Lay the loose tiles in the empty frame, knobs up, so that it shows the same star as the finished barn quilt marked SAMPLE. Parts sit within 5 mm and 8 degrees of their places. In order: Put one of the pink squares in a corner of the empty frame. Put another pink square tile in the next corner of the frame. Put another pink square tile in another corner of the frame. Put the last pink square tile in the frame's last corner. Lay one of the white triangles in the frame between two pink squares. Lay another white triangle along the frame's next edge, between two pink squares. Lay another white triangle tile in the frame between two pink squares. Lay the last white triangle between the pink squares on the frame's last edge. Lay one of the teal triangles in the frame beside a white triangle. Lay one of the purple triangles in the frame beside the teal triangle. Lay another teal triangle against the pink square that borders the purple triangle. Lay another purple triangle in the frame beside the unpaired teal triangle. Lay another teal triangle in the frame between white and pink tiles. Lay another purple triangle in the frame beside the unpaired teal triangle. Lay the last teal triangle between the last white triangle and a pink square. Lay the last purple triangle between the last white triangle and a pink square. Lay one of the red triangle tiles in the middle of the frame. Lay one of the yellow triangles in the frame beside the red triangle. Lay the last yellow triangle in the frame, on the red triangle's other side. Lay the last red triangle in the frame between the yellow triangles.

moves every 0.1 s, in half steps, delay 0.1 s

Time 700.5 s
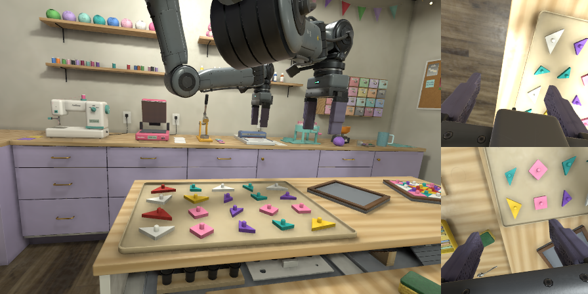C510 R565512393500600500479500598094e511474325 L542518486500600500521500402094e469482438

hold
B500500502
B501499507
B502499515
B503499523
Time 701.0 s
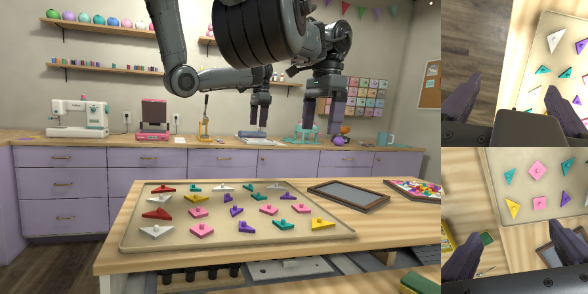C510 R564512395500600500477500597094e512474326 L539518487500600500523500403094e467482438

B504498530
B505497537
B506497544
B507497550
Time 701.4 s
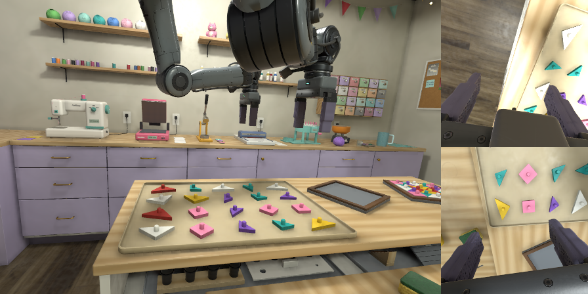C510 R561512406500600500467500594094e517474332 L526518495500600500533500406094e460482438

B507497556
B508496561
B509496566
B510495570
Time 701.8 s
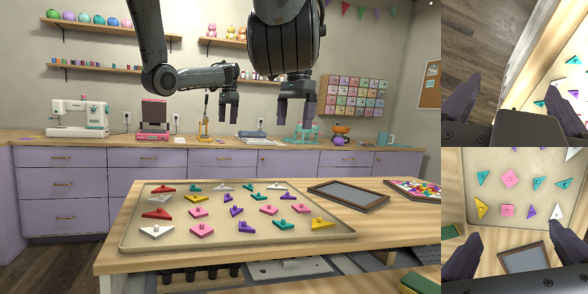C510 R553512424500600500450500586094e524474343 L502518505500600500550500414094e449482437

B510495574
B510495577
B511496579
B511495581
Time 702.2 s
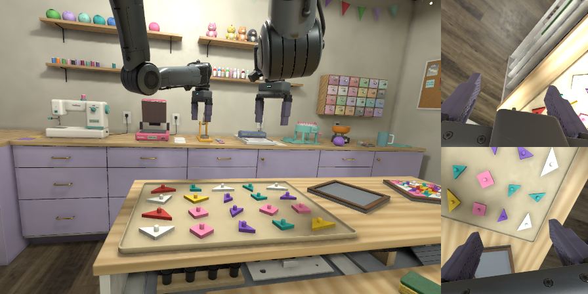C510 R539512444500600500431500572094e530474358 L471518511500600500569500428094e434482432

B511495582
B511495582
B511495582
B511495581
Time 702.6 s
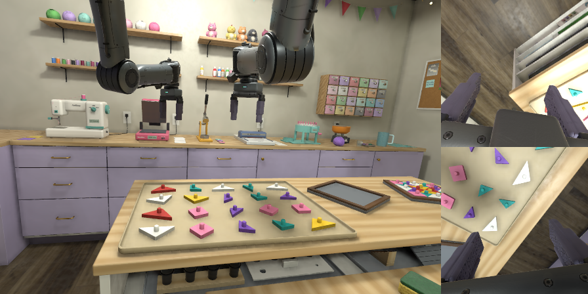C510 R519512462500600500415500553094e532474376 L436518509500600500585500447094e421482423

B511495579
B510495577
B510496574
B509496569
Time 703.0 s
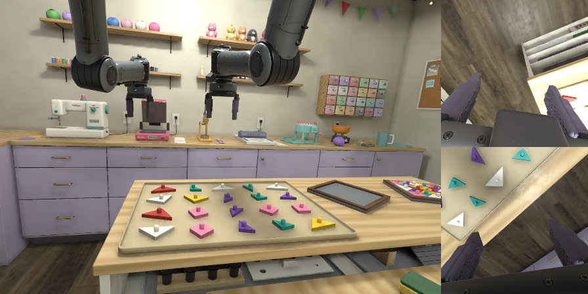C510 R497512472500600500405500531094e529474392 L405518499500600500595500469094e410482412

B509496565
B508496560
B507496555
B506497549
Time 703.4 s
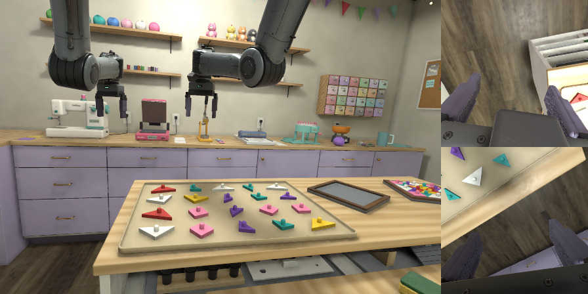C510 R478512477500600500401500513094e525474405 L382518486500600500599500487094e404482402

B506497543
B505498536
B504499529
B502500522
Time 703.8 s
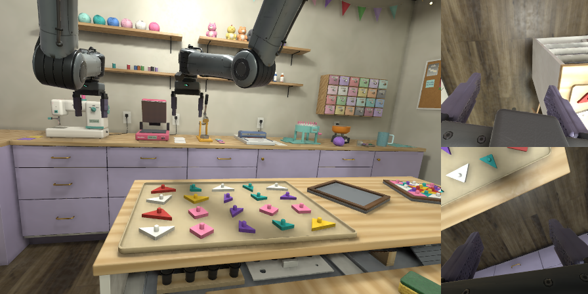C510 R465512478500600500400500501094e521474412 L370518476500600500600500499094e401482395

B501500514
B501500507
hold
hold
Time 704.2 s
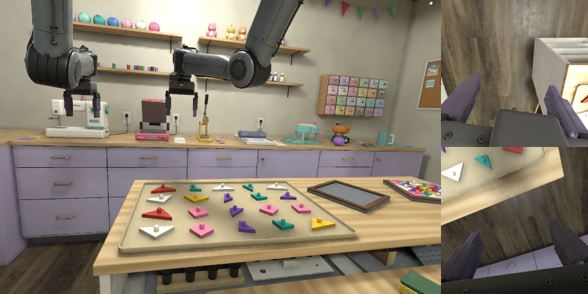C510 R462512478500600500400500498094e519474413 L367518474500600500600500502094e400482393

hold
hold
hold
R501500502502498499500
R505498508506494498500
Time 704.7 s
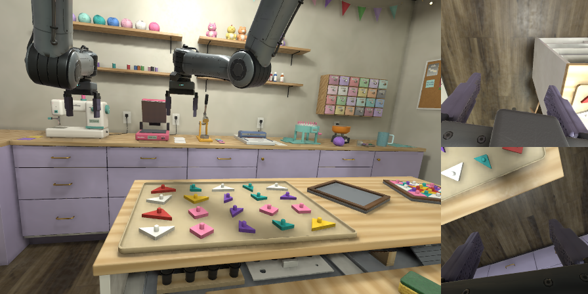C510 R462512479500600500400500498094e519474413 L367518474500600500600500502094e400482393

R511492521511488495500
R517488534521480491500
R522482545527470487500
R525478550532462484500
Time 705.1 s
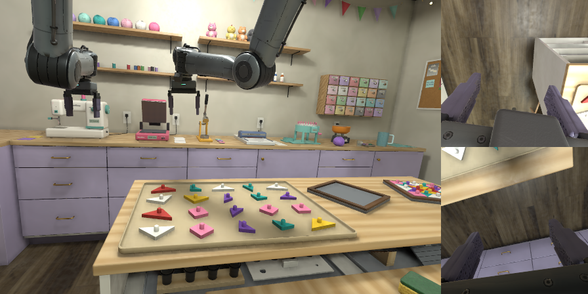C510 R466510485506599515402508483094e525474416 L367518474500600500600500502094e400482393

R524472556537454481500
R523470554540446477500
R520468549540438474500
R518470539539430468500
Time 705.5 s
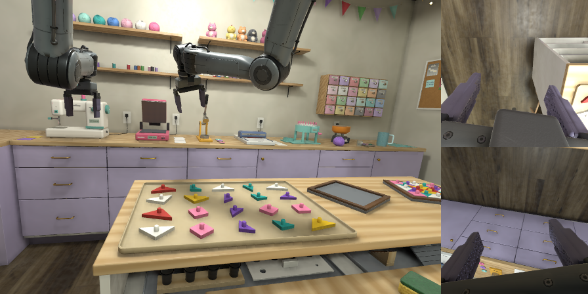C510 R471503497510588546420535452094e539472423 L367518474500600500600500502094e400482393

R515478523537426464500
R515490505532422460500e598470527
R520506483525418458500e602462525
R528522463518416455500e602454517
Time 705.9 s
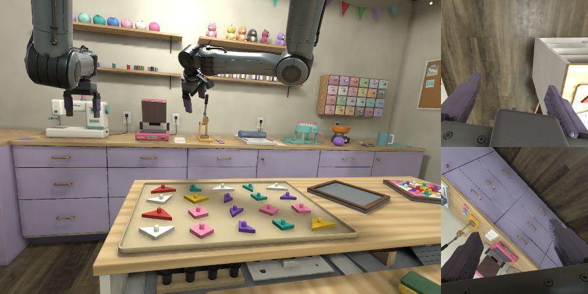C510 R475501498500572569473567430094e560465429 L367518474500600500600500502094e400482393

R540540441508416454500e601450509
R557556423500418452500e599446502
R579566406492422451500e597444495
R596572390484428453500e593442485
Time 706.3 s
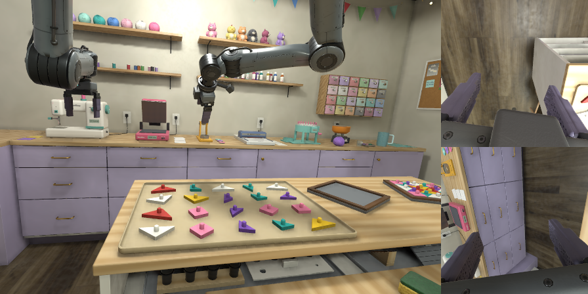C510 R487512482483575565542565436094e582452430 L367518474500600500600500502094e400482393

R613570379476434456500e586442478
R624562372471440459500e581442474
R628550370469448463500e571444470
R627538368467454467500e562446467
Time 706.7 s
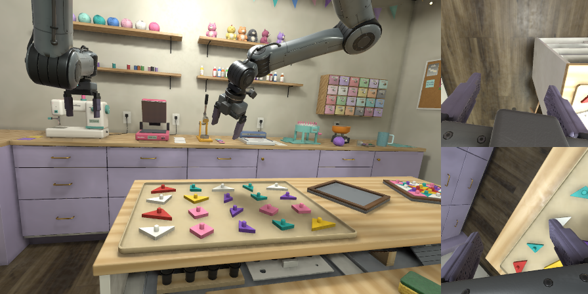C510 R513525454484590540583534456094e600439424 L367518474500600500600500502094e400482393

R618524373464462471500e553452471
R607512383466468477500e541458468
R592502395469474482500e535462470
R577498409473480484500e527472475
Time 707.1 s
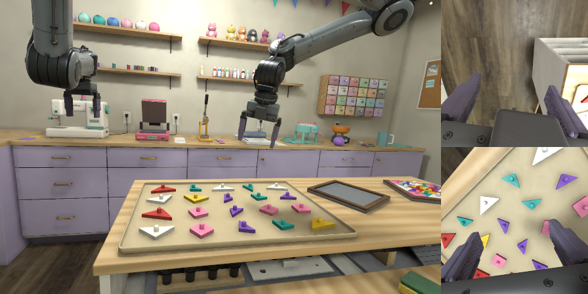C510 R536528427494599513596509474094e611429416 L367518474500600500600500502094e400482393

R560494430478486488500e519478481
R541494449485490491500e514484489
R523496473491494494500
R508500490
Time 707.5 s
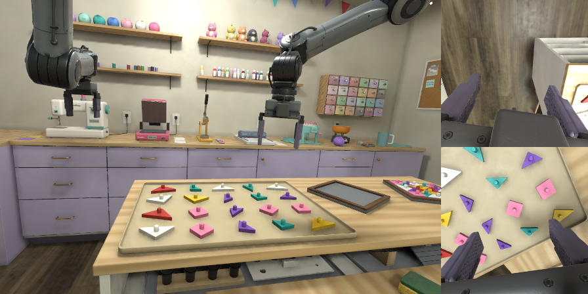C510 R546527415500600501598500482094e614425412 L367518474500600500600500502094e400482393

hold
R500500500
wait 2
R498506501e502506499 L500506500e500506500
R500518500e502518499 L500518500e500518500
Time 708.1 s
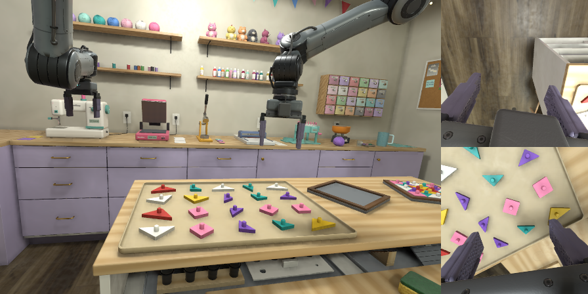C510 R546527414500600500598500482094e614426412 L367518474500600500600500502094e400482393

R500532500e500532500 L500532500e500532500
R500544500e500540500 L500544500e502540499
R500552500e499544498 L500550500e504542500
R500546500e500542500 L500546500e502540499
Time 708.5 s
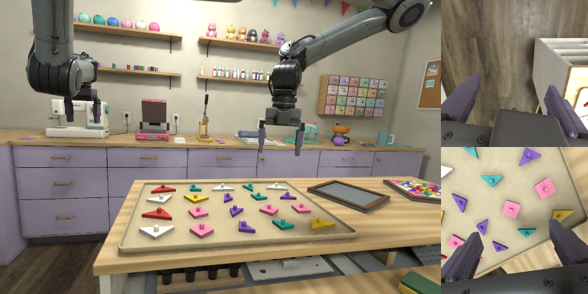C510 R546535414500600500598500482094e614434412 L367527474500600500600500502094e401490393

R500538500e502538499 L500540500e500540500
R500540500e502538499 L500538500e500540500
R500540500e502538499 L500538500e500540500
R500536500e500538500 L500538500e500540500
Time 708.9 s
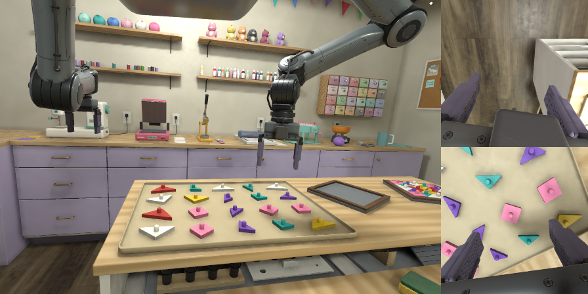C510 R546545414500600500598500482094e614443412 L367536474500600500600500502094e401499393

R500538500e502538499 L500538500e500540500
R500540500e502538499 L500538500e500540500
R500536500e500538500 L500536500e497540499
R498528501e503534501 L500528500e496540500
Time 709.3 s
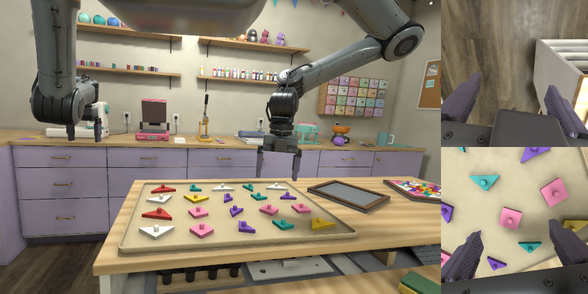C510 R546553414500600500598500482094e614452412 L367545474500600500600500502094e401508393

R500514500e503520501 L500514500e496526500
R500504500
hold
hold
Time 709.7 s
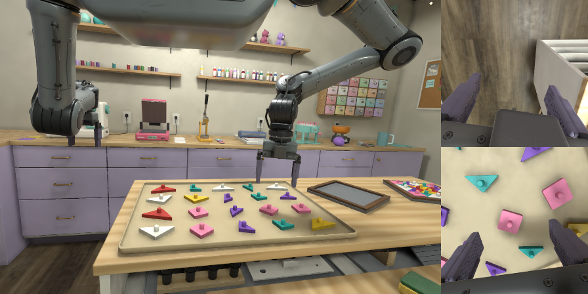C510 R546556414500600500598500482094e614454412 L367547474500600500600500502094e400511393

hold
R493500493498500501460
R484504486498502501460
R484522486500502500460
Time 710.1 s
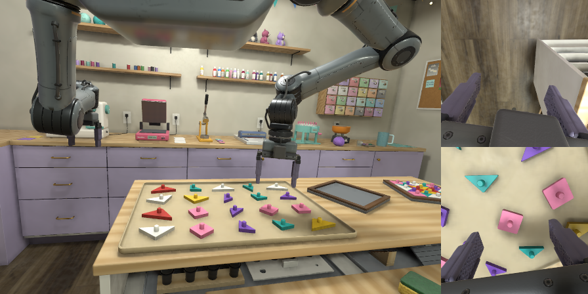C510 R545556413500600500598500482094e613456413 L367547474500600500600500502094e400511393

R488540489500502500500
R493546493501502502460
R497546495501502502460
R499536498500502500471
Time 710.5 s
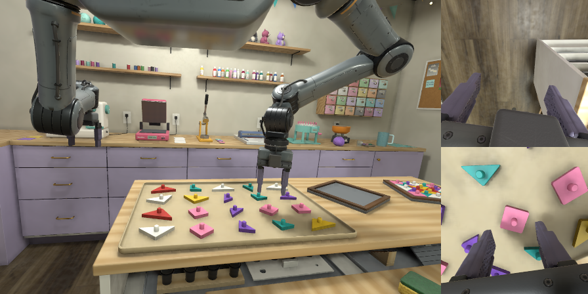C510 R542564411500600500598500480044e611461413 L367547474500600500600500502094e400511393

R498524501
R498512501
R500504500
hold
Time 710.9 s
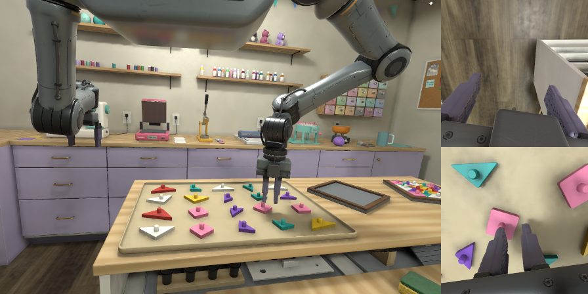C510 R542569411500600500598500480022e610463413 L367547474500600500600500502094e400511393

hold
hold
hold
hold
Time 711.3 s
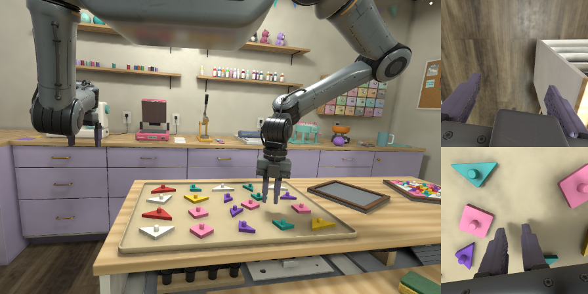C510 R542569411500600500598500480022e610463413 L367547474500600500600500502094e400511393

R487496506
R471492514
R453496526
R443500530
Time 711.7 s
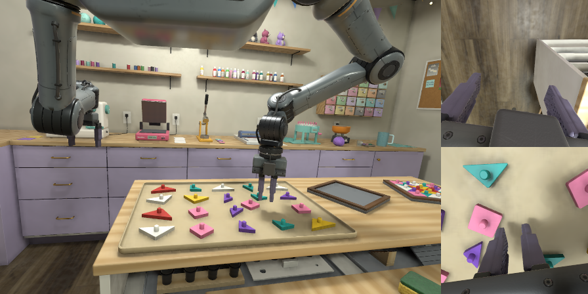C510 R536568414499600500598500480022e606465419 L367547474500600500600500502094e400511393

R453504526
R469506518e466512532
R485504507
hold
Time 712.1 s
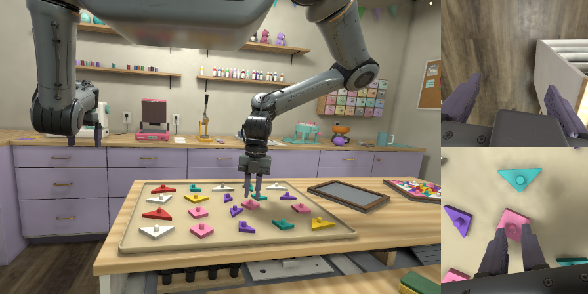C510 R529569419500600500598500480022e598469426 L367547474500600500600500502094e400511393

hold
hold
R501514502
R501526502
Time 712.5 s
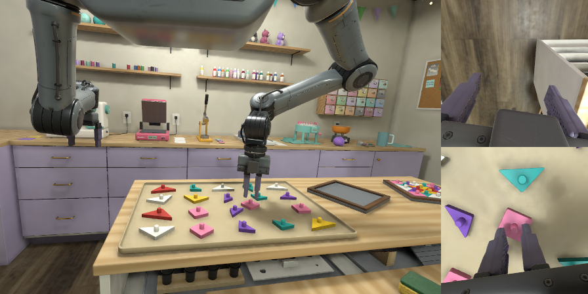C510 R529570419500600500598500480022e598469426 L367547474500600500600500502094e400511393

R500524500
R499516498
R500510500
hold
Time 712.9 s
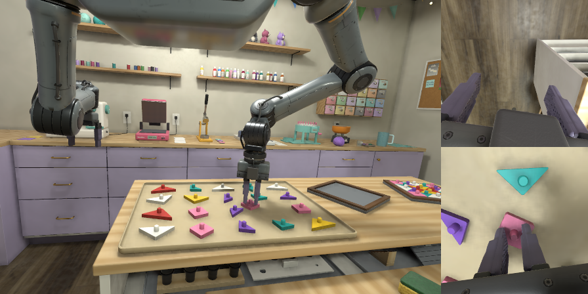C510 R529574419500600500598500480022e597471425 L367547474500600500600500502094e400511393

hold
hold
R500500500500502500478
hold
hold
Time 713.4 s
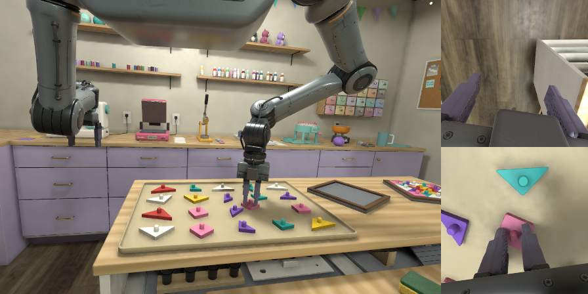C510 R529574419500600500598500479015e597471425 L367547474500600500600500502094e400511393

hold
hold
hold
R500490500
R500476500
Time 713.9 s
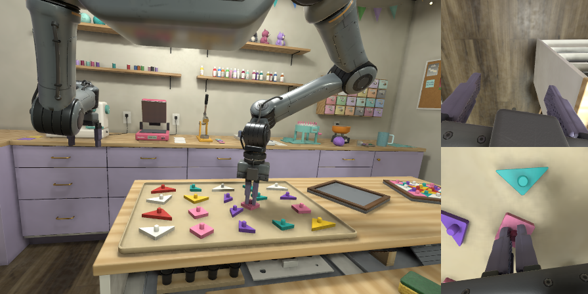C510 R529574419500600500598500479010e598471425 L367547474500600500600500502094e400511393

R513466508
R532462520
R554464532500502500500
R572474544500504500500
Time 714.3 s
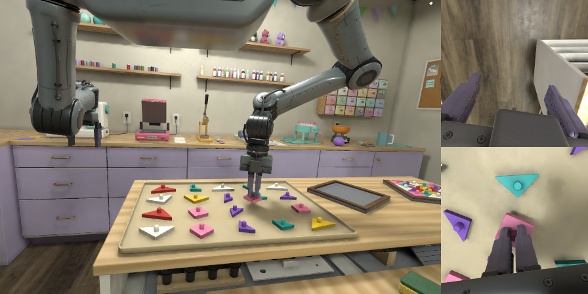C510 R533566421500600500598500479010e604464422 L367547474500600500600500502094e400511393

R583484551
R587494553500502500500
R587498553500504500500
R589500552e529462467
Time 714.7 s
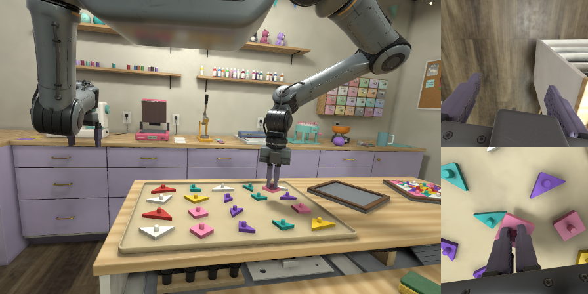C510 R552564432500600500597500476010e614454412 L367547474500600500600500502094e400511393

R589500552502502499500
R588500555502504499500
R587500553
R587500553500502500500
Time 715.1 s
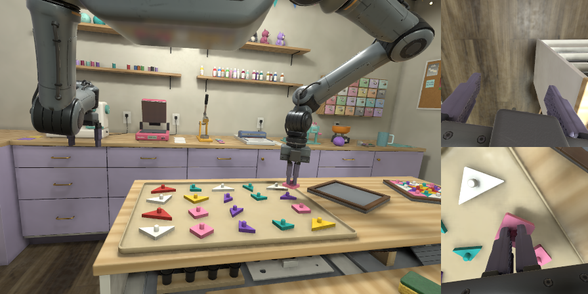C510 R572564444500600500596500474010e619448406 L367547473500600500600500502094e400511393

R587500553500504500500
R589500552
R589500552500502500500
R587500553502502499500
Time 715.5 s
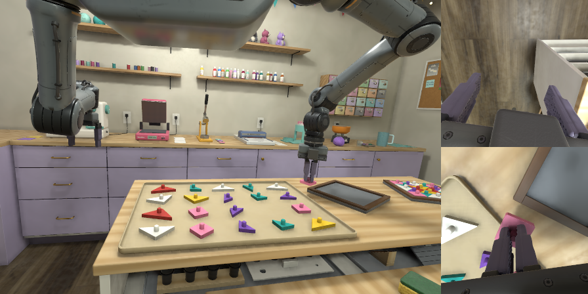C510 R591564455500600500596500472010e619446405 L367547474500600500600500502094e400511393

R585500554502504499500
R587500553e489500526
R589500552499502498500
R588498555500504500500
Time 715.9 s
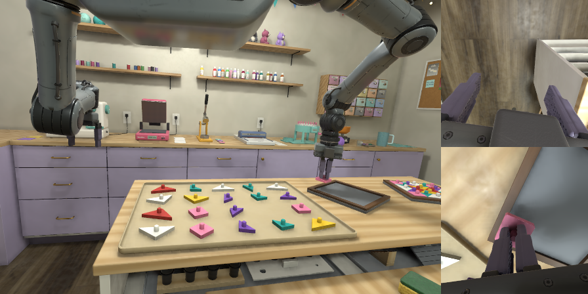C510 R611564466500600500595500470010e617447411 L367547474500600500600500502094e400511393

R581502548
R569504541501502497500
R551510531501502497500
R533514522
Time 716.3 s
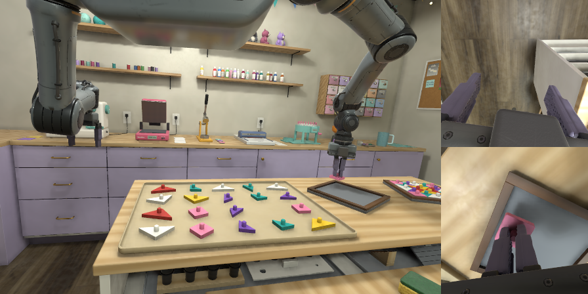C510 R628564476500600500595500468010e611451419 L367547474500600500600500502094e400511393

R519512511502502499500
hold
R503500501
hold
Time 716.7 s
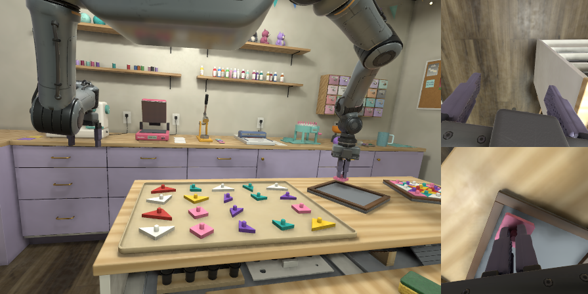C510 R631566478500600500594500467010e609452421 L367547473500600500600500502094e400511393

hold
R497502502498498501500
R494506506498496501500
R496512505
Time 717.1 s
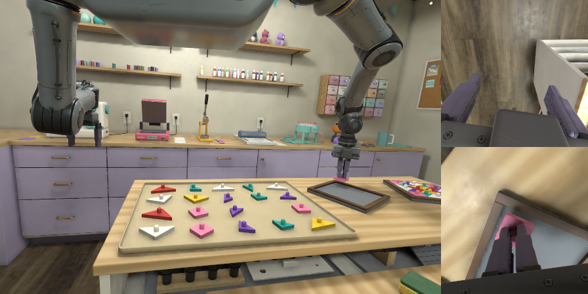C510 R631566478499600500595501468010e608453423 L367547473500600500600500502094e400511393

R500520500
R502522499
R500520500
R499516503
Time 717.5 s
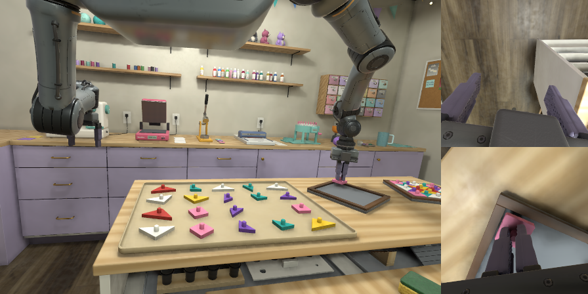C510 R631570478499600500595500468010e606456424 L367547474500600500600500502094e400511393

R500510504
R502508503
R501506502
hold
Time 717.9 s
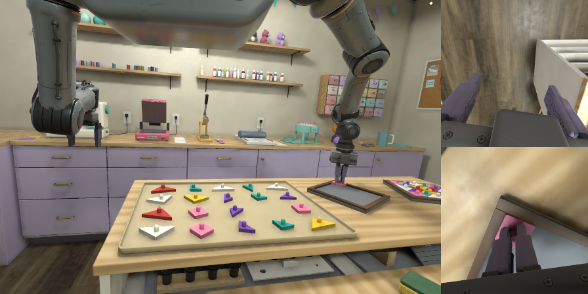C510 R631573479499600500595500469010e604458426 L367547474500600500600500502094e400511393

hold
R500502500500500500512
hold
hold
hold
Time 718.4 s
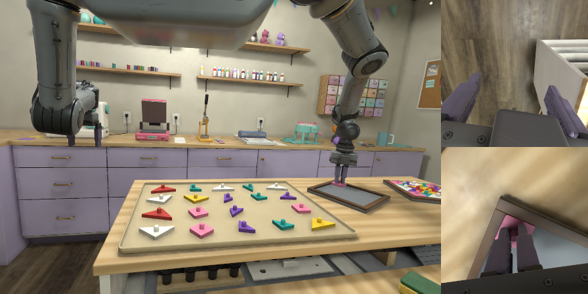C510 R631573479499600500595500469022e604458426 L367547474500600500600500502094e400511393

hold
hold
R500490500
R500474500
R492464491
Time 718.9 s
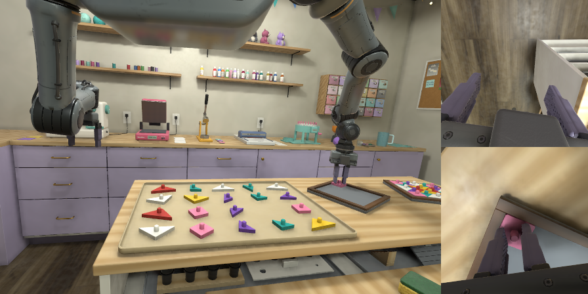C510 R631572479499600500595500469022e606456425 L367547474500600500600500502094e400511393

R475460473
R454466451
R436480434500500500500
R425494425
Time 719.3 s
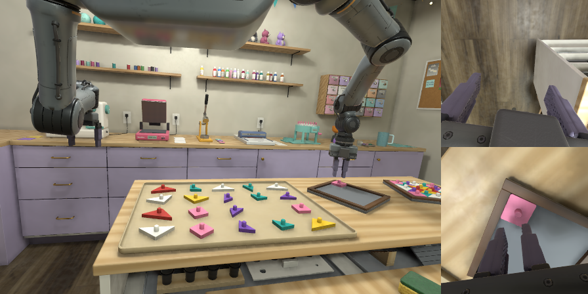C510 R624564472500600500595500469022e616448412 L367547474500600500600500502094e400511393

R422500420
R422500420
R423500421
R423500421
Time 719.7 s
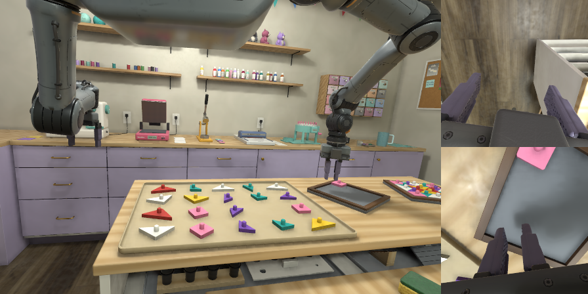C510 R606563455500600500595500469022e622444400 L367547474500600500600500502094e400511393

R423500421498502501500
R423500421
R423502421
R424502420
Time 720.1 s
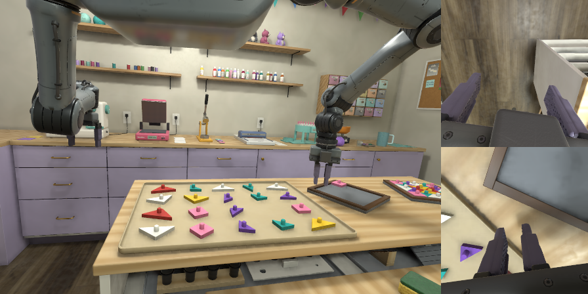C510 R589563438500600500595500468022e623443394 L367547474500600500600500502094e400511393

R424502420e501502497
R432506428
R440514441501502502500
R457520456
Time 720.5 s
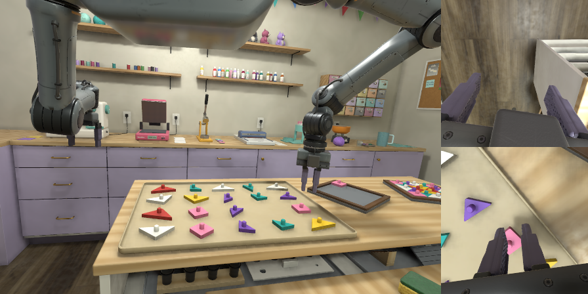C510 R573564422500600500595500467022e623445394 L367547474500600500600500502094e400511393

R475524473
R490518488
hold
R500502500
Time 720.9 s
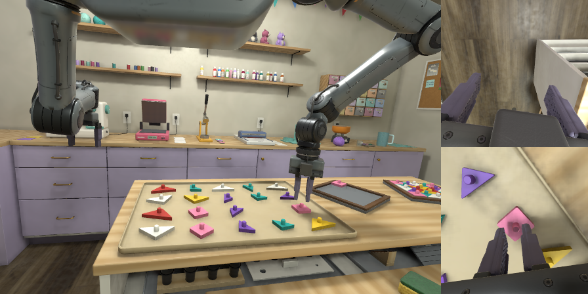C510 R568569416500600500594500467022e622448396 L367547474500600500600500502094e400511393

hold
hold
R504512502
R506526501
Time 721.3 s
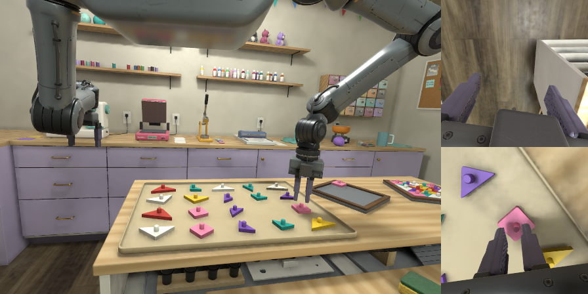C510 R568570417500600500594500467022e622449396 L367547474500600500600500502094e400511393

R503526501
R502518499
R500508500
R500502500499500498500
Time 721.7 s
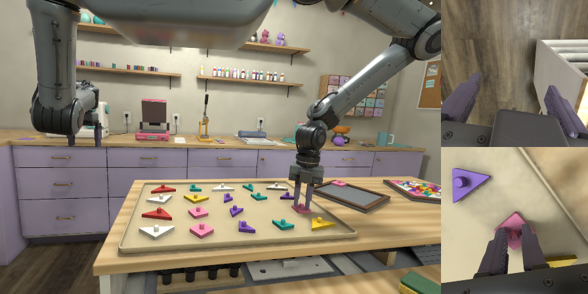C510 R569574417499600500594500467022e621451398 L367547474500600500600500502094e400511393

R500500500
hold
R502500499500500500477
hold
R500500500
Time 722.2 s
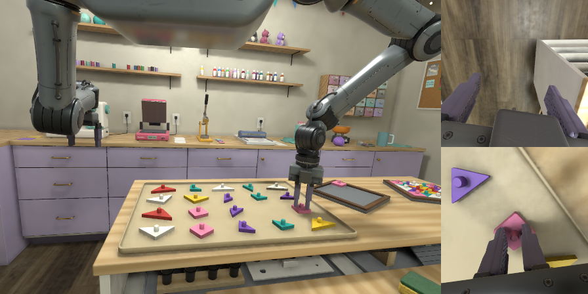C510 R569574417500600499594500467022e621451398 L367547474500600500600500502094e400511393

hold
hold
hold
R500498500
R500486500
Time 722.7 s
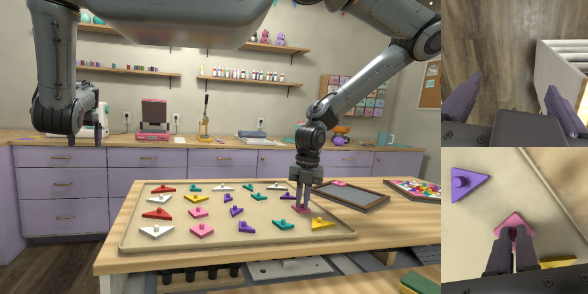C510 R569574417500600499594500467011e621451398 L367547474500600500600500502094e400511393

R502472503
R513464516500494500500
R526462533500486500500
R540468550500484500500
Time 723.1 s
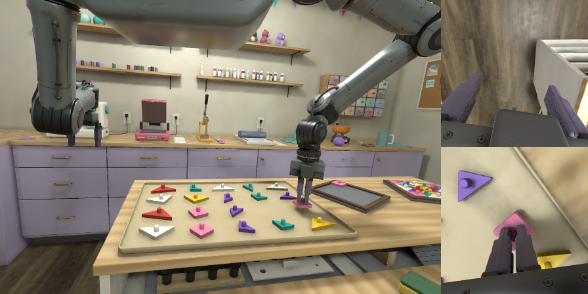C510 R571568419500600500595500470011e623446395 L367547473500600500600500502094e400511393

R551478564500484500500
R556488571500484500500
R557496573500484500500
R557500573500484500500
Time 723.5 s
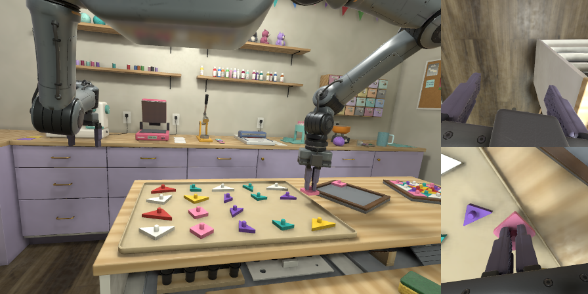C510 R582563433500600500598500482011e623444395 L367547474500600500600500502094e400511393

R558500575502484499500
R558500572502484499500e492496529
R556500571500484500500e490498533
R550502566500484500500
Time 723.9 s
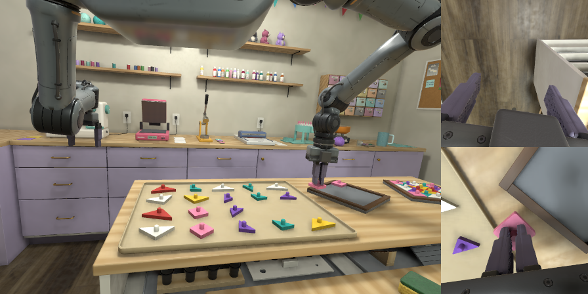C510 R595564449500600500600500495011e621444401 L367547473500600500600500502094e400511393

R542506549500484500500
R529510534502486499500
R516510521502490499500
R508508509499494498500
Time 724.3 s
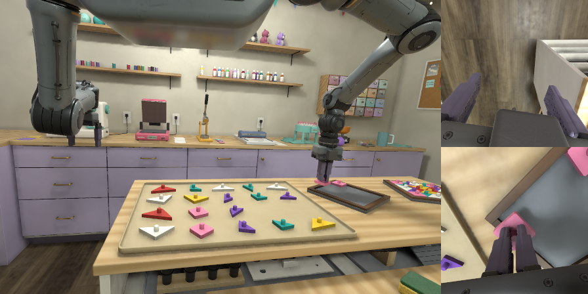C510 R603565458500600500600500506011e619446406 L367547474500600500600500502094e400511393

hold
hold
hold
R500512500
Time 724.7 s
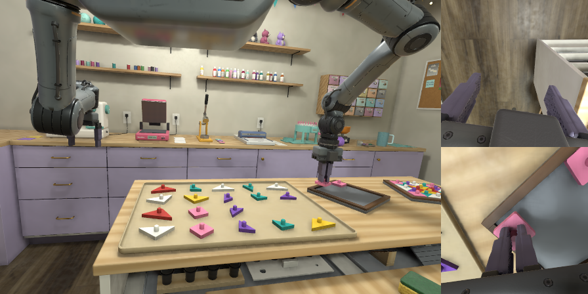C510 R604566459500600500600500507011e619446407 L367547474500600500600500502094e400511393

R500524500501500502500
R499526498
R500520500
R497514502
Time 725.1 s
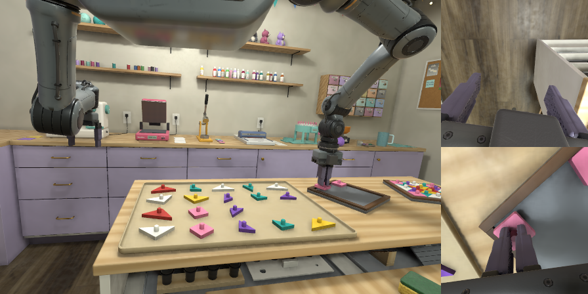C510 R604570459500600500600500507011e618448408 L367547474500600500600500502094e400511393

R496512500
R497508499
R500506500
hold
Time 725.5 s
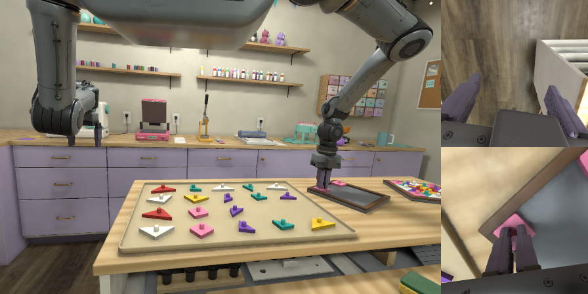C510 R603573459500600500600500507011e617449409 L367547474500600500600500502094e400511393

hold
R500502500500500500511
hold
hold
hold
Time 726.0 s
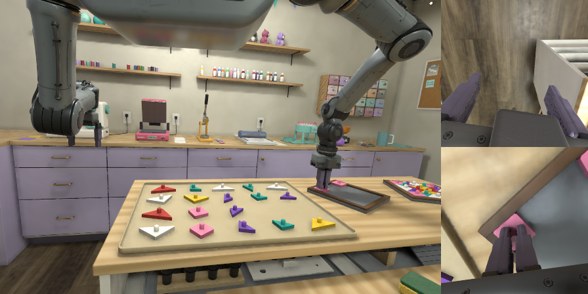C510 R603573459500600500600500507019e617449409 L367547474500600500600500502094e400511393

R500496500
R500482500
R496468498
R481462486
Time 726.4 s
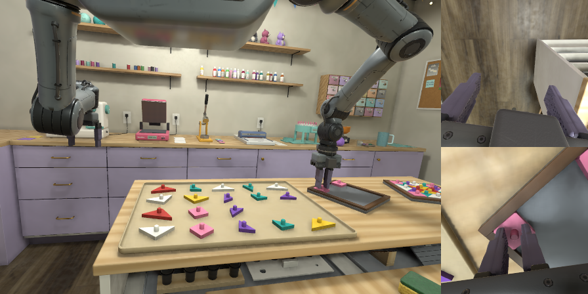C510 R603570459500600500600500507022e618448408 L367547474500600500600500502094e400511393

R459462470
R437476450
R420488440
R413496432
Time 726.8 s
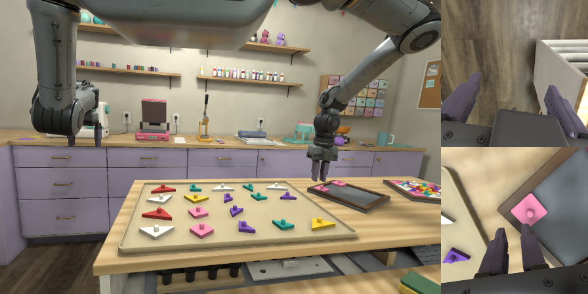C510 R593564451500600500600500507022e621445402 L367547474500600500600500502094e400511393

R413500432
R414502434
R414502434e491512515
R414500434
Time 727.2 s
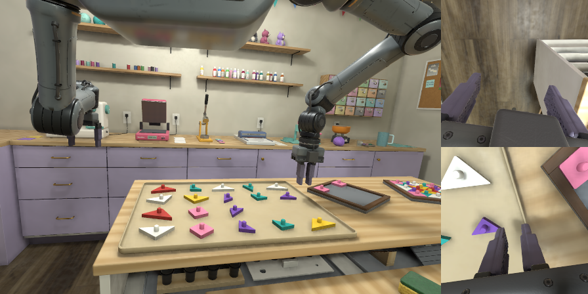C510 R573563437500600500600500507022e620447403 L367547474500600500600500502094e400511393

R413500435
R413500432
R413500432
R414500434
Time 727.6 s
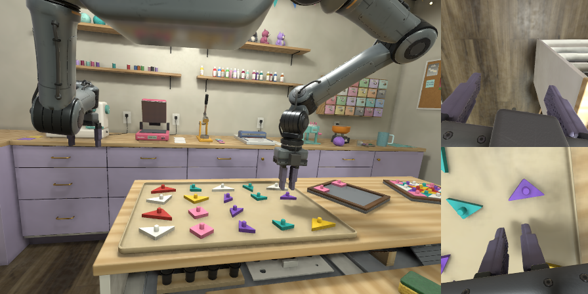C510 R554563423500600500600500507022e615454409 L367547474500600500600500502094e400511393

R414500434e449552554
R414500434
R413500435
R413500432
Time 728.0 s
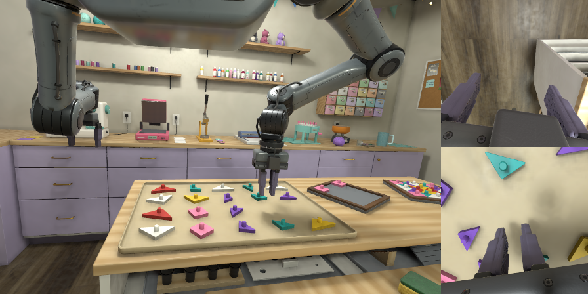C510 R534563408500600500600500507022e602468422 L367547474500600500600500502094e400511393

R414500434
R413500435e353564567
R412502433e319544577
R414502437e302528562
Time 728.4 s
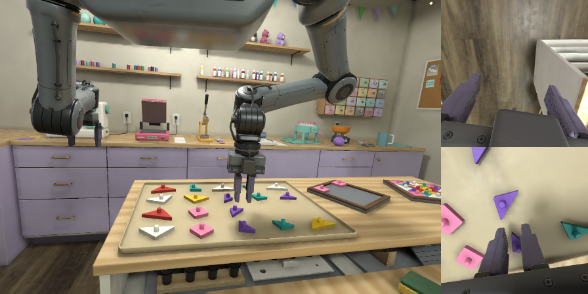C510 R514563394499600500600501508022e571482436 L367547473500600500600500502094e400511393

R418502436e304514539
R429510446e332502516
R443518456e370494501
R463522469499502498500e417492497
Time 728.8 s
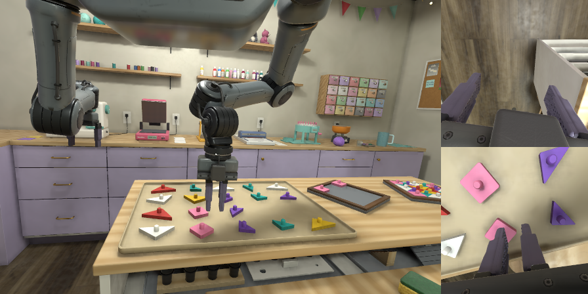C510 R497565382499600501600501508022e535483441 L367547474500600500600500502094e400511393

R480522484e462500493
R492514495
hold
hold
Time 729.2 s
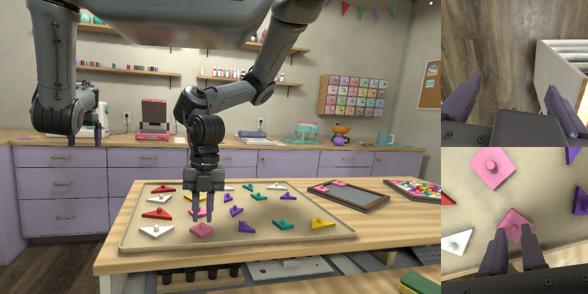C510 R493569378500600500600500507022e530483441 L367547474500600500600500502094e400511393

R499512498
R499524498
R502524499
R501518502
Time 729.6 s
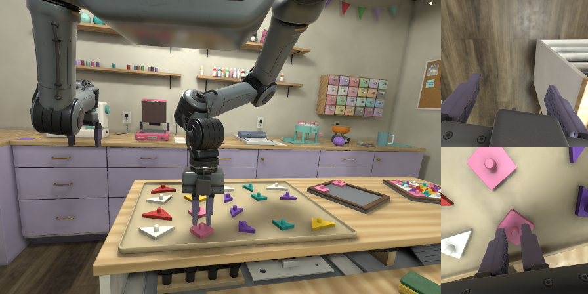C510 R493572378500600500600500507022e532485440 L367547474500600500600500502094e400511393

R500510500
hold
hold
hold
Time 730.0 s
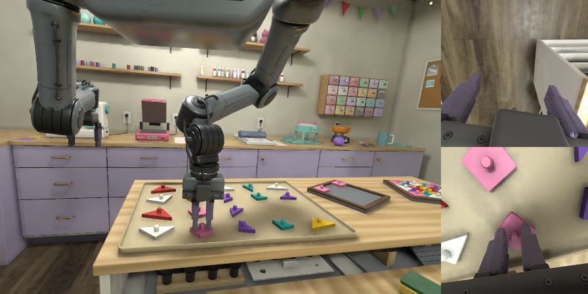C510 R493574378500600500600500507022e532485439 L367547474500600500600500502094e400511393

R500500500500498500478
hold
R500500500500500500500
hold
hold
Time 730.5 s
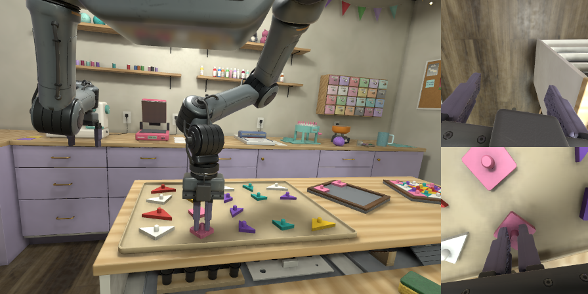C510 R493574378500600500600500507011e532485439 L367547474500600500600500502094e400511393

hold
R500490500
R501476502
R512466507
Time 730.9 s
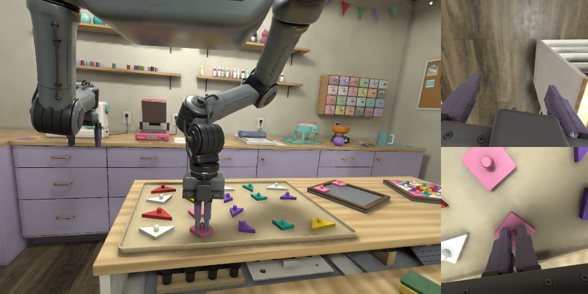C510 R493572378500600500600500507011e532484440 L367547474500600500600500502094e400511393

R530460514500502500500
R556464523500504500500
R579474534500504500500
R592486538500504500500
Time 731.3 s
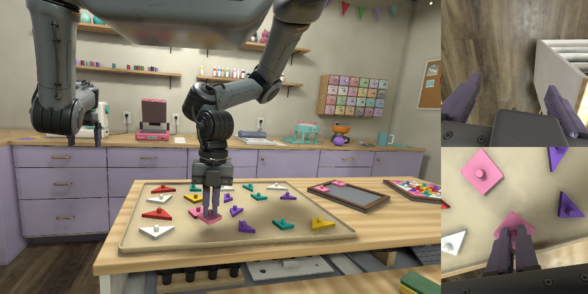C510 R502565382500600500600500505011e543478445 L367547474500600500600500502094e400511393

R594494542500504500500e633444518
R594498539e645432506
R593500540500504500500e652426488
R590500539
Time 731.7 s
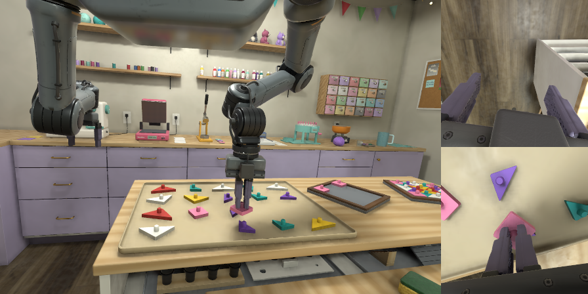C510 R523563391500600500600500503011e574464446 L367547474500600500600500502094e400511393

R587500539498504501500e657428437
R584500538e662440400
R589500538501502502500e648444375
R590500539501502502500e626450359
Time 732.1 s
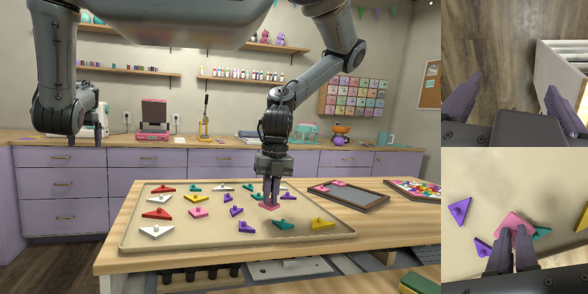C510 R543563399500600499600500500011e607450426 L367547474500600500600500502094e400511393

R592500543500504500500e599460355
R594500542500504500500e573466362
R595500541e547472381
R597500540502502499500e529474405
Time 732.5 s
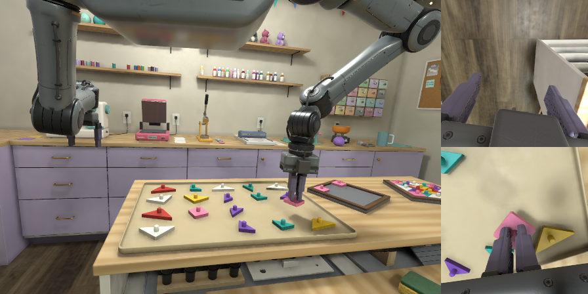C510 R564563408499600500600501497011e623442396 L367547474500600500600500502094e400511393

R595500541502504499500e520474428
R595500541500504500500e511478447
R594500542500504500500
R594500542
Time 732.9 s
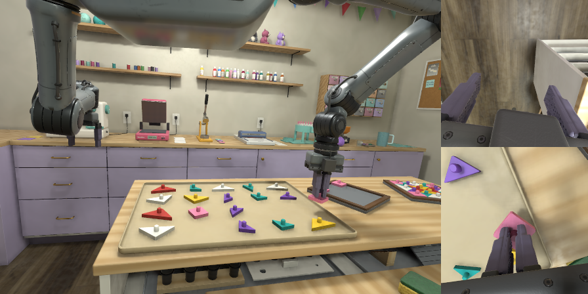C510 R585563416499600500600501495011e626437383 L367547473500600500600500502094e400511393

R594500542501504497500
R594500542
R592500543500504500500
R588502541500504500500
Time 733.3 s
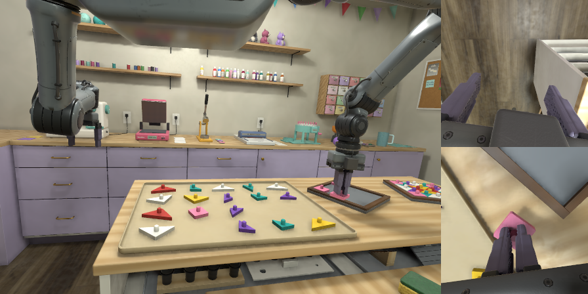C510 R606563425500600500600500493011e626436381 L367547474500600500600500502094e400511393

R577504534500504500500
R560508526
R540510517500502500500
R523510509
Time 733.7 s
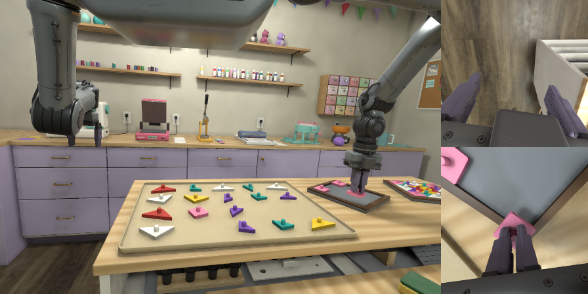C510 R622565431499600500599500490011e626437384 L367547474500600500600500502094e400511393

R509506503
hold
hold
R500512500
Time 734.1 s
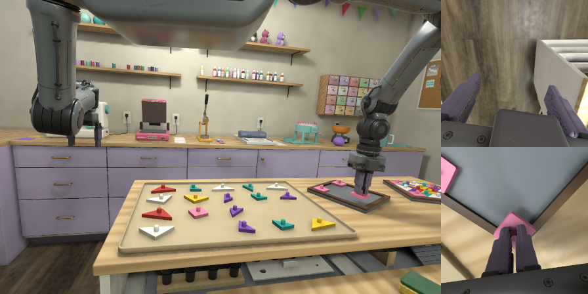C510 R624566432500600500599500490011e626438385 L367547474500600500600500502094e400511393

R500526500
R500526500
R500520500
R501514497
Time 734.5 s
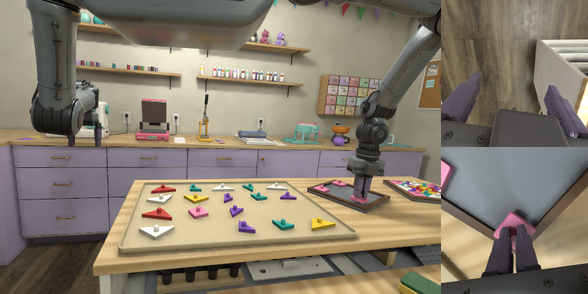C510 R624570432500600500599500489011e625440389 L367547474500600500600500502094e400511393

R501512497
R501508497
R499506498
hold
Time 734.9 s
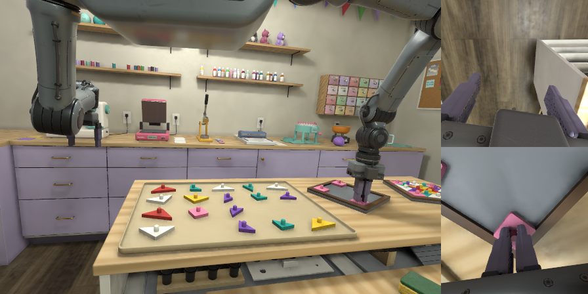C510 R624573432500600500599500489011e625441390 L367547474500600500600500502094e400511393

hold
R500500500500500500511
hold
hold
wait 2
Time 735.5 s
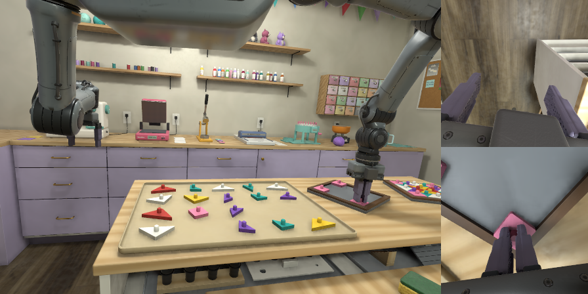C510 R624573432500600500599500489017e625441390 L367547474500600500600500502094e400511393

hold
R500498500
R500484500
R494468499
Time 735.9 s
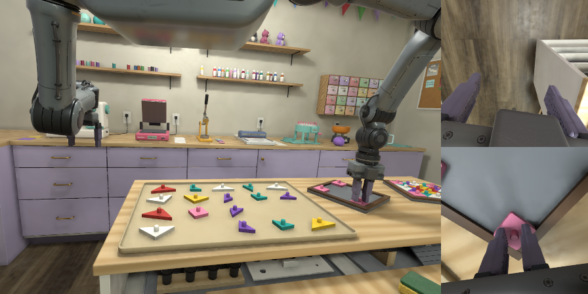C510 R624571432500600500599500489022e625440389 L367547474500600500600500502094e400511393

R477462494
R452464488500498500500
R421474482
R401488476500498500500
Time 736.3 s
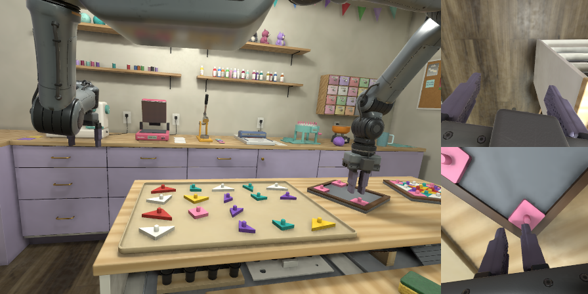C510 R613564429500600500600500490022e626437383 L367547474500600500600500502094e400511393

R393498471
R392500473500498500500
R393500474
R393500474498498501500
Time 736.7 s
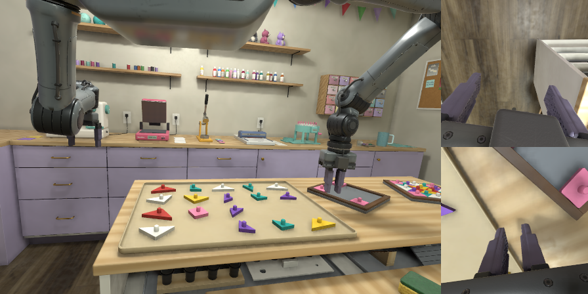C510 R590563424500600501600500492022e625439386 L367547474500600500600500502094e400511393

R393500471498496501500e485522555
R394500473e479526566
R394500476500498500500
R393500471
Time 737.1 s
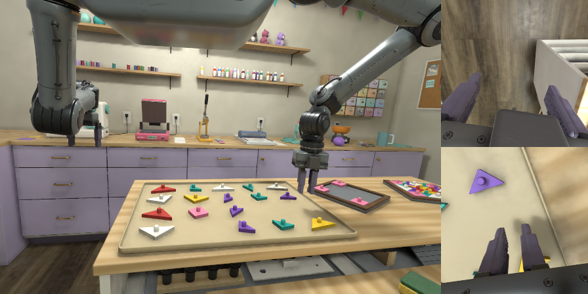C510 R566563418500600500600500494022e621445400 L367547474500600500600500502094e400511393

R392500473500498500500
R393500474
R393500474500498500500e426556596
R394500473498498501500e409558595
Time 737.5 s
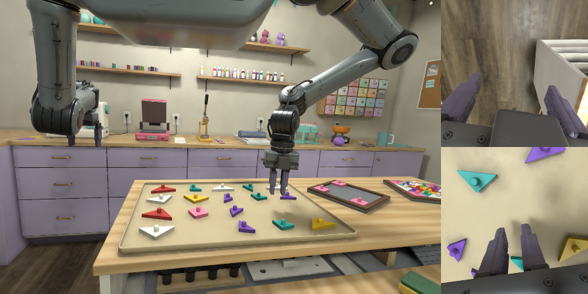C510 R542563413500600500600500495022e609457420 L367547474500600500600500502094e400511393

R394500473498498501500
R394500473500498500500
R393500474
R393500474499498498500e358550556
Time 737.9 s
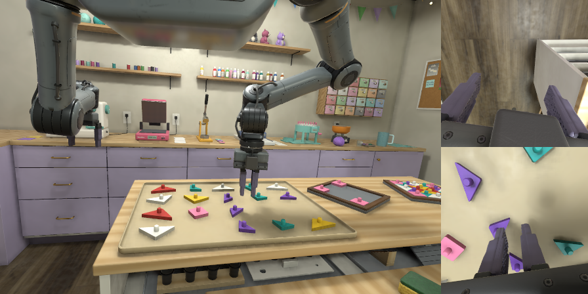C510 R518563408500600500600500497022e584471437 L367547474500600500600500502094e400511393

R392500473e340526558
R395504475500498500500e336502552
R412510478e367504527
R431516482500498500500e410516501
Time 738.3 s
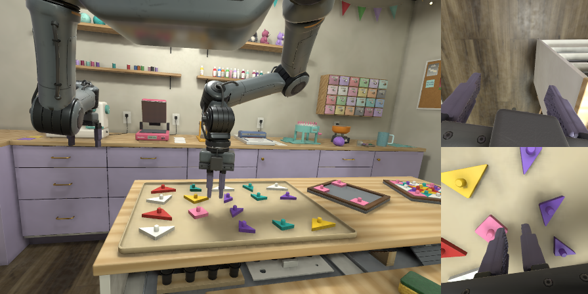C510 R496564403500600500600500498022e551474447 L367547474500600500600500502094e400511393

R455522486
R474522493500498500500
R490514499
hold
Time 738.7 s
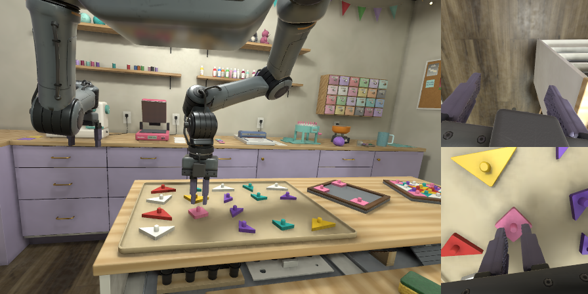C510 R489569401500600500600500499022e544478446 L367547474500600500600500502094e400511393

R500500500
hold
R500502500
R500514500
R500526500
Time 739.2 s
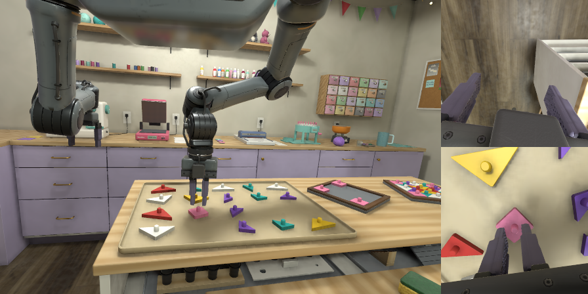C510 R489570401500600500600500500022e544478445 L367547474500600500600500502094e400511393

R500524500
R499516498
R500508500
hold
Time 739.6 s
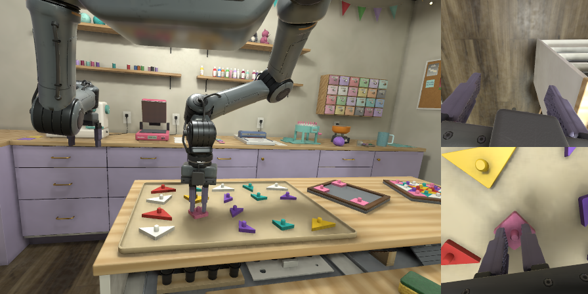C510 R489574401500600500600500500022e545480444 L367547474500600500600500502094e400511393

hold
R500500500500500500478
hold
hold
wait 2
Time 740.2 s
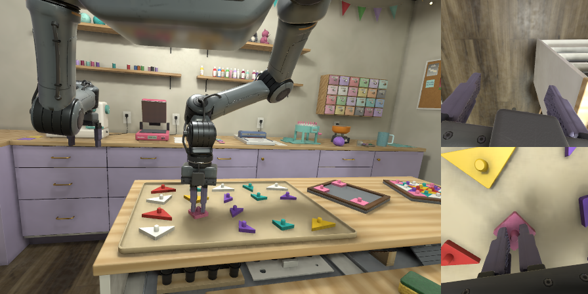C510 R489574401500600500600500499011e545480444 L367547474500600500600500502094e400511393

hold
R500498500
R500484500
R504470502
R524462508
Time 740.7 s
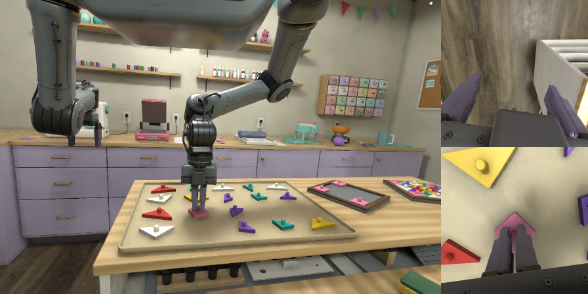C510 R489571401500600500600500500010e545479445 L367547473500600500600500502094e400511393

R549460516
R574470526500498500500
R592482531
R599490531e624452493
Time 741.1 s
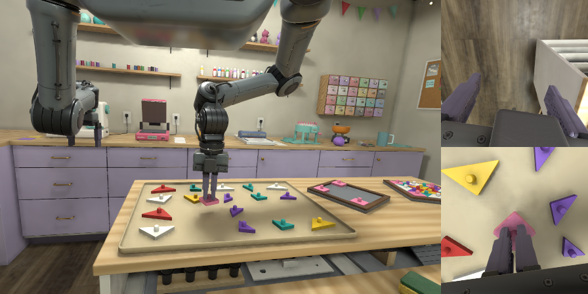C510 R501564405500600500600500500010e562471447 L367547474500600500600500502094e400511393

R600496533e627448479
R601500535e631452460
R600502533e640462433
R600500533e630460418
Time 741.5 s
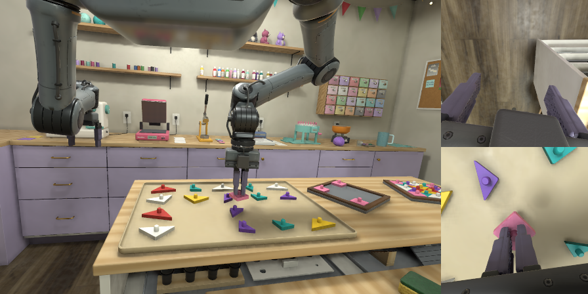C510 R524563412500600500600500501010e591461437 L367547474500600500600500502094e400511393

R598500534500498500500e614458412
R598500534e600460404
R600500533
R601500535
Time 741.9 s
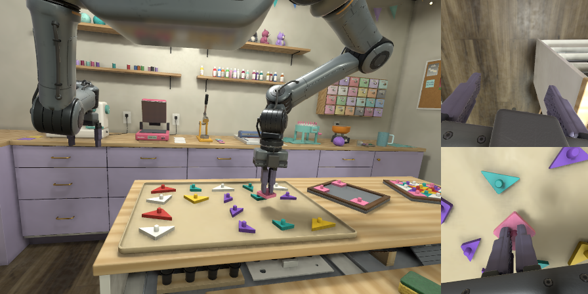C510 R546563419500600500600500501010e612452417 L367547474500600500600500502094e400511393

R601500535501498502500
R600500533
R600500533
R599500536
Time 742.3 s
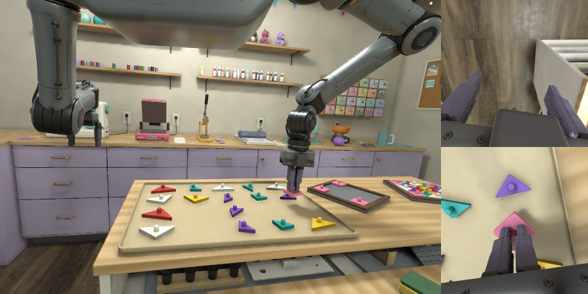C510 R569563426499600500600501502010e622443400 L367547473500600500600500502094e400511393

R599500536
R598500534
R598500534501498497500
R600500533
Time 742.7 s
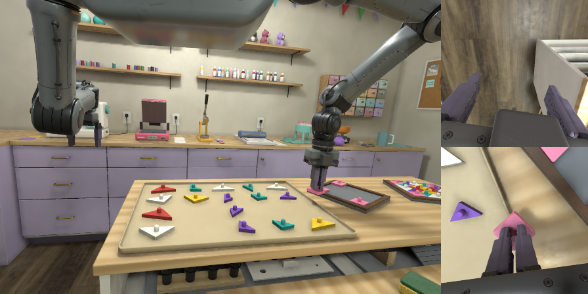C510 R591563433500600500600500502010e624439392 L367547473500600500600500502094e400511393

R601500535
R599500536
R601500535500498500500
R600500533
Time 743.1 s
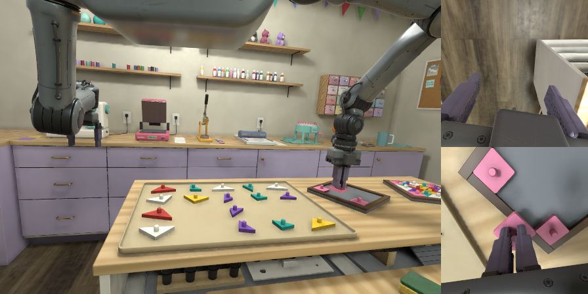C510 R613563440500600500600500503010e625439391 L367547474500600500600500502094e400511393

R600500533e495500522
R600500533
R598498537
R585504528
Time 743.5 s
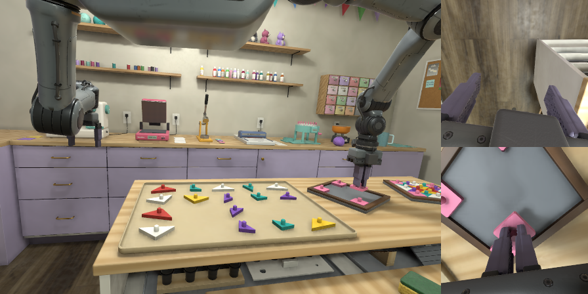C510 R636563447500600500600500504010e623440398 L367547474500600500600500502094e400511393

R570506524500498500500
R549510516
R531510511
R515508505
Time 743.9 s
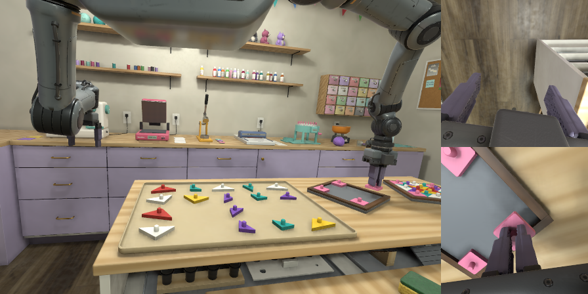C510 R649565451499600500600501505010e620444405 L367547474500600500600500502094e400511393

hold
hold
hold
R498512501
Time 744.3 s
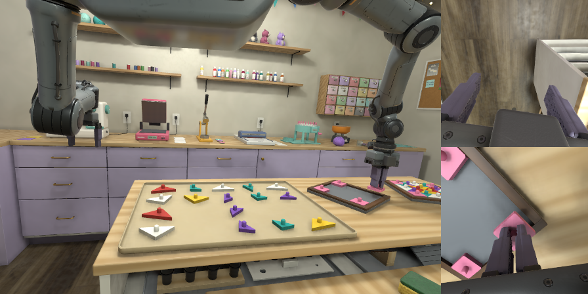C510 R651566452500600500600500505010e620444405 L367547474500600500600500502094e400511393

R498524501
R498526501
R500520500
R504514500
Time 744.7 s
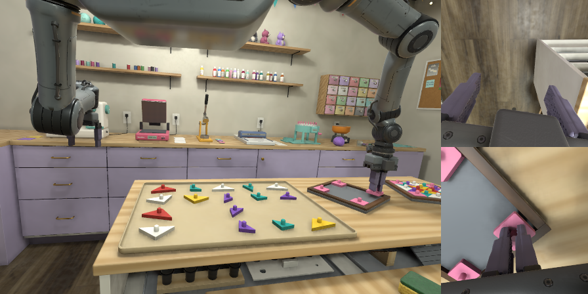C510 R650571452500600500600500505010e618448408 L367547474500600500600500502094e400511393

R504510500
R503508498
R502506499
hold
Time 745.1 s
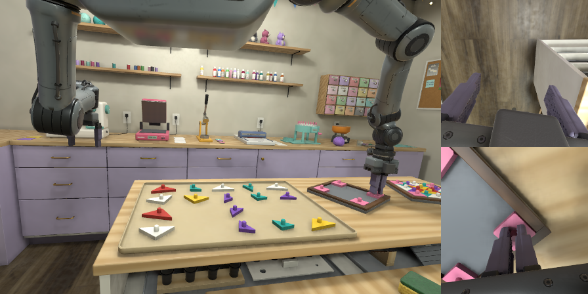C510 R651573452500600500600500505010e617449409 L367547474500600500600500502094e400511393

hold
R500500500500500500512
hold
hold
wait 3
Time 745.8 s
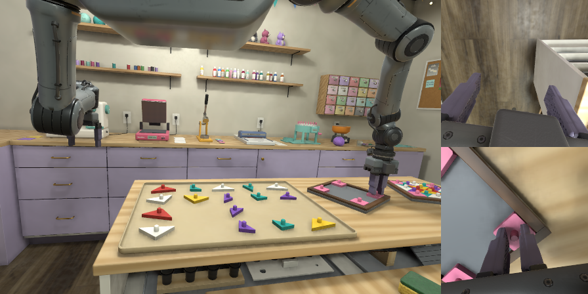C510 R651573452500600500600500505022e617450409 L367547474500600500600500502094e400511393

R501498502
R500484500
R496470500
R478462495
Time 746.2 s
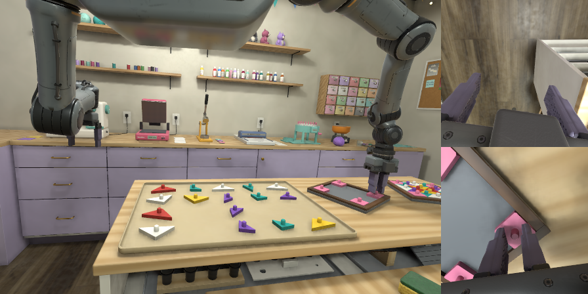C510 R651569452500600500600500505022e619447407 L367547474500600500600500502094e400511393

R450462489500498500500
R423476483
R403490482
R393496481
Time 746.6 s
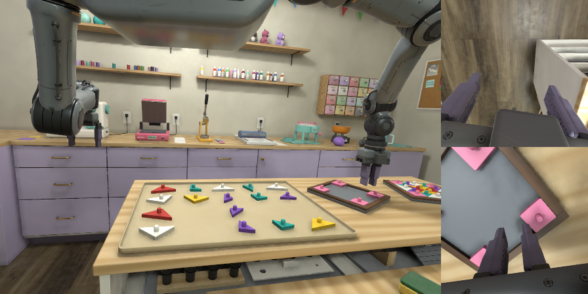C510 R635564449500600500600500506022e623441398 L367547474500600500600500502094e400511393

R393498479
R393500479e503492493
R393502479e499496506
R393500481500498500500
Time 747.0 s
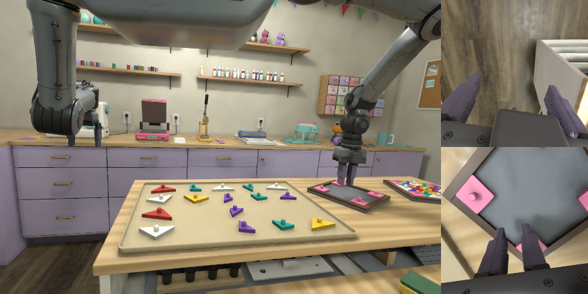C510 R611563445500600500600500506022e624439396 L367547474500600500600500502094e400511393

R395502478
R395502478
R393500481
R393500481
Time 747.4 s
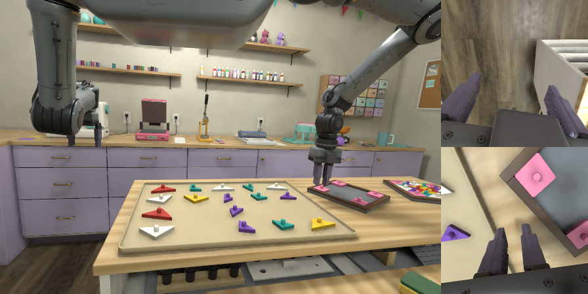C510 R588563441501600500600499506022e622441400 L367547474500600500600500502094e400511393

R393500479498498501500e480512551
R395500478
R394500480
R393500479
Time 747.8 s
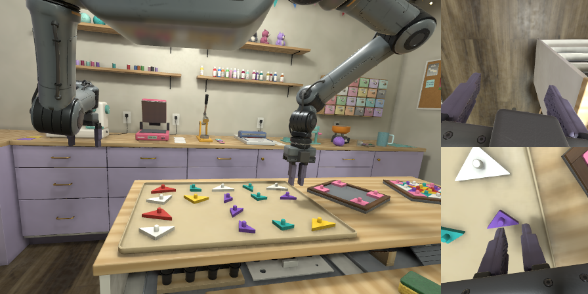C510 R564563437500600500600500507022e616446413 L367547474500600500600500502094e400511393

R394500480
R394500480500498500500e440534572
R393500479e431536573
R394500480e424536571
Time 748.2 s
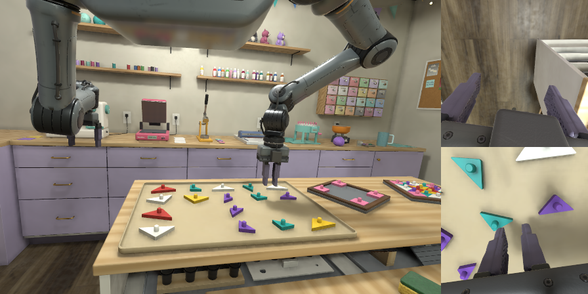C510 R540563433500600500600500508022e604454428 L367547474500600500600500502094e400511393

R394500480e412538567
R394500480e403540560
R393500479500498500500e394538554
R393500479e392534546
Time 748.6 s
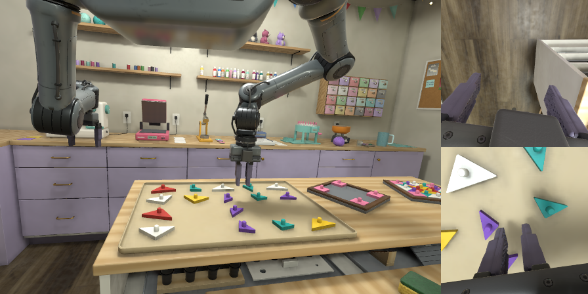C510 R517563429500600500600500509022e583462442 L367547474500600500600500502094e400511393

R394500480e390532536
R394500480e387530528
R394500480e383522521
R393500479500498500500e375504521
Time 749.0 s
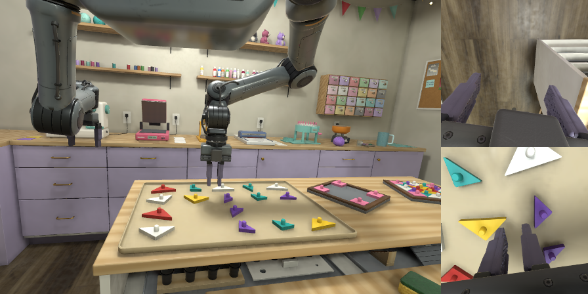C510 R493564425500600500600500509022e558468449 L367547474500600500600500502094e400511393

R393500479e376498511
R394500480e380494502
R397502481e384490494
R411510484e405498485
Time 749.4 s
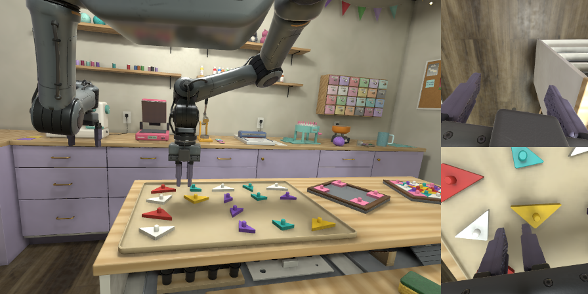C510 R469564421500600500600500510022e531467451 L367547474500600500600500502094e400511393

R429518486
R456522491500498500500
R476522496
R492514498
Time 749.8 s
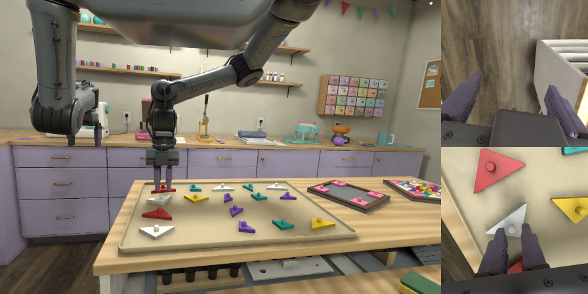C510 R458568419501600500599500510022e519470447 L367547474500600500600500502094e400511393

R497504499
hold
hold
R501512497
R500526496
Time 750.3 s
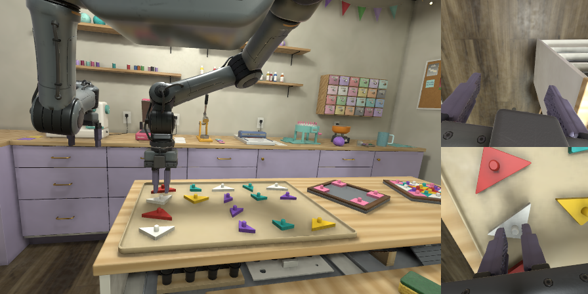C510 R458570419500600500599500511022e519470446 L367547474500600500600500502094e400511393

R500526496
R500518500
hold
hold
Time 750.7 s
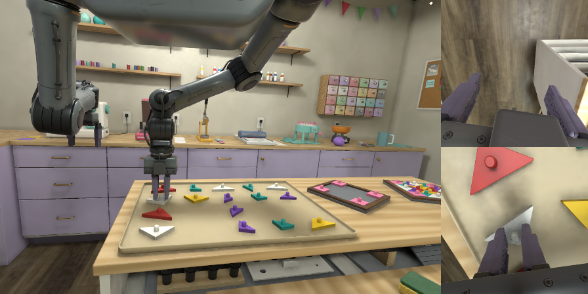C510 R458574418500600500599500511022e519473445 L367547474500600500600500502094e400511393

hold
R502500499500500500477
hold
hold
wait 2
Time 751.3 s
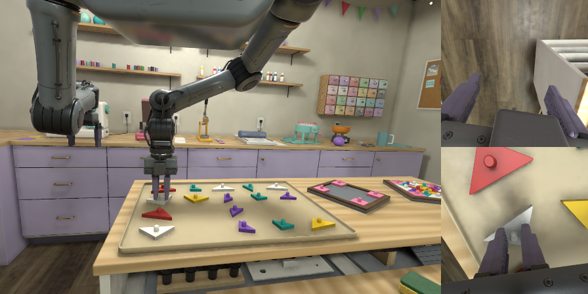C510 R458574418500600500599500511011e519473445 L367547474500600500600500502094e400511393

hold
R500492500
R500478500
R512464504
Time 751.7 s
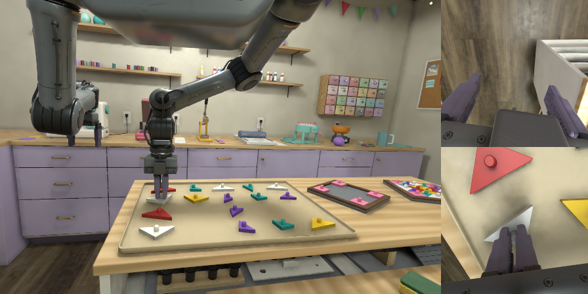C510 R458572418500600500599500511011e519472446 L367547474500600500600500502094e400511393

R535460513
R560464523
R583474529
R594486532500498500500
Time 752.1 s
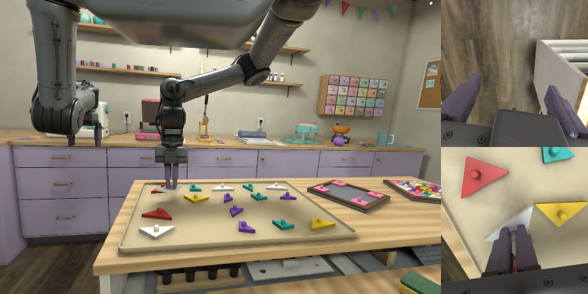C510 R470564422500600500599500511011e532466451 L367547474500600500600500502094e400511393

R598496534
R598500534e601472513
R598500534
R598500534
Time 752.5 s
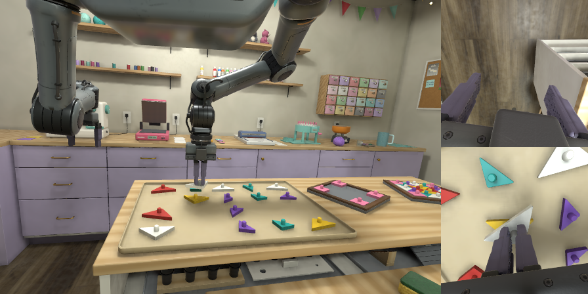C510 R492563429500600500599500512011e554461454 L367547474500600500600500502094e400511393

R598500534498498501500
R598500534
R598500534
R598500534e592464469
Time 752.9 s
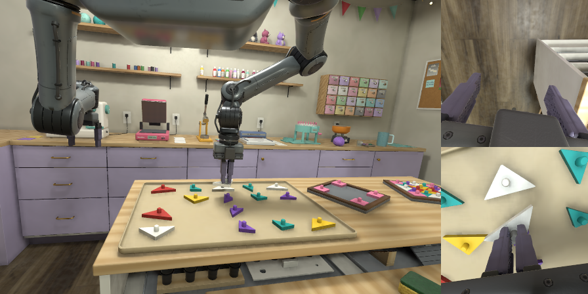C510 R514563437500600500599501512011e577455448 L367547474500600500600500502094e400511393

R598500534e584464464
R597500535500498500500e587478451
R598500534e587488439
R600502533
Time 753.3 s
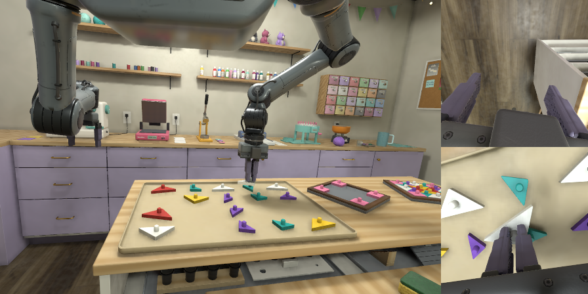C510 R536563444500600500599500513011e596449438 L367547474500600500600500502094e400511393

R598500534
R598500537502498499500
R598500534e551488443
R598500534e545492445
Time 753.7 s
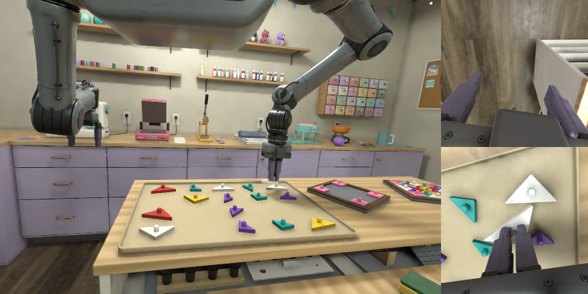C510 R558563451500600500599500515011e609445425 L367547474500600500600500502094e400511393

R598500534e534486457
R598500537
R598500537500498500500
R598500534
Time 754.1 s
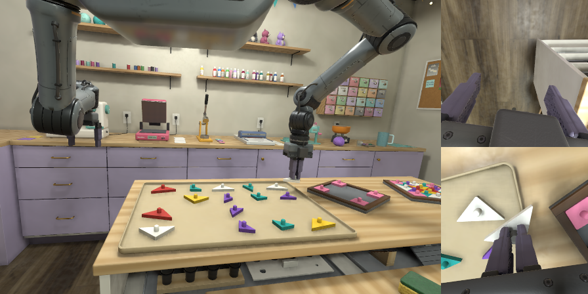C510 R580563458500600500599500515011e615442417 L367547474500600500600500502094e400511393

R598500534
R598500534
R598500534
R592502531502498499500
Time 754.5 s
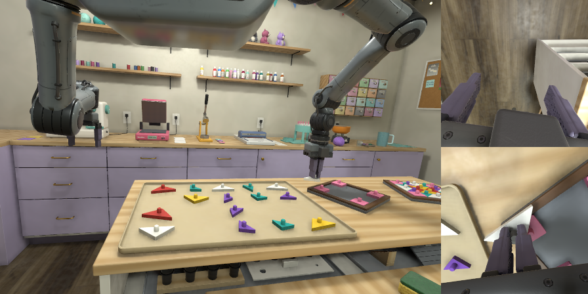C510 R602563465500600500599500515011e616442414 L367547474500600500600500502094e400511393

R577504527
R558508520
R539510515e490504518
R520508509
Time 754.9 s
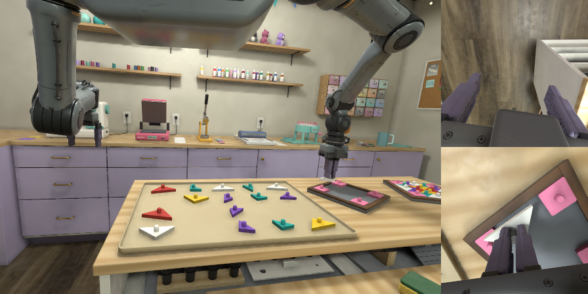C510 R616565469500600500599500516011e615443416 L367547474500600500600500502094e400511393

R508504505
R502502499
hold
hold
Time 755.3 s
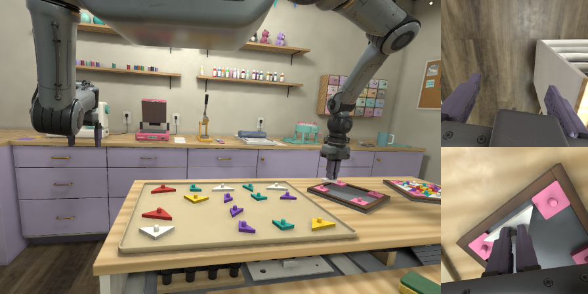C510 R617566470500600500599500516011e615443417 L367547474500600500600500502094e400511393

R499512498498498501500
R499524498
R499526498
R502520499
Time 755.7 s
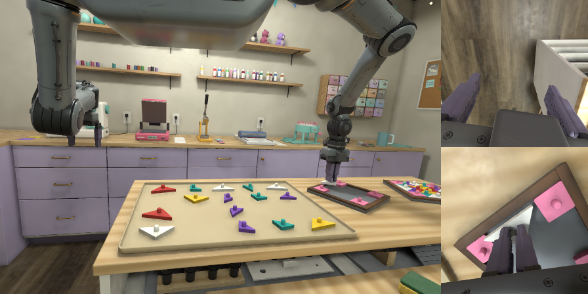C510 R617570470499600500599501517011e613445418 L367547474500600500600500502094e400511393

R499516503
R498512504
R498508501
R500504500
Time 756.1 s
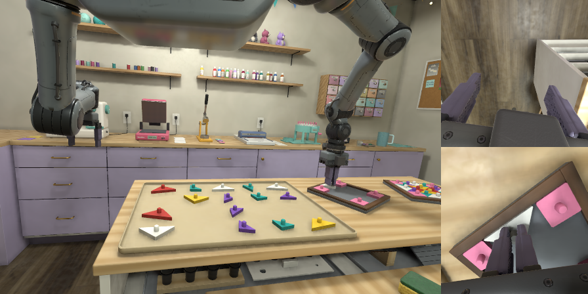C510 R617572470500600500599500517011e612447420 L367547474500600500600500502094e400511393

R500502500
hold
hold
R500500500500500500511
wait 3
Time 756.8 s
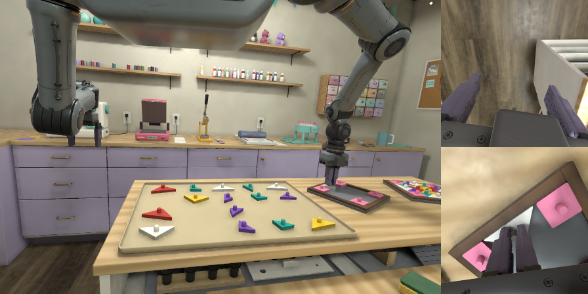C510 R617573470500600500599500517011e612447420 L367547474500600500600500502094e400511393

hold
hold
R500492500
R500476500
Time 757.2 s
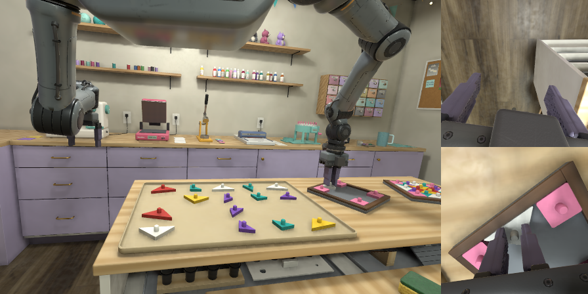C510 R616572470500600500599500517022e612447420 L367547474500600500600500502094e400511393

R489464498
R464462492
R435468488
R410482482
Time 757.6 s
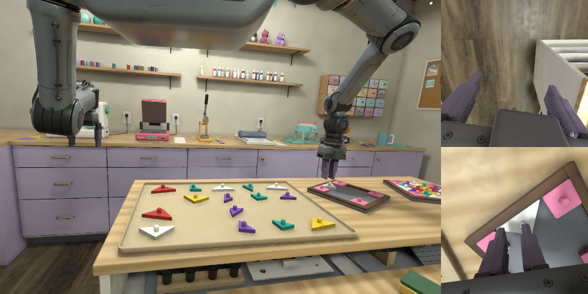C510 R609564469500600500599500517022e615442416 L367547474500600500600500502094e400511393

R397494481
R393500479e489500519
R393500479
R394500480
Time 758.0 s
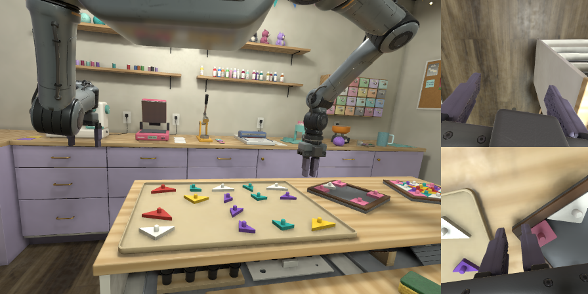C510 R586563465500600500599500517022e614442419 L367547474500600500600500502094e400511393

R395500478
R393500479
R393500479
R392500480e457516547
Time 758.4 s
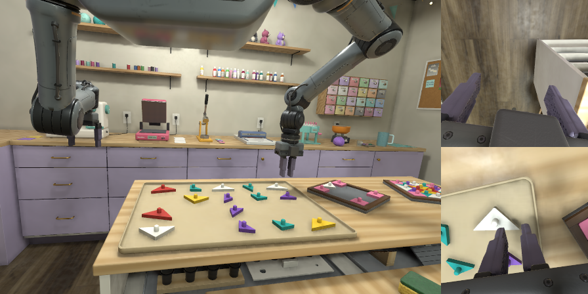C510 R562563460500600500599500517022e608446426 L367547474500600500600500502094e400511393

R393500479500498500500e448514553
R394500480
R396500479
R393500479
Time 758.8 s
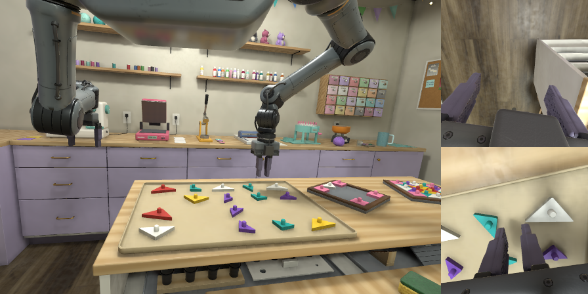C510 R538563456500600500598500518022e596450438 L367547474500600500600500502094e400511393

R394502480
R394502480
R403506482e420522538
R418514484
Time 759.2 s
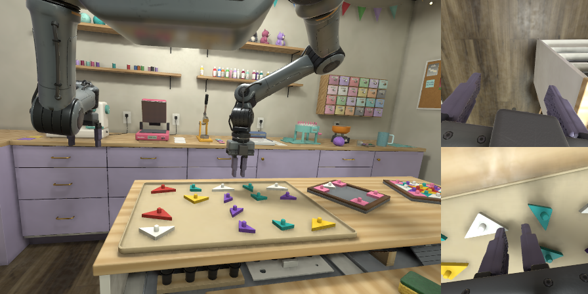C510 R515564452500600500598500518022e579456447 L367547474500600500600500502094e400511393

R443520489
R467522493
R484518498
R494508499
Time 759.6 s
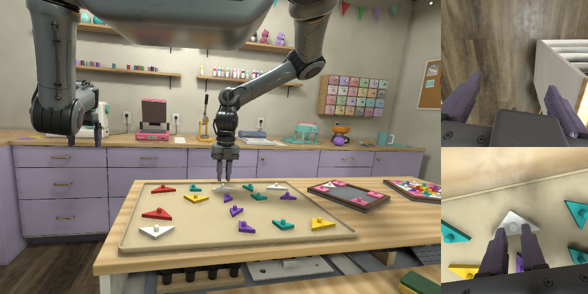C510 R507568451500600500598500518022e570460449 L367547474500600500600500502094e400511393

hold
hold
hold
R501514502
R501526502
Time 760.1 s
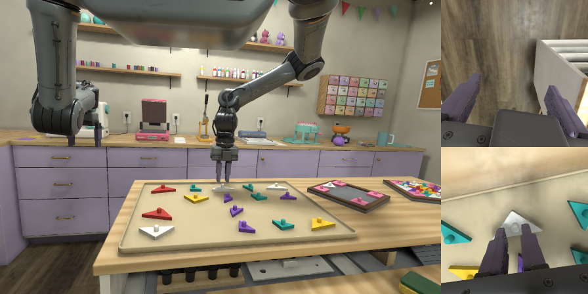C510 R506569451500600500598500518022e570461449 L367547474500600500600500502094e400511393

R500526500
R501518502
hold
hold
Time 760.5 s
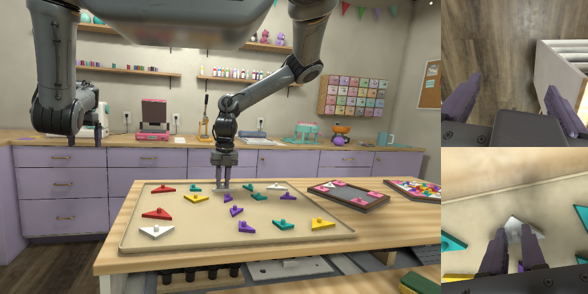C510 R507574451500600500598500518022e569463449 L367547474500600500600500502094e400511393

R500500500
hold
R500500500500500500478
hold
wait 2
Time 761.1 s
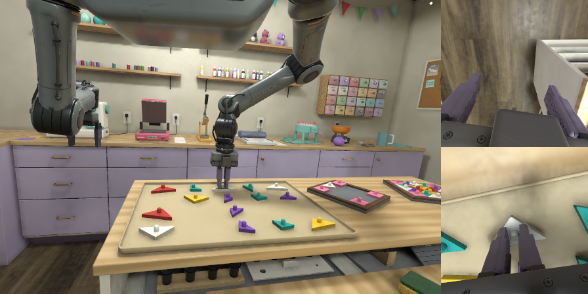C510 R507574451500600500598500518011e569463449 L367547474500600500600500502094e400511393

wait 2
R500498500
R500486500
R506472501500502500500
R526462500500512500500
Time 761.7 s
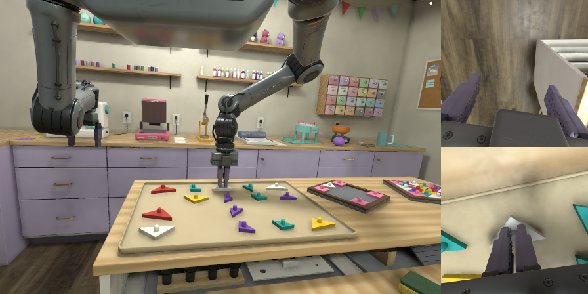C510 R507572451500600500598500518010e570462449 L367547473500600500600500502094e400511393

R548460497500522500500
R574468497500526500500
R590480496499528498500
R599490495498528501500e583474456
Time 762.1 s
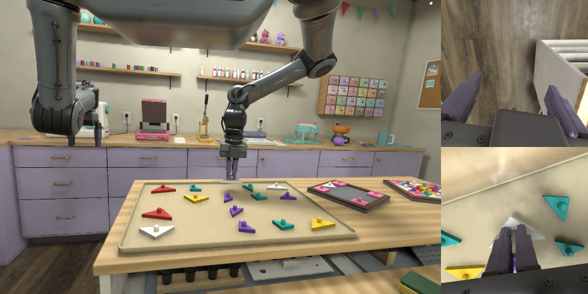C510 R519564450500600500600500501010e585456443 L367547474500600500600500502094e400511393

R602498496500526500500
R602500496500526500500
R601502494500528500500
R602500496500528500500
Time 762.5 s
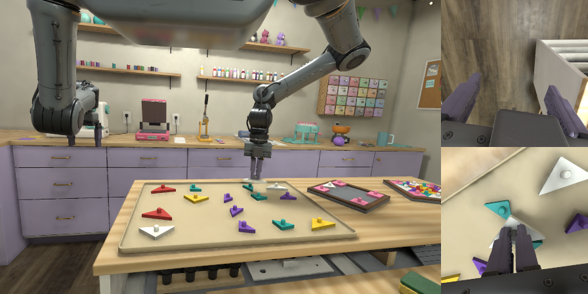C510 R542563449500600500598500480010e603451430 L367547474500600500600500502094e400511393

R602500496500528500500
R600500497500528500500
R600500497500528500500e545474440
R600500497500526500500
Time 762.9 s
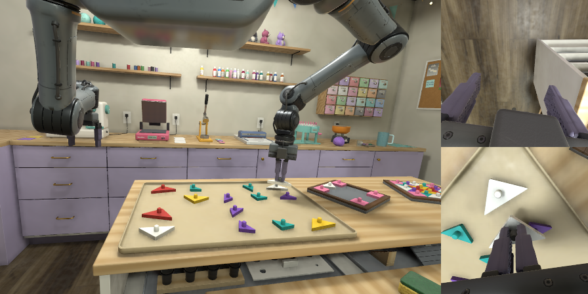C510 R564563448500600500592500460010e615446415 L367547474500600500600500502094e400511393

R600500497500526500500
R602500496500528500500
R602500496500528500500
R602500496500528500500
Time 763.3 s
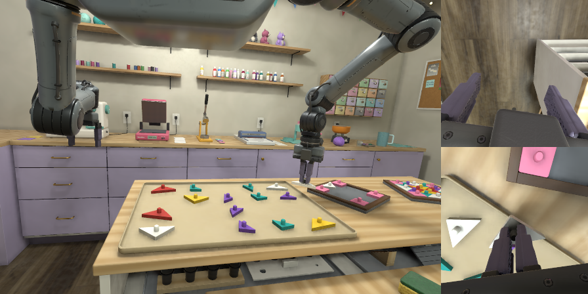C510 R587563446499600500581500441010e621442402 L367547474500600500600500502094e400511393

R599500498502528499500
R587502498501528497500
R572506496499526498500
R549510499500522500500
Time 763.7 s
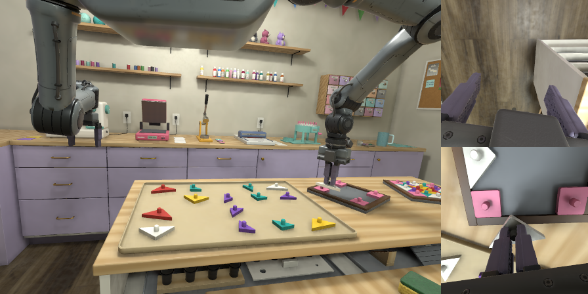C510 R607564445500600500567500426010e623441396 L367547473500600500600500502094e400511393

R532510498500518500500
R514506500500510500500
R503502501
hold
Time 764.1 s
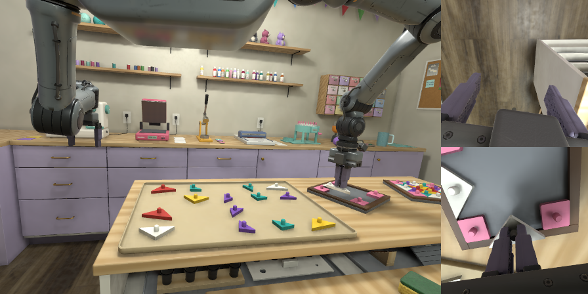C510 R613565445500600500558500419010e623441395 L367547474500600500600500502094e400511393

hold
R500514500
R500524500
R500526500
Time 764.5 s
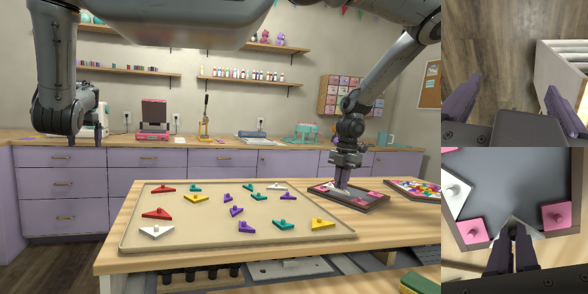C510 R613568445500600500558500419010e623442397 L367547474500600500600500502094e400511393

R500520500e494506516
R500514500e496502512
R497512499
R497508499500502500500
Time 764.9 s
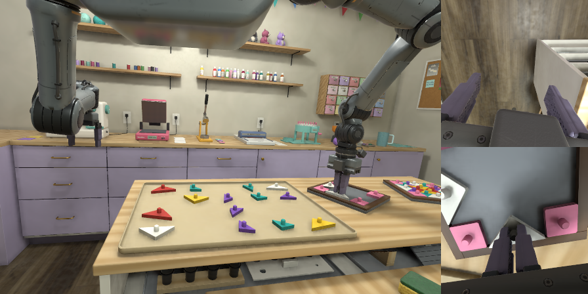C510 R613572445500600500559500419010e622443399 L367547474500600500600500502094e400511393

R499504498
R500502500
hold
hold
R500502500500500500512
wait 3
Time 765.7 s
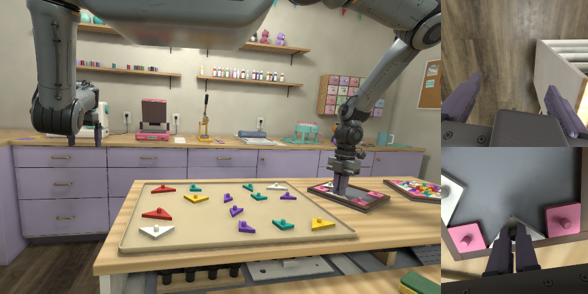C510 R613573445500600500558500418010e622444400 L367547474500600500600500502094e400511393

hold
hold
R500492500
R500478500
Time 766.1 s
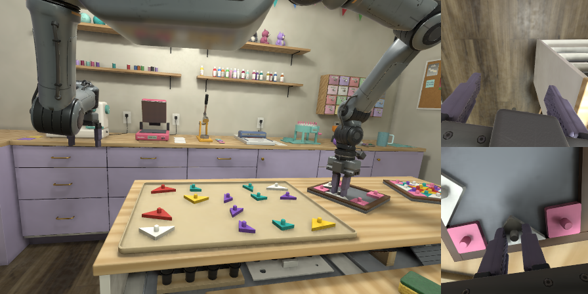C510 R613573445500600500558500418022e622444399 L367547474500600500600500502094e400511393

R491466504
R472462509
R448468515
R425480520500504500500
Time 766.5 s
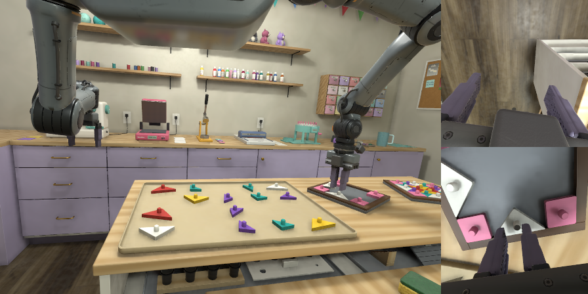C510 R609565446500600500558500418022e623441397 L367547474500600500600500502094e400511393

R409492525500506500500
R406498528500506500500
R408500527498506501500e475512557
R409500525498506501500e471512559
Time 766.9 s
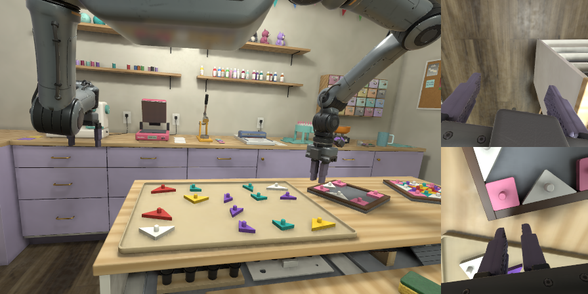C510 R589564452500600500554500416022e619444408 L367547474500600500600500502094e400511393

R406500528500506500500e467516559
R406502525500506500500e461520561
R415508524500506500500
R430514521500506500500
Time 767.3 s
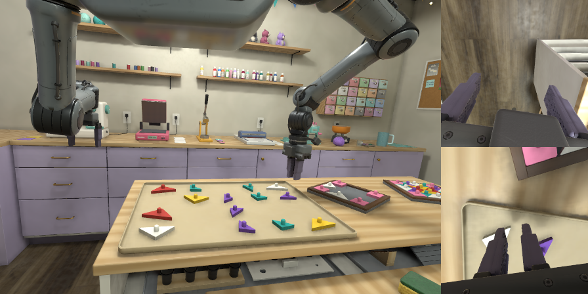C510 R569564458500600500550500414022e611448421 L367547474500600500600500502094e400511393

R449520514500504500500
R471522507500504500500
R488518503500504500500
hold
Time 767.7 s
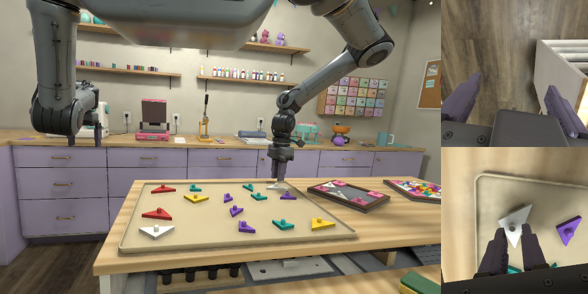C510 R559568461500600500547500412022e606452426 L367547474500600500600500502094e400511393

hold
hold
R500500500
R500502500
R501514502
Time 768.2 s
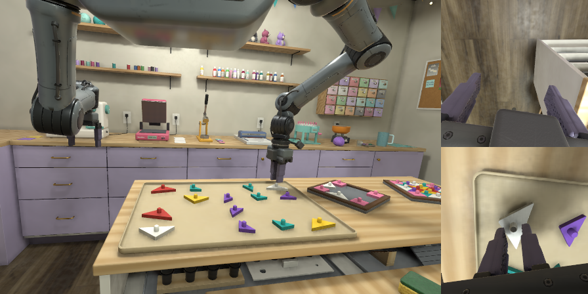C510 R559569461500600500547500412022e606452426 L367547474500600500600500502094e400511393

R502524503
R502524503
R501518502
hold
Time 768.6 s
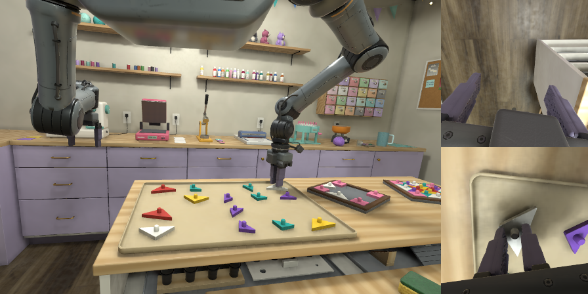C510 R560574462500600500547500412022e604455427 L367547474500600500600500502094e400511393

R500502500
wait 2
R499500498500500500477
hold
R500500500
hold
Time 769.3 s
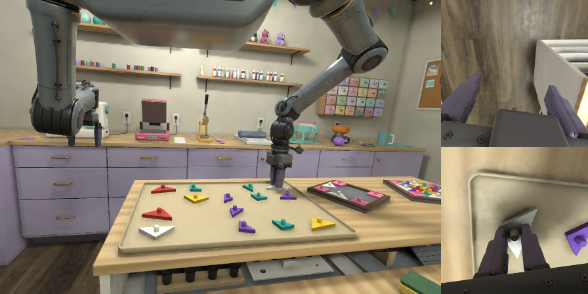C510 R560574462500600500547500412011e604455427 L367547474500600500600500502094e400511393

hold
hold
R500492500
R500478500
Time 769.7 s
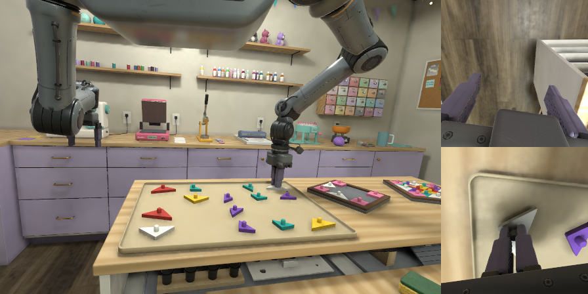C510 R560573462500600500547500412011e604455427 L367547474500600500600500502094e400511393

R513466499500496500500
R533460493500488500500
R557464485500482500500
R578474480500480500500
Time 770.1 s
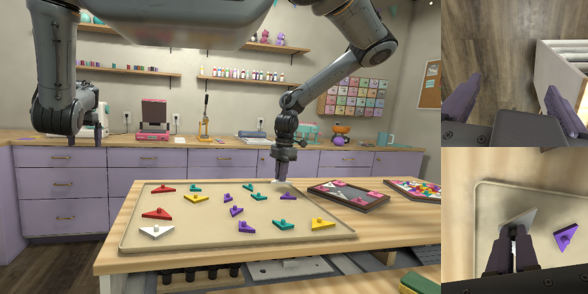C510 R567565460500600501554500416011e610449422 L367547474500600500600500502094e400511393

R590486477498482501500e540470448
R595494477500482500500e534474449
R596498478500482500500
R595500477500482500500
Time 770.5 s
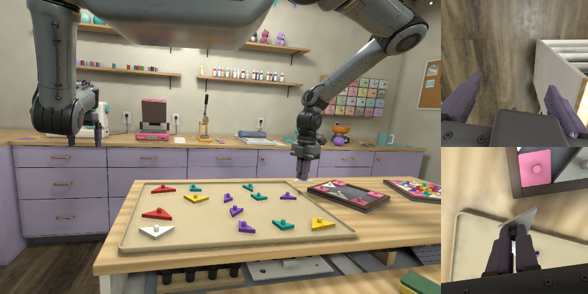C510 R587563455500600500565500424011e618443409 L367547474500600500600500502094e400511393

R595500477500482500500
R596500476500482500500
R596500478500480500500
R596500478502480499500
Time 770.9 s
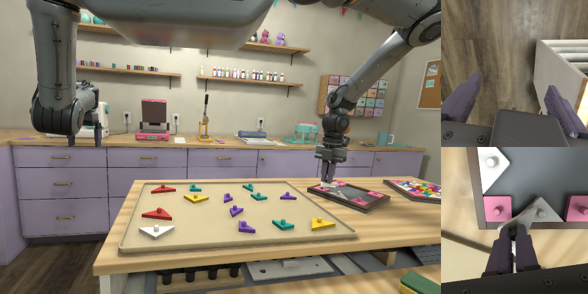C510 R608563449500600500575500434011e622441399 L367547473500600500600500502094e400511393

R596500478502482499500
R596500476500482500500
R588502478500482500500
R575504483499482498500
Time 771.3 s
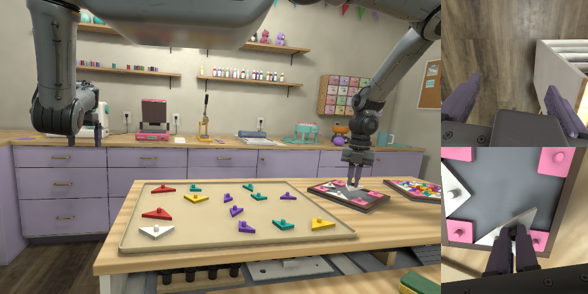C510 R629564444499600500584501446011e624439393 L367547474500600500600500502094e400511393

R556508487499482498500
R536510493502484499500
R520510494502490499500
hold
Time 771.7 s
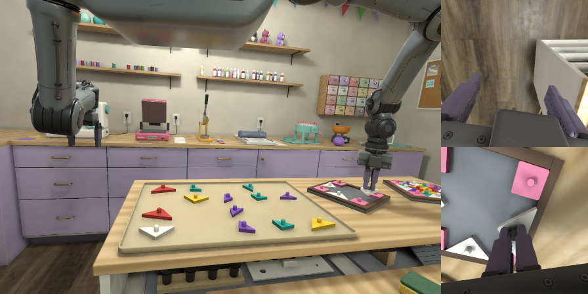C510 R638566441500600500590500455011e624440393 L367547474500600500600500502094e400511393

hold
hold
hold
R500512500498500501500
R500524500
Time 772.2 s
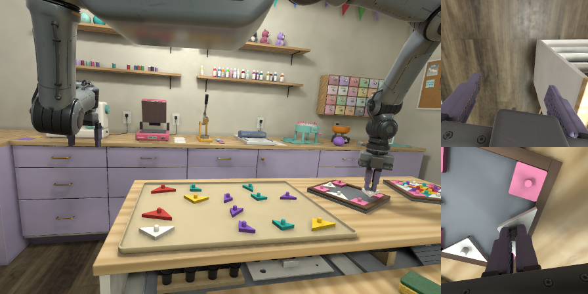C510 R638567441500600500590500456011e624441394 L367547473500600500600500502094e400511393

R500526500
R499520498e495504515
R502514499
R502510499
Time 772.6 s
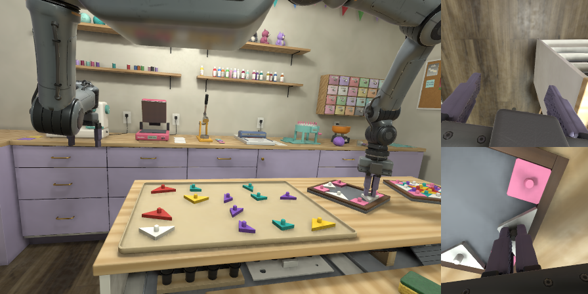C510 R638571441500600500590500456011e623442397 L367547473500600500600500502094e400511393

R502510496
hold
R501502502
hold
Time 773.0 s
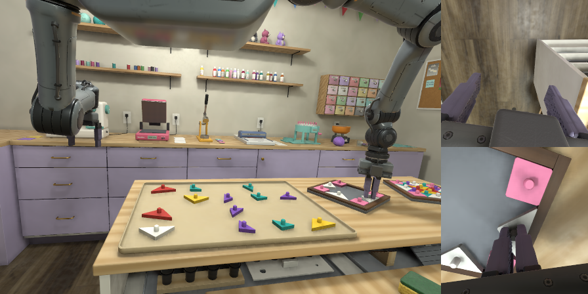C510 R638573441500600500590500456011e623443398 L367547474500600500600500502094e400511393

hold
R500500500500500500511
hold
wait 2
R500498500
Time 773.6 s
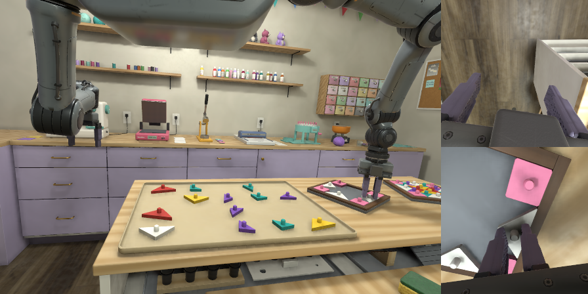C510 R638573441500600500590500456022e623443398 L367547474500600500600500502094e400511393

R500484500
R496470498
R477462491
R452462481
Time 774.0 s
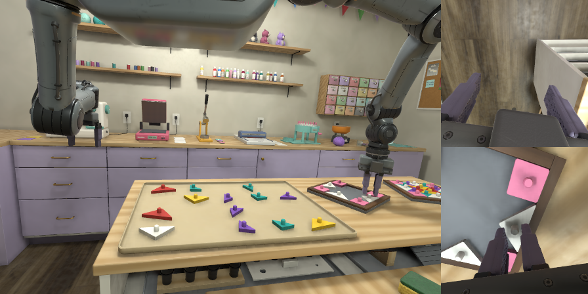C510 R636567440500600500590500456022e624440393 L367547474500600500600500502094e400511393

R426476470500498500500
R408490462
R401498457
R399498458
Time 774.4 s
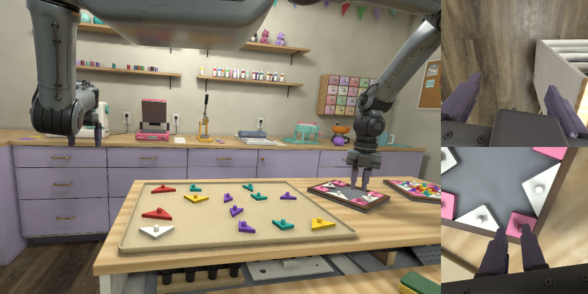C510 R617564433500600500590500456022e626437385 L367547474500600500600500502094e400511393

R399500458
R401502457499498503500
R401500457
R401500457500498500500
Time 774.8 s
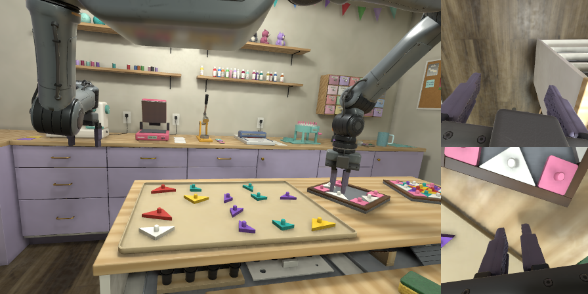C510 R595563424500600500590500457022e626438384 L367547474500600500600500502094e400511393

R399500458
R399500458
R399500458
R401500457
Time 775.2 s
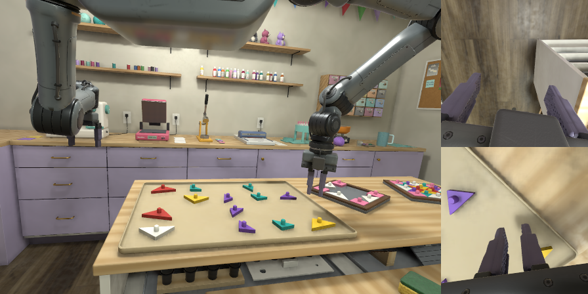C510 R572563415500600500591500458022e624443392 L367547474500600500600500502094e400511393

R401500457500498500500e474540567
R402500459
R400500460
R401500457498498501500
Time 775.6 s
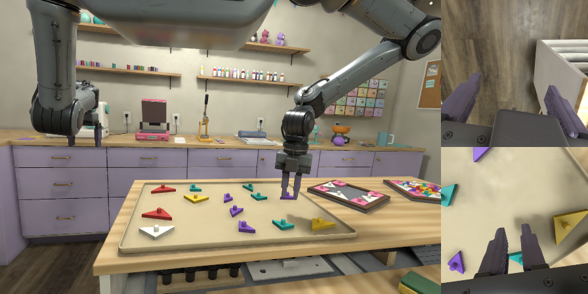C510 R550563406500600500591500458022e617453408 L367547474500600500600500502094e400511393

R399500458
R400500460
R401500457e375586583
R401502457e352582577
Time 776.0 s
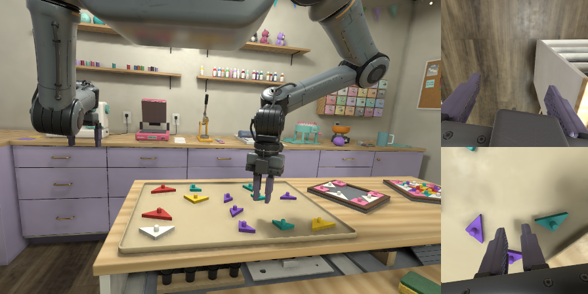C510 R528563397499600500591501459022e596471426 L367547474500600500600500502094e400511393

R403502460499498498500e339572564
R403500460e328556552
R402500459e314530547
R402500459500500500500e304504536
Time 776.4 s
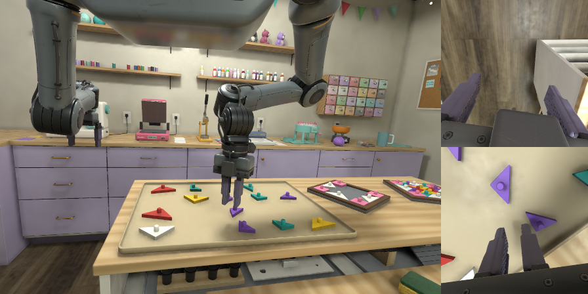C510 R506564388500600500592500460022e559483439 L367547474500600500600500502094e400511393

R400500460e309484521
R401500457e320472505 L500500500
R401500457500498500500e337466487
R402500459e371480469
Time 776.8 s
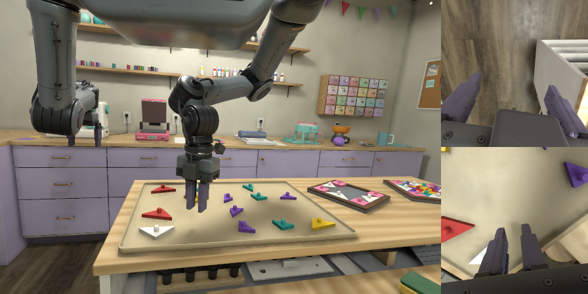C510 R484564380500600500592501461022e519478442 L367547474500600500600500502094e400511393

R414508463e415500460
R430516469e454522458
R454520480500498500500e481526467
R476522489
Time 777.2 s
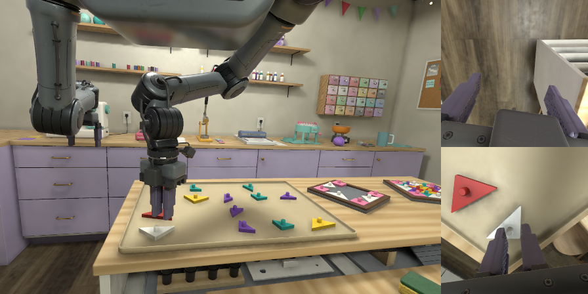C510 R468567373500600500592500462022e506481434 L367547473500600500600500502094e400511393

R491516497
hold
hold
R500512500
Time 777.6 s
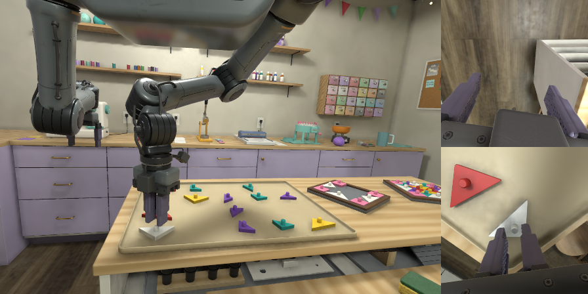C510 R467569373500600500593500462022e506482432 L367547474500600500600500502094e400511393

R500526500e517520494
R500526500e524526489
R500516500e521522491
R498508501
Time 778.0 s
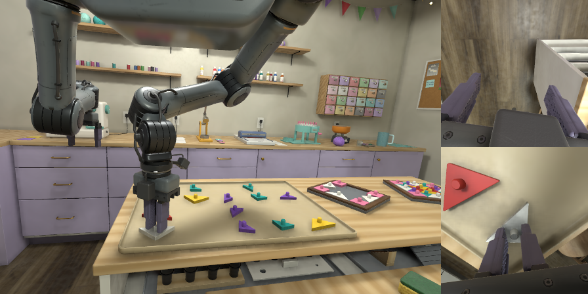C510 R467574373500600500592500462022e509486430 L367547474500600500600500502094e400511393

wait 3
R502500499500500500478
hold
R500500500
hold
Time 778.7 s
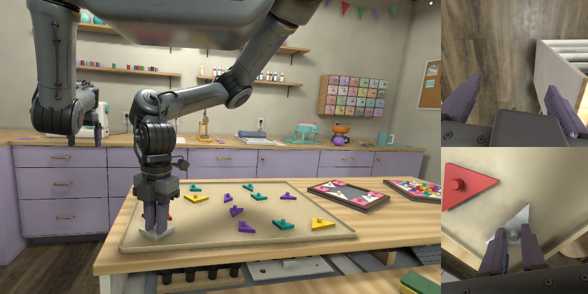C510 R467574373500600500592500462022e510487430 L367547474500600500600500502094e400511393

hold
hold
R500492500
R501476502
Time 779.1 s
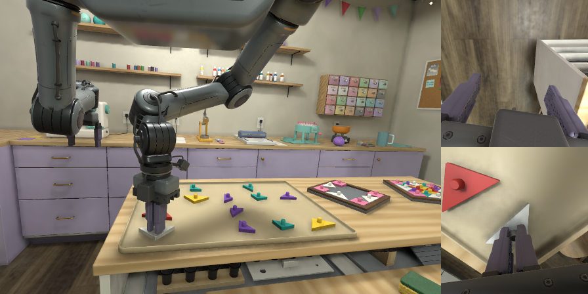C510 R467574373500600500592500462010e510487430 L367547474500600500600500502094e400511393

R514464507500504500500
R534460519500510500500e510470534
R558466531499516498500e528460551
R579476544499516498500e546452561
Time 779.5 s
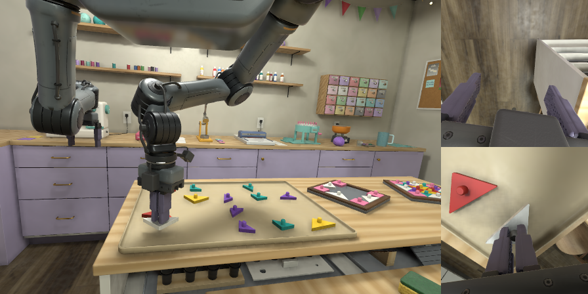C510 R472566376499600500590501457010e513481437 L367547473500600500600500502094e400511393

R592486550500516500500e565450563
R594494553500518500500e588460555
R594498553499518498500e615474542
R596500552499516498500e638480530
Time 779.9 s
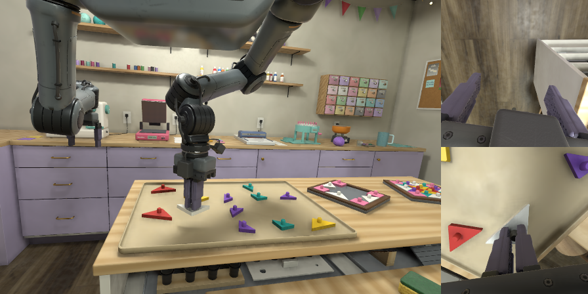C510 R492563386500600500584500446010e532472448 L367547474500600500600500502094e400511393

R595500551500516500500e660484511
R593500552500516500500e674480492
R594502553500516500500e667460482
R594502553501516502500e655440474
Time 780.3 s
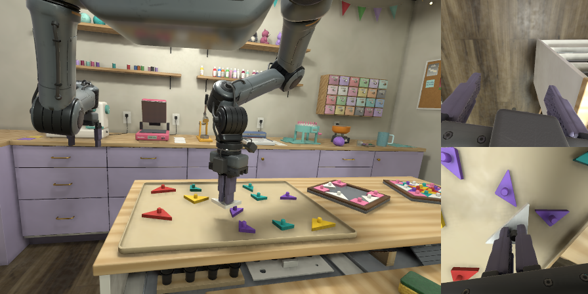C510 R513563398500600499577499436010e568466447 L367547474500600500600500502094e400511393

R593500552501518502500e654444448
R589498549500518500500e658460417
R589500549500516500500e647468393
R593502552500516500500e628468381
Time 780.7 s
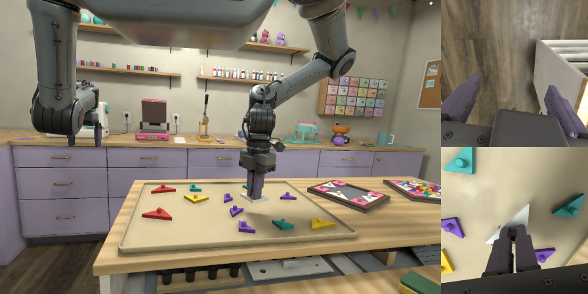C510 R534563409500600500567500426010e601456430 L367547474500600500600500502094e400511393

R597500554500516500500e597462392
R597500554500516500500e567456416
R595500555502516499500e551456431
R594500553502516499500e539462439
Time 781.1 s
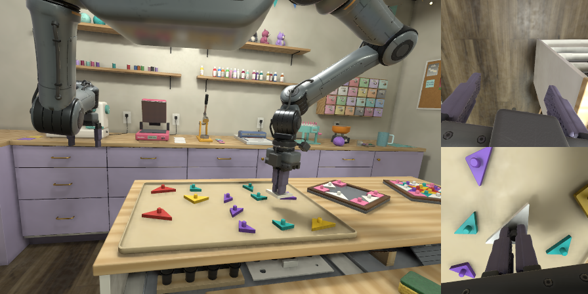C510 R555563420500600499558500418010e617447410 L367547474500600500600500502094e400511393

R595500551500518500500e530466447
R593500552500518500500
R594500553500516500500
R594500553500516500500
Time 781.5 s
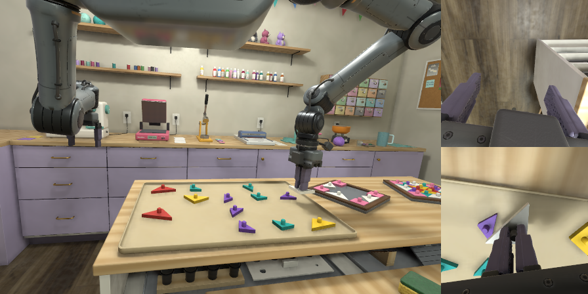C510 R576563431500600500547500412010e622442400 L367547474500600500600500502094e400511393

R594500553502518499500
R594500553502518499500
R596500552500516500500
R594500553500516500500
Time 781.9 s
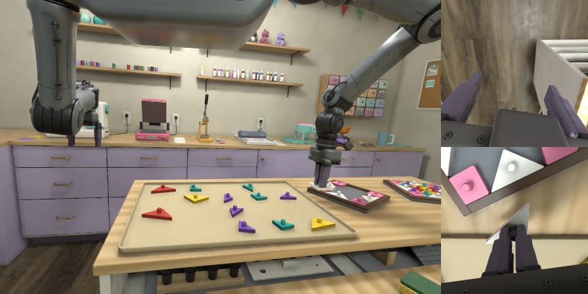C510 R598563442499600500535500406010e623440397 L367547474500600500600500502094e400511393

R594500553499516498500
R594500553501516497500
R594500553502516499500e488504534
R594500553500518500500e483506540
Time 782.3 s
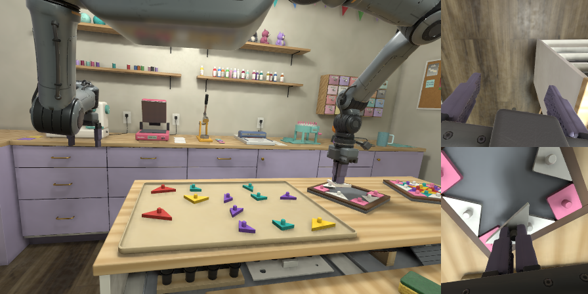C510 R619564454500600500523500403010e621441402 L367547474500600500600500502094e400511393

R590500551500518500500e480514546
R577504541499516498500
R559506533501514497500
R539510523502512499500
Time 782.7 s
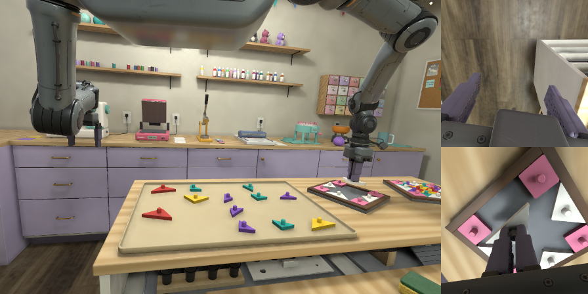C510 R637564463499600500510500401010e617445412 L367547474500600500600500502094e400511393

R522510512502510499500
hold
R501502502
hold
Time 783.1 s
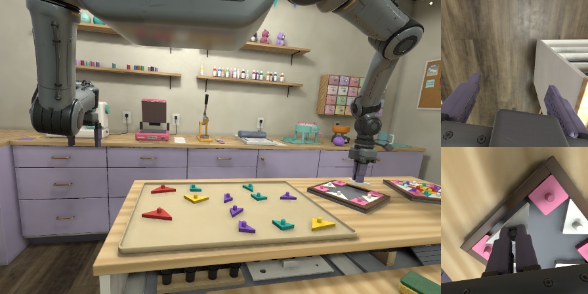C510 R641566466500600500505500400010e615447414 L367547474500600500600500502094e400511393

hold
R502512499
R502524499498500501500
R497526499
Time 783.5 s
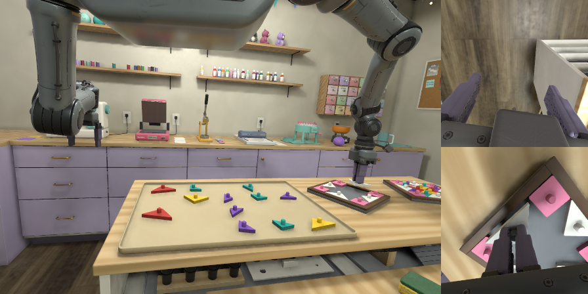C510 R642568466500600500505500400010e614449416 L367547474500600500600500502094e400511393

R498520501
R503514501
R504512502
R501508502
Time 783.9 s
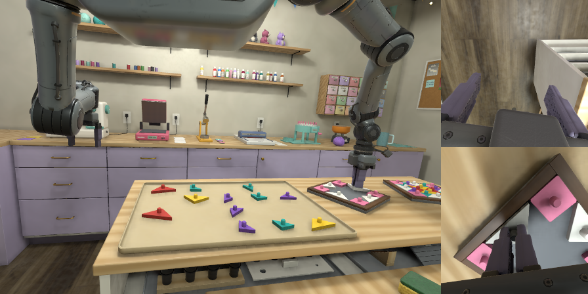C510 R642572466500600500505500400010e612452417 L367547474500600500600500502094e400511393

R500506500
hold
hold
R500500500500500500512
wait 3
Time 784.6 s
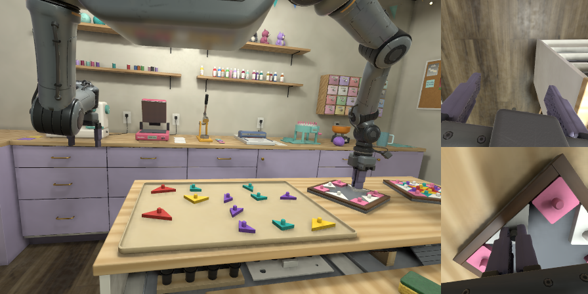C510 R642573466500600500505500400010e612452418 L367547474500600500600500502094e400511393

hold
hold
R500498500
R500484500
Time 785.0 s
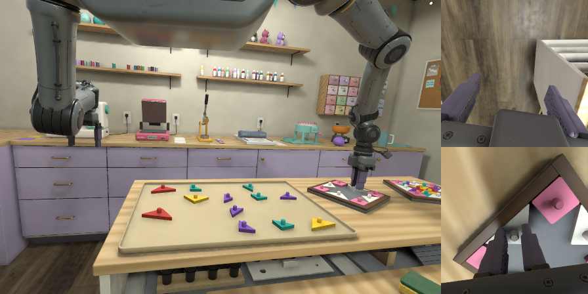C510 R642573466500600500505500400022e612452418 L367547474500600500600500502094e400511393

R496470498
R481462486500504500500
R462462467500510500500
R440474448500514500500
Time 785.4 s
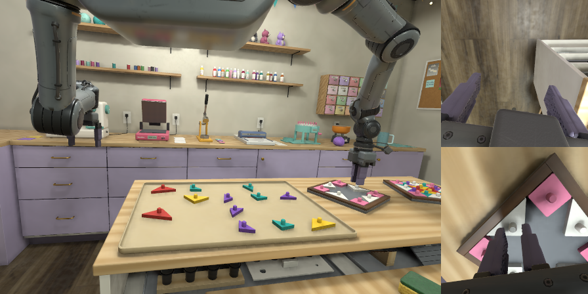C510 R639566464500600500502500400022e618445410 L367547474500600500600500502094e400511393

R425488436500514500500
R418498432500512500500
R417500430499512503500
R417500430499512503500
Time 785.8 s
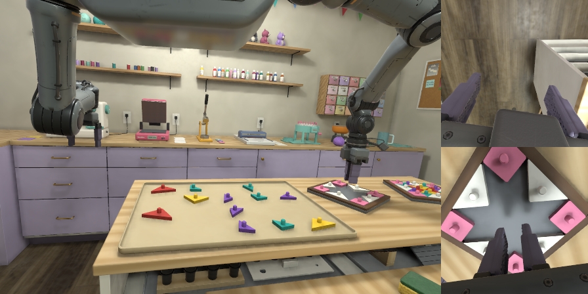C510 R622563450501600500492500400022e623440396 L367547474500600500600500502094e400511393

R418500432500512500500
R417502430500512500500
R417502430499512503500
R418500429499514503500
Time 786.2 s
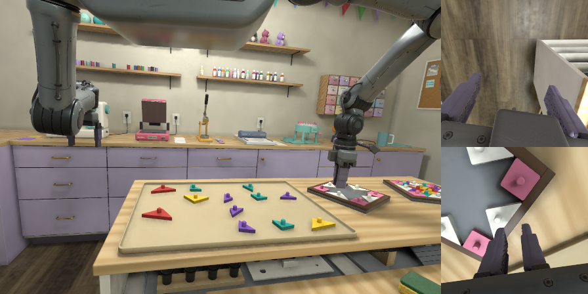C510 R604563435500600500483500401022e625439388 L367547474500600500600500502094e400511393

R419500431500514500500
R418500429498512501500
R418500432498512501500
R418500432500512500500e496508517
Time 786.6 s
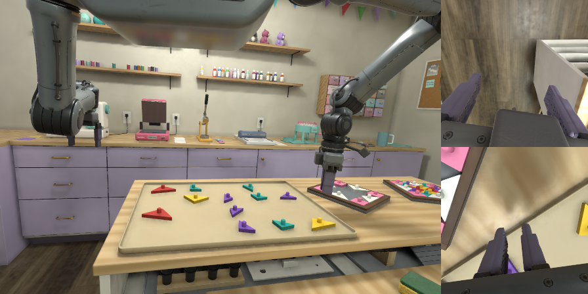C510 R585563420500600500473500404022e625440386 L367547474500600500600500502094e400511393

R418500432500512500500e495512522
R419500433500512500500e495522522
R417502427498512501500e493534522
R417500430500512500500e485544531
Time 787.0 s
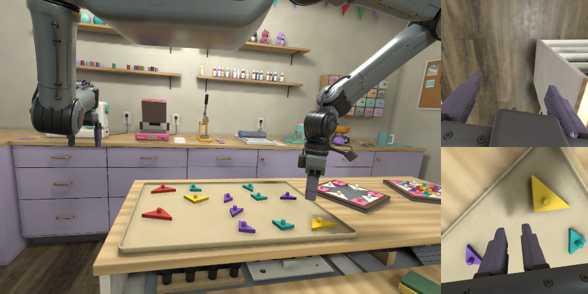C510 R567563405500600500464500407022e624445391 L367547474500600500600500502094e400511393

R420502432500512500500e478550540
R431510442501512502500
R446518454498512501500
R466522470498512501500
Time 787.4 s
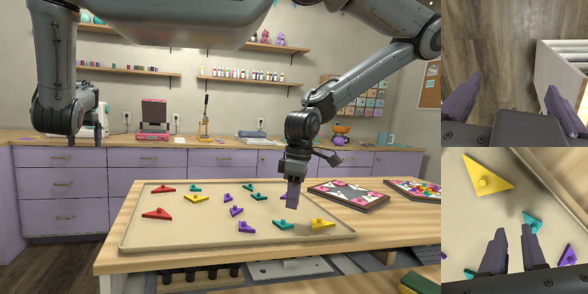C510 R550565392500600500455500411022e619456400 L367547474500600500600500502094e400511393

R481522486500510500500e490530499
R493514493e496518491
Re500506496
hold
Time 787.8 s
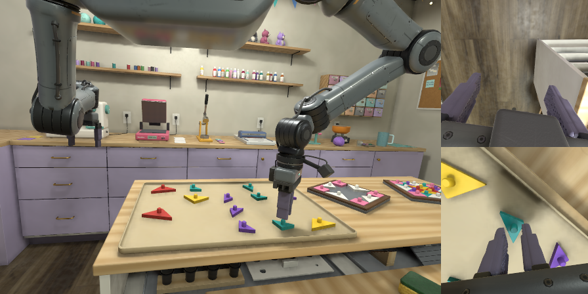C510 R546569389500600500450500413022e617460399 L367547473500600500600500502094e400511393

hold
R502514499
R503526501
R502524499
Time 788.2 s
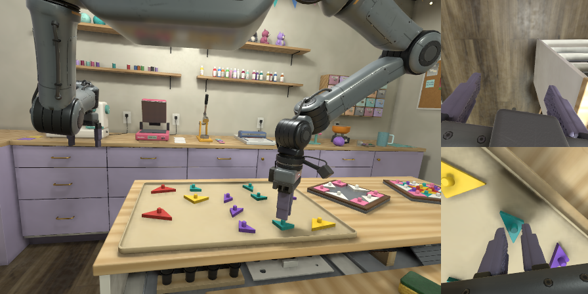C510 R547571389500600500450500413022e617462400 L367547474500600500600500502094e400511393

R502516499
R500510500
hold
hold
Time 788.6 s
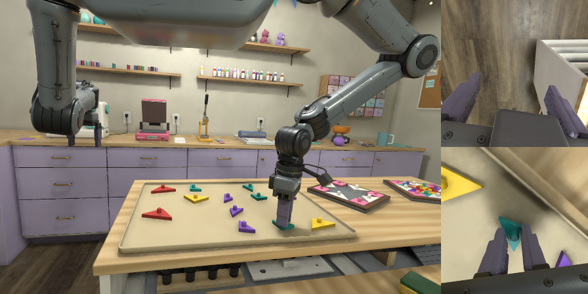C510 R547574389500600500450500413022e616463400 L367547474500600500600500502094e400511393

hold
R500498500500500500477
hold
hold
hold
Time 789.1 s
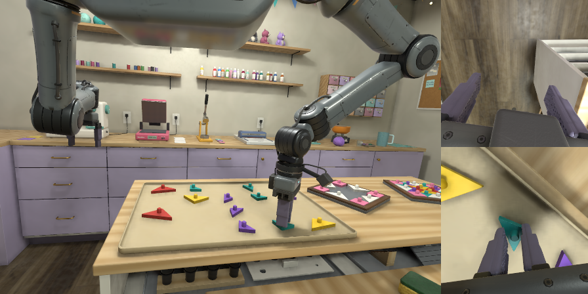C510 R547574389500600500450500413022e616463400 L367547474500600500600500502094e400511393

hold
hold
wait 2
R500494500
R500480500
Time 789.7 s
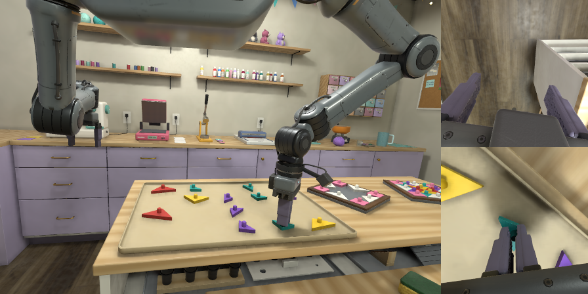C510 R547574389500600500450500413010e616463400 L367547474500600500600500502094e400511393

R507468507500492500500
R519462521500476500500
R535466539500466500500
R549472554500464500500
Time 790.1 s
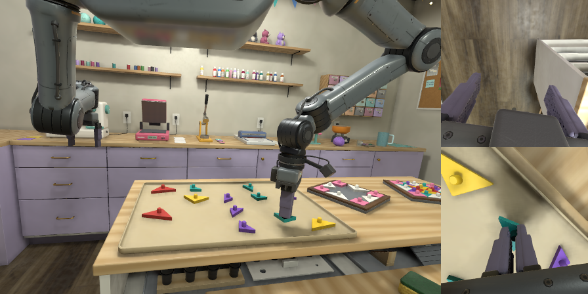C510 R550567392500600500461500408010e620455397 L367547474500600500600500502094e400511393

R557482563500464500500
R561492568500464500500
R562498567500464500500
R561500568502464499500
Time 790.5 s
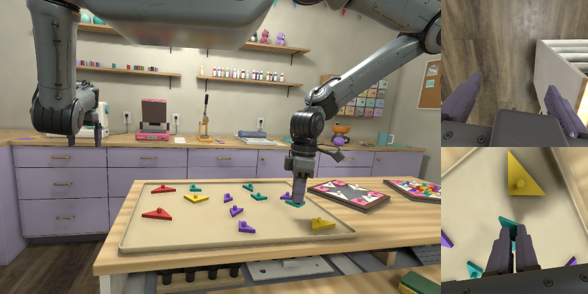C510 R563563406499600500488500401010e623446392 L367547474500600500600500502094e400511393

R560500566502464499500
R560500566500464500500
R562500567500464500500
R562500567500464500500
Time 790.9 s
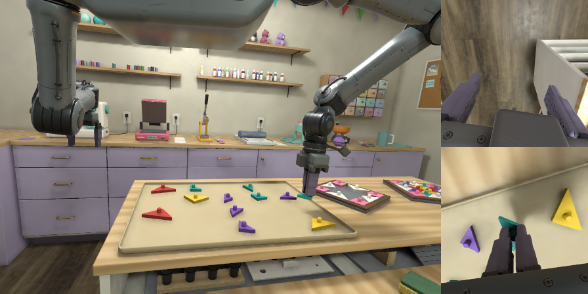C510 R576563420500600500516500401010e624442391 L367547474500600500600500502094e400511393

R561500568500464500500
R561500568502464499500
R561500568502464499500
R560500566500464500500e494496528
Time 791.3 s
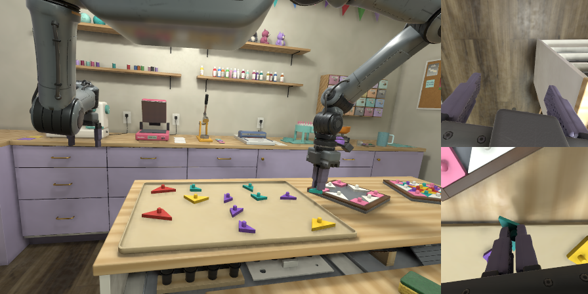C510 R590563435500600500542500409010e624442393 L367547474500600500600500502094e400511393

R561500568500464500500e492498532
R562498570502464499500
R560502563499464498500
R560500566500464500500
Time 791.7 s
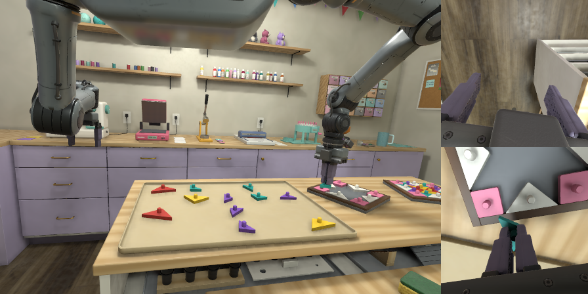C510 R604563449500600500566500425010e622442400 L367547474500600500600500502094e400511393

R562498570502464499500
R562500567502464499500
R556504561500464500500
R548506552500464500500
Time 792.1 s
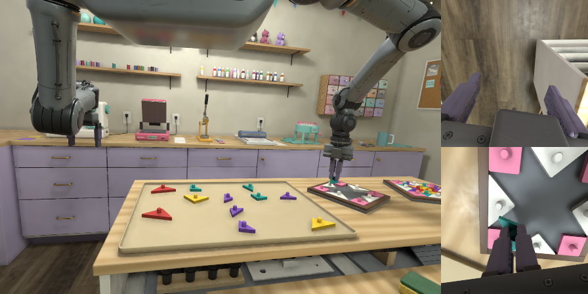C510 R618564463499600500584500445010e618445410 L367547474500600500600500502094e400511393

R536508541501466497500
R524510525501470497500
R511510514500480500500
hold
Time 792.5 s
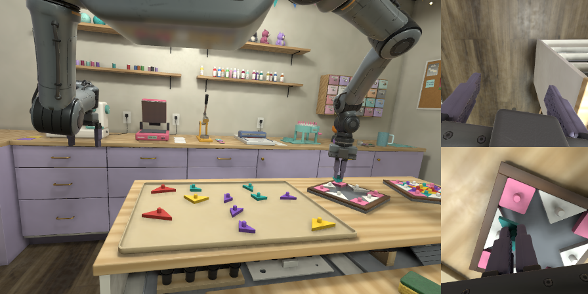C510 R625565471500600499594500467010e614447416 L367547474500600500600500502094e400511393

hold
R502500499
hold
hold
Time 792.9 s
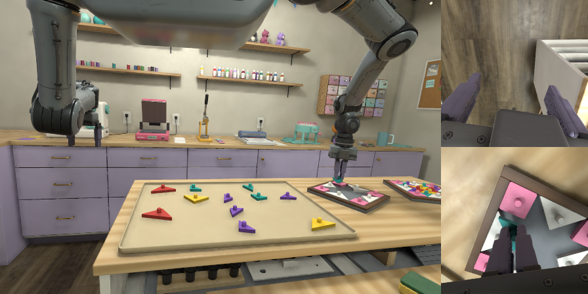C510 R625566471500600499595500468010e614447416 L367547474500600500600500502094e400511393

R500512500
R500524500
R499526498
R498520501
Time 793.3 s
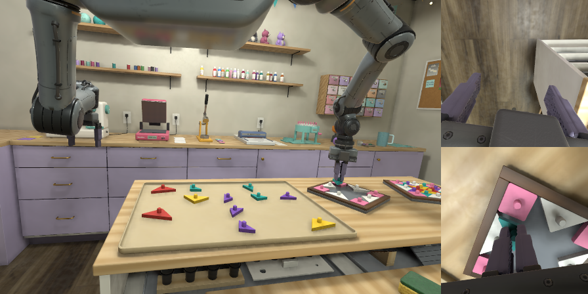C510 R625569471500600499595500468010e612450418 L367547474500600500600500502094e400511393

R499514503
R499512506
R500510504
R499506503
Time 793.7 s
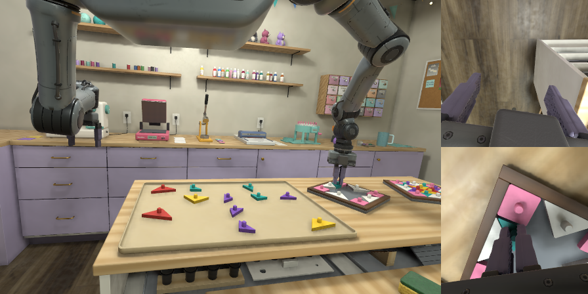C510 R625572472500600499595500468010e611452420 L367547474500600500600500502094e400511393

hold
hold
R500488500
R500474500
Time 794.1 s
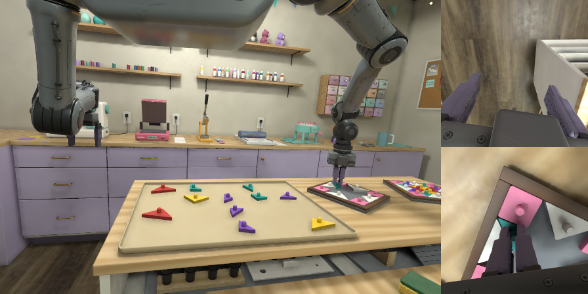C510 R625572472500600499595500468010e611451419 L367547474500600500600500502094e400511393

R503468501
R502472499500500500500
R500482500
hold
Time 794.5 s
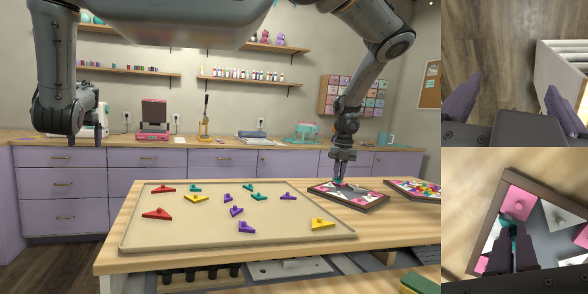C510 R625566472500600500595500468010e614447417 L367547474500600500600500502094e400511393

hold
hold
R499512498
R498524494
R498526494
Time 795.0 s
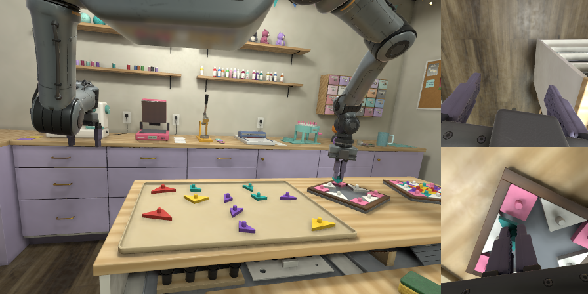C510 R625567472500600500595500468010e613449417 L367547474500600500600500502094e400511393

R500522500
R500516504
R499512506
R499508506
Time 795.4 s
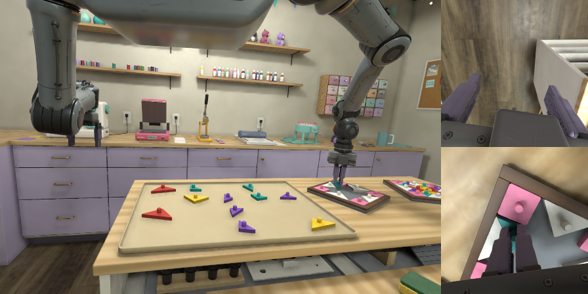C510 R625572472500600500595500468010e611451419 L367547474500600500600500502094e400511393

hold
R500504500
hold
hold
R500504500500500500512
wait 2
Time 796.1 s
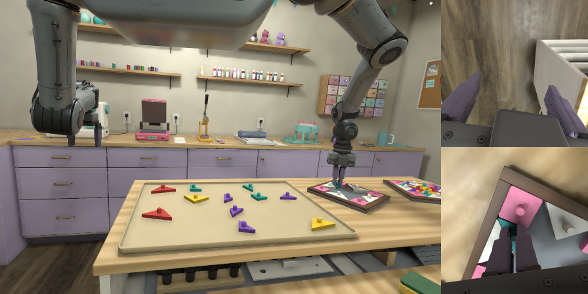C510 R625572472500600499595500468010e611452419 L367547474500600500600500502094e400511393

hold
hold
hold
R500490500
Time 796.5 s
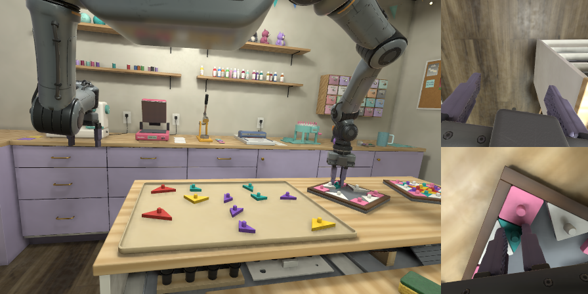C510 R625573472500600499595500468022e611452420 L367547474500600500600500502094e400511393

R500474500e510476493
R490464492
R473460477500504500500
R452468455500508500500
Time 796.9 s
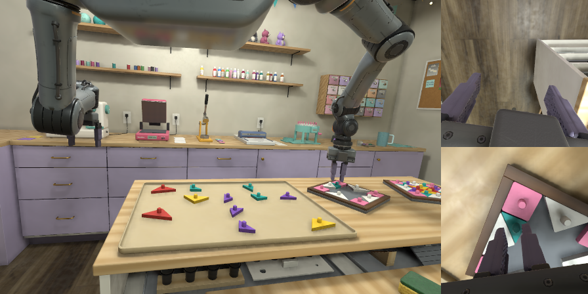C510 R622566470500600500594500467022e615446415 L367547474500600500600500502094e400511393

R432482439500508500500
R420492428500506500500
R417498427500506500500
R417500427499508503500
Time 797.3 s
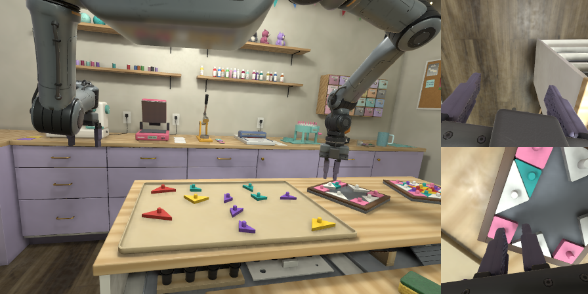C510 R605563456501600500593499462022e621442404 L367547473500600500600500502094e400511393

R417502427499508503500
R419502426500506500500
R417500427500506500500
R417500427498508501500
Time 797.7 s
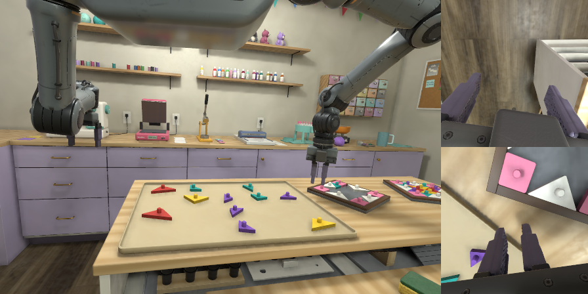C510 R587563440500600500590500457022e622443398 L367547474500600500600500502094e400511393

R418500429498508501500e498508504
R417500427498506501500e496508512
R418500429500506500500
R419502426500506500500
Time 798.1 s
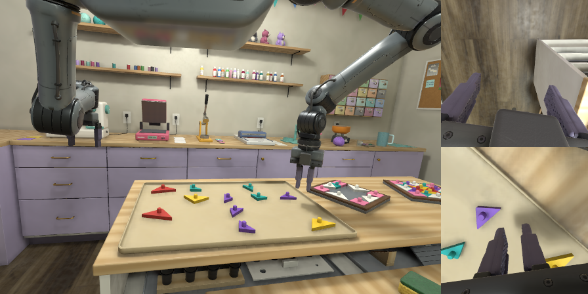C510 R568563425500600500588500452022e621445401 L367547474500600500600500502094e400511393

R419502426500506500500
R419500426500508500500
R418500429498508501500e468544547
R418500429498506501500
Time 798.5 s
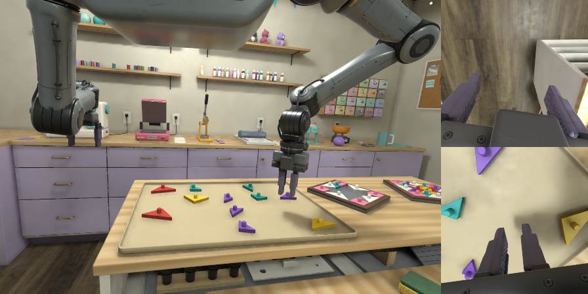C510 R550563409500600500585500447022e616454408 L367547473500600500600500502094e400511393

R420500428500506500500
R419500426500508500500
R419502426500508500500
R424506435500506500500
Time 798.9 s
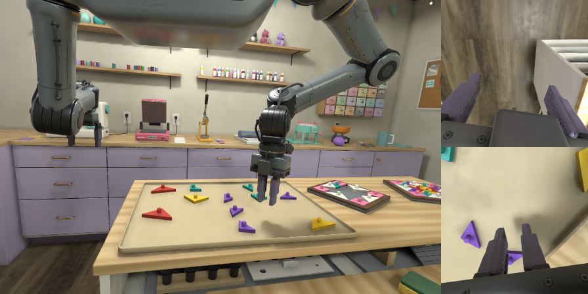C510 R532564393500600500582500443022e601471420 L367547474500600500600500502094e400511393

R436514446500506500500e404582529
R455520460500506500500e428560513
R475524476499506498500e462536501
R490520488499504498500
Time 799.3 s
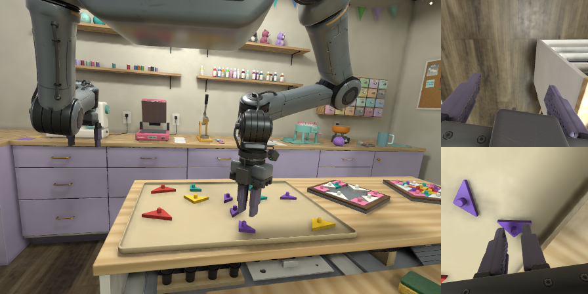C510 R521567384500600500579500439022e586484423 L367547474500600500600500502094e400511393

R496510498500502500500
R500502500
hold
hold
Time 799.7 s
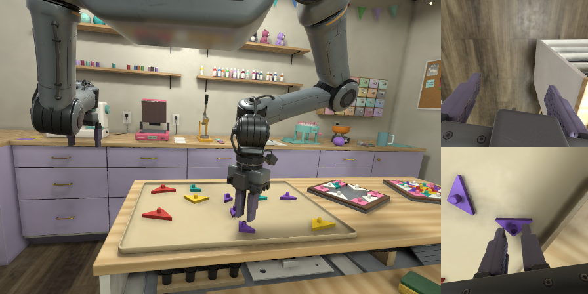C510 R520569384500600500579500439022e586485423 L367547474500600500600500502094e400511393

R498512501
R498526501
R498524501
R498516501
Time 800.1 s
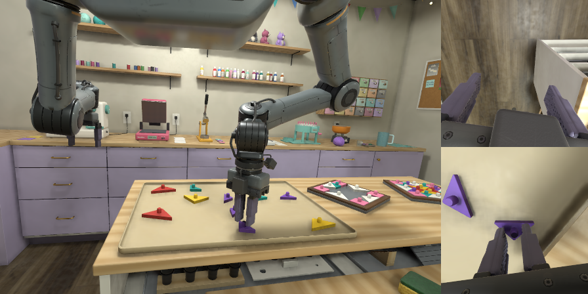C510 R520573384500600500579500439022e586485423 L367547474500600500600500502094e400511393

R500508500
hold
R500500500
hold
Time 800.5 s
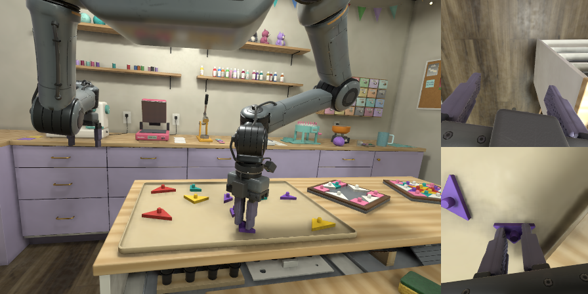C510 R520574384500600500579500439022e586485423 L367547474500600500600500502094e400511393

R500500500500500500477
R500500500
hold
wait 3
R500498500
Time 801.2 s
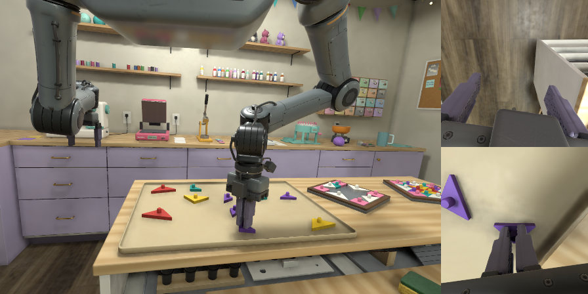C510 R520574384500600500579500439010e586485423 L367547474500600500600500502094e400511393

R500484500
R504470502
R520462516500494500500
R538462533500486500500
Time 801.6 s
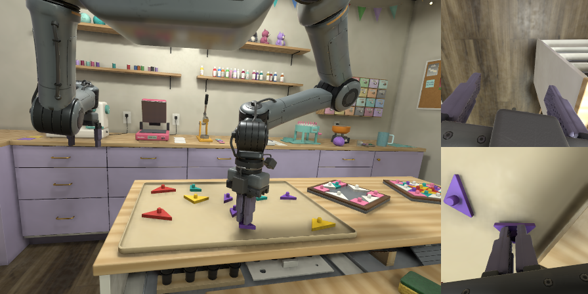C510 R521569384500600500579500439010e589483423 L367547473500600500600500502094e400511393

R560470552499484498500
R572480563500484500500
R575490568500484500500
R576496570500484500500
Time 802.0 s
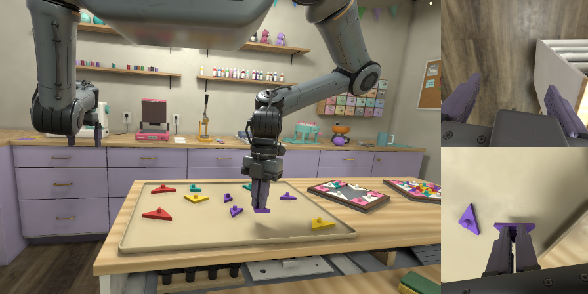C510 R535564396500600500586500449010e606465418 L367547474500600500600500502094e400511393

R576500570501484502500
R579500570501484502500
R579500570500484500500
R576500570500484500500e528454465
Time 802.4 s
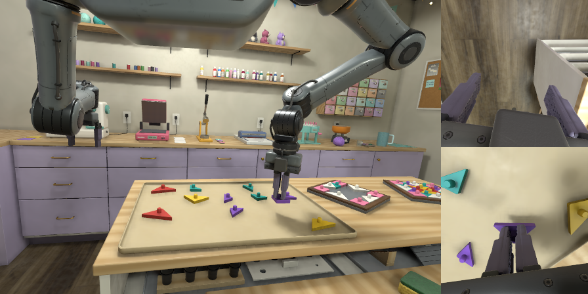C510 R552563411500600500592500460010e618451407 L367547473500600500600500502094e400511393

R578500569500484500500e519462471
R581500569502484499500e516470473
R579500570502484499500
R578500569500486500500
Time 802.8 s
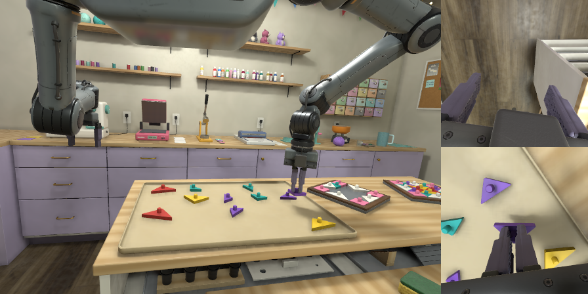C510 R570563426500600500596500472010e622444401 L367547474500600500600500502094e400511393

R578500569500486500500
R579500570500484500500
R577500571500484500500
R577500571502484499500
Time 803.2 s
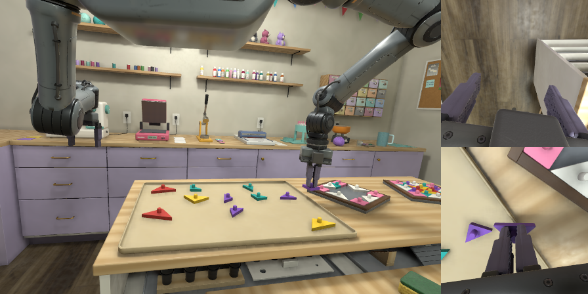C510 R588563441500600500599500483010e622442400 L367547474500600500600500502094e400511393

R578500569502484499500
R577500567500484500500
R568502561500484500500
R556506550501486497500e486500533
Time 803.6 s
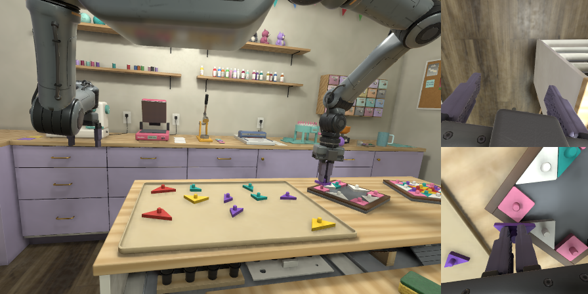C510 R605563456499600500600501495010e620442405 L367547474500600500600500502094e400511393

R538510533501488497500
R524510523502488499500
R512508507
hold
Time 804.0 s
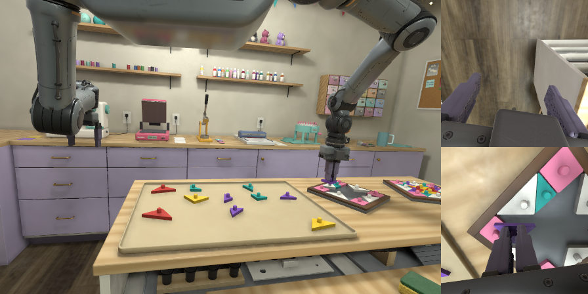C510 R613565462500600500600500505010e618443410 L367547474500600500600500502094e400511393

R500500500
hold
R500502500498500501500
R500512500
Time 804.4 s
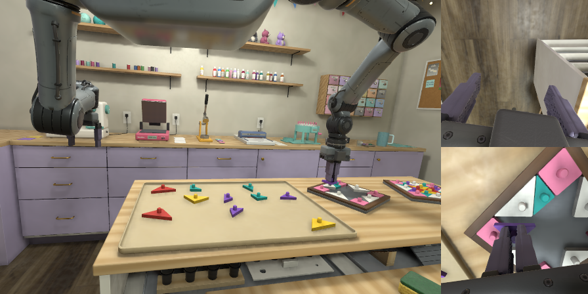C510 R613566462500600500600500505010e618443410 L367547474500600500600500502094e400511393

R500524500
R500524500
R500520500
R498516504
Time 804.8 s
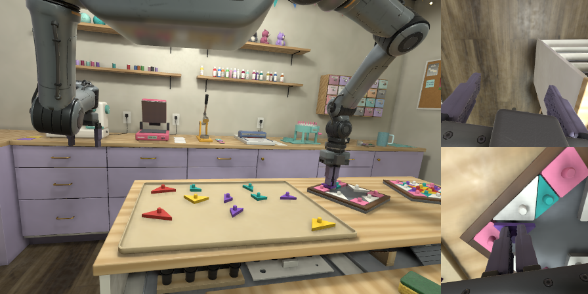C510 R613571462500600500600500505010e616446412 L367547474500600500600500502094e400511393

R495512503
R495508503
R498506501
hold
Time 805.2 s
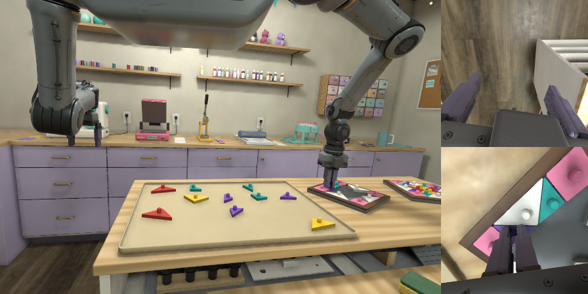C510 R612573463500600500600500505010e615447414 L367547474500600500600500502094e400511393

hold
R500502500500498500512
hold
R500502500500500500500
hold
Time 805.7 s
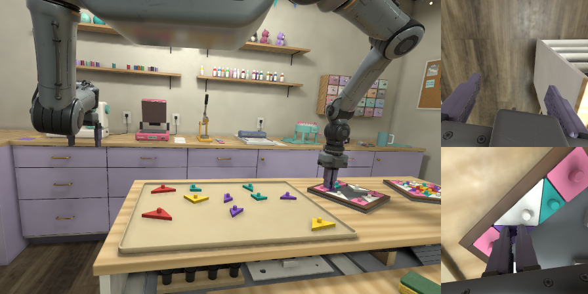C510 R612573463500600500600500505010e615447414 L367547474500600500600500502094e400511393

hold
hold
hold
hold
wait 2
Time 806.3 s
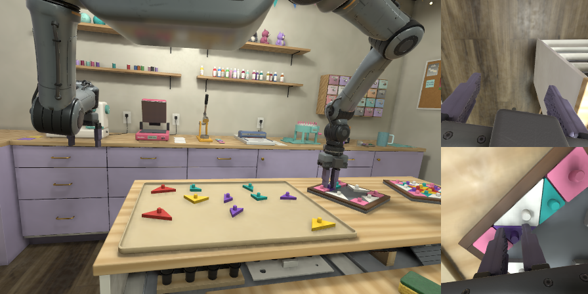C510 R612573463500600500600500505022e615447414 L367547474500600500600500502094e400511393

R500490500
R500476500
R490466499500508500500
R471462495500520500500
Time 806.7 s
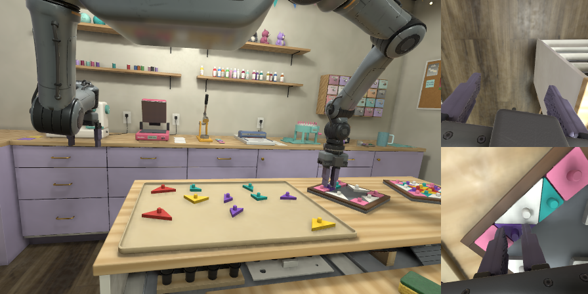C510 R612569463500600500600500504022e617445412 L367547474500600500600500502094e400511393

R443468494500530500500
R421482492500532500500
R406492492500532500500
R401498490498534501500
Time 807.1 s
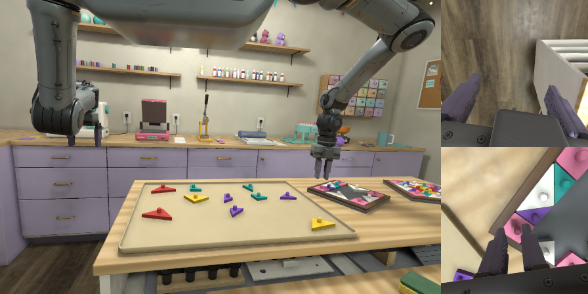C510 R598564462500600500598500483022e617444411 L367547474500600500600500502094e400511393

R401500490498534501500e482508531
R401500490500532500500
R401500490500532500500
R403500489500532500500
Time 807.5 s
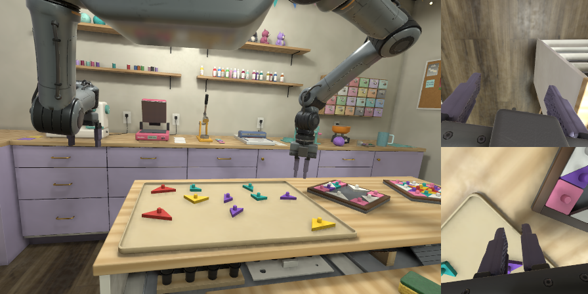C510 R576563460500600500591500458022e613447418 L367547474500600500600500502094e400511393

R403500489500534500500
R403500489500534500500
R403502489498532501500e455522548
R404502491500532500500
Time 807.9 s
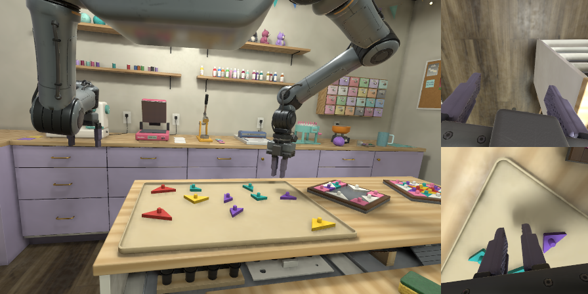C510 R554563458500600500578500437022e605452427 L367547474500600500600500502094e400511393

R411506491500534500500
R425514491500534500500
R448522493500530500500
R470522498500524500500
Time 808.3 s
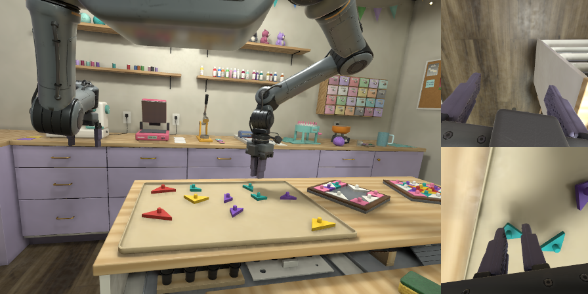C510 R536566457500600500559500420022e595459435 L367547474500600500600500502094e400511393

R487518499500516500500
R496508500500508500500
hold
hold
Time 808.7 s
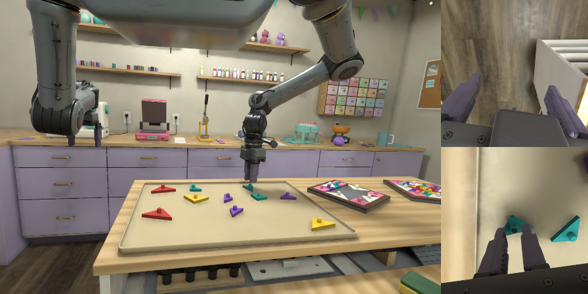C510 R533569456500600500551500414022e593461435 L367547474500600500600500502094e400511393

hold
R501514502
R501526502
R500526500
R500516500
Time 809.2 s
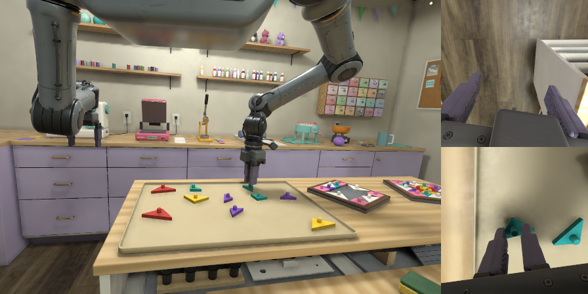C510 R533572457500600500551500414022e592463435 L367547474500600500600500502094e400511393

R502508499
hold
hold
hold
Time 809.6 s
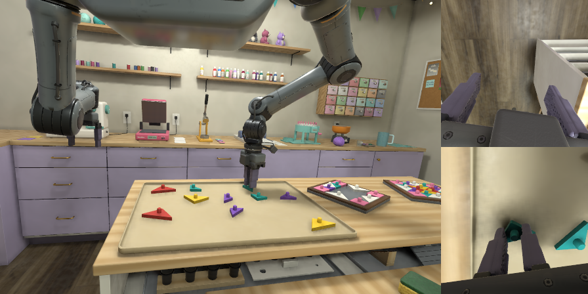C510 R533574456500600500551500414022e592464435 L367547474500600500600500502094e400511393

R500500500500500500477
hold
hold
hold
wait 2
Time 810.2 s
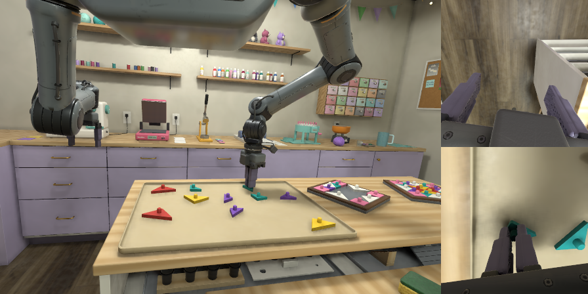C510 R533574456500600500551500414011e592463435 L367547474500600500600500502094e400511393

R500492500
R501476502
R516464502500494500500
R539460498500482500500
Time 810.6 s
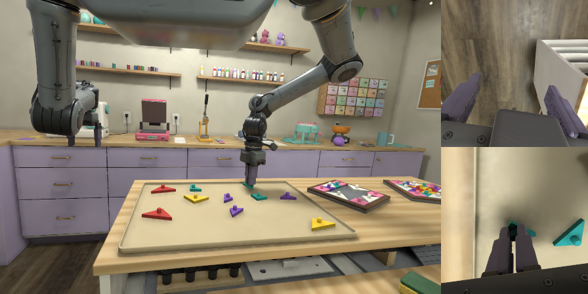C510 R534569457500600500553500415011e594461434 L367547474500600500600500502094e400511393

R568464499500474500500e549458473
R592476498498474501500e559454459
R604488499498474501500
R610496498500472500500
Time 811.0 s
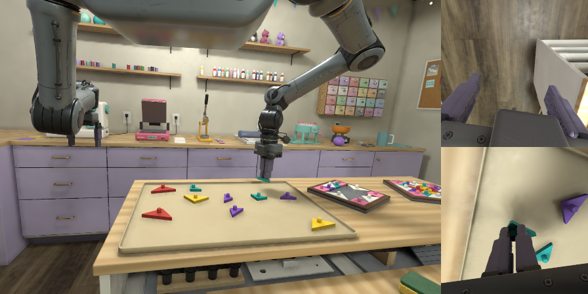C510 R553564456499600500568500427011e606452426 L367547474500600500600500502094e400511393

R609498496500472500500
R609500499500474500500
R609500499502474499500
R609500499502472499500
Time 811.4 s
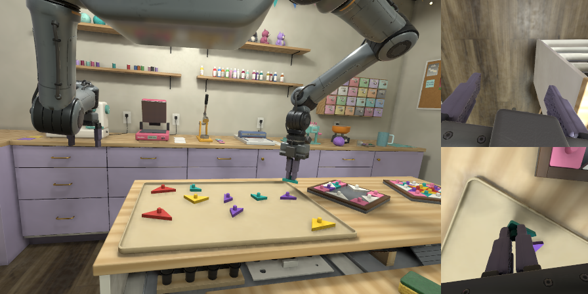C510 R577563455500600500582500443011e616446413 L367547474500600500600500502094e400511393

R610500498500472500500
R609500499500474500500
R600502500500472500500
R585504499502472499500
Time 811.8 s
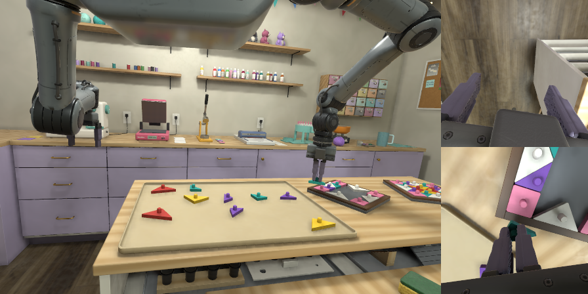C510 R601564454499600500592500461011e621443404 L367547473500600500600500502094e400511393

R564506499502476499500e505494492
R544510498500480500500e501494502
R523510502500484500500
hold
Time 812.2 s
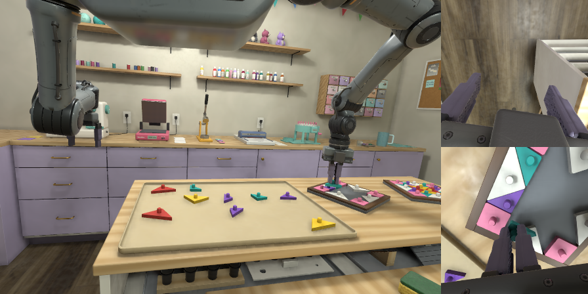C510 R611565454500600500597500476011e621442403 L367547474500600500600500502094e400511393

hold
hold
R502512499
R502524499
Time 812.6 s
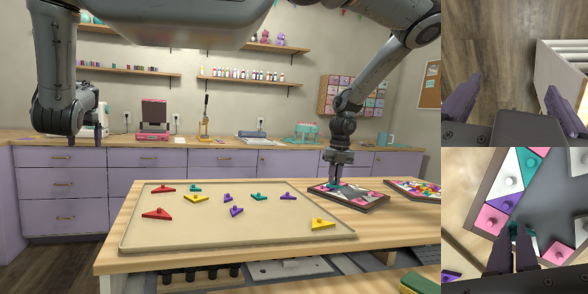C510 R612567454500600500597500477011e621443403 L367547474500600500600500502094e400511393

R499526498
R498520501
R497514499
R496512498
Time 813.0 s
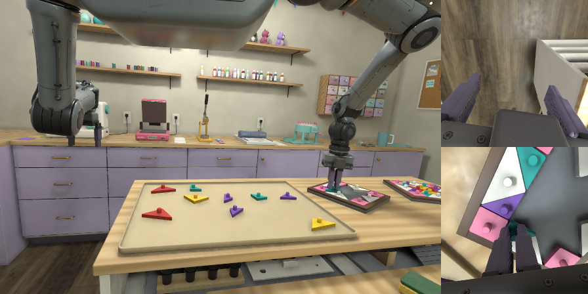C510 R611571453500600500597500477011e620445406 L367547474500600500600500502094e400511393

R496510498
R497506499
hold
hold
R500500500500500500511
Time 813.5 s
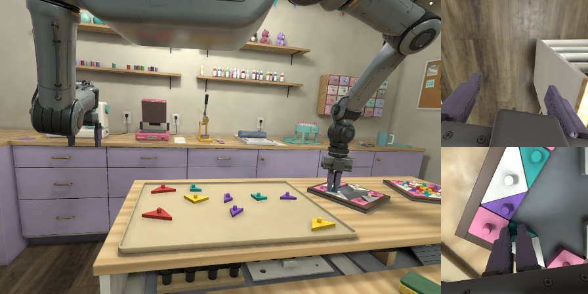C510 R611573453500600500597500477011e619445406 L367547474500600500600500502094e400511393

hold
hold
hold
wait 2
R500492500
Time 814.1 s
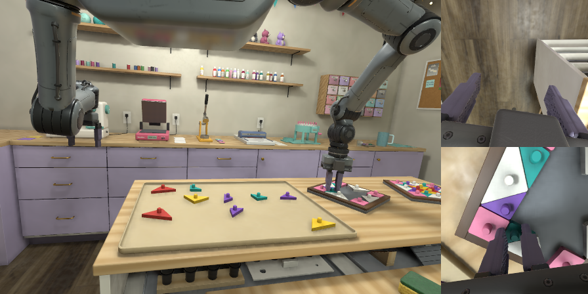C510 R611573453500600500597500477022e619445406 L367547474500600500600500502094e400511393

R500478500
R489466498
R470462491
R445468485
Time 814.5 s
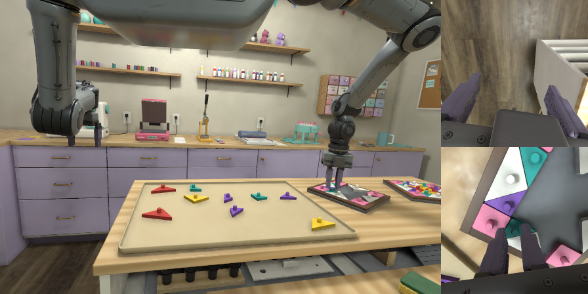C510 R609567453500600500597500477022e621442403 L367547474500600500600500502094e400511393

R422482479
R405492475
R402498473
R402500473
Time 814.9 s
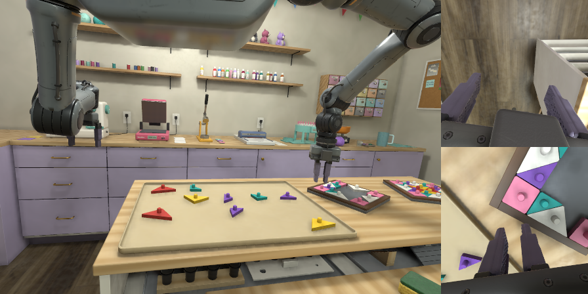C510 R591563448500600500597500477022e621443403 L367547474500600500600500502094e400511393

R404500474e482512535
R403500475500502500500
R404500477
R403502472
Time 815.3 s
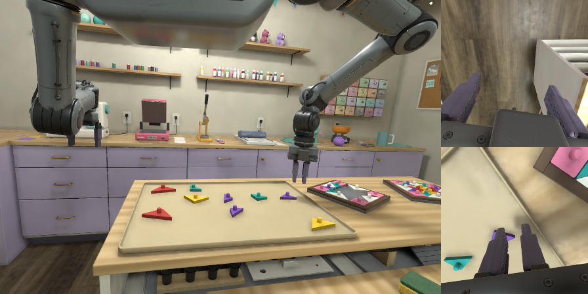C510 R570563443500600500597500476022e616447412 L367547474500600500600500502094e400511393

R403500472
R403500475e454528558
R405500475e447528561
R405500475e441532560
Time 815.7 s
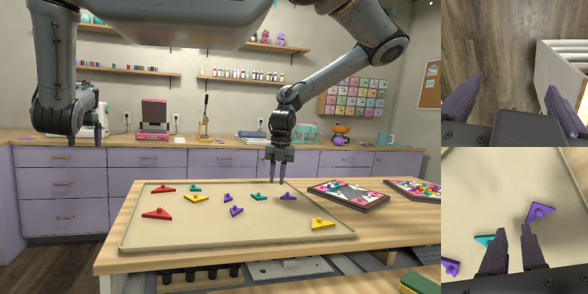C510 R548563438500600500597500476022e607453424 L367547474500600500600500502094e400511393

R404500474e433536558
R404500474e424538556
R404502474e418538553
R413508476
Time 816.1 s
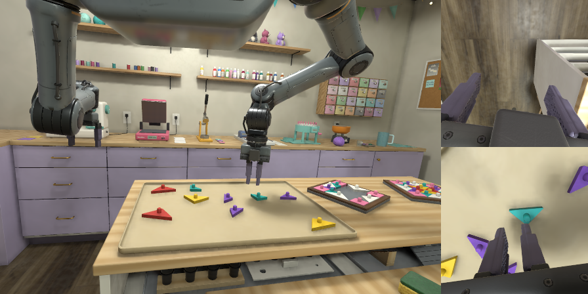C510 R527563433500600500597500476022e591461437 L367547474500600500600500502094e400511393

R425514480
R448520486
R471522492
R488518496
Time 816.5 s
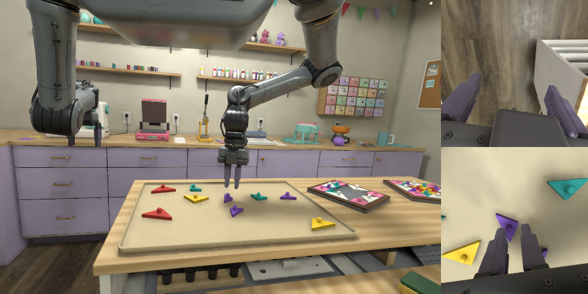C510 R512567429500600500597500476022e579468442 L367547474500600500600500502094e400511393

hold
R498502501
hold
R500500500
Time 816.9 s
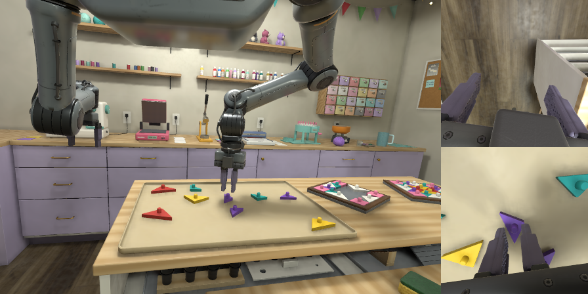C510 R511569429500600500597500476022e578469442 L367547474500600500600500502094e400511393

R500506500
R501520502
R500526500
R499522498
R500512500
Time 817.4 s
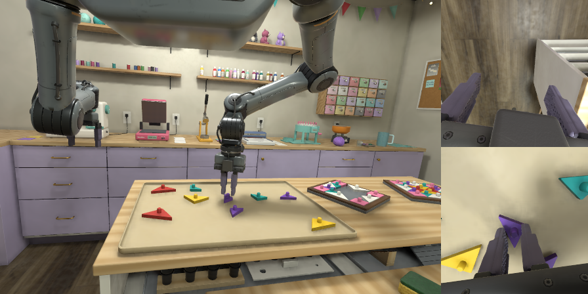C510 R511573429500600500597500476022e577471441 L367547474500600500600500502094e400511393

hold
R500502500
hold
R500500500
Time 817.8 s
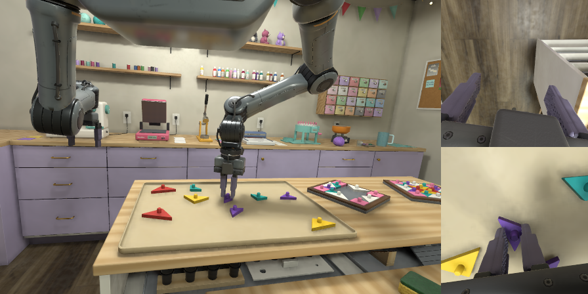C510 R511574429500600500597500476022e577471440 L367547474500600500600500502094e400511393

R500500500500500500478
hold
R500500500
hold
hold
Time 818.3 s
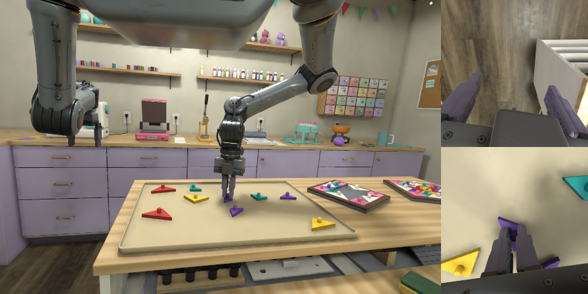C510 R511574429500600500597500476011e577471440 L367547474500600500600500502094e400511393

hold
R500492500
R501476502
R514464503
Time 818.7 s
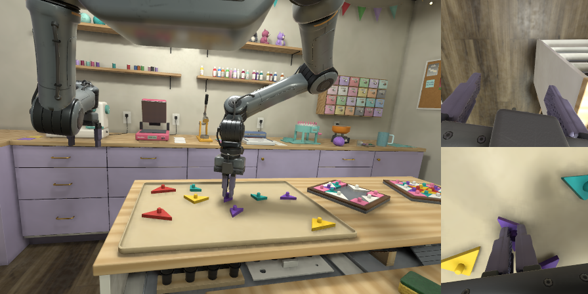C510 R511572429500600500597500476010e578470441 L367547473500600500600500502094e400511393

R537460505500502500500
R565464508
R589474512497504499500e584452467
R600486511e590452451
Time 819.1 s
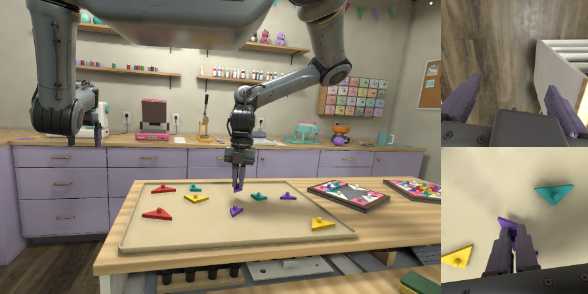C510 R524564430500600500597500474010e591462436 L367547474500600500600500502094e400511393

R601494513500502500500e591456438
R603500512500502500500e584460431
R604502514500504500500e575462428
R604500514e566458429
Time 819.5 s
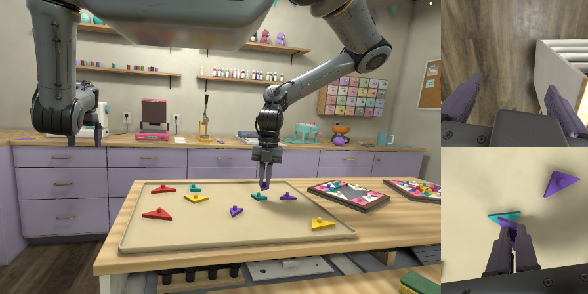C510 R547563433500600499596500472010e609453421 L367547474500600500600500502094e400511393

R604500514502504499500
R602500515
R604500514500502500500
R605500515501504502500
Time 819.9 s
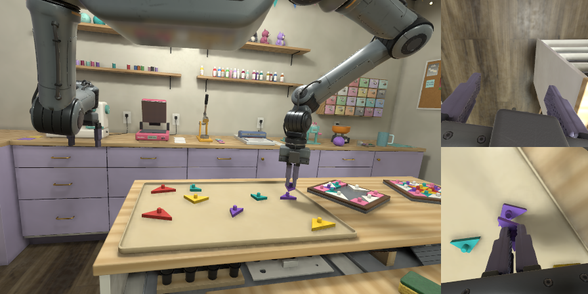C510 R570563435500600500595500470010e619445406 L367547474500600500600500502094e400511393

R604500514
R604500514500502500500
R604500514499504498500
R602500515
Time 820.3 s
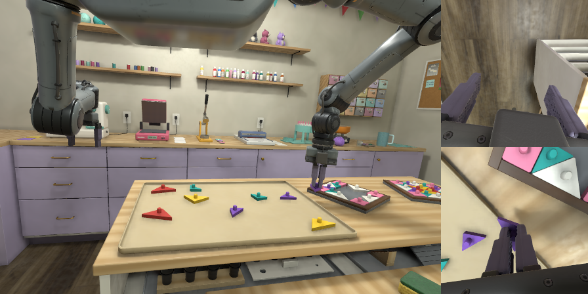C510 R594563438500600500595500467010e624441395 L367547474500600500600500502094e400511393

R604500514502502499500
R596502512502504499500
R583504511500504500500
R561508510
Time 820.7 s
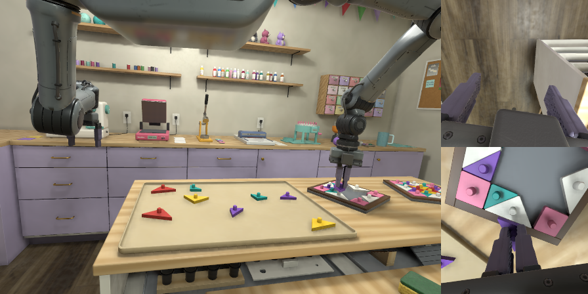C510 R615564440500600500594500465010e625439391 L367547473500600500600500502094e400511393

R540510507500502500500
R521510503
hold
hold
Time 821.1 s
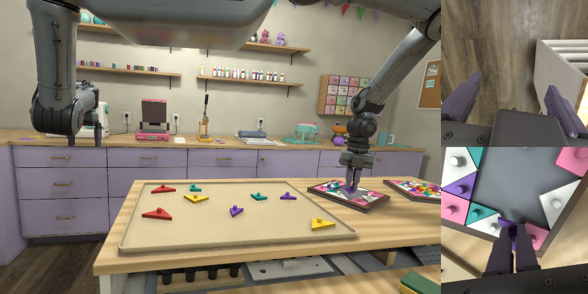C510 R620566441500600500593500464010e624440391 L367547474500600500600500502094e400511393

R500500500
hold
R500506500
R500518500
R500526500
R500524500e495506518
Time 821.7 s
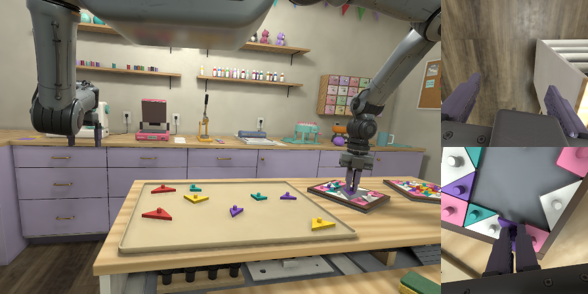C510 R620568441500600500593500464010e624442393 L367547474500600500600500502094e400511393

R501518497
R499512498
R498510494500502500500
R499506498
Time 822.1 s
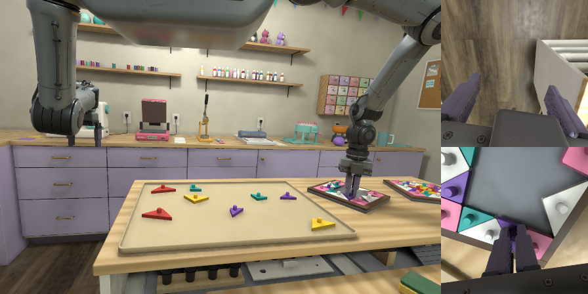C510 R620572440500600500593500464010e623442396 L367547474500600500600500502094e400511393

R500504500
hold
hold
R500500500500500500512
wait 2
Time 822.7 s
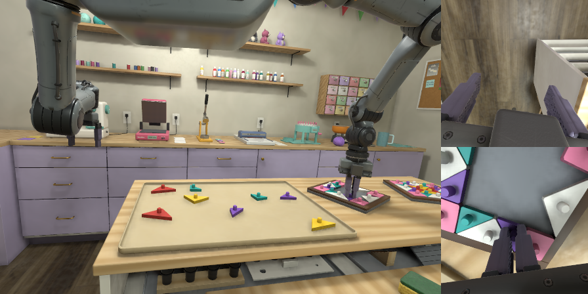C510 R620573440500600500593500464010e623443396 L367547474500600500600500502094e400511393

hold
hold
hold
R500492500
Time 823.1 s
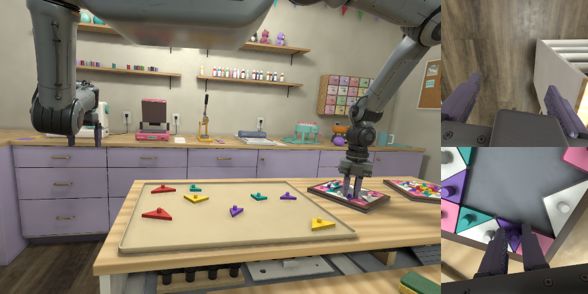C510 R620573440500600500593500464022e623443396 L367547474500600500600500502094e400511393

R500478500
R488466500
R467460500
R439468501
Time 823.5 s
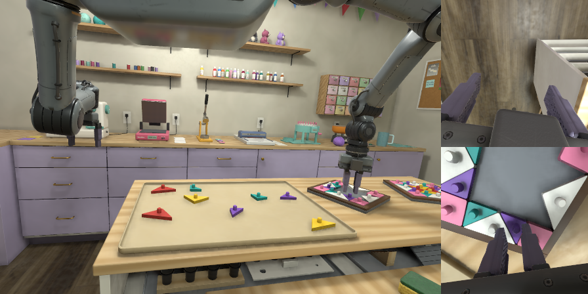C510 R617566440500600500593500464022e624440392 L367547474500600500600500502094e400511393

R416482502
R400492503500498500500
R395498504
R396500501e484514546
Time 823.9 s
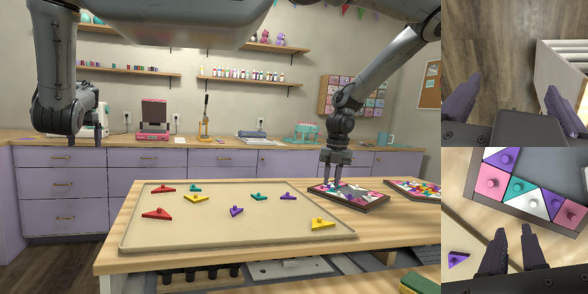C510 R596563441500600500593500464022e623441396 L367547474500600500600500502094e400511393

R397500500
R400500503
R397500503
R396500501
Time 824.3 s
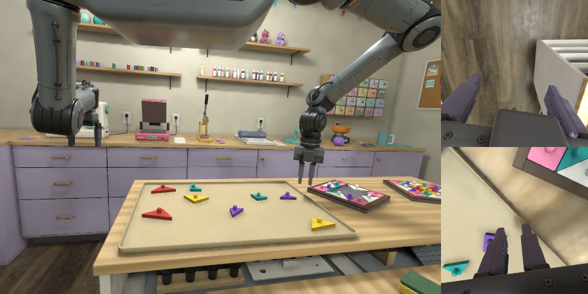C510 R574563442500600500593500464022e619445407 L367547474500600500600500502094e400511393

R397500503e461522568
R398500501
R398500504
R397502503
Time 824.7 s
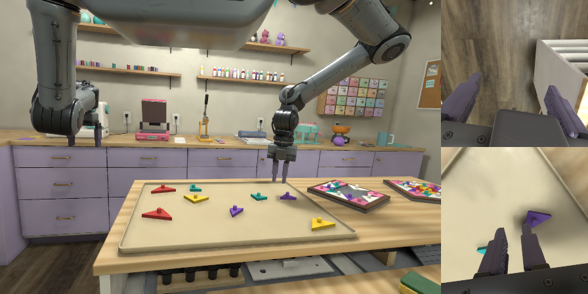C510 R551563443500600500593500464022e609451423 L367547474500600500600500502094e400511393

R397500503500498500500
R397500503
R398500501e417524563
R397500503
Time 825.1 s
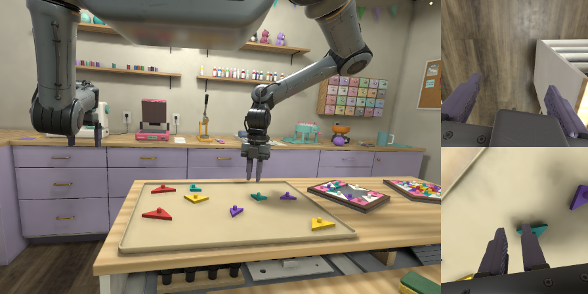C510 R528564444500600500594500465022e593458437 L367547474500600500600500502094e400511393

R397498503
R397500500
R397500503
R397500503
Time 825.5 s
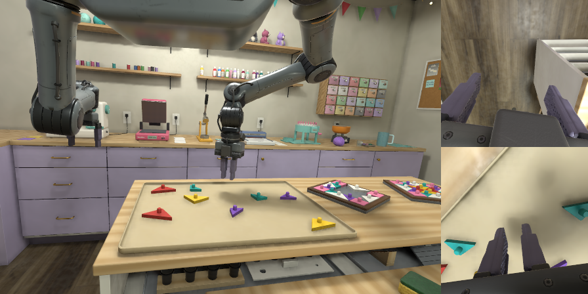C510 R505563445500600500594500465022e572464447 L367547474500600500600500502094e400511393

R398502501
R406508502500498500500
R421514503
R444520503e440510503
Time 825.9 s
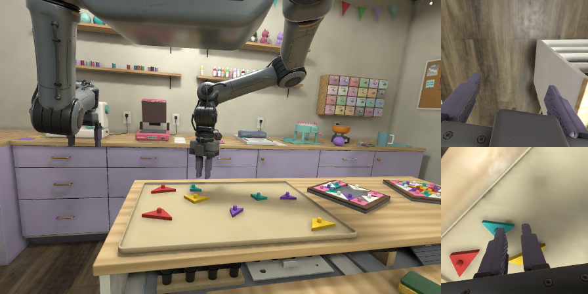C510 R485565446500600500594500466022e552468450 L367547474500600500600500502094e400511393

R468522499
R486518500
R496508500
hold
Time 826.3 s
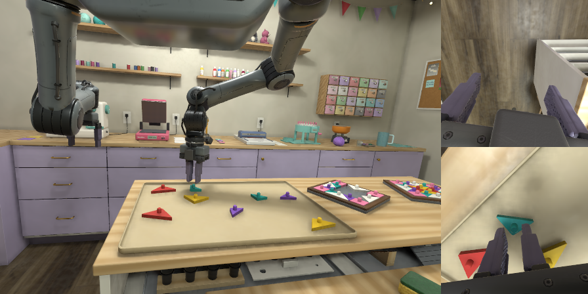C510 R480569446500600500594500466022e547470450 L367547473500600500600500502094e400511393

hold
hold
R500514500
R500526500
R501526497
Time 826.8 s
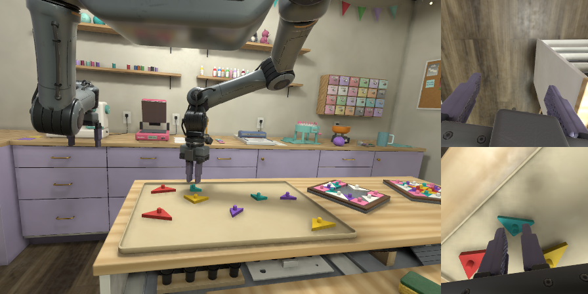C510 R480571446500600500594500466022e547471450 L367547474500600500600500502094e400511393

R502518499
R500508500
hold
hold
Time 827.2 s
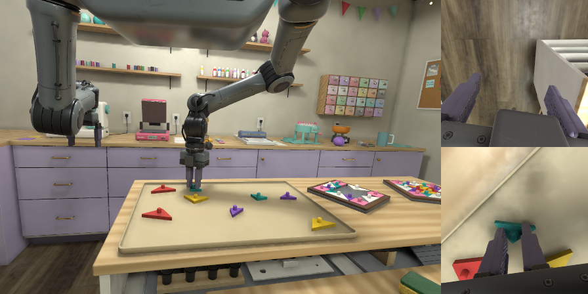C510 R480574446500600500594500466022e547472449 L367547474500600500600500502094e400511393

R500500500500500500478
hold
hold
hold
hold
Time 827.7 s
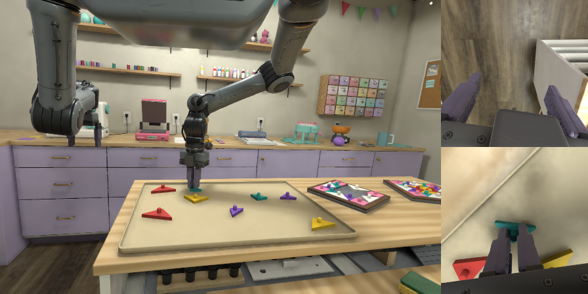C510 R480574446500600500594500466011e547472449 L367547474500600500600500502094e400511393

hold
R500498500
R500484500
R506468501
R527462501500508500500
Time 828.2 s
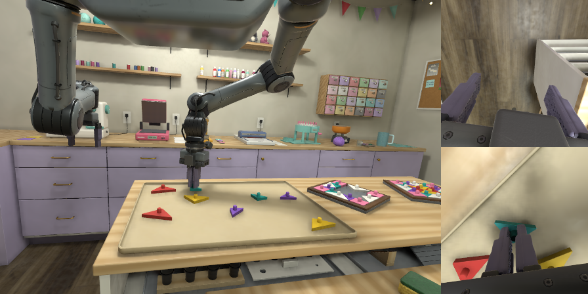C510 R480571446500600500594500466011e548470450 L367547473500600500600500502094e400511393

R554462498499516498500
R580470498498520501500
R599480498498520501500
R608492497499520498500
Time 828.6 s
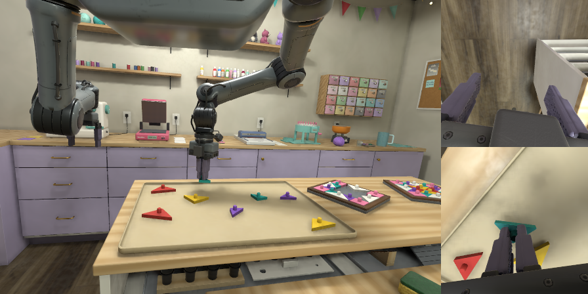C510 R494564446499600500589501455011e565467448 L367547474500600500600500502094e400511393

R608498497499520498500e600478471
R607502495500520500500e599476462
R608500497500520500500
R608500497500520500500
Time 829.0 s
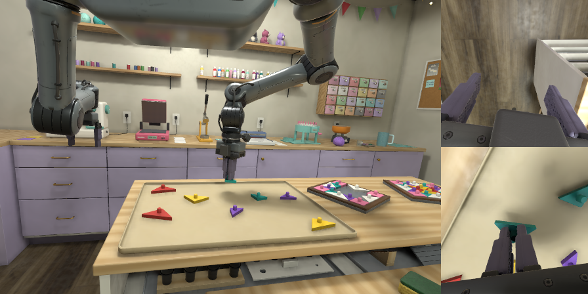C510 R518563444500600500581500442011e587462439 L367547474500600500600500502094e400511393

R608500497500520500500
R608500497500520500500
R608500497500520500500
R608502497500520500500
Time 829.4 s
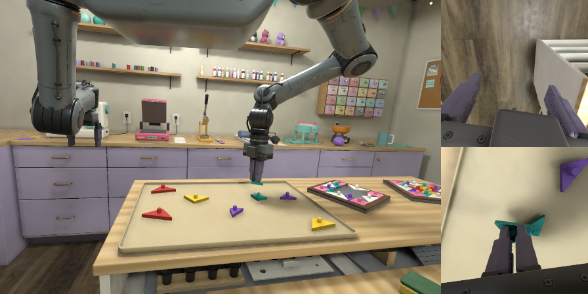C510 R542563443500600500571500430011e606456424 L367547474500600500600500502094e400511393

R609500499500520500500e561462432
R609500499500520500500
R607500500500520500500
R608500497500520500500
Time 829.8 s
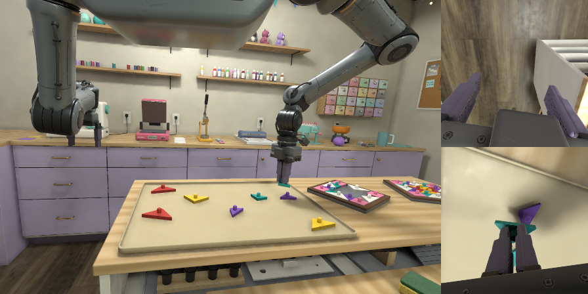C510 R566563442500600500560500420011e617448409 L367547474500600500600500502094e400511393

R608500497500520500500
R608500497500520500500
R608500497502520499500
R607500500502520499500
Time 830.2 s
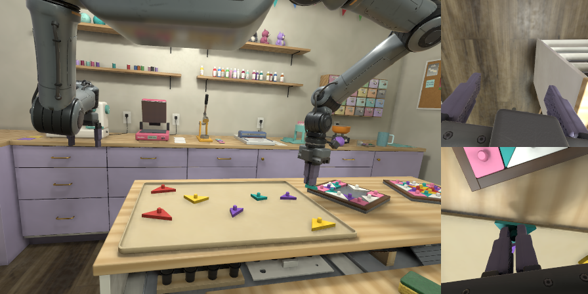C510 R590563441500600500547500411011e623443396 L367547474500600500600500502094e400511393

R607500500500518500500
R608500497500518500500
R607500495500520500500
R593502500500520500500
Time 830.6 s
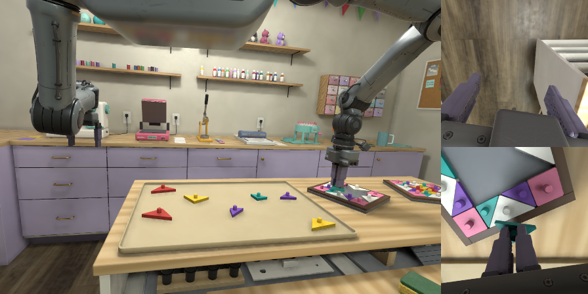C510 R613563440499600500533500406011e625440389 L367547474500600500600500502094e400511393

R577506500499520498500
R552510500501518497500
R531512499502514499500
R513508499
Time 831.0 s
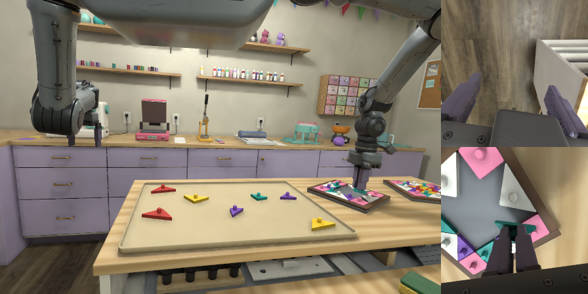C510 R628565440500600500519500402011e625440389 L367547474500600500600500502094e400511393

R504502500
hold
hold
R500512500498502501500
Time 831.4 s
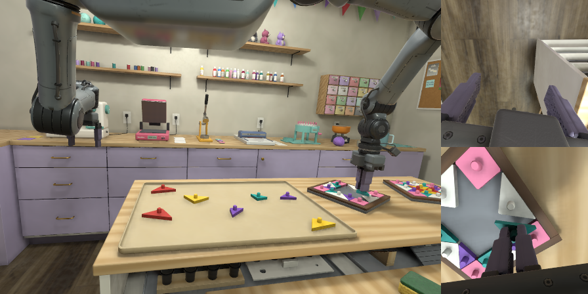C510 R629566440500600500518500402011e625440389 L367547474500600500600500502094e400511393

R500524500
R500526500
R500520500
R500516496e497502514
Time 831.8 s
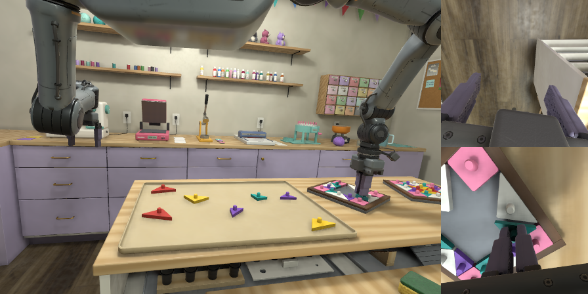C510 R630571439499600499517500401011e624443392 L367547474500600500600500502094e400511393

R501512494e498498508
R501506497
R501506497
hold
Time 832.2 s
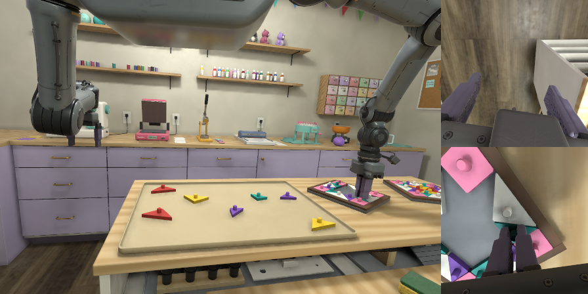C510 R630573439500600500517500401011e623443394 L367547473500600500600500502094e400511393

hold
R500500500500500500511
hold
hold
hold
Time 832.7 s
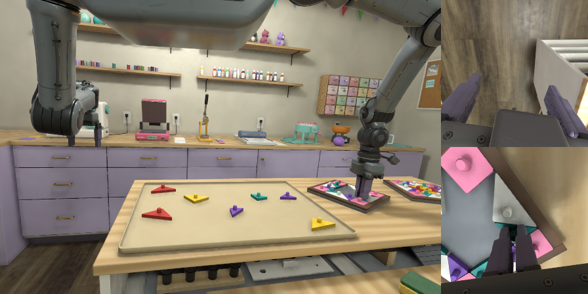C510 R630573439500600500517500401016e623443394 L367547474500600500600500502094e400511393

hold
hold
R500498500
R500486500
R497472499
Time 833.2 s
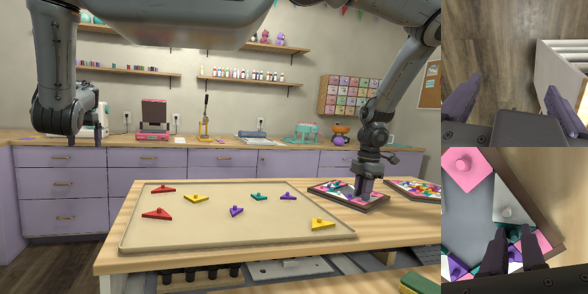C510 R630571439500600500517500401022e624443393 L367547474500600500600500502094e400511393

R481464500
R461464499500498500500
R435474499500492500500
R415484501500484500500
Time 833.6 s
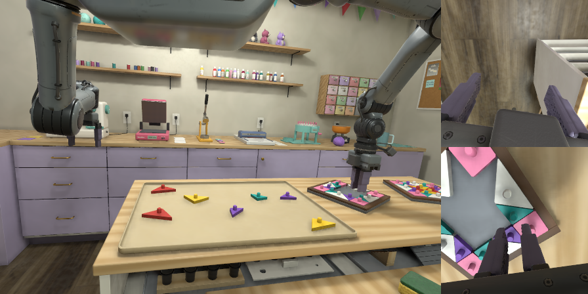C510 R621564439500600500520500402022e625439389 L367547474500600500600500502094e400511393

R405494500500480500500
R405500497500478500500
R406502499500478500500
R405500500498480501500
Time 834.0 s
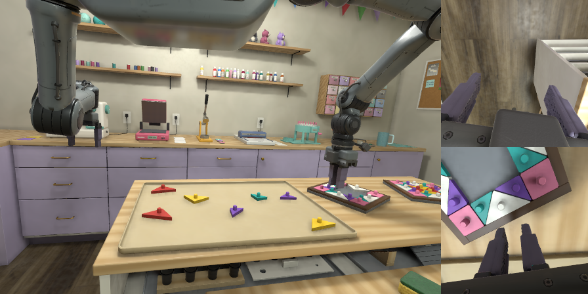C510 R600563439500600500535500406022e624441392 L367547474500600500600500502094e400511393

R403500498498480501500
R405500497500480500500
R406502499500480500500e481520548
R409504499500480500500e475520557
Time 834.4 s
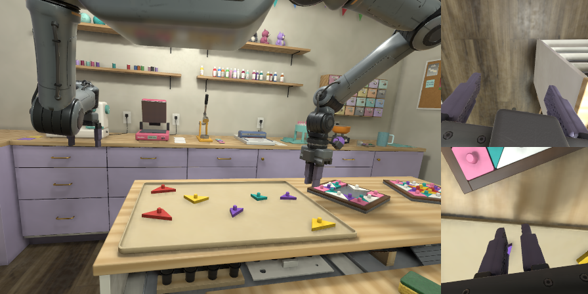C510 R579564439500600500549500413022e621445401 L367547473500600500600500502094e400511393

R419512500500480500500
R437518498500480500500
R460522497498482501500
R480520499500486500500
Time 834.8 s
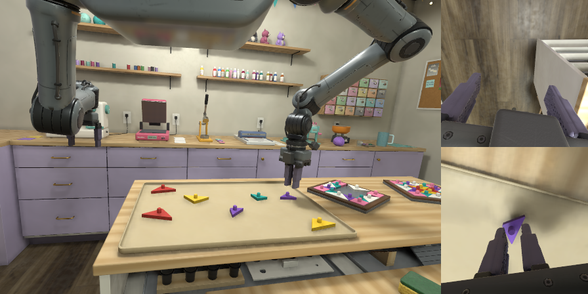C510 R565567439500600499561499421022e616450411 L367547474500600500600500502094e400511393

R493512500501492502500
hold
R503500501500500500500
hold
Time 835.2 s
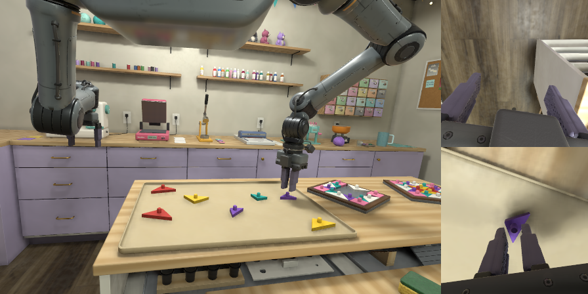C510 R564569439500600500564500423022e615451411 L367547474500600500600500502094e400511393

R498502501
R498514501
R500524500
R500524500
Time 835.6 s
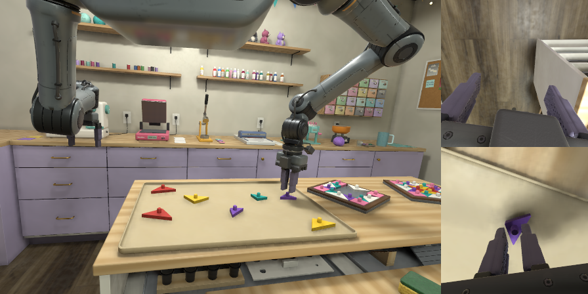C510 R564572439500600500564500423022e615453412 L367547474500600500600500502094e400511393

R500518500
R500510500
hold
hold
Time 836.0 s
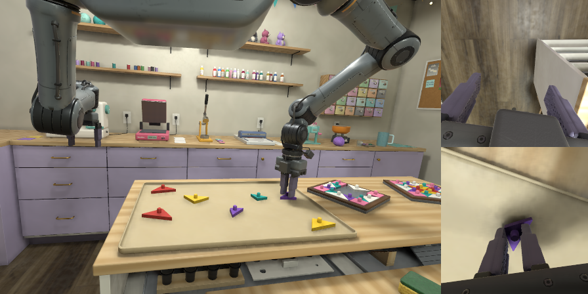C510 R564574439500600500564500423022e614454413 L367547474500600500600500502094e400511393

hold
R500498500500500500478
hold
hold
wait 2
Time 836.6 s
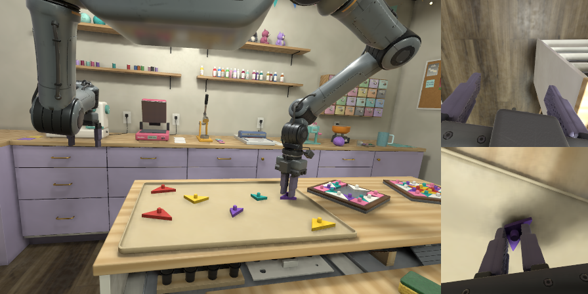C510 R564574439500600500564500423011e614454413 L367547474500600500600500502094e400511393

hold
R500492500
R501476502
R517464504
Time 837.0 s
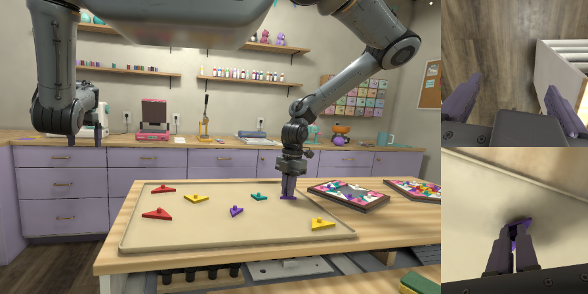C510 R564572439500600500564500423011e615453412 L367547474500600500600500502094e400511393

R539460506500504500500
R566466507500506500500
R589476512500506500500
R604486516500508500500
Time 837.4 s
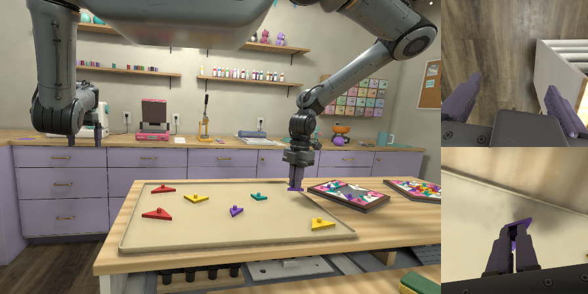C510 R575565440500600500562500422011e620446403 L367547474500600500600500502094e400511393

R609494517500508500500
R608500516500506500500
R607500514500506500500
R608500516502508499500
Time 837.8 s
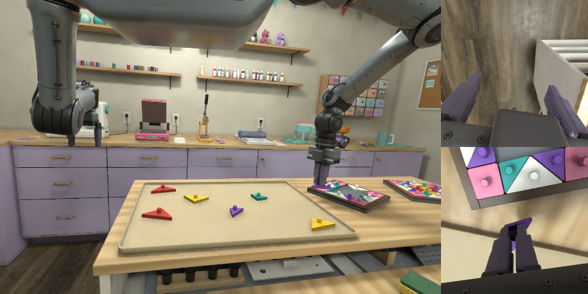C510 R599563444500600500558500418011e623442395 L367547474500600500600500502094e400511393

R608500516501508497500
R608500516499506498500
R608500516500506500500
R600502514500508500500e496500512
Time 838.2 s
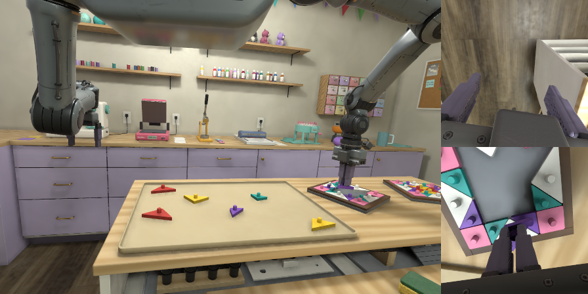C510 R623563447500600500553500415011e624441394 L367547474500600500600500502094e400511393

R584504512500508500500e494504520
R563506512502506499500
R542512506501504497500
R523512502499504498500
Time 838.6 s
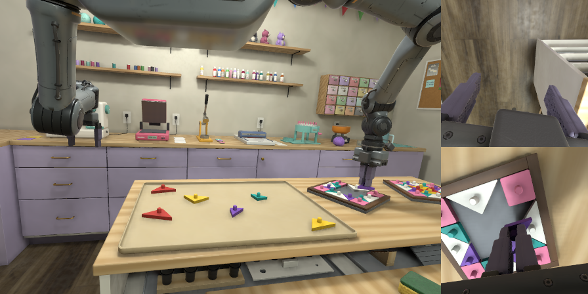C510 R640565449500600500549500413011e622443398 L367547474500600500600500502094e400511393

R508506502
hold
hold
R499512498
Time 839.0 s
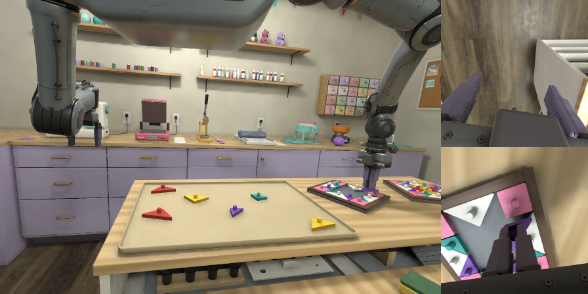C510 R642566449500600500547500412011e622444399 L367547474500600500600500502094e400511393

R499524498
R499526498
R500520500
R504514500
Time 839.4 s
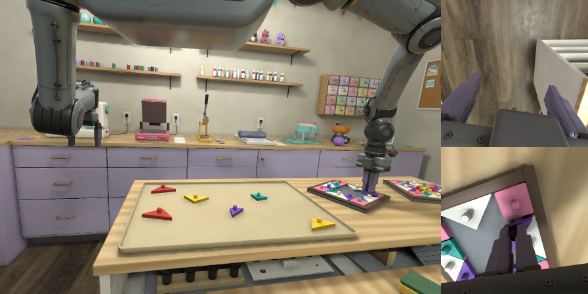C510 R641570449500600499547499412011e621447401 L367547474500600500600500502094e400511393

R508510497
R505508497
R502506499
R500504500
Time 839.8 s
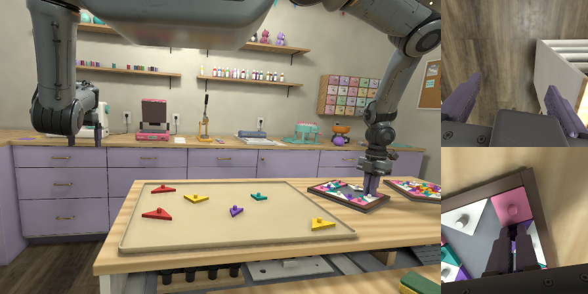C510 R643573448500600500547500412011e620448402 L367547474500600500600500502094e400511393

hold
hold
R500502500500500500511
hold
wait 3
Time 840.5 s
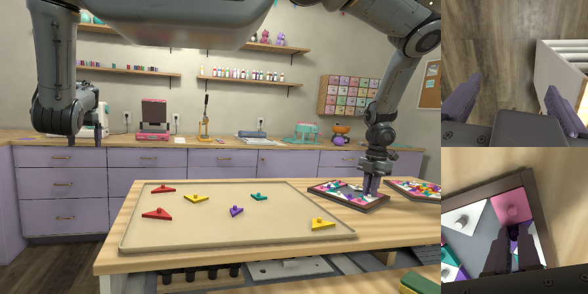C510 R643573448500600500547500412022e620448402 L367547474500600500600500502094e400511393

hold
R500492500
R500478500
R487466499500496500500
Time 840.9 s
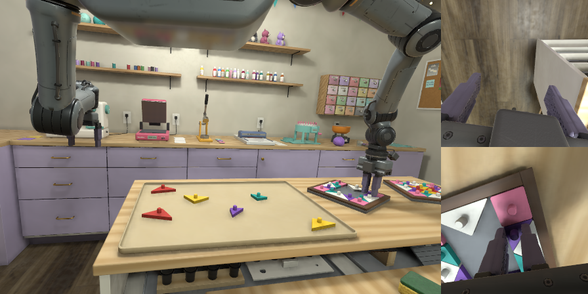C510 R643571448500600500547500412022e621447401 L367547474500600500600500502094e400511393

R468460495500490500500
R441466490500488500500
R416480488500486500500
R402492485500486500500
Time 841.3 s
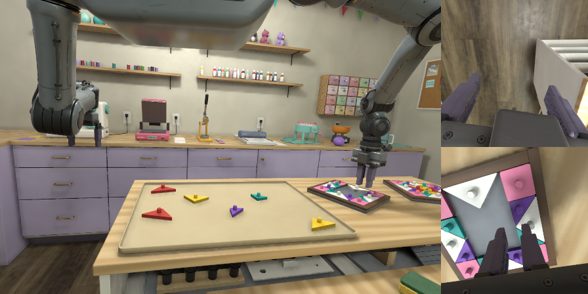C510 R630564446501600500555500416022e624441394 L367547474500600500600500502094e400511393

R396498484501486502500
R398500483498486501500
R398500483498488501500
R398500485500486500500
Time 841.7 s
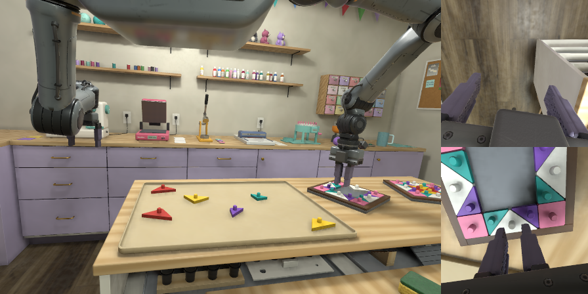C510 R608563443500600500563500423022e624441393 L367547474500600500600500502094e400511393

R399502484500486500500e494504523
R398502485499486503500
R398500485499486503500
R398500483500486500500
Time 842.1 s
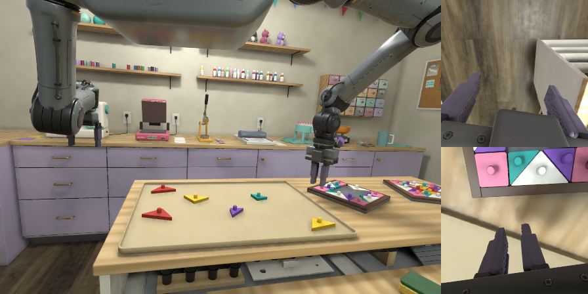C510 R585563440500600500571500430022e622443399 L367547474500600500600500502094e400511393

R398500483500488500500
R399500484500488500500
R398500485500486500500e466526562
R398500485500486500500
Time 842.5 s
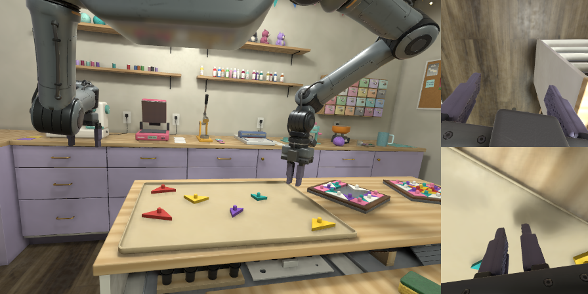C510 R562563437500600500578500437022e616449410 L367547473500600500600500502094e400511393

R399502484500486500500
R408508483498486501500
R422514486498486501500
R443520494500488500500
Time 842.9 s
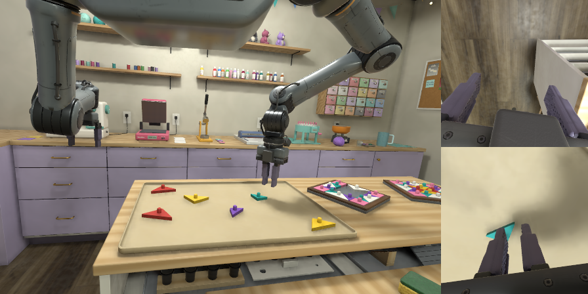C510 R542565435500600500584500446022e606457423 L367547474500600500600500502094e400511393

R466522496500490500500
R486518497500492500500
hold
R500502500
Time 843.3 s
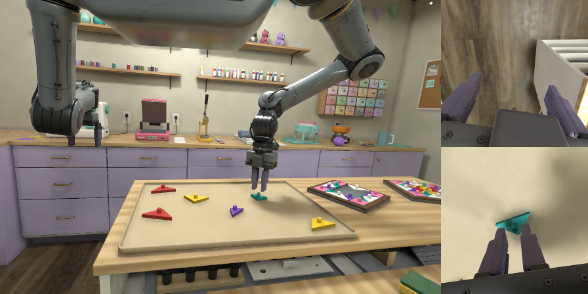C510 R538569434500600500587500451022e602461427 L367547474500600500600500502094e400511393

hold
hold
R500514500
R502526499
R500524500
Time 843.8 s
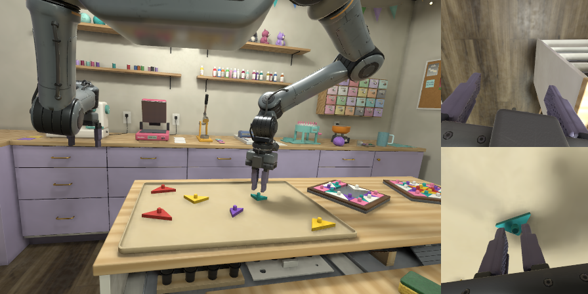C510 R538571434500600500587500451022e601462426 L367547474500600500600500502094e400511393

R500516500
R500510500
hold
hold
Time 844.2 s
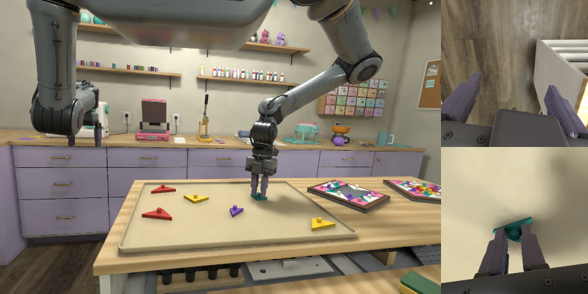C510 R538574434500600500587500451022e601463426 L367547474500600500600500502094e400511393

hold
R500500500500500500478
hold
hold
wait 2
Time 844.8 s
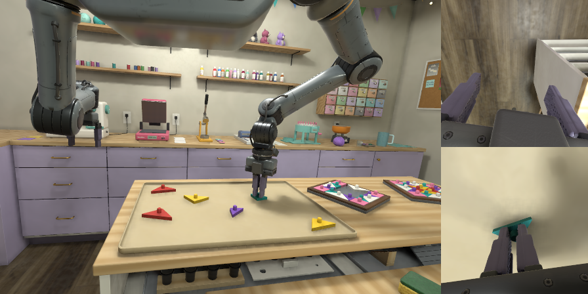C510 R538574434500600500587500451011e601463426 L367547474500600500600500502094e400511393

hold
R500490500e499490506
R501476502
R515466505
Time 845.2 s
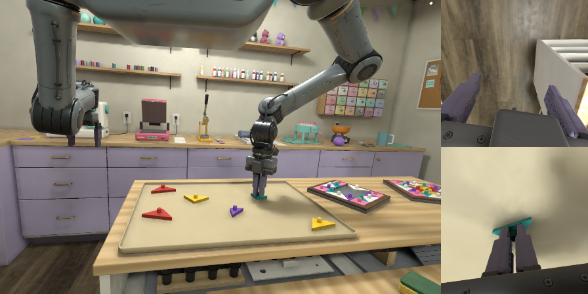C510 R538571434500600500587500451010e601461427 L367547474500600500600500502094e400511393

R536460508500498500500
R561464513500496500500
R582474520500494500500
R595486525
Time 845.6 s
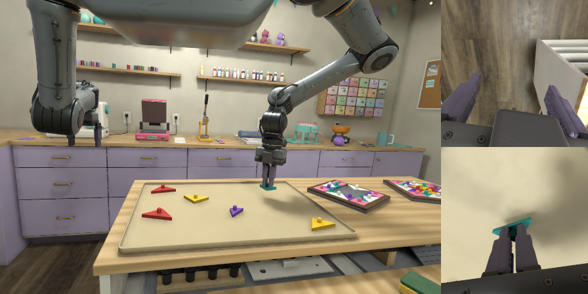C510 R550564437500600500589500454010e611453419 L367547474500600500600500502094e400511393

R600494526500496500500
R600498526500494500500
R600500526
R600500526500496500500
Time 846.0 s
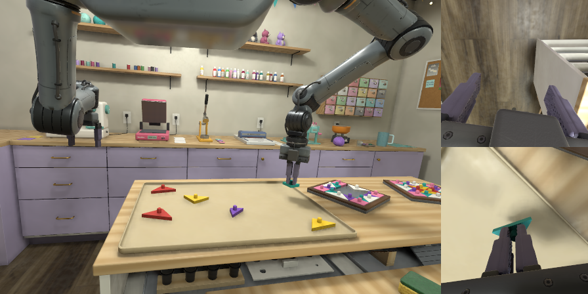C510 R572563442500600500590500456010e619447407 L367547474500600500600500502094e400511393

R602500525500494500500
R601500523
R601500523502496499500
R600500526502494499500
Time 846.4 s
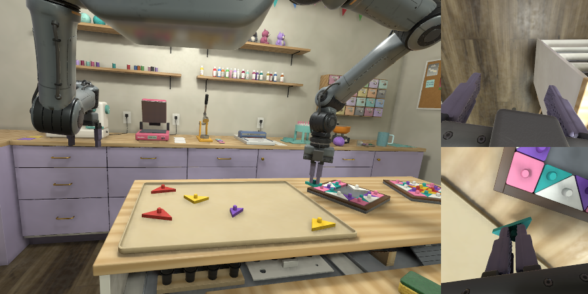C510 R595563447500600500592500460010e622443399 L367547474500600500600500502094e400511393

R600500526e504488495
R599500524500496500500
R600500526502494499500
R601500523
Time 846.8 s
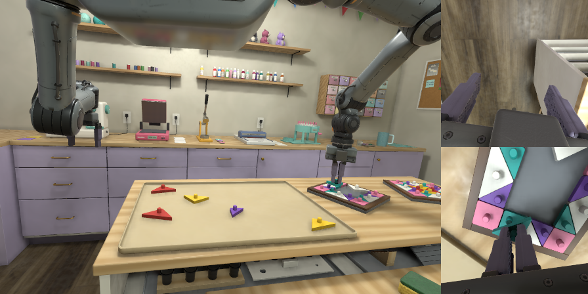C510 R617563452500600500593500463010e623441399 L367547474500600500600500502094e400511393

R602500525499496498500
R593502523499494498500
R577504519
R559508514502496499500
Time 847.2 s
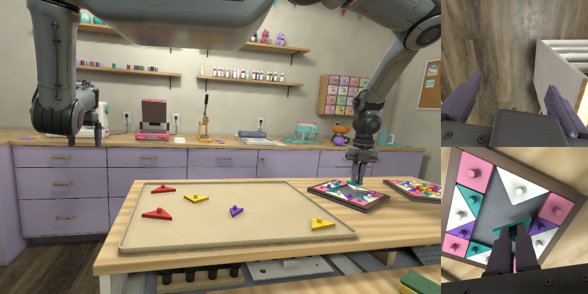C510 R637564456500600500594500466010e621444403 L367547474500600500600500502094e400511393

R540512510502496499500
R520510506
hold
R501500502500498500500
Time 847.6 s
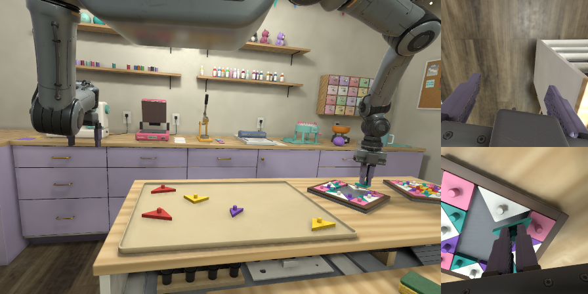C510 R643566457500600500595500468010e619446406 L367547474500600500600500502094e400511393

R500500500
hold
R500508500
R500520500
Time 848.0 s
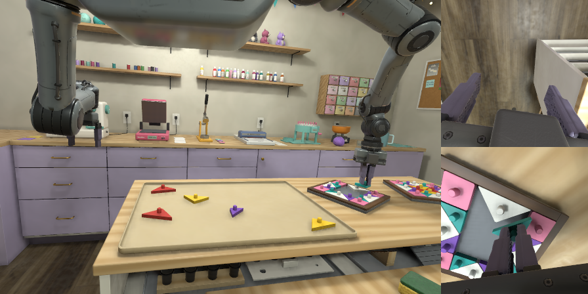C510 R643566457500600500595500469010e619446407 L367547474500600500600500502094e400511393

R499526498498500501500
R501522497
R503516501
R507514503
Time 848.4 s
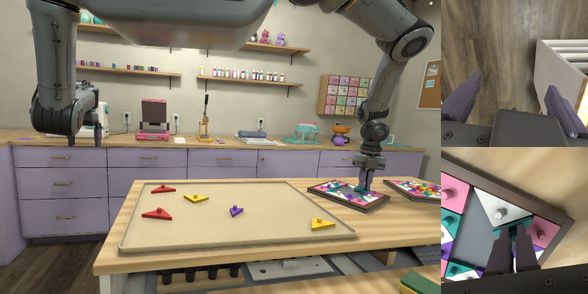C510 R643571457500600500595500469010e617450409 L367547474500600500600500502094e400511393

R505510504
R503506501
R502504499
hold
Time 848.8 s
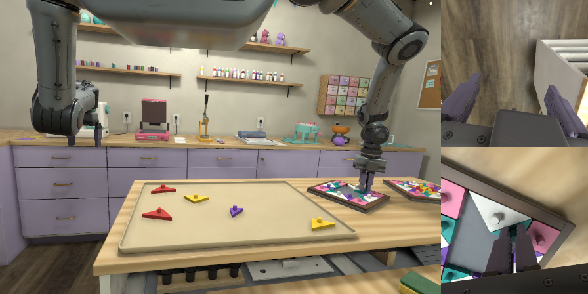C510 R644573458500600500595500469010e616451410 L367547474500600500600500502094e400511393

hold
R500502500500500500512
hold
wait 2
R500496500
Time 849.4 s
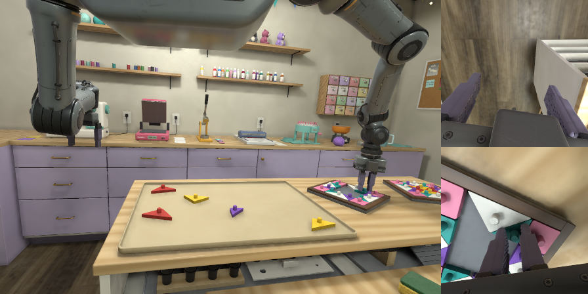C510 R644573458500600500595500469022e616451411 L367547474500600500600500502094e400511393

R500482500
R497468499
R477460491
R451462479
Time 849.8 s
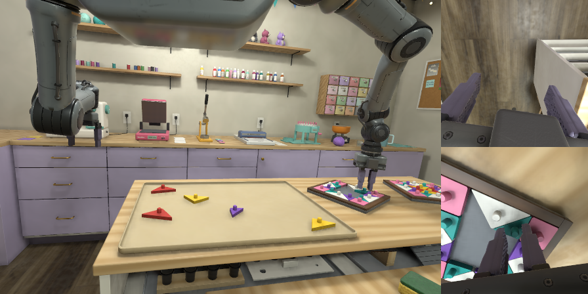C510 R643568457500600500595500469022e619447406 L367547474500600500600500502094e400511393

R424476468500498500500
R407490460
R398498457
R398500457
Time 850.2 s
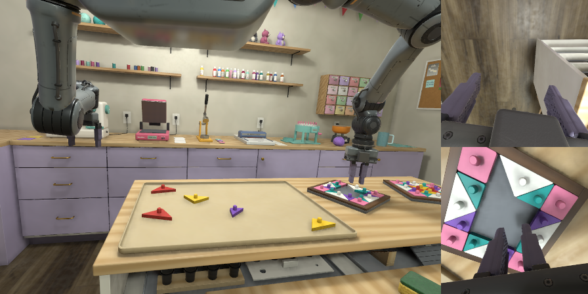C510 R626563450500600500595500470022e623441396 L367547474500600500600500502094e400511393

R398500457e506488487
R398500457498498501500
R397500459
R397500455501498502500
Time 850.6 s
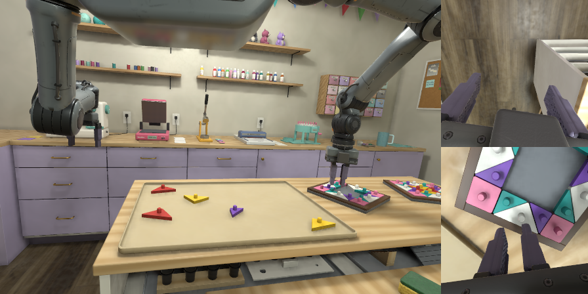C510 R603563441501600500596499471022e624440394 L367547474500600500600500502094e400511393

R398500457501498502500
R400500455
R399500458
R398500457500498500500
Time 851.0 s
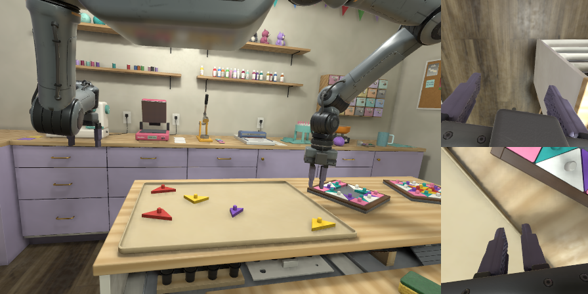C510 R580563432500600500596500471022e622443398 L367547474500600500600500502094e400511393

R398500457
R398500457498498501500
R401502457e461538566
R399500458e450544573
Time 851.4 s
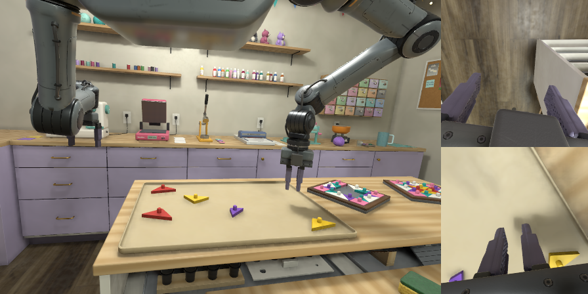C510 R557563423500600500596500473022e616451410 L367547474500600500600500502094e400511393

R399500458500498500500e439550575
R400500455
R400500455
R401504457
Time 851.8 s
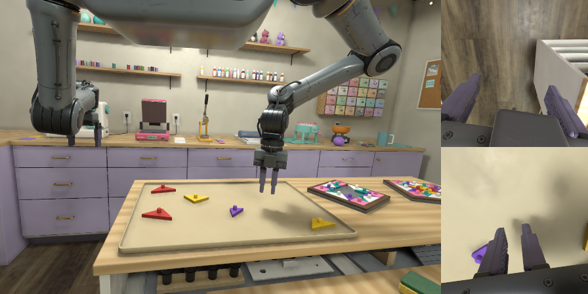C510 R535563414500600500596500474022e601463426 L367547474500600500600500502094e400511393

R413510466500498500500
R432518472
R456522481
R476522489
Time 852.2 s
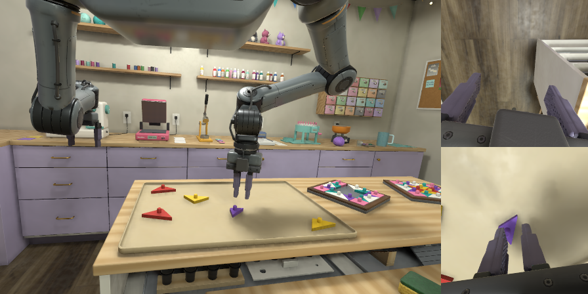C510 R517566407500600500597500474022e584475434 L367547474500600500600500502094e400511393

R492514495
hold
hold
hold
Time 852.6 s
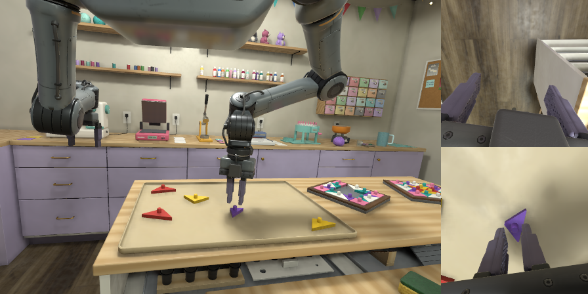C510 R515569406500600500597500474022e582476434 L367547474500600500600500502094e400511393

R501514502
R499526503e496504500
R500524500e494502502
R498516501500498500500e498504497
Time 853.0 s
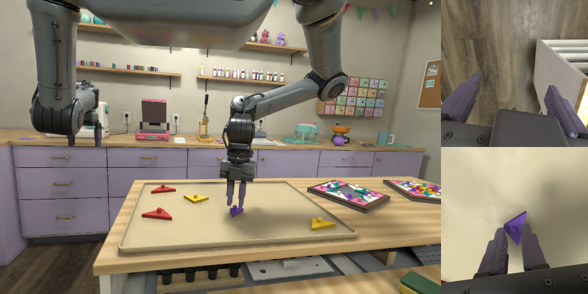C510 R515572406500600500597500474022e582477434 L367547473500600500600500502094e400511393

R500510500
R500504500500500500500
hold
hold
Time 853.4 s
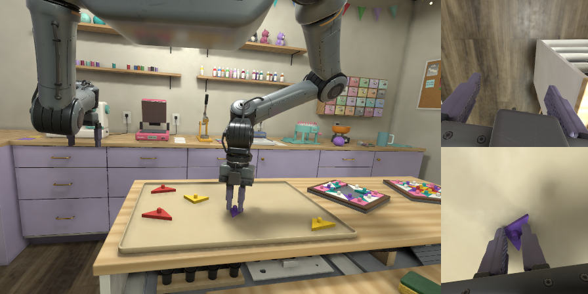C510 R515574406500600500597500475022e582478433 L367547474500600500600500502094e400511393

R500500500500500500477
hold
hold
hold
hold
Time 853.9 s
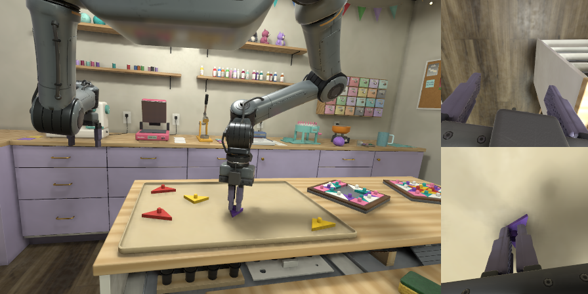C510 R515574406500600500597500475011e582478433 L367547474500600500600500502094e400511393

hold
R500490500
R503476501
R513464508500498500500
R532460520500494500500
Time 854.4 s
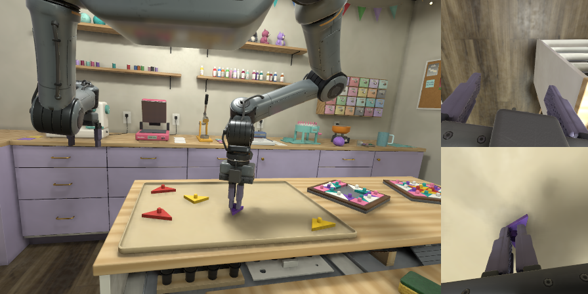C510 R516570406500600500597500475011e583475434 L367547474500600500600500502094e400511393

R556464531500492500500
R578476543500490500500
R589486549500490500500
R593494552500490500500
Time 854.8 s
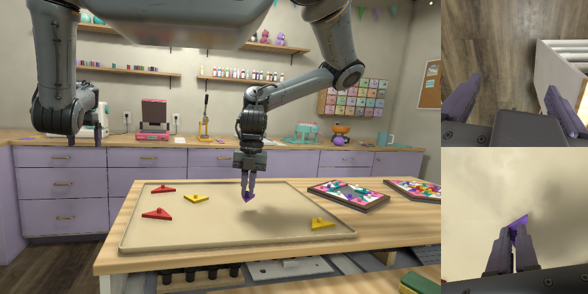C510 R530564414500600500598500482011e600463427 L367547474500600500600500502094e400511393

R591498553500490500500
R591500553500490500500
R591500553500490500500e550450449
R593500552500490500500
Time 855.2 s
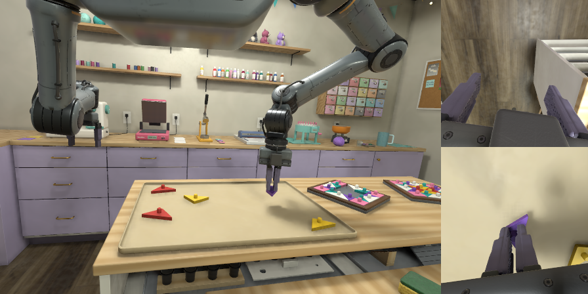C510 R550563425500600500599500489011e614451414 L367547474500600500600500502094e400511393

R591500553500490500500
R592502550500490500500
R591500553502490499500
R591500553502490499500
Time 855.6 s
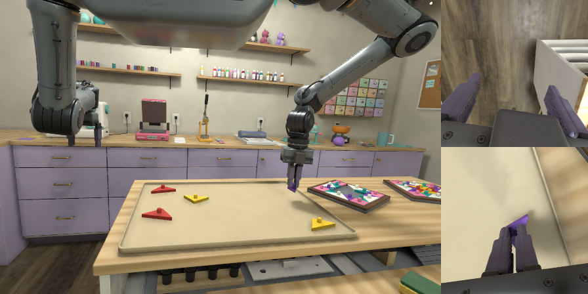C510 R571563436500600500600500497011e620445405 L367547474500600500600500502094e400511393

R591500553500490500500
R594500553500490500500
R594500553500490500500
R592500550500490500500
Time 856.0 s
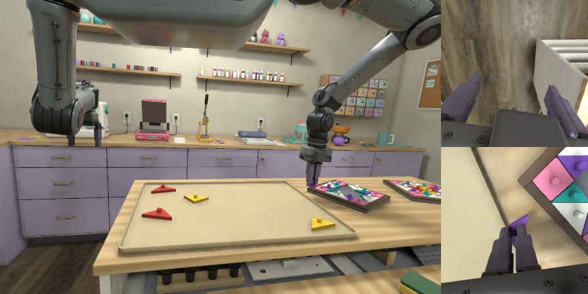C510 R592563448500600500600500505011e621442402 L367547474500600500600500502094e400511393

R590500551502490499500e495494515
R591500553502490499500
R592498554502490499500
R593500552500490500500
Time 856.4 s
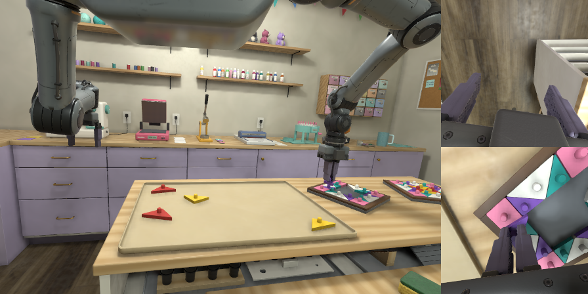C510 R613563459500600500599500513011e620442406 L367547474500600500600500502094e400511393

R585502547499490498500
R572504541501490497500
R554508532502490499500
R536512519500492500500
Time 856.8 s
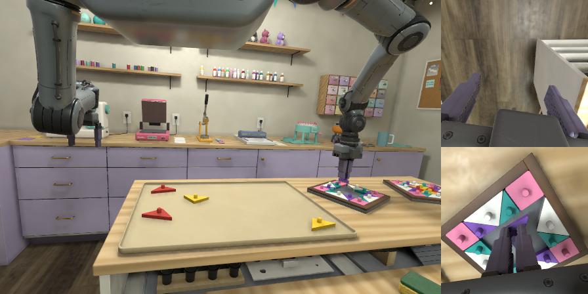C510 R630564468500600500598500520011e615446414 L367547474500600500600500502094e400511393

R519510511
R506506506500498500500
hold
hold
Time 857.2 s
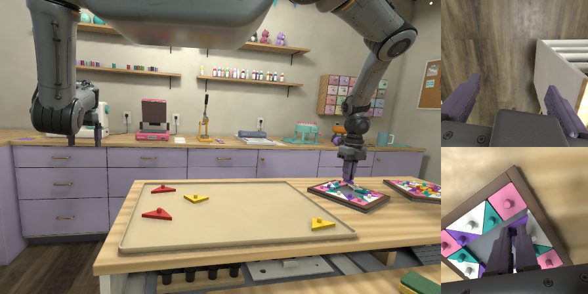C510 R634566470500600500597500523011e614447417 L367547474500600500600500502094e400511393

hold
R500512500
R500524500
R499526498
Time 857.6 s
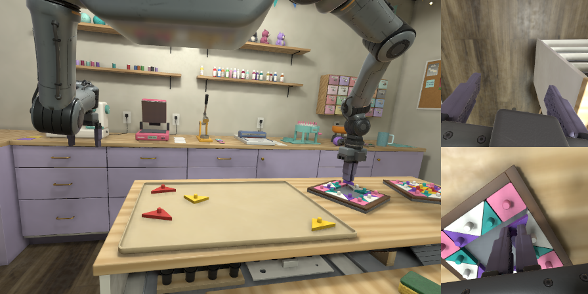C510 R634568470500600500597500523011e613449418 L367547474500600500600500502094e400511393

R500520500
R502514503
R503512505
R502508503
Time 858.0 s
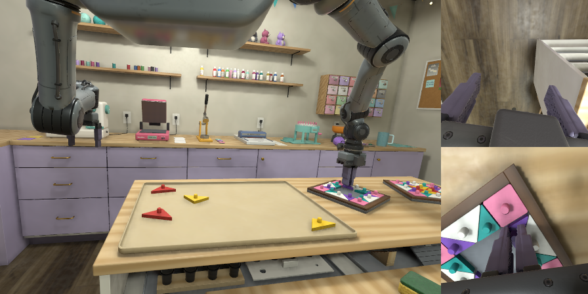C510 R634572471500600500597500523011e611452420 L367547474500600500600500502094e400511393

R503506501
hold
hold
R499500498500500500511
hold
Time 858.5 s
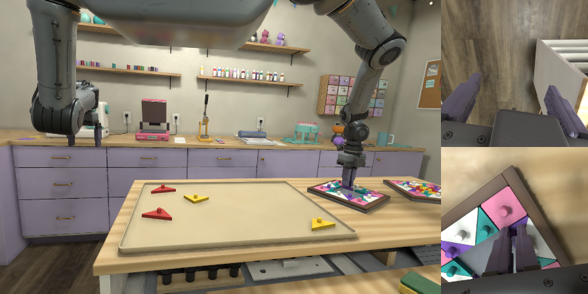C510 R635573471500600500597500523011e610452420 L367547474500600500600500502094e400511393

hold
hold
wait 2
R500498500
R500484500
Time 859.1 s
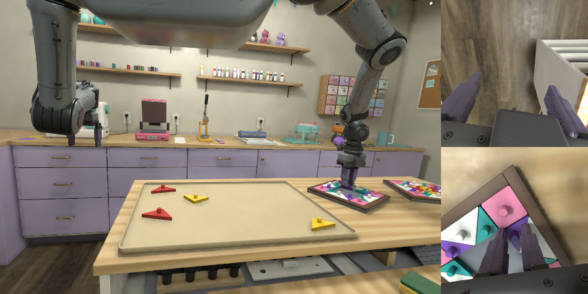C510 R635573471500600500597500523022e610452420 L367547474500600500600500502094e400511393

R497468499500498500500
R477460491500492500500
R453462478500488500500
R426476467500484500500
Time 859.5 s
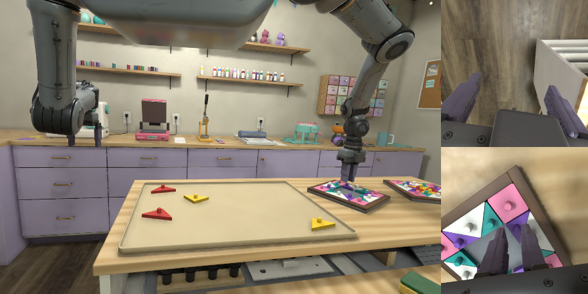C510 R631566469500600500596500527022e616445414 L367547474500600500600500502094e400511393

R408490457500484500500e523476466
R399496454500484500500e516482473
R399498454500484500500
R399500454498484501500
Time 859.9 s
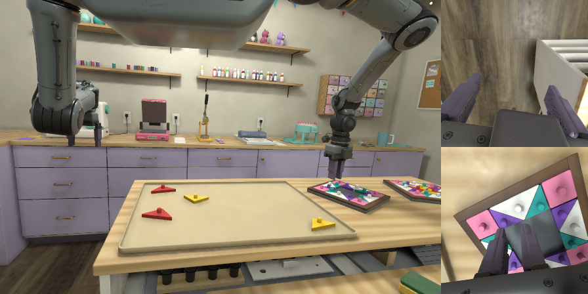C510 R611563460501600500592499539022e619441407 L367547474500600500600500502094e400510393

R400502453498484501500
R400502453501484502500
R400500453501484502500
R399500454498484501500e489506524
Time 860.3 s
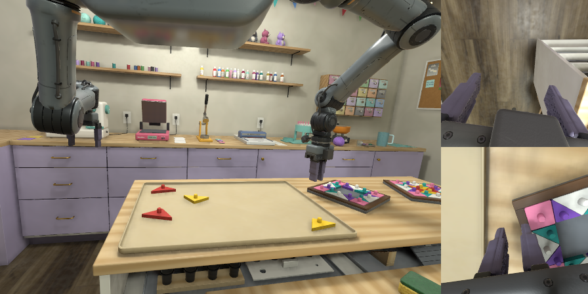C510 R588563450501600501587499550022e620443406 L367547474500600500600500502094e400510393

R398500457498484501500
R400500455500484500500
R400500453500484500500
R400500453498484501500
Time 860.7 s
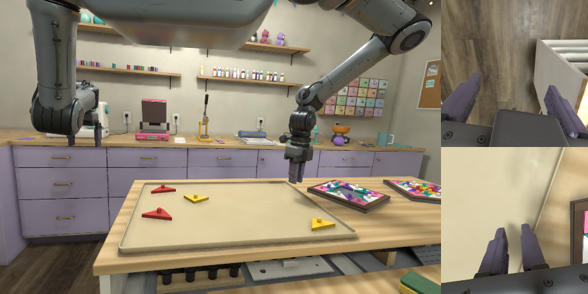C510 R566563441501600500580499560022e615446414 L367547474500600500600500502094e400511393

R400500455498482501500e456528557
R400502453500482500500e446532564
R400500453500484500500e437536565
R400500453500484500500e425540565
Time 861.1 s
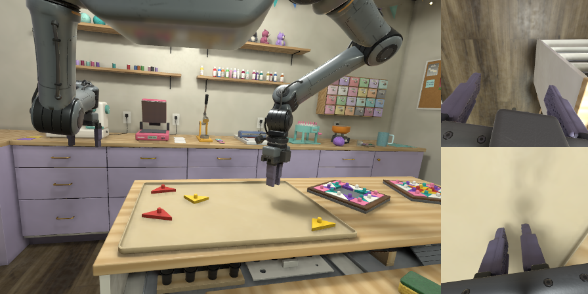C510 R543563431500600500571499570022e604453428 L367547474500600500600500502094e400511393

R400500455500484500500
R400500455500484500500
R400500453500484500500
R400500453500484500500
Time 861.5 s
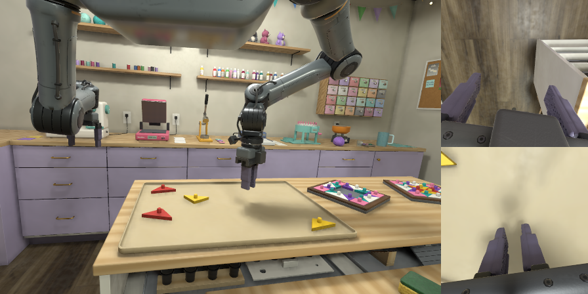C510 R521563421500600501562499578022e583463441 L367547474500600500600500502094e400511393

R400500455498484501500
R400500455500484500500
R401500454500484500500e357520526
R400500453500484500500e348500522
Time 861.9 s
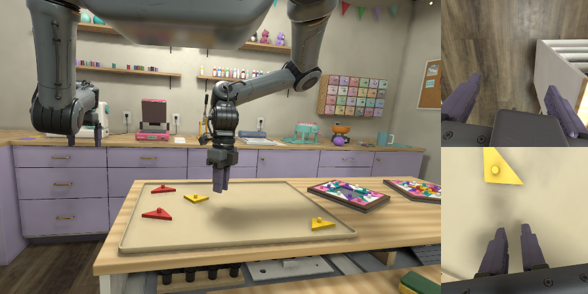C510 R498563411500600500552500585022e555471448 L367547474500600500600500502094e400511393

R400500455499484498500e347488511
R401500454499484498500e361494492
R402502456500484500500e382508476
R416510459500482500500
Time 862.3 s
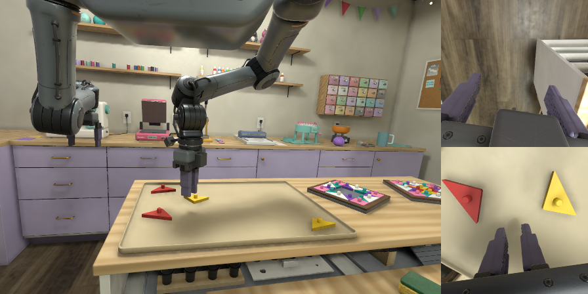C510 R476564402501600500541500591022e524471448 L367547474500600500600500502094e400511393

R432518468500484500500
R456522481501486502500
R477522491499488503500e491520482
R492514495e505518490
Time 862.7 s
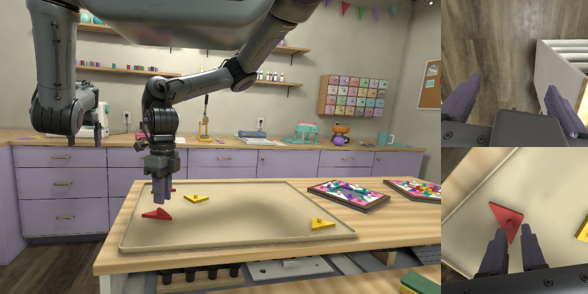C510 R463568396500600501530499595022e514475442 L367547474500600500600500502094e400511393

hold
R500500500500500500500
hold
hold
R500512500
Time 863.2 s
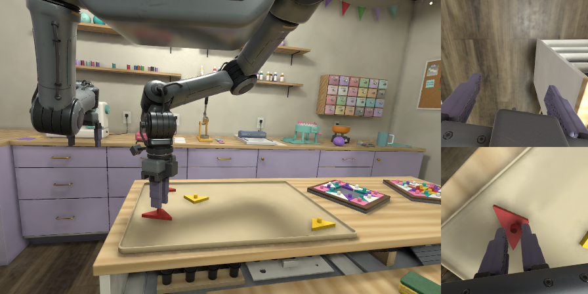C510 R463569396500600500528500596022e515476442 L367547474500600500600500502094e400511393

R500524500
R499524498
R501518497
R500510500
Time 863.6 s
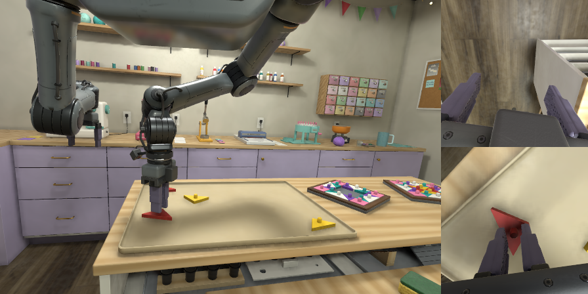C510 R463573396500600500529500596022e515478440 L367547474500600500600500502094e400511393

hold
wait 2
R500500500500500500478
hold
hold
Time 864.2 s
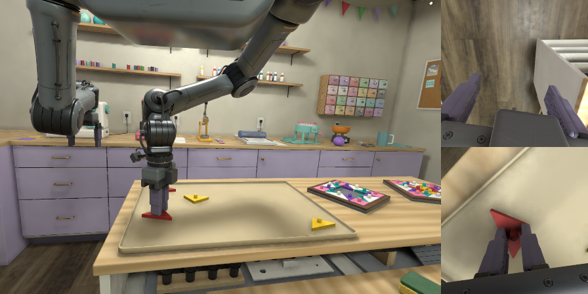C510 R463574396500600500529500596022e515478440 L367547474500600500600500502094e400511393

hold
hold
hold
R500498500
R502484499
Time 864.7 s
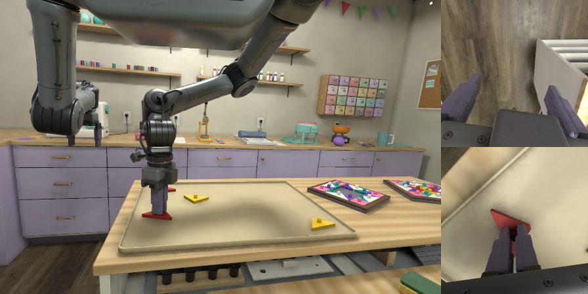C510 R463574396500600500529500596011e515478440 L367547474500600500600500502094e400511393

R506470501500502500500
R521462510500516500500
R542462518500530500500
R567470530500536500500e553466537
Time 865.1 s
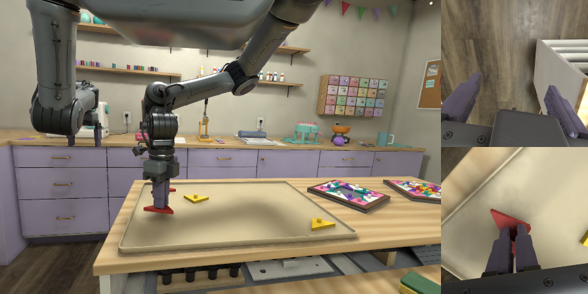C510 R466567397500600500536500593011e520475444 L367547473500600500600500502094e400511393

R585480535499538498500e569460541
R593490540499538498500
R594498539500538500500
R594500539500538500500
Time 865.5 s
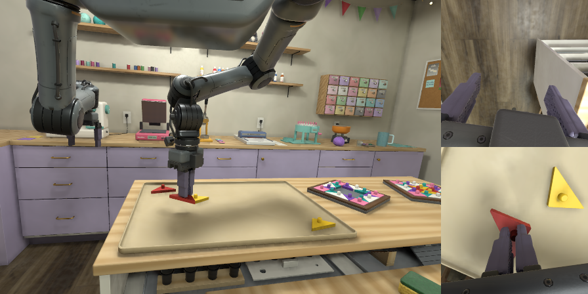C510 R485563405500600500562500579011e540469451 L367547474500600500600500502094e400511393

R593500540500536500500e625488498
R593500540500536500500e627486487
R593500537500538500500
R593500540500538500500
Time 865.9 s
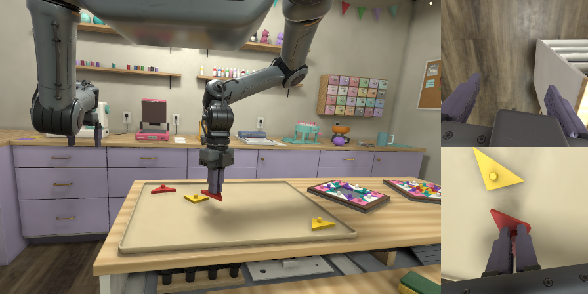C510 R505563413500600500581500558011e568465448 L367547474500600500600500502094e400511393

R593500540500536500500
R593500540500536500500
R593500540500538500500
R593500540500538500500
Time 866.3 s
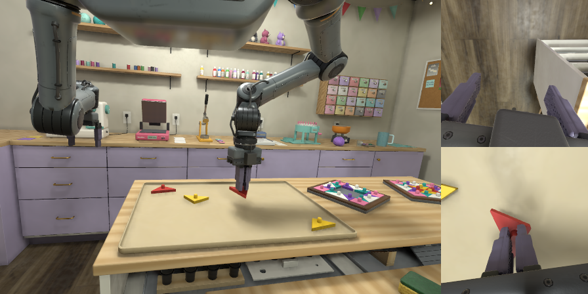C510 R526563421500600500594500533011e593457437 L367547474500600500600500502094e400511393

R593502540500536500500e584458438
R593502540500536500500
R593500540500538500500
R593500540500538500500
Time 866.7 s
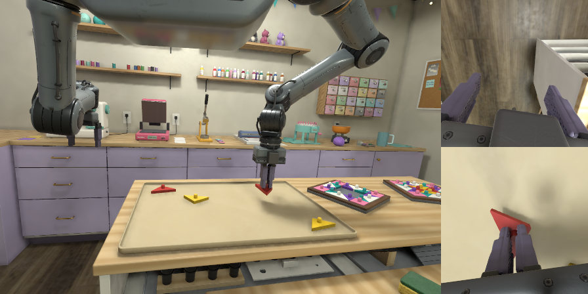C510 R547563430500600500600500505011e610449422 L367547474500600500600500502094e400511393

R593500540502536499500
R593500540502536499500
R593500540500538500500
R593500540500538500500
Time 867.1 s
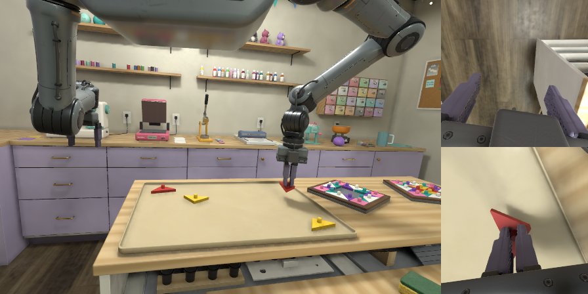C510 R568563438500600500597500476011e618444410 L367547473500600500600500502094e400511393

R593500540500538500500e515484471
R593500540500536500500e510484482
R594498542500536500500
R593500540501538497500
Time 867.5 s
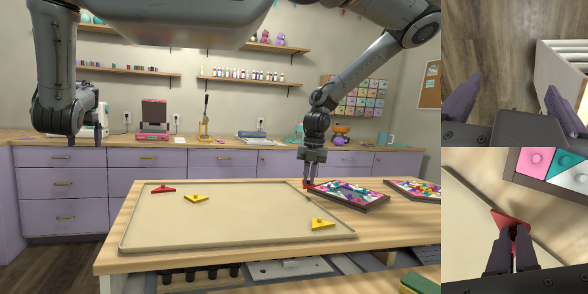C510 R589563447500600500586500450011e621440404 L367547474500600500600500502094e400511393

R593500540501538497500
R593500540500536500500
R592500538500536500500
R579502534500538500500
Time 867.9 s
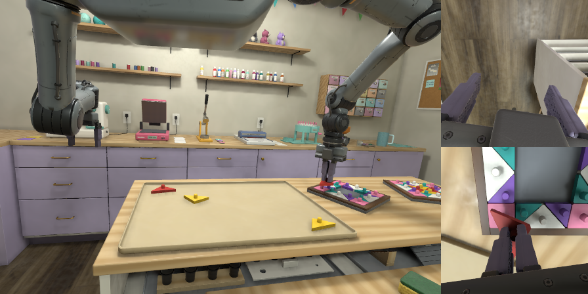C510 R610563455500600500568500427011e621441404 L367547474500600500600500502094e400511393

R563506528500536500500
R545510518502530499500
R528510513501524497500
R513508506499514498500
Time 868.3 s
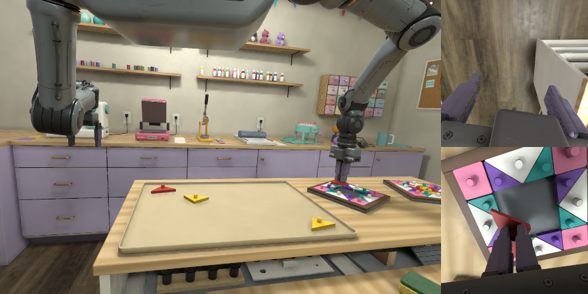C510 R622565460500600500548500412011e619443407 L367547474500600500600500502094e400511393

R502504503500506500500
R502500499
hold
R500502500
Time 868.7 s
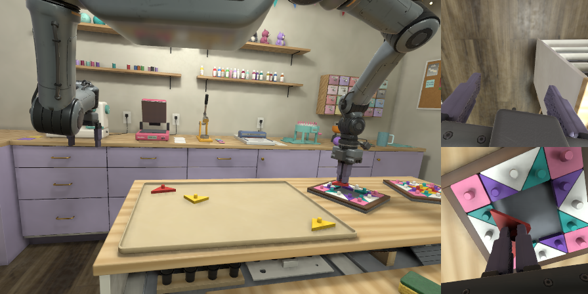C510 R623566460500600500544500410011e619443407 L367547474500600500600500502094e400511393

R498512501
R500522500500498500500
R500524500
R500522500
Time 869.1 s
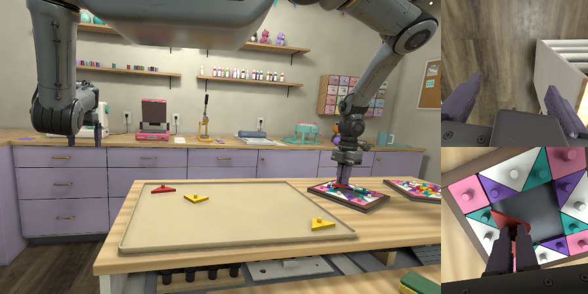C510 R623569461500600500544500410011e618445409 L367547474500600500600500502094e400511393

R498516501
R498512501
R498508501
R498504501
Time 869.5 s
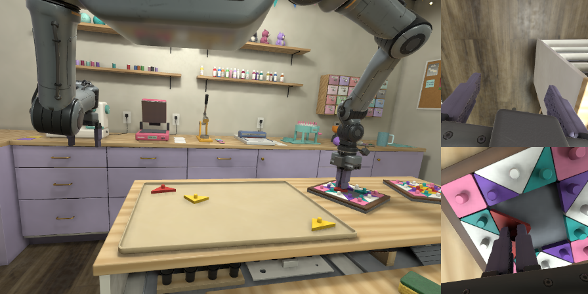C510 R623572461500600500544500410011e617447411 L367547474500600500600500502094e400511393

R500502500
hold
hold
R500500500500500500511
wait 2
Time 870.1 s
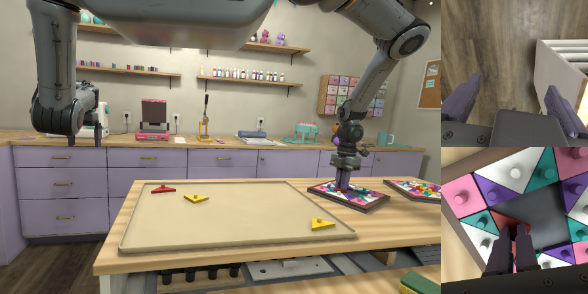C510 R623573461500600500544500410011e617447411 L367547474500600500600500502094e400511393

hold
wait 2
R500498500
R500484500
R499470498
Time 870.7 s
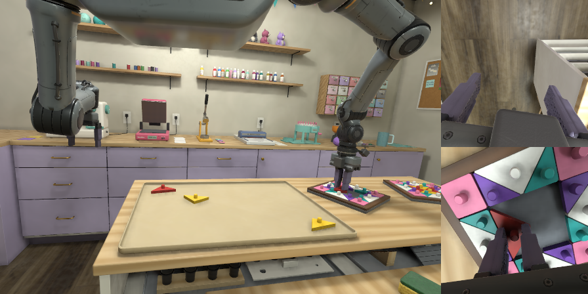C510 R623572461500600500545500410022e617447410 L367547474500600500600500502094e400511393

R489462483500494500500
R473462462500488500500
R455474438498486501500
R444488422498486501500
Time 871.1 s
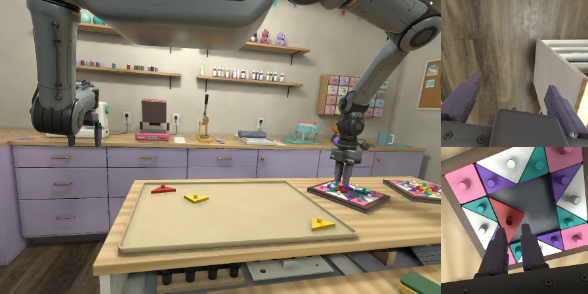C510 R619564455500600500550500413022e622441401 L367547474500600500600500502094e400511393

R440496415500484500500
R438500416500484500500
R439502418501486502500
R440502415499486503500
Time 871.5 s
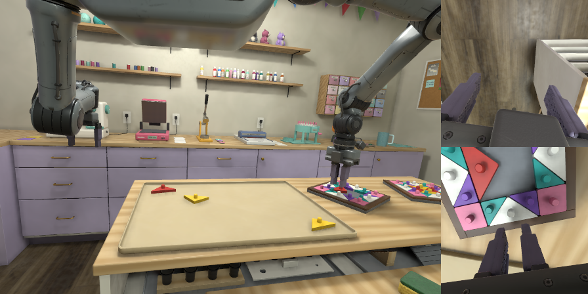C510 R605563437501600500560500420022e625439389 L367547474500600500600500502094e400511393

R440500415498486501500
R438500416500486500500
R438500416500486500500
R440500415500486500500
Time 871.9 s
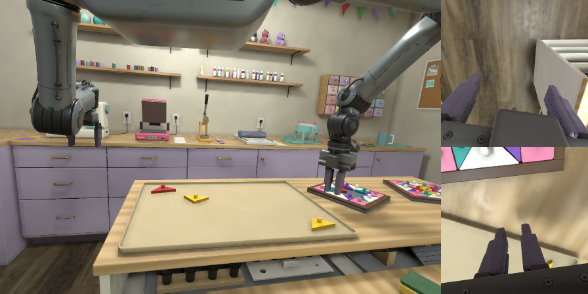C510 R592563419500600500568500426022e626437382 L367547474500600500600500502094e400511393

R441502417500486500500
R442504418500484500500
R449510428498484501500
R459516443499486503500
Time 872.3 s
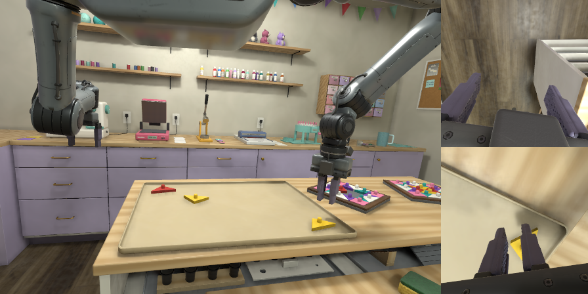C510 R578564401501600500576499435022e626438380 L367547474500600500600500502094e400511393

R473522465501488502500
R487522480500490500500
R496514493
R499504498
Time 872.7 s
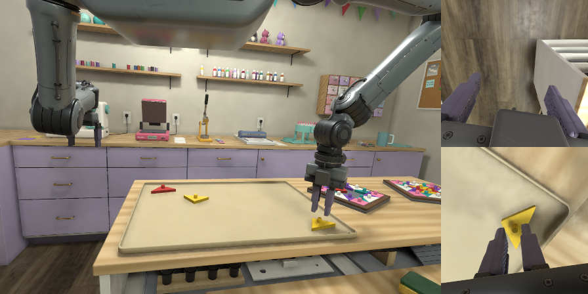C510 R573568394500600500581500442022e625442384 L367547474500600500600500502094e400511393

hold
hold
R500514500
R501526502
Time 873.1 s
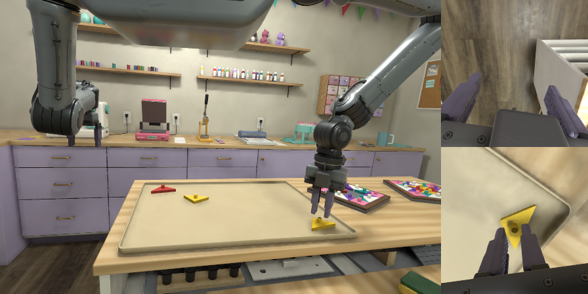C510 R573570394500600500581500441022e625442384 L367547474500600500600500502094e400511393

R500524500
R500516500
R502510499
hold
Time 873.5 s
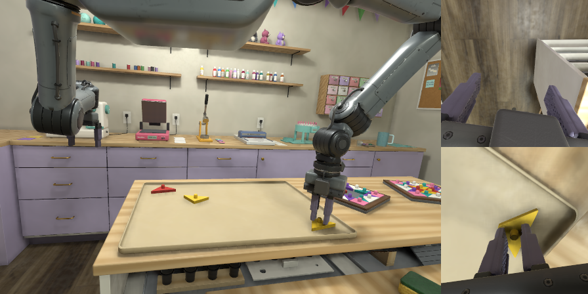C510 R573574394500600500581500441022e624445387 L367547474500600500600500502094e400511393

R500500500
hold
R501500502500500500478
hold
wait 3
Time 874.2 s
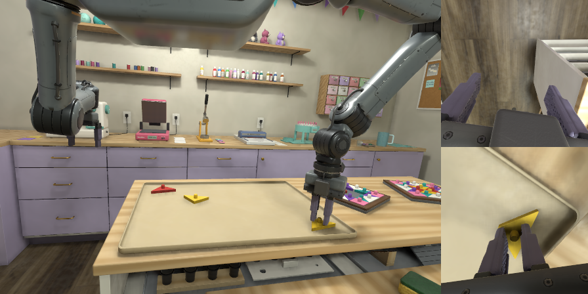C510 R573574394500600500581500441012e624445387 L367547474500600500600500502094e400511393

hold
R500498500
R500488500
R501476502500502500500
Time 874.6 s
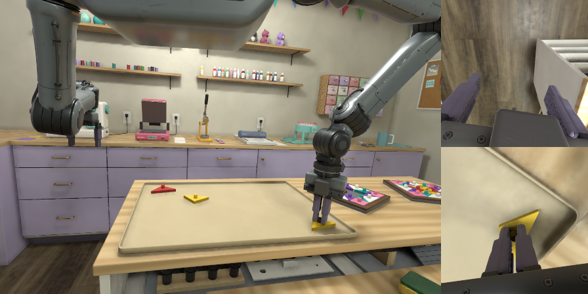C510 R573573394500600500581500441011e625444386 L367547474500600500600500502094e400511393

R509466511500514500500
R521462525500528500500
R534468542500536500500
R546476556500536500500
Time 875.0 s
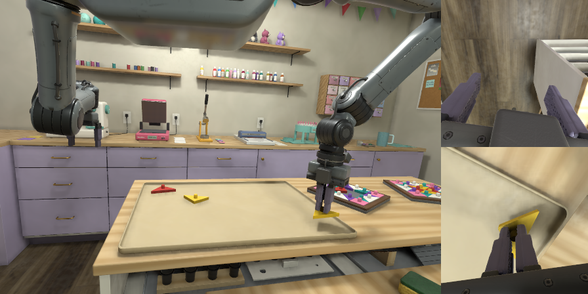C510 R578565399500600500569500428011e626438380 L367547473500600500600500502094e400511393

R549486561500536500500
R550494563500536500500
R551498564499536498500
R553500563499536498500
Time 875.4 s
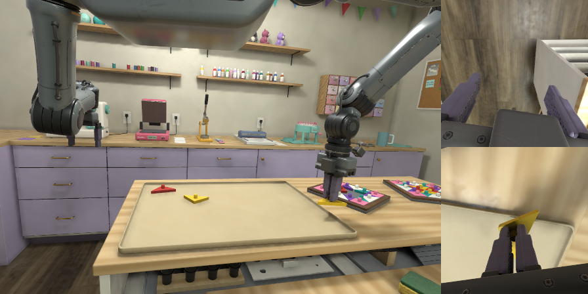C510 R589563413500600500547500412011e626436380 L367547474500600500600500502094e400511393

R553500563500536500500
R553500563500534500500
R551500564500534500500
R550500566500536500500
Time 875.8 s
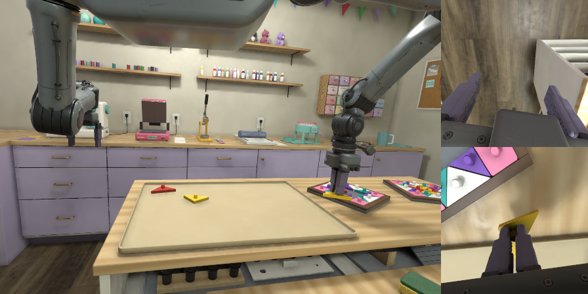C510 R601563427500600500521500402011e626437384 L367547474500600500600500502094e400511393

R553500563502536499500
R553500563502536499500
R552500562499536498500
R550500563499536498500
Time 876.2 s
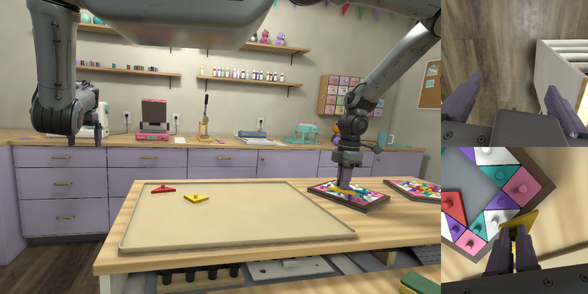C510 R613563440500600500493500400011e625440390 L367547473500600500600500502094e400511393

R543504555500534500500
R535506544500534500500
R526510529502530499500
R517510520502524499500
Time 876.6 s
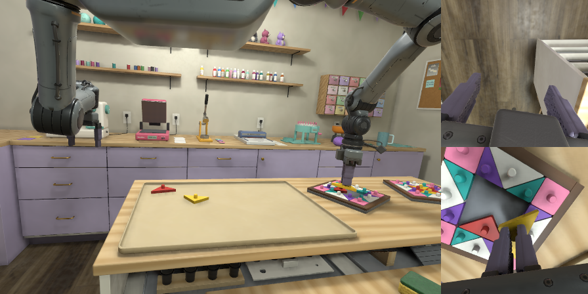C510 R621565450500600500468500405011e623443397 L367547474500600500600500502094e400511393

R508508509500514500500
hold
hold
hold
R500512500500498500500
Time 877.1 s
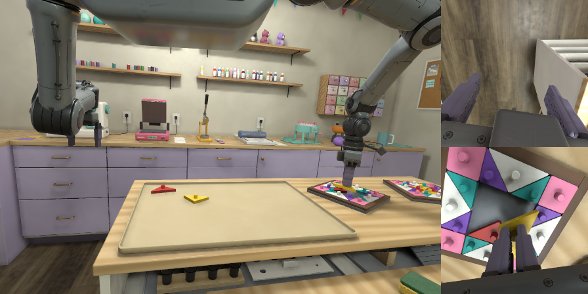C510 R622566451500600500462500407011e622444398 L367547474500600500600500502094e400511393

R500524500
R497526499
R500520500
R498514501
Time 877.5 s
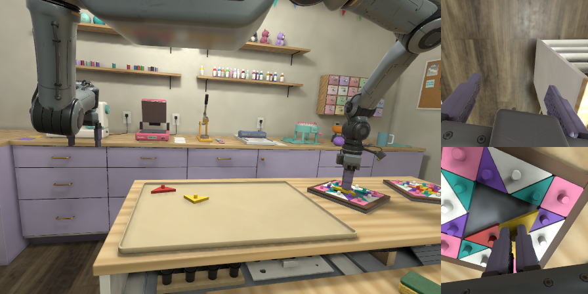C510 R622570451500600500463500407011e621446400 L367547474500600500600500502094e400511393

R495512503
R496508500
R499506498
R500502500
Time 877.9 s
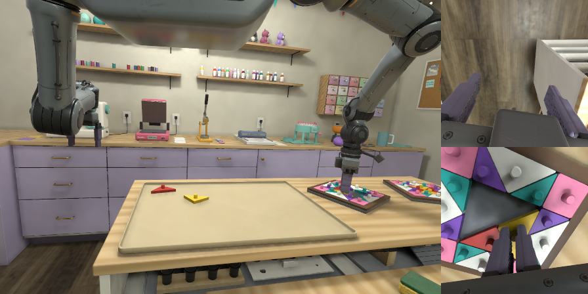C510 R622573452500600500463500407011e621447401 L367547474500600500600500502094e400511393

hold
hold
R500502500500500500511
hold
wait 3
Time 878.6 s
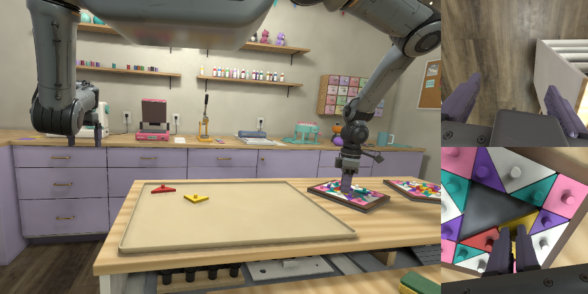C510 R622573452500600500463500407021e621448401 L367547474500600500600500502094e400511393

hold
R500490500
R500476500
R489466498500494500500
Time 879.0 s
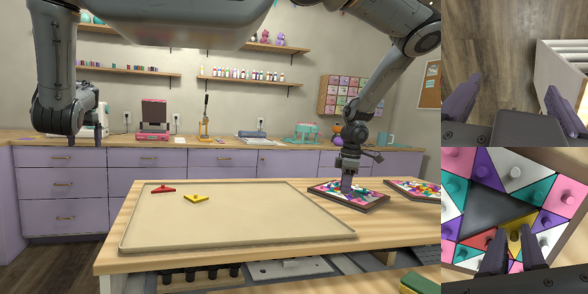C510 R621571452500600500463500407022e621446400 L367547474500600500600500502094e400511393

R468462492500482500500
R442468488500476500500
R419480481500474500500
R403492479500472500500
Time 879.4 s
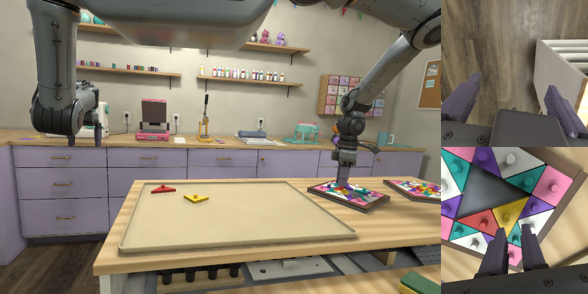C510 R612564450500600500476500403022e623443396 L367547474500600500600500502094e400511393

R399498477500472500500e495500515
R399500477498474501500
R400500479498474501500
R398502475500474500500
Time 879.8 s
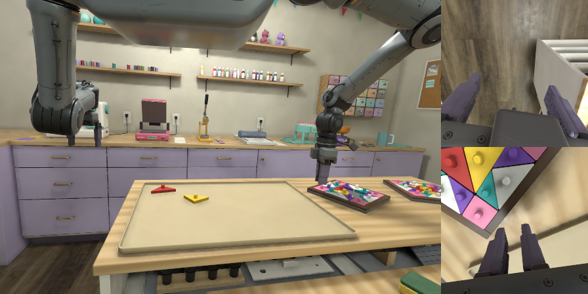C510 R590563445500600500497500400022e621444401 L367547474500600500600500502094e400511393

R398500475500474500500
R399500477500474500500
R400500479500474500500
R401500476498474501500e467526555
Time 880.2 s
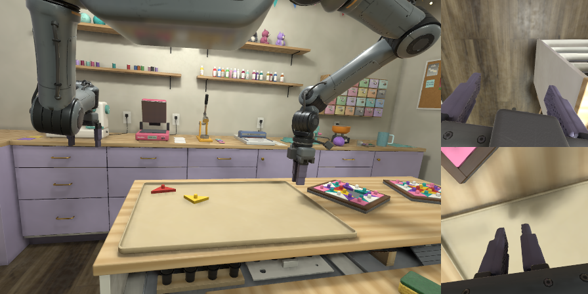C510 R568563441500600500517500401022e617450409 L367547474500600500600500502094e400511393

R401500476498474501500e458528560
R400500479500472500500e452532562
R399500477500472500500e443536563
R399500477500474500500e434538564
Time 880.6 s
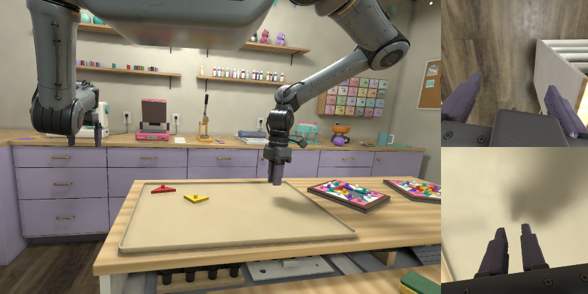C510 R545563436500600500537500407022e606457423 L367547474500600500600500502094e400511393

R399500477500474500500e426538562
R401500476500474500500e416536562
R402500478500474500500
R400500479500474500500
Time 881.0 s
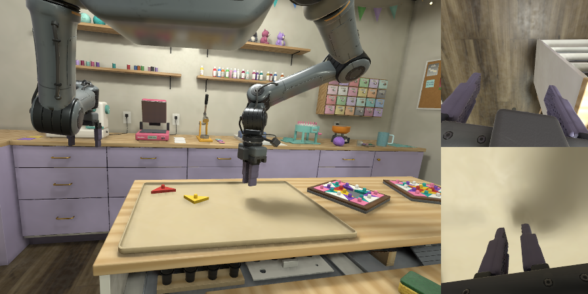C510 R523563431500600500555500416022e589465437 L367547474500600500600500502094e400511393

R399500477500474500500
R399502477500474500500e390522540
R399502477500474500500e381502544
R409506481500472500500e388500532
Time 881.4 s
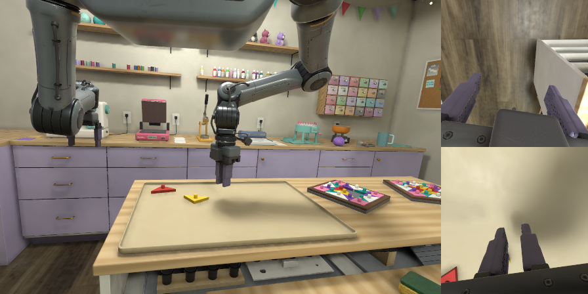C510 R501564427500600500570500429022e564469447 L367547474500600500600500502094e400511393

R425514484500472500500e409510514
R448520486500476500500
R468522492500480500500
R486518497500486500500
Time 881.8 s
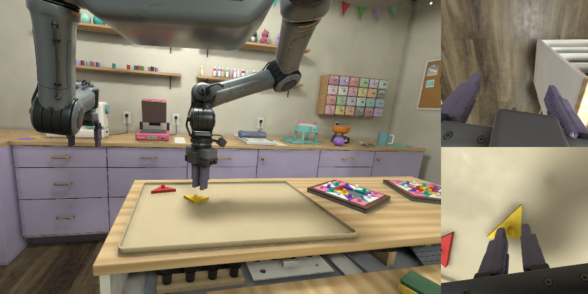C510 R486567424500600500583500444022e549472449 L367547473500600500600500502094e400511393

hold
hold
R500500500
hold
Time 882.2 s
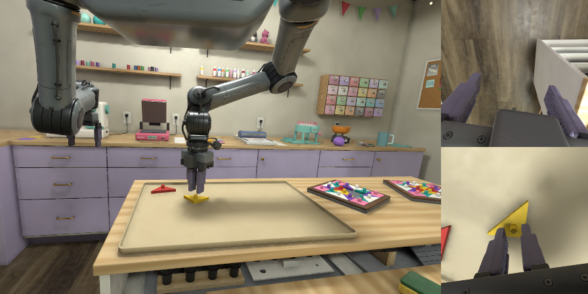C510 R485569423500600500585500448022e549472449 L367547474500600500600500502094e400511393

R498508501
R498520501
R498526501
R499520498498500501500
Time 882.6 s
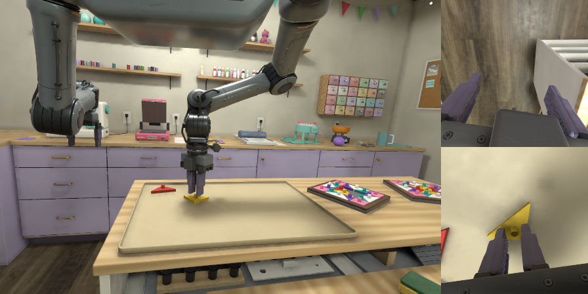C510 R484572423500600500585500448022e548474448 L367547474500600500600500502094e400511393

R500512500
R501506502
hold
hold
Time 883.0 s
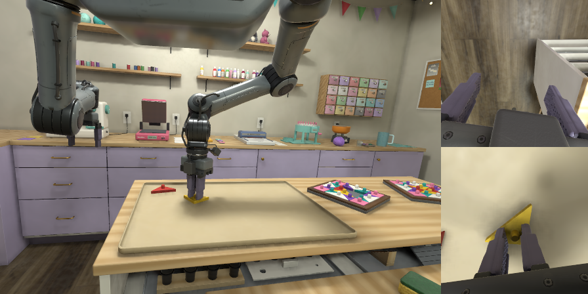C510 R484574424500600500585500448022e549475447 L367547474500600500600500502094e400511393

hold
R500500500500500500478
hold
hold
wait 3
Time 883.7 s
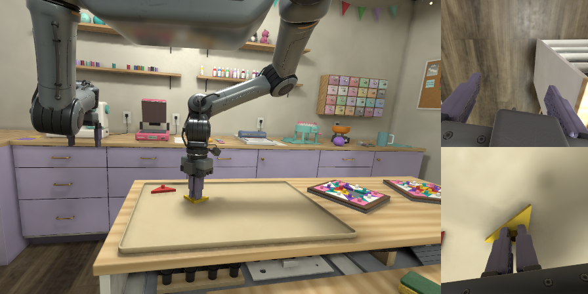C510 R484574424500600500585500448011e549475447 L367547474500600500600500502094e400511393

R500490500
R502474499
R515464505500504500500
R538460511500512500500
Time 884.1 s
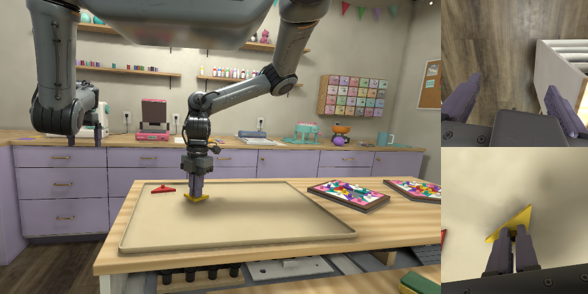C510 R485570424500600500585500447011e550473448 L367547474500600500600500502094e400511393

R566464517500516500500
R592476524500516500500
R603488526500516500500e607464485
R606494527499518498500
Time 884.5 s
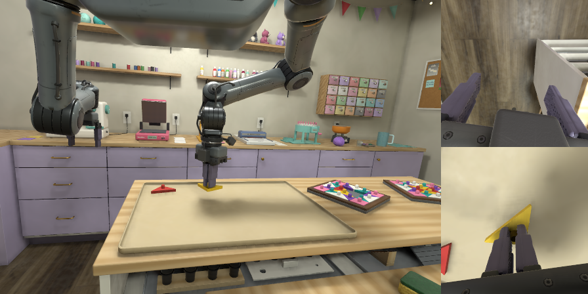C510 R501564428500600500578500438011e570466447 L367547474500600500600500502094e400511393

R606498527499518498500
R607502529500516500500
R608502527500516500500
R607500529500518500500
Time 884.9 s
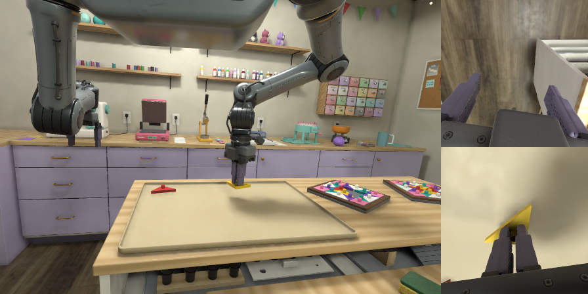C510 R525563433500600500570500428011e594459436 L367547474500600500600500502094e400511393

R604500528501518502500e583460437
R605500530501516502500e573460436
R607500529500516500500e561466436
R608500527500518500500e556466435
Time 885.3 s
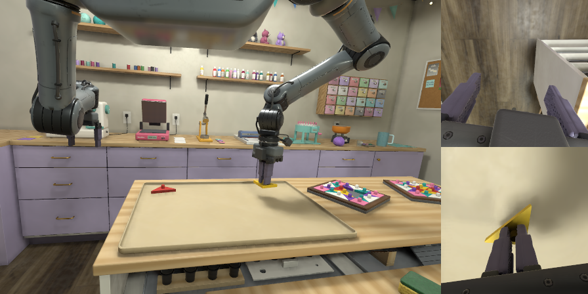C510 R549563439500600500560500420011e610450422 L367547474500600500600500502094e400511393

R606500527500518500500
R606500527502518499500
R607500529502516499500
R607500529500516500500
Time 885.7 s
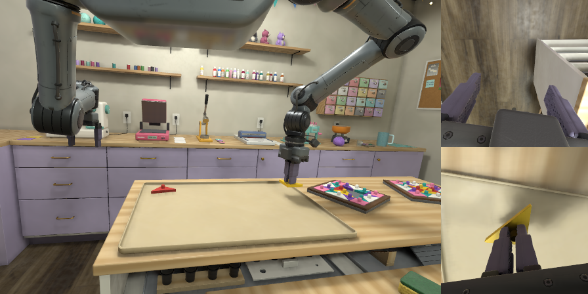C510 R572563444500600500548500412011e618445409 L367547474500600500600500502094e400511393

R607500529500518500500
R607500529500518500500
R607500529499516498500
R607500529501516497500
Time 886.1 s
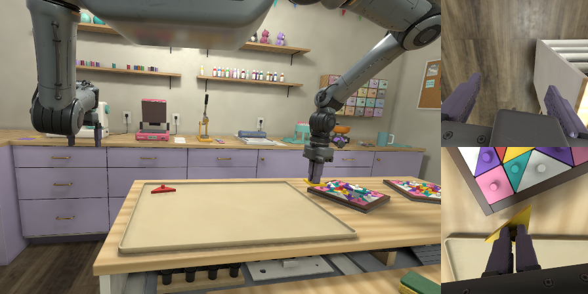C510 R596563450499600500536500407011e621442402 L367547473500600500600500502094e400511393

R606500527502518499500e502492499
R606500527500518500500
R599500528500516500500
R583504522500516500500
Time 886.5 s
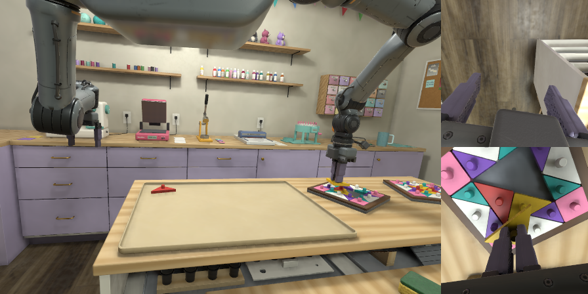C510 R620563456500600500524500403011e621442403 L367547474500600500600500502094e400511393

R563508516502516499500
R541512512501514497500
R522510507499510498500
R508504502500504500500
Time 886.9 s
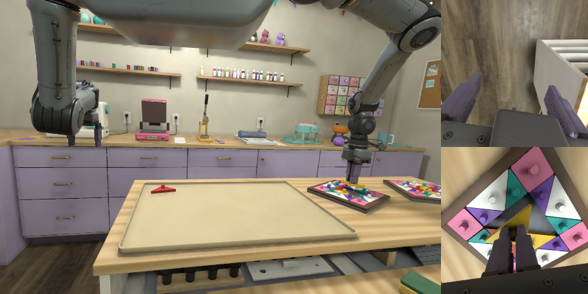C510 R632565459500600500513500401011e619444407 L367547474500600500600500502094e400511393

hold
hold
hold
R498514501
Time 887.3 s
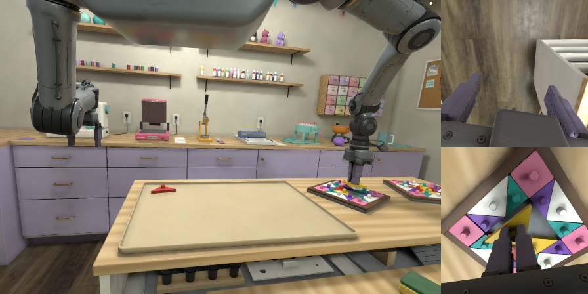C510 R633566459500600500512500401011e619444406 L367547474500600500600500502094e400511393

R498526501
R500526500
R500520500
R500514504
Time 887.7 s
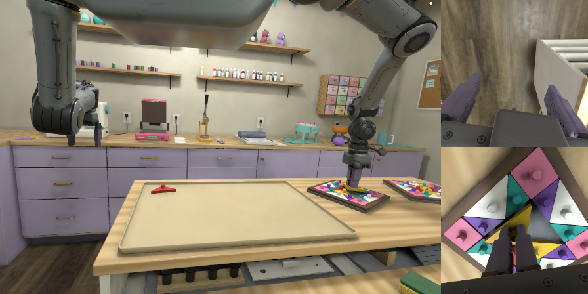C510 R633570459500600500512500401011e618447409 L367547474500600500600500502094e400511393

R500510504
R501508502
R500506500
hold
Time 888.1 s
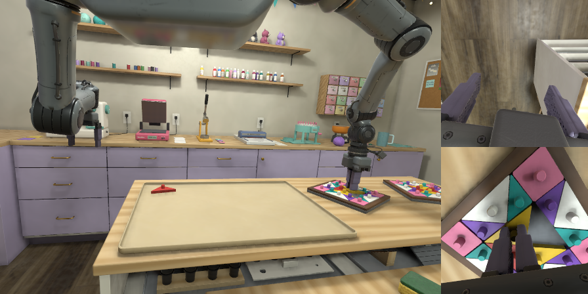C510 R633573460500600500512500401011e617449410 L367547474500600500600500502094e400511393

hold
R500500500500498500511
hold
R500500500500500500500
hold
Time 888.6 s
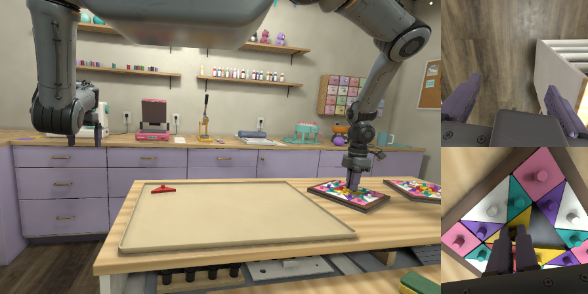C510 R633573460500600500513500401011e617449410 L367547474500600500600500502094e400511393

hold
hold
R500498500
R500484500
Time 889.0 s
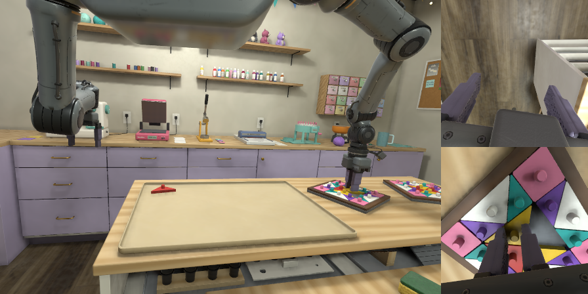C510 R633573460500600500513500401022e617449410 L367547474500600500600500502094e400511393

R496470500
R477462498
R452462493
R424474490
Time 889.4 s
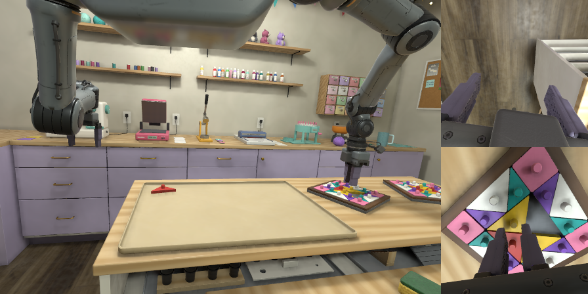C510 R627565459500600500513500401022e620444405 L367547474500600500600500502094e400511393

R404488488
R394498488e499494503
R393500486e496498512
R394500488e494502516
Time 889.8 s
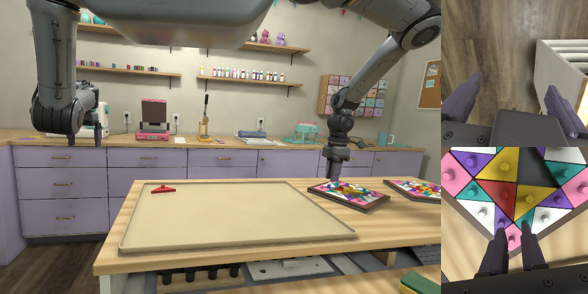C510 R605563457500600500513500401022e620442405 L367547474500600500600500502094e400511393

R395500485498502501500
R395500485
R394500488
R394502488
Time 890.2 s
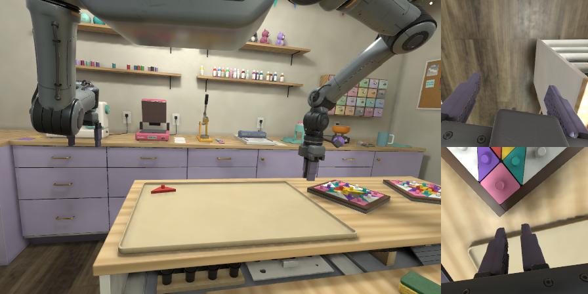C510 R582563454500600500512500401022e617445411 L367547474500600500600500502094e400511393

R394500488
R395500485e466516551
R396500486
R395500489
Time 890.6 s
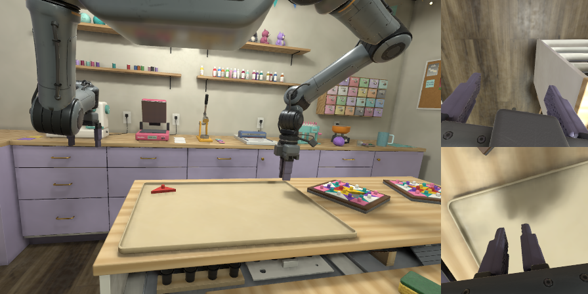C510 R558563452500600500512500401022e610450422 L367547474500600500600500502094e400511393

R394500488500500500500
R393500486
R394500488e430526557
R396502486e424526556
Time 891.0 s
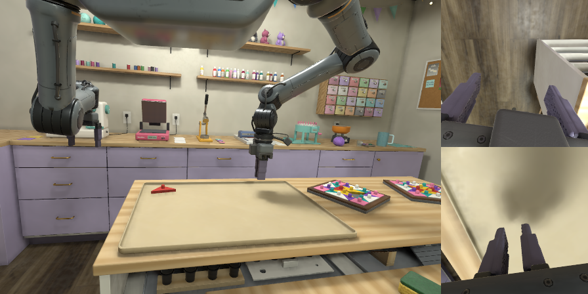C510 R535563450500600500512500401022e597456434 L367547474500600500600500502094e400511393

R396500486e418528551
R395500485e413528547
R394500488
R394500488
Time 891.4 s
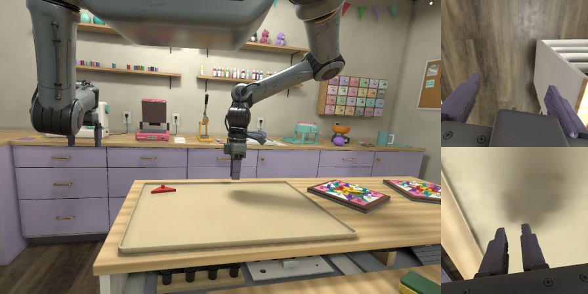C510 R511564447500600500512500401022e578462445 L367547474500600500600500502094e400511393

R394498488
R396500486500502500500
R396500486
R393500486e395512511
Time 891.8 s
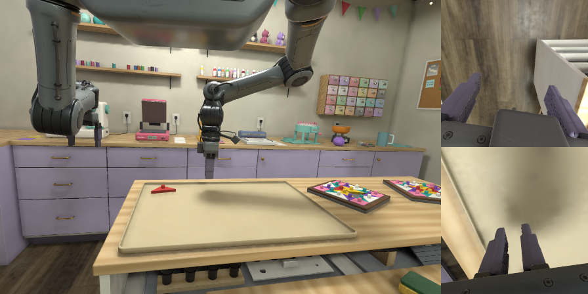C510 R488563445500600500510500401022e556468450 L367547474500600500600500502094e400511393

R393500486e388496511
R394500488e387486506
R399502487e394494495
R412510490
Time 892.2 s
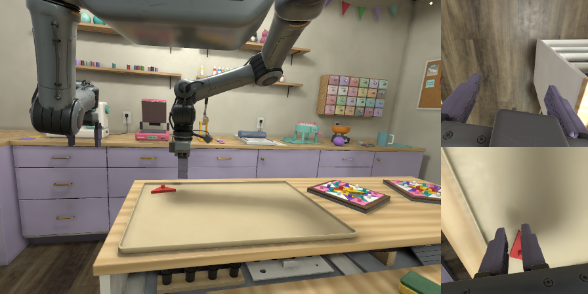C510 R465564442500600500510500401022e532467451 L367547474500600500600500502094e400511393

R430518491
R456522495
R476522496
R490514499
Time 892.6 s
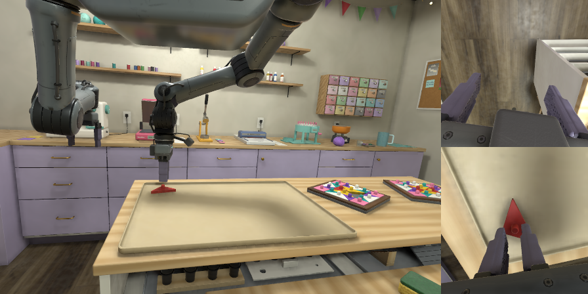C510 R454568441500600500511500401022e520470448 L367547474500600500600500502094e400511393

hold
hold
hold
R503512501
R503526501
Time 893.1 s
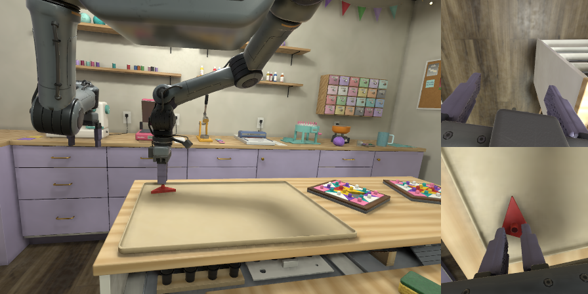C510 R453569441500600500511500401022e520470447 L367547474500600500600500502094e400511393

R502526499
R500518500
hold
R500502500
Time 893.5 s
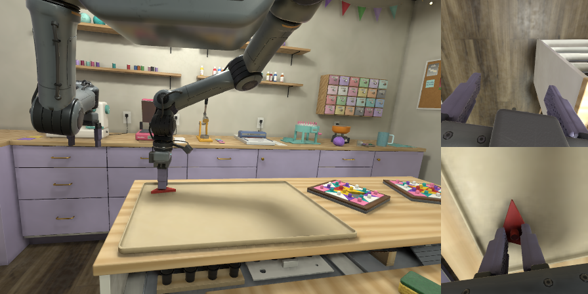C510 R454574441500600500511500401022e520472446 L367547474500600500600500502094e400511393

hold
hold
R500500500500500500478
hold
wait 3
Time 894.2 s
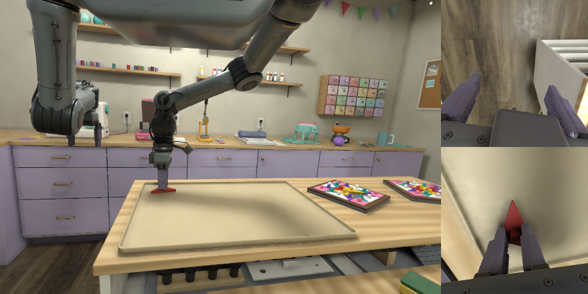C510 R454574441500600500511500401012e520472446 L367547474500600500600500502094e400511393

hold
hold
hold
R500492500
R500476500
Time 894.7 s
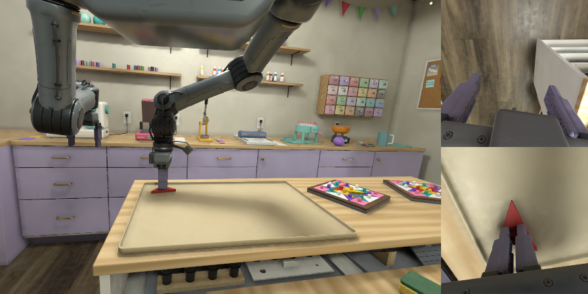C510 R454573441500600500511500401010e520472446 L367547474500600500600500502094e400511393

R514464500
R537460502500498500500
R564466506500496500500
R588476507499496498500e581478526
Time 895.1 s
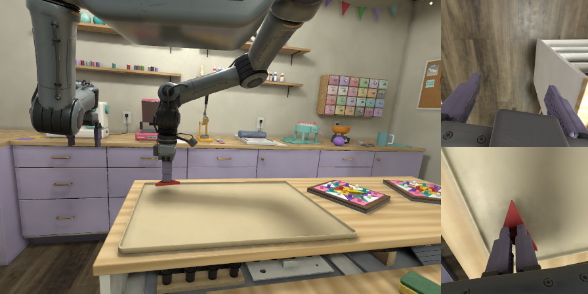C510 R461565441499600500512500401010e529469450 L367547474500600500600500502094e400511393

R600486507499496498500e592478521
R604494506e597484511
R603500507500496500500e599486502
R603500507500496500500e599482498
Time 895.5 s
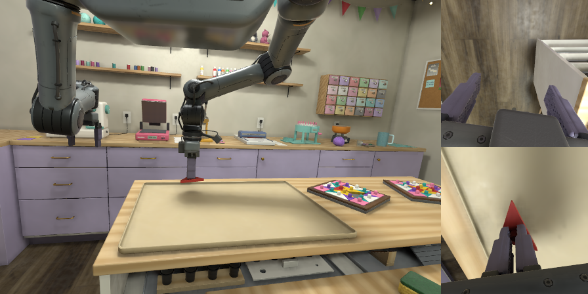C510 R484563443500600500515500401010e550464452 L367547474500600500600500502094e400511393

R604500506500496500500
R603500507500496500500
R604502506499496498500
R605500508
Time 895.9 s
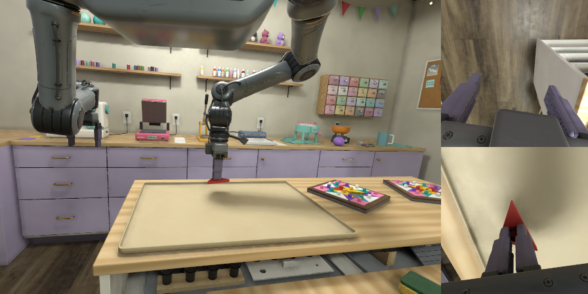C510 R507563444500600500518500402010e572460448 L367547474500600500600500502094e400511393

R603500507500496500500e594472465
R603500507e591468460
R603500507500496500500e587470453
R603500507500496500500e582472447
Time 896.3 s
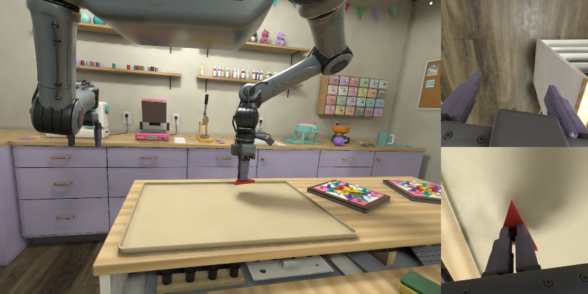C510 R530563445500600500521500402010e592454439 L367547474500600500600500502094e400511393

R603500507500496500500e577470443
R605500508500496500500
R604500509
R603500507500496500500
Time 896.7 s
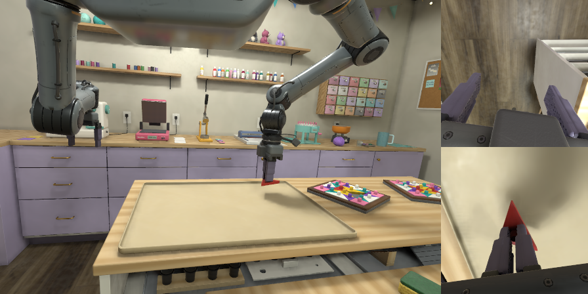C510 R553563446500600500523500403010e608448425 L367547474500600500600500502094e400511393

R603500507
R604500509500496500500
R603500507500496500500e535476447
R603500507e529478450
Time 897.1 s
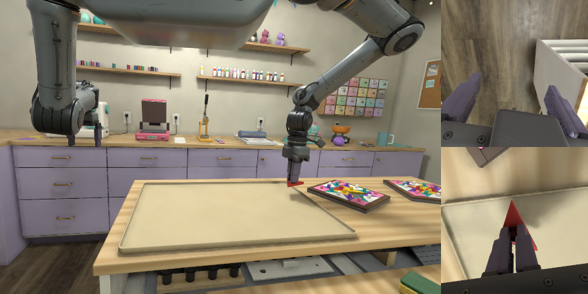C510 R576563447500600500526500404010e617443412 L367547474500600500600500502094e400511393

R603500507500496500500e524484453
R604500506e519488459
R605500508502496499500e514488467
R604500509502496499500e510494472
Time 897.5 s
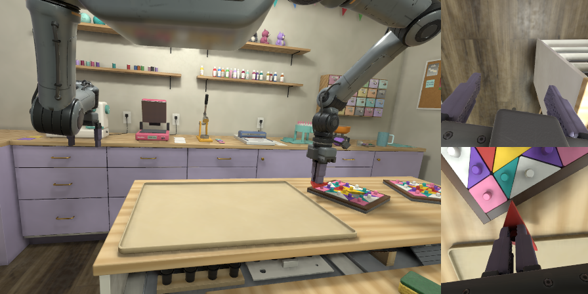C510 R599563449500600500529500404010e622440402 L367547474500600500600500502094e400511393

R603500507e509502473
R604502506500496500500
R595502507
R583502506501496497500
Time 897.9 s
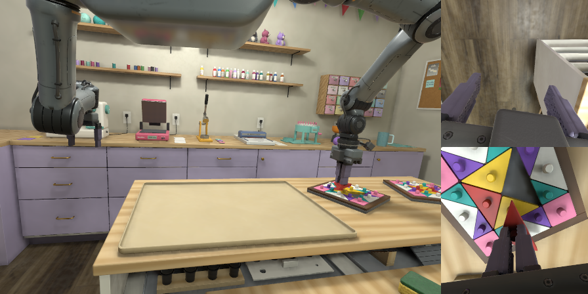C510 R621564450499600500532500405010e623440398 L367547473500600500600500502094e400511393

R563506505
R540512503500498500500
R521510503500498500500
R507504500
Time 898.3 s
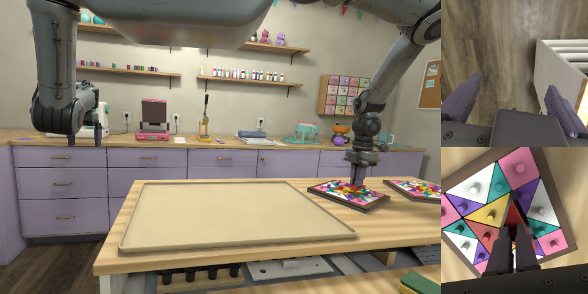C510 R631566450500600500534500406010e622441400 L367547474500600500600500502094e400511393

hold
R500500500
hold
R500508500
R500520500500498500500
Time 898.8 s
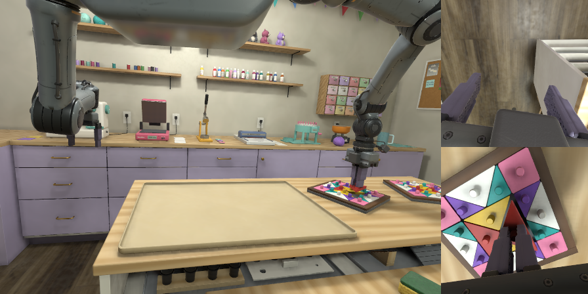C510 R631566450500600500534500406010e622441400 L367547474500600500600500502094e400511393

R500524500
R498522501
R500518500
R502514499
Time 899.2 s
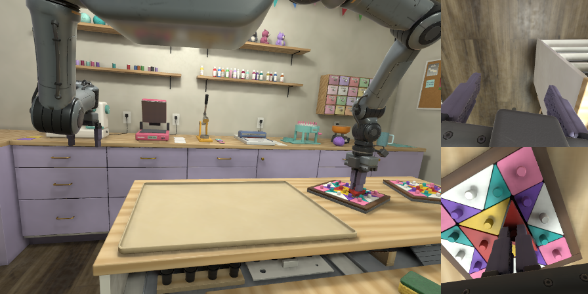C510 R631571450500600500535500406010e621444403 L367547474500600500600500502094e400511393

R503508501
R501506502
hold
hold
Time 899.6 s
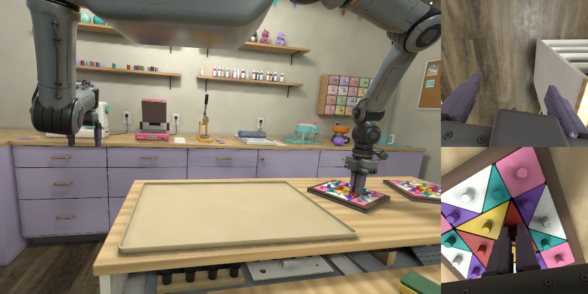C510 R631573450500600500535500406010e620445404 L367547474500600500600500502094e400511393

R500500500
hold
hold
R500500500500500500512
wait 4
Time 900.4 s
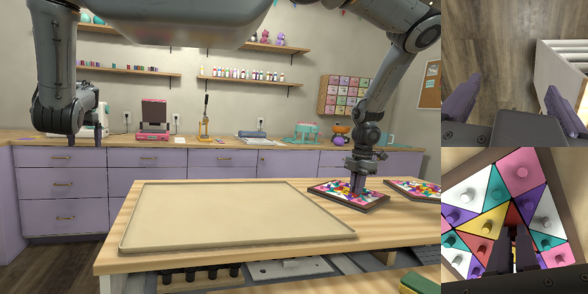C510 R631573450500600500535500406022e620445404 L367547474500600500600500502094e400511393

hold
R500494500
R500480500
R500464500
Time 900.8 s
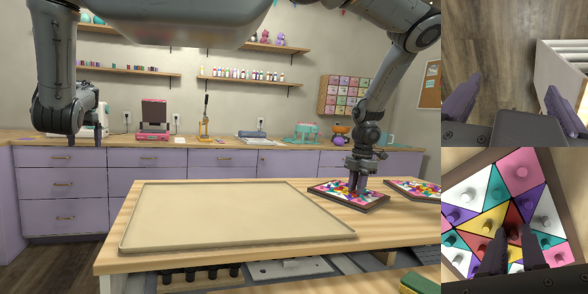C510 R631571450500600500535500406022e621444402 L367547474500600500600500502094e400511393

R500450500
R501434502
R503420505
R505414508
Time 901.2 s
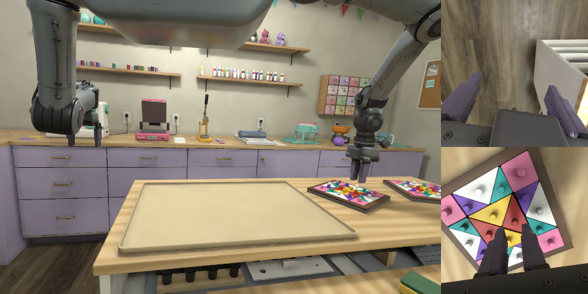C510 R632556451500600501535500406022e624438395 L367547474500600500600500502094e400511393

R509414513498500501500
R514428522
R521454532
R522478534
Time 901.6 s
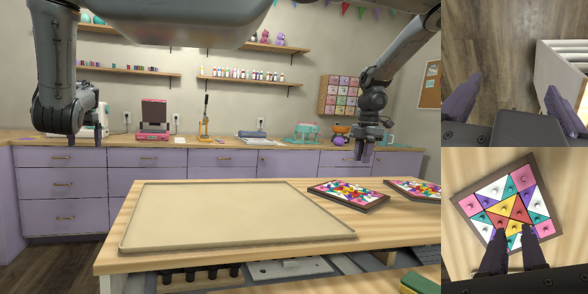C510 R635541455500600500535500406022e625435392 L367547474500600500600500502094e400511393

R518492529
R514498517
R507500507
hold
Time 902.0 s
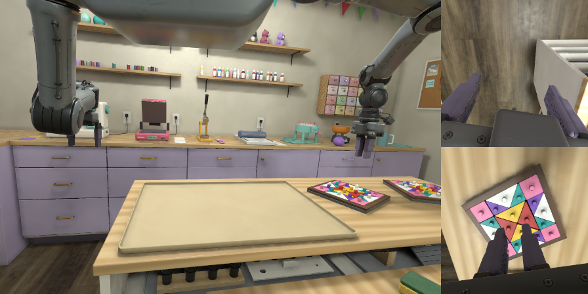C510 R638540459500600500535500406022e624435396 L367547474500600500600500502094e400511393

hold
hold
hold
hold
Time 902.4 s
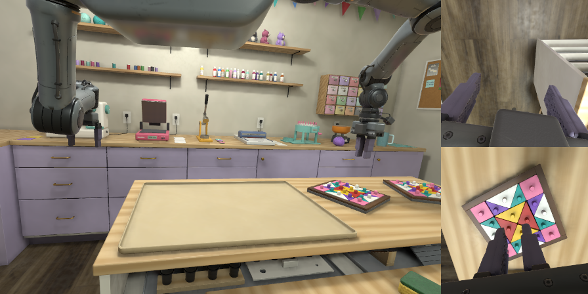C510 R638540459500600500535500406022e624435397 L367547474500600500600500502094e400511393

hold
hold
hold
hold
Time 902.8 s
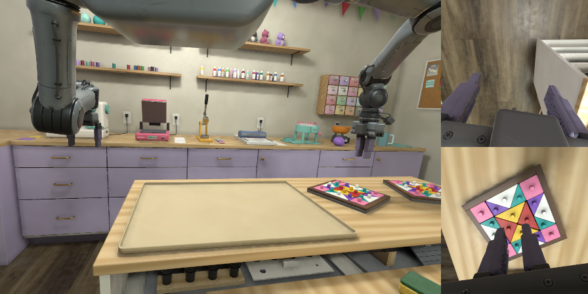C510 R638540459500600500535500406022e624435396 L367547474500600500600500502094e400511393

done
